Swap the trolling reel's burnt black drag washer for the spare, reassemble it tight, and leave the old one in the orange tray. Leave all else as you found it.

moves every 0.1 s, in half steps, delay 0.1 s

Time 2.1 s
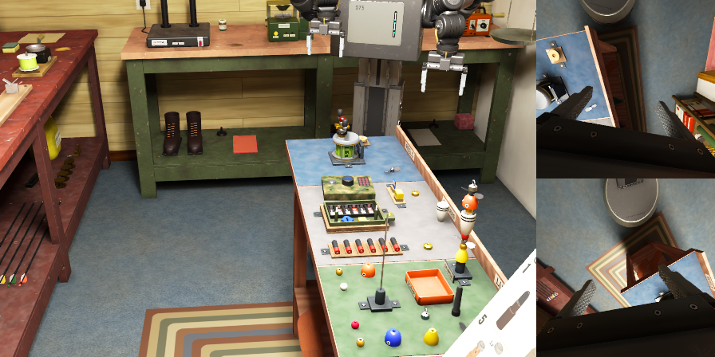C526 R550651818500600500595500469110e495561842 L641661739500600500595500469110e689576775

hold
B505500500
B517500500
B533500500
B547500500
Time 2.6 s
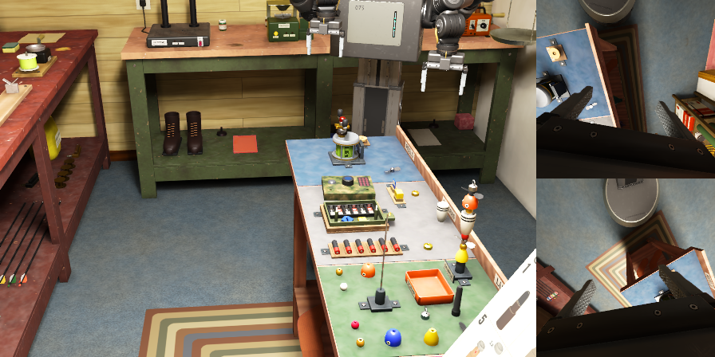C526 R549650814500600499595500469110e493561836 L639660734500600499595500469110e687576769

B555500500
B554500500
R500500500 L500500500 B548500501
B536500501
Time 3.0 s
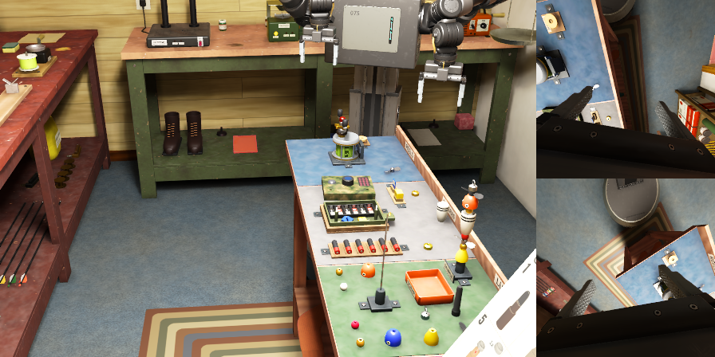C526 R541652789500600500595500469110e486561815 L632662710500600501595500469110e680577748

B519500500
hold
hold
hold
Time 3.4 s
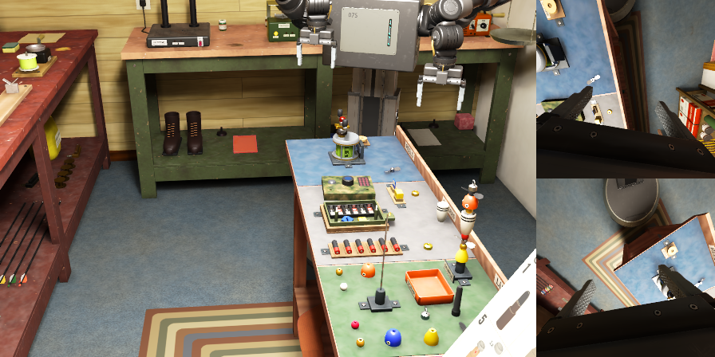C526 R540651786500600500595500469110e485561810 L631661707500600500595500469110e679576743

hold
hold
hold
hold
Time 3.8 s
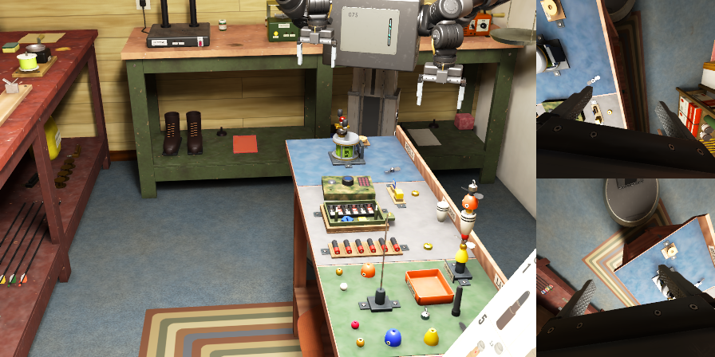C526 R540651786500600500595500469110e485561810 L630661707500600500595500469110e679576743

hold
R500498503500546500460 L500498503500536500460
R500500500500592500460 L500500500500574500460
R499502498500612500460e504496502 L499500498500590500460
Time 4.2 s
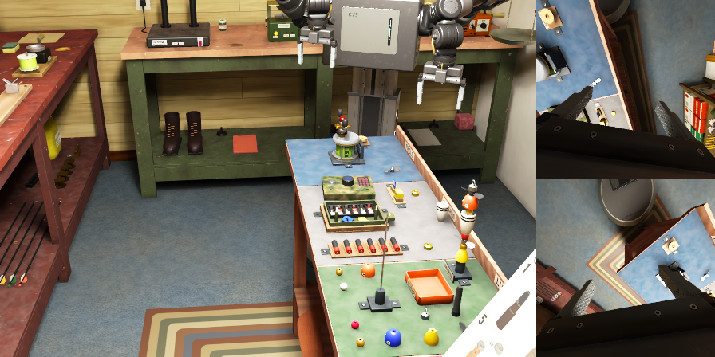C526 R540651787500600500581500442110e484562810 L631661707500600500585500447100e678576744

R500500500500612500500 L500500500500592500460
R501498502500612500460 L501500502500592500460e493484508
R501498502500614500460 L501500502500592500466e497494502
R500500500500614500463 L500498500500592500500
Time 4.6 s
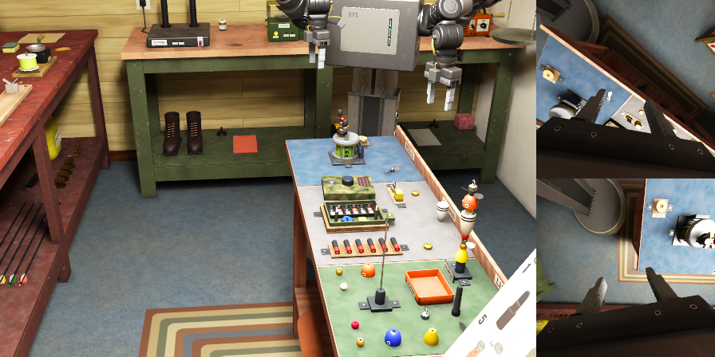C526 R540651787500600500513500401055e485561810 L631661707500600500534500406053e678574745

R499500498500614500500e502496503 L497500500500588500500
R500500500500614500500 L488498501500570500500e491496502
R501500502498614501500 L478494507500552500500e490506493
R500500503498614501500 L464488512500542500500e480502493
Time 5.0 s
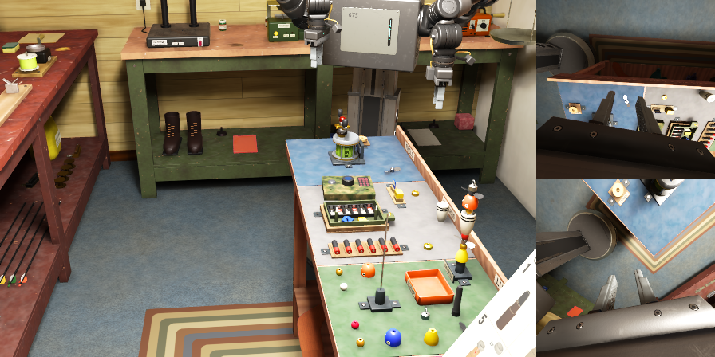C526 R540651786500600500436500423032e486560811 L628660708500600500482500402037e676574745

R500500500500612500500 L456486511500538500500
R497500500500612500500 L462490509500538500500
R497500500500612500500e500500503 L475492507500536500500
R500500500500612500500 L488496504500524500500
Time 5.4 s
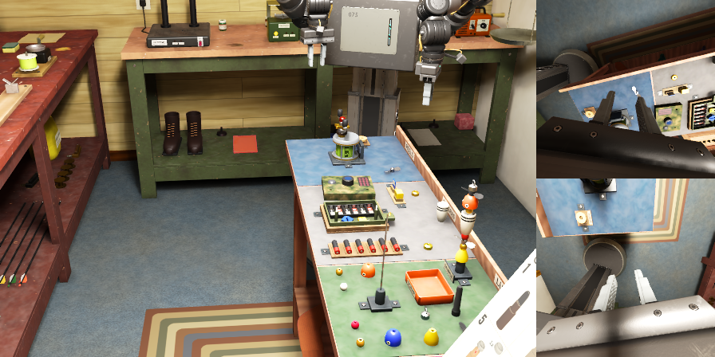C526 R539651786500600500400500493032e486560811 L621658710500600500456500410037e671572744

R503500500500614500500
R503498500500614500500e501496502
R500500500500614500500
R500500500500612500500
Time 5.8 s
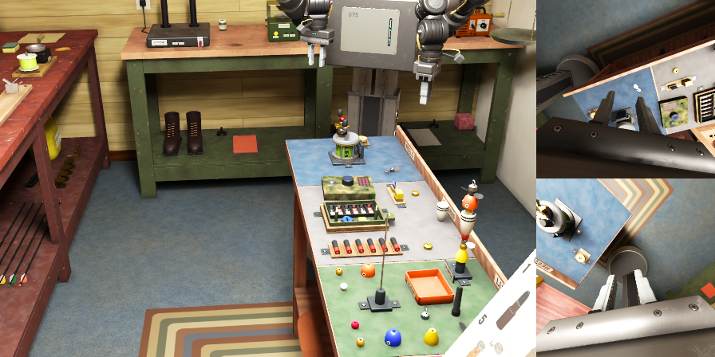C526 R540651786500600501434500575032e486560811 L621658710500600500452500412037e670572745

R500500500500614500500e502498503
R500500500500614500500
R501500502500614500500
R501500502500614500500e501496502
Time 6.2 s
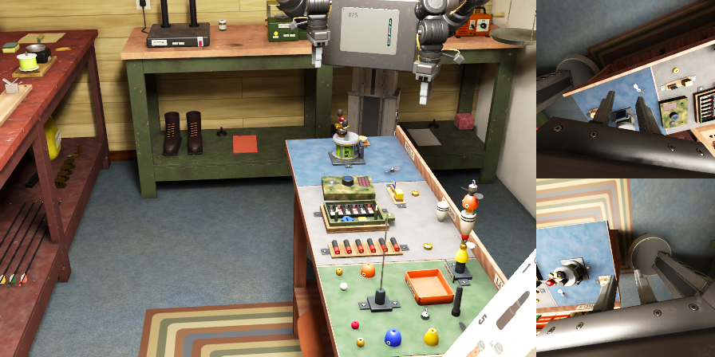C526 R540651786501600500501500600032e485560811 L620658710500600500452500412037e670572745

R500500497500610500500
R505502486500584500500 L500500500
R510506470500556500500
R518512444500542500500
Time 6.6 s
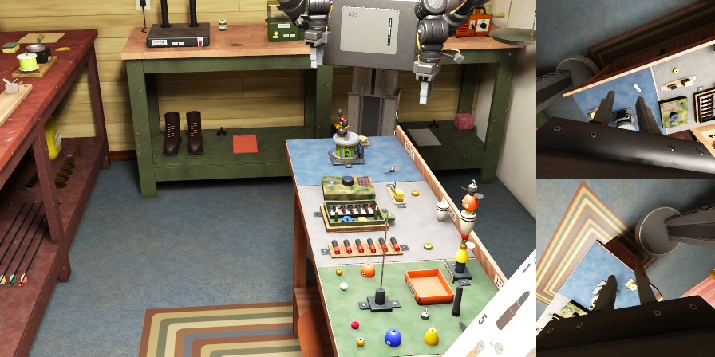C526 R541651783501600500559500581032e487560809 L620658710500600500452500412037e670572744

R526516422500540500500
R531520409500540500500e553518447
R531520406500538500500
R530520404498538501500
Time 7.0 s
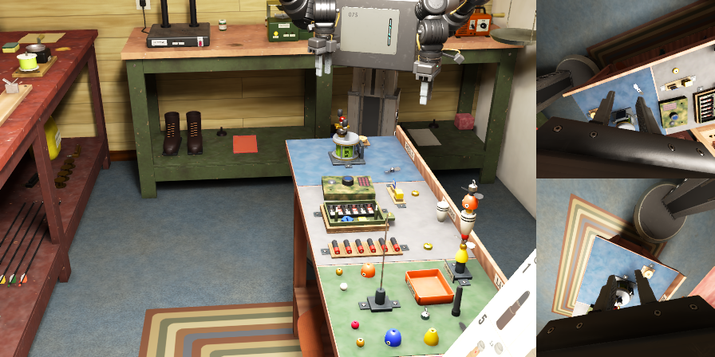C526 R546655766501600501579499561032e497564799 L621658710500600500452500412037e670572745

R530522404498540501500
R530524407498540501500
R530526407500540500500
R531528406499538498500
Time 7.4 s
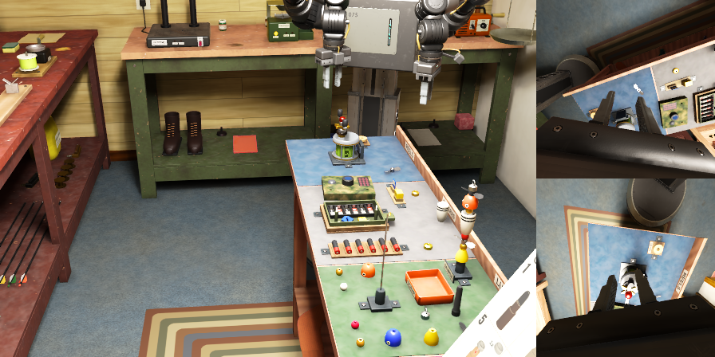C526 R552660746500600501594500535032e509572787 L620658710500600500452500412037e670572745

R529530410497538500500e570540459
R525532421498538501500
R522532433498538501500
R516530455498538501500
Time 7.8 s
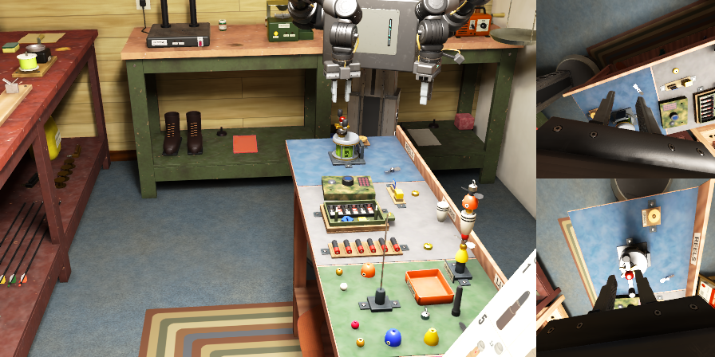C526 R558667729500600501600500508032e523581779 L621658710500600500452500412037e670572745

R507524477497536500500
R501512492497524500500
R499502498
R498500501500502500500
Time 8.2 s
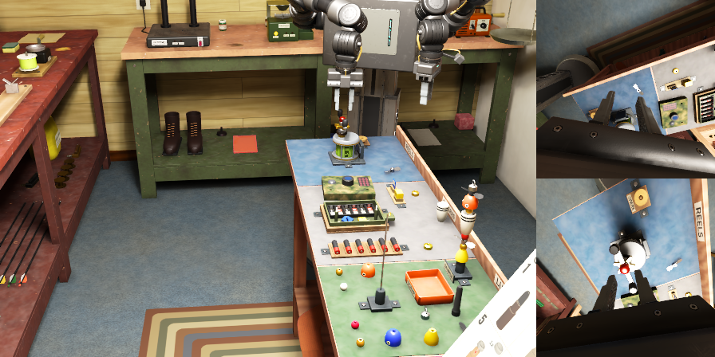C526 R558670726500600500600500490032e525585777 L620658710500600500452500412037e670572745

hold
hold
hold
R500514500
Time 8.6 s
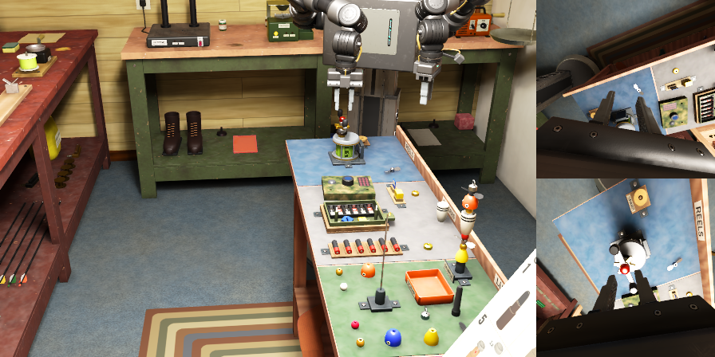C526 R559670726500600500599500490032e525585777 L621658710500600500452500412037e670572745

R497528500
R497538500
R500538500
R500532500
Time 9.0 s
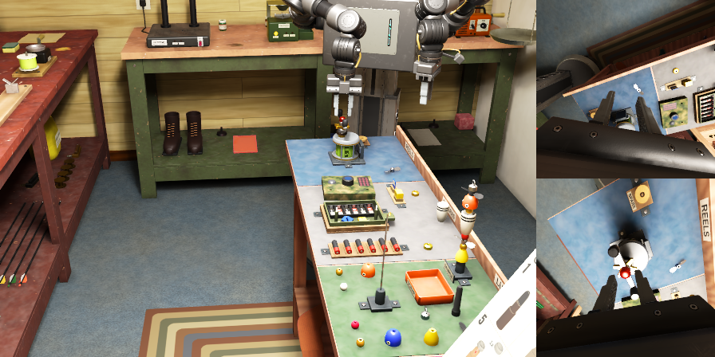C526 R558678726500600500600500490032e524590775 L620658710500600500452500412037e670572745

R500520500
hold
R501502502
hold
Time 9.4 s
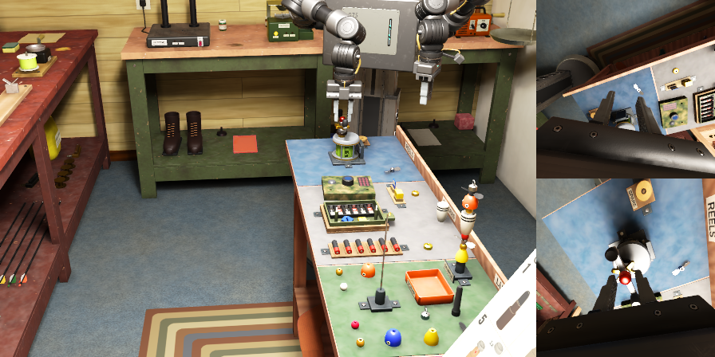C526 R558680726500600500600500490032e524591775 L620658710500600500452500412037e670572745

hold
R500500500500500500468
hold
hold
hold
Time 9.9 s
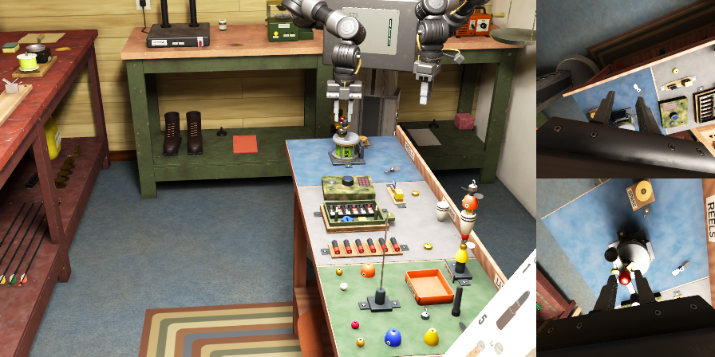C526 R558680726500600500599500490019e524592775 L620658710500600500452500412037e670572745

hold
hold
R500498500500492500500
R500498500500456500500e506484505
R500498500500418500500
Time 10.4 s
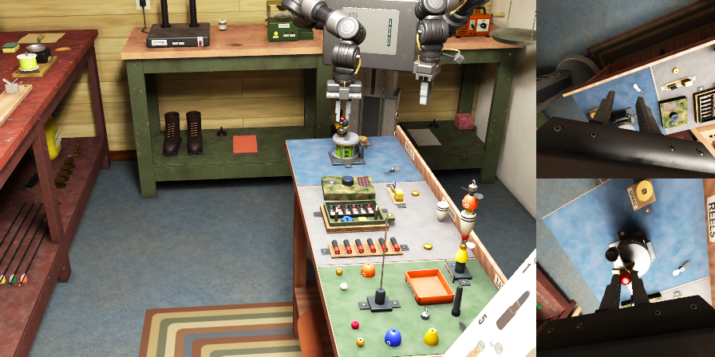C526 R558680726500600500600500495019e525590775 L620658710500600500452500412037e670572745

R500498500500398500500
R500498500500392500500
R500498500500392500500
R500498500500392500500e504492502
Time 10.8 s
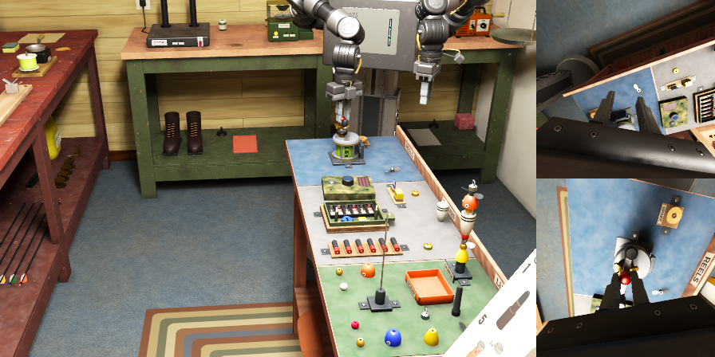C526 R558680726500600500578500563019e527586777 L620658710500600500452500412037e670572745

R499498498500392500500
R499498498500392500500e500498500
R499498498500392500500e499502498
R499498498500394500500e497502500
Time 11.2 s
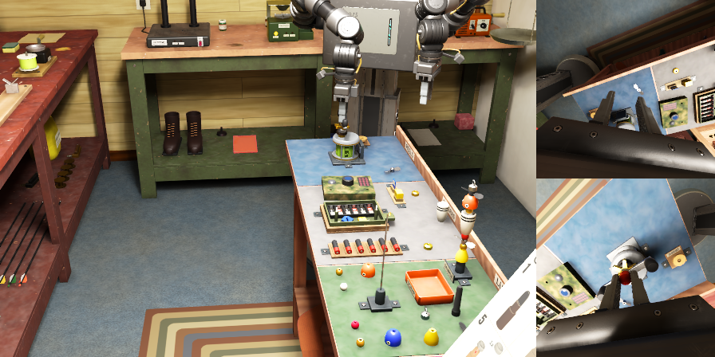C526 R558680726500600500511500599019e527586777 L621658710500600500452500412037e670572745

R499498498500392500500e500500500
R498498497500392500500e502500499
R498498497500392500500e502502499
R499498496500394500500
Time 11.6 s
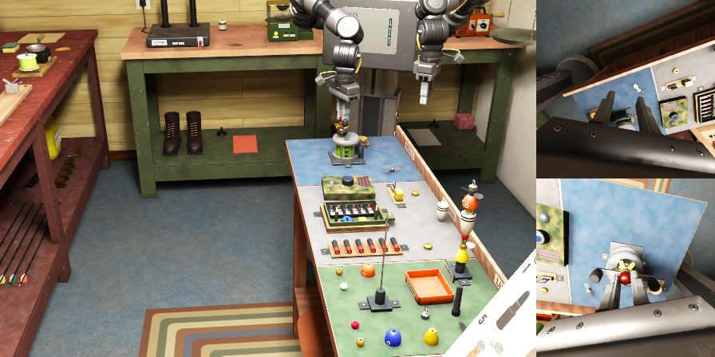C526 R558680726500600500438500579019e526586777 L620658710500600500452500412037e670572745

R499498496500392500500e506498501
R499498496500392500500e500504497
R499498496500392500500e500504497
R499498496500394500500e504500499
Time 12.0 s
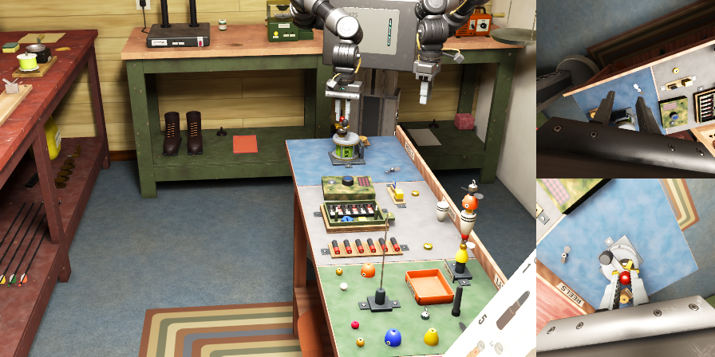C526 R558680727501600500401501512019e526586777 L620658710500600500452500412037e670572745

R501498494498392501500e504500499
R501498494498392501500e503502498
R502498496498392501500
R502498496498392501500e507496502
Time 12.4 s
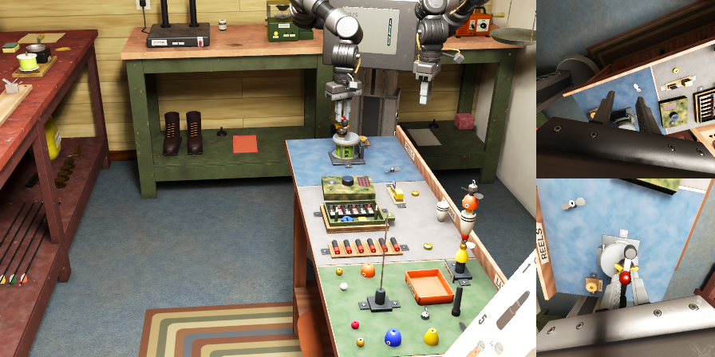C526 R558680726500600501420501440019e527585777 L620658710500600500452500412037e670571744

R502498496498392501500e500502500
R502498496497392500500e499504498
R502498496499392498500e502500499
R503498498499392498500e501496502
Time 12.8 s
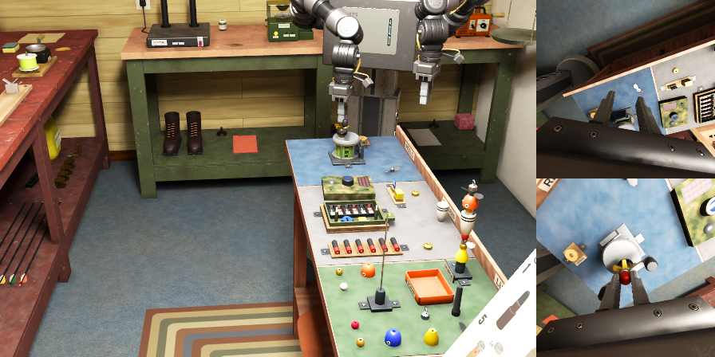C526 R558680726500600501486501401019e527586777 L620658710500600500452500412037e670572745

R503498498499392498500
R503498498499392498500
R503498498499392498500
R503498498499400498500
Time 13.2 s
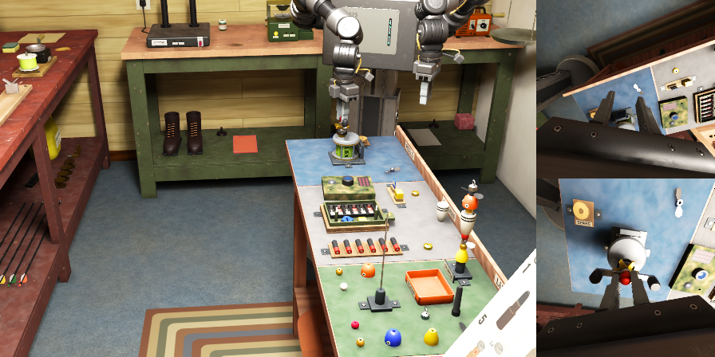C526 R558680726499600501559501420019e530582778 L620658710500600500452500412037e670572745

R502498499499436498500
R503498500499474498500
hold
hold
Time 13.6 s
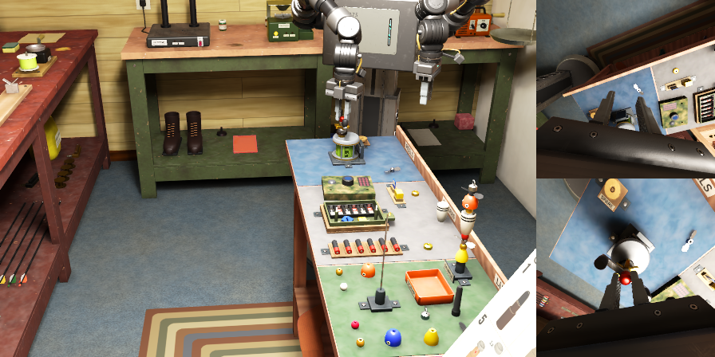C526 R558680726499600500586501448019e532580779 L620658710500600500452500412037e670572745

R503498500499502498510
R502498499499502498508
hold
hold
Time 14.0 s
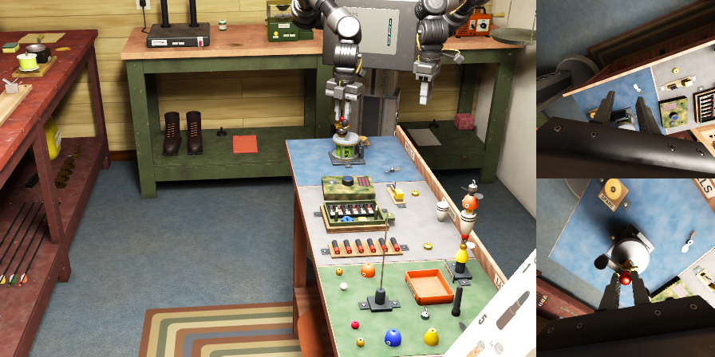C526 R558680726499600500585501448027e532580779 L620658710500600500452500412037e670572745

R498500501499508498500
R498500501500544500500
R500500500500584500500
R503500500500606500500
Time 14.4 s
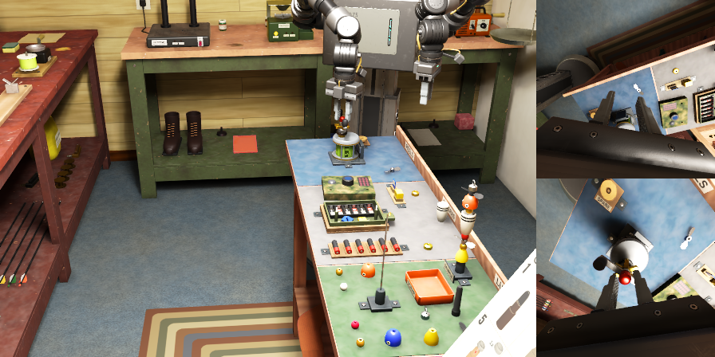C526 R558680726500600500573500432027e530582778 L620658710500600500452500412037e670572745

R501502502500610500500
R498500501500608500500
R498500501500608500500
R500500500500608500500
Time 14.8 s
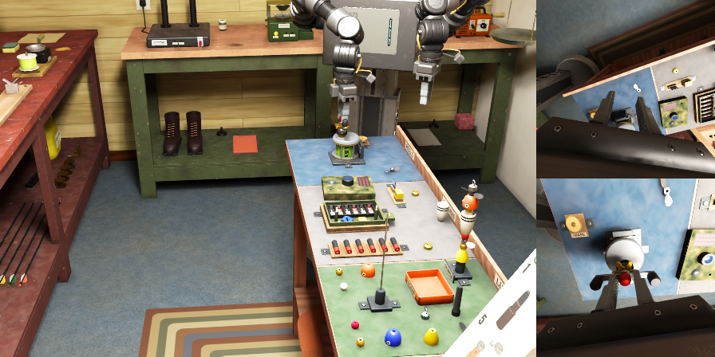C526 R558680726500600500502500400027e526587776 L621658710500600500452500412037e670572745

R500500500500608500500
R500500500500610500500
R500500500500610500500
R500500500500610500500e494516495
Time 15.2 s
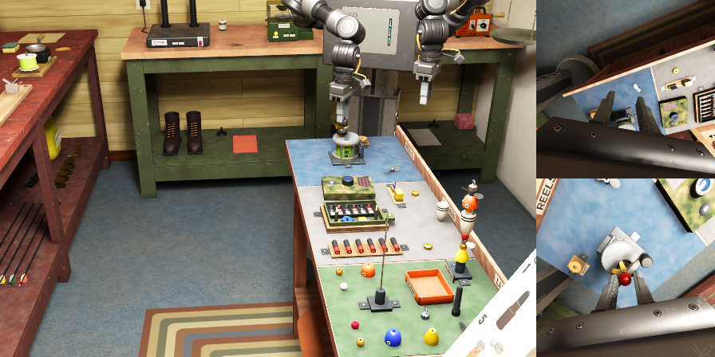C526 R558680726500600500431500427027e523593774 L621658710500600500452500412037e670572745

R500500500500608500500e496508498
R500500500500608500500e500502500
R501500502500610500500e500500500
R501498502500608500500e500498500
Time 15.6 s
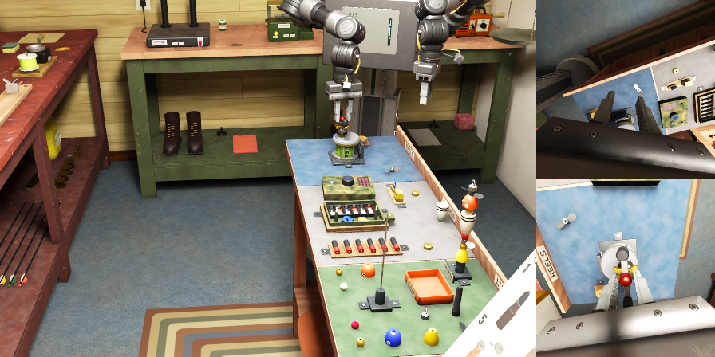C526 R558680726500600500400500498027e523593774 L620658710500600500452500412037e670572745

R500498500500608500500e502500499
R500500500500608500500e503498500
R500500500500608500500
R501500502500610500500e502500499
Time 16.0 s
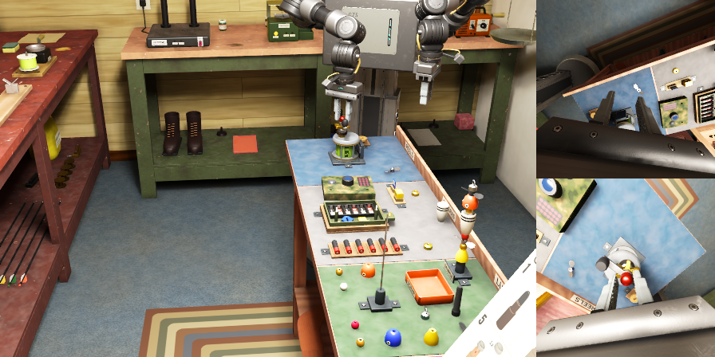C526 R558680726500600500428500569027e523594774 L620658710500600500452500412037e670572745

R498500501500610500500e503494500
R498498501501608502500e501498502
R501500502500608500500e503500500
R500500500500608500500e502502499
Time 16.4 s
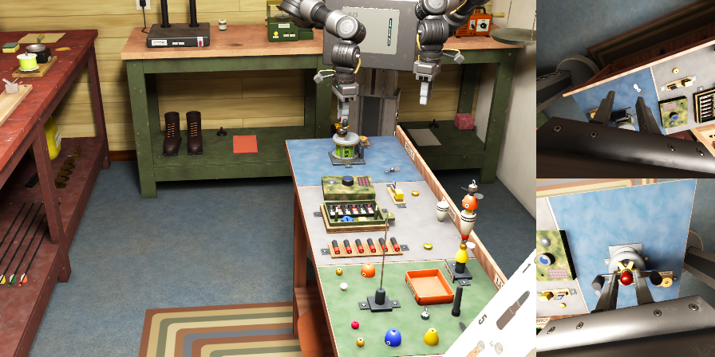C526 R558680726500600500498500600027e523593774 L620658710500600500452500412037e670572745

R500500500500610500500e500500500
R500500500500608500500e503498500
R498500501500610500500e504498499
R500498500500610500500e500500500
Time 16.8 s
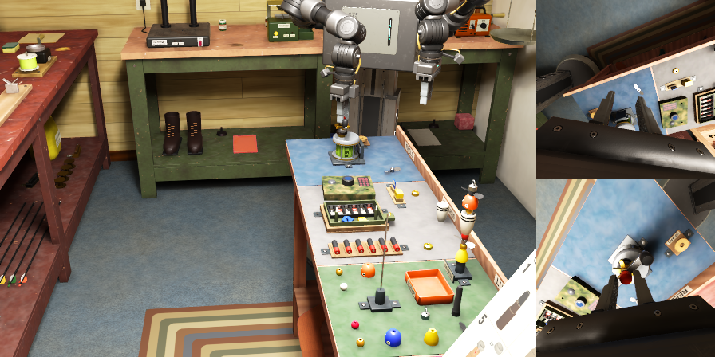C526 R558680726500600500569500572027e523593774 L620658710500600500452500412037e670572745

R500500500500610500500e502502499
R500500500500610500500e497504500
R498500501500602500500
R498500501500564500500
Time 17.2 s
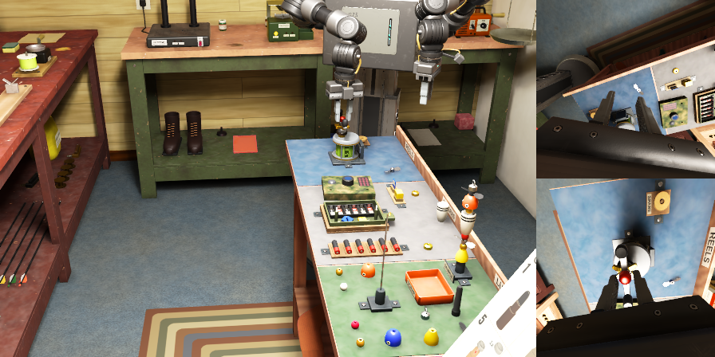C526 R558680726500600500600500501027e523595774 L621658710500600500452500412037e670572745

R500500500500526500500
hold
hold
R501500502500498500473
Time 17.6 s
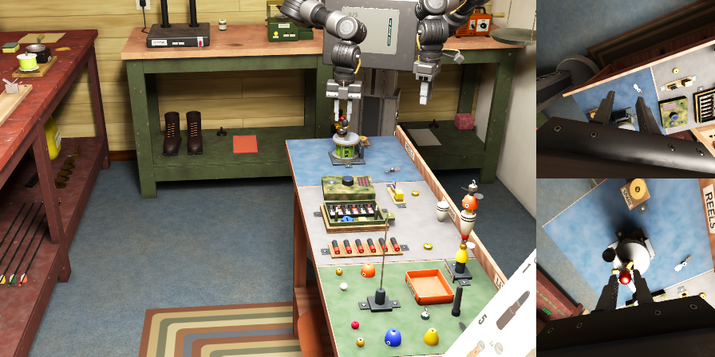C526 R558680726500600500598500481027e523596774 L620658710500600500452500412037e670572744

hold
hold
hold
R502500499499492498500
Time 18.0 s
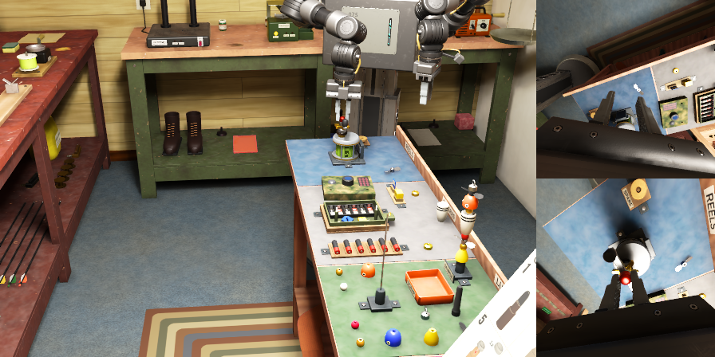C526 R558680726499600500598501482019e523595774 L620658710500600500452500412037e670572744

R502500499499456498500
R502500499499418498500e505478506
R500500500499396498500
R500500500502394499500
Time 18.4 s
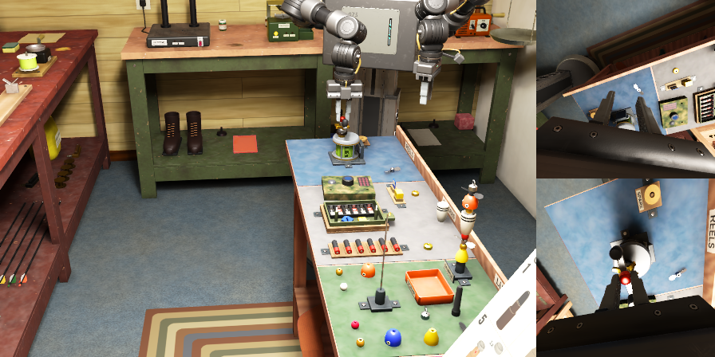C526 R558680726499600500598501521019e524592775 L620658710500600500452500412037e670572745

R500500500502392499500
R500500500502394499500e512472509
R500500500502392499500
R499500498502392499500
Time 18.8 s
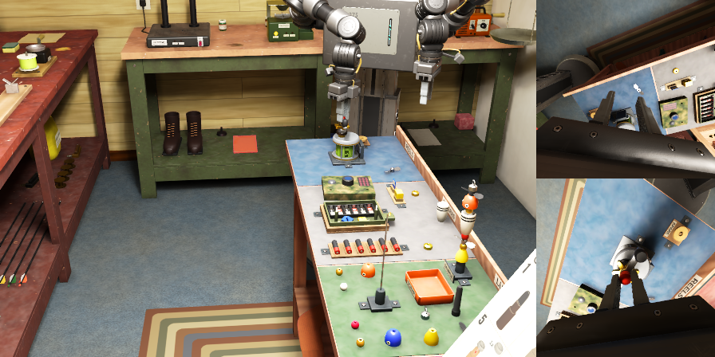C526 R558680726499600500555501584019e526587776 L620658710500600500452500412037e670571744

R499500498502392499500e502494503
R499500498502394499500e498500501
R499500498502392499500e500502500
R499500498502392499500e503498500
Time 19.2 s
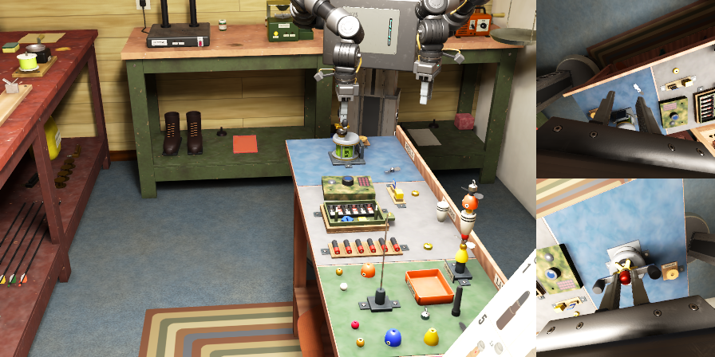C526 R558680726500600499480501598019e527585777 L621658710500600500452500412037e670572745

R498500497502394499500e502502499
R499500496501394502500e500506497
R499500496501394502500e500506497
R499500496500394500500e504500499
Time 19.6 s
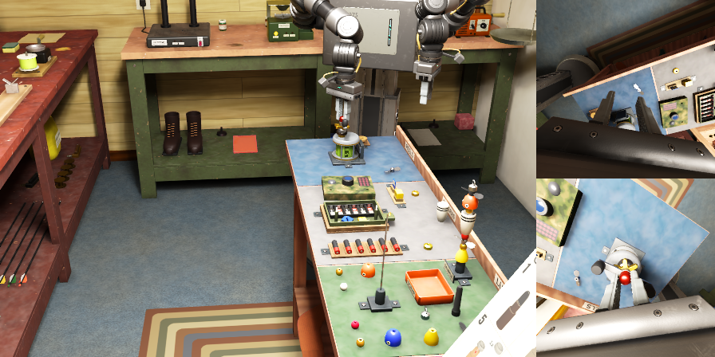C526 R558680726500600499417501556019e526586777 L620658710500600500452500412037e670572745

R499500496501392502500e506500501
R499500496501392502500e504502499
R501500494500392500500
R501500494500392500500e507498500
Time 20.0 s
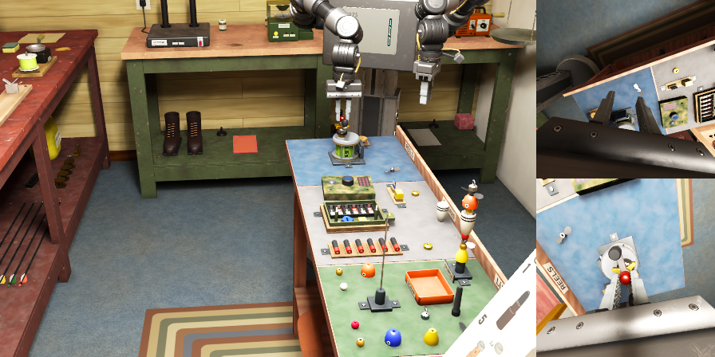C526 R558680727501600500402501482019e527585777 L620658710500600500452500412037e670572745

R502500496500392500500e502504499
R502500496500392500500e499506498
R502500496498392501500e502502499
R502500496498392501500e504502499
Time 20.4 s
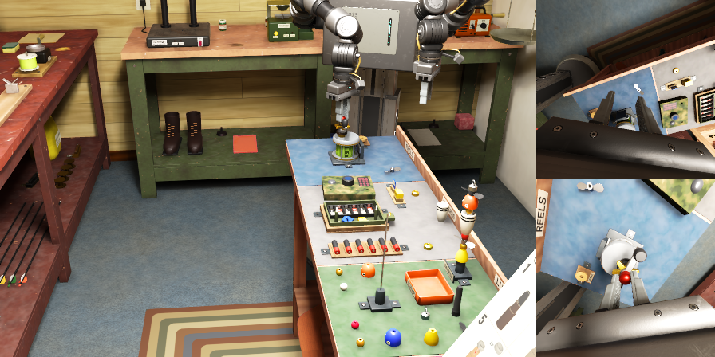C526 R558679726501600501443501418019e527585777 L620658710500600500452500412037e670572745

R502500496498392501500e502504499
R503500498497394500500e500500500
R503500498497392500500e503496500
R503500498497392500500
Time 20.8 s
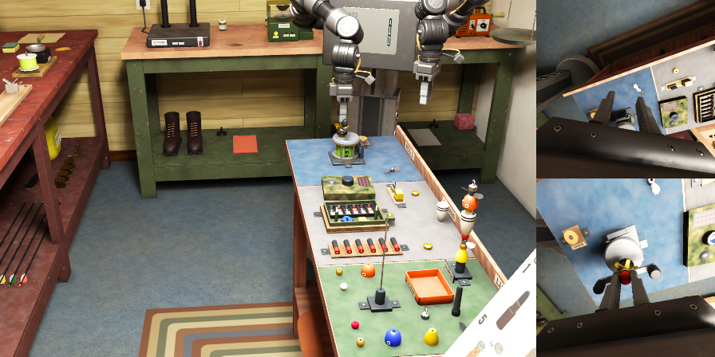C526 R558679726500600501517501402019e527585777 L620658710500600500452500412037e670572745

R503500498499392498500
R503500498499400498500
R502500499499436498500
hold
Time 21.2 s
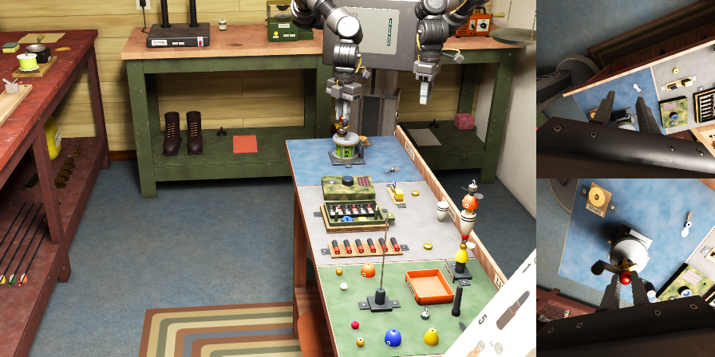C526 R558679726499600501579501438019e531582778 L620658710500600500452500412037e670572745

hold
hold
R503500500499500498510
R503500500499500498508
hold
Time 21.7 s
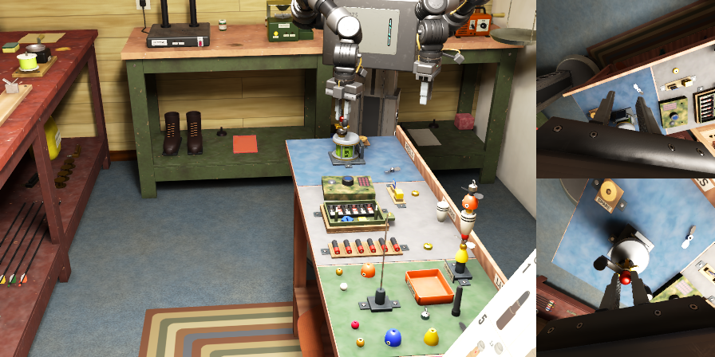C526 R558679726499600501581501442019e531581778 L620658710500600500452500412037e670572745

hold
R500500500499524498500
R499500498499566498500
R497500500500596500500
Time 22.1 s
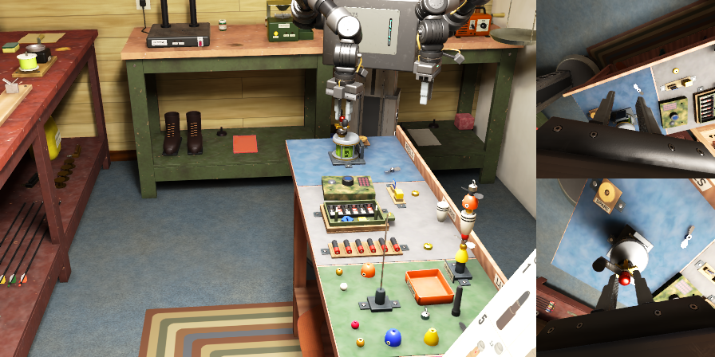C526 R559679726500600500574500433027e529583778 L621658710500600500452500412037e670572745

R497500500500606500500
R500500500500608500500
R500498500500610500500
R501500502501608502500
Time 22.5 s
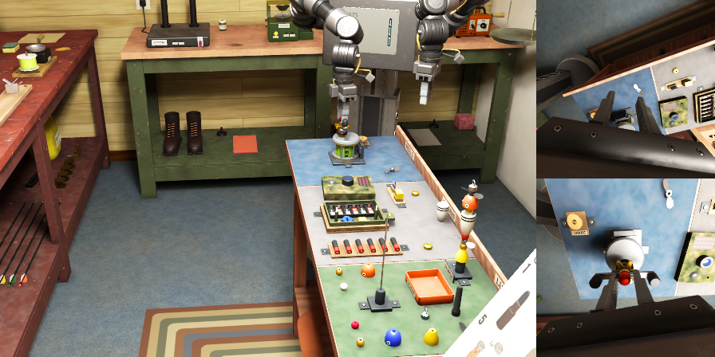C526 R558679726501600500506500400027e525588776 L620658710500600500452500412037e670572745

R500500500501608502500
R501500502500608500500
R500500500498610501500
R500500500500608500500e496508498
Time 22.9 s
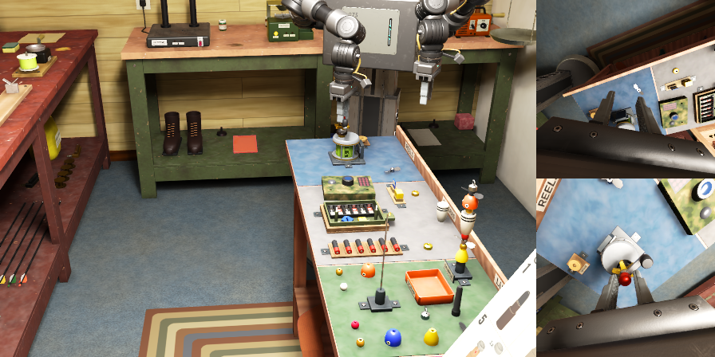C526 R558679726500600500434500425027e523593774 L621658710500600500452500412037e670572745

R500500500500608500500
R500498500500606500500e499504498
R501500502500608500500e503496500
R500500500500610500500e504492502
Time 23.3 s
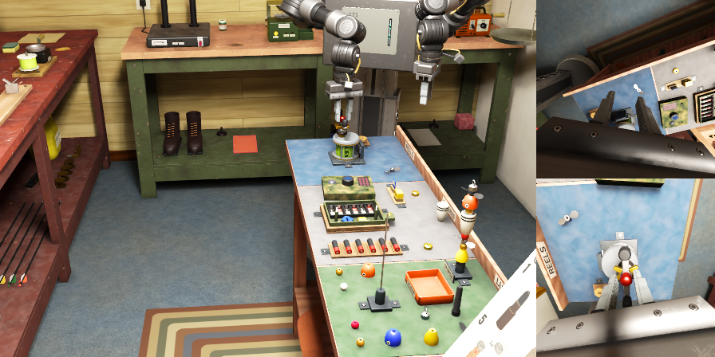C526 R558679726500600500400500502027e523593774 L620658710500600500452500412037e670572745

R500500500500610500500e502502499
R498500501500608500500e500500500
R498500501500608500500
R500498500500610500500e502500499
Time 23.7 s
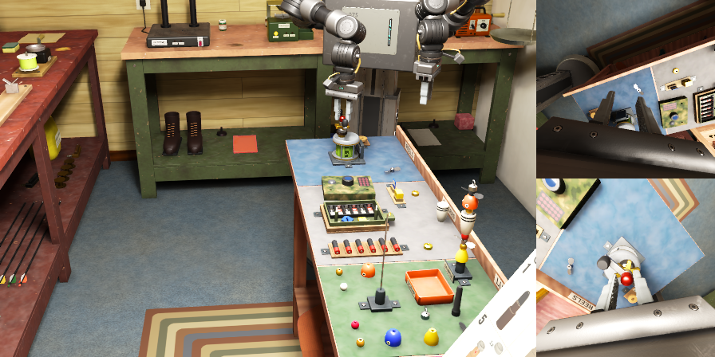C526 R558679726500600500424500565027e522594774 L620658710500600500452500412037e670572745

R501500502500610500500e506492501
R500500500500608500500
R501500502500608500500e502502499
R500500500500610500500e503498500
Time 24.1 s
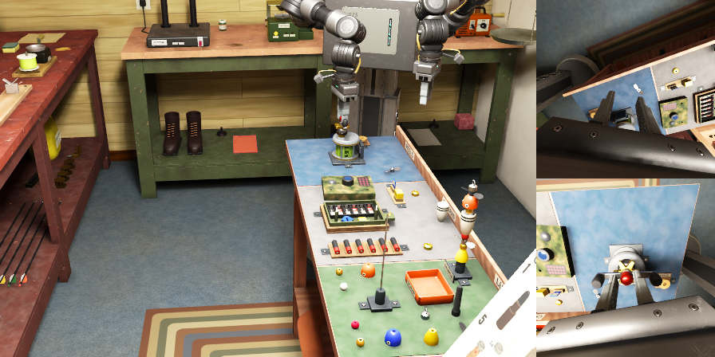C526 R558680726500600500493500600027e523594774 L621658710500600500452500412037e670572745

R498498501500608500500e503496500
R500500503502608499500e500500500
R500498500500608500500e498500501
R500500500500608500500e502502499
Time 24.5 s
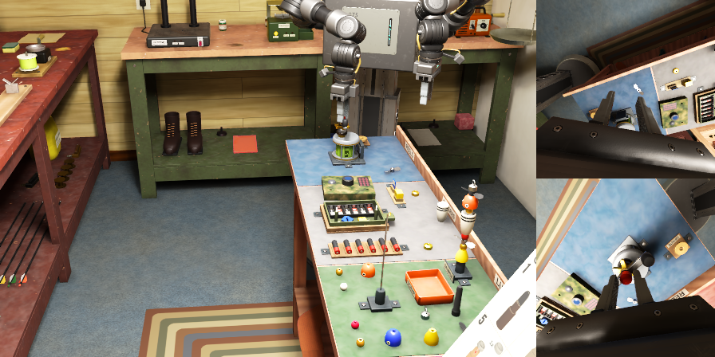C526 R558679726500600500565500576027e523593774 L620658710500600500452500412037e670572745

R500500500500608500500e502502499
R500500500500610500500e499504498
R500500500500608500500
R498500501500586500500
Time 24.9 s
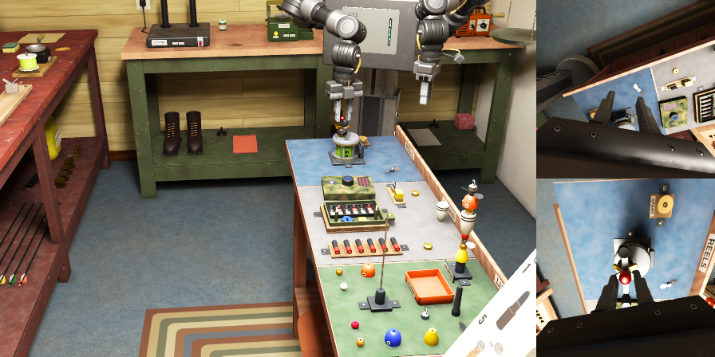C526 R558679726500600500600500507027e523595774 L620658710500600500452500412037e670571744

R498500501500544500500
R500500500
hold
hold
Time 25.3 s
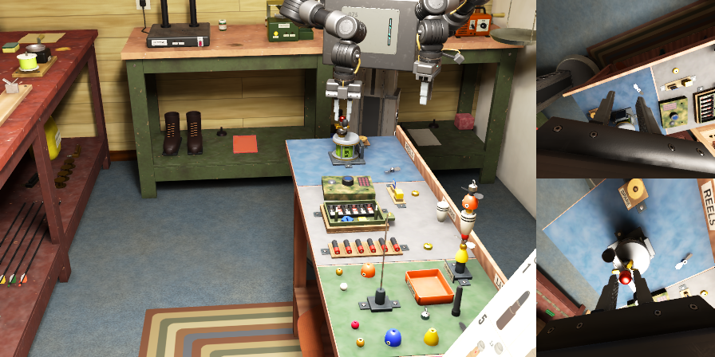C526 R558679726500600500598500478027e522596773 L620658710500600500452500412037e670572744

R500500500500498500473
hold
hold
hold
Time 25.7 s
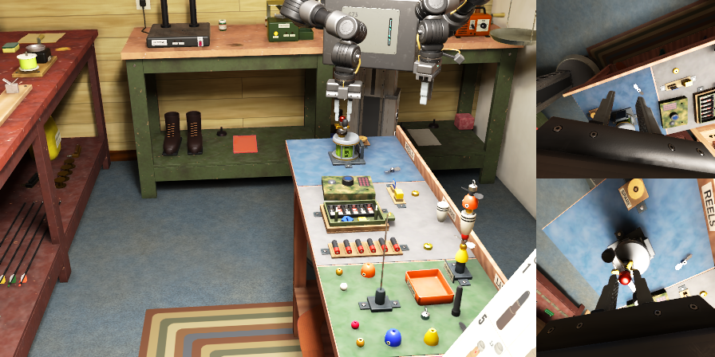C526 R558680726500600500598500479020e522596773 L620658710500600500452500412037e670572744

hold
hold
R501498502500478500500
R501498502500436500500e505480506
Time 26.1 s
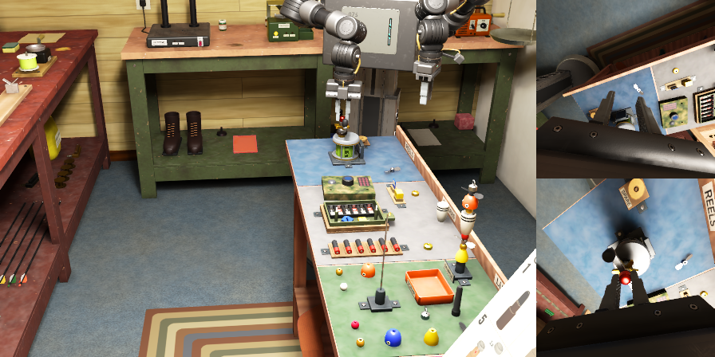C526 R558680726499600500599501484019e522596773 L620658710500600500452500412037e670572744

R501498502500404500500
R501498502500392500500
R500498500500392500500
R500498500500392500500e512470509
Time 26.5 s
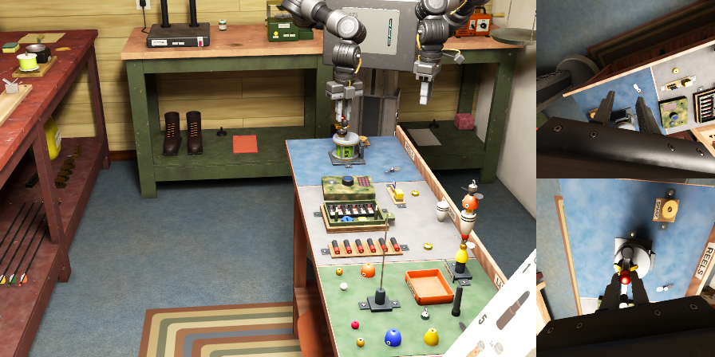C526 R558680726500600500584501554019e524591775 L621658710500600500452500412037e670572745

R500498500500392500500
R498498501500390500500
R497498500502392499500
R497498500500392500500e508488504
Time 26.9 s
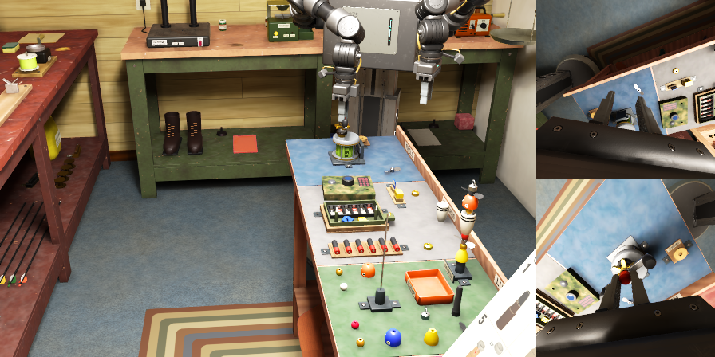C526 R559680726500600500522500598019e526586776 L621658710500600500452500412037e670572745

R499498498500392500500e504496502
R498498497500392500500e502502499
R498498497500392500500e502500499
R498498497500392500500e503498500
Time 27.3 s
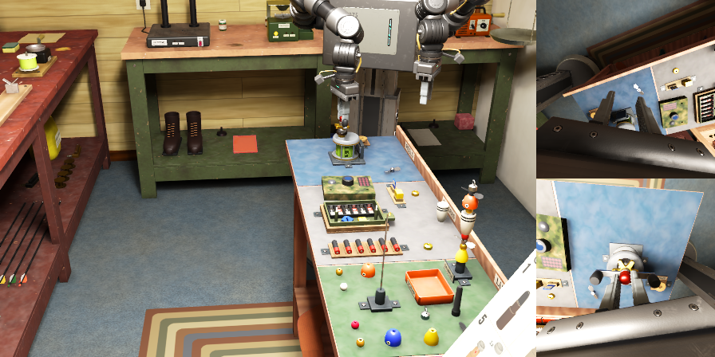C526 R559679726500600500447500585019e527585777 L620658710500600500452500412037e670572745

R498498497500390500500e503498500
R499498496500392500500e503500500
R499498496500392500500e504500499
R499498496500392500500e503502498
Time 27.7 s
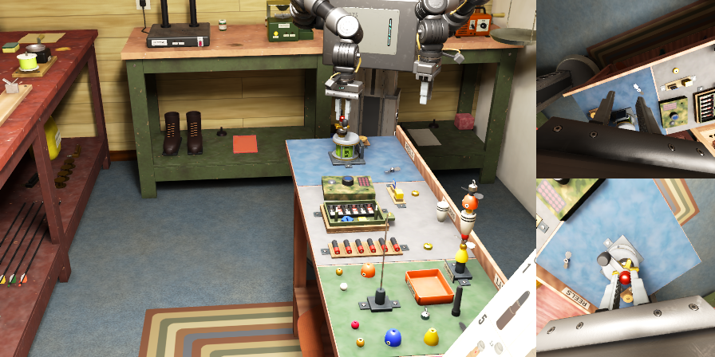C526 R558679727500600500402500522019e527585777 L620658710500600500452500412037e670572745

R501498494498394501500e502502499
R501498494498392501500e502502499
R501498494500392500500
R501498494500392500500e504496502
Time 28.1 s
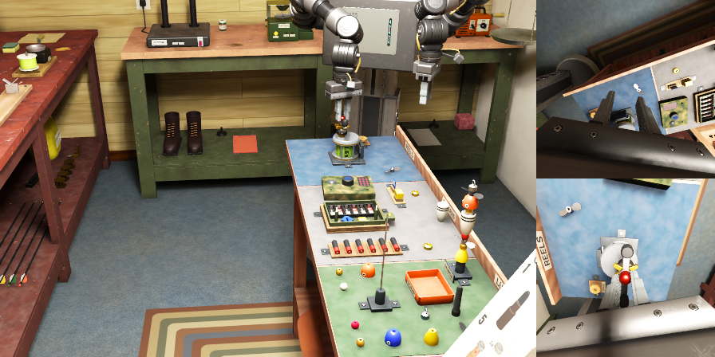C526 R558679727500600501415501447019e527585777 L620658710500600500452500412037e670572745

R504498495499392498500e500500500
R504498495499392498500e500500500
R504498495499392498500e503498500
R505498496499392498500e499502498
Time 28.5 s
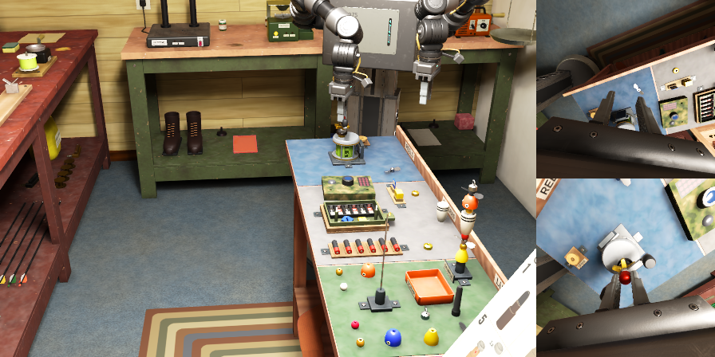C526 R558679726500600501477501403019e527585777 L620658710500600500452500412037e670572745

R505496496499392498500e497502500
R503496498499392498500e501496502
R504494499499392498500
R504494499500392500500
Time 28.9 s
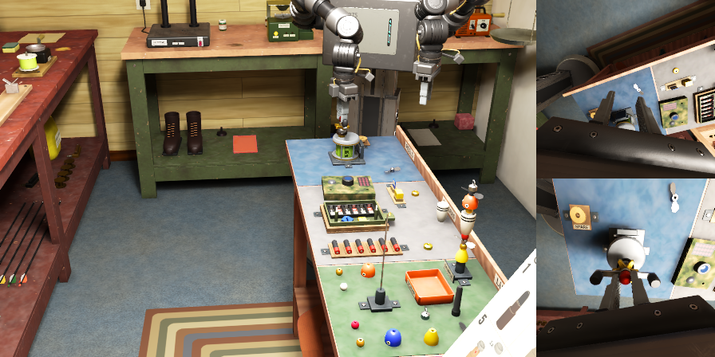C526 R558679726500600500552500415019e528584777 L620658710500600500452500412037e670572745

R504492499500414500500
R503492500499456498500
R501498502500488497500
hold
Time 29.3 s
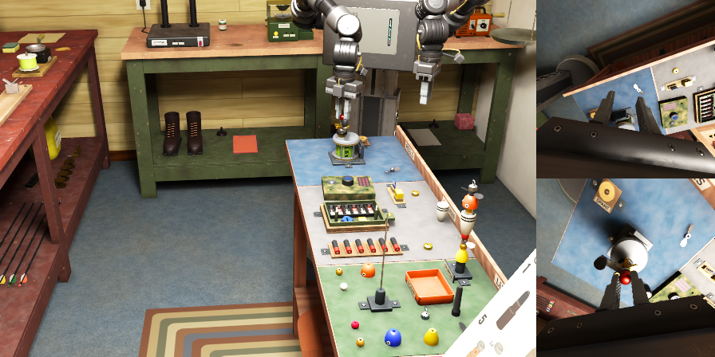C526 R558678726500600500581500441019e530581779 L621658710500600500452500412037e670572745

hold
R503484500
R503468500 L498500501500502500500
R501458502 L482502506500516500500
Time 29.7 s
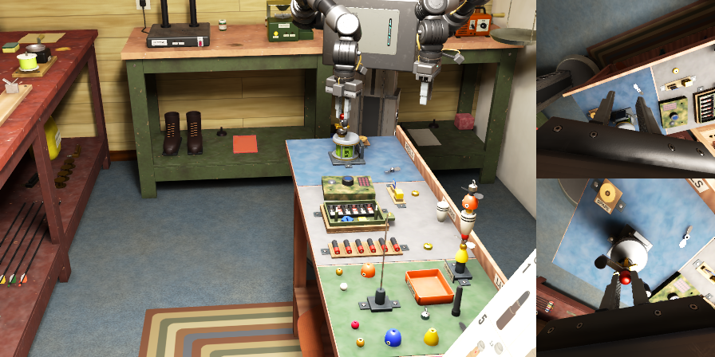C526 R559675726500600500581500441019e530579779 L620658710500600500452500412037e670572745

R493460508500504500500 L461504512500530500500
R470468533500516500500 L429508519500538500500
R443476561500530500500 L403512524500540500500
R428486580500538500500 L386514529500540500500e409500499
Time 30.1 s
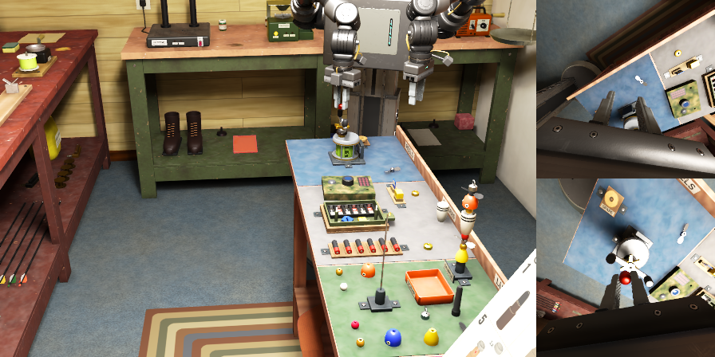C526 R553669732500600500574500433019e522572784 L608660713500600501432500427037e659572744

R426496584502540499500 L386514532500540500500
R432508582503540500500 L390516531498540501500
R438522577503540500500 L393518528498540501500
R447546566501540502500 L394520526500538500500
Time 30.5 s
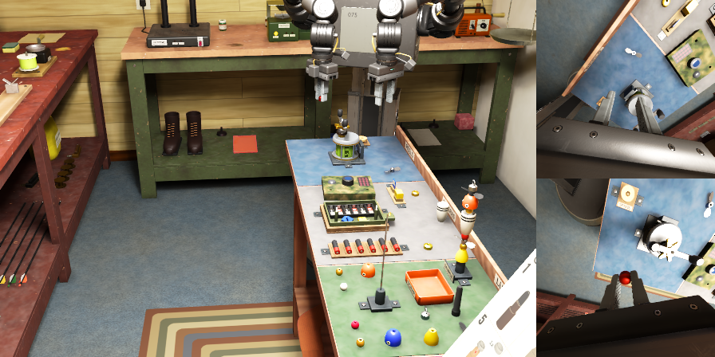C526 R539670749500600500551500414019e502569792 L584663720500600500414500450037e639573745

R453568554500540500500 L394522526500538500500
R462586542500538500500 L399526526500540500500e408518525
R471596532500538500500e450586478 L410526523500540503500e418518527
R484600522500540500500e461598472 L439524516501538502500
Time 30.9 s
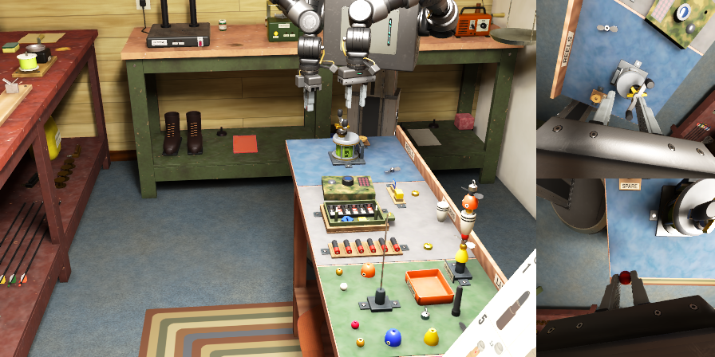C526 R531687759500600500525500403019e491581790 L563668726501600500403501476037e619577750

R491600514500540500500 L468520507500534500500
R496598508500540500500 L488512501498524501500
R498588504500538500500
R498566501500538500500
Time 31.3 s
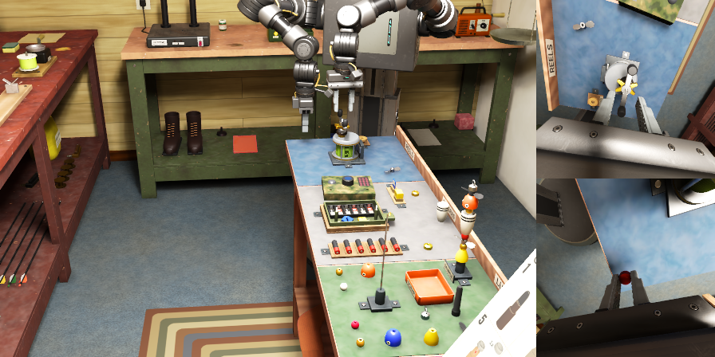C526 R529707761500600501496501400019e487599785 L559671726500600500400500494037e614579752

R500544500498536501500
R500528500498524501500
R501518502
Re497514500
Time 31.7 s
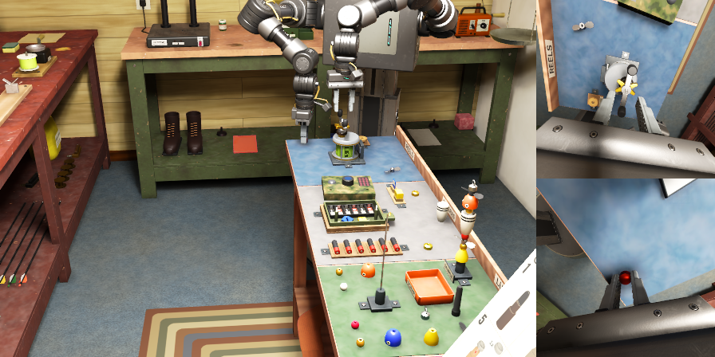C526 R529714761500600500479500402019e487606783 L559671727500600500400500493037e614579752

hold
hold
hold
R500500500
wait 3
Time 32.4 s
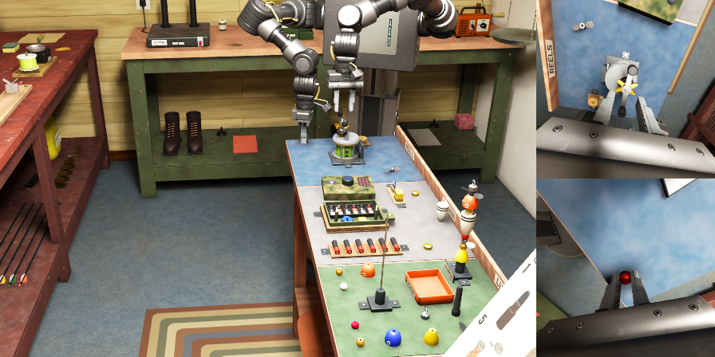C526 R529714761500600500479500402019e487607784 L559671727500600500400500493037e614579752

R500500500500500500514
hold
hold
hold
R500496500 L500506500
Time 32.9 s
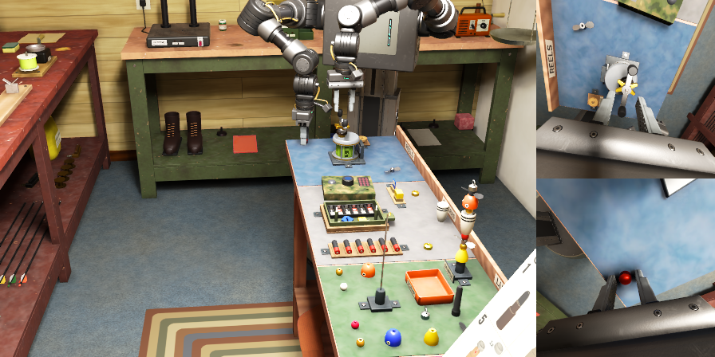C526 R529715761500600500479500402033e486607784 L559671726500600500400500493037e614579752

R500488500 L499520498502498499500
R500476500500506500500 L499534498503496500500
R500462500500520500500 L499544498
R500456500500534500500 L500542500500498500500
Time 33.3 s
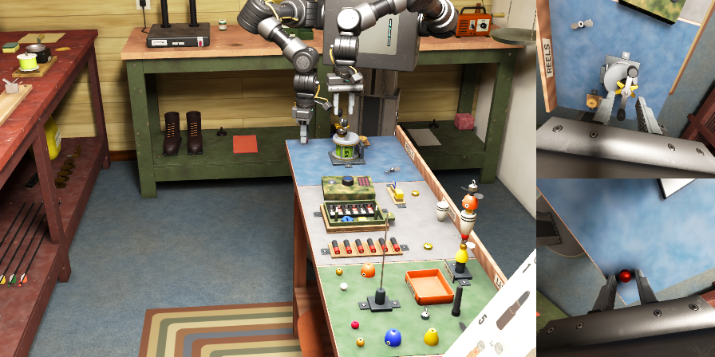C526 R529711761500600500476500403033e486604785 L558676726500600501400500492037e614583750

R500464500500540500500 L500530500e498530487
R500480503500546500500 L498516501e502522489
R500492500500564500500 L500508500
R500498500500580500500
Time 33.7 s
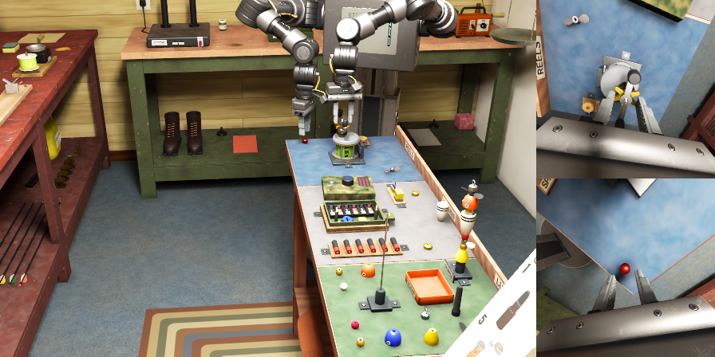C526 R529705761500600500447500415033e484601786 L558682726500600501400500491037e613588748

R500500500500586500500
R500500500500586500500e496508501
R500500500500588500500 L501500502
R502500499500574500500
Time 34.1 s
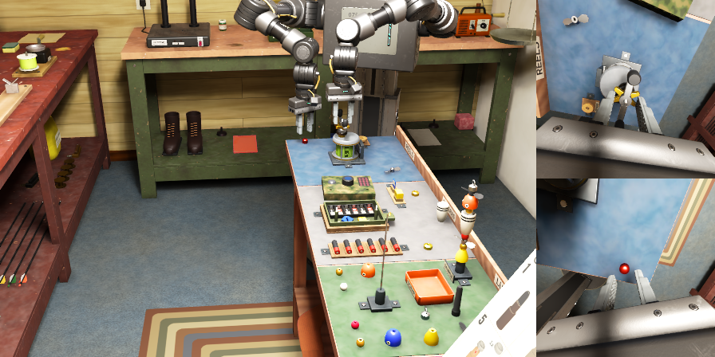C526 R529705761500600500407500462033e483604786 L558682726500600501400500491037e613588748

R500500500500542500500
hold
R501500502
hold
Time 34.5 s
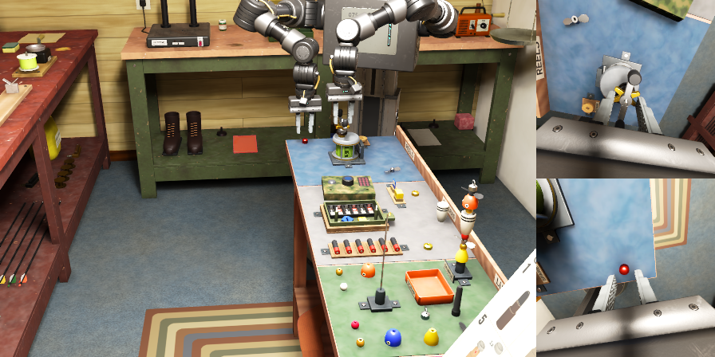C526 R529705761500600500401500488033e483605786 L558682726500600501400500491037e613588748

R503500500500500500530 L500500500500500500463
hold
R500500500
hold
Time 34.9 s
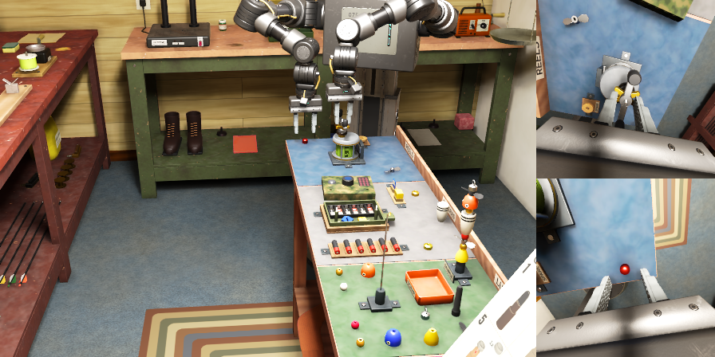C526 R529705761500600500401500488063e483605786 L558682726500600501400500491021e613588748

hold
hold
L500494500
L500480500
R500492500500506500500 L500466500
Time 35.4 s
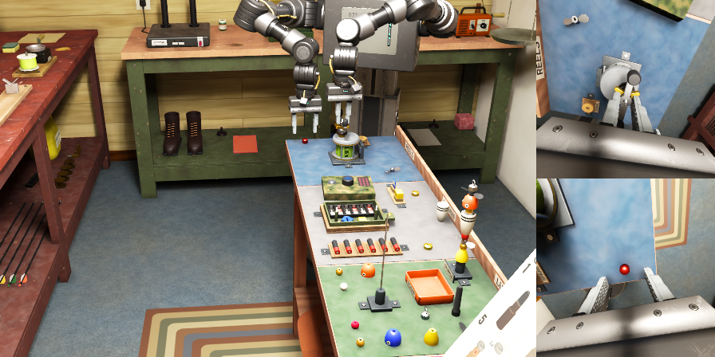C526 R529705761500600500401500488063e483605786 L558681726500600501400500491020e613587748

R500478500500520500500 L501458502
R502456499500532500500 L517460502
R505428496500536500500 L558470504
R512410489500538500500e508436514 L594482504
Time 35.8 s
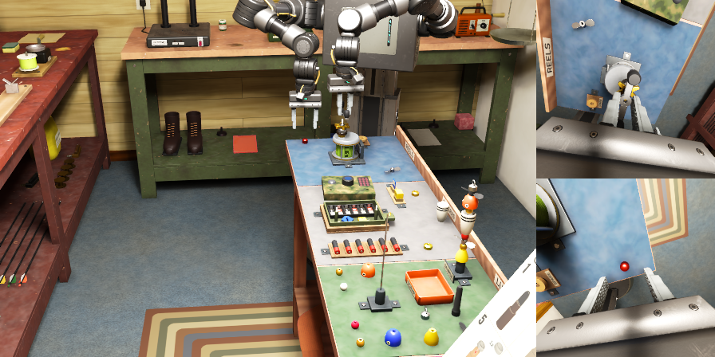C526 R529696761500600500400500507063e482599788 L563673726500600500400500491020e619581748

R520400480501538502500e521428511 L609490505
R531406469501538502500 L605498506
R540420454500538500500 L599508505
R548438441500538500500e564460482 L591522504
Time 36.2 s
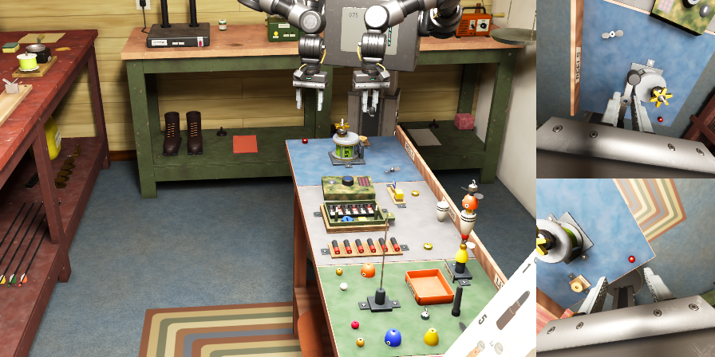C526 R535677754500600500406500535063e488587789 L585672727500600500400500491020e640577743

R556462432500536500500e585466473 L581542504
R565480423500536500500e595484466 L571564504e553528480
R569494419500538500500 L557580502
R566502422500538500500 L540588503e529568468
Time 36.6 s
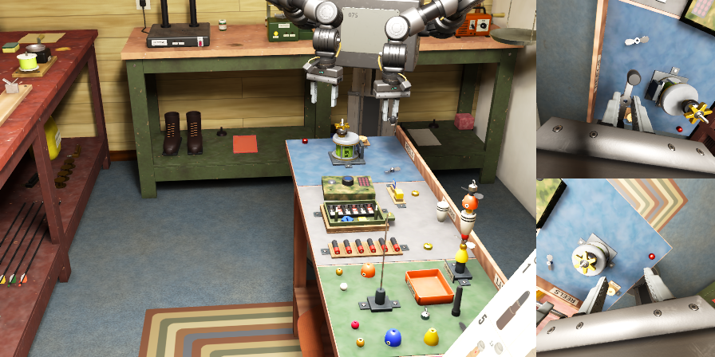C526 R548671739500600500419500559063e507583782 L600685728500600501400500491020e652583738

R558512431500538500500 L526594501e523580467
R546516445499536498500 L516596501e508576474
R529518465497536500500 L510590500e495570481
R512514483498530501500 L504576502e499570483
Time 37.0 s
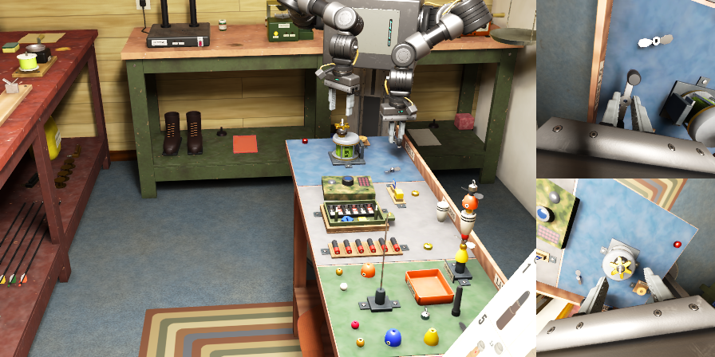C526 R558674727500600500437500578063e522589776 L604704727500600501400500491020e654599732

R504508495498518501500 L500558503e505562486
R502504499500506500500 L500538500
L503524500
L500514500
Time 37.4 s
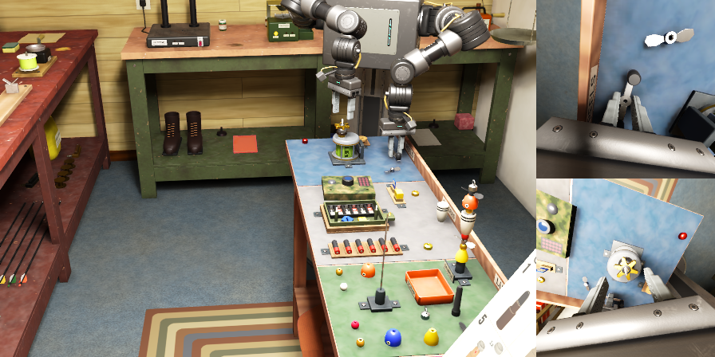C526 R558676726500600500444500583063e524591775 L604714728500600501400500491020e654608731

L498506501
hold
hold
hold
L500500500
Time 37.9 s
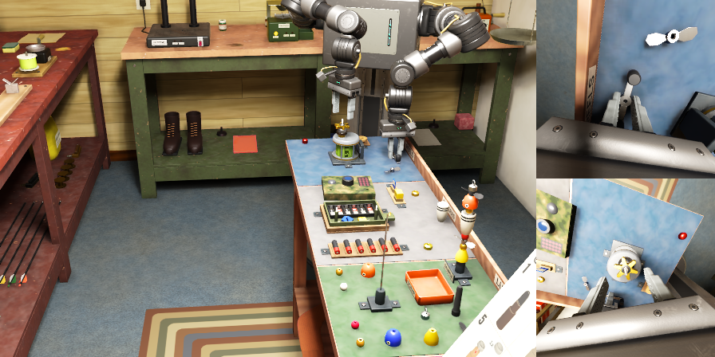C526 R558675726500600500444500583063e523591775 L604714728500600501400500491020e654609730

hold
hold
hold
L500500500500500500517
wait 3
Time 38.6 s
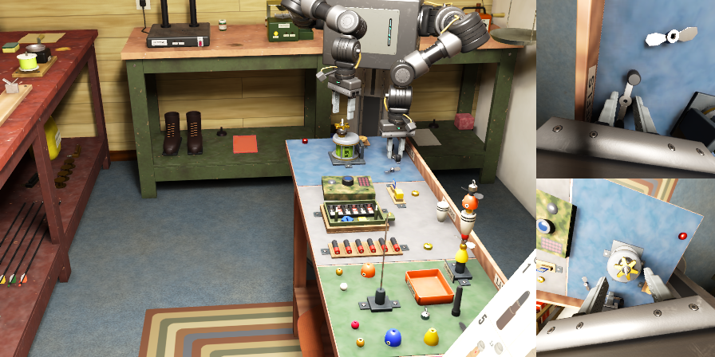C526 R558675726500600500444500583063e523591775 L604715728500600501400500491037e654609730

R500502500 L500498500
R500514503 L500490500
R500530503500498500500 L500478500
R500540503 L500462500
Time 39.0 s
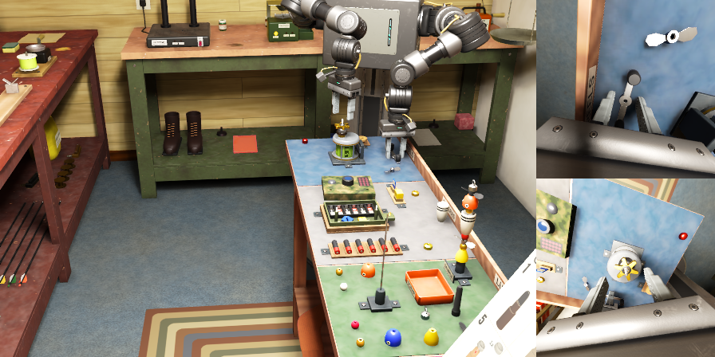C526 R558677726500600500444500583063e523593774 L604713728500600501400500491037e654607731

R500540503500498500500 L500456500
R501530502 L501462502
R501518502 L501476502
R500508500
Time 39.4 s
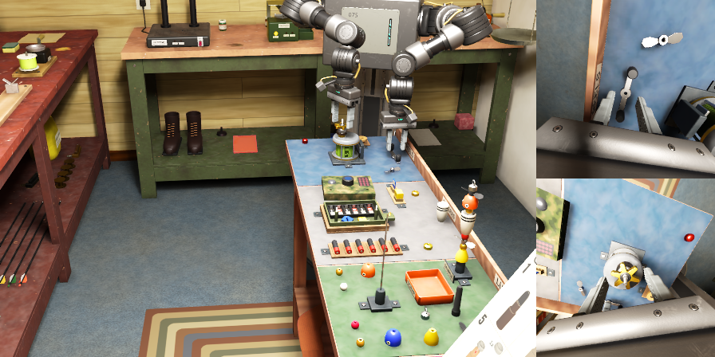C526 R558685726500600500443500582063e522597773 L604705728500600501400500491037e656602732

hold
hold
hold
R501500502500500500460
R501500502500500500460
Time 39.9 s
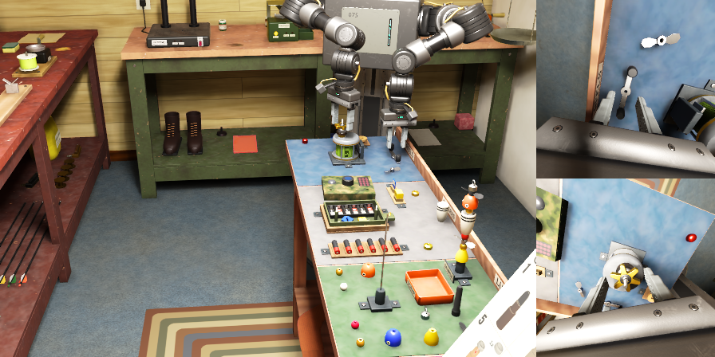C526 R558685726500600500443500582063e522597773 L604705728500600501400500491037e656602732

R500500500500500500460
R500500500500500500460
R500500500500500500460
R500500500500500500490
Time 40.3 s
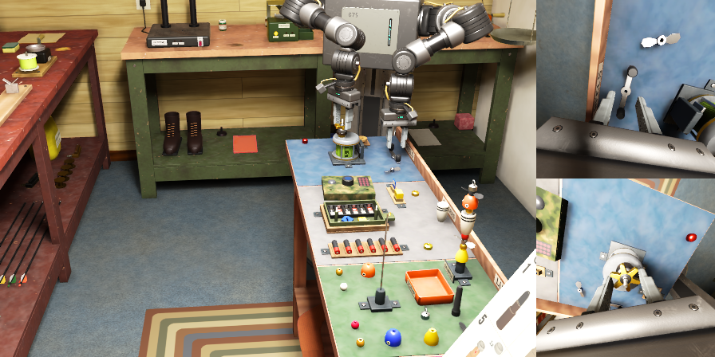C526 R558685726500600500443500582044e522597773 L604705728500600501400500491037e656602732

R500500500500490500490
R500500500500454500490
R500500500500416500500
R500500500500398500500
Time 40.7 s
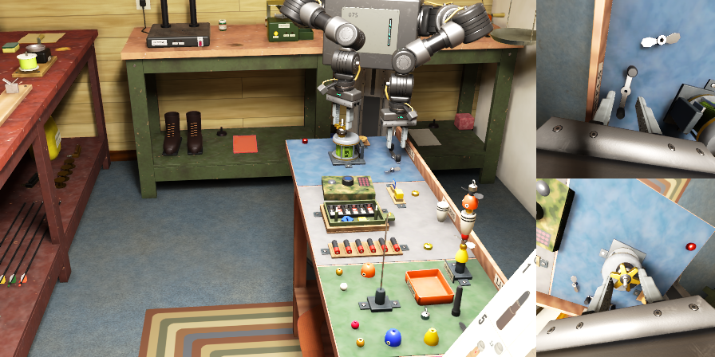C526 R558685726500600500421500561044e523596774 L604705728500600501400500491037e656602732

R500500500500394500500
R500500500500396500500e516470508
R500500500500396500500
R500500500500396500500e506484505
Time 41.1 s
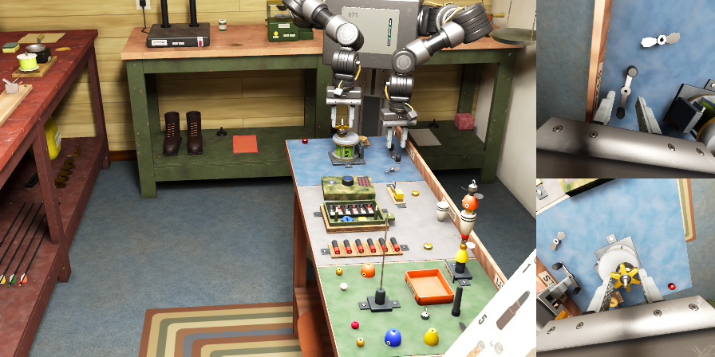C526 R558685726500600500401500490044e526590775 L604705728500600501400500491037e656602732

R500500500500394500500e498498501
R500500500500396500500
R500500500500394500500e500500500
R500500500500394500500e496506498
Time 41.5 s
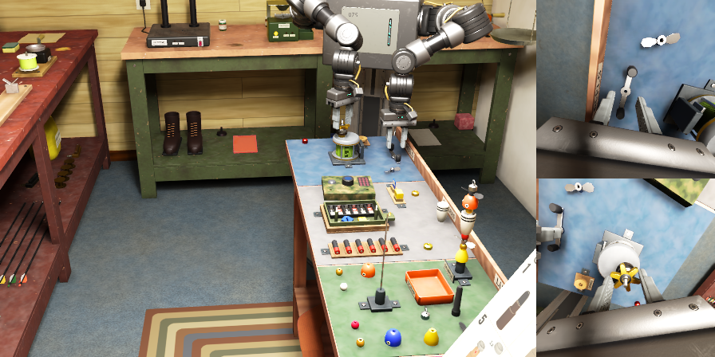C526 R558685726500600500436500424044e526589775 L604705728500600501400500491037e656602732

R500500500502396499500e497504500
R501500502502396499500e503500500
R501500502500394500500e500500500
R501500502502394499500
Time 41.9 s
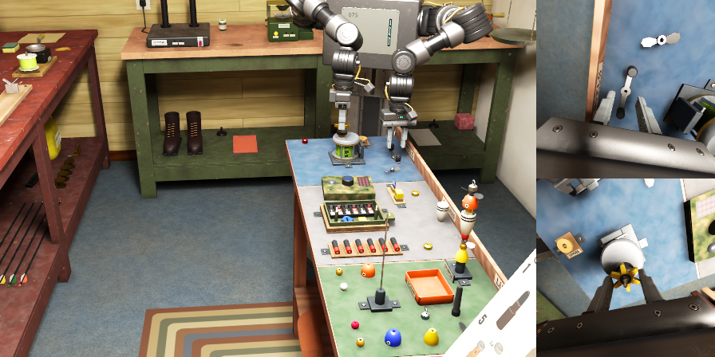C526 R558685726500600500506500400044e526589775 L604705728500600501400500491037e656602732

R501500502502396499500e503498500
R501500502500394500500
R501500502500404500500
R501500502500442500500
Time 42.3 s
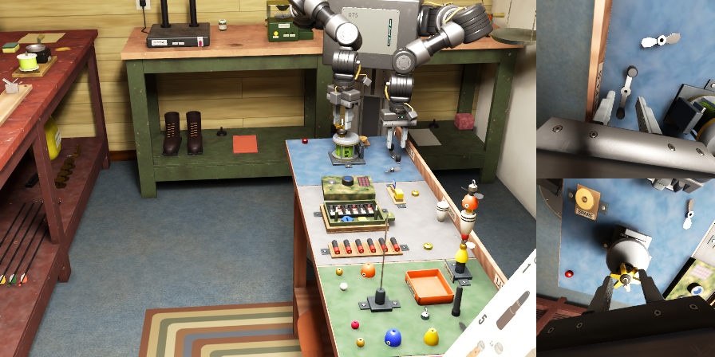C526 R558685726500600500571500430044e528587776 L604705728500600501400500491037e656602732

R501500502500478500500
hold
hold
R501500502500500500513
hold
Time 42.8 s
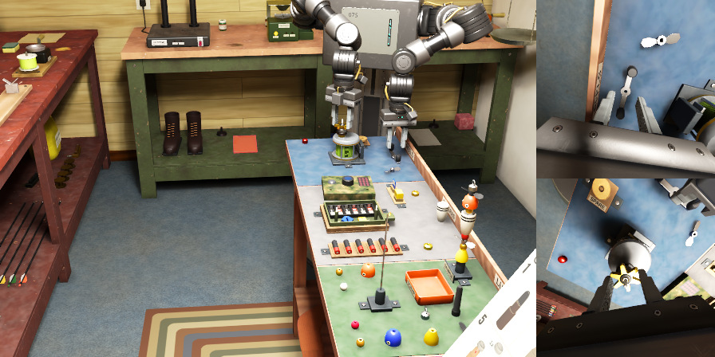C526 R558685726500600500578500437044e528586776 L604705728500600501400500491037e656602732

hold
hold
R500498500500512500500
R500500500500550500500
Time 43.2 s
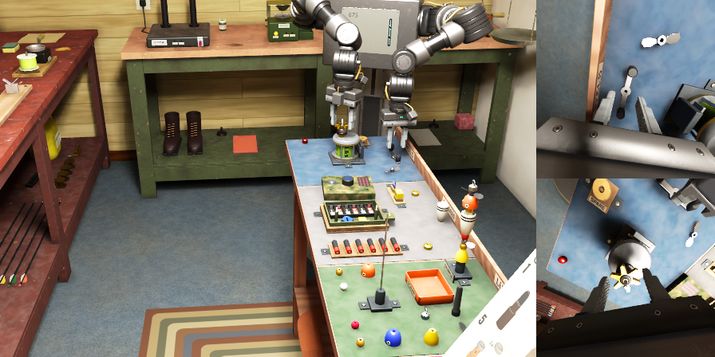C526 R558685726500600500576500435057e528586776 L604705728500600501400500491037e656602732

R500500500500588500500
R498500501500608500500
R499498498500612500500
R499500498500612500500
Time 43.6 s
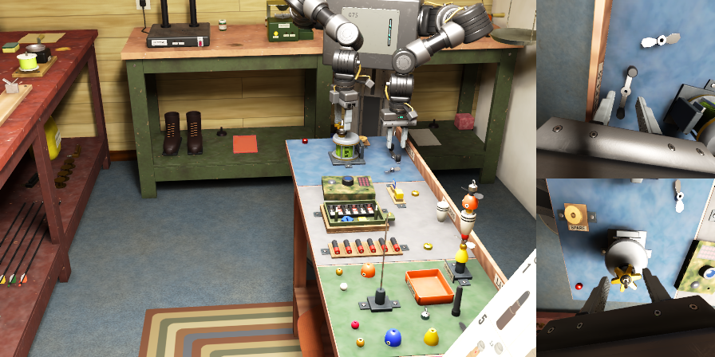C526 R558685726500600500516500401057e525591775 L604705728500600501400500491037e656602732

R500500500500610500500
R501500502500610500500
R501500502500612500500
R498500501500612500500e492516496
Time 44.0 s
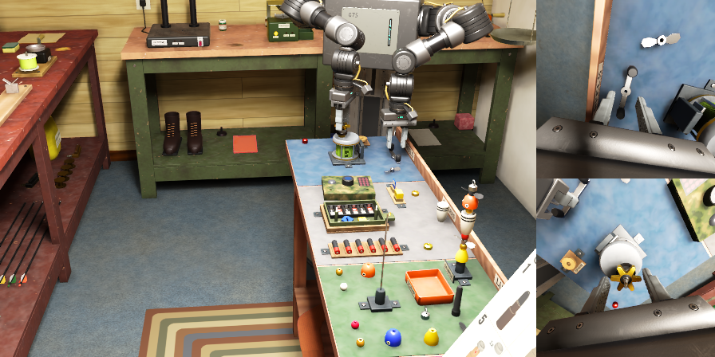C526 R558685726500600500440500420057e522597773 L604705728500600501400500491037e656602732

R498500501500610500500e496508498
R500500500500610500500e500500500
R503500500500612500500e503498500
R500500500500612500500e500500500
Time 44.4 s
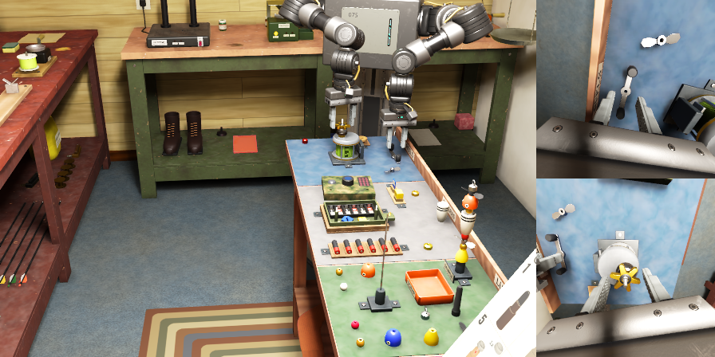C526 R558685726500600500401500488057e522597773 L604705728500600501400500491037e656602732

R500500500500610500500e502502499
R500500500500610500500e500500500
R501500502500612500500e500502500
R500498500500614500500e500500500
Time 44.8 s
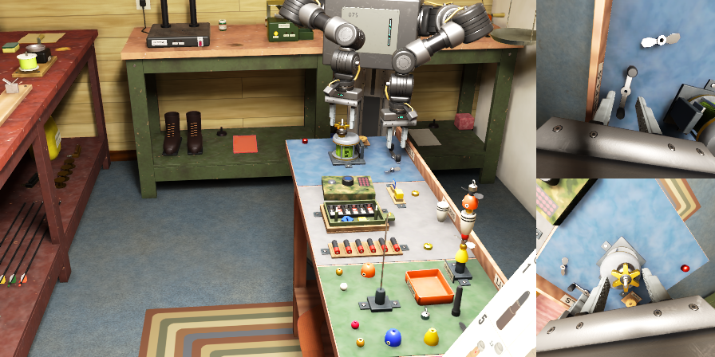C526 R558685726500600500422500563057e522598773 L604705728500600501400500491037e656602732

R500500500500612500500e503496500
R500500500500610500500
R500500503500610500500e500500500
R498500501500612500500e503496500
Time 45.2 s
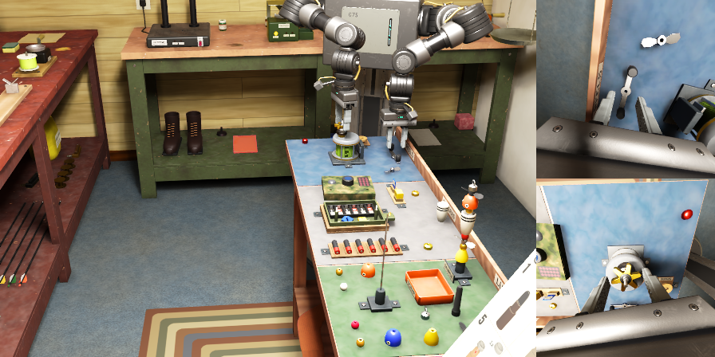C526 R558685726500600500492500600057e522598773 L604705728500600501400500491037e656602732

R500498500500612500500e503498500
R501500502500612500500e503498500
R500500500500610500500e500500500
R500500500500612500500e502502499
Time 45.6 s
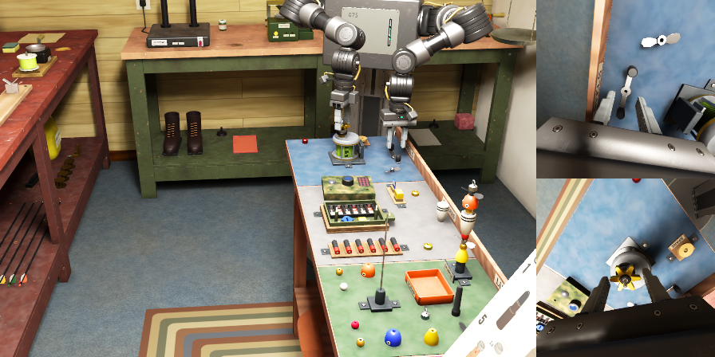C526 R558685726499600500566501575057e522597773 L604705728500600501400500491037e656602732

R500500500502602499500e500502500
R498500501502562499500
R500498500500524500500
hold
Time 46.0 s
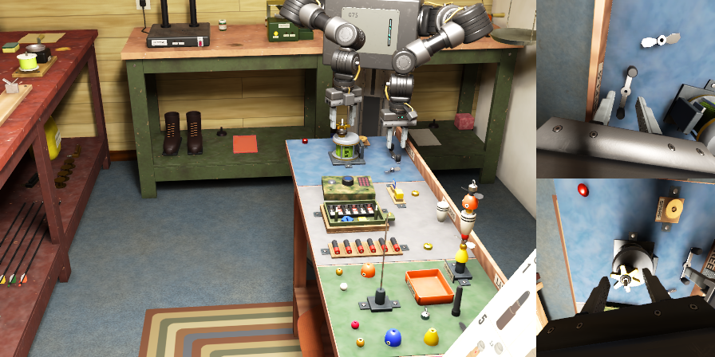C526 R558685726500600500593500536057e522598773 L604705728500600501400500491037e656602732

hold
R498500501500498500460
R498500501500500500460
R500500500500500500460
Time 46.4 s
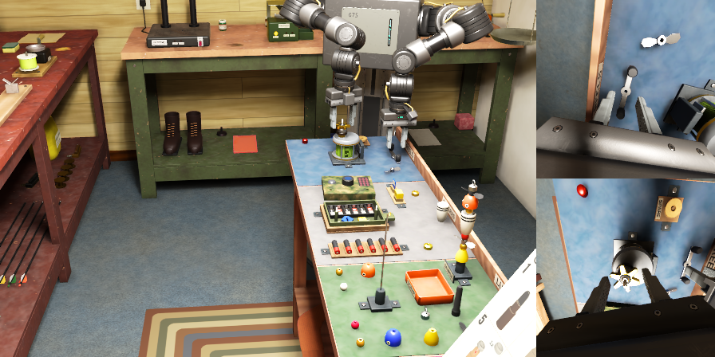C526 R558685726500600500593500536045e522598773 L604705728500600501400500491037e656602732

R500500500500500500460
R500500500500490500490
R500500500500450500490
R500500500500410500490
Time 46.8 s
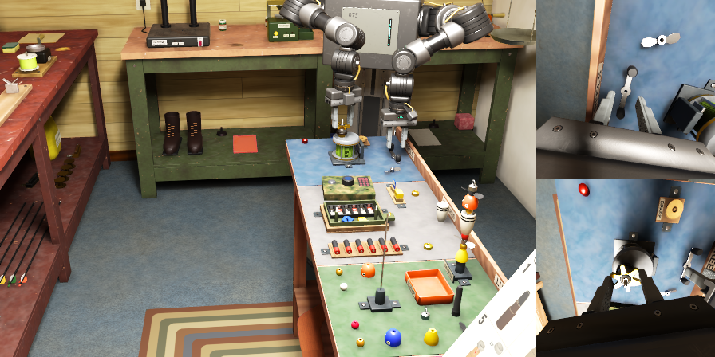C526 R558685726500600500588500548044e522597773 L604705728500600501400500491037e656602732

R500500500500390500500e510472507
R500500500500386500500
R500500500500386500500
R500500500500388500500
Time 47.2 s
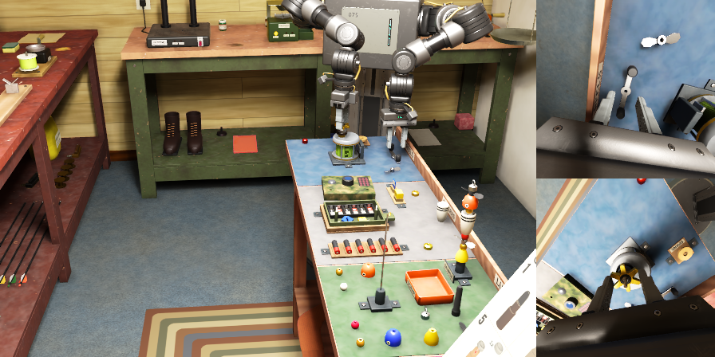C526 R558685726500600500526500597044e525592775 L604705728500600501400500491037e656602732

R501500502500388500500
R501500502500388500500e504492502
R501500502500386500500e498498501
R501500502500386500500e500500500
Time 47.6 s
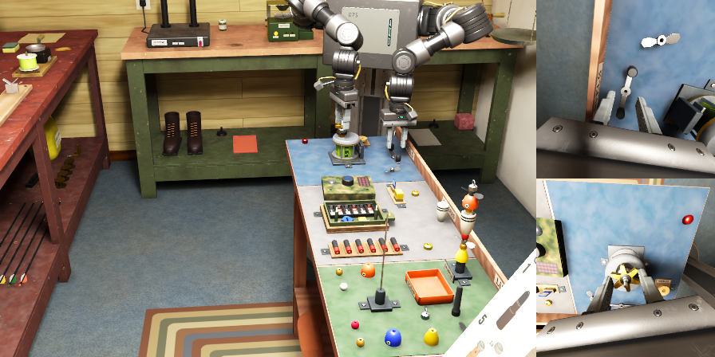C526 R558685726500600500439500579044e526589775 L604705728500600501400500491037e656602732

R501500502500386500500e500500500
R501500502500388500500e500500500
R501500502500388500500e501496502
R501500502500386500500e500500500
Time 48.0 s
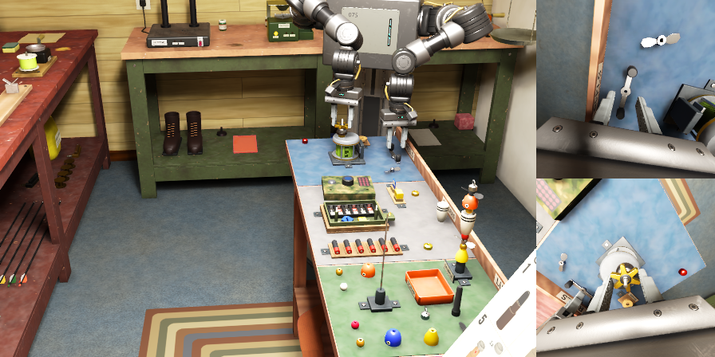C526 R558685726500600500402500520044e526589776 L604705728500600501400500491037e656602732

R501500502500386500500e499504498
R501500502500388500500e500500500
R501500502500388500500e502500499
R501500502500386500500e497502500
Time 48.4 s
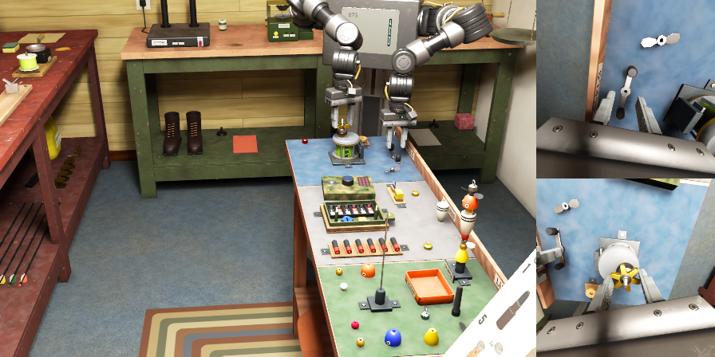C526 R558685726500600500418500442044e526589775 L604705728500600501400500491037e656602732

R501500502500386500500e499504498
R500500500500388500500e502502499
R500500500500386500500e503498500
R500500500500386500500e503500500
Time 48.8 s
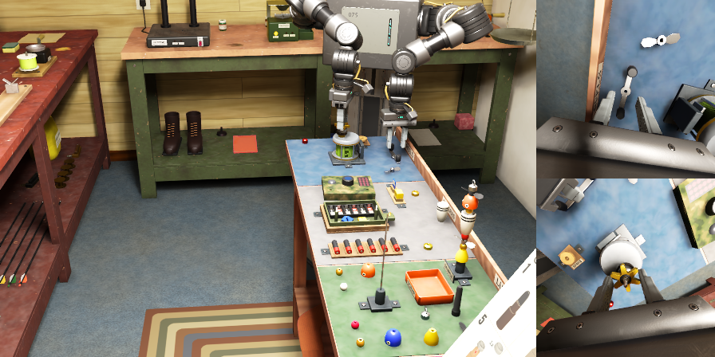C526 R558685726500600500486500401044e526589775 L604705728500600501400500491037e656602732

R500500500500386500500e500502500
R500500500500386500500
R500500500500388500500e511486504
R500500500500398500500
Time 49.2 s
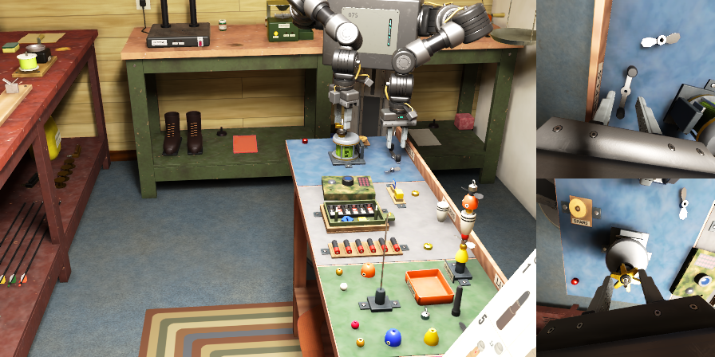C526 R558685726500600500563500422044e528587776 L604705728500600501400500491037e656602732

R500500500500436500500
hold
hold
R500500500500500500513
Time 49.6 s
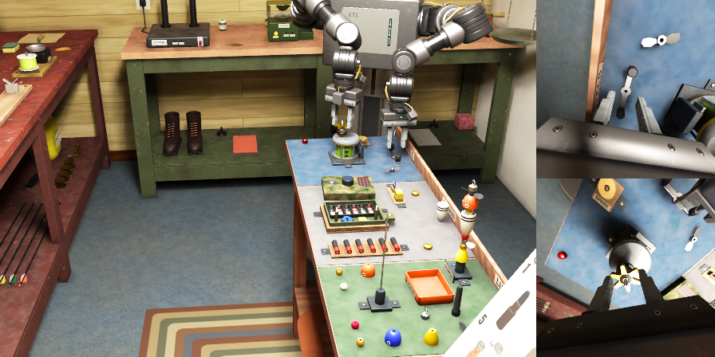C526 R558685726500600500582500443044e529586776 L604705728500600501400500491037e656602732

hold
hold
hold
hold
R500500500500528500500
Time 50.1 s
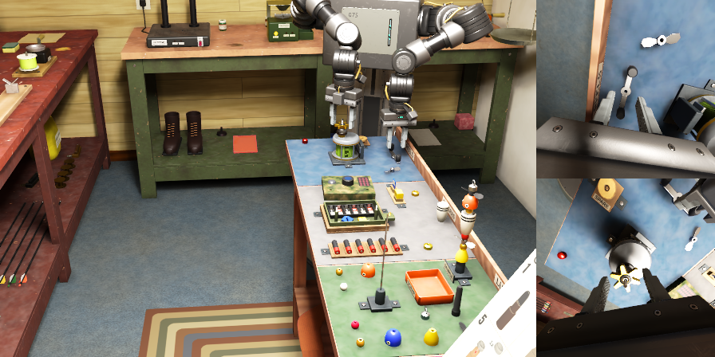C526 R558685726500600500582500443057e529586776 L604705728500600501400500491037e656602732

R500500500500572500500
R500500500500602500500
R500500500500610500500
R498500501500612500500
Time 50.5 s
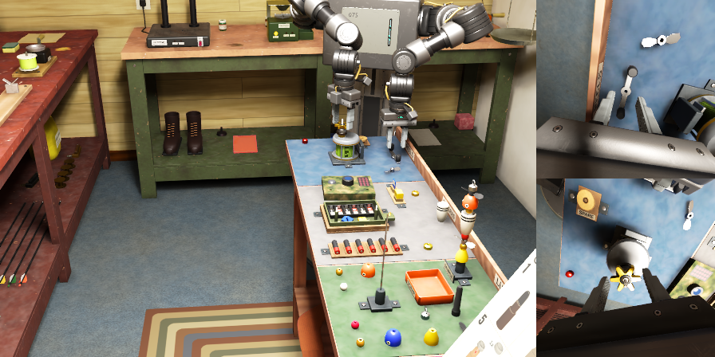C526 R558685726500600500542500409057e526590775 L604705728500600501400500491037e656602732

R500500503500612500500
R501500502500610500500
R500500500500610500500
R500500500501612502500
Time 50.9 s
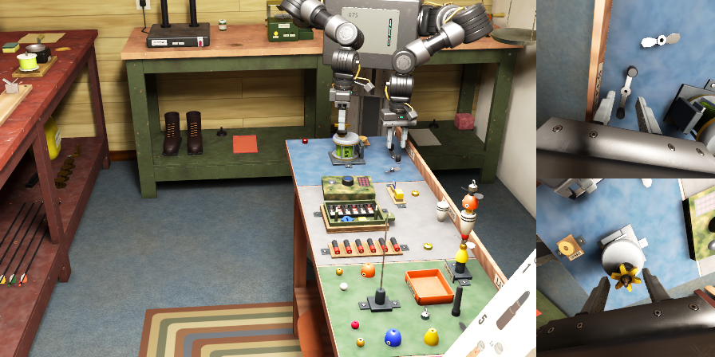C526 R558685726500600500464500407057e522595774 L604705728500600501400500491037e656602732

R500500500501612502500e498514497
R500500500500612500500e499506498
R500500500498612501500e498498501
R501500502500610500500e501494502
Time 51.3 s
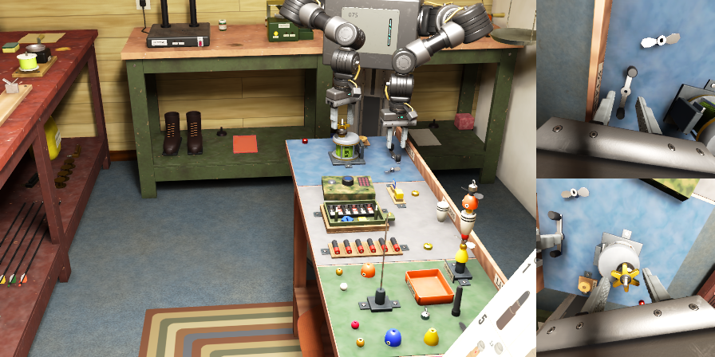C526 R558685726500600500408500462057e522598773 L604705728500600501400500491037e656602732

R501498502500612500500
R500498500500612500500e500500500
R500500500500612500500e500500500
R500500500500612500500e503496500
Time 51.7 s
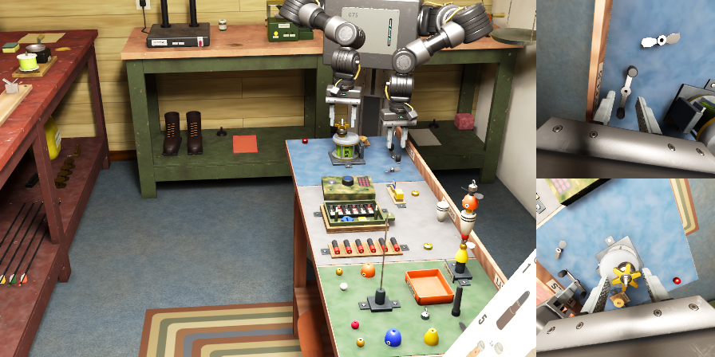C526 R558685726500600500408500540057e522597773 L604705728500600501400500491037e656602732

R500500500500612500500e502502499
R500500500500612500500e502502499
R500500500500610500500e500502500
R498500501500612500500e500498500
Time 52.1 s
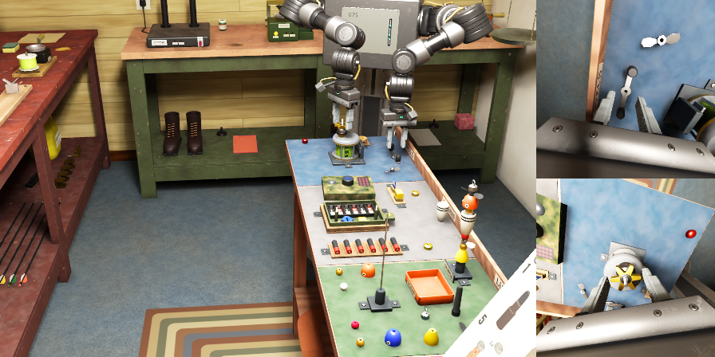C526 R558685726500600500466500594057e522598773 L604705728500600501400500491037e656602732

R498500501500612500500e501494502
R501500502500612500500
R501500502500610500500e502502499
R500500500500610500500e500500500
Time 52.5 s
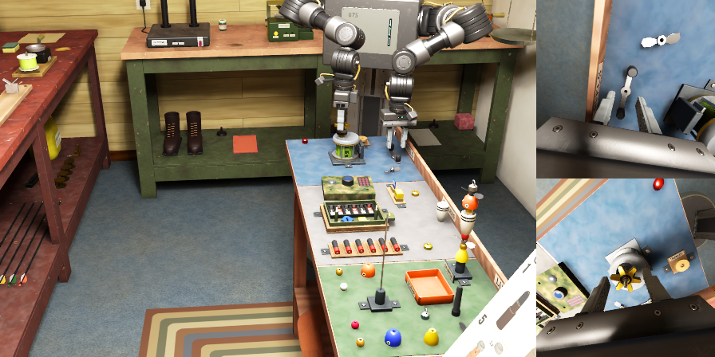C526 R558685726500600500544500590057e522598773 L604705728500600501400500491037e656602732

R500498500500612500500e503498500
R501500502500586500500
R500500500500542500500
R498500501
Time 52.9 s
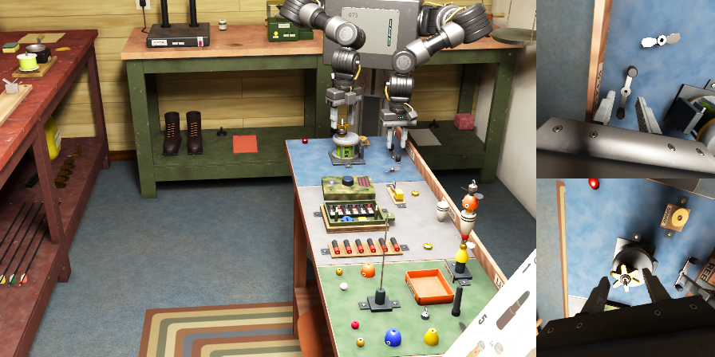C526 R558685726499600500590501543057e522598773 L604705728500600501400500491037e656602732

hold
R500500500500498500460
R500500500500498500460
R500500500500500500460
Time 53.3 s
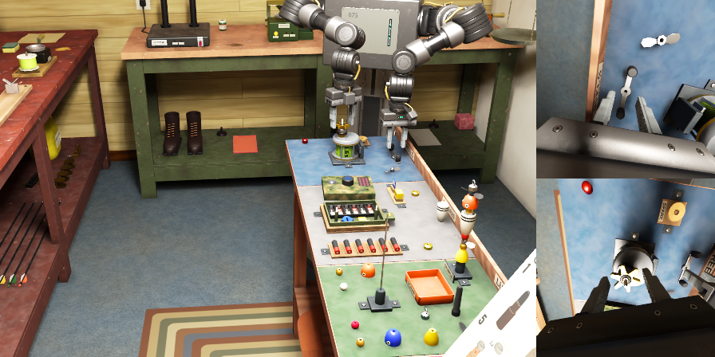C526 R558685726500600500591500542046e522598773 L604705728500600501400500491037e656602732

R500500500500500500490
R500500500500500500490
R500500500500472500490
R500498500500428500500e506478505
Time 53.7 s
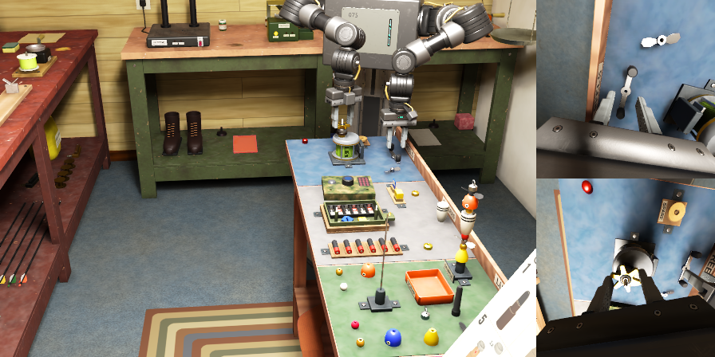C526 R558685726500600500588500548044e522598773 L604705728500600501400500491037e656602732

R500498500500398500500
R500498500500390500500
R500498500500390500500
R500498500500388500500e516470508
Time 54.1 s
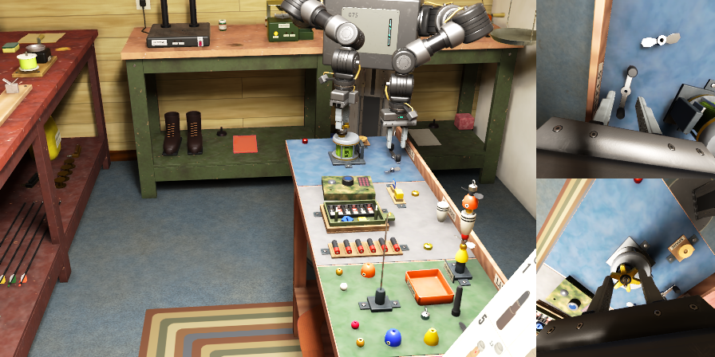C526 R558685726500600500530500595044e524593774 L604705728500600501400500491037e656602732

R500498500500390500500
R501498502500390500500e511484504
R501498502500388500500e503496500
R501498502500388500500e499502498
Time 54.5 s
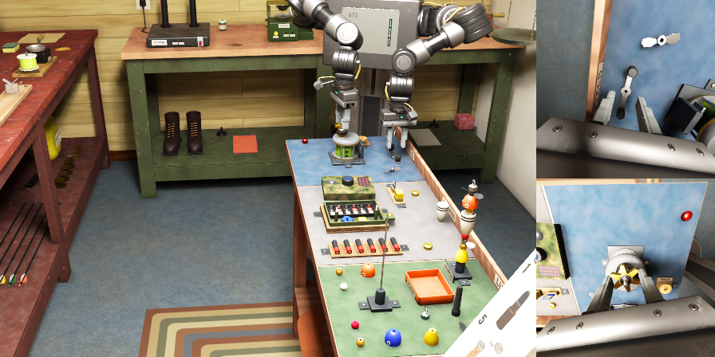C526 R558685726500600500452500588044e526589775 L604705728500600501400500491037e656602732

R501498502500390500500
R501498502500390500500e503498500
R501498502500388500500e502502499
R501498502500388500500e502500499
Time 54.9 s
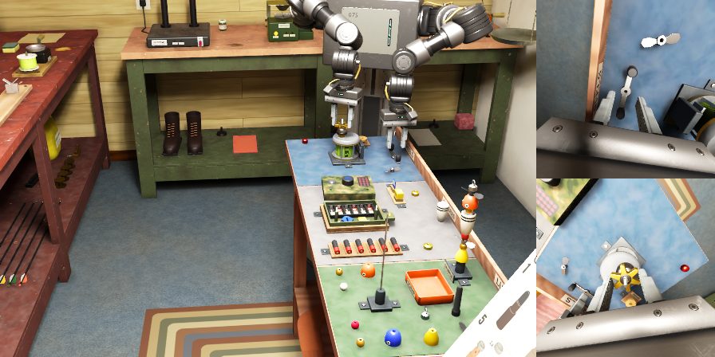C526 R558685726500600500404500527044e526589775 L604705728500600501400500491037e656602732

R501498502500388500500e503498500
R501500502500390500500e500502500
R501500502500388500500e502502499
R501500502500388500500e500500500
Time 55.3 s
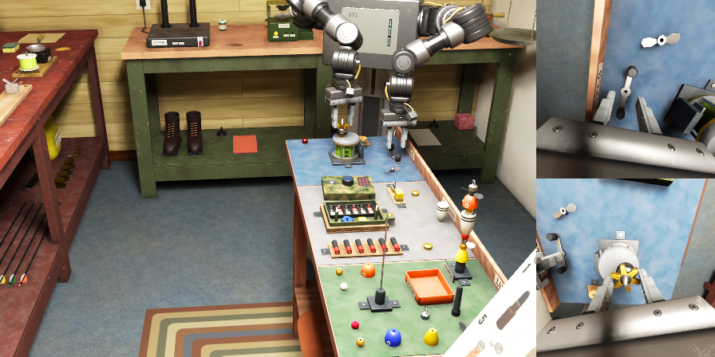C526 R558685726500600500414500449044e526589776 L604705728500600501400500491037e656602732

R501500502500388500500e500500500
R500500500500388500500e499504498
R500500500500388500500e499504498
R500500500500390500500e500500500
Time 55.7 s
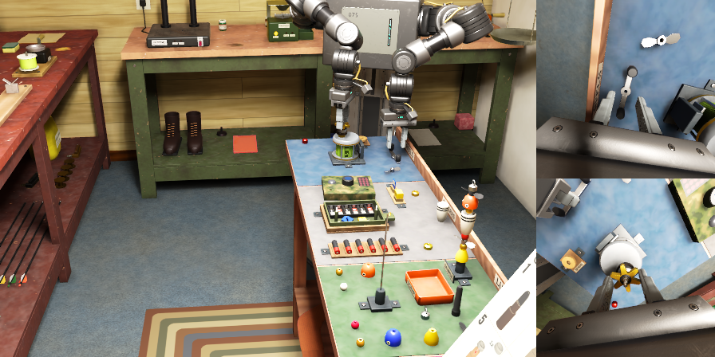C526 R558685726500600500477500403044e526589775 L604705728500600501400500491037e656602732

R500500500500390500500e501498502
R500500500500388500500
R500500500500388500500
R500500500500388500500 L500498500
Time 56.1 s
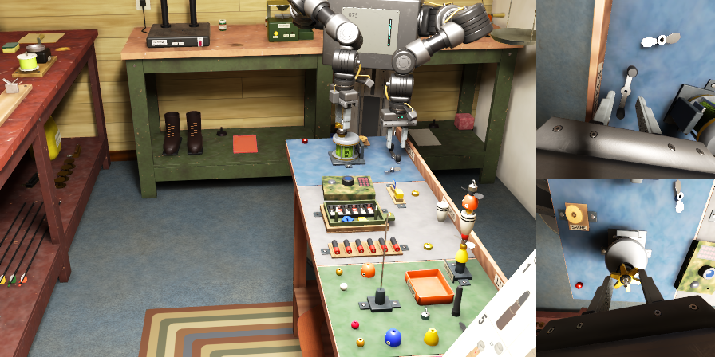C526 R558685726500600500554500416044e528587776 L604705728500600501400500491037e656602732

R500500500500416500500
R500500500500460500500
hold
R500500500500498500500
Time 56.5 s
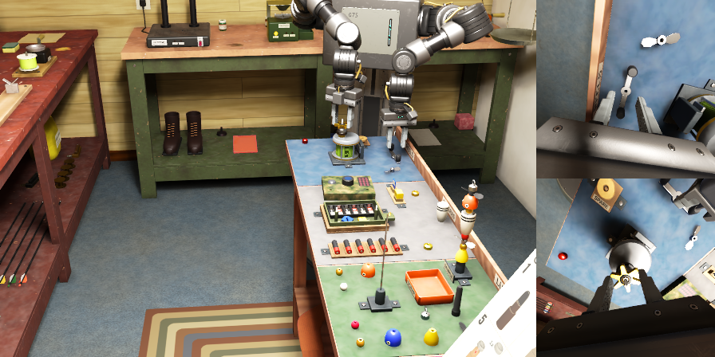C526 R558685726500600500581500442044e530585777 L604705728500600501400500491037e656602732

hold
R500500500500500500513
hold
hold
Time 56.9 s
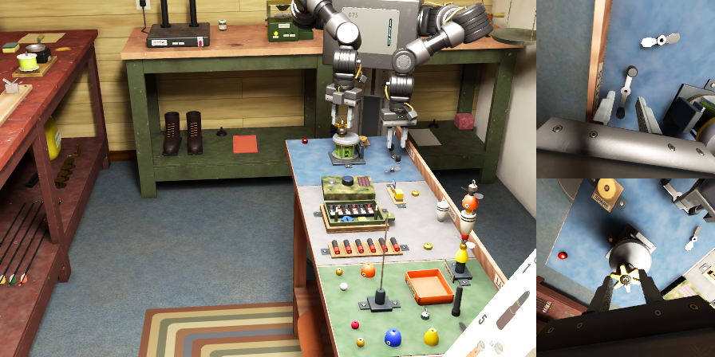C526 R558685726500600500582500442049e530585777 L604705728500600501400500491037e656602732

hold
hold
R500498500500528500500
R500498500500572500500
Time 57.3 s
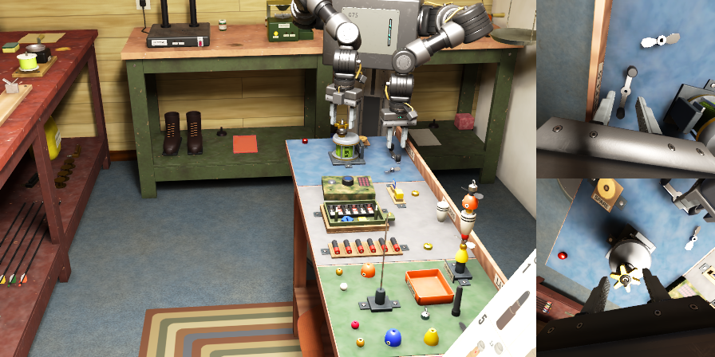C526 R558684726500600500573500431057e530585777 L604705728500600501400500491037e656602732

R500500500500602500500
R498500501500610500500
R498500501500610500500
R500500500500612500500
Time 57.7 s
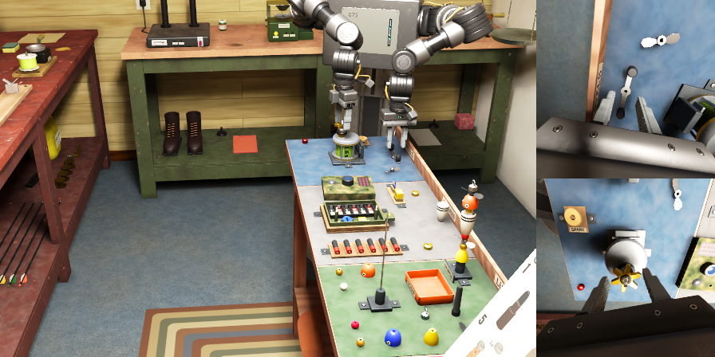C526 R558684726500600500513500401057e526590775 L604705728500600501400500491037e656602732

R501500502500612500500
R501500502500612500500
R500500500498612501500
R500500500500612500500
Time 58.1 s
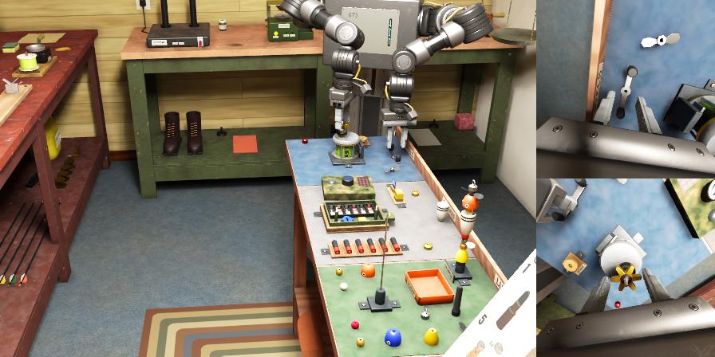C526 R558685726500600500437500423057e522595774 L604705728500600501400500491037e656602732

R500500500500610500500e499512496
R500500500501610502500e503500500
R500500500501612502500
R501498502500612500500e500500500
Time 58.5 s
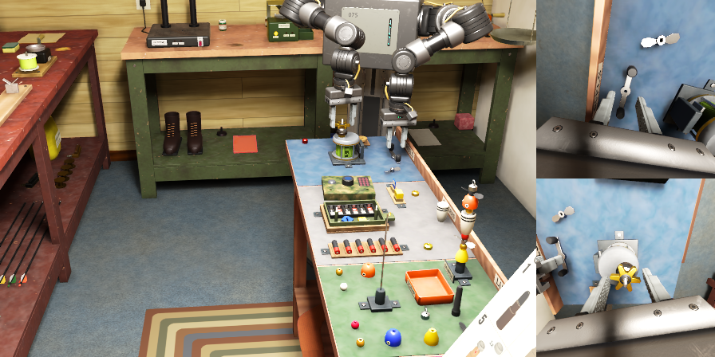C526 R558684726500600500400500492057e522598773 L604705728500600501400500491037e656602732

R498500501500610500500e498496501
R500500500500610500500e501494502
R500500500500612500500e500498500
R500500500500612500500e500500500
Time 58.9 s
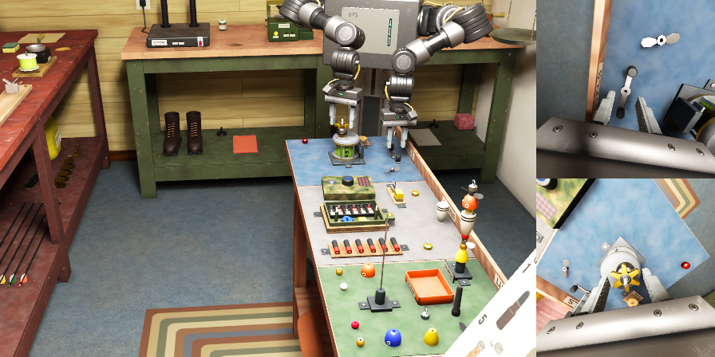C526 R558685726500600500425500566057e522597773 L604705728500600501400500491037e656602732

R500500500500612500500e500500500
R500500500500612500500e503498500
R500498500500610500500
R501498502500610500500e502502499
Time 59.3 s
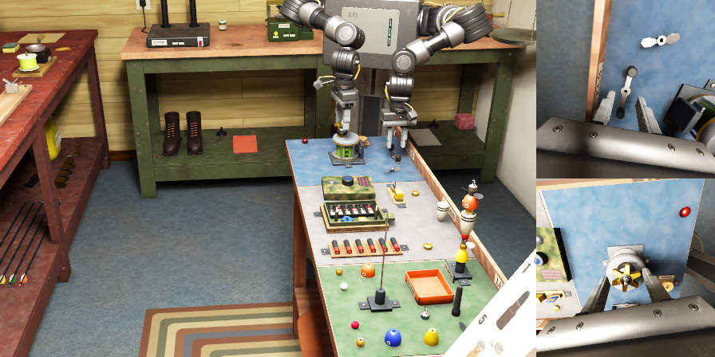C526 R558684726500600500495500600057e522598773 L604705728500600501400500491037e656602732

R498500501500612500500e500498500
R498500501500612500500e503494500
R500500500500610500500e503498500
R501500502500612500500e502502499
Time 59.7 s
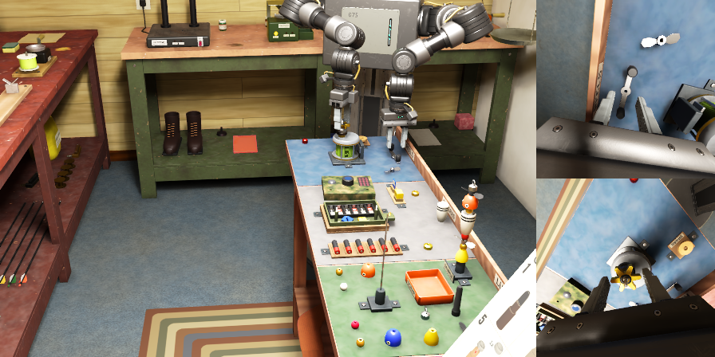C526 R558685726500600500569500572057e522597773 L604705728500600501400500491037e656602732

R501500502500584500500e503496500
R500500500500540500500
hold
hold
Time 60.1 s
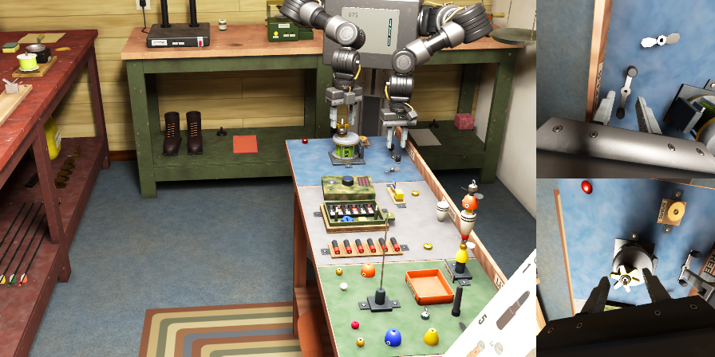C526 R558685726500600500591500542057e523596773 L604705728500600501400500491037e656602732

R498500501500500500460
R498500501500500500460
R500500500500500500460
R500498500500500500460
R500498500500498500490
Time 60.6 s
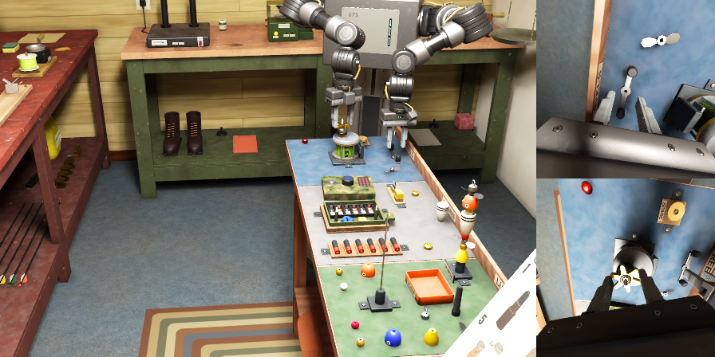C526 R558685726500600500591500541045e522597773 L604705728500600501400500491037e656602732

R500498500500472500490
R500498500500428500490
R500498500500398500500
R500498500500390500500e513472508
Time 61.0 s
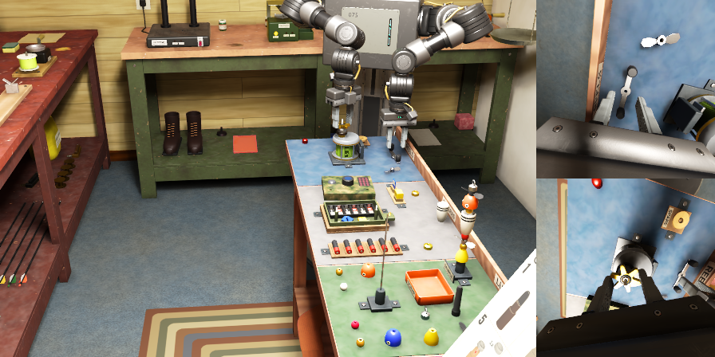C526 R558685726500600500572500569044e523594774 L604705728500600501400500491037e656602732

R500498500500388500500
R500498500500388500500
R501498502500390500500
R501498502500388500500e507490502
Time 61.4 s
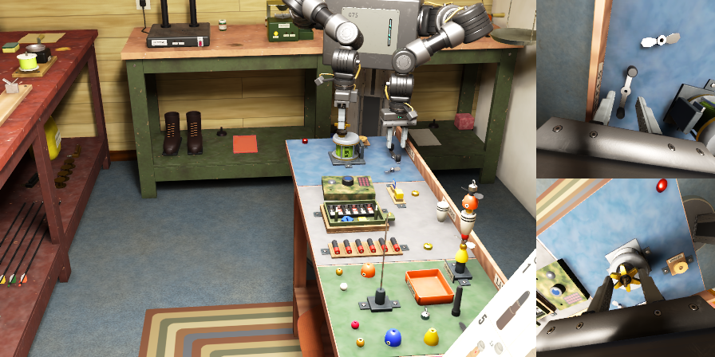C526 R558685726500600500500500600044e526589776 L604705728500600501400500491037e656602732

R501498502500388500500e502500499
R501498502500388500500e502500499
R501498502500388500500e502502499
R501498502500388500500e500500500
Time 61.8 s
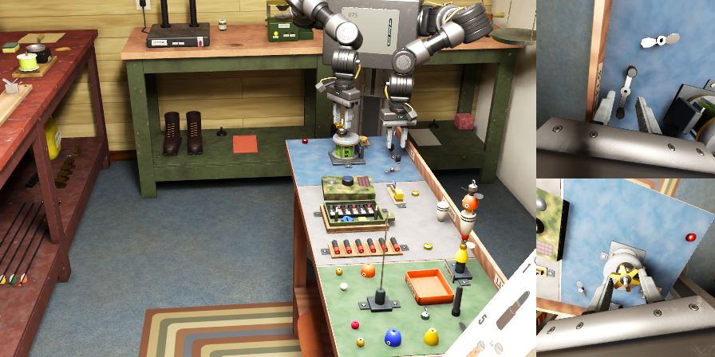C526 R558684726500600500428500569044e526589776 L604705728500600501400500491037e656602732

R501498502500390500500e502500499
R501498502500388500500e502500499
R501498502500388500500e500502500
R501498502500386500500
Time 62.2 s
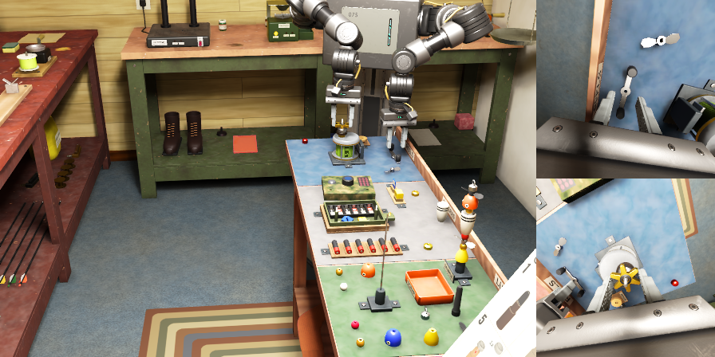C526 R558684726500600500400500496044e526589775 L604705728500600501400500491037e656602732

R501498502500388500500e503498500
R501498502500388500500e499502498
R501498502500388500500e497502500
R500498500500388500500e498500501
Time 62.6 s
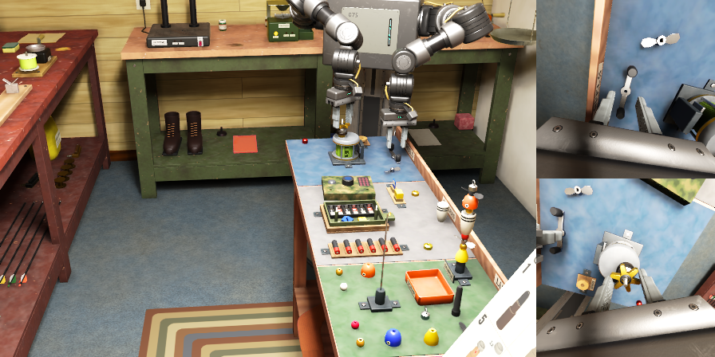C526 R558684726500600500434500425044e526589775 L604705728500600501400500491037e656602732

R500498500500388500500e501498502
R500498500500386500500e498498501
R500496500500388500500e498498501
R498496501500388500500e501494502
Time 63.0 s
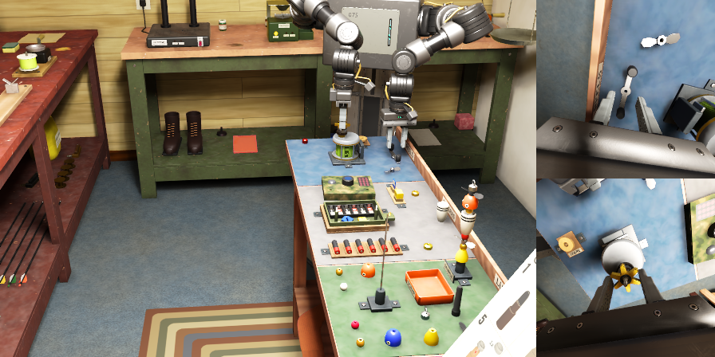C526 R558684726500600500509500400044e527588776 L604705728500600501400500491037e656602732

R498498501500388500500
R500498500500388500500
R500496500500416500500
R501498502500460500500
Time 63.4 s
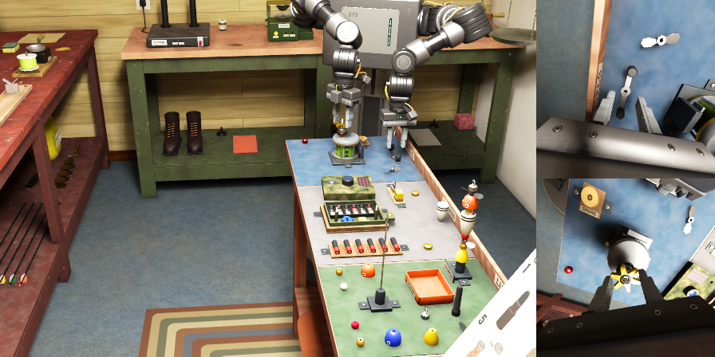C526 R558684726500600500577500436044e529585777 L604705728500600501400500491037e656602732

hold
hold
R500496500 L500498500500502500516
R500482500500500500500 L500484500500516500500
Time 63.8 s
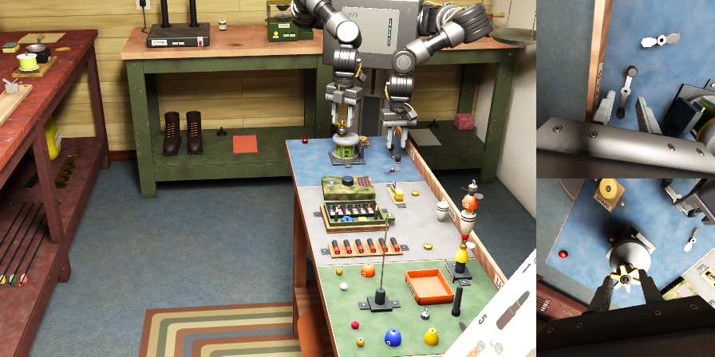C526 R558684726500600500583500444044e529584777 L604705728500600501400500491037e656602732

R500468500 L498464501500532500500
R498458501 L493434500498538501500
R495452506 L488412501500540500500e499430521
R476460531 L477402500500540500500e488424527
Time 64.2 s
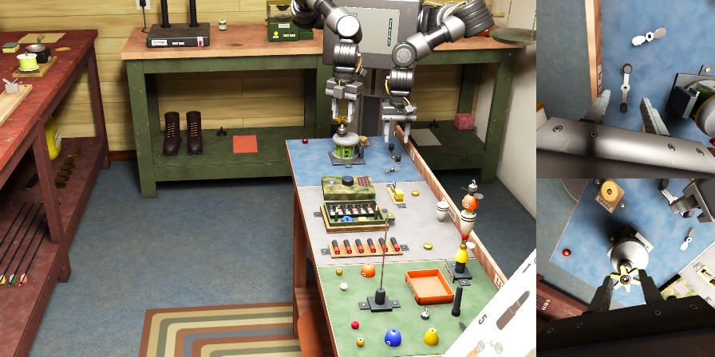C526 R558677726500600500583500444044e529579779 L603695727500600500401500513053e656592734

R451472558 L464404499500538500500
R434486575 L443414498500538500500
R426494581 L423430498500540500500
R428504580 L410456498499540498500
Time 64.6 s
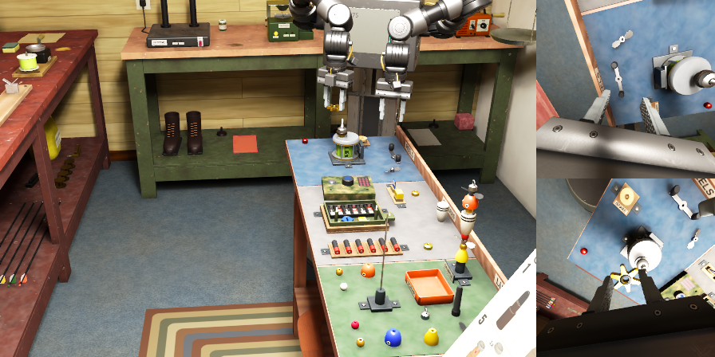C526 R548672738500600499583500444044e513571787 L595676727500600500409500541053e648580740

R429516579 L401474495500540500500
R437540573 L396492496500538500500
R447560563 L398502495500538500500
R461580547e443560488 L405510494500540500500e400512531
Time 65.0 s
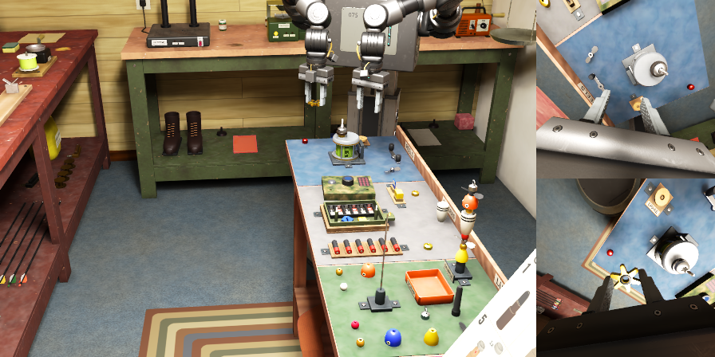C526 R534677754500600500583500444044e498572792 L574671727500600500424500565053e628580745

R473594533e452576476 L418514495500540500500
R482596519e468582471 L445516497498538501500
R492586509e473582475 L470516497498536501500
R498562504e484564482 L492510499501522502500
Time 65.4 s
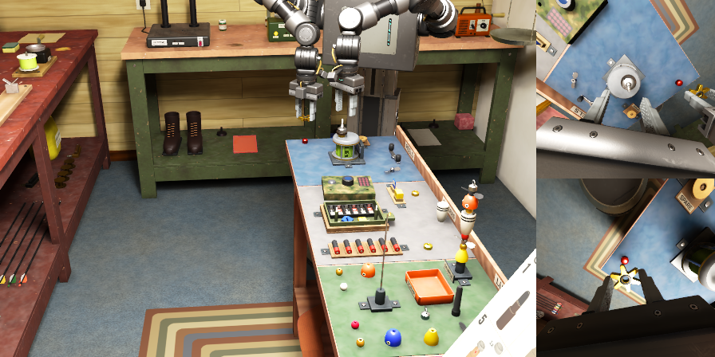C526 R529696761500600500583500444044e490588787 L559674726501600500445500584053e614582750

R502536503 L500504500501508502500
R501516502
hold
R500500500
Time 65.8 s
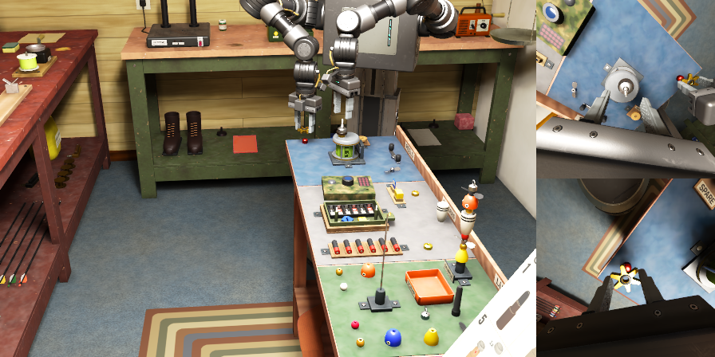C526 R529703761500600500583500444044e489593786 L558675726500600501451500587053e614583750

hold
L500502500
L500514500
L501528502
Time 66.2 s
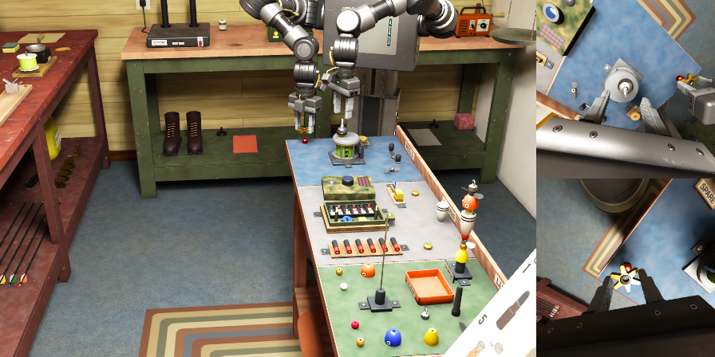C526 R529704761500600500583500444044e489593786 L558676726500600501451500587053e613584750

L501542502
L500550500
L500550500
L500544500e499536486
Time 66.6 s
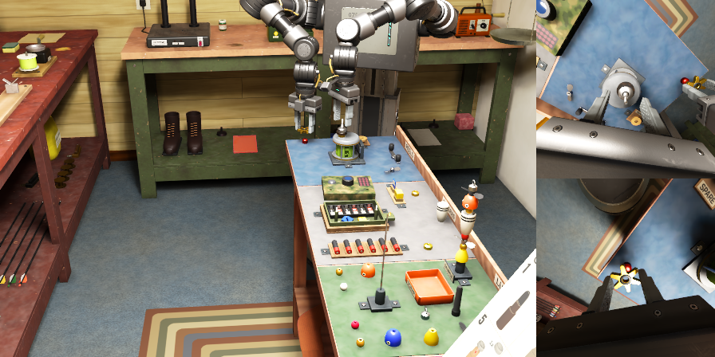C526 R529703761500600500583500444044e489593786 L558685726500600501451499587053e612590748

L501532502e500532487
L500520500e500520493
L502508499e498510497
hold
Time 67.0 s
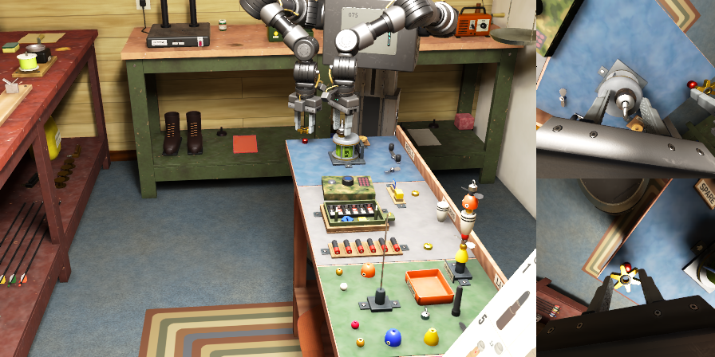C526 R529703761500600500583500444044e489593786 L558691726500600501451500587053e612595746

hold
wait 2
L500500500500502500477
hold
hold
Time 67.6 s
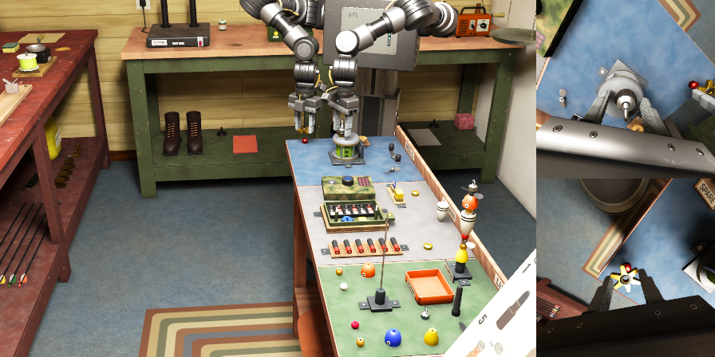C526 R529703761500600500583500444044e489593786 L558691726500600501452500588053e612595746

hold
hold
hold
hold
hold
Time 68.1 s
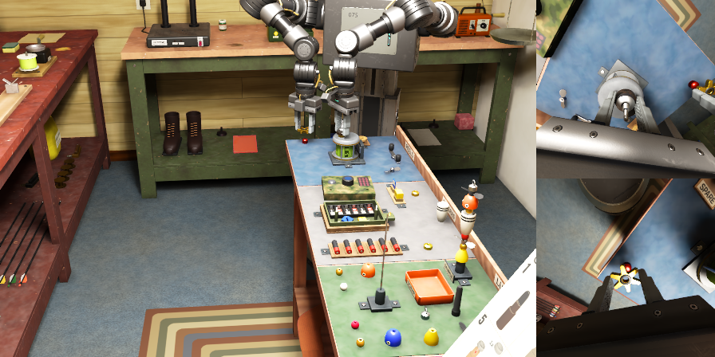C526 R529703761500600500583500444044e489593786 L558691726500600501452500588033e612595746

L500498500
L500492500500500500495
L500482500
L501466502
L501454502
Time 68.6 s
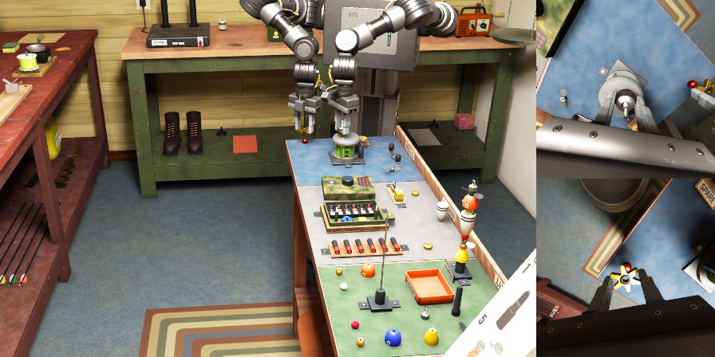C526 R529703761500600500583500444044e489593786 L558689726500600501452500588033e613592746

L500446500
L500448500
L500454500
L502466503
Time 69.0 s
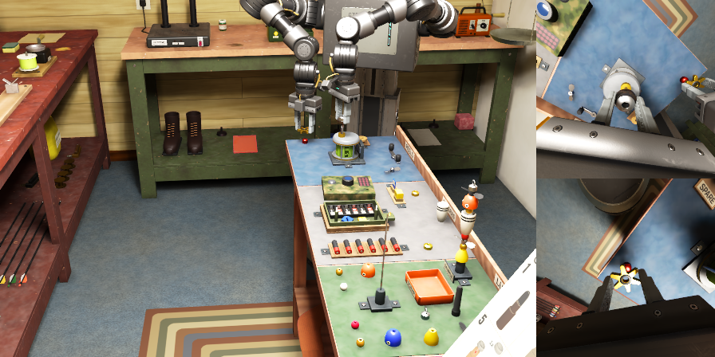C526 R529703761500600500583500444044e489593786 L558678726500600500452500588033e614586749

L519476515500502500500
L537482529500506500500
L556486543500508500500
L567490552500510500500
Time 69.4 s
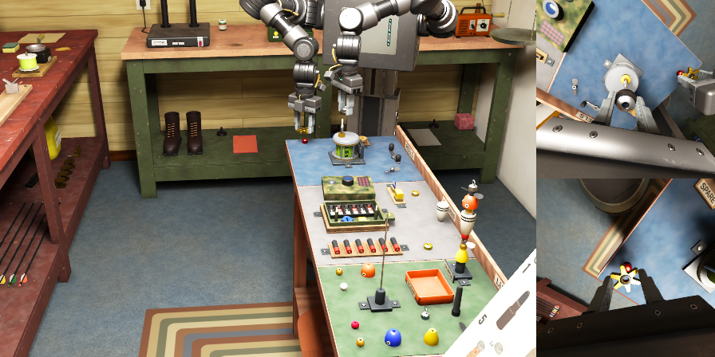C526 R529704761500600500583500444044e489593786 L563673730500600500454500589033e622580747

L579492561500510500500
L585496566502508499500e577472489
L586504567502508499500e572478493
L584514567502510499500
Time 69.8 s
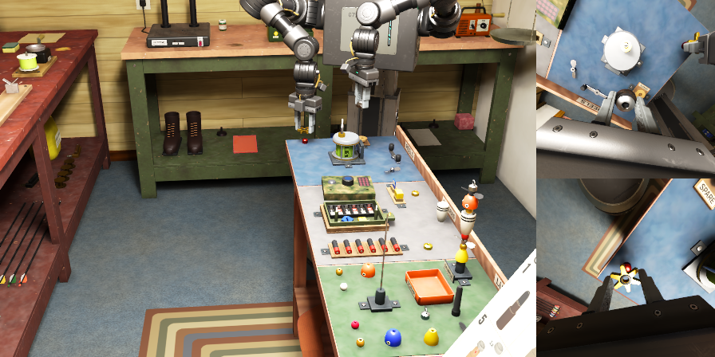C526 R529703761500600500583500444044e489593786 L580672743500600499460501592033e638575744

L577530562502510499500
L570546555502508499500
L557568545502508499500
L548586536502508499500
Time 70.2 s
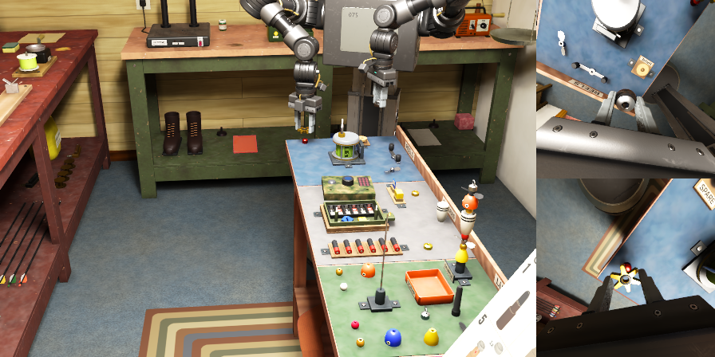C526 R529703761500600500583500444044e489593786 L597681756500600500467500594033e647579740

L535592526500510500500e491566472
L525592519500510500500e483570475
L514584512500508500500e481570479
L509576508500508500500e484566482
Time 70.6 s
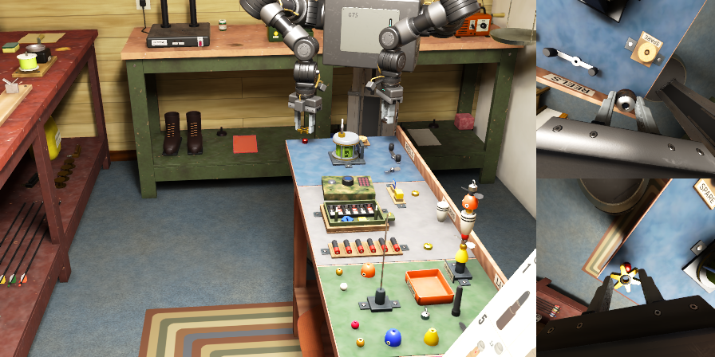C526 R529703761500600500583500444044e489593786 L602698760501600500473500596033e644594735

L505562504500508500500
L501550502500510500500
L501538502500510500500
L500528500498508501500
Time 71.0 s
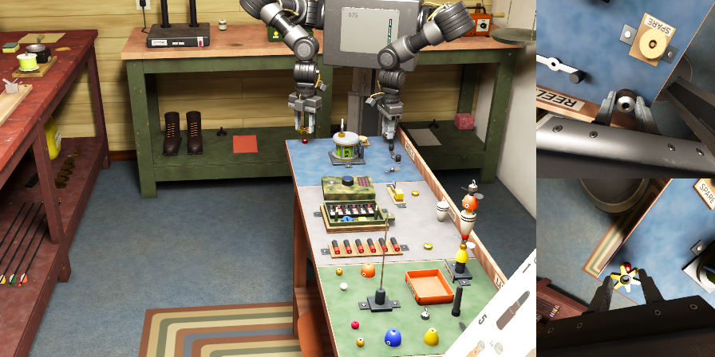C526 R529703761500600500583500444044e489593786 L603711760501600500479500598033e642604733

L500520500
L500512500
L500506500
hold
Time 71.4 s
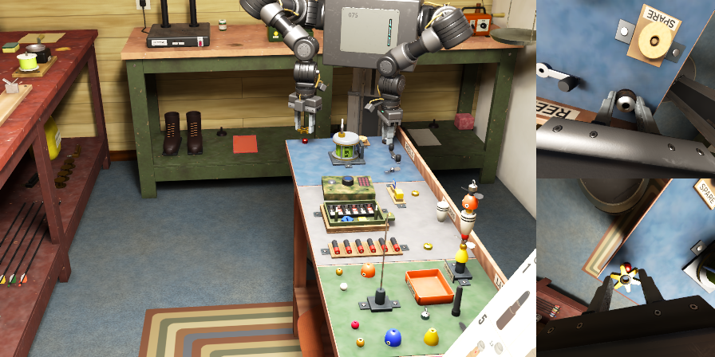C526 R529703761500600500583500444044e489593786 L603715760500600500482500598033e641607732

L500502500500500500500
hold
L500500500
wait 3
L500500500500500500520
hold
hold
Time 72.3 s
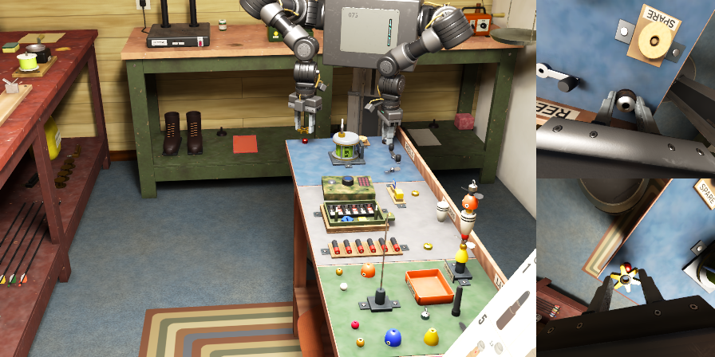C526 R529703761500600500583500444044e489593786 L603715760500600500482500598036e641607732

hold
hold
L500488500
L500472500
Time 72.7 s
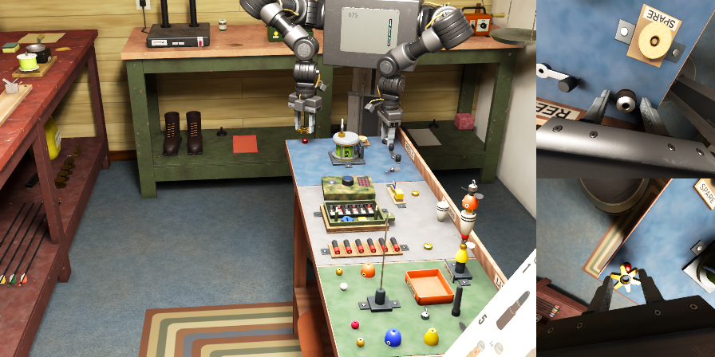C526 R529703761500600500583500444044e489593786 L603715760500600500482500598053e642606732

L500454500
L497444502
L463450498
L421468495
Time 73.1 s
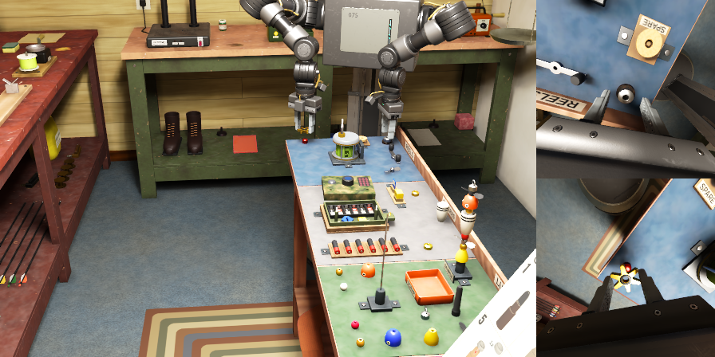C526 R529703761500600500583500444044e489593786 L602705760500600500482500598053e642597734

L401486495e419492522
L405498494e423500521
L434506495
L463508498
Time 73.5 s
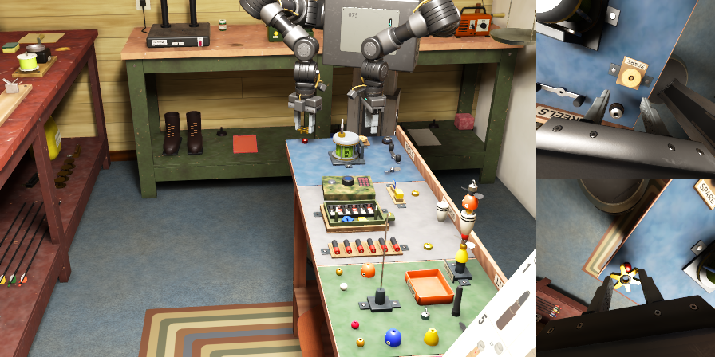C526 R528704761500600500583500444044e489593786 L583702759501600500482500598053e627597738

L486506498
L494502499
hold
hold
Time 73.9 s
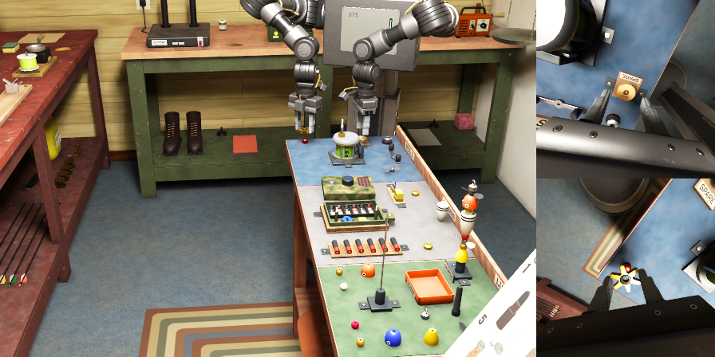C526 R529703761500600500583500444044e489593786 L580703759500600500482500598053e625598739

hold
hold
hold
hold
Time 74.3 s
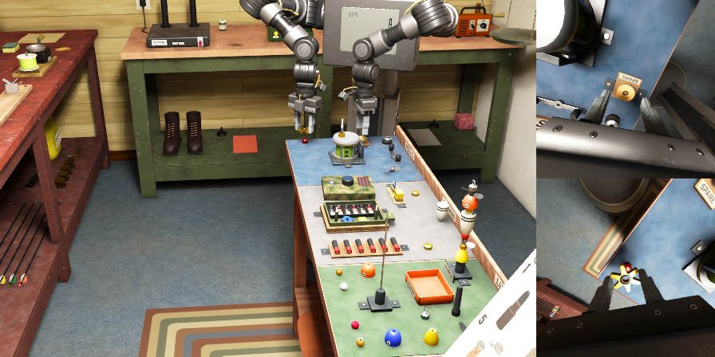C526 R529703761500600500583500444044e489593786 L580703759500600500482500598053e625598739

L501512502
L504524502
L503530500
L502530499
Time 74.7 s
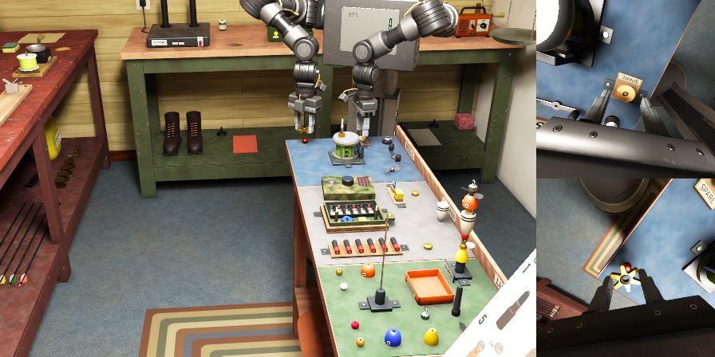C526 R529703761500600500583500444044e489593786 L580707759500600500482500598053e625601738

L500524500
L501516502
L500508500
hold
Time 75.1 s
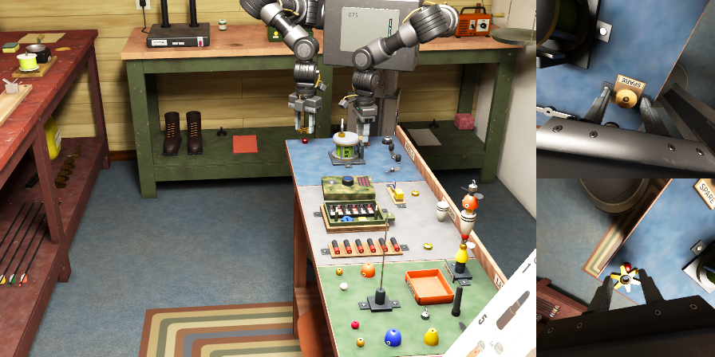C526 R529703761500600500583500444044e489593786 L581711759500600500482500598053e624604738

hold
hold
L500500503500500500477
hold
hold
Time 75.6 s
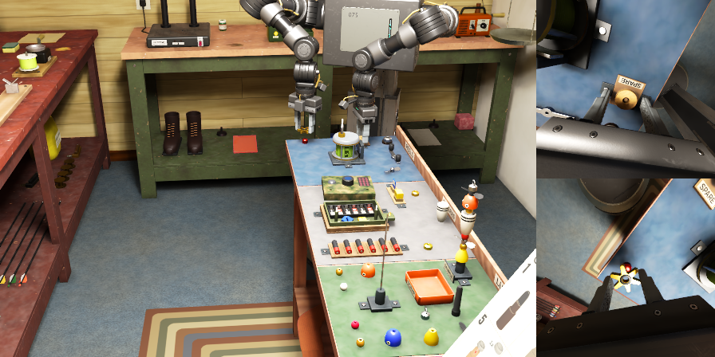C526 R529703761500600500583500444044e489593786 L580711760500600500482500598050e624604738

hold
hold
hold
L500490500500500500492
L500474500
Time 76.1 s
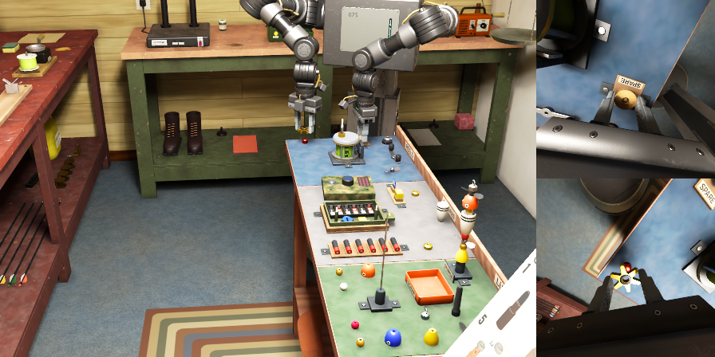C526 R529703761500600500583500444044e489593786 L580711760500600500482500598035e624604738

L499450498
L499424496
L497406492e521422517
L493398488e523416523
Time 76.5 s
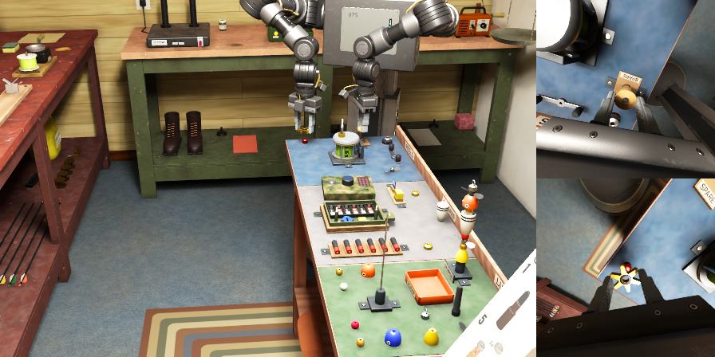C526 R529704761500600500583500444044e489593786 L580696758500600500482500598035e627592739

L484398479
L477404467
L467418450
L456440433
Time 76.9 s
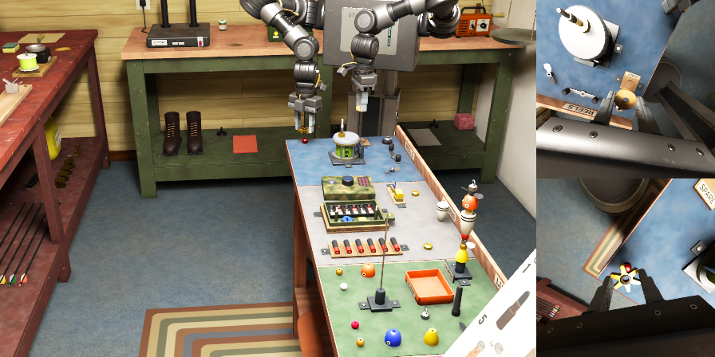C526 R529703761500600500583500444044e489593786 L575676752500600500482500598035e631579744

L448466419
L441488412
L443504415
L449514423
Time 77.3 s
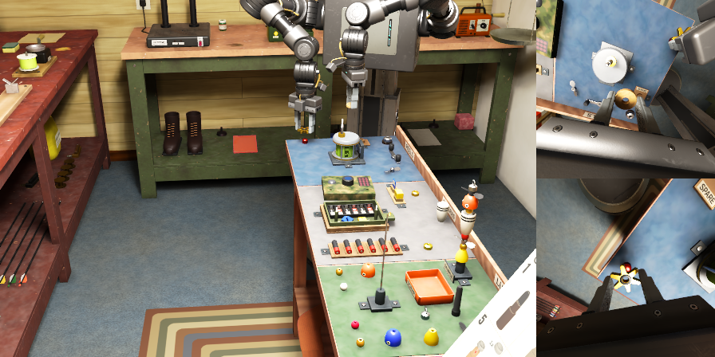C526 R529703761500600500583500444044e489593786 L564672735501600501482499598035e621580747

L462518441
L479522466
L492520486
L498512497
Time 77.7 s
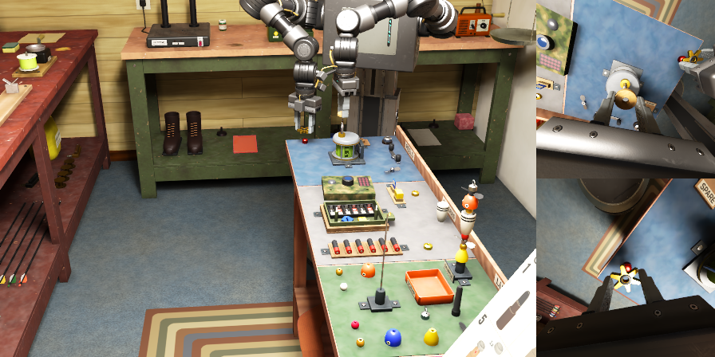C526 R529703761500600500583500444044e489593786 L558676726501600500482500598035e614586749

L500504500
hold
hold
L500510500
L501522502
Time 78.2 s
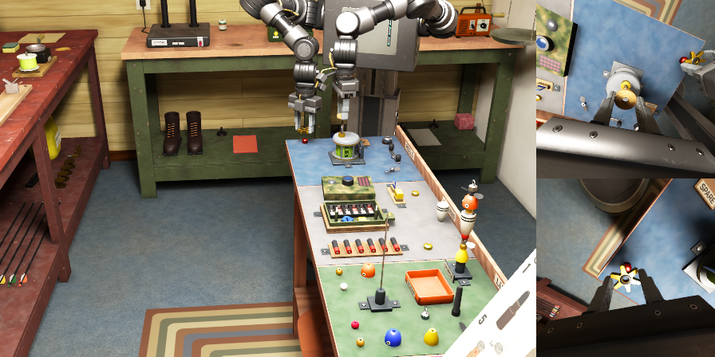C526 R529703761500600500583500444044e489593786 L558677726500600500482500598035e614586748

L501530502
L502530499
L502532499
L500532500
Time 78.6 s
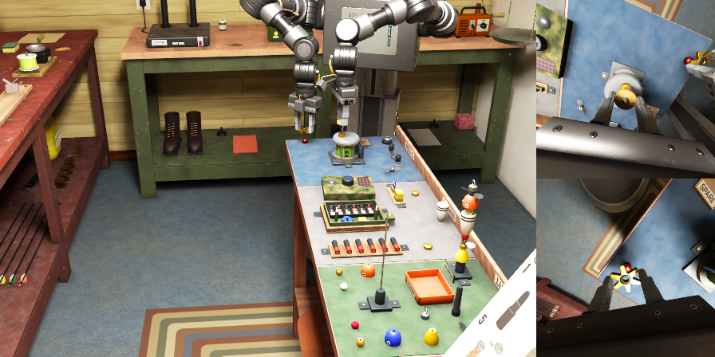C526 R529703761500600500583500444044e489593786 L558684726500600500482500598035e614591747

L500530500
L500530500
L500524500
L501520502
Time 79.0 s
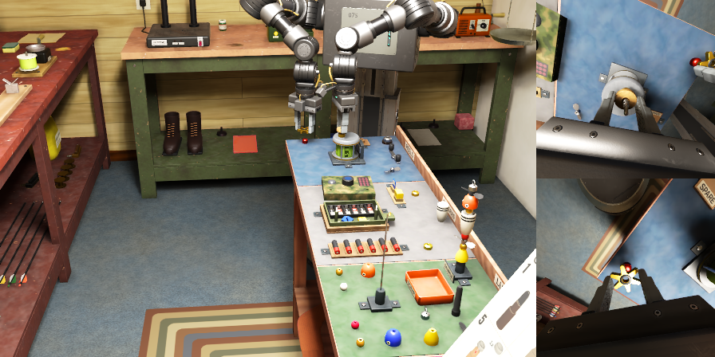C526 R529703761500600500583500444044e489593786 L558690726500600500482500598035e613595746

hold
hold
hold
L500502500500500500512
hold
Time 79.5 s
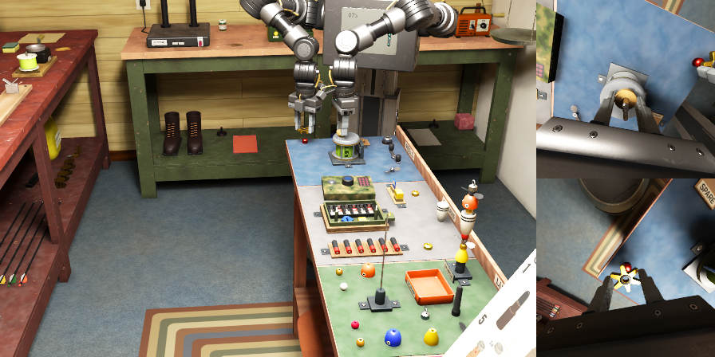C526 R529703761500600500583500444044e489593786 L558691726500600500482500598035e613595745

hold
hold
L500496500
L500482500e502480506
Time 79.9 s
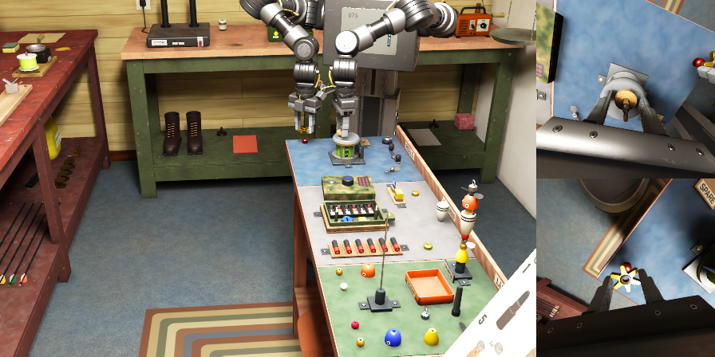C526 R529704761500600500583500444044e489593786 L558691726500600500482500598047e613596745

L500464500
L501442502
L501430502
L500438500
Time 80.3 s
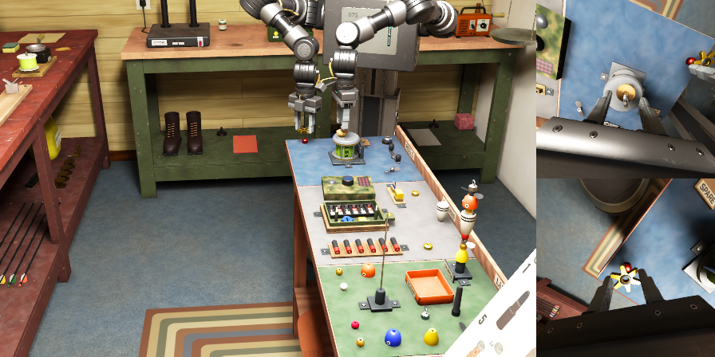C526 R529703761500600500583500444044e489593786 L558680726500600500482500598047e614588748

L506456505
L535472529
L568482554
L587488565
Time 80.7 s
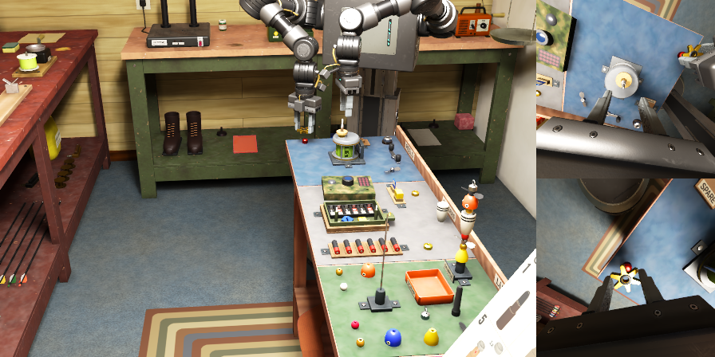C526 R528704761500600500583500444044e489593786 L565674732500600500482500598047e623581747

L587492565
L581498564
L577504562
L576512563e564490492
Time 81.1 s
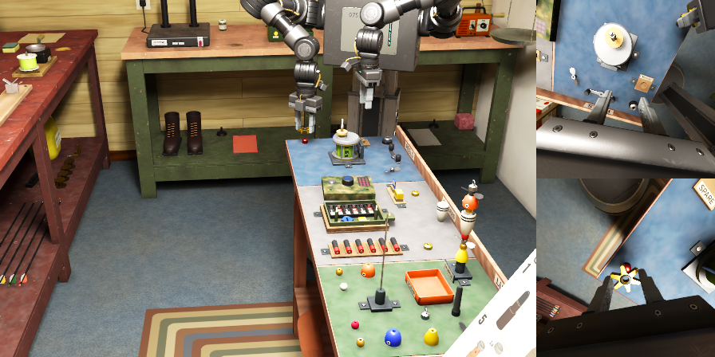C526 R529703761500600500583500444044e489593786 L582673745500600499482501598047e639577743

L576524560e554498492
L572542555
L565558549
L549574538
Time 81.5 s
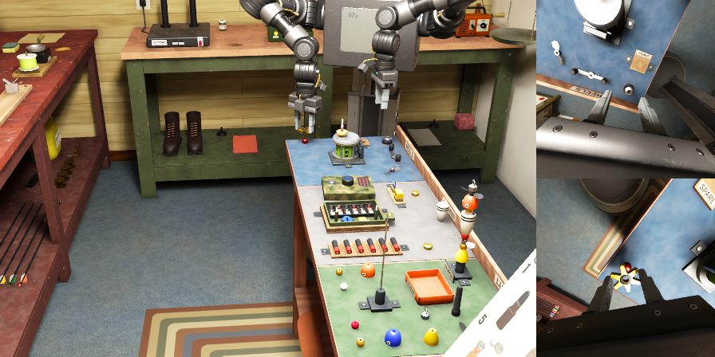C526 R529703761500600500583500444044e489593786 L598681756500600499482501598047e648579740

L535586529
L520588520
L514582512e483566478
L506558505e485546487
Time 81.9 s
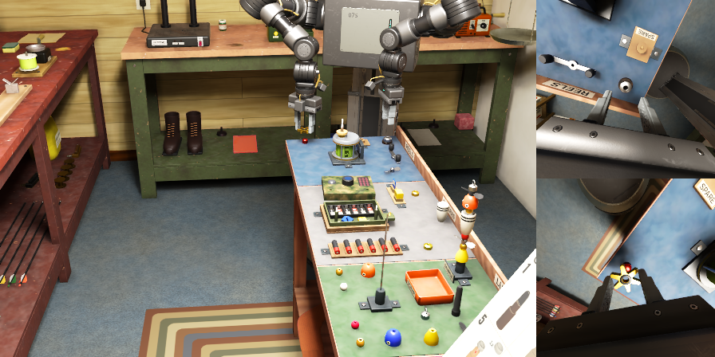C526 R529703761500600500583500444044e489593786 L603699760500600500482500598047e646594735

L501536502e491530492
L500516500e499516496
L500506500e497504500
hold
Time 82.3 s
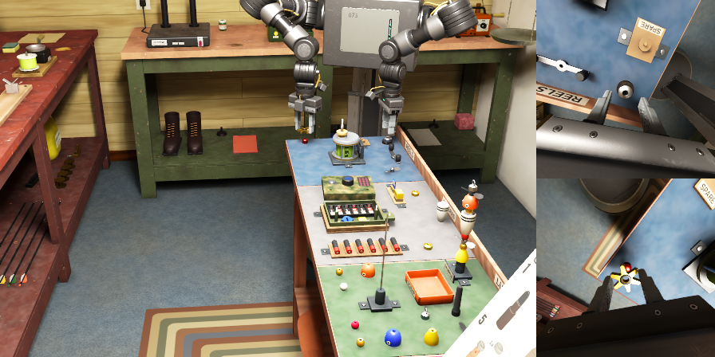C526 R529703761500600500583500444044e489593786 L603704761500600500482500598047e644598734

hold
hold
hold
L501512502
L503526500
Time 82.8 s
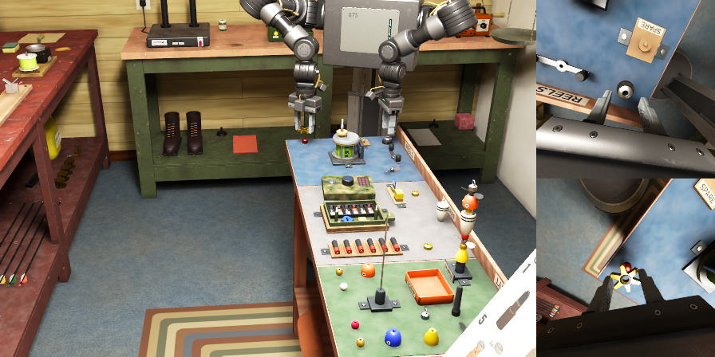C526 R529703761500600500583500444044e489593786 L603704761500600500482500598047e644598734

L503534500
L500536500
L500528500
L500518500
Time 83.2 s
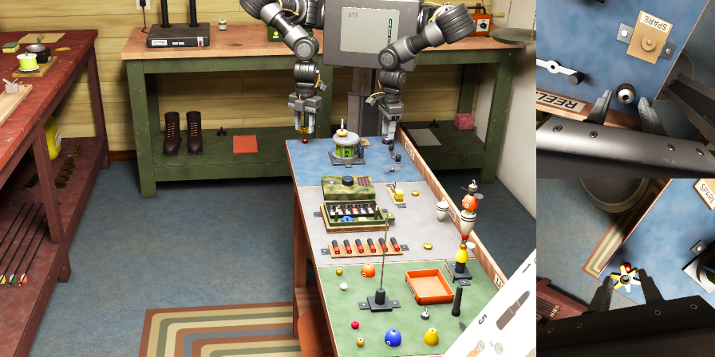C526 R529703761500600500583500444044e489593786 L603711761500600500482500598047e643605732

L501508502
hold
hold
hold
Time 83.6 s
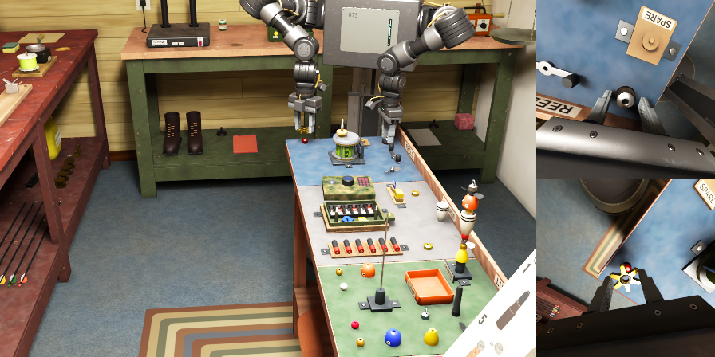C526 R529703761500600500583500444044e489593786 L604712761500600500482500598047e643606732

L500500500501500502460
L500500500501500502460
L500500500500500500460
L500500500499500498461
hold
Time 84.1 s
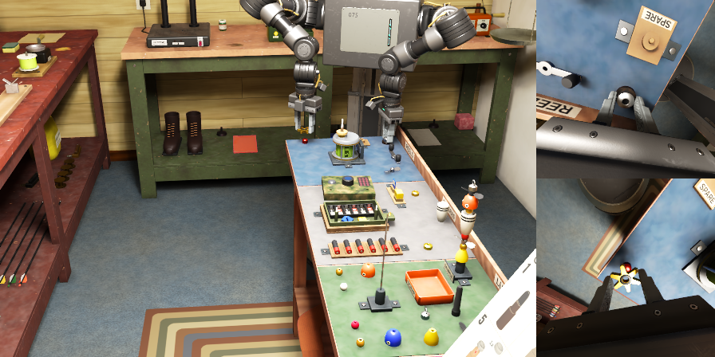C526 R529703761500600500583500444044e489593786 L604712761500600500482500598026e643606732

L500500500500500500500
L500490500
L500474500
L499448498
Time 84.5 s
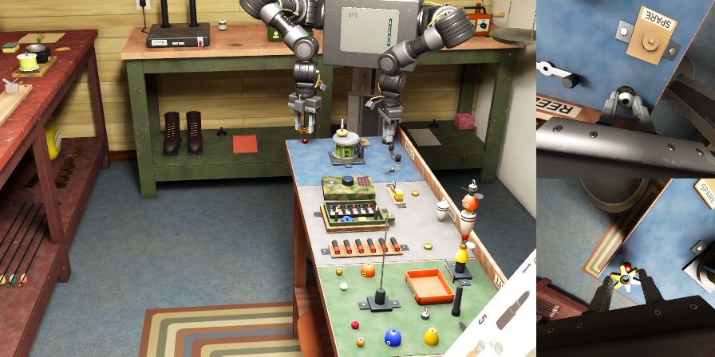C526 R529704761500600500583500444044e489593786 L604711761500600500482500598026e644604732

L496418498
L491400494e518408524
L483394488e517406529
L470396477e513416533
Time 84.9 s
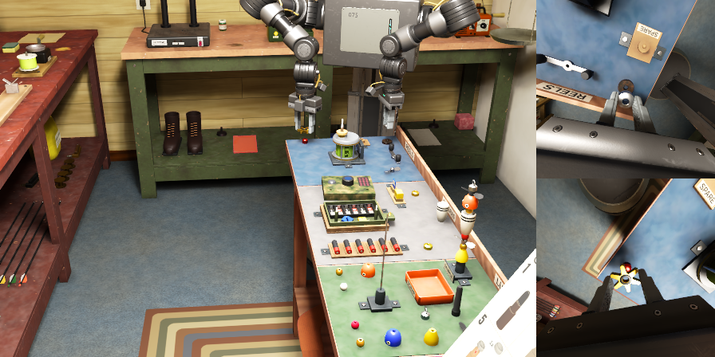C526 R529703761500600500583500444044e489593786 L602694760500600500482500598026e647587737

L456404466e503432530
L440422455e485450527
L426440446e464468522
L418462439e447488516
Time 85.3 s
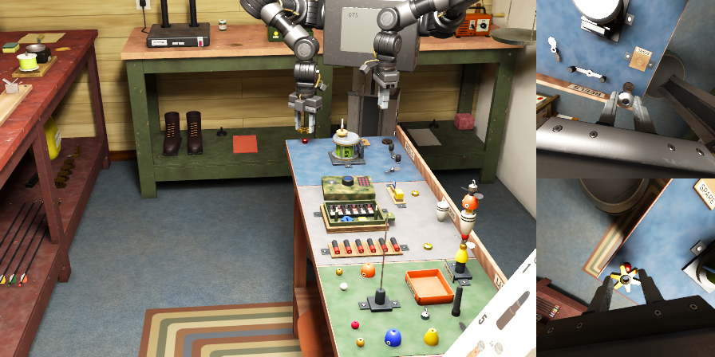C526 R529703761500600500583500444044e489593786 L592675752500600501482499598026e644576743

L415482434e431504512
L414496433e424516510
L412504431e420522513
L416508433e415526517
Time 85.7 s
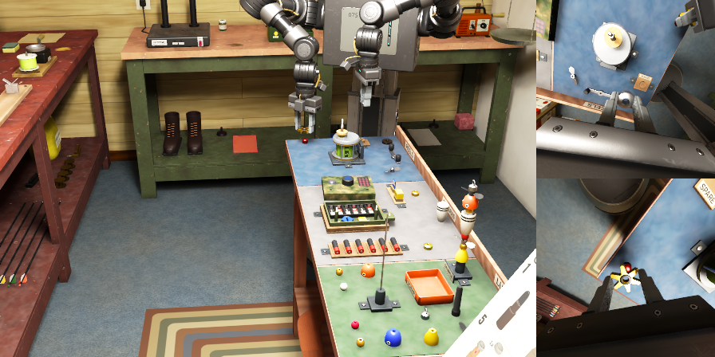C526 R529703761500600500583500444044e489593786 L574671738501600501482499598026e629578745

L423514438
L439518453
L464522472
L486520488
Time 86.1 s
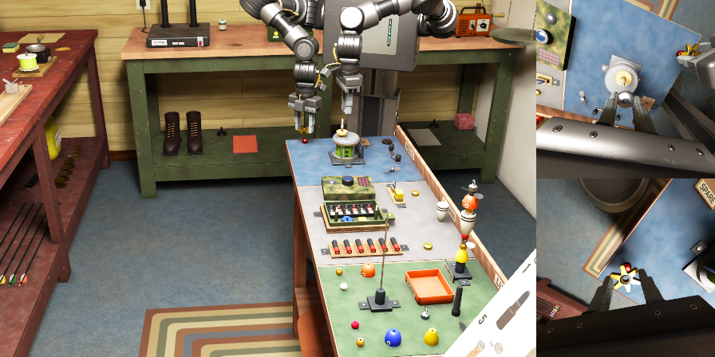C526 R529704761500600500583500444044e489593786 L559674727500600501482499598026e615584749

L498510497
L502502499
hold
hold
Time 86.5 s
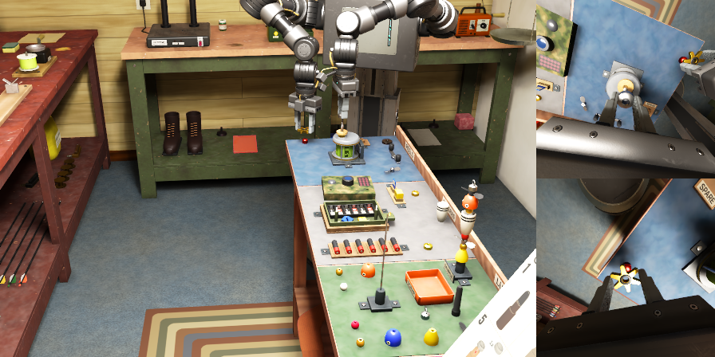C526 R529703761500600500583500444044e489593786 L558676726500600500482500598026e614585749

hold
hold
L501510502
L501518502
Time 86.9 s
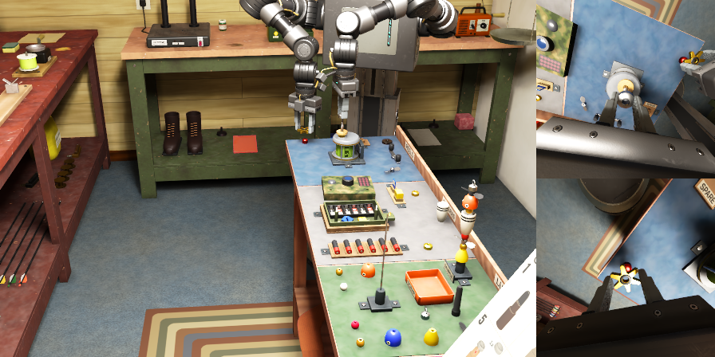C526 R529703761500600500583500444044e489593786 L558677726500600500482500598026e614586748

L500526500
L499526498
L500528500
L501528502
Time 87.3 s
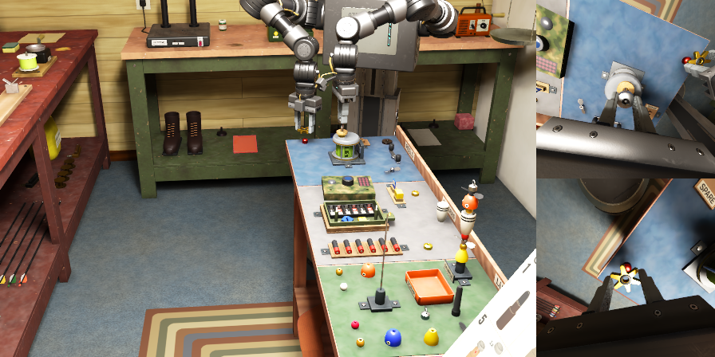C526 R529703761500600500583500444044e489593786 L558682726500600500482500598026e614589747

L501526502
L500524500
L500522500
L500516500
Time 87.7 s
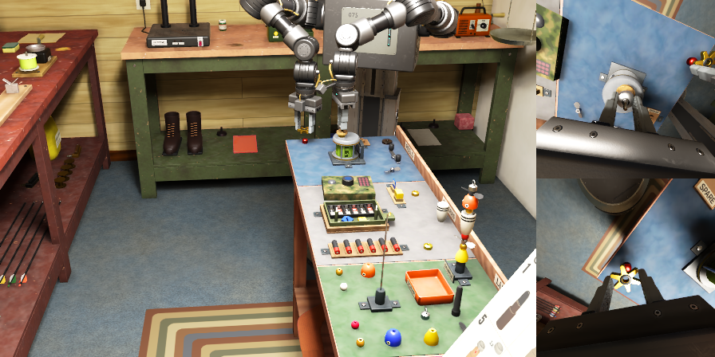C526 R529703761500600500583500444044e489593786 L558687727500600500482500598026e613593746

L500508500
hold
hold
L500502500500500500515
hold
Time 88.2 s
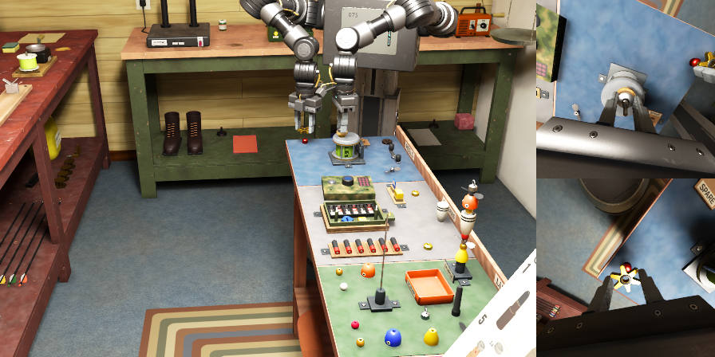C526 R529703761500600500583500444044e489593786 L558689726500600500482500598026e613594746

hold
hold
hold
hold
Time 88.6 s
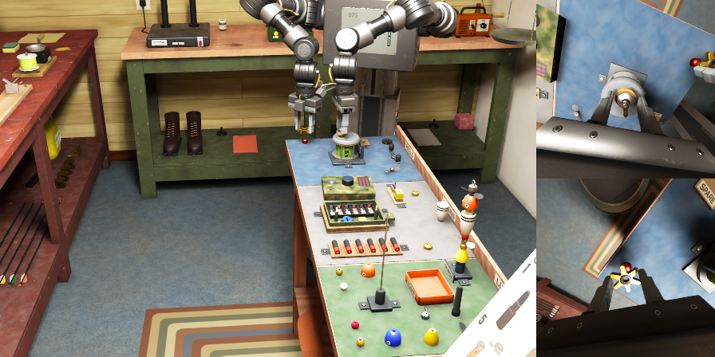C526 R529704761500600500583500444044e489593786 L558689726500600500482500598041e613594746

L501490502
L501474502
L502458499
L502446499
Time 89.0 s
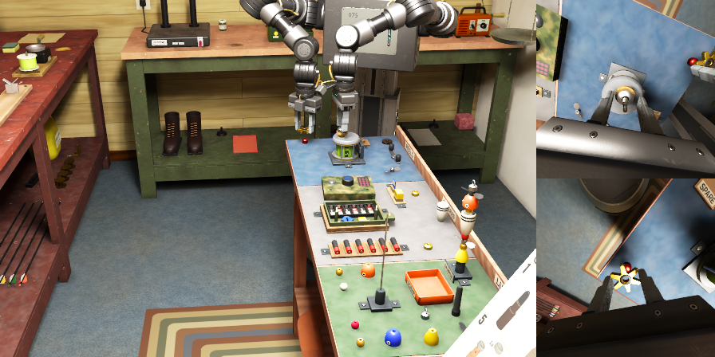C526 R529703761500600500583500444044e489593786 L558684726500600500482500598041e614591747

L500446500
L498452501
L517464502500492500500
L552478503500478500500
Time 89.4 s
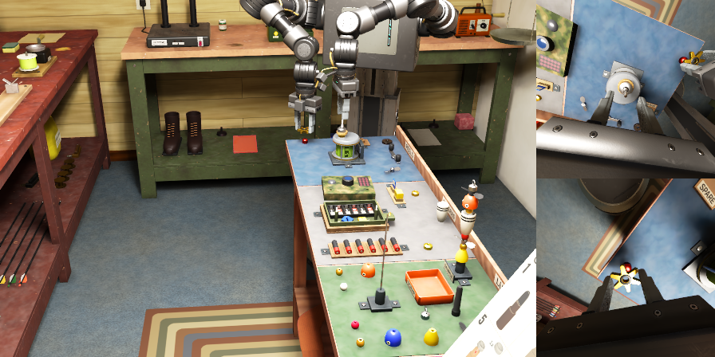C526 R529703761500600500583500444044e489593786 L559674727500600500480500598041e616584748

R502490499 L574488501500466500500
R504476499 L574492501501464502500
R503452498500502500500 L565496503501464502500
R502428499500506500500 L561498504502464499500
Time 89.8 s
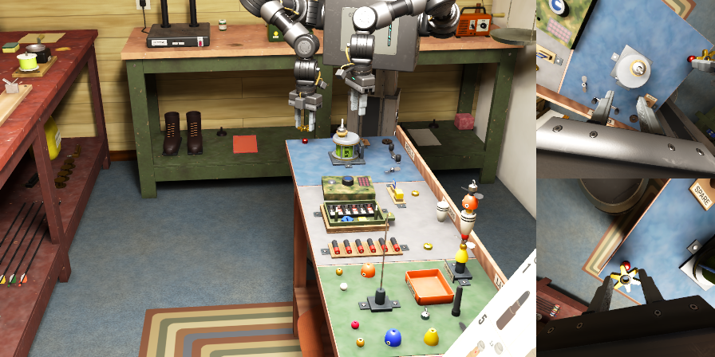C526 R529699761500600500583500444044e489590787 L574673727499600500456499590041e632582742

R507410490500508500500 L559500505500462497500
R518404481500508500500 L559502505502464499500e557496489
R532410466501508502500 L561508504500464500500
R547426449501510502500 L561514501500464500500
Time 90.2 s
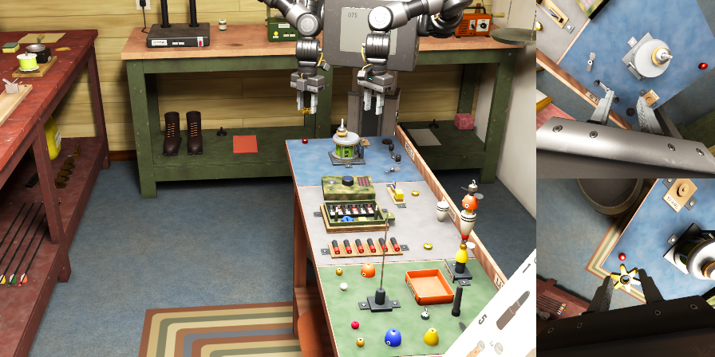C526 R532679757500600500579500439044e492577792 L586673727499600500434500575041e644582740

R556448435500510500500 L557524502500464500500
R561470426500508500500 L550532500500464500500
R565488423500508500500 L541540501502464499500
R568500421500508500500 L537548502502464499500
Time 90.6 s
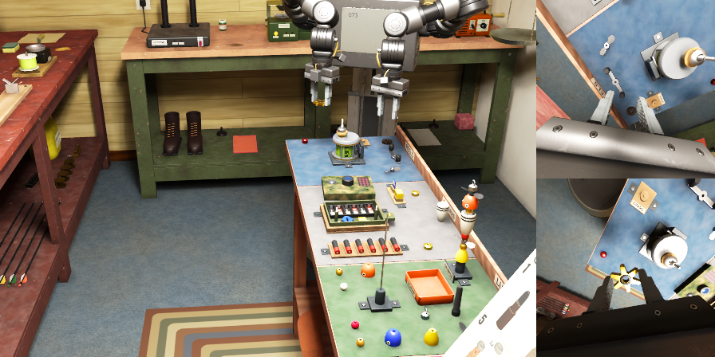C526 R545672742500600501575501434044e508576786 L597680728500600500416500555041e654587736

R567506424499508498500 L531552501500462500500
R559514432497510500500 L526556501500462500500
R544518449497510500500 L518558501500464500500
R524522472500508500500 L511558502500464500500
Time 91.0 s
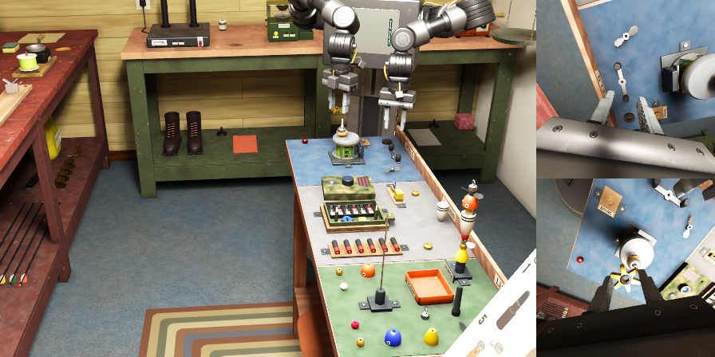C526 R557674728500600500570500429044e524582778 L603691728499600500405499531041e658596733

R507516490500506500500 L508560501500464500500
R500510497 L506560501499462498500e497544490
L504552502499464498500e494538492
L501542502500464500500e498530494
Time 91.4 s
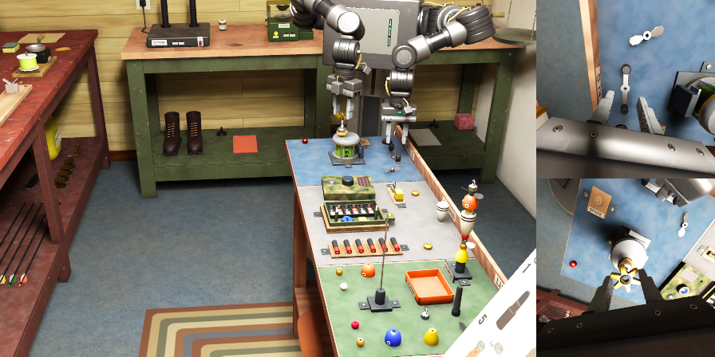C526 R558676726500600500568500427044e527585777 L604703728500600500400500504041e658605731

L501526502498472501500
L500510500500486500500
L500502500500496500500
hold
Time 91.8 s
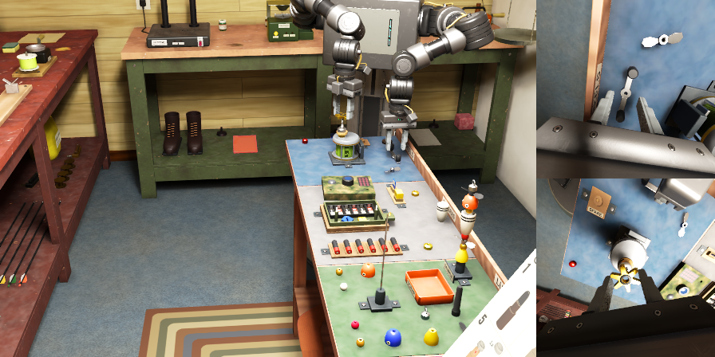C526 R558676726500600500568500427044e527585777 L604707728500600500400500491041e658608731

hold
R500506500
R501514502
R500522503
R500524503
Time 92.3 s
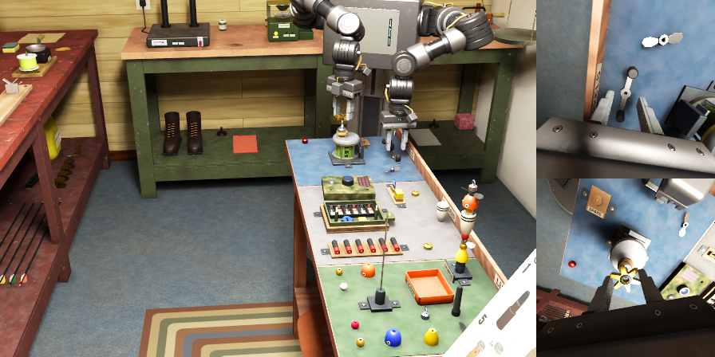C526 R558678726500600500568500427044e526586777 L604707728500600500400500491041e658608731

R498524501
R500522500
R502518499
R501514502
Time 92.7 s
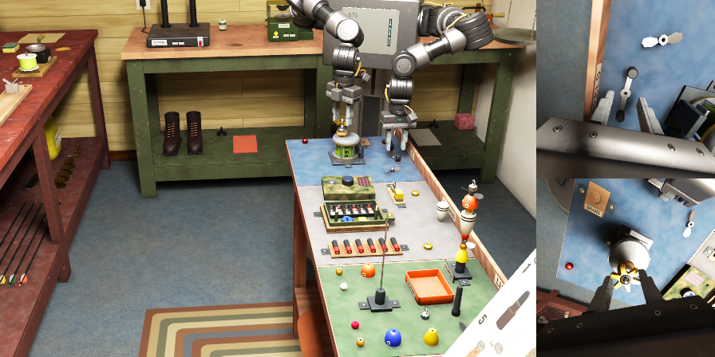C526 R558683726500600500568500427044e526589775 L604707728500600500400500491041e658608731

R500506500
R501502502
hold
hold
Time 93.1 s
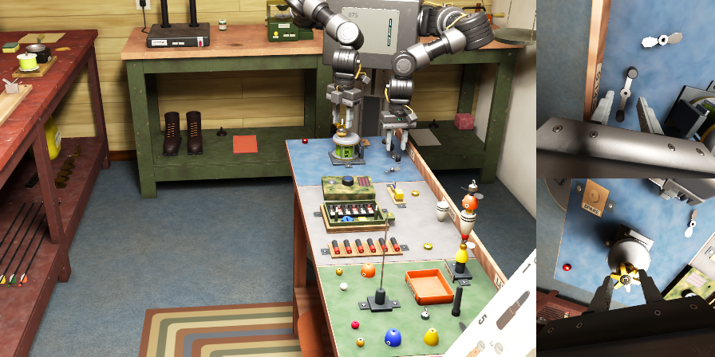C526 R558684726500600500568500427044e526590775 L604707728500600500400500491041e658608731

R501502502500546500500
R501502502500592500500
R501502502500614500500
R501502502500614500500
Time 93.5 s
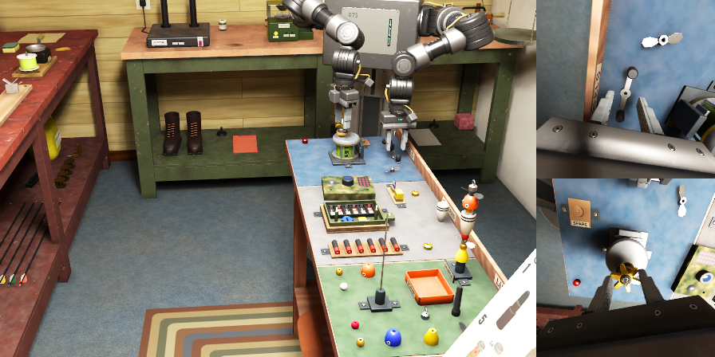C526 R558684726500600500524500403044e524593774 L604707728500600500400500491041e658608731

R501502502500616500500
R501502502500616500500e489522496
R501502502500616500500e496510498
R501502502500616500500e500500500
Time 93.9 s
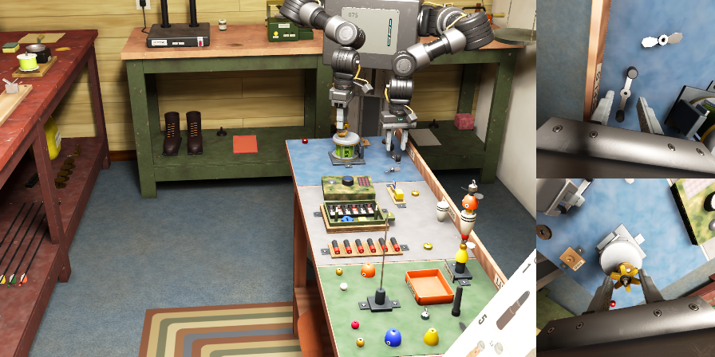C526 R558684726500600500444500417044e522597773 L604707728500600500400500491041e658608731

R500502500500616500500e500500500
R500502500500614500500e500500500
R500502500500616500500e500500500
R500502500500616500500e497504500
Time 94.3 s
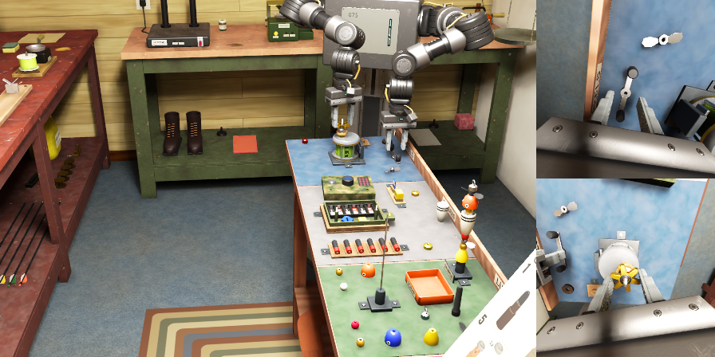C526 R558684726500600500401500485044e522597773 L604707728500600500400500491041e658608731

R500502500500616500500e499504498
R500502500500616500500e502502499
R500502500500616500500e502502499
R500502500500614500500e502502499
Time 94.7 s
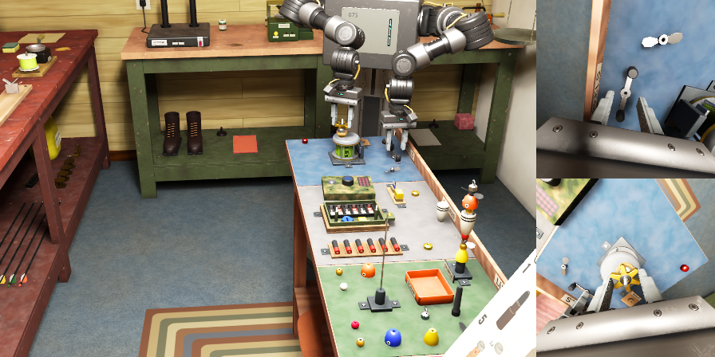C526 R558685726500600500422500563044e522597773 L604707728500600500400500491041e658608731

R500502500500614500500e502500499
R500502500500614500500e502502499
R501502502500614500500e502502499
R501502502500614500500e500500500
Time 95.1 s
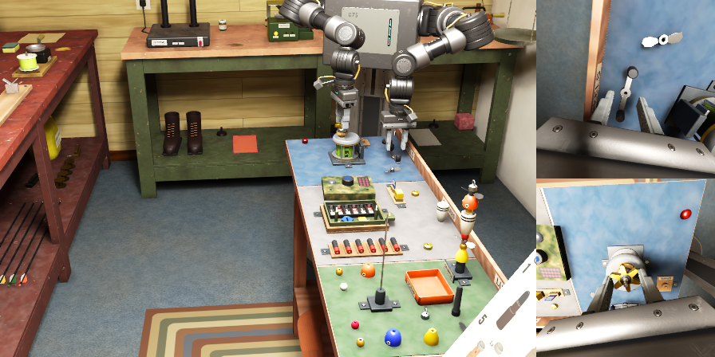C526 R558685726500600500494500600044e522597773 L604707728500600500400500491041e658608731

R501502502500614500500e500502500
R500502503500616500500e502502499
R500502503502616499500e500500500
R500502503502614499500e502500499
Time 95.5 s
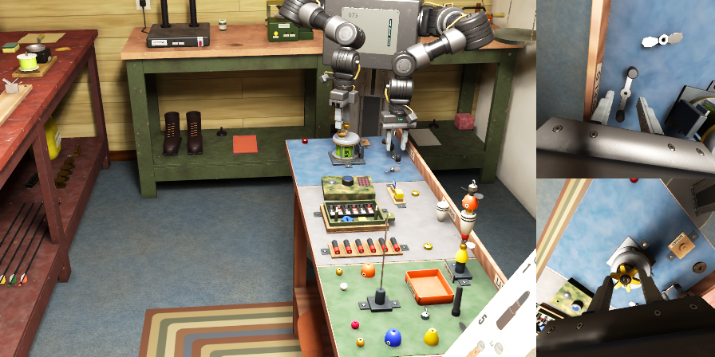C526 R558685726500600500569500572044e522597773 L604707728500600500400500491041e658608731

R501502502500614500500e502502499
R501502502500614500500
R501502502502614499500e495518496
R501502502500608500500e497506500
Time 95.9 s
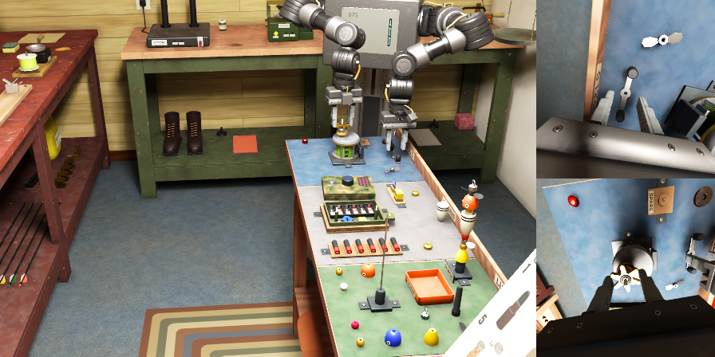C526 R558685726500600500600500499044e522599773 L604707728500600500400500491041e658608731

R501502502500570500500
hold
R501502502500504500500
hold
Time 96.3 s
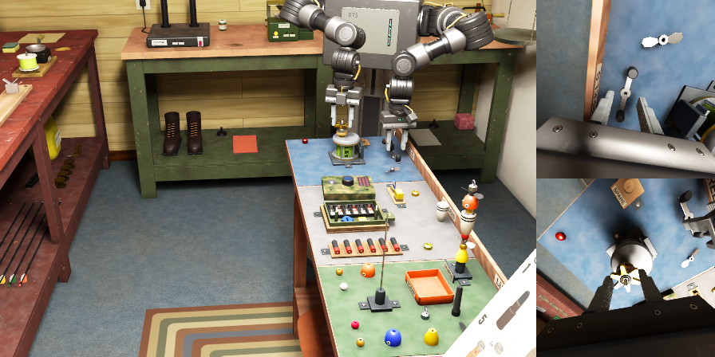C526 R558685726500600500595500468044e522599773 L604707728500600500400500491041e658608731

hold
R500500500500500500500
hold
hold
hold
R500500500500500500513
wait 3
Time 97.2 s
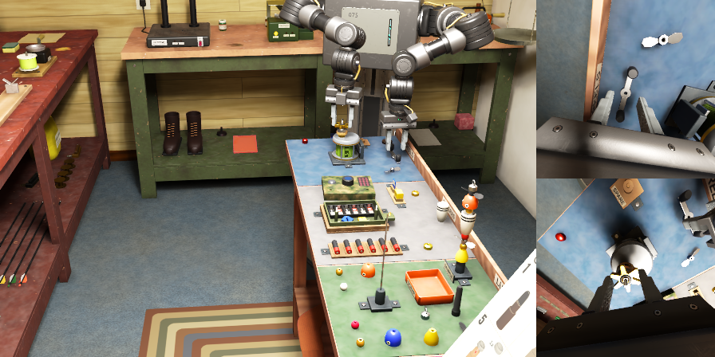C526 R558685726500600500595500468054e522599773 L604707728500600500400500491041e658608731

R500500500500496500500
R501498502500462500500
R501498502500420500500
R500500503500394500500
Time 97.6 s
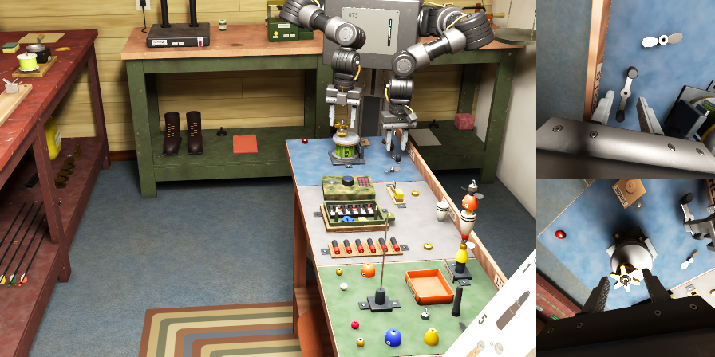C526 R558685726500600500599500485057e522598773 L604707728500600500400500491041e658608731

R500500503502390499500e508474507
R500498500500388500500
R500498500500388500500e514468509
R500500500500388500500
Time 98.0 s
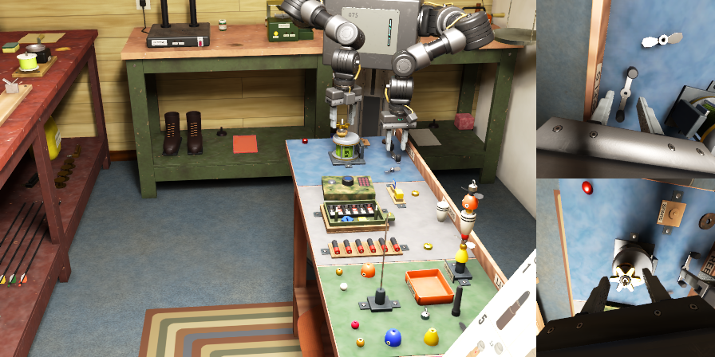C526 R558685726500600500580500560057e524592775 L604707728500600500400500491041e658608731

R498500501500388500500
R500500500500388500500e505488504
R500498500500390500500e500498500
R500500500500390500500
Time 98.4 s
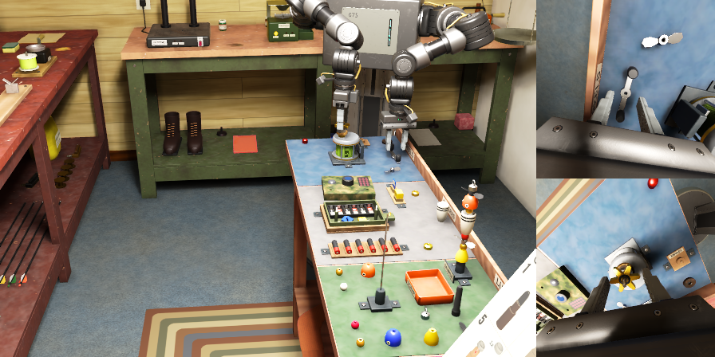C526 R558685726500600500512500599057e526589775 L604707728500600500400500491041e658608731

R499502498500388500500e501498502
R500500500500388500500e498500501
R500500500500390500500e497504500
R500498500500390500500e498500501
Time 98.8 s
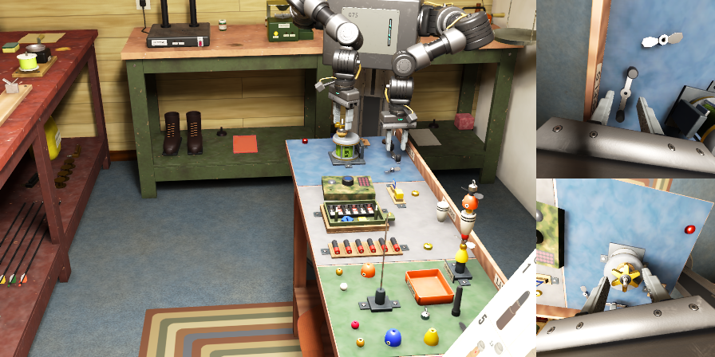C526 R558685726500600500436500577057e526589776 L604707728500600500400500491041e658608731

R500500500500388500500e500500500
R500500500500388500500e502500499
R500500500500390500500e497502500
R500500500500390500500e497502500
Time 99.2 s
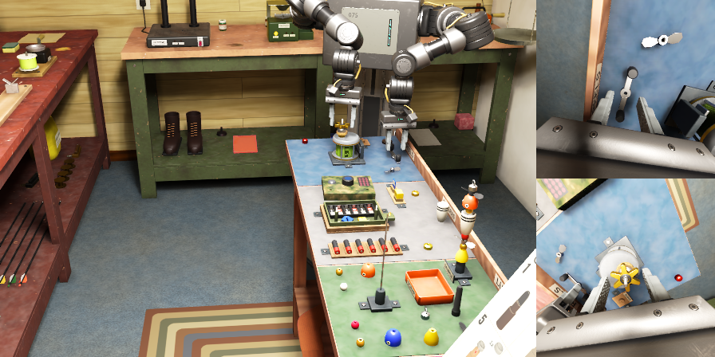C526 R558685726500600500400500507057e526589775 L604707728500600500400500491041e658608731

R498500501500388500500e496500501
R498500501500388500500e500500500
R500500500500388500500e500500500
R500498500500388500500
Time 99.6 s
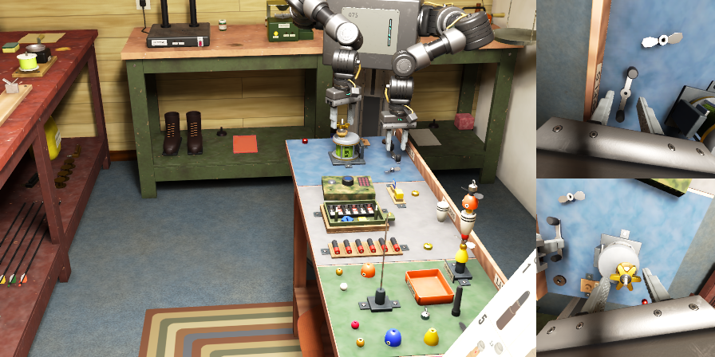C526 R558685726500600500425500434057e526589775 L604707728500600500400500491041e658608731

R500498500500388500500e503496500
R501500502500390500500e499504498
R500500500500392500500e499504498
R500500500500424500500
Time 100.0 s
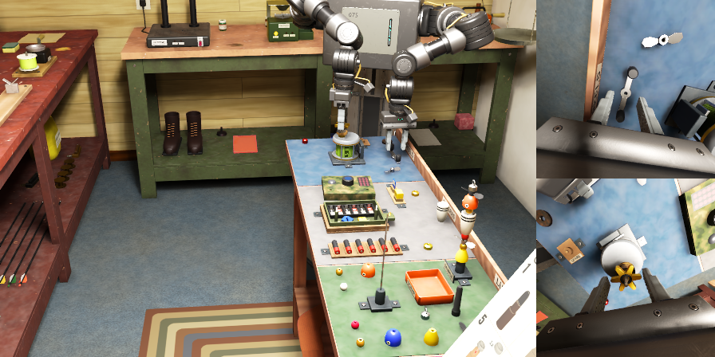C526 R558685726500600500496500400057e526589776 L604707728500600500400500491041e658608731

R500500500500468500500
hold
R500500500500500500500
hold
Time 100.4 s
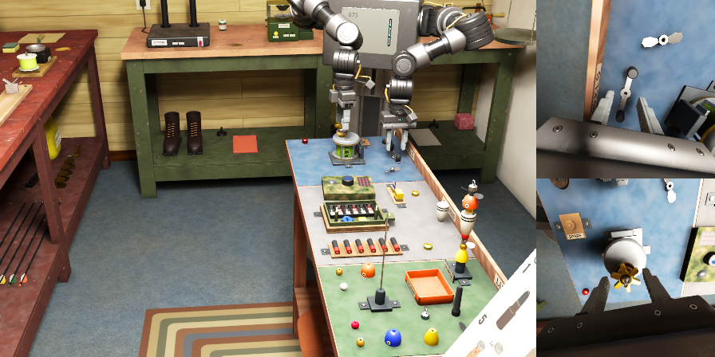C526 R558685726500600500520500402057e527588776 L604707728500600500400500491041e658608731

R498500501500500500460
R498498501500500500460
R500498500500500500460
R500500500500500500460
R501500502500500500490
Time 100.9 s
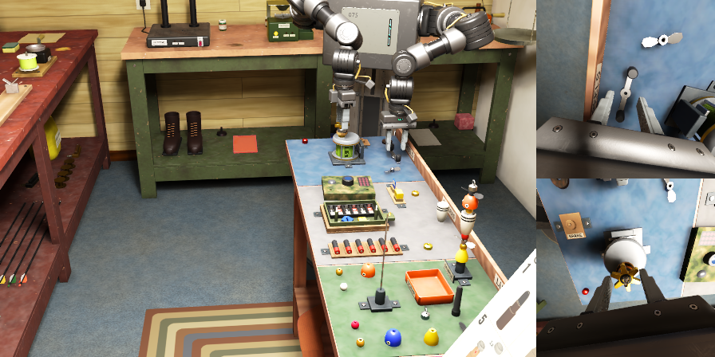C526 R558685726500600500520500402045e527588776 L604707728500600500400500491041e658608731

R501500502500500500490
R501500502500504500490
R501500502500536500500
R501500502500578500500
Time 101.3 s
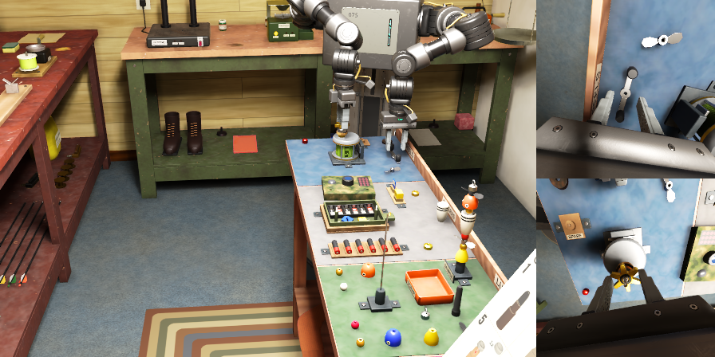C526 R558685726500600500511500401044e526589776 L604707728500600500400500491041e658608731

R501500502500604500500
R501500502500610500500
R501500502500610500500
R501500502500610500500
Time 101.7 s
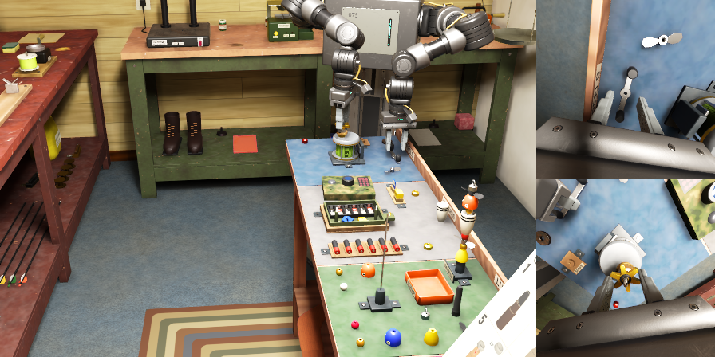C526 R558685726500600500439500421044e523594774 L604707728500600500400500491041e658608731

R501500502500610500500
R501500502500610500500e493514498
R501500502500610500500e500502500
R501500502500610500500e500502500
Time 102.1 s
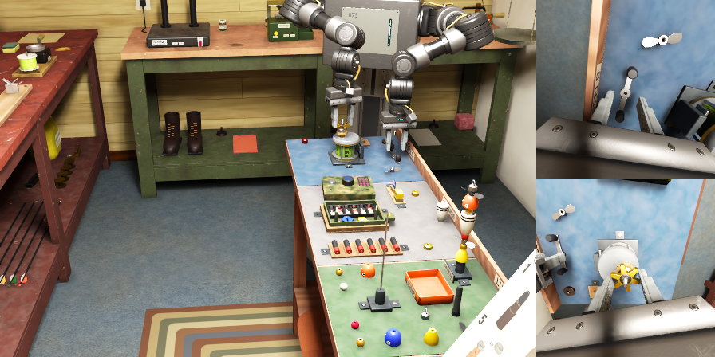C526 R558685726500600500401500488044e522597773 L604707728500600500400500491041e658608731

R501500502500610500500e500500500
R500500500500610500500e500500500
R500500500500610500500e500500500
R500500500500612500500e500500500
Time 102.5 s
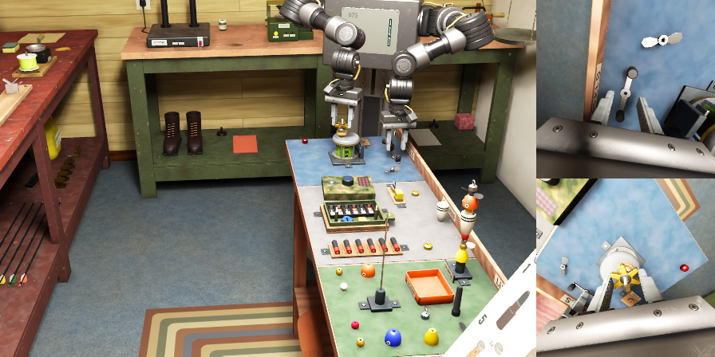C526 R558685726500600500422500562044e522597773 L604707728500600500400500491041e658608731

R500500500500612500500e500498500
R500500500500610500500e500500500
R500500500500610500500e500500500
R501500502500610500500e497504500
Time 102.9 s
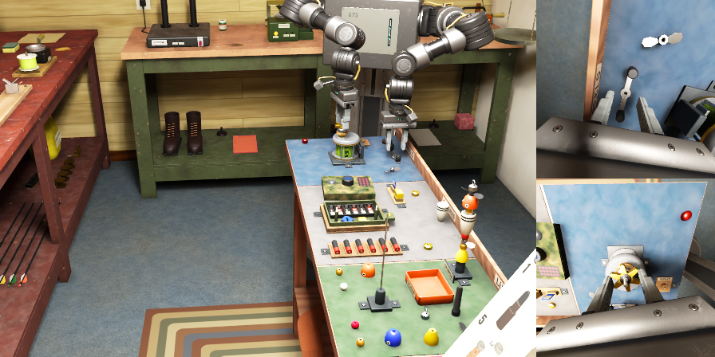C526 R558685726500600500491500600044e522597773 L604707728500600500400500491041e658608731

R501500502500610500500e500500500
R501500502500610500500e501496502
R501500502500610500500e500500500
R501500502500610500500e499504498
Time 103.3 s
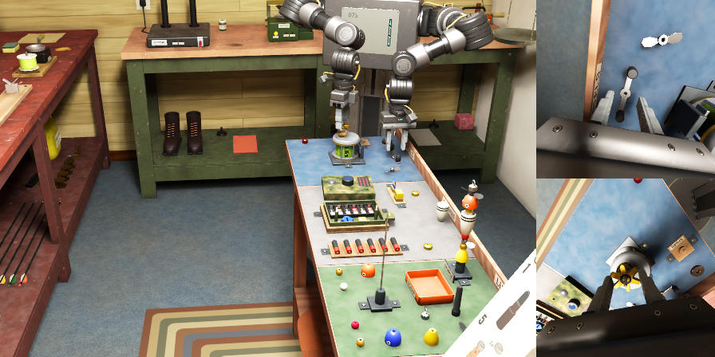C526 R558685726500600500564500576044e522597773 L604707728500600500400500491041e658608731

R501500502500610500500e500500500
R501500502500610500500e502502499
R501500502500610500500
R501500502500608500500
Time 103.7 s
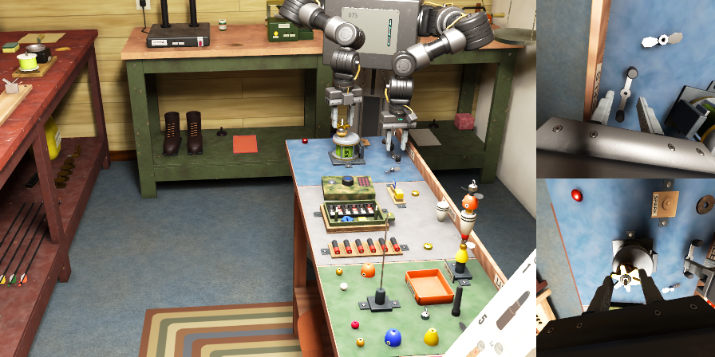C526 R558685726500600500600500508044e521599773 L604707728500600500400500491041e658608731

R501500502500574500500
R501500502500532500500
hold
hold
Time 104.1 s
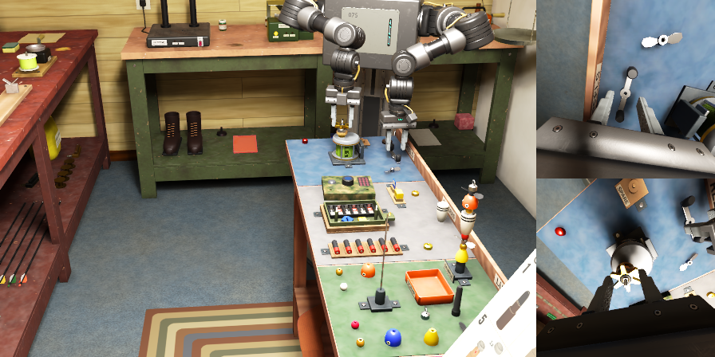C526 R558685726500600500597500474044e521601772 L604707728500600500400500491041e658608731

R501500502500500500513
hold
hold
hold
R498500501500496500500
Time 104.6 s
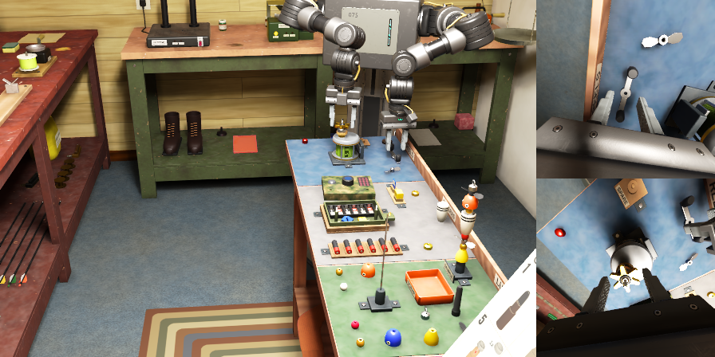C526 R558685726500600500597500474057e521601772 L604707728500600500400500491041e658608731

R498500501500462500500e507482502 L500508503
R499500498500420500500 L500520503500502500500
R500498500500396500500 L500528503
R500498500500392500500 L500530500
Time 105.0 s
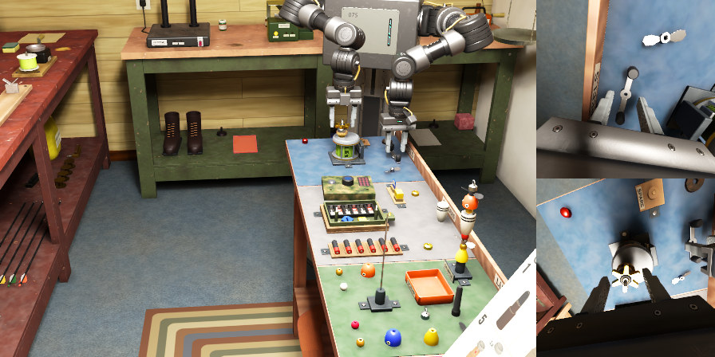C526 R558685726500600500598500521057e522598773 L604710728500600500400500492041e657610730

R500500500500390500500 L500526500
R500500500500388500500e513472508 L500518500
R500500500500388500500 L500508500
R498498501500388500500
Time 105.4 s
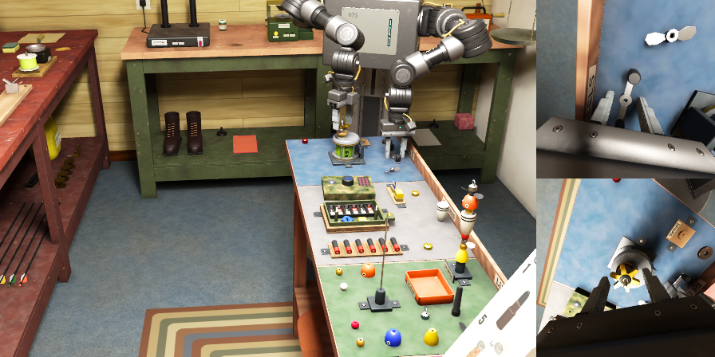C526 R558685726500600500544500590057e525592774 L604714728500600500400500492041e657613730

R501498502500388500500
R500500500500388500500e506486505
R500500500500388500500e501496502
R500500500500390500500e497502500
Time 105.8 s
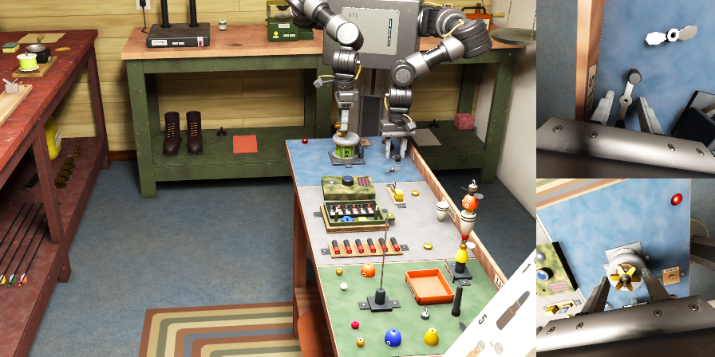C526 R558685726500600500475500597057e526590775 L604714728500600500400500492041e657613730

R500500500500388500500e500500500
R500500500500388500500e498498501
R500498500500388500500e498498501
R500498500500390500500
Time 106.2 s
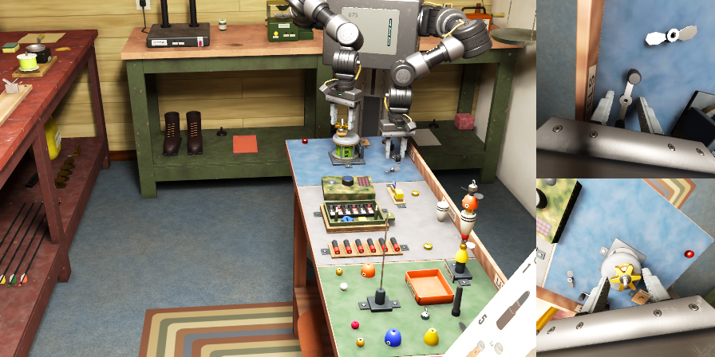C526 R558685726500600500408500540057e526589775 L604714728500600500400500492041e657613730

R500500500500388500500e500496503
R501500502500388500500e496502501
R500500500500390500500e494504499
R498500501500390500500e497500500
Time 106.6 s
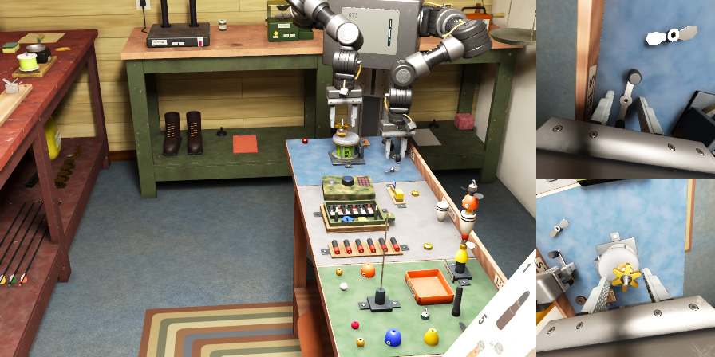C526 R558685726500600500404500472057e526589775 L604714728500600500400500492041e657613730

R498500501502388499500e498498501
R500500500500388500500e500500500
R502498499500388500500e500502500
R500500500500390500500e499504498
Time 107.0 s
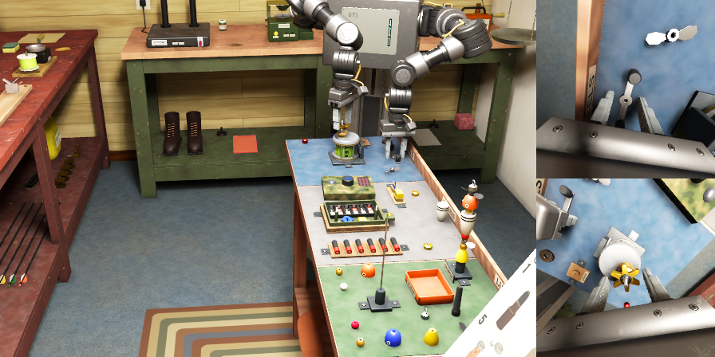C526 R558685726500600500454500411057e526589775 L604714728500600500400500492041e657613730

R500500500500388500500e500500500
R498500501500392500500e496500501
R498500501500424500500
R500500500
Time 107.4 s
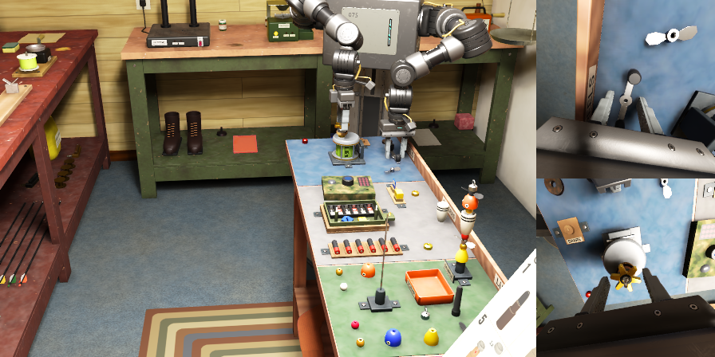C526 R558685726500600500523500403057e526589775 L604714728500600500400500492041e657613730

R500500500500494500500
hold
R500500500500500500460
R500498500500500500460
R501498502500500500460
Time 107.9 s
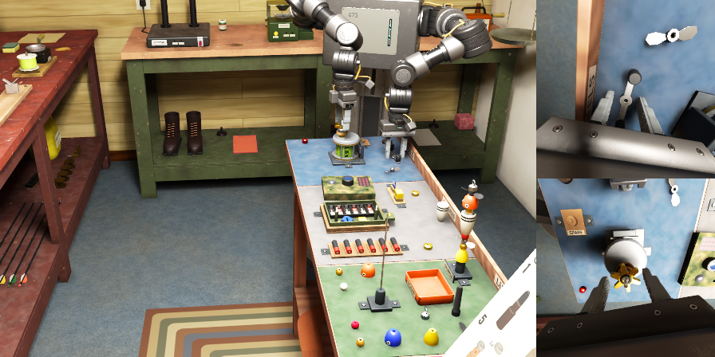C526 R558685726500600500526500404057e526589775 L604714728500600500400500492041e657613730

R501500502500500500460
R501500502500500500490
R501500502500500500490
R500500500500504500490
R500500500500536500500
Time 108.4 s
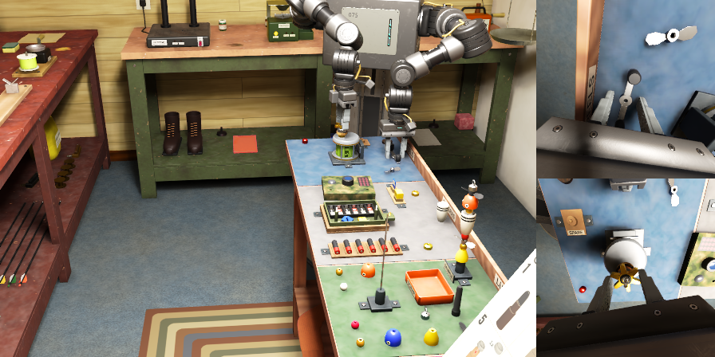C526 R558685726500600500526500404044e526589775 L604714728500600500400500492041e657613730

R500500500500578500500
R501500502500604500500
R501500502500612500500
R501500502500612500500
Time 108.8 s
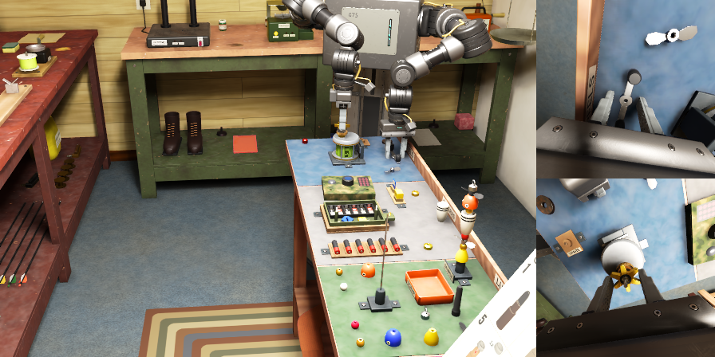C526 R558685726500600500471500404044e524594774 L604714728500600500400500492041e657613730

R501500502500612500500
R501500502500614500500
R501500502500614500500e496510498
R501500502500612500500e501496502
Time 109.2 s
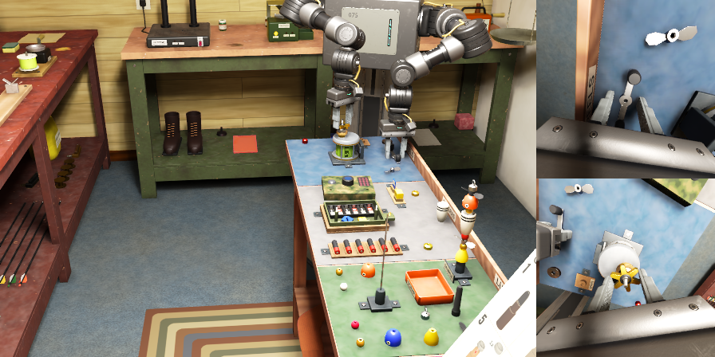C526 R558685726500600500410500456044e522598773 L604714728500600500400500492041e657613730

R501500502500610500500e503496500
R501500502500612500500e497504500
R501500502500612500500e496502501
R501500502500612500500e500500500
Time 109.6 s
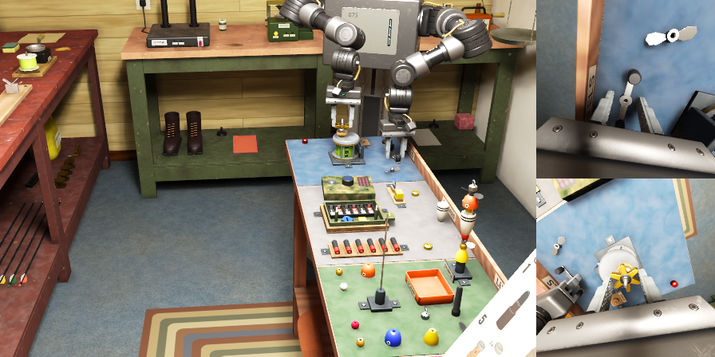C526 R558685726500600500406500534044e522598773 L604714728500600500400500492041e657613730

R501500502500612500500e498498501
R501500502500612500500e500500500
R501500502500612500500e500500500
R501500502500612500500e500500500
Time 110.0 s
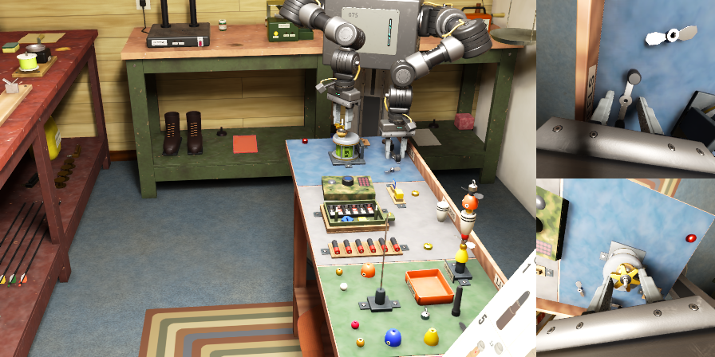C526 R558685726500600500460500592044e522598773 L604714728500600500400500492041e657613730

R501500502500612500500e501494502
R501500502500612500500
R501500502500612500500e500500500
R501500502500612500500e500500500
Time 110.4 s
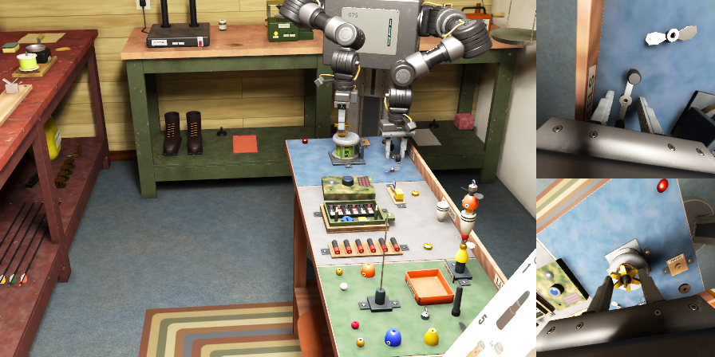C526 R558685726500600500539500592044e522598773 L604714728500600500400500492041e657613730

R501500502500612500500e502500499
R501500502500612500500e502500499
R501500502500610500500
R501500502500612500500e499506498
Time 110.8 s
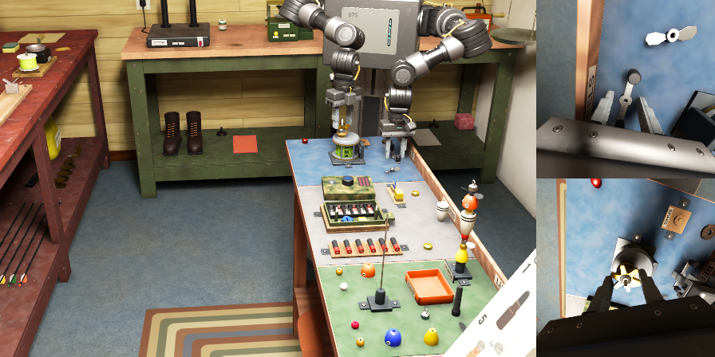C526 R558685726500600500593500536044e522598773 L604714728500600500400500492041e657613730

R501500502500608500500
R501500502500576500500e502504499
R500500500500534500500
hold
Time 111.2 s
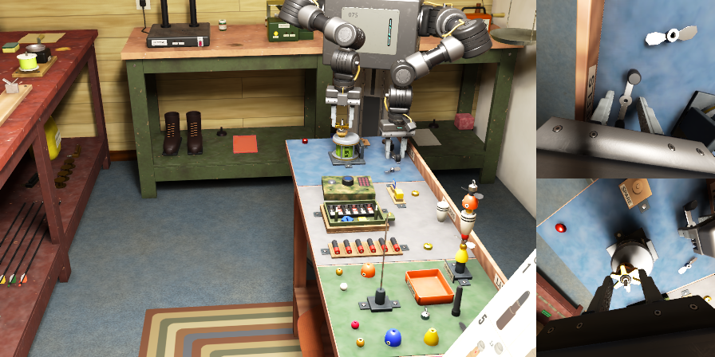C526 R558685726500600500597500474044e521599773 L604715728500600500400500492041e657613730

hold
R500500500500500500513
hold
hold
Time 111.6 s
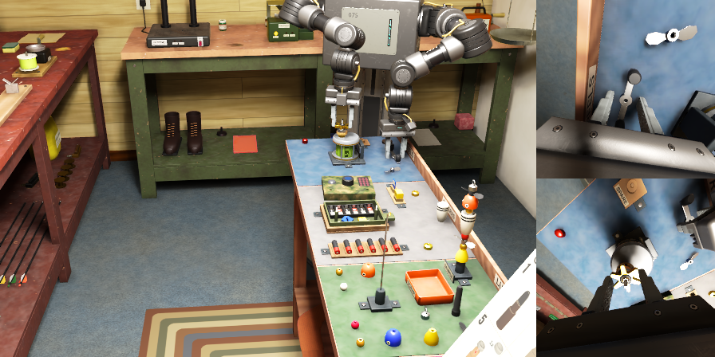C526 R558685726500600500596500473057e521599773 L604714728500600500400500492041e657613730

hold
R500500500500496500500
R500500500500466500500
R500498500500426500500
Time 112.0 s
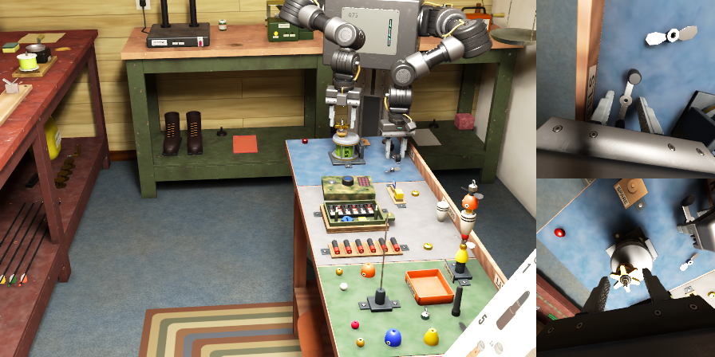C526 R558685726500600500598500482057e522599773 L604714728500600500400500492041e657613730

R501498502500402500500
R500500503500394500500
R498500501500394500500e515470506
R500500500500394500500
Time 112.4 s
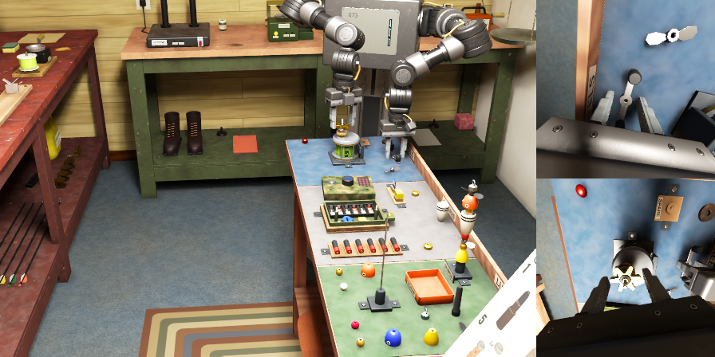C526 R558685726500600500585500552057e523594774 L604714728500600500400500492041e657613730

R500498500500394500500
R501500502500396500500
R500500500500396500500
R500500500500396500500e504494502
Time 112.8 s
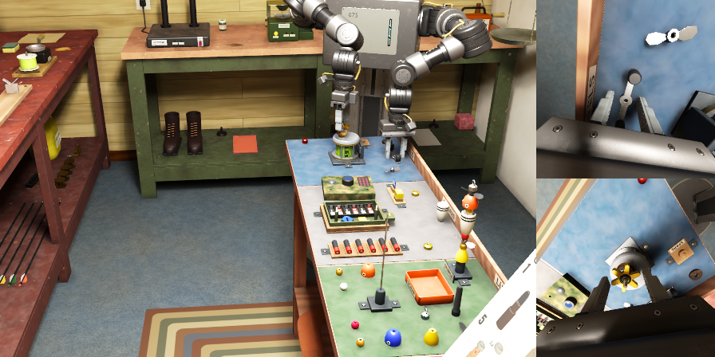C526 R558685726500600500526500596057e526590775 L604714728500600500400500492041e657613730

R500498500500394500500e498498501
R498500501500394500500e497502500
R498500501500394500500e497502500
R500500500500396500500
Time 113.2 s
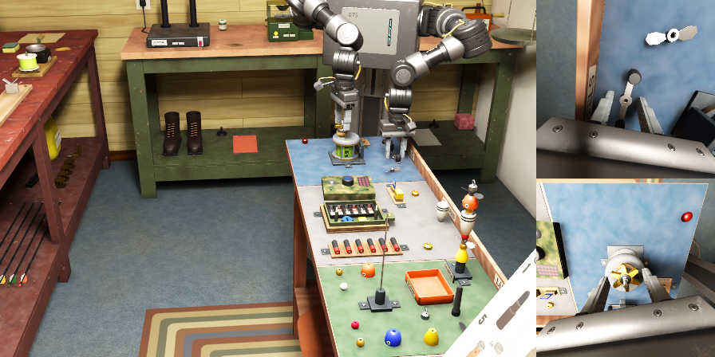C526 R558685726500600500452500588057e526590775 L604714728500600500400500492041e657613730

R500500500500394500500e503498500
R500498500500394500500e497504500
R500500500500394500500e494504499
R500500500499396498500e498496501
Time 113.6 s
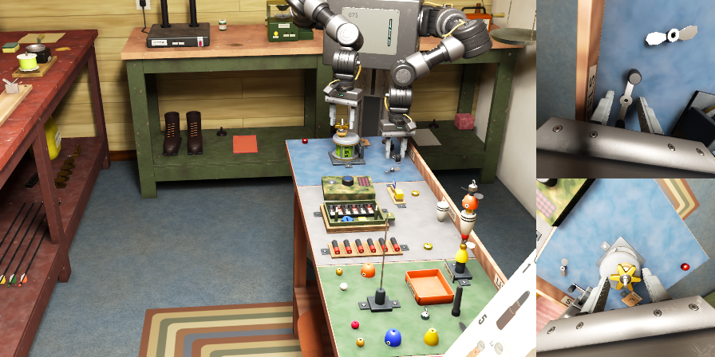C526 R558685726500600500405500530057e526590775 L604714728500600500400500492041e657613730

R500500500500396500500e498498501
R500498500500396500500e500502500
R501500502500394500500e500500500
R500500500500396500500e497502500
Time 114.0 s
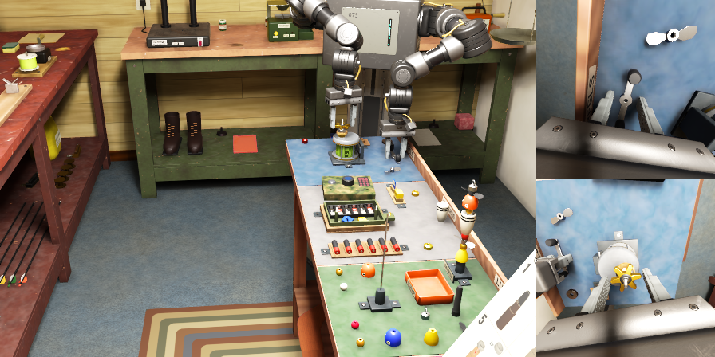C526 R558685726500600500410500456057e526589775 L604714728500600500400500492041e657613730

R500500500500430500500
R500500500500470500500
R498500501500494500500
hold
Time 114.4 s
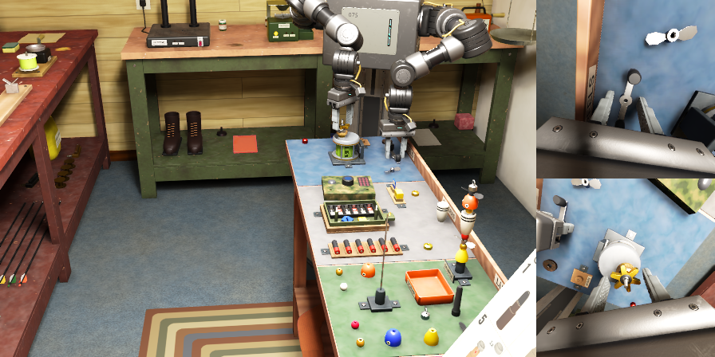C526 R558685726500600500429500430057e526589775 L604714728500600500400500492041e657613730

R500500500500500500460
R500500500500500500460
R500500500500500500460
R501498502500502500490
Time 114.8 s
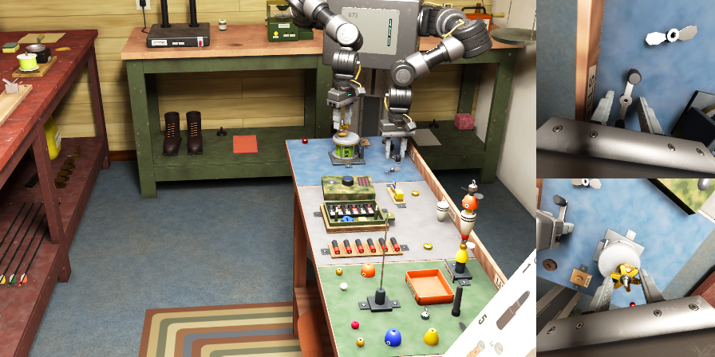C526 R558685726500600500429500430045e526589775 L604714728500600500400500492041e657613730

R501498502500504500490
R501500502500534500490
R501498502500574500500
R501500502500598500500
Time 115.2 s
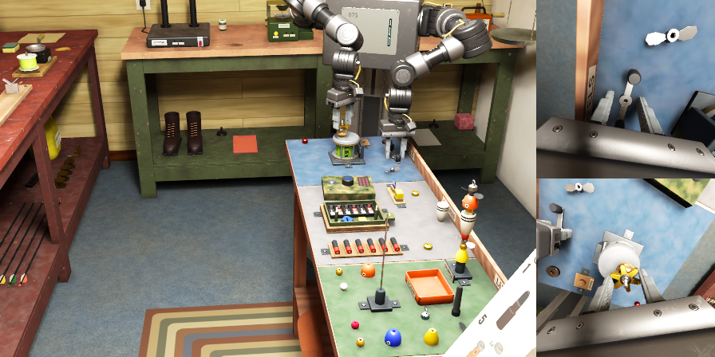C526 R558685726500600500413500450044e525591775 L604714728500600500400500492041e657613730

R501500502500604500500
R501498502500604500500
R501498502500602500500
R501498502500606500500
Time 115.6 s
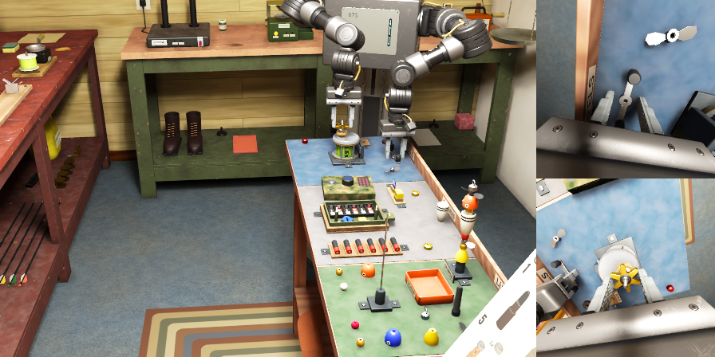C526 R558685726500600500403500522044e522597773 L604714728500600500400500492041e657613730

R501498502500606500500e496510498
R501498502500604500500e500500500
R501498502500604500500e501496502
R501498502500604500500e501496502
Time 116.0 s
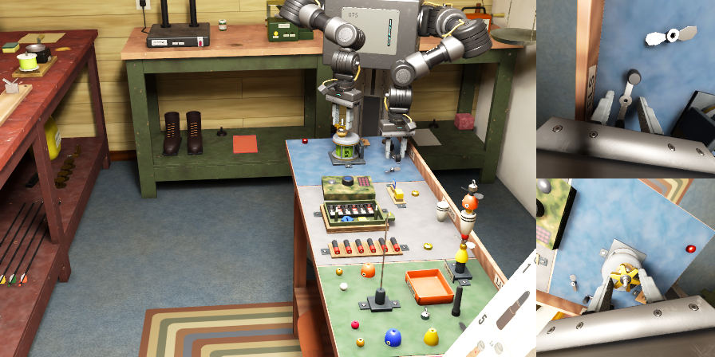C526 R558685726500600500444500583044e522598773 L604714728500600500400500492041e657613730

R500500500500488500500e500500500
hold
hold
hold
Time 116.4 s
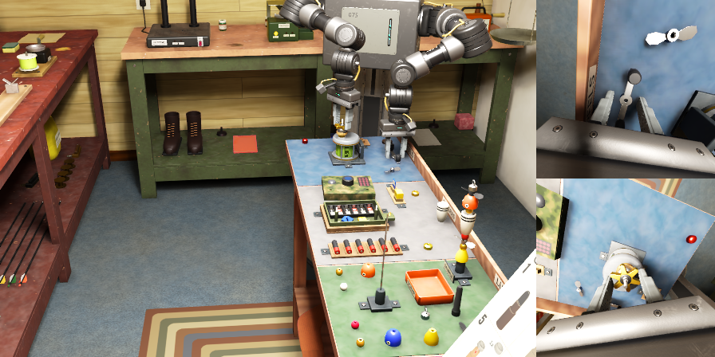C526 R558685726500600500441500580045e522598773 L604714728500600500400500492041e657613730

hold
R500500500500526500500e500500500
R500500500500550500500e498498501
R500500500500540500500
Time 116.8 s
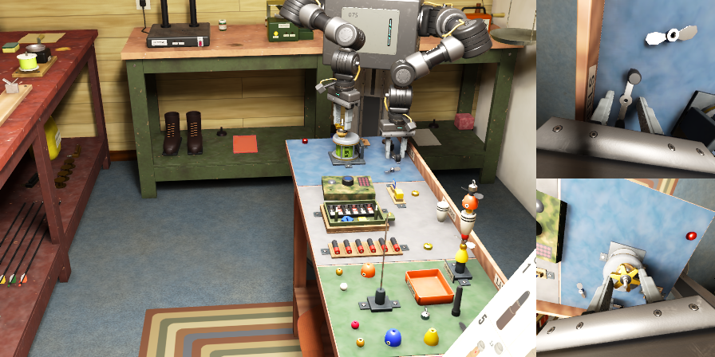C526 R558685726500600500454500589045e522598773 L604714728500600500400500492041e657613730

R500500500500518500500
hold
hold
R500500500500504500518 L500500500500500500460
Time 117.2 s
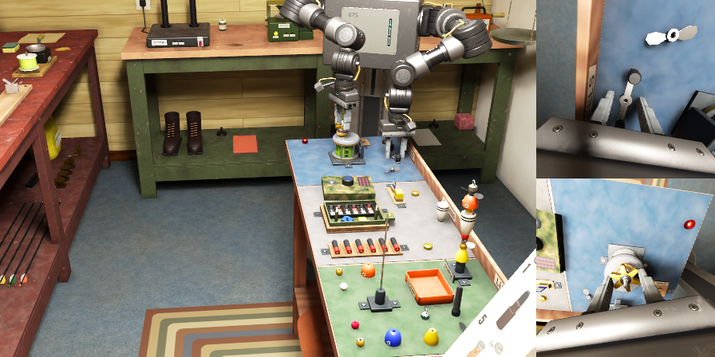C526 R558685726500600500459500591044e522598773 L604714728500600500400500492041e657613730

hold
hold
hold
hold
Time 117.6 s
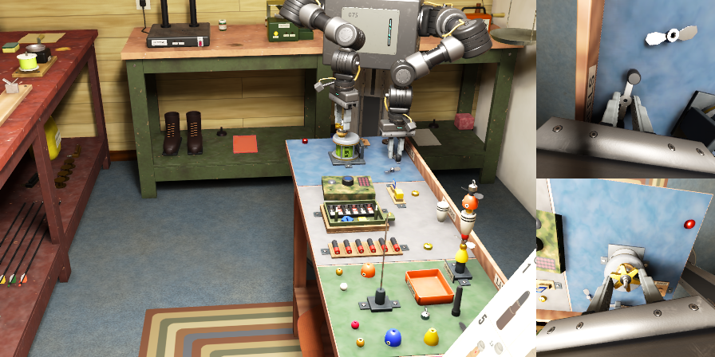C526 R558685726500600500460500592053e522598773 L604714728500600500400500492020e657613730

hold
hold
hold
R501490502 L500490500
R501472502 L500476500
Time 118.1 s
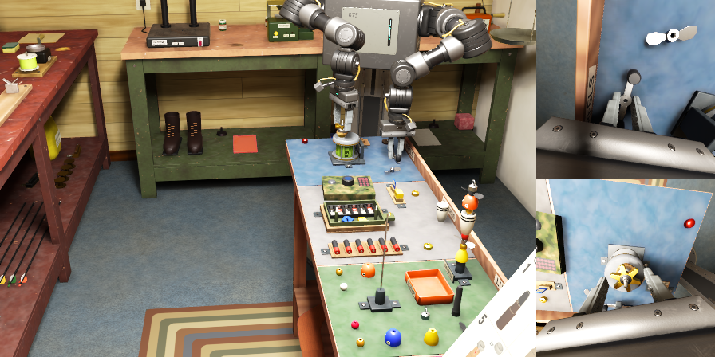C526 R558685726500600500461500592062e522598773 L604714728500600500400500492020e657613730

R500456500 L498452501
R498448501e508454514 L497426502
R488452517500492500500e487446520 L493408500
R464462542500476500500e449450526 L487400500
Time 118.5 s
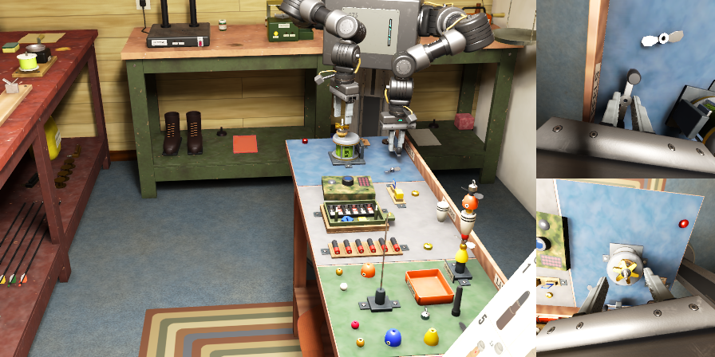C526 R558677726500600500461500592062e522589776 L604703728499600500400499492020e658604731

R444476565500464500500e416460531 L477398500
R429488579500460500500e402468540 L464400499
R426498581502460499500e402476542 L449410499500502500500
R427508583502462499500e406484544 L436422498e441440525
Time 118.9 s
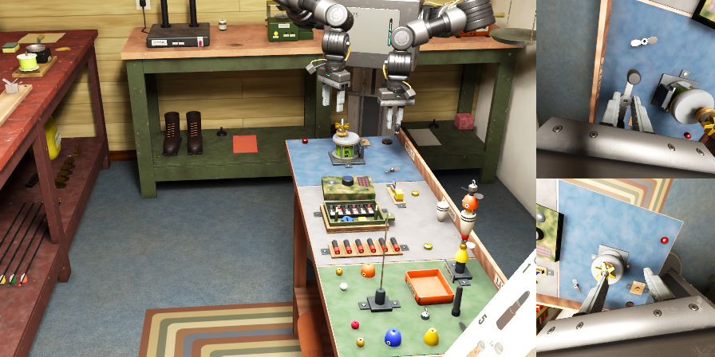C526 R547672740500600499439500579062e503582784 L598682728500600500400499492020e655590735

R434524578500462500500e415502537 L419444496e419446529
R441550570500460500500e424530525 L408466495e407470526
R451574555503460500500 L401486495e400496521
R463590541503460500500 L395498494e396510522
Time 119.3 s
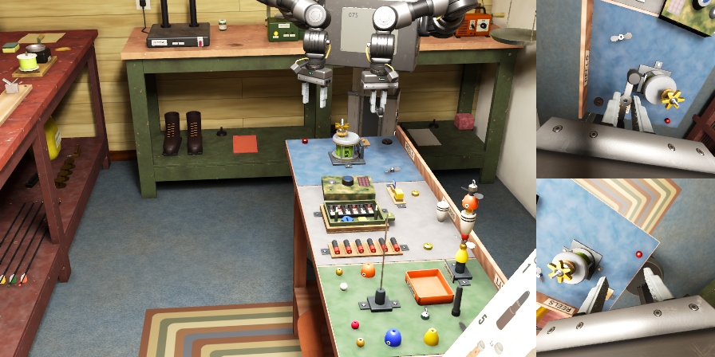C526 R533680756500600499419500559062e487587790 L581672727500600500400500493020e636583741

R477596525500462500500 L402508494e398518525
R489594516500462500500 L412514494500502500500
R496576508500460500500 L435518497
R498552504500460500500 L462520499
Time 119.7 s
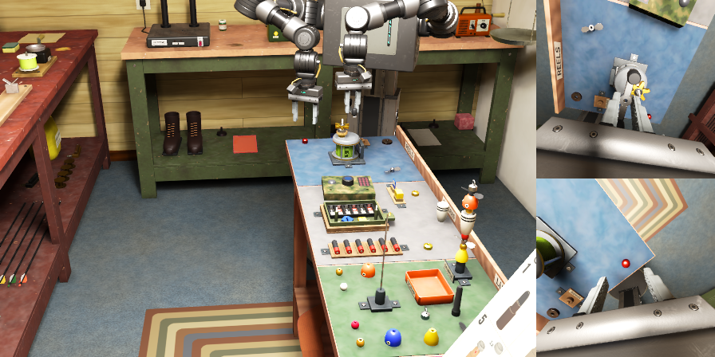C526 R529699761500600500406500533062e484599787 L561673726500600501400500493020e617588746

R500528500500470500500 L487516500
L500508500
R502500499498496501500
hold
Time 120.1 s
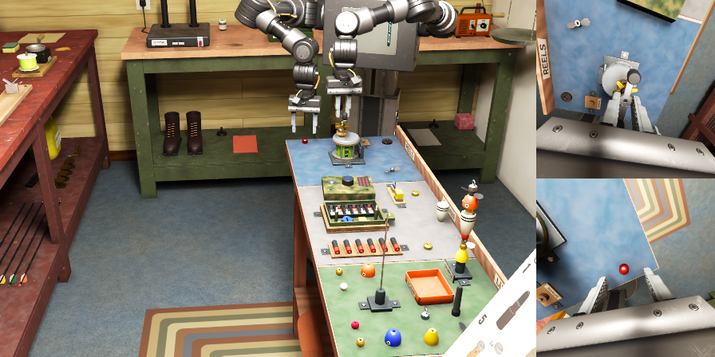C526 R529705761500600501401500516062e484601786 L558676726500600500400500493020e615589746

hold
R500500500500502500472
hold
R503500500500500500500
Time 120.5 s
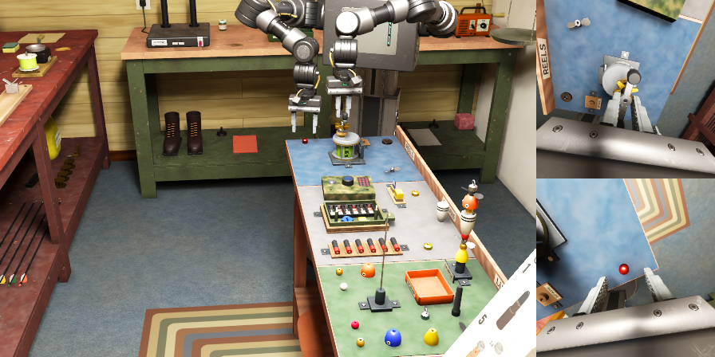C526 R529705761500600500401500517060e484601786 L558676727500600500400500494020e615589746

R501498502
hold
hold
R500500500500478500500
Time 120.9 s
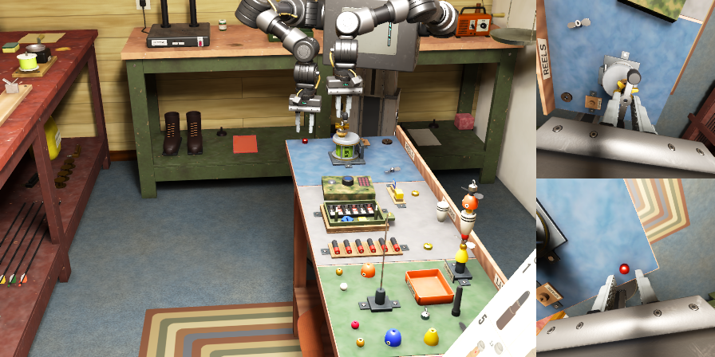C526 R529704761500600500401500516034e484601786 L558676726500600500400500493020e615589746

R500500500500442500500
R500500500500414500500e509486498
R500500500500404500500
R500500500500402500500
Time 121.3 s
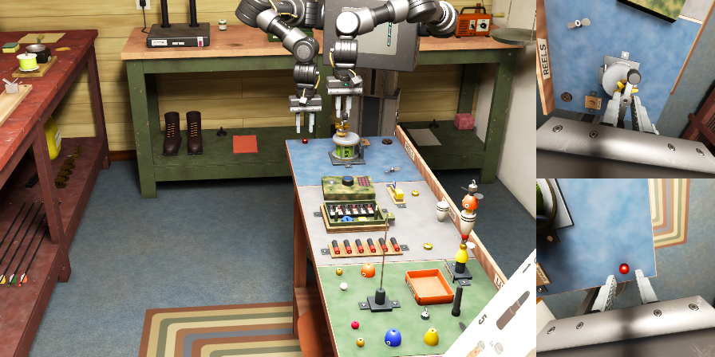C526 R529704761500600500404500472034e486599786 L558676726500600500400500493020e615589746

R500500500500402500500 L500500500
R500498500500422500500
R500498500500462500500
R501500502500490500500
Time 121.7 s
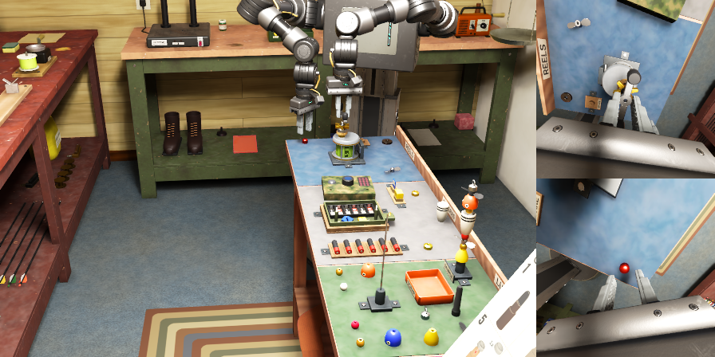C526 R529704761500600500437500422034e487598786 L558676726500600500400500493020e615589746

hold
hold
R500502500e504496499
R500506500 L500502500
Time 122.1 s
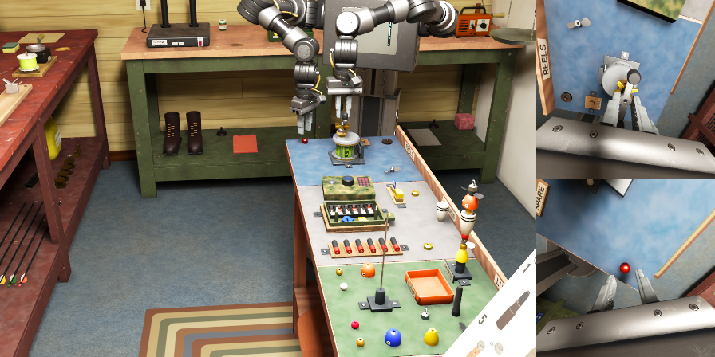C526 R529704761500600500438500422034e487597786 L558676726500600500400500493020e615589746

R500510500
R503512500502500499500 L500502500
R503512500 L500504500
R503512500
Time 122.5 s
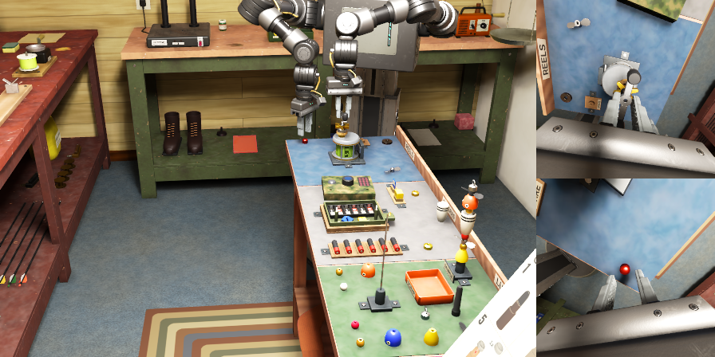C526 R529707761500600500438500422034e487599785 L558677726500600500400500493020e615590746

R503512500 L500502500
R501512502 L500502500
R500512500 L500504500
R500510500
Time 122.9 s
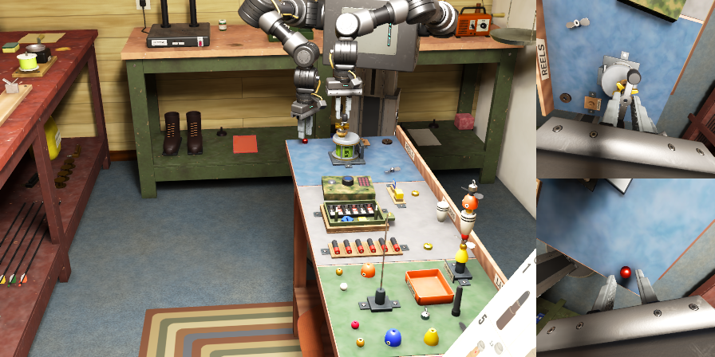C526 R529709761500600500438500422034e488601784 L558678726500600500400500493020e615590746

R500510500 L500502500
R500512500 L501502502
R500512500e496518498 L501504502
R500512500e496520498 L500504500
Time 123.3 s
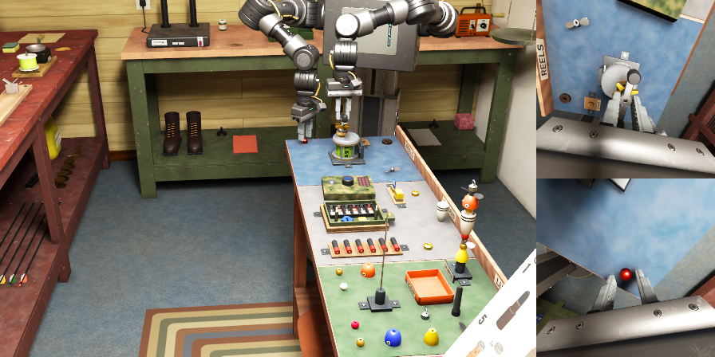C526 R529712761500600501438501422034e487604784 L558678726500600500400500494020e615591746

R500512500e494518499 L500506500
R500510500e493518500 L500508500
R501506502e497512500 L500510500
Re496506501 L500510500
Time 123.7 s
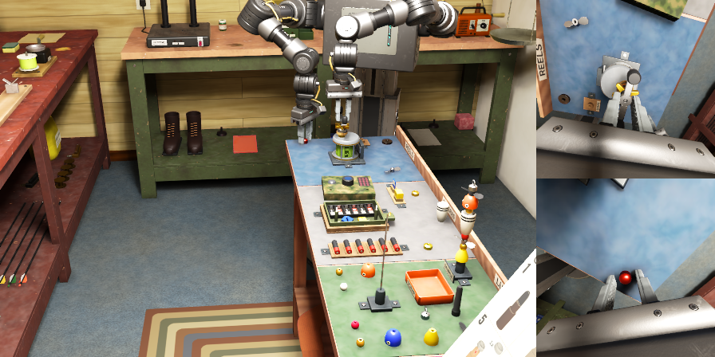C526 R529714761500600501438501422034e486607784 L558680726500600500400500493020e615592745

L500510500
L500508500
L500506500
hold
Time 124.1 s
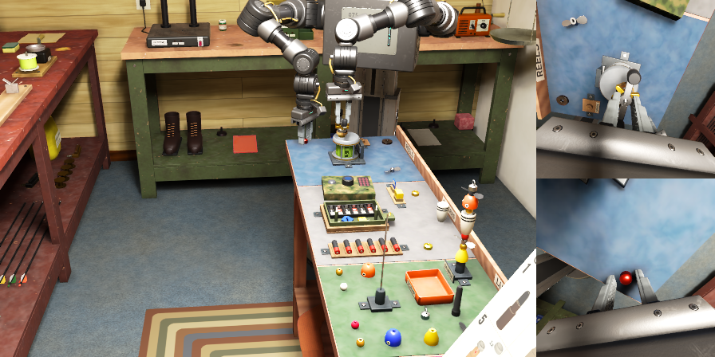C526 R529714761500600500438500422034e486607784 L558682726500600500400500493020e615593745

hold
R500500500500500500466 L500500500500500500533
hold
hold
hold
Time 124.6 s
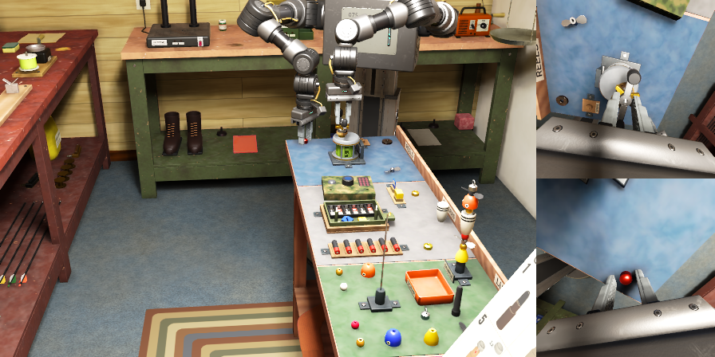C526 R529714761500600500438500422025e486607784 L558682726500600500400500493036e615593745

L501500502
hold
L500496500
L500480500
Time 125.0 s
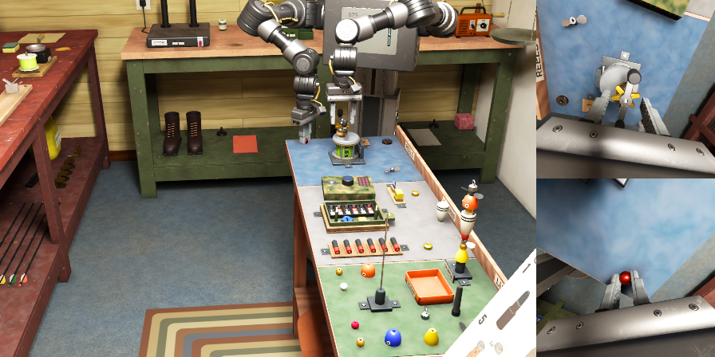C526 R529714761500600500438500422019e486607784 L558682726500600500400500494053e615593745

L500464500
L501452502
R500496500 L506450505500502500500
R500484500 L530458523500516500500
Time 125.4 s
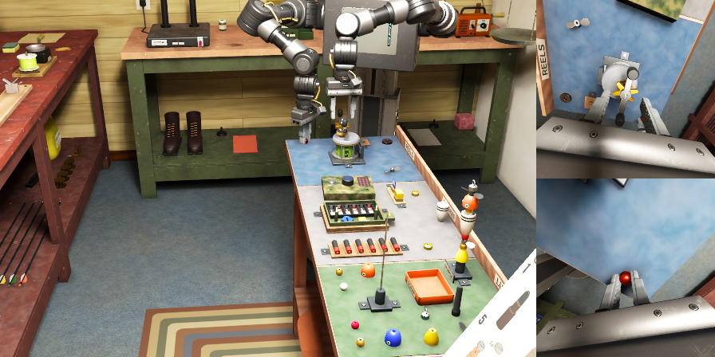C526 R529714761500600501438501422019e486607784 L558675726500600500400500494053e616588747

R500466500500498500500 L560470545500530500500
R503440500500484500500 L582482561500538500500
R504418499500470500500 L589490568501540502500e589466485
R506402495500462500500 L590496572500540500500e587470489
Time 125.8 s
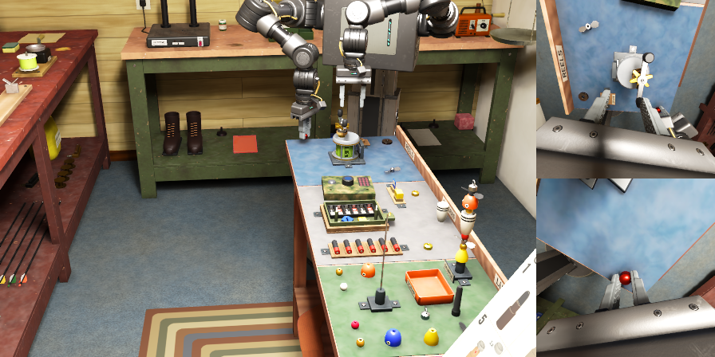C526 R529705761500600500444500417019e485599786 L571669736500600500401500515053e632580743

R508398491501460502500 L590504572502540499500e580480492
R513400485501460502500 L585518569502540499500e570494489
R521402474500460500500 L582536565502542499500e562506486
R529410465500460500500 L574558557502540499500e538526481
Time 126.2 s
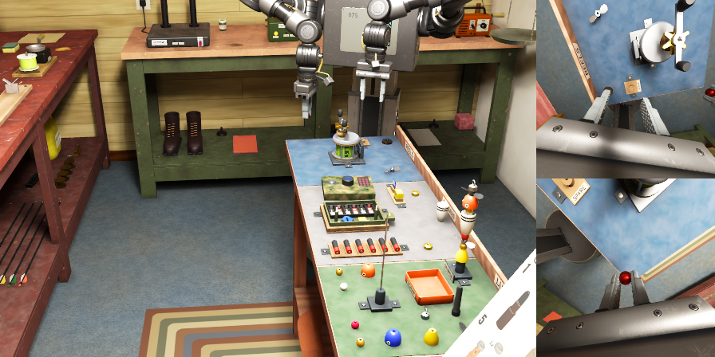C526 R532684758500600500470500405019e489583790 L589671750499600499410500543053e647578741

R538418454500460500500 L563580550502540499500e523544475
R550440440500460500500 L545596536502540499500
R559464430500462500500 L531602524502540499500
R565484423500462500500 L520600513500538500500
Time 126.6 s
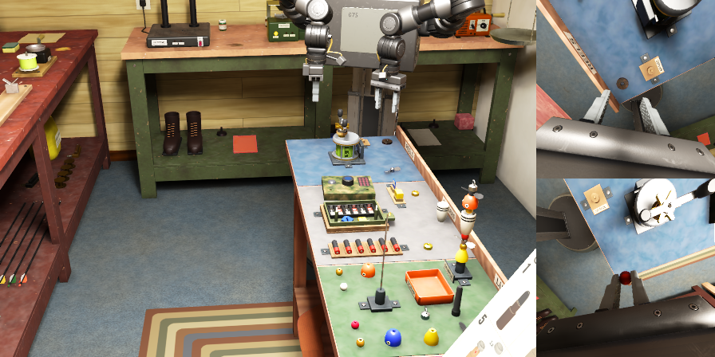C526 R540669748500600500499500400019e502575788 L601688759500600500426500567053e648590735

R565498420500462500500 L512592509500538500500
R565508423500460500500 L506568505500540500500
R559514432500460500500 L502542503500536500500
R542524453497460500500 L500520500500524500500
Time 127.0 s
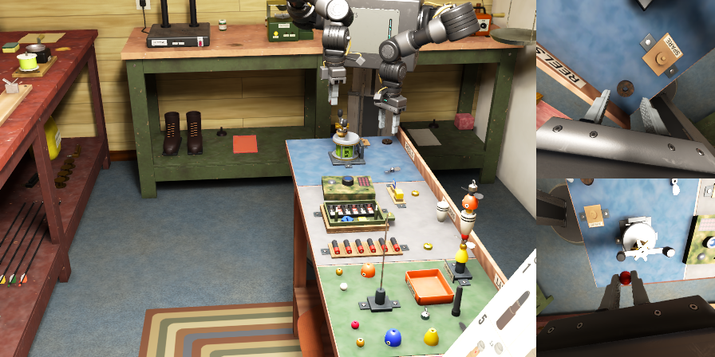C526 R554669732500600501527501404019e523578780 L603705760500600500448500585053e646604732

R522530473497464500500
R507532490499476498500
R500526497
R498516501
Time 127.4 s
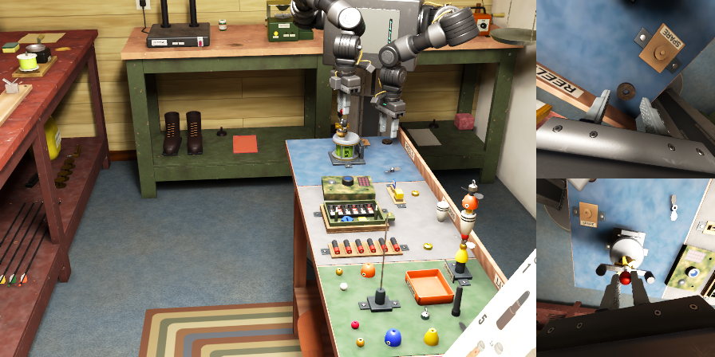C526 R558675726500600501547501412019e527583778 L603707760500600500454500589053e646605732

hold
R501502502
hold
hold
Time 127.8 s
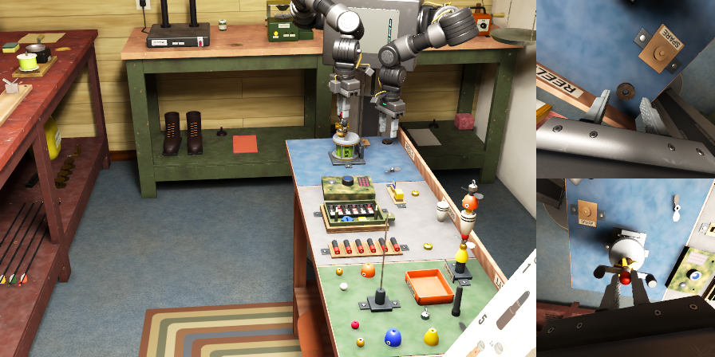C526 R558676726500600500547500412019e527583778 L603707760500600500454500589053e646605732

hold
hold
R500504500
R500510500
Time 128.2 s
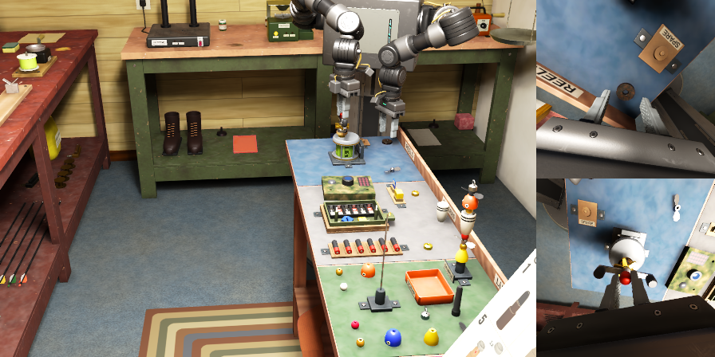C526 R558676726500600500546500411019e527583778 L603707760500600500454500589053e646605732

R500512500
R500512500
R500510500
R500508500
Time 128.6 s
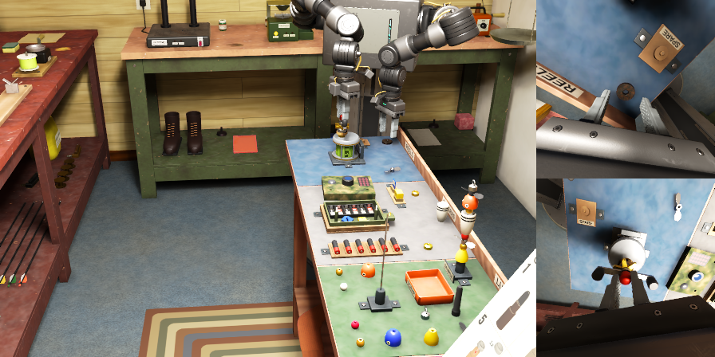C526 R558679726500600500546500411019e527585777 L603707760500600500454500589053e646605732

R501502502500500500500
hold
hold
R501502502500544500500
R501502502500588500500
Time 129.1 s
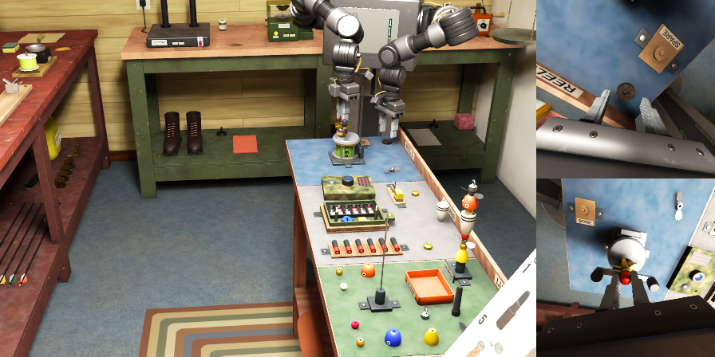C526 R558679726500600500544500410019e527586777 L603707760500600500454500589053e646605732

R501502502500608500500
R501502502500608500500
R501502502500608500500
R501502502500610500500
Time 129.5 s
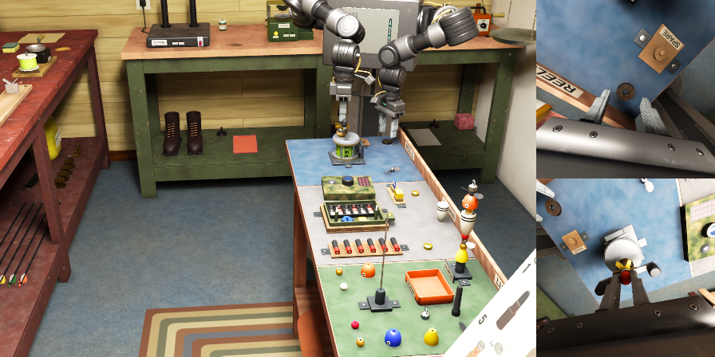C526 R558679726500600500471500404019e524591775 L603707760500600500454500589053e646605732

R501502502500610500500e494516495
R501502502500610500500e498508497
R503502500500610500500e497504500
R500502500500608500500e502502499
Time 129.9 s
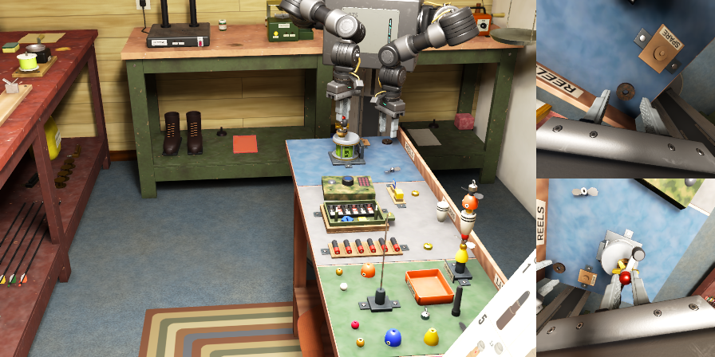C526 R558679726500600500407500463019e522593774 L603707760500600500454500589053e646604732

R500502500500608500500e502500499 Le498494501
R500502500500608500500e500500500
R500502500500610500500e499504498
R500502500500610500500e502502499
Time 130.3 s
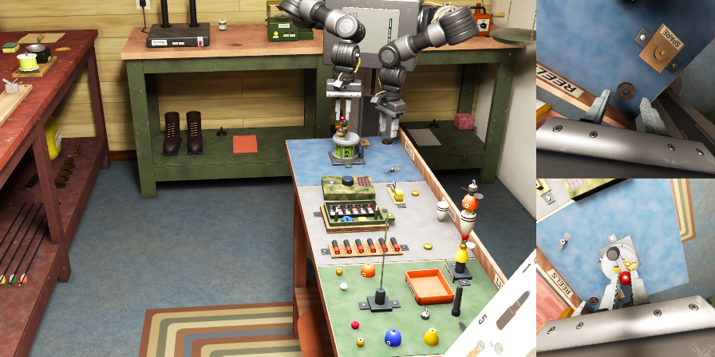C526 R558679726501600500404501529019e522593775 L603707761500600500454500589053e646604732

R500502500500610500500e499504498
R500502500500608500500e502502499
R500502500500608500500e502500499
R500502500500608500500e502500499
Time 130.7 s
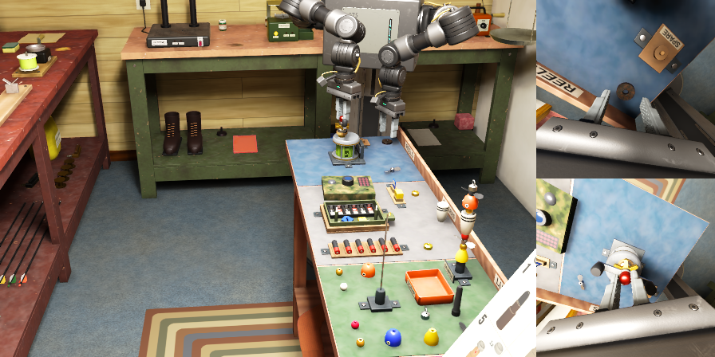C526 R558679726500600499453501588019e522593774 L603707760500600500454500589053e646604732

R500502500500608500500e502502499
R500502500500610500500e501498502
R500502500500610500500e500502500
R500502500500608500500e500500500
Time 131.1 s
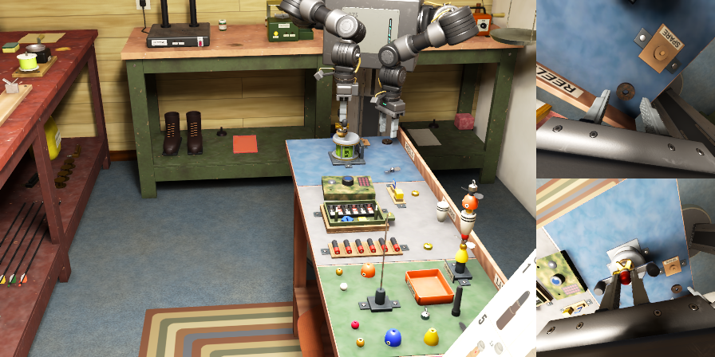C526 R558679726500600499529501596019e522593774 L603707760500600500454500589053e646604732

R500502500500608500500e500502500
R500502500500608500500e500502500
R500502500500608500500e501498502
R501502502500608500500
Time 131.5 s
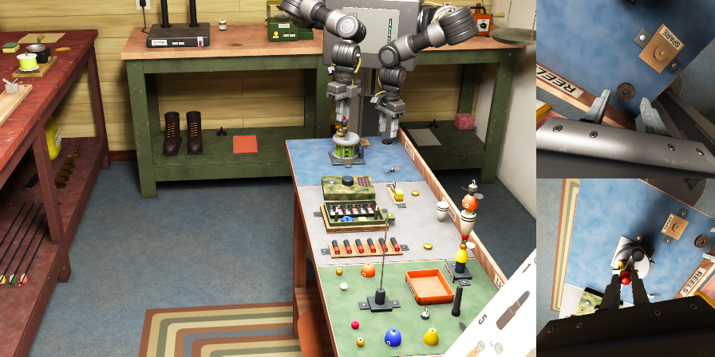C526 R558679726500600500588501547019e523593774 L603707760500600500454500589053e646604732

R501502502500608500500e495516496
R501502502500602500500e495514496
R501502502500564500500
R501502502500526500500
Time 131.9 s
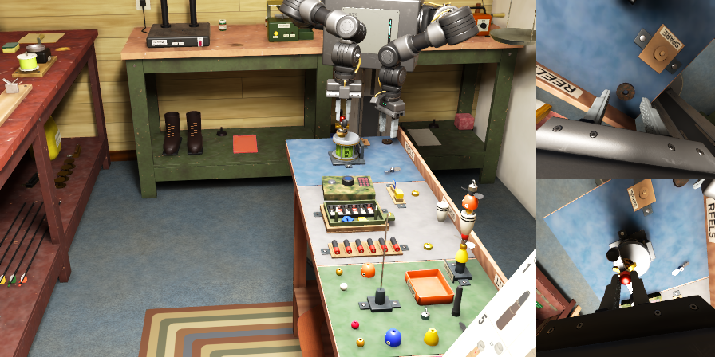C526 R558679726499600500597500476019e522595774 L603707760500600500454500589053e646604732

hold
hold
R500500500500500500500
hold
hold
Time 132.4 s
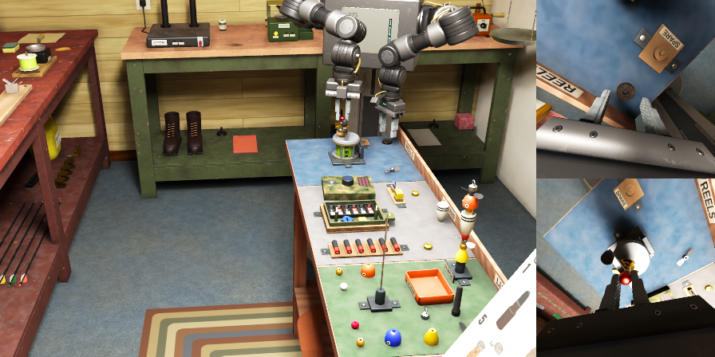C526 R558679726500600500596500471019e522596774 L603707760500600500454500589053e646604732

hold
R500500500500500500510
R500500500500500500508
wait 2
R500500500500496500500 L500500500500502500500
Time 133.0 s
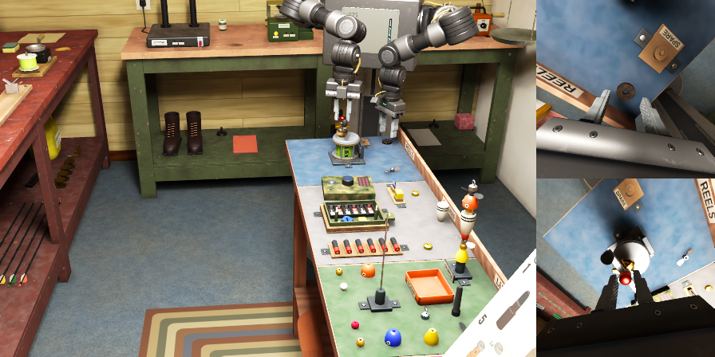C526 R558679726500600500596500471027e522596774 L603707760500600500454500589053e646604732

R501500502500462500500 L498500501500526500500
R501498502500420500500 L498500501500556500500
R501498502500396500500 L501500502500550500500
R500500500500392500500e510472507 L501498502500524500500
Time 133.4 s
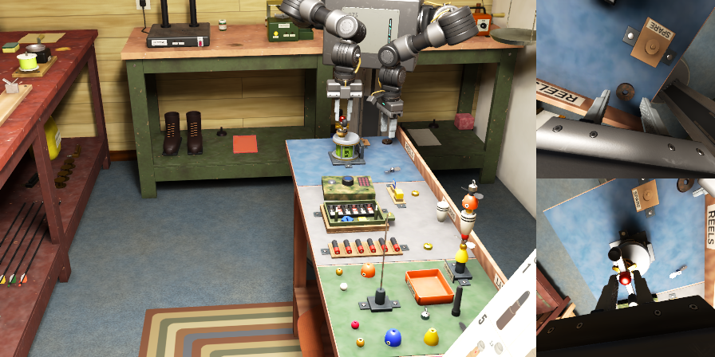C526 R558679726500600500596500527027e523593774 L603707761500600500481500598053e645604732

R500500500500392500500
R500498500500390500500 L500500500
R498500501500390500500
R498500501500390500500e513472510
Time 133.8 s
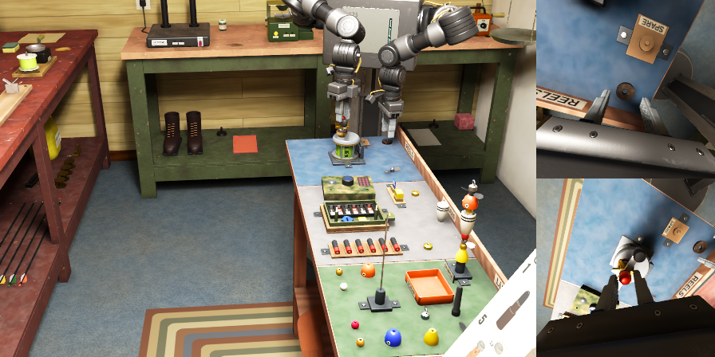C526 R558679726500600500557500582027e525588776 L603707761500600500482500598053e645604732

R500500500500390500500
R501498502500390500500e508486507
R501498502500390500500e498500501
R500500500499390498500e494502499
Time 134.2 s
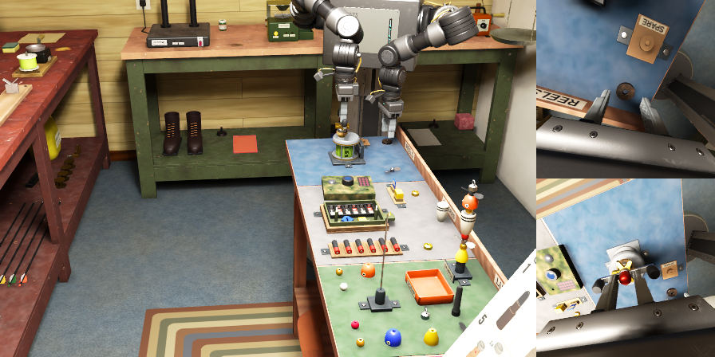C526 R559679726500600500471500596027e527585777 L603707761500600500482500598053e645604732

R499500498500390500500e497502500
R497500500500390500500
R501500502500390500500e500500500
R501498502500390500500e496506498
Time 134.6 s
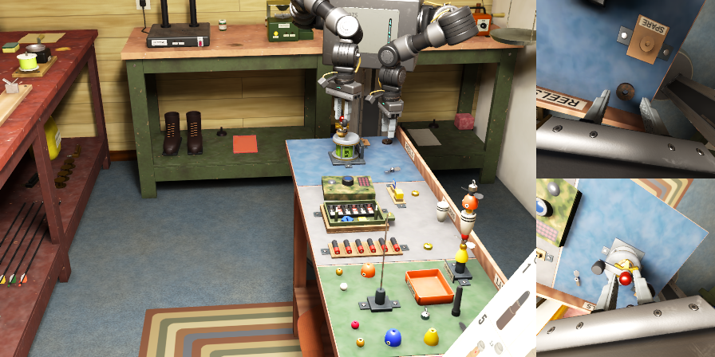C526 R558679726500600500417500555027e527585777 L603707761500600500482500598053e645604732

R500500500500390500500
R499500498500390500500e503498500
R500500500500390500500e499504498
R500500500500390500500e497504500
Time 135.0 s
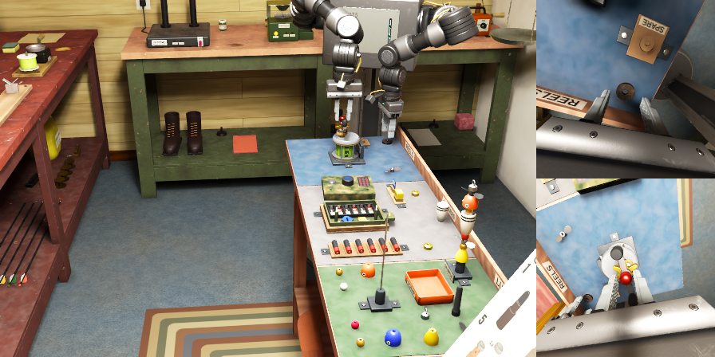C526 R558679726500600501402500479027e527585777 L603707761500600500482500598053e645604732

R500500500500390500500e500502500
R501500502500390500500e500500500
R501500502500390500500e500500500
R498500501500390500500e500500500
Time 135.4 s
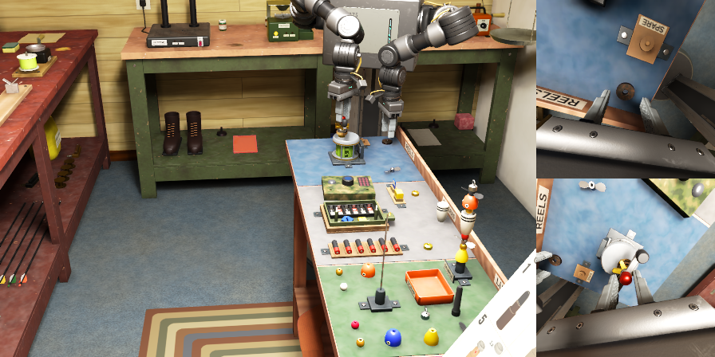C526 R558679726500600500446500416027e527585777 L603707761500600500482500598053e645604732

R500498500502390499500e501498502
R500500500502390499500e500500500
R500500500500390500500e500500500
R500500500500390500500
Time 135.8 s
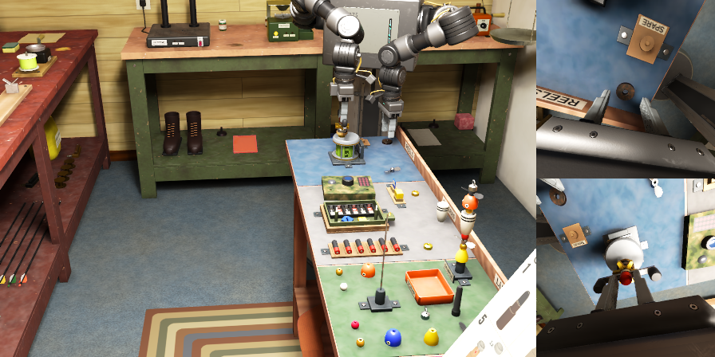C526 R558679726500600500523501403027e527585777 L603707761500600500482500598053e645604732

R500498500500390500500
R500498500500394500500
R500500503500426500500
R498500501500468500500
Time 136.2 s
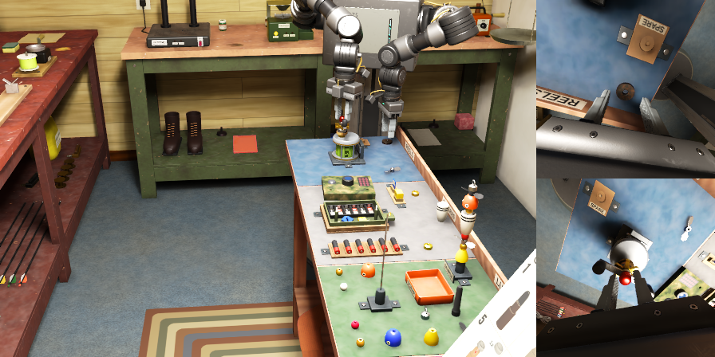C526 R558679726499600500580501440027e530581778 L603707761500600500482500598053e645604732

hold
hold
R500500500500502500473
hold
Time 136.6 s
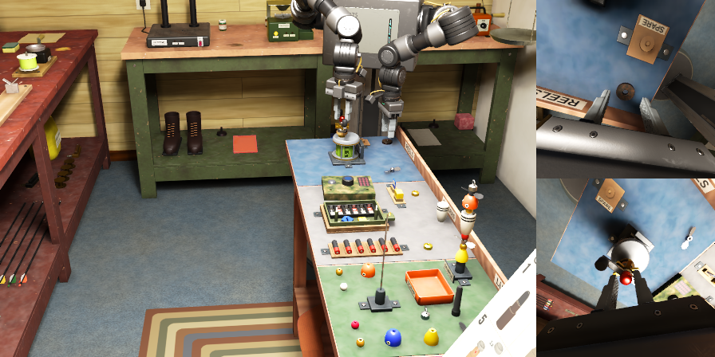C526 R558679726499600500582501443027e530581778 L603707760500600500482500598053e645604732

hold
hold
R500500500500502500500
R500500500500536500500
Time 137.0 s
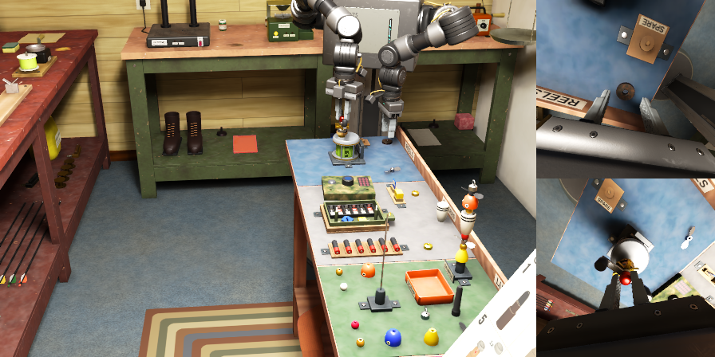C526 R558679726499600500582501442019e530581778 L603707761500600500482500598053e645604732

R500500500500578500500
R500500500500602500500
R500500500500606500500
R500500500500608500500
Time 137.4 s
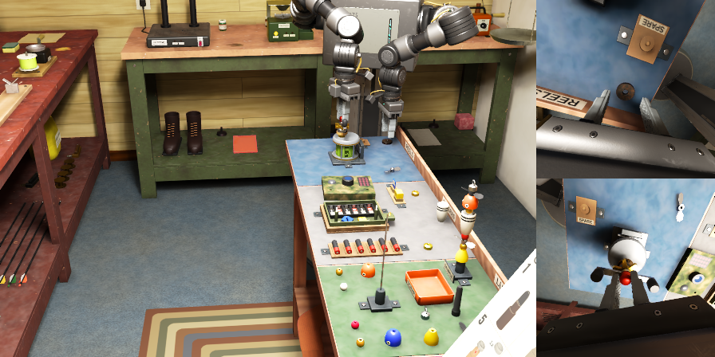C526 R558679726500600500530501405019e527585777 L603707761500600500482500598053e645604732

R501500502500608500500
R501500502500610500500
R501500502500610500500
R501500502500608500500
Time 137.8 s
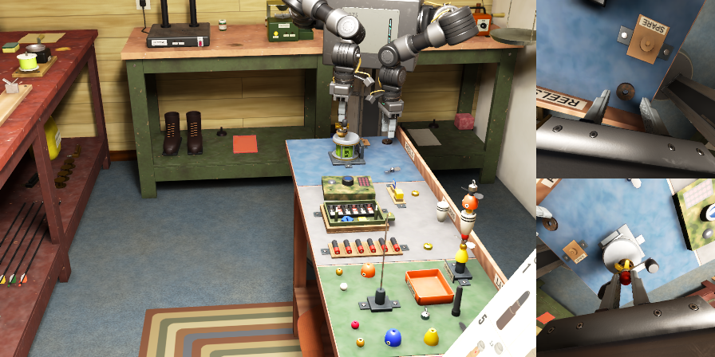C526 R558679726500600501454501411019e524591775 L603707760500600500482500598053e645604732

R501500502500608500500e492516496
R501500502500608500500
R501500502500608500500e497502500
R501500502500608500500e500498500
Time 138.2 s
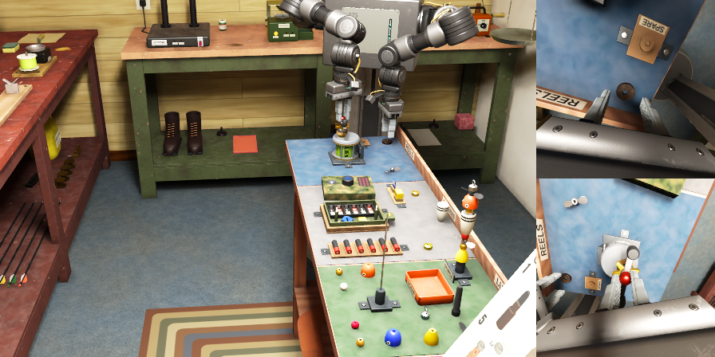C526 R558679726501600500405501470019e522593774 L603707760500600500482500598053e645604732

R501500502500608500500e500498500
R501500502500608500500e500498500
R501500502500608500500e502498499
R501500502500608500500e502500499
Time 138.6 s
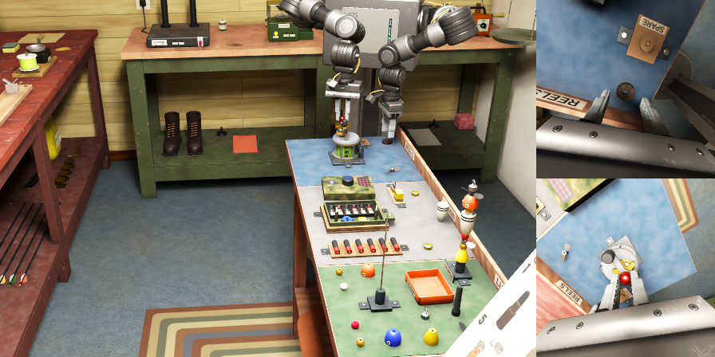C526 R558679726501600500411501546019e522593774 L603707761500600500482500598053e645604732

R501500502500608500500e502500499
R501500502500610500500
R501500502500610500500e502502499
R501500502500608500500e503498500
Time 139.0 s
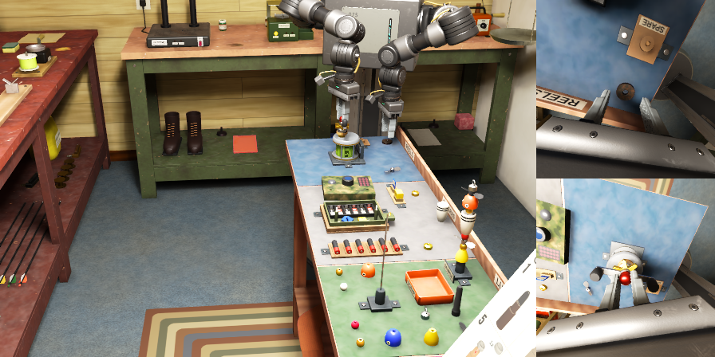C526 R558679726501600499470501595019e522594774 L603707760500600500482500598053e645604732

R500500500500608500500e504500499
R500500500500610500500e502502499
R500500500500608500500e504498499
R500500500500608500500e504498499
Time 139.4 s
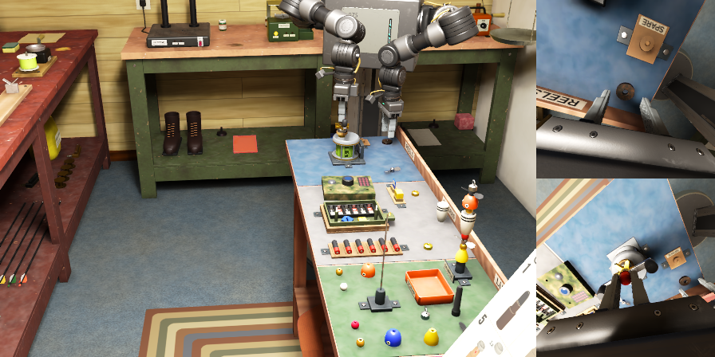C526 R558679726500600499546501589019e522593774 L603707761500600500482500598053e645604732

R500500500500608500500e503498500
R500500500500610500500e502504499
R500500500500608500500e503500500
R500500500500608500500
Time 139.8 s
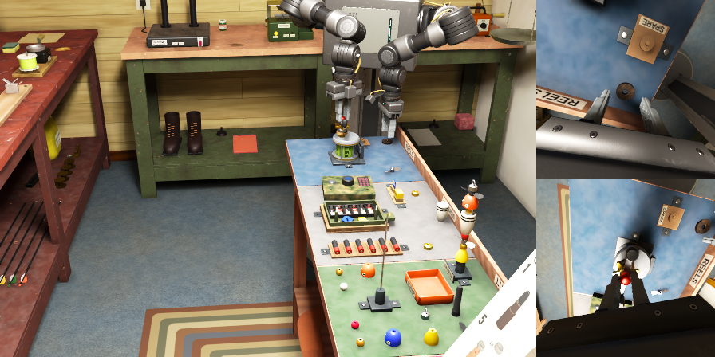C526 R558679726499600499595501530019e523593774 L603707761500600500482500598053e645604732

R500500500500606500500
R500500500500574500500
hold
R500500500500506500500
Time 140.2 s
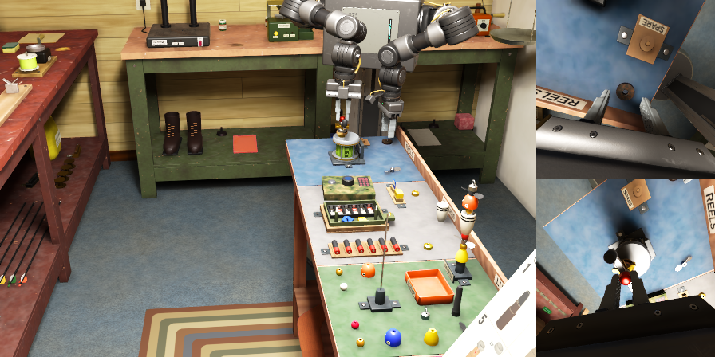C526 R558680726499600500598501479019e522596773 L603707761500600500482500598053e645604732

Re501492502
hold
hold
R500500500500500500510
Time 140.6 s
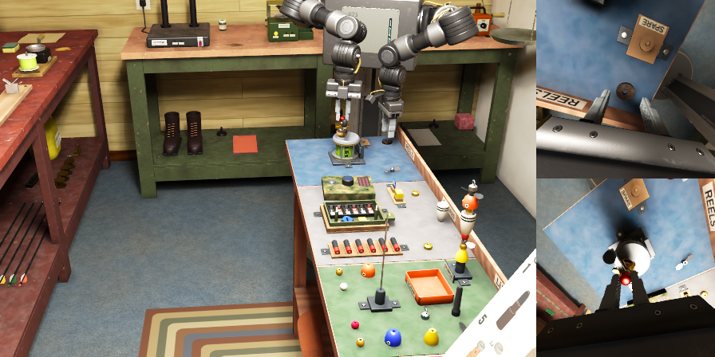C526 R558680726499600500598501479019e522595774 L603707761500600500482500598053e645604732

R500500500500500500508
hold
hold
R501500502500496500500
R501498502500464500500 L500508500
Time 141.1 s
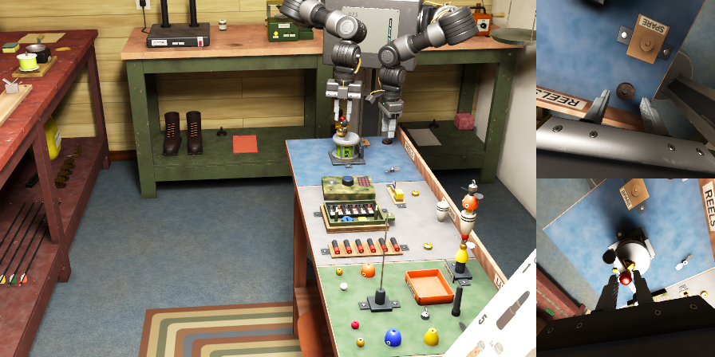C526 R558680726499600500598501479027e522595774 L603707761500600500482500598053e645604732

R500498500500424500500 L500520500
R500500500500400500500 L500530500
R500500500500392500500e506474508 L500532497
R500500500500390500500 L502526499
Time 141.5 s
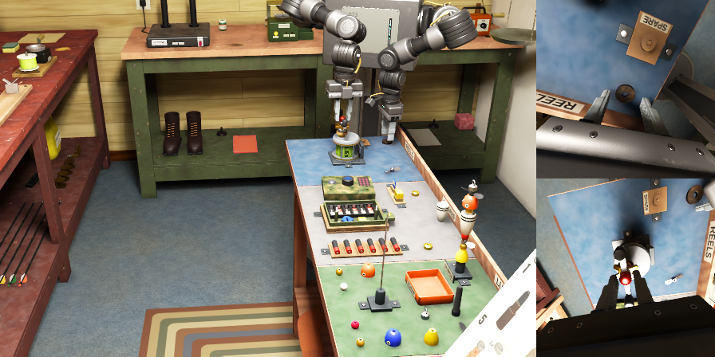C526 R558680726499600499595501532027e523592775 L603711760500600500482500598053e645609731

R500500500500390500500 L500518500
R501500502500392500500e512474509
R498498501500392500500
R498498501500392500500
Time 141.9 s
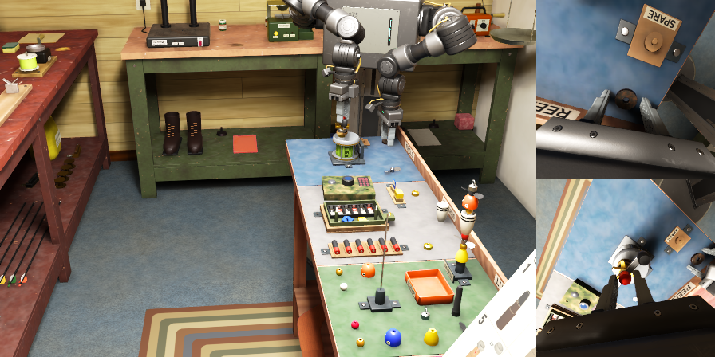C526 R558680726500600499544501590027e526586776 L603714760500600500482500598053e644611731

R500498500500392500500e508488504
R500500500500392500500e503500500
R500500500500392500500e499504498 L500500500
R500500500500392500500e499502498
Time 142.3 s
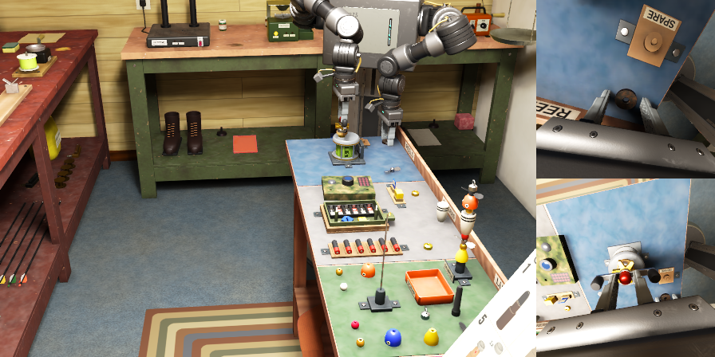C526 R558680726500600500467500594027e526585777 L603714760500600500482500598053e644611731

R500500500500392500500e503498500
R500500500500390500500e503500500
R501498502500392500500e500500500
R500498500500390500500e500498500
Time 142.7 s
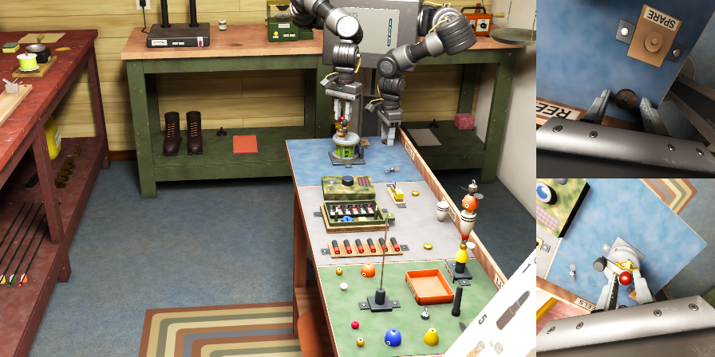C526 R558679726500600500410500544027e527585777 L603714760500600500482500598053e644611731

R498500501500390500500e500500500
R500500500500392500500e500502500
R500500500500394500500e500502500
R500500500500392500500e503500500
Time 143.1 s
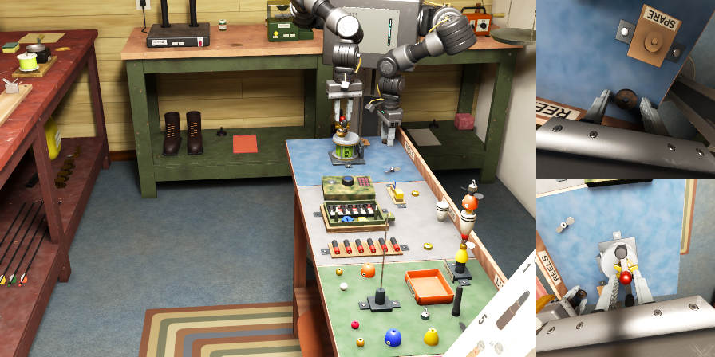C526 R558679726500600500405500467027e527585777 L603714760500600500482500598053e644611731

R500500500500390500500e500500500
R500500500500392500500e500500500
R498500501500392500500e500500500
R498500501500390500500e500500500
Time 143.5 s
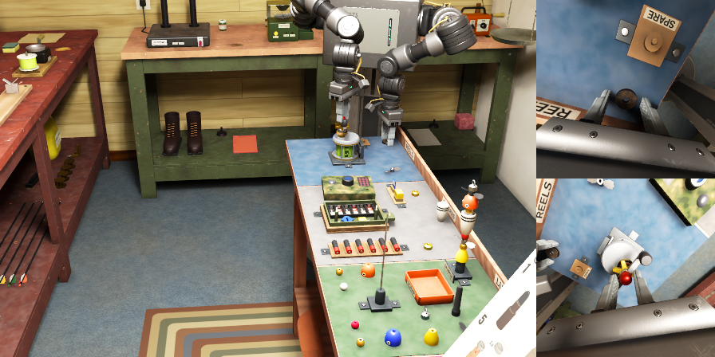C526 R558680726500600500456500410027e527585777 L603714760500600500482500598053e644611731

R500498500500392500500e500500500
R500500500500392500500e500500500
R501500502500392500500e504494502
R500500500500392500500
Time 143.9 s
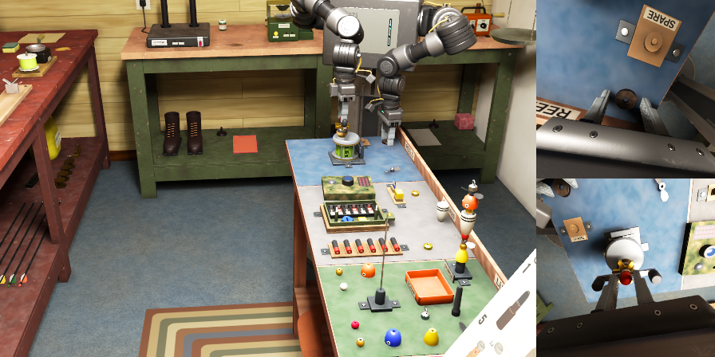C526 R558680726500600500532500405027e527585777 L603714760500600500482500598053e644611731

R500498500500394500500
R501500502500426500500
hold
R500500500500494500500
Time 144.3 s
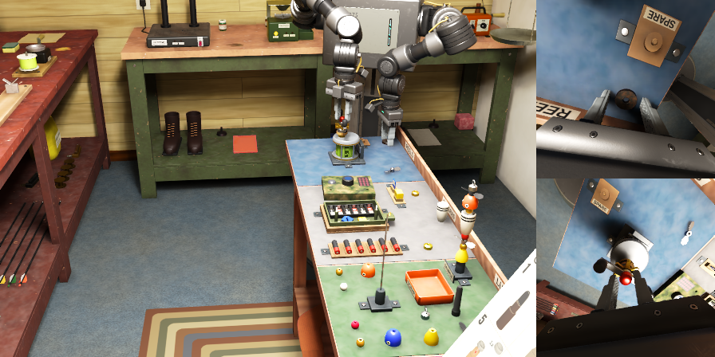C526 R558679726499600500581500442027e530582778 L603714760500600500482500598053e644611731

hold
R499500498500500500473
hold
hold
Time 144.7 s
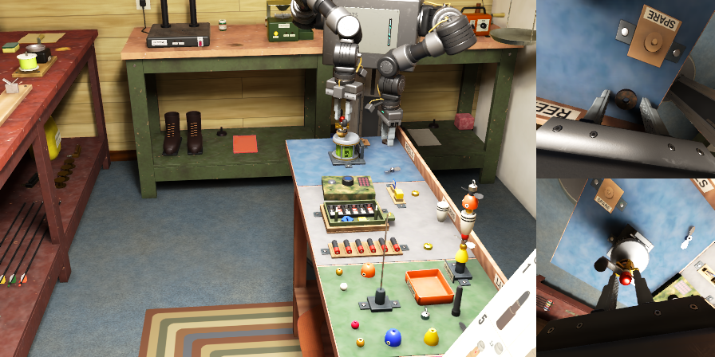C526 R558679726499600500582500443027e530582778 L603714760500600500482500598053e644611731

hold
hold
hold
R501500502500504500500
R501500502500536500500
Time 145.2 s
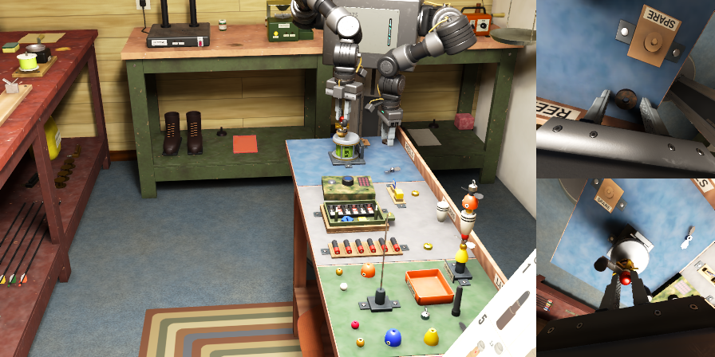C526 R558679726499600500582500442019e530582778 L603714760500600500482500598053e644611731

R501500502500576500500
R501500502500602500500
R501500502500610500500
R501500502500608500500
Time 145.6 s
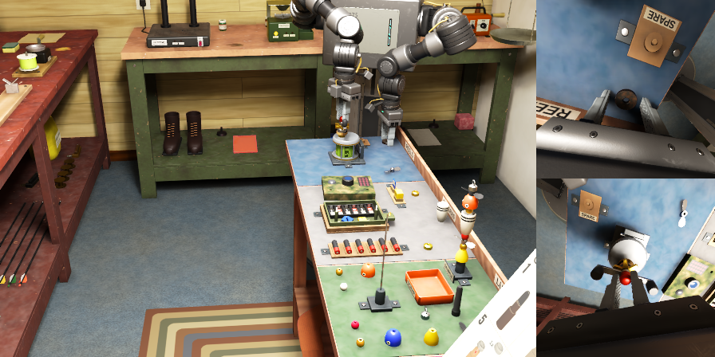C526 R558680726499600500540500408019e527586777 L603714760500600500482500598053e644611731

R501500502500610500500
R501500502500608500500
R501500502500608500500
R501500502500608500500
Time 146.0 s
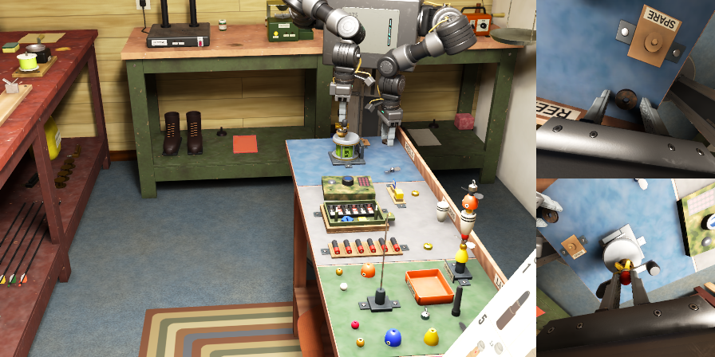C526 R558680726500600500463500407019e524591775 L603714760500600500482500598053e644611731

R501500502500608500500e492516496 L501500502
R501500502500608500500e496508498
R501500502500608500500e497502500
R501500502500610500500e498498501
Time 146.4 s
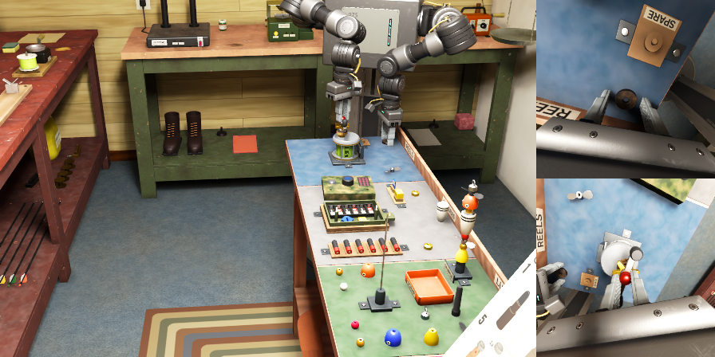C526 R558680726500600500408500461019e523593774 L603714760500600500482500598053e645611731

R501500502500610500500
R501500502500608500500e497502500
R500500500500608500500e501494502
R500500500500610500500e501496502
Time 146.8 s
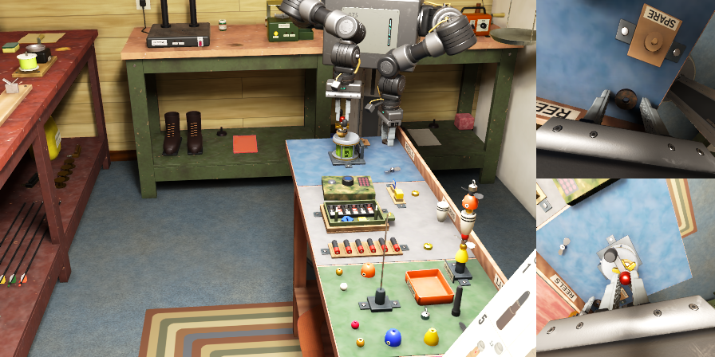C526 R558680726500600500407500537019e522593774 L603714760500600500482500598053e645611731

R500500500500608500500e498500501
R500500500500610500500e497502500
R500500500500610500500e499502498
R500500500500608500500e500500500
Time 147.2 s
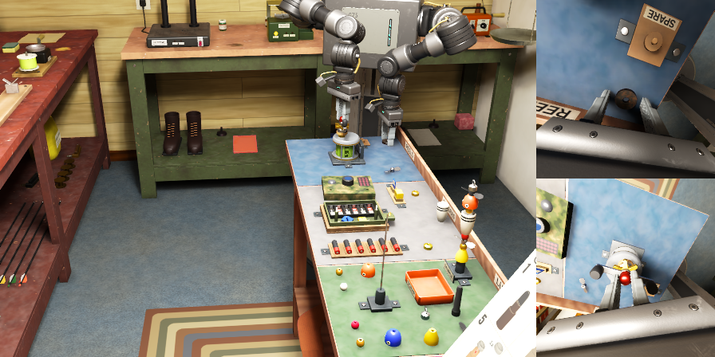C526 R558680726501600500460500592019e522594774 L603714760500600500482500598053e645611731

R500500500500610500500e500502500
R500500500500608500500e502500499
R500500500500608500500e503496500
R500500500500608500500e503498500
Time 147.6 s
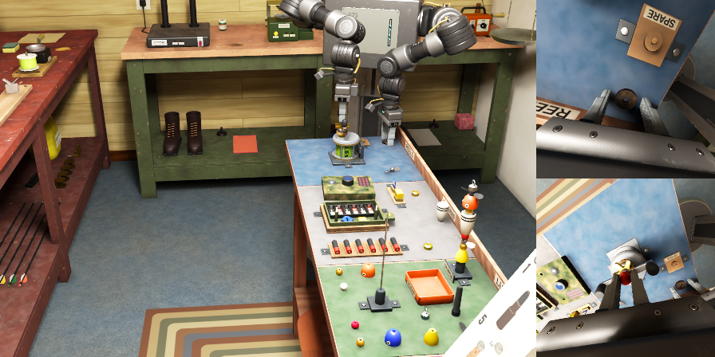C526 R558680726500600499537500593019e522593774 L603714760500600500482500598053e645611731

R500500500500608500500e503498500
R500500500500608500500e502500499
R500500500500608500500e502502499
R500500500500608500500
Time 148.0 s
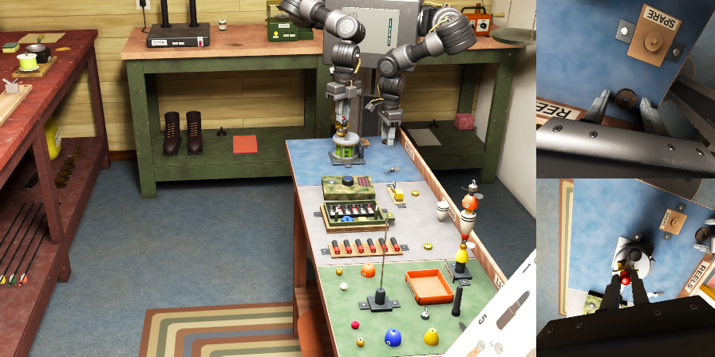C526 R558680726500600499592500540019e522593774 L603714760500600500482500598053e645611731

R500500500500606500500e500510497
R500500500500574500500
hold
R500500500500494500500
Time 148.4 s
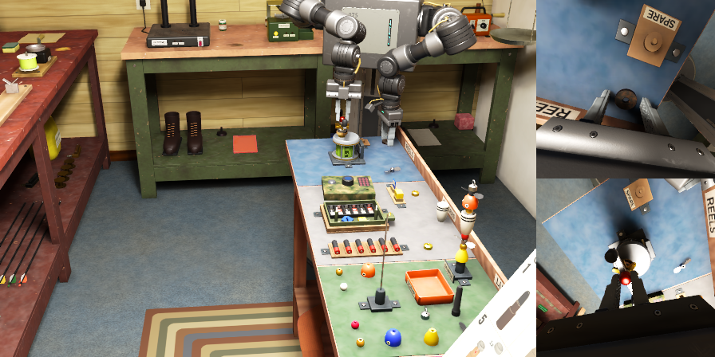C526 R558680726500600500598500480019e522595774 L603714760500600500482500598053e645611731

hold
hold
hold
hold
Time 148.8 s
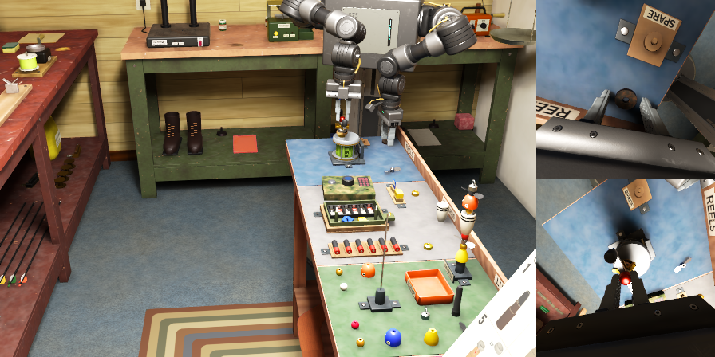C526 R558680726500600500599500484019e522595774 L603714760500600500482500598053e645611731

R500500500500498500510
R500500500500498500508
hold
R500500500500500500500
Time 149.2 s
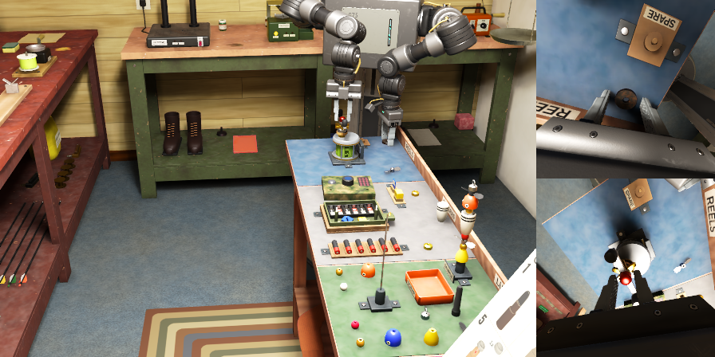C526 R558680726500600500599500485027e522595774 L603714760500600500482500598053e645611731

R501500502500494500500
R501500502500462500500
R500498500500426500500
R500498500500406500500
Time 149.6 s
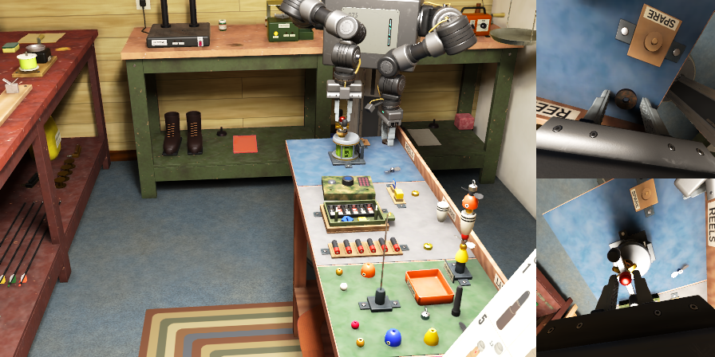C526 R558680726500600500599500511027e523593774 L603714760500600500482500598053e645611731

R500500500500404500500e509474508
R500500500500404500500
R500498500500410500500
R498500501500442500500
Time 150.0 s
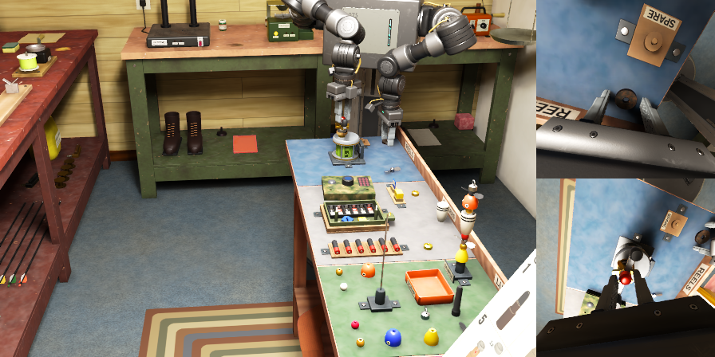C526 R558680726500600500570500571027e525589776 L603714760500600500482500598053e645611731

R498500501
R500500500
hold
R500500500500500500473
hold
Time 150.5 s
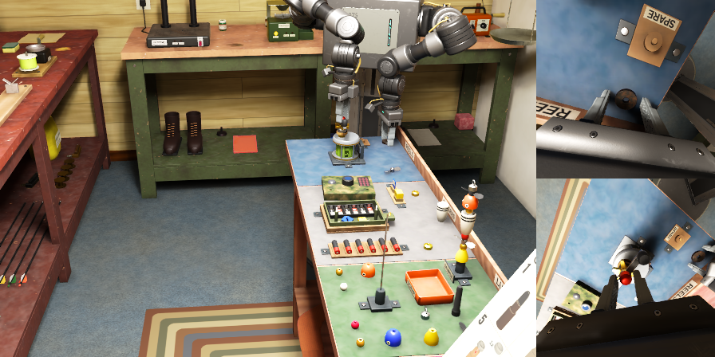C526 R558680726500600500563500578027e525588776 L603714760500600500482500598053e645611731

hold
hold
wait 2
R500500500500504500500
R500500500500528500500
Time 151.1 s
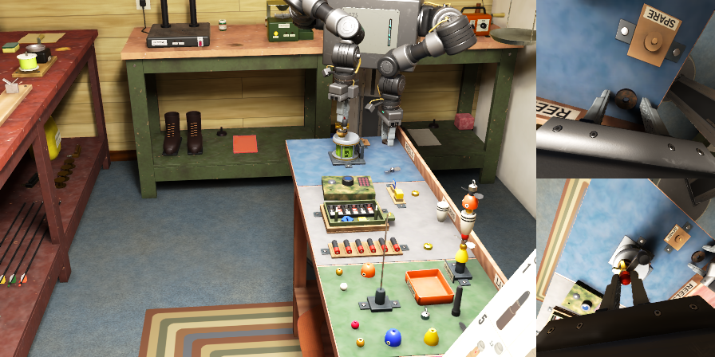C526 R558680726500600500563500578018e525588776 L603714760500600500482500598053e645611731

R500500500500554500500
R500500500500568500500
R500500500500566500500e493510498
R500500500500544500500
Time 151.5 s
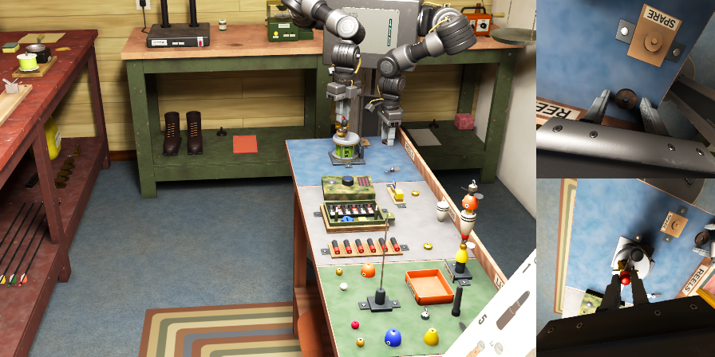C526 R558680726500600500586500551019e524591775 L603714760500600500482500598053e645611731

R500500500500520500500
hold
hold
R500500500500504500518 L500500500500500500477
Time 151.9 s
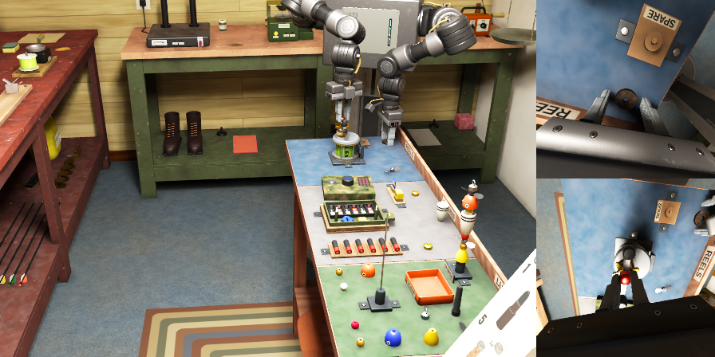C526 R558680726500600500592500540018e524591775 L603714760500600500482500598053e645611731

hold
hold
hold
R501492502 L500490500
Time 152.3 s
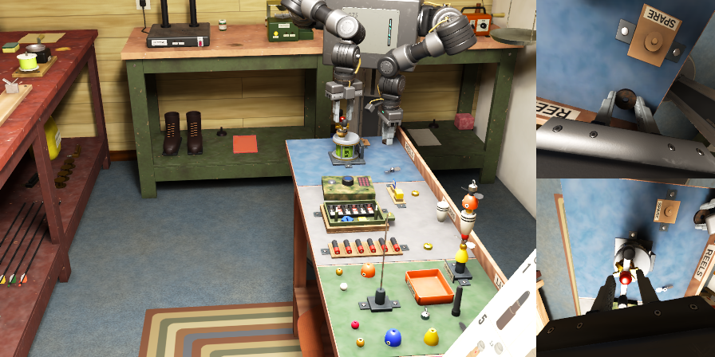C526 R558680726500600500592500538036e524591775 L603715760500600500482500598033e645611731

R501478502 L500476500500500500495
R500460500 L500458500
R498446501 L501446502
R488434504500492500500 L500434503
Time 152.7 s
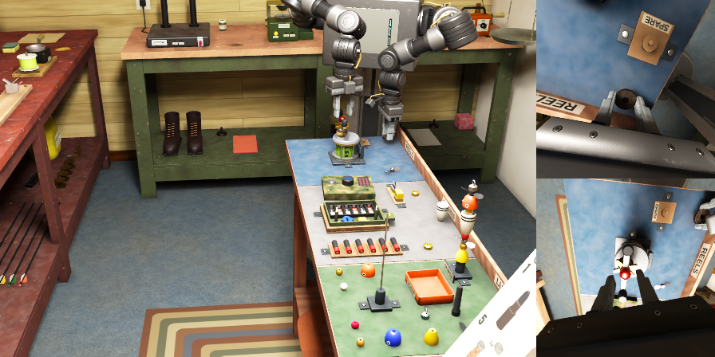C526 R558672726500600500592500538036e524587777 L603707760500600500482500598033e646604732

R470424507500476500500 L500426503
R444430510500464500500 L502414499
R422448514500460500500e451450535 L506400495500504500500e532412526
R408472517500460500500e440462533 L510394490500506500500e544408532
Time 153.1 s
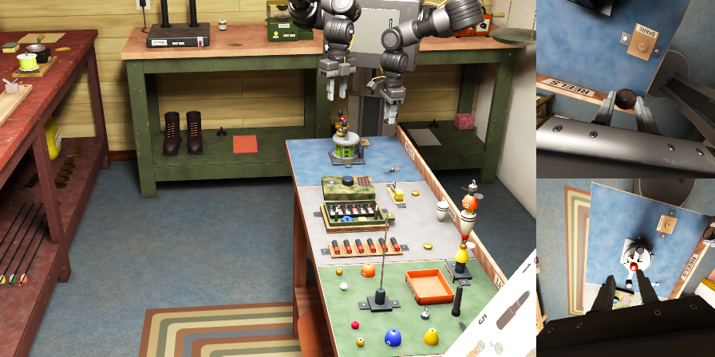C526 R548659728500600499582500557036e517576782 L604689760500600500482500598033e651589736

R402488517500460500500e434474532 L515394486502506499500e552414536
R407496516500460500500 L523398480502506499500
R417500513501460502500 L531400471500506500500
R436500511501460502500 L541406464500506500500
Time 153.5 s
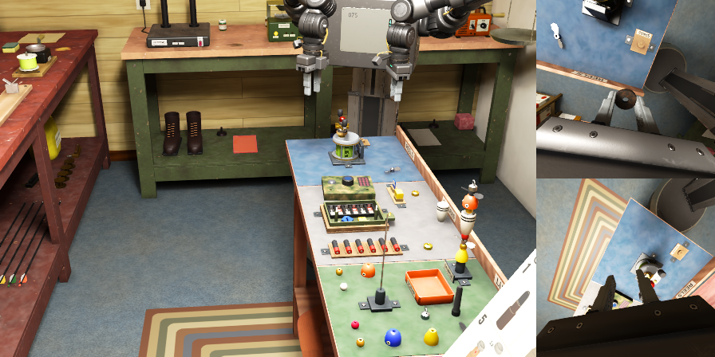C526 R528657732500600499562500579036e505572789 L608667756500600500487500599033e664573743

R459500509501462502500 L548416458500506500500
R476498505500454500500 L557424449500506500500
R491500502500438500500e495498504 L563438444500506497500e566472538
R497500500500428500500 L570450437500506497500e560466545
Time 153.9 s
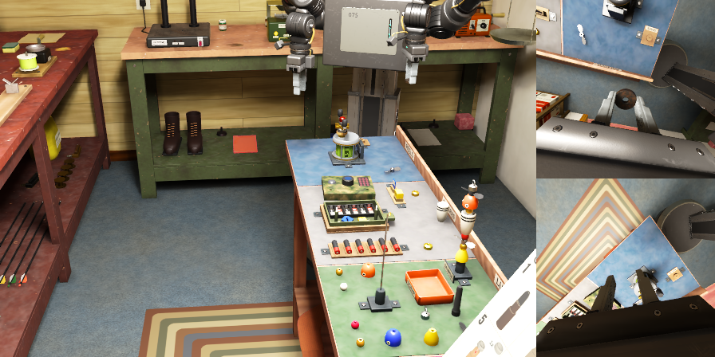C526 R523657733500600500531500595036e501571791 L620651746500600501492499600033e680566751

R499500498500424500500e500504497 L575462433499506498500e555476539
R500498500500440500500 L578474431499506498500e552494526
R503500500500468500500 L581486428499506498500e547508515
R502500499 L583494427500506500500e542514509
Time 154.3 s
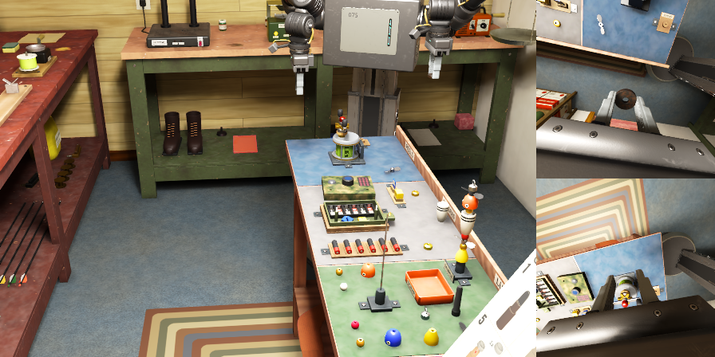C526 R523657733500600500490500600036e501571791 L636645731500600501496499600033e691564757

L583500427499506498500e534514505
L581502428499506498500e524514502
L580502427499506498500e517512499
R498500501 L578500428499506498500e510510497
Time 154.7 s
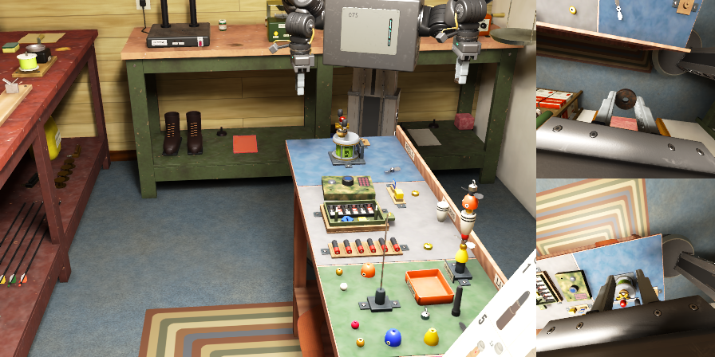C526 R523657733500600500490500599036e502571791 L652645716500600501500499600033e698567757

L580500427499506498500e504510495
L578502431499506498500e496510491
L573502434498506497500
L557502446498506497500
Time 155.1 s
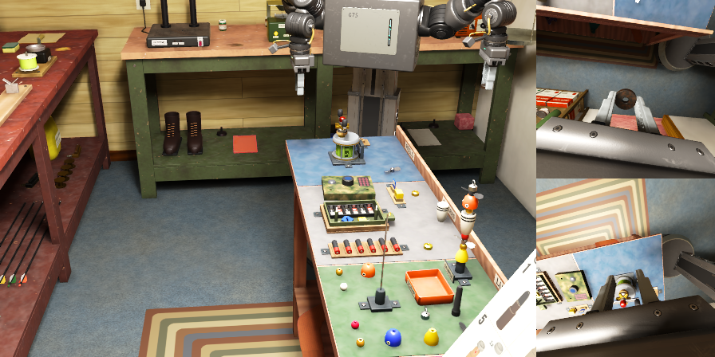C526 R523657733500600500490500599036e501571791 L669644701500600501505499600033e697569756

L538502464499506498500
L520500480
L510500493499502498500
hold
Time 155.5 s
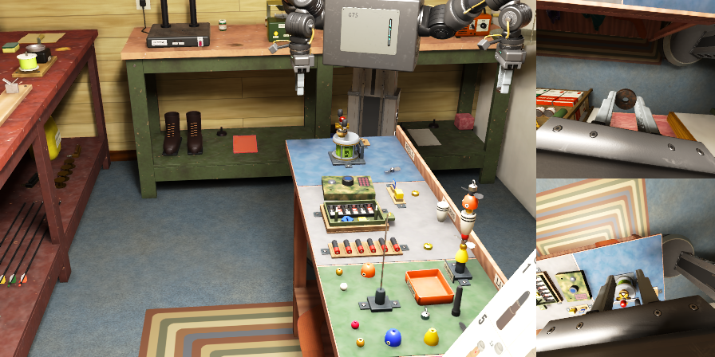C526 R523657733500600500490500599036e501571791 L674645696500600500508500600033e696570754

L498500501
hold
hold
hold
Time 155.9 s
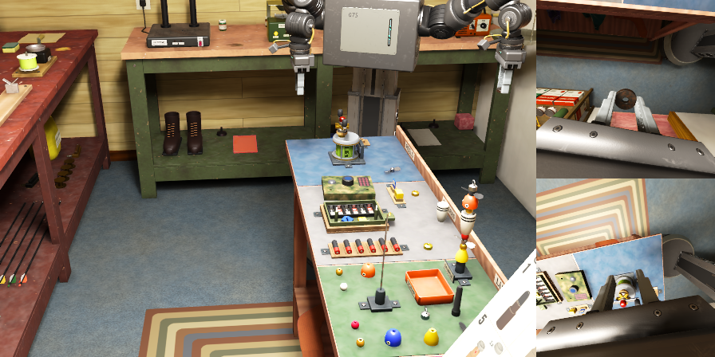C526 R523657733500600500490500600036e501571791 L674645696500600500508500600033e696570754

hold
L498500501
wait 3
L500500500 B500500499
B500500494
B500500487
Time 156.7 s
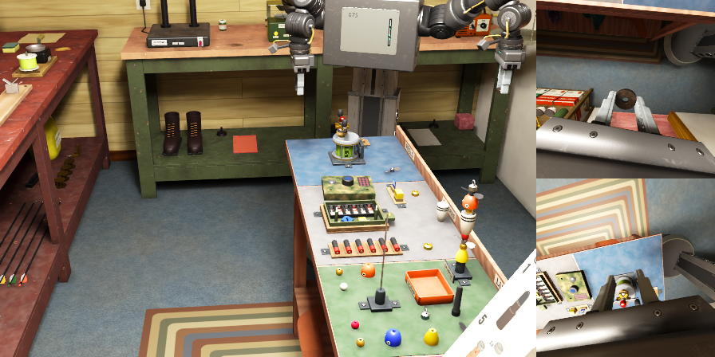C526 R522657733500600500491500600036e501571792 L673645696500600500508500600033e695570753

B500500480
B500500474
R496500501 L494498499 B500500467
R497500502 B500500461
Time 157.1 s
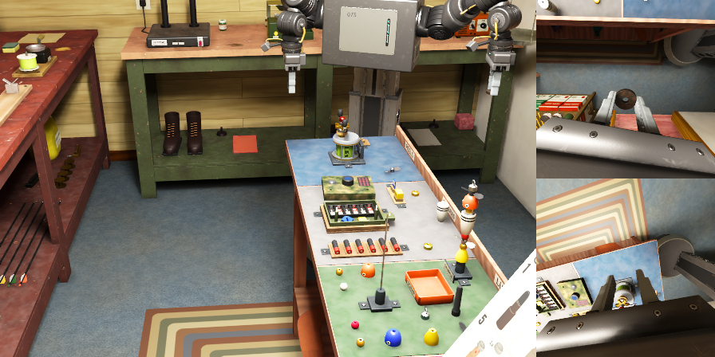C526 R513657739500600500498500600036e496571799 L661645691500600500516500599033e687570747

B500500456
L498500501 B500500450
B500500445
R498500501 L498500501 B500500439
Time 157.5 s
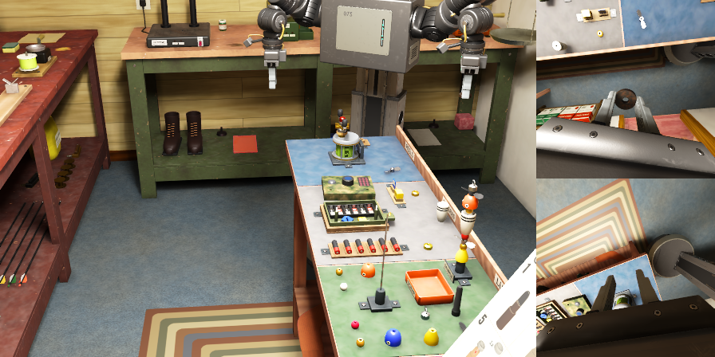C526 R496657753500600500512500599036e488571815 L636645684500600500529500596033e669570736

B500500434
R497500502 B500500430
L498498501 B500500426
L498498501 B500500423
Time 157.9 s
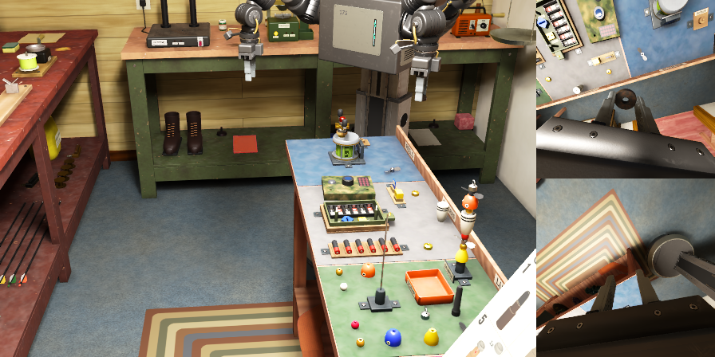C526 R476658777500600500532500595036e481571839 L599645681500600500548500588033e642570725

L498498501500502500500 B500500421
B500500417
B500500414
R500500503 B500500414
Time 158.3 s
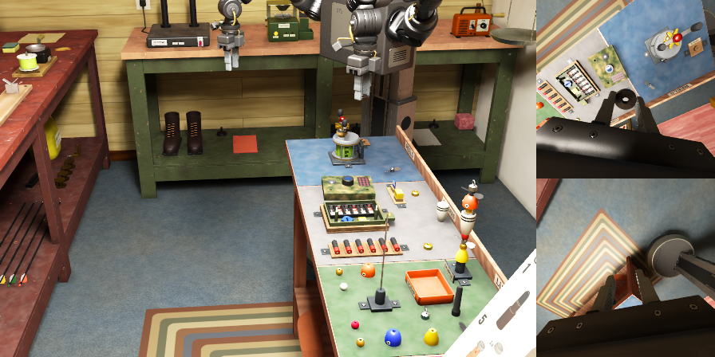C526 R460657809500600500553500585036e479571868 L556645687501600500568500573033e609570719

B500500412
B500500412
B500500413
B500500412
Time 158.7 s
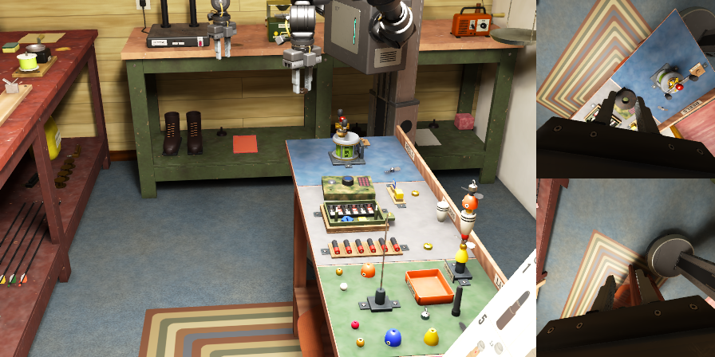C526 R451658847500600500573500568036e485571899 L513645704501600500585500553033e572570722

B500500413
B500500415
B500500418
B500500419
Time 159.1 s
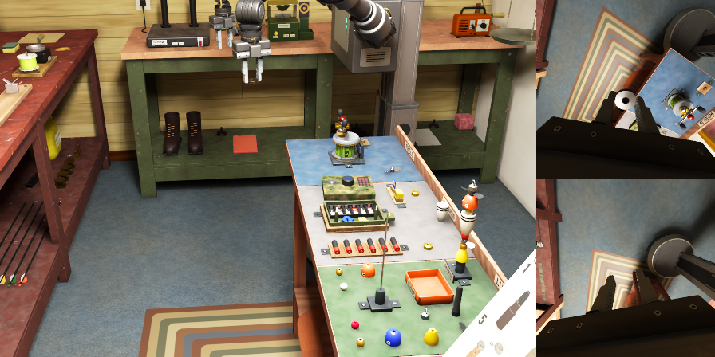C526 R453658885500600500588500548036e499571927 L476645731501600500595500530033e538570734

B500500423
B500500426
B500500432
B500500434
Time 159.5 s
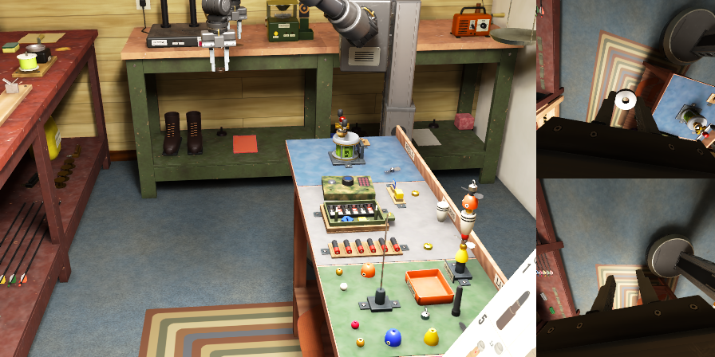C526 R461658917500600500596500527036e515571948 L451645761500600500600500509033e512570750

B500500439
B500500444
L502500499 B500500450
R500498497 B500500456
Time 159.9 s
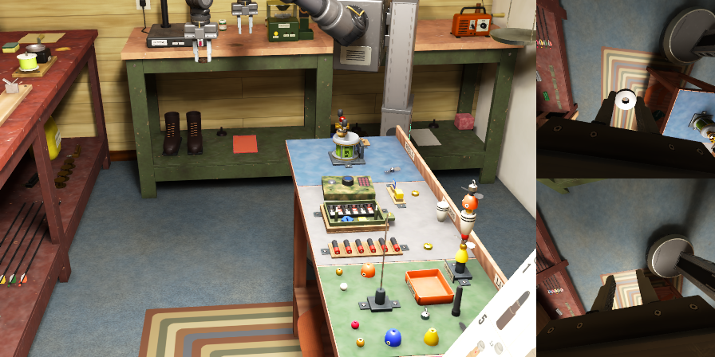C526 R473658939500600500599500511036e531571961 L437645788500600499600500492033e495570767

L502500496 B500500462
B500500468
R499500498 B500500475
B500500481
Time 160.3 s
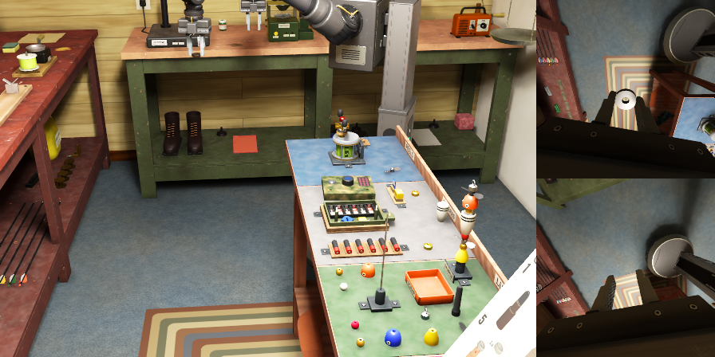C526 R481657951500600500600500501036e541571967 L431645804500600500598500483033e487570777

L502500499500498500500 B500500487
R500500497 L502500496
B502500500
B505500506
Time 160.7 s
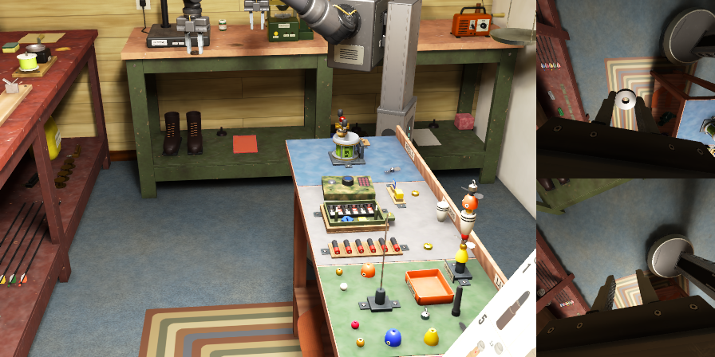C526 R483657954500600500600500499036e543571968 L430645808500600499598500481033e485570780

B510500511
B514500516
B519500520
B523500525
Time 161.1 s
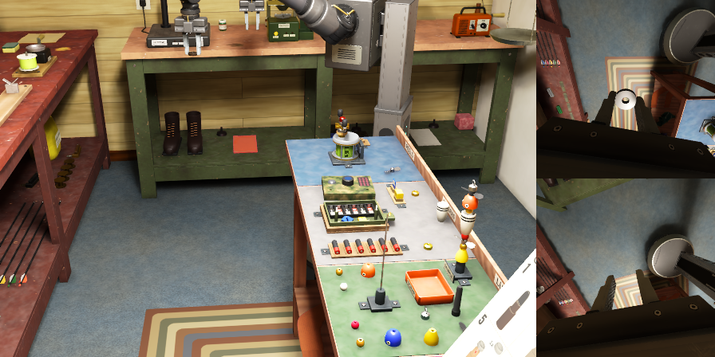C526 R474657951500600500600500503036e534571968 L427645803500600500599500485033e483570777

R497500500 L499500498 B528501530
B532501534
R498500497 B537501537
B540501540
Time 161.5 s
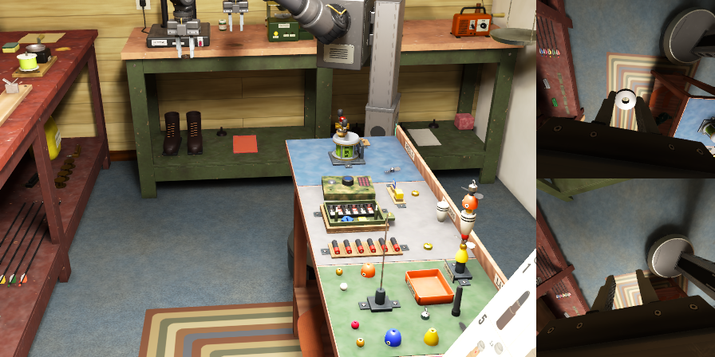C526 R451657942500600500599500514036e512571966 L420645789500600500600500496033e479570771

B544502546
B547502550
B551502553
L499502496 B554503555
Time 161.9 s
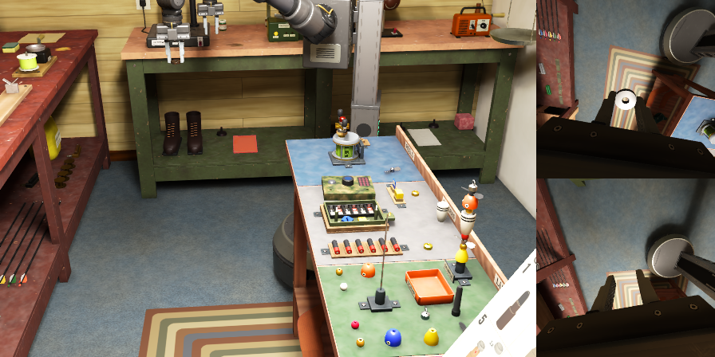C526 R425657928500600500596500526036e479571959 L414645773500600500600500509033e475570761

R499500498 B558503560
B560503562
L499502498 B562504563
R502500499 B566504568
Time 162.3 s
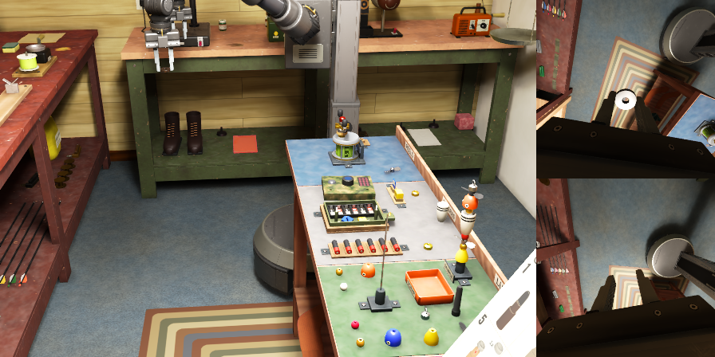C526 R392657903500600500590500544036e439571943 L410645749501600499596500527033e471570748

B567504568
B570505571
B572505574
B573505574
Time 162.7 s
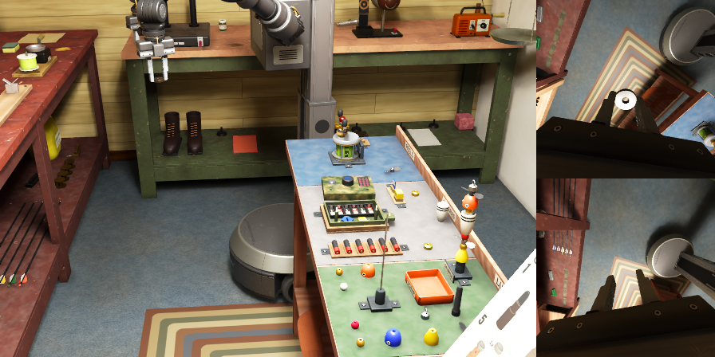C526 R360657867500600500579500562036e398571916 L410645720501600500588500547033e470570732

B574505575
L503500498 B574506577
R503498498 B576506577
B577506577
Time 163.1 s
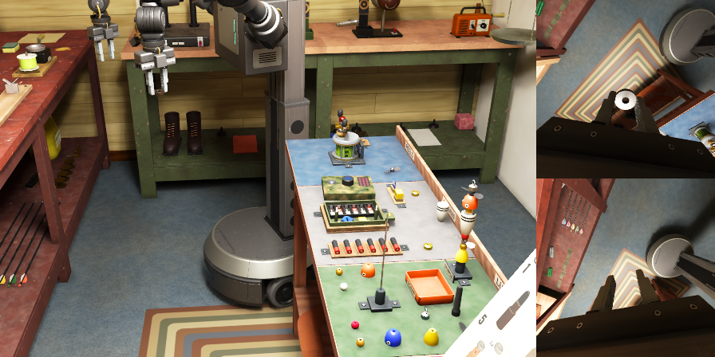C526 R335657822500600500563500578036e361571878 L417644690501600500575500566033e473570716

B575506575
B575506576
B574506574
B574506574
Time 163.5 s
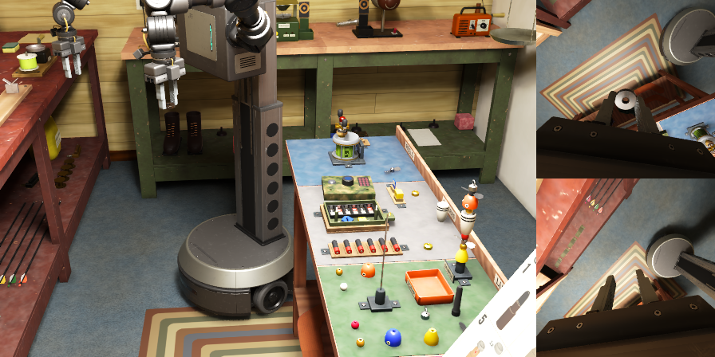C526 R320658771500600500544500590036e333571832 L430645662501600500559500581033e479570700

B573506574
B572505571
B570505569
B568505569
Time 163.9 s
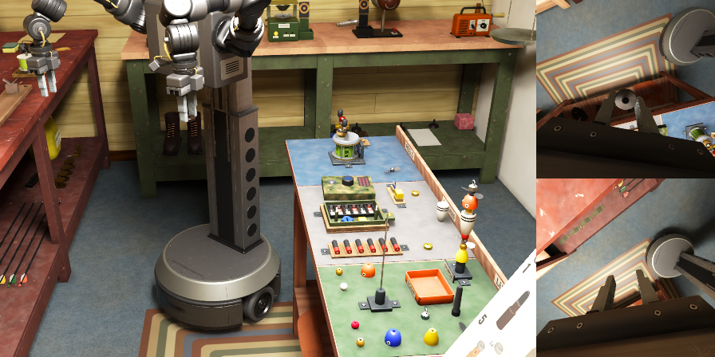C526 R317658721500600500523500597036e316571784 L448645638501600500540499592033e488570686

B566505568
B564505564
B561504561
L500500500 B558504557
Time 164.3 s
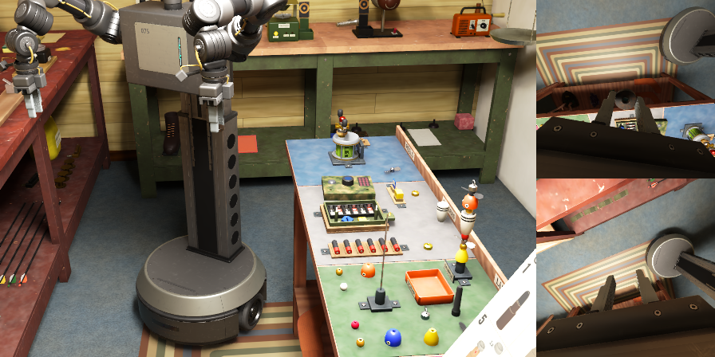C526 R325658676500600500503500600036e311571737 L470645621500600500520500598033e499570676

B556504554
R500498503 B552503550
R500498503 B549503546
B545503542
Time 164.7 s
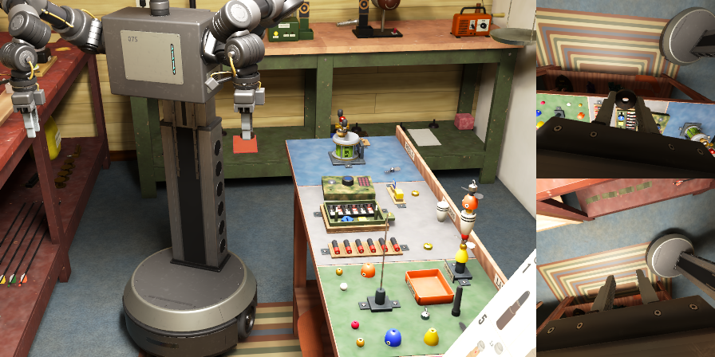C526 R337658641500600500486500599036e314571699 L489645610500600501504499600033e509570669

L500498503 B542502539
B538502533
B533501529
R498498504 B530501526
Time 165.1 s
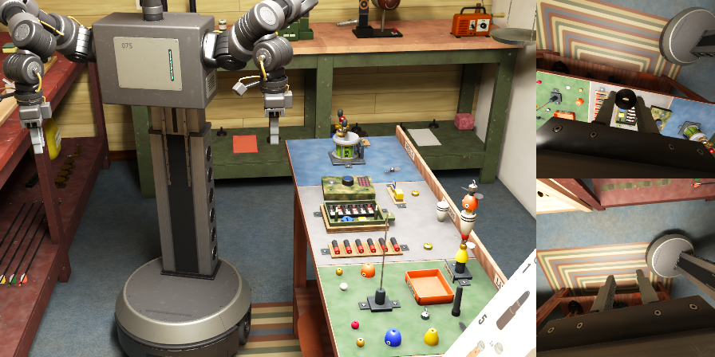C526 R350658617500600500474500597036e320571671 L505645605500600501492499600033e517570666

B525501520
B521501518
R498498504 L498498501 B516500512
B512500509
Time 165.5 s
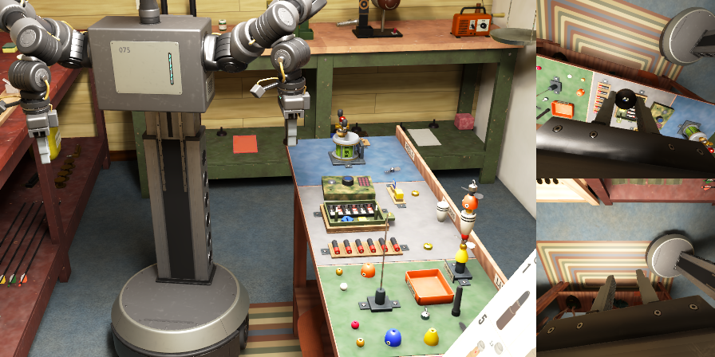C526 R357658605500600500469500595036e324571657 L513645602500600501486499599033e521570663

R497498502 B508500507
L497498502 B504500505
B505500504
B511500507
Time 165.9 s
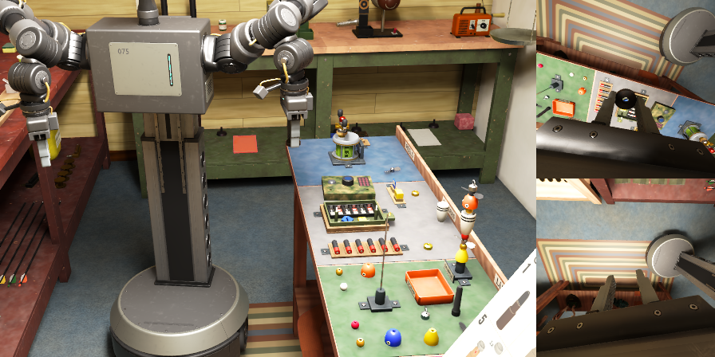C526 R358657602500600500468500595036e325571654 L514645601500600500485500599033e522570662

B520501511
B528501513
B537501513
B545500514
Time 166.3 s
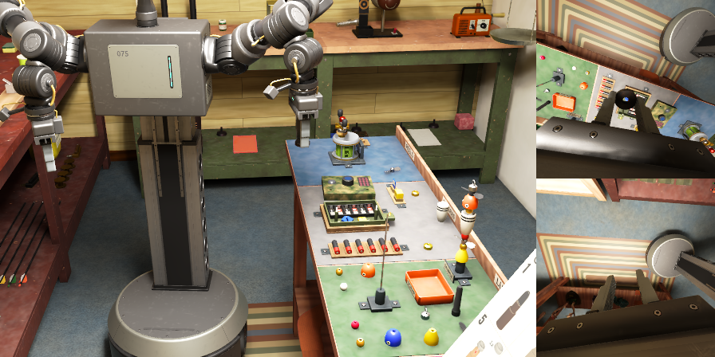C526 R366657589500600500463500593036e329571639 L521645596500600500480500598033e525570657

B552501519
B557501523
R503502498 L504502499 B561501526
B565501527
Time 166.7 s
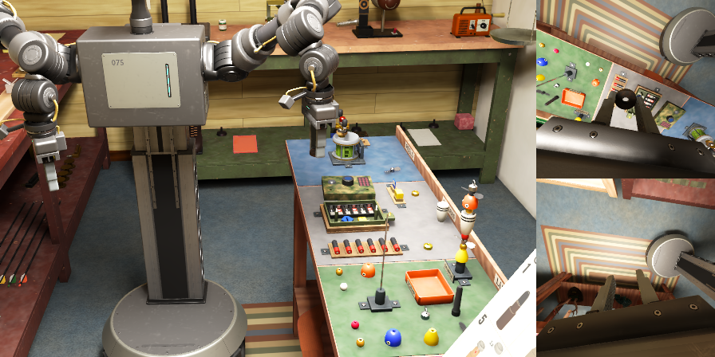C526 R376657562500600500456500590036e336571610 L530645580500600500473500596033e531570642

B569501531
B569501532
B570501533
B569501534
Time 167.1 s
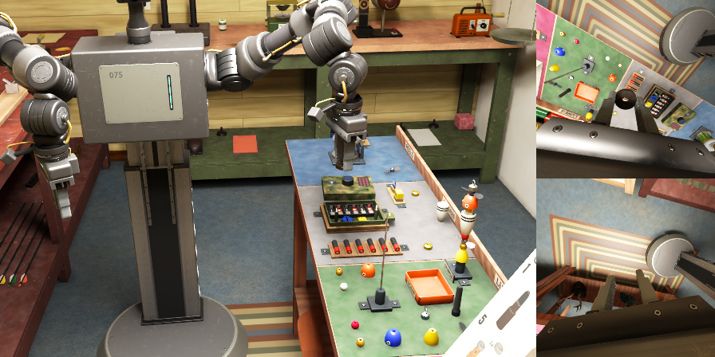C526 R393658531500600500448500585036e349571574 L545645564500600501464500593033e539570625

B567501533
B564502533
B560501530
B554501526
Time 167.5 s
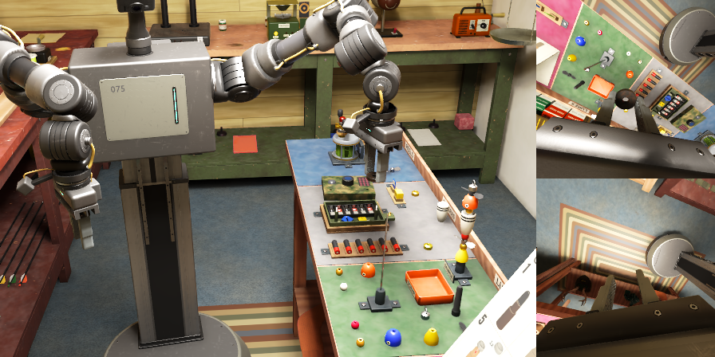C526 R412658503500600500440500580036e364571542 L561645550500600501455499589033e549570611

B549501523
L495496504 B542501522
B533500516
R496496505 L498498504 B525500512
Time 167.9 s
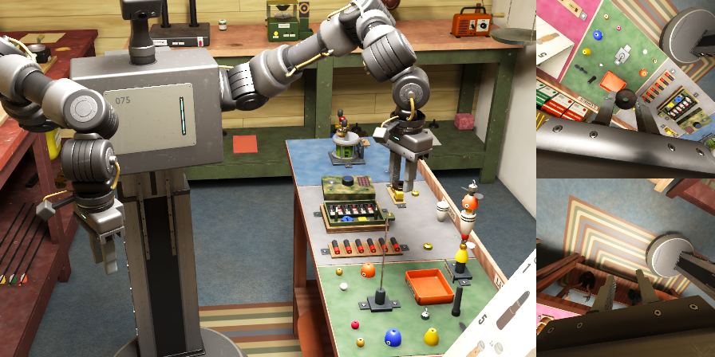C526 R427658484500600500435500576036e375571522 L572645540500600501450499586033e556570601

R496496505 B517500509
hold
hold
hold
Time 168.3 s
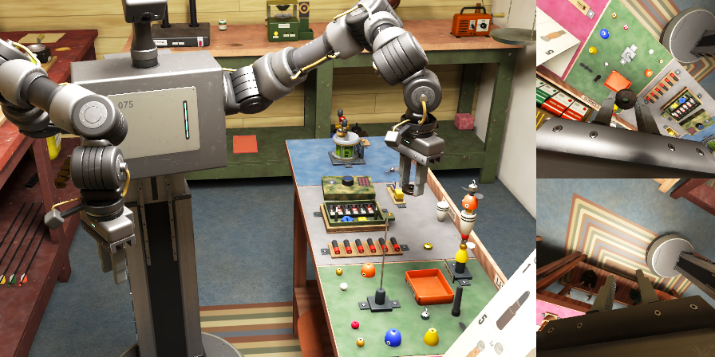C526 R429658481500600500434500575036e378571517 L574645539500600501449499586033e558570599

hold
hold
hold
hold
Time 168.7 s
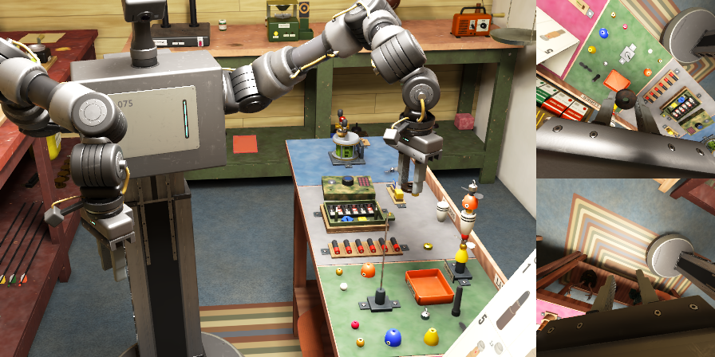C526 R429657482500600500434500575036e378571517 L574645540500600501449500586033e558570599

hold
hold
L514510505
L532524506
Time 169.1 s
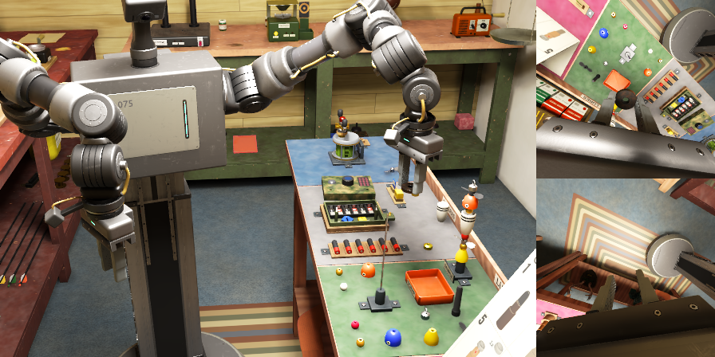C526 R429657482500600500434500575036e378571517 L574645540500600501449500586033e558571599

L553544510
L568560514
L567576515
L554584512
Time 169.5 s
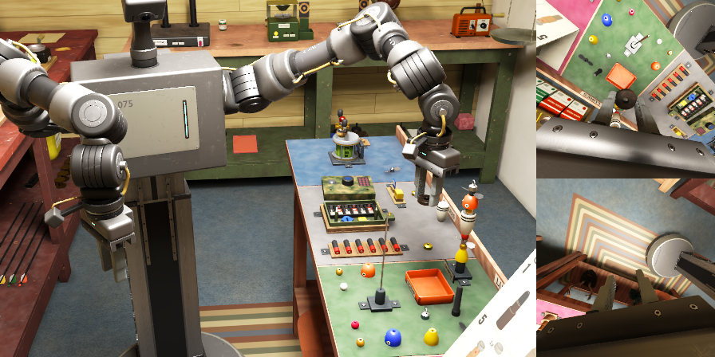C526 R429657482500600500434500575036e378571517 L587657542500600501449499586033e563578599

L533592507e532562506
L515598503e532568506
L504602502e531574504
L500602500e524568502
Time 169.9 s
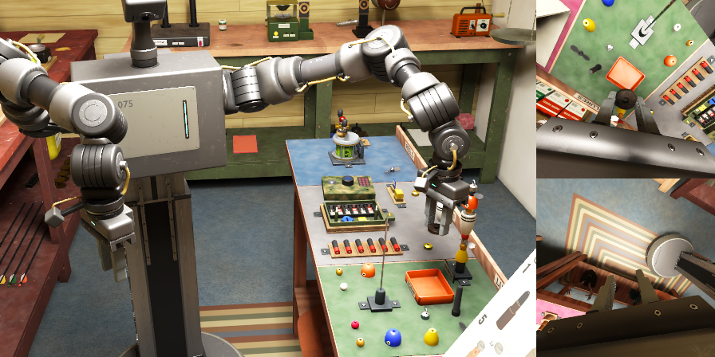C526 R429657482500600500434500575036e378571517 L591678543500600501449499586033e569592598

L500602500e520572497
L498600501e517572499
L498600501e513572498
L500596500e508566494
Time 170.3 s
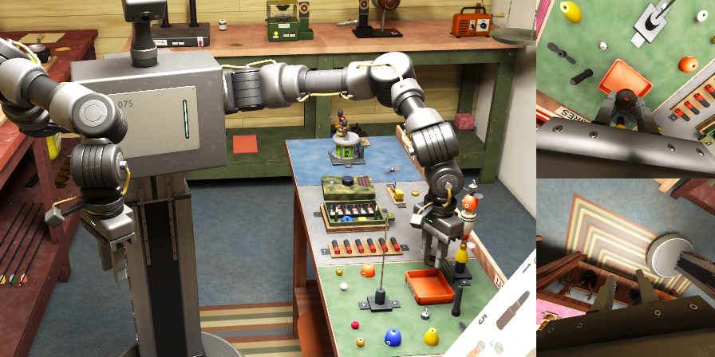C526 R429657482500600500434500575036e378571517 L591699543500600501449499586033e572607597

L500578500e503554490
L500558500e502534496
L499534498
L498518501
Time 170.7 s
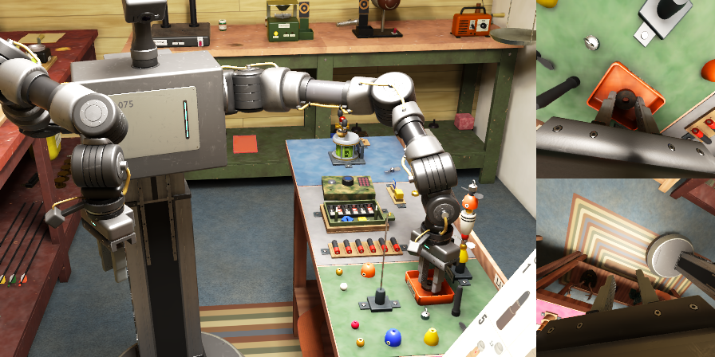C526 R429658482500600500434500575036e378571518 L592713543500600501449499586033e572616595

L499506498
hold
L500500500
hold
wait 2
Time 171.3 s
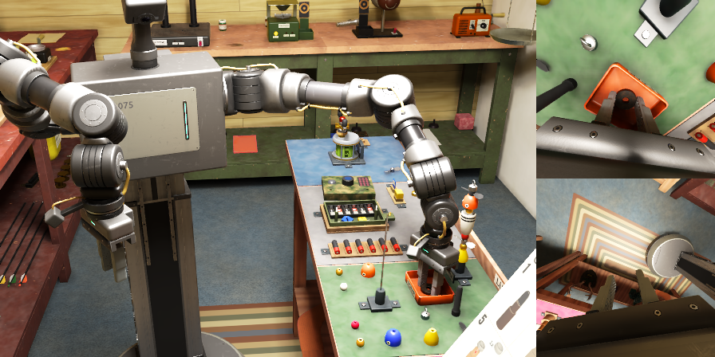C526 R429657482500600500434500575036e378571518 L591714543500600500449500586033e572616595

hold
L500500503
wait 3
L500498500500500500512
hold
hold
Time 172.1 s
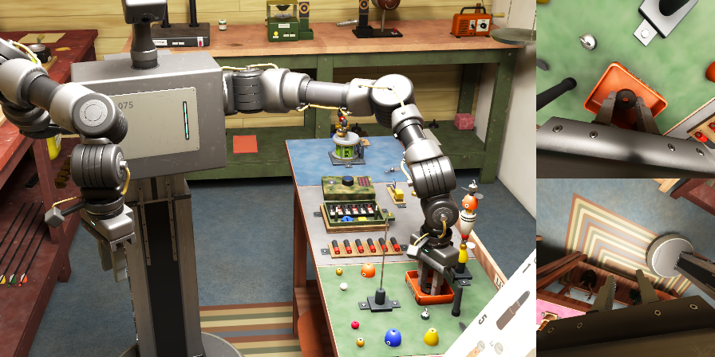C526 R429657482500600500434500575036e378571518 L591713544500600500449500586039e572616595

L500500500
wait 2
L500492500
L500476500
L500452500
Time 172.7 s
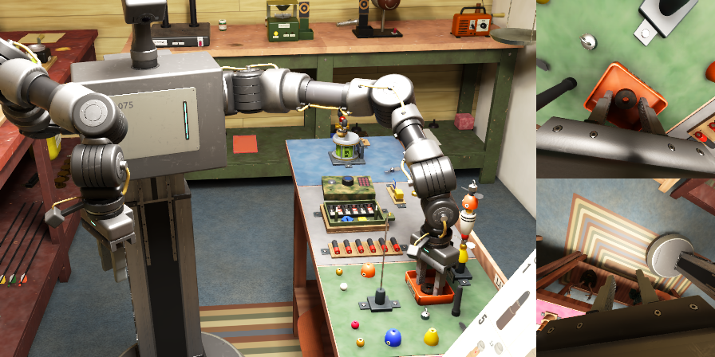C526 R429657482500600500434500575036e378571518 L592713544500600501449500586045e572615596

L498430501
L498418501
L498412501
L500414500
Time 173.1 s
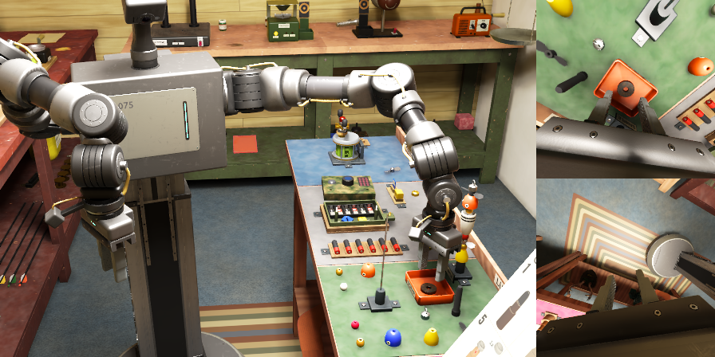C526 R429657482500600500434500575036e378571518 L592698544500600500449500586045e573607599

L499414498
L500426500
L500440500
L500458500e492468499
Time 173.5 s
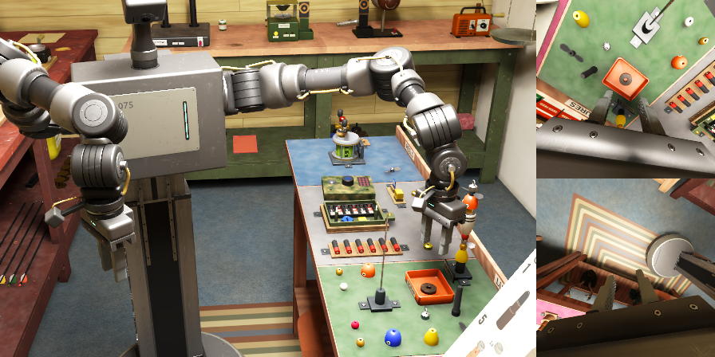C526 R429657482500600500434500575036e378571518 L592681544500600500449500586045e571599600

L500472500e493472500
L500484500e494482499
hold
hold
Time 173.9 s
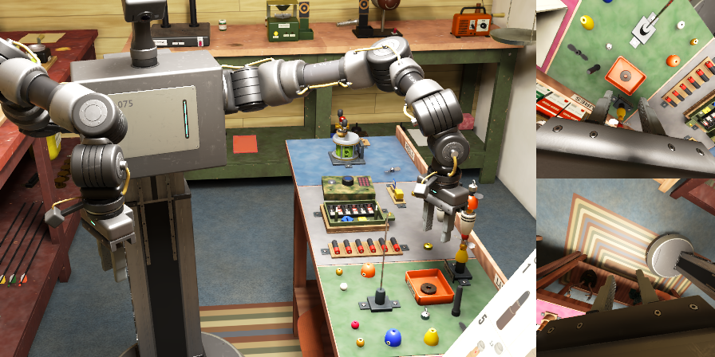C526 R429658482500600500434500575036e378571517 L592676544500600500449500586045e570594599

hold
hold
hold
hold
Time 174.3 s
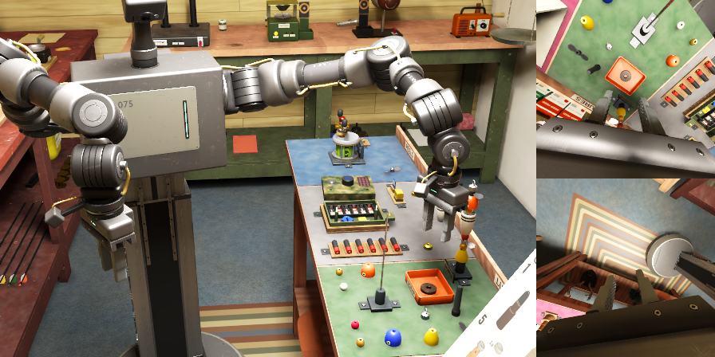C526 R429657482500600500434500575036e378571517 L592676544500600500449500586045e570595599

hold
hold
hold
hold
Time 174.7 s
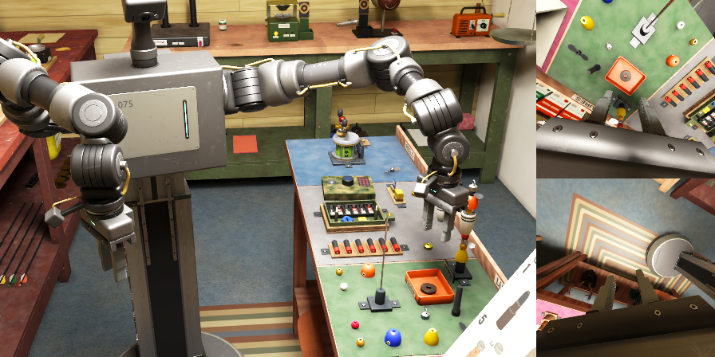C526 R429657482500600500434500575036e378571517 L592676544500600500449500586045e570595599

done
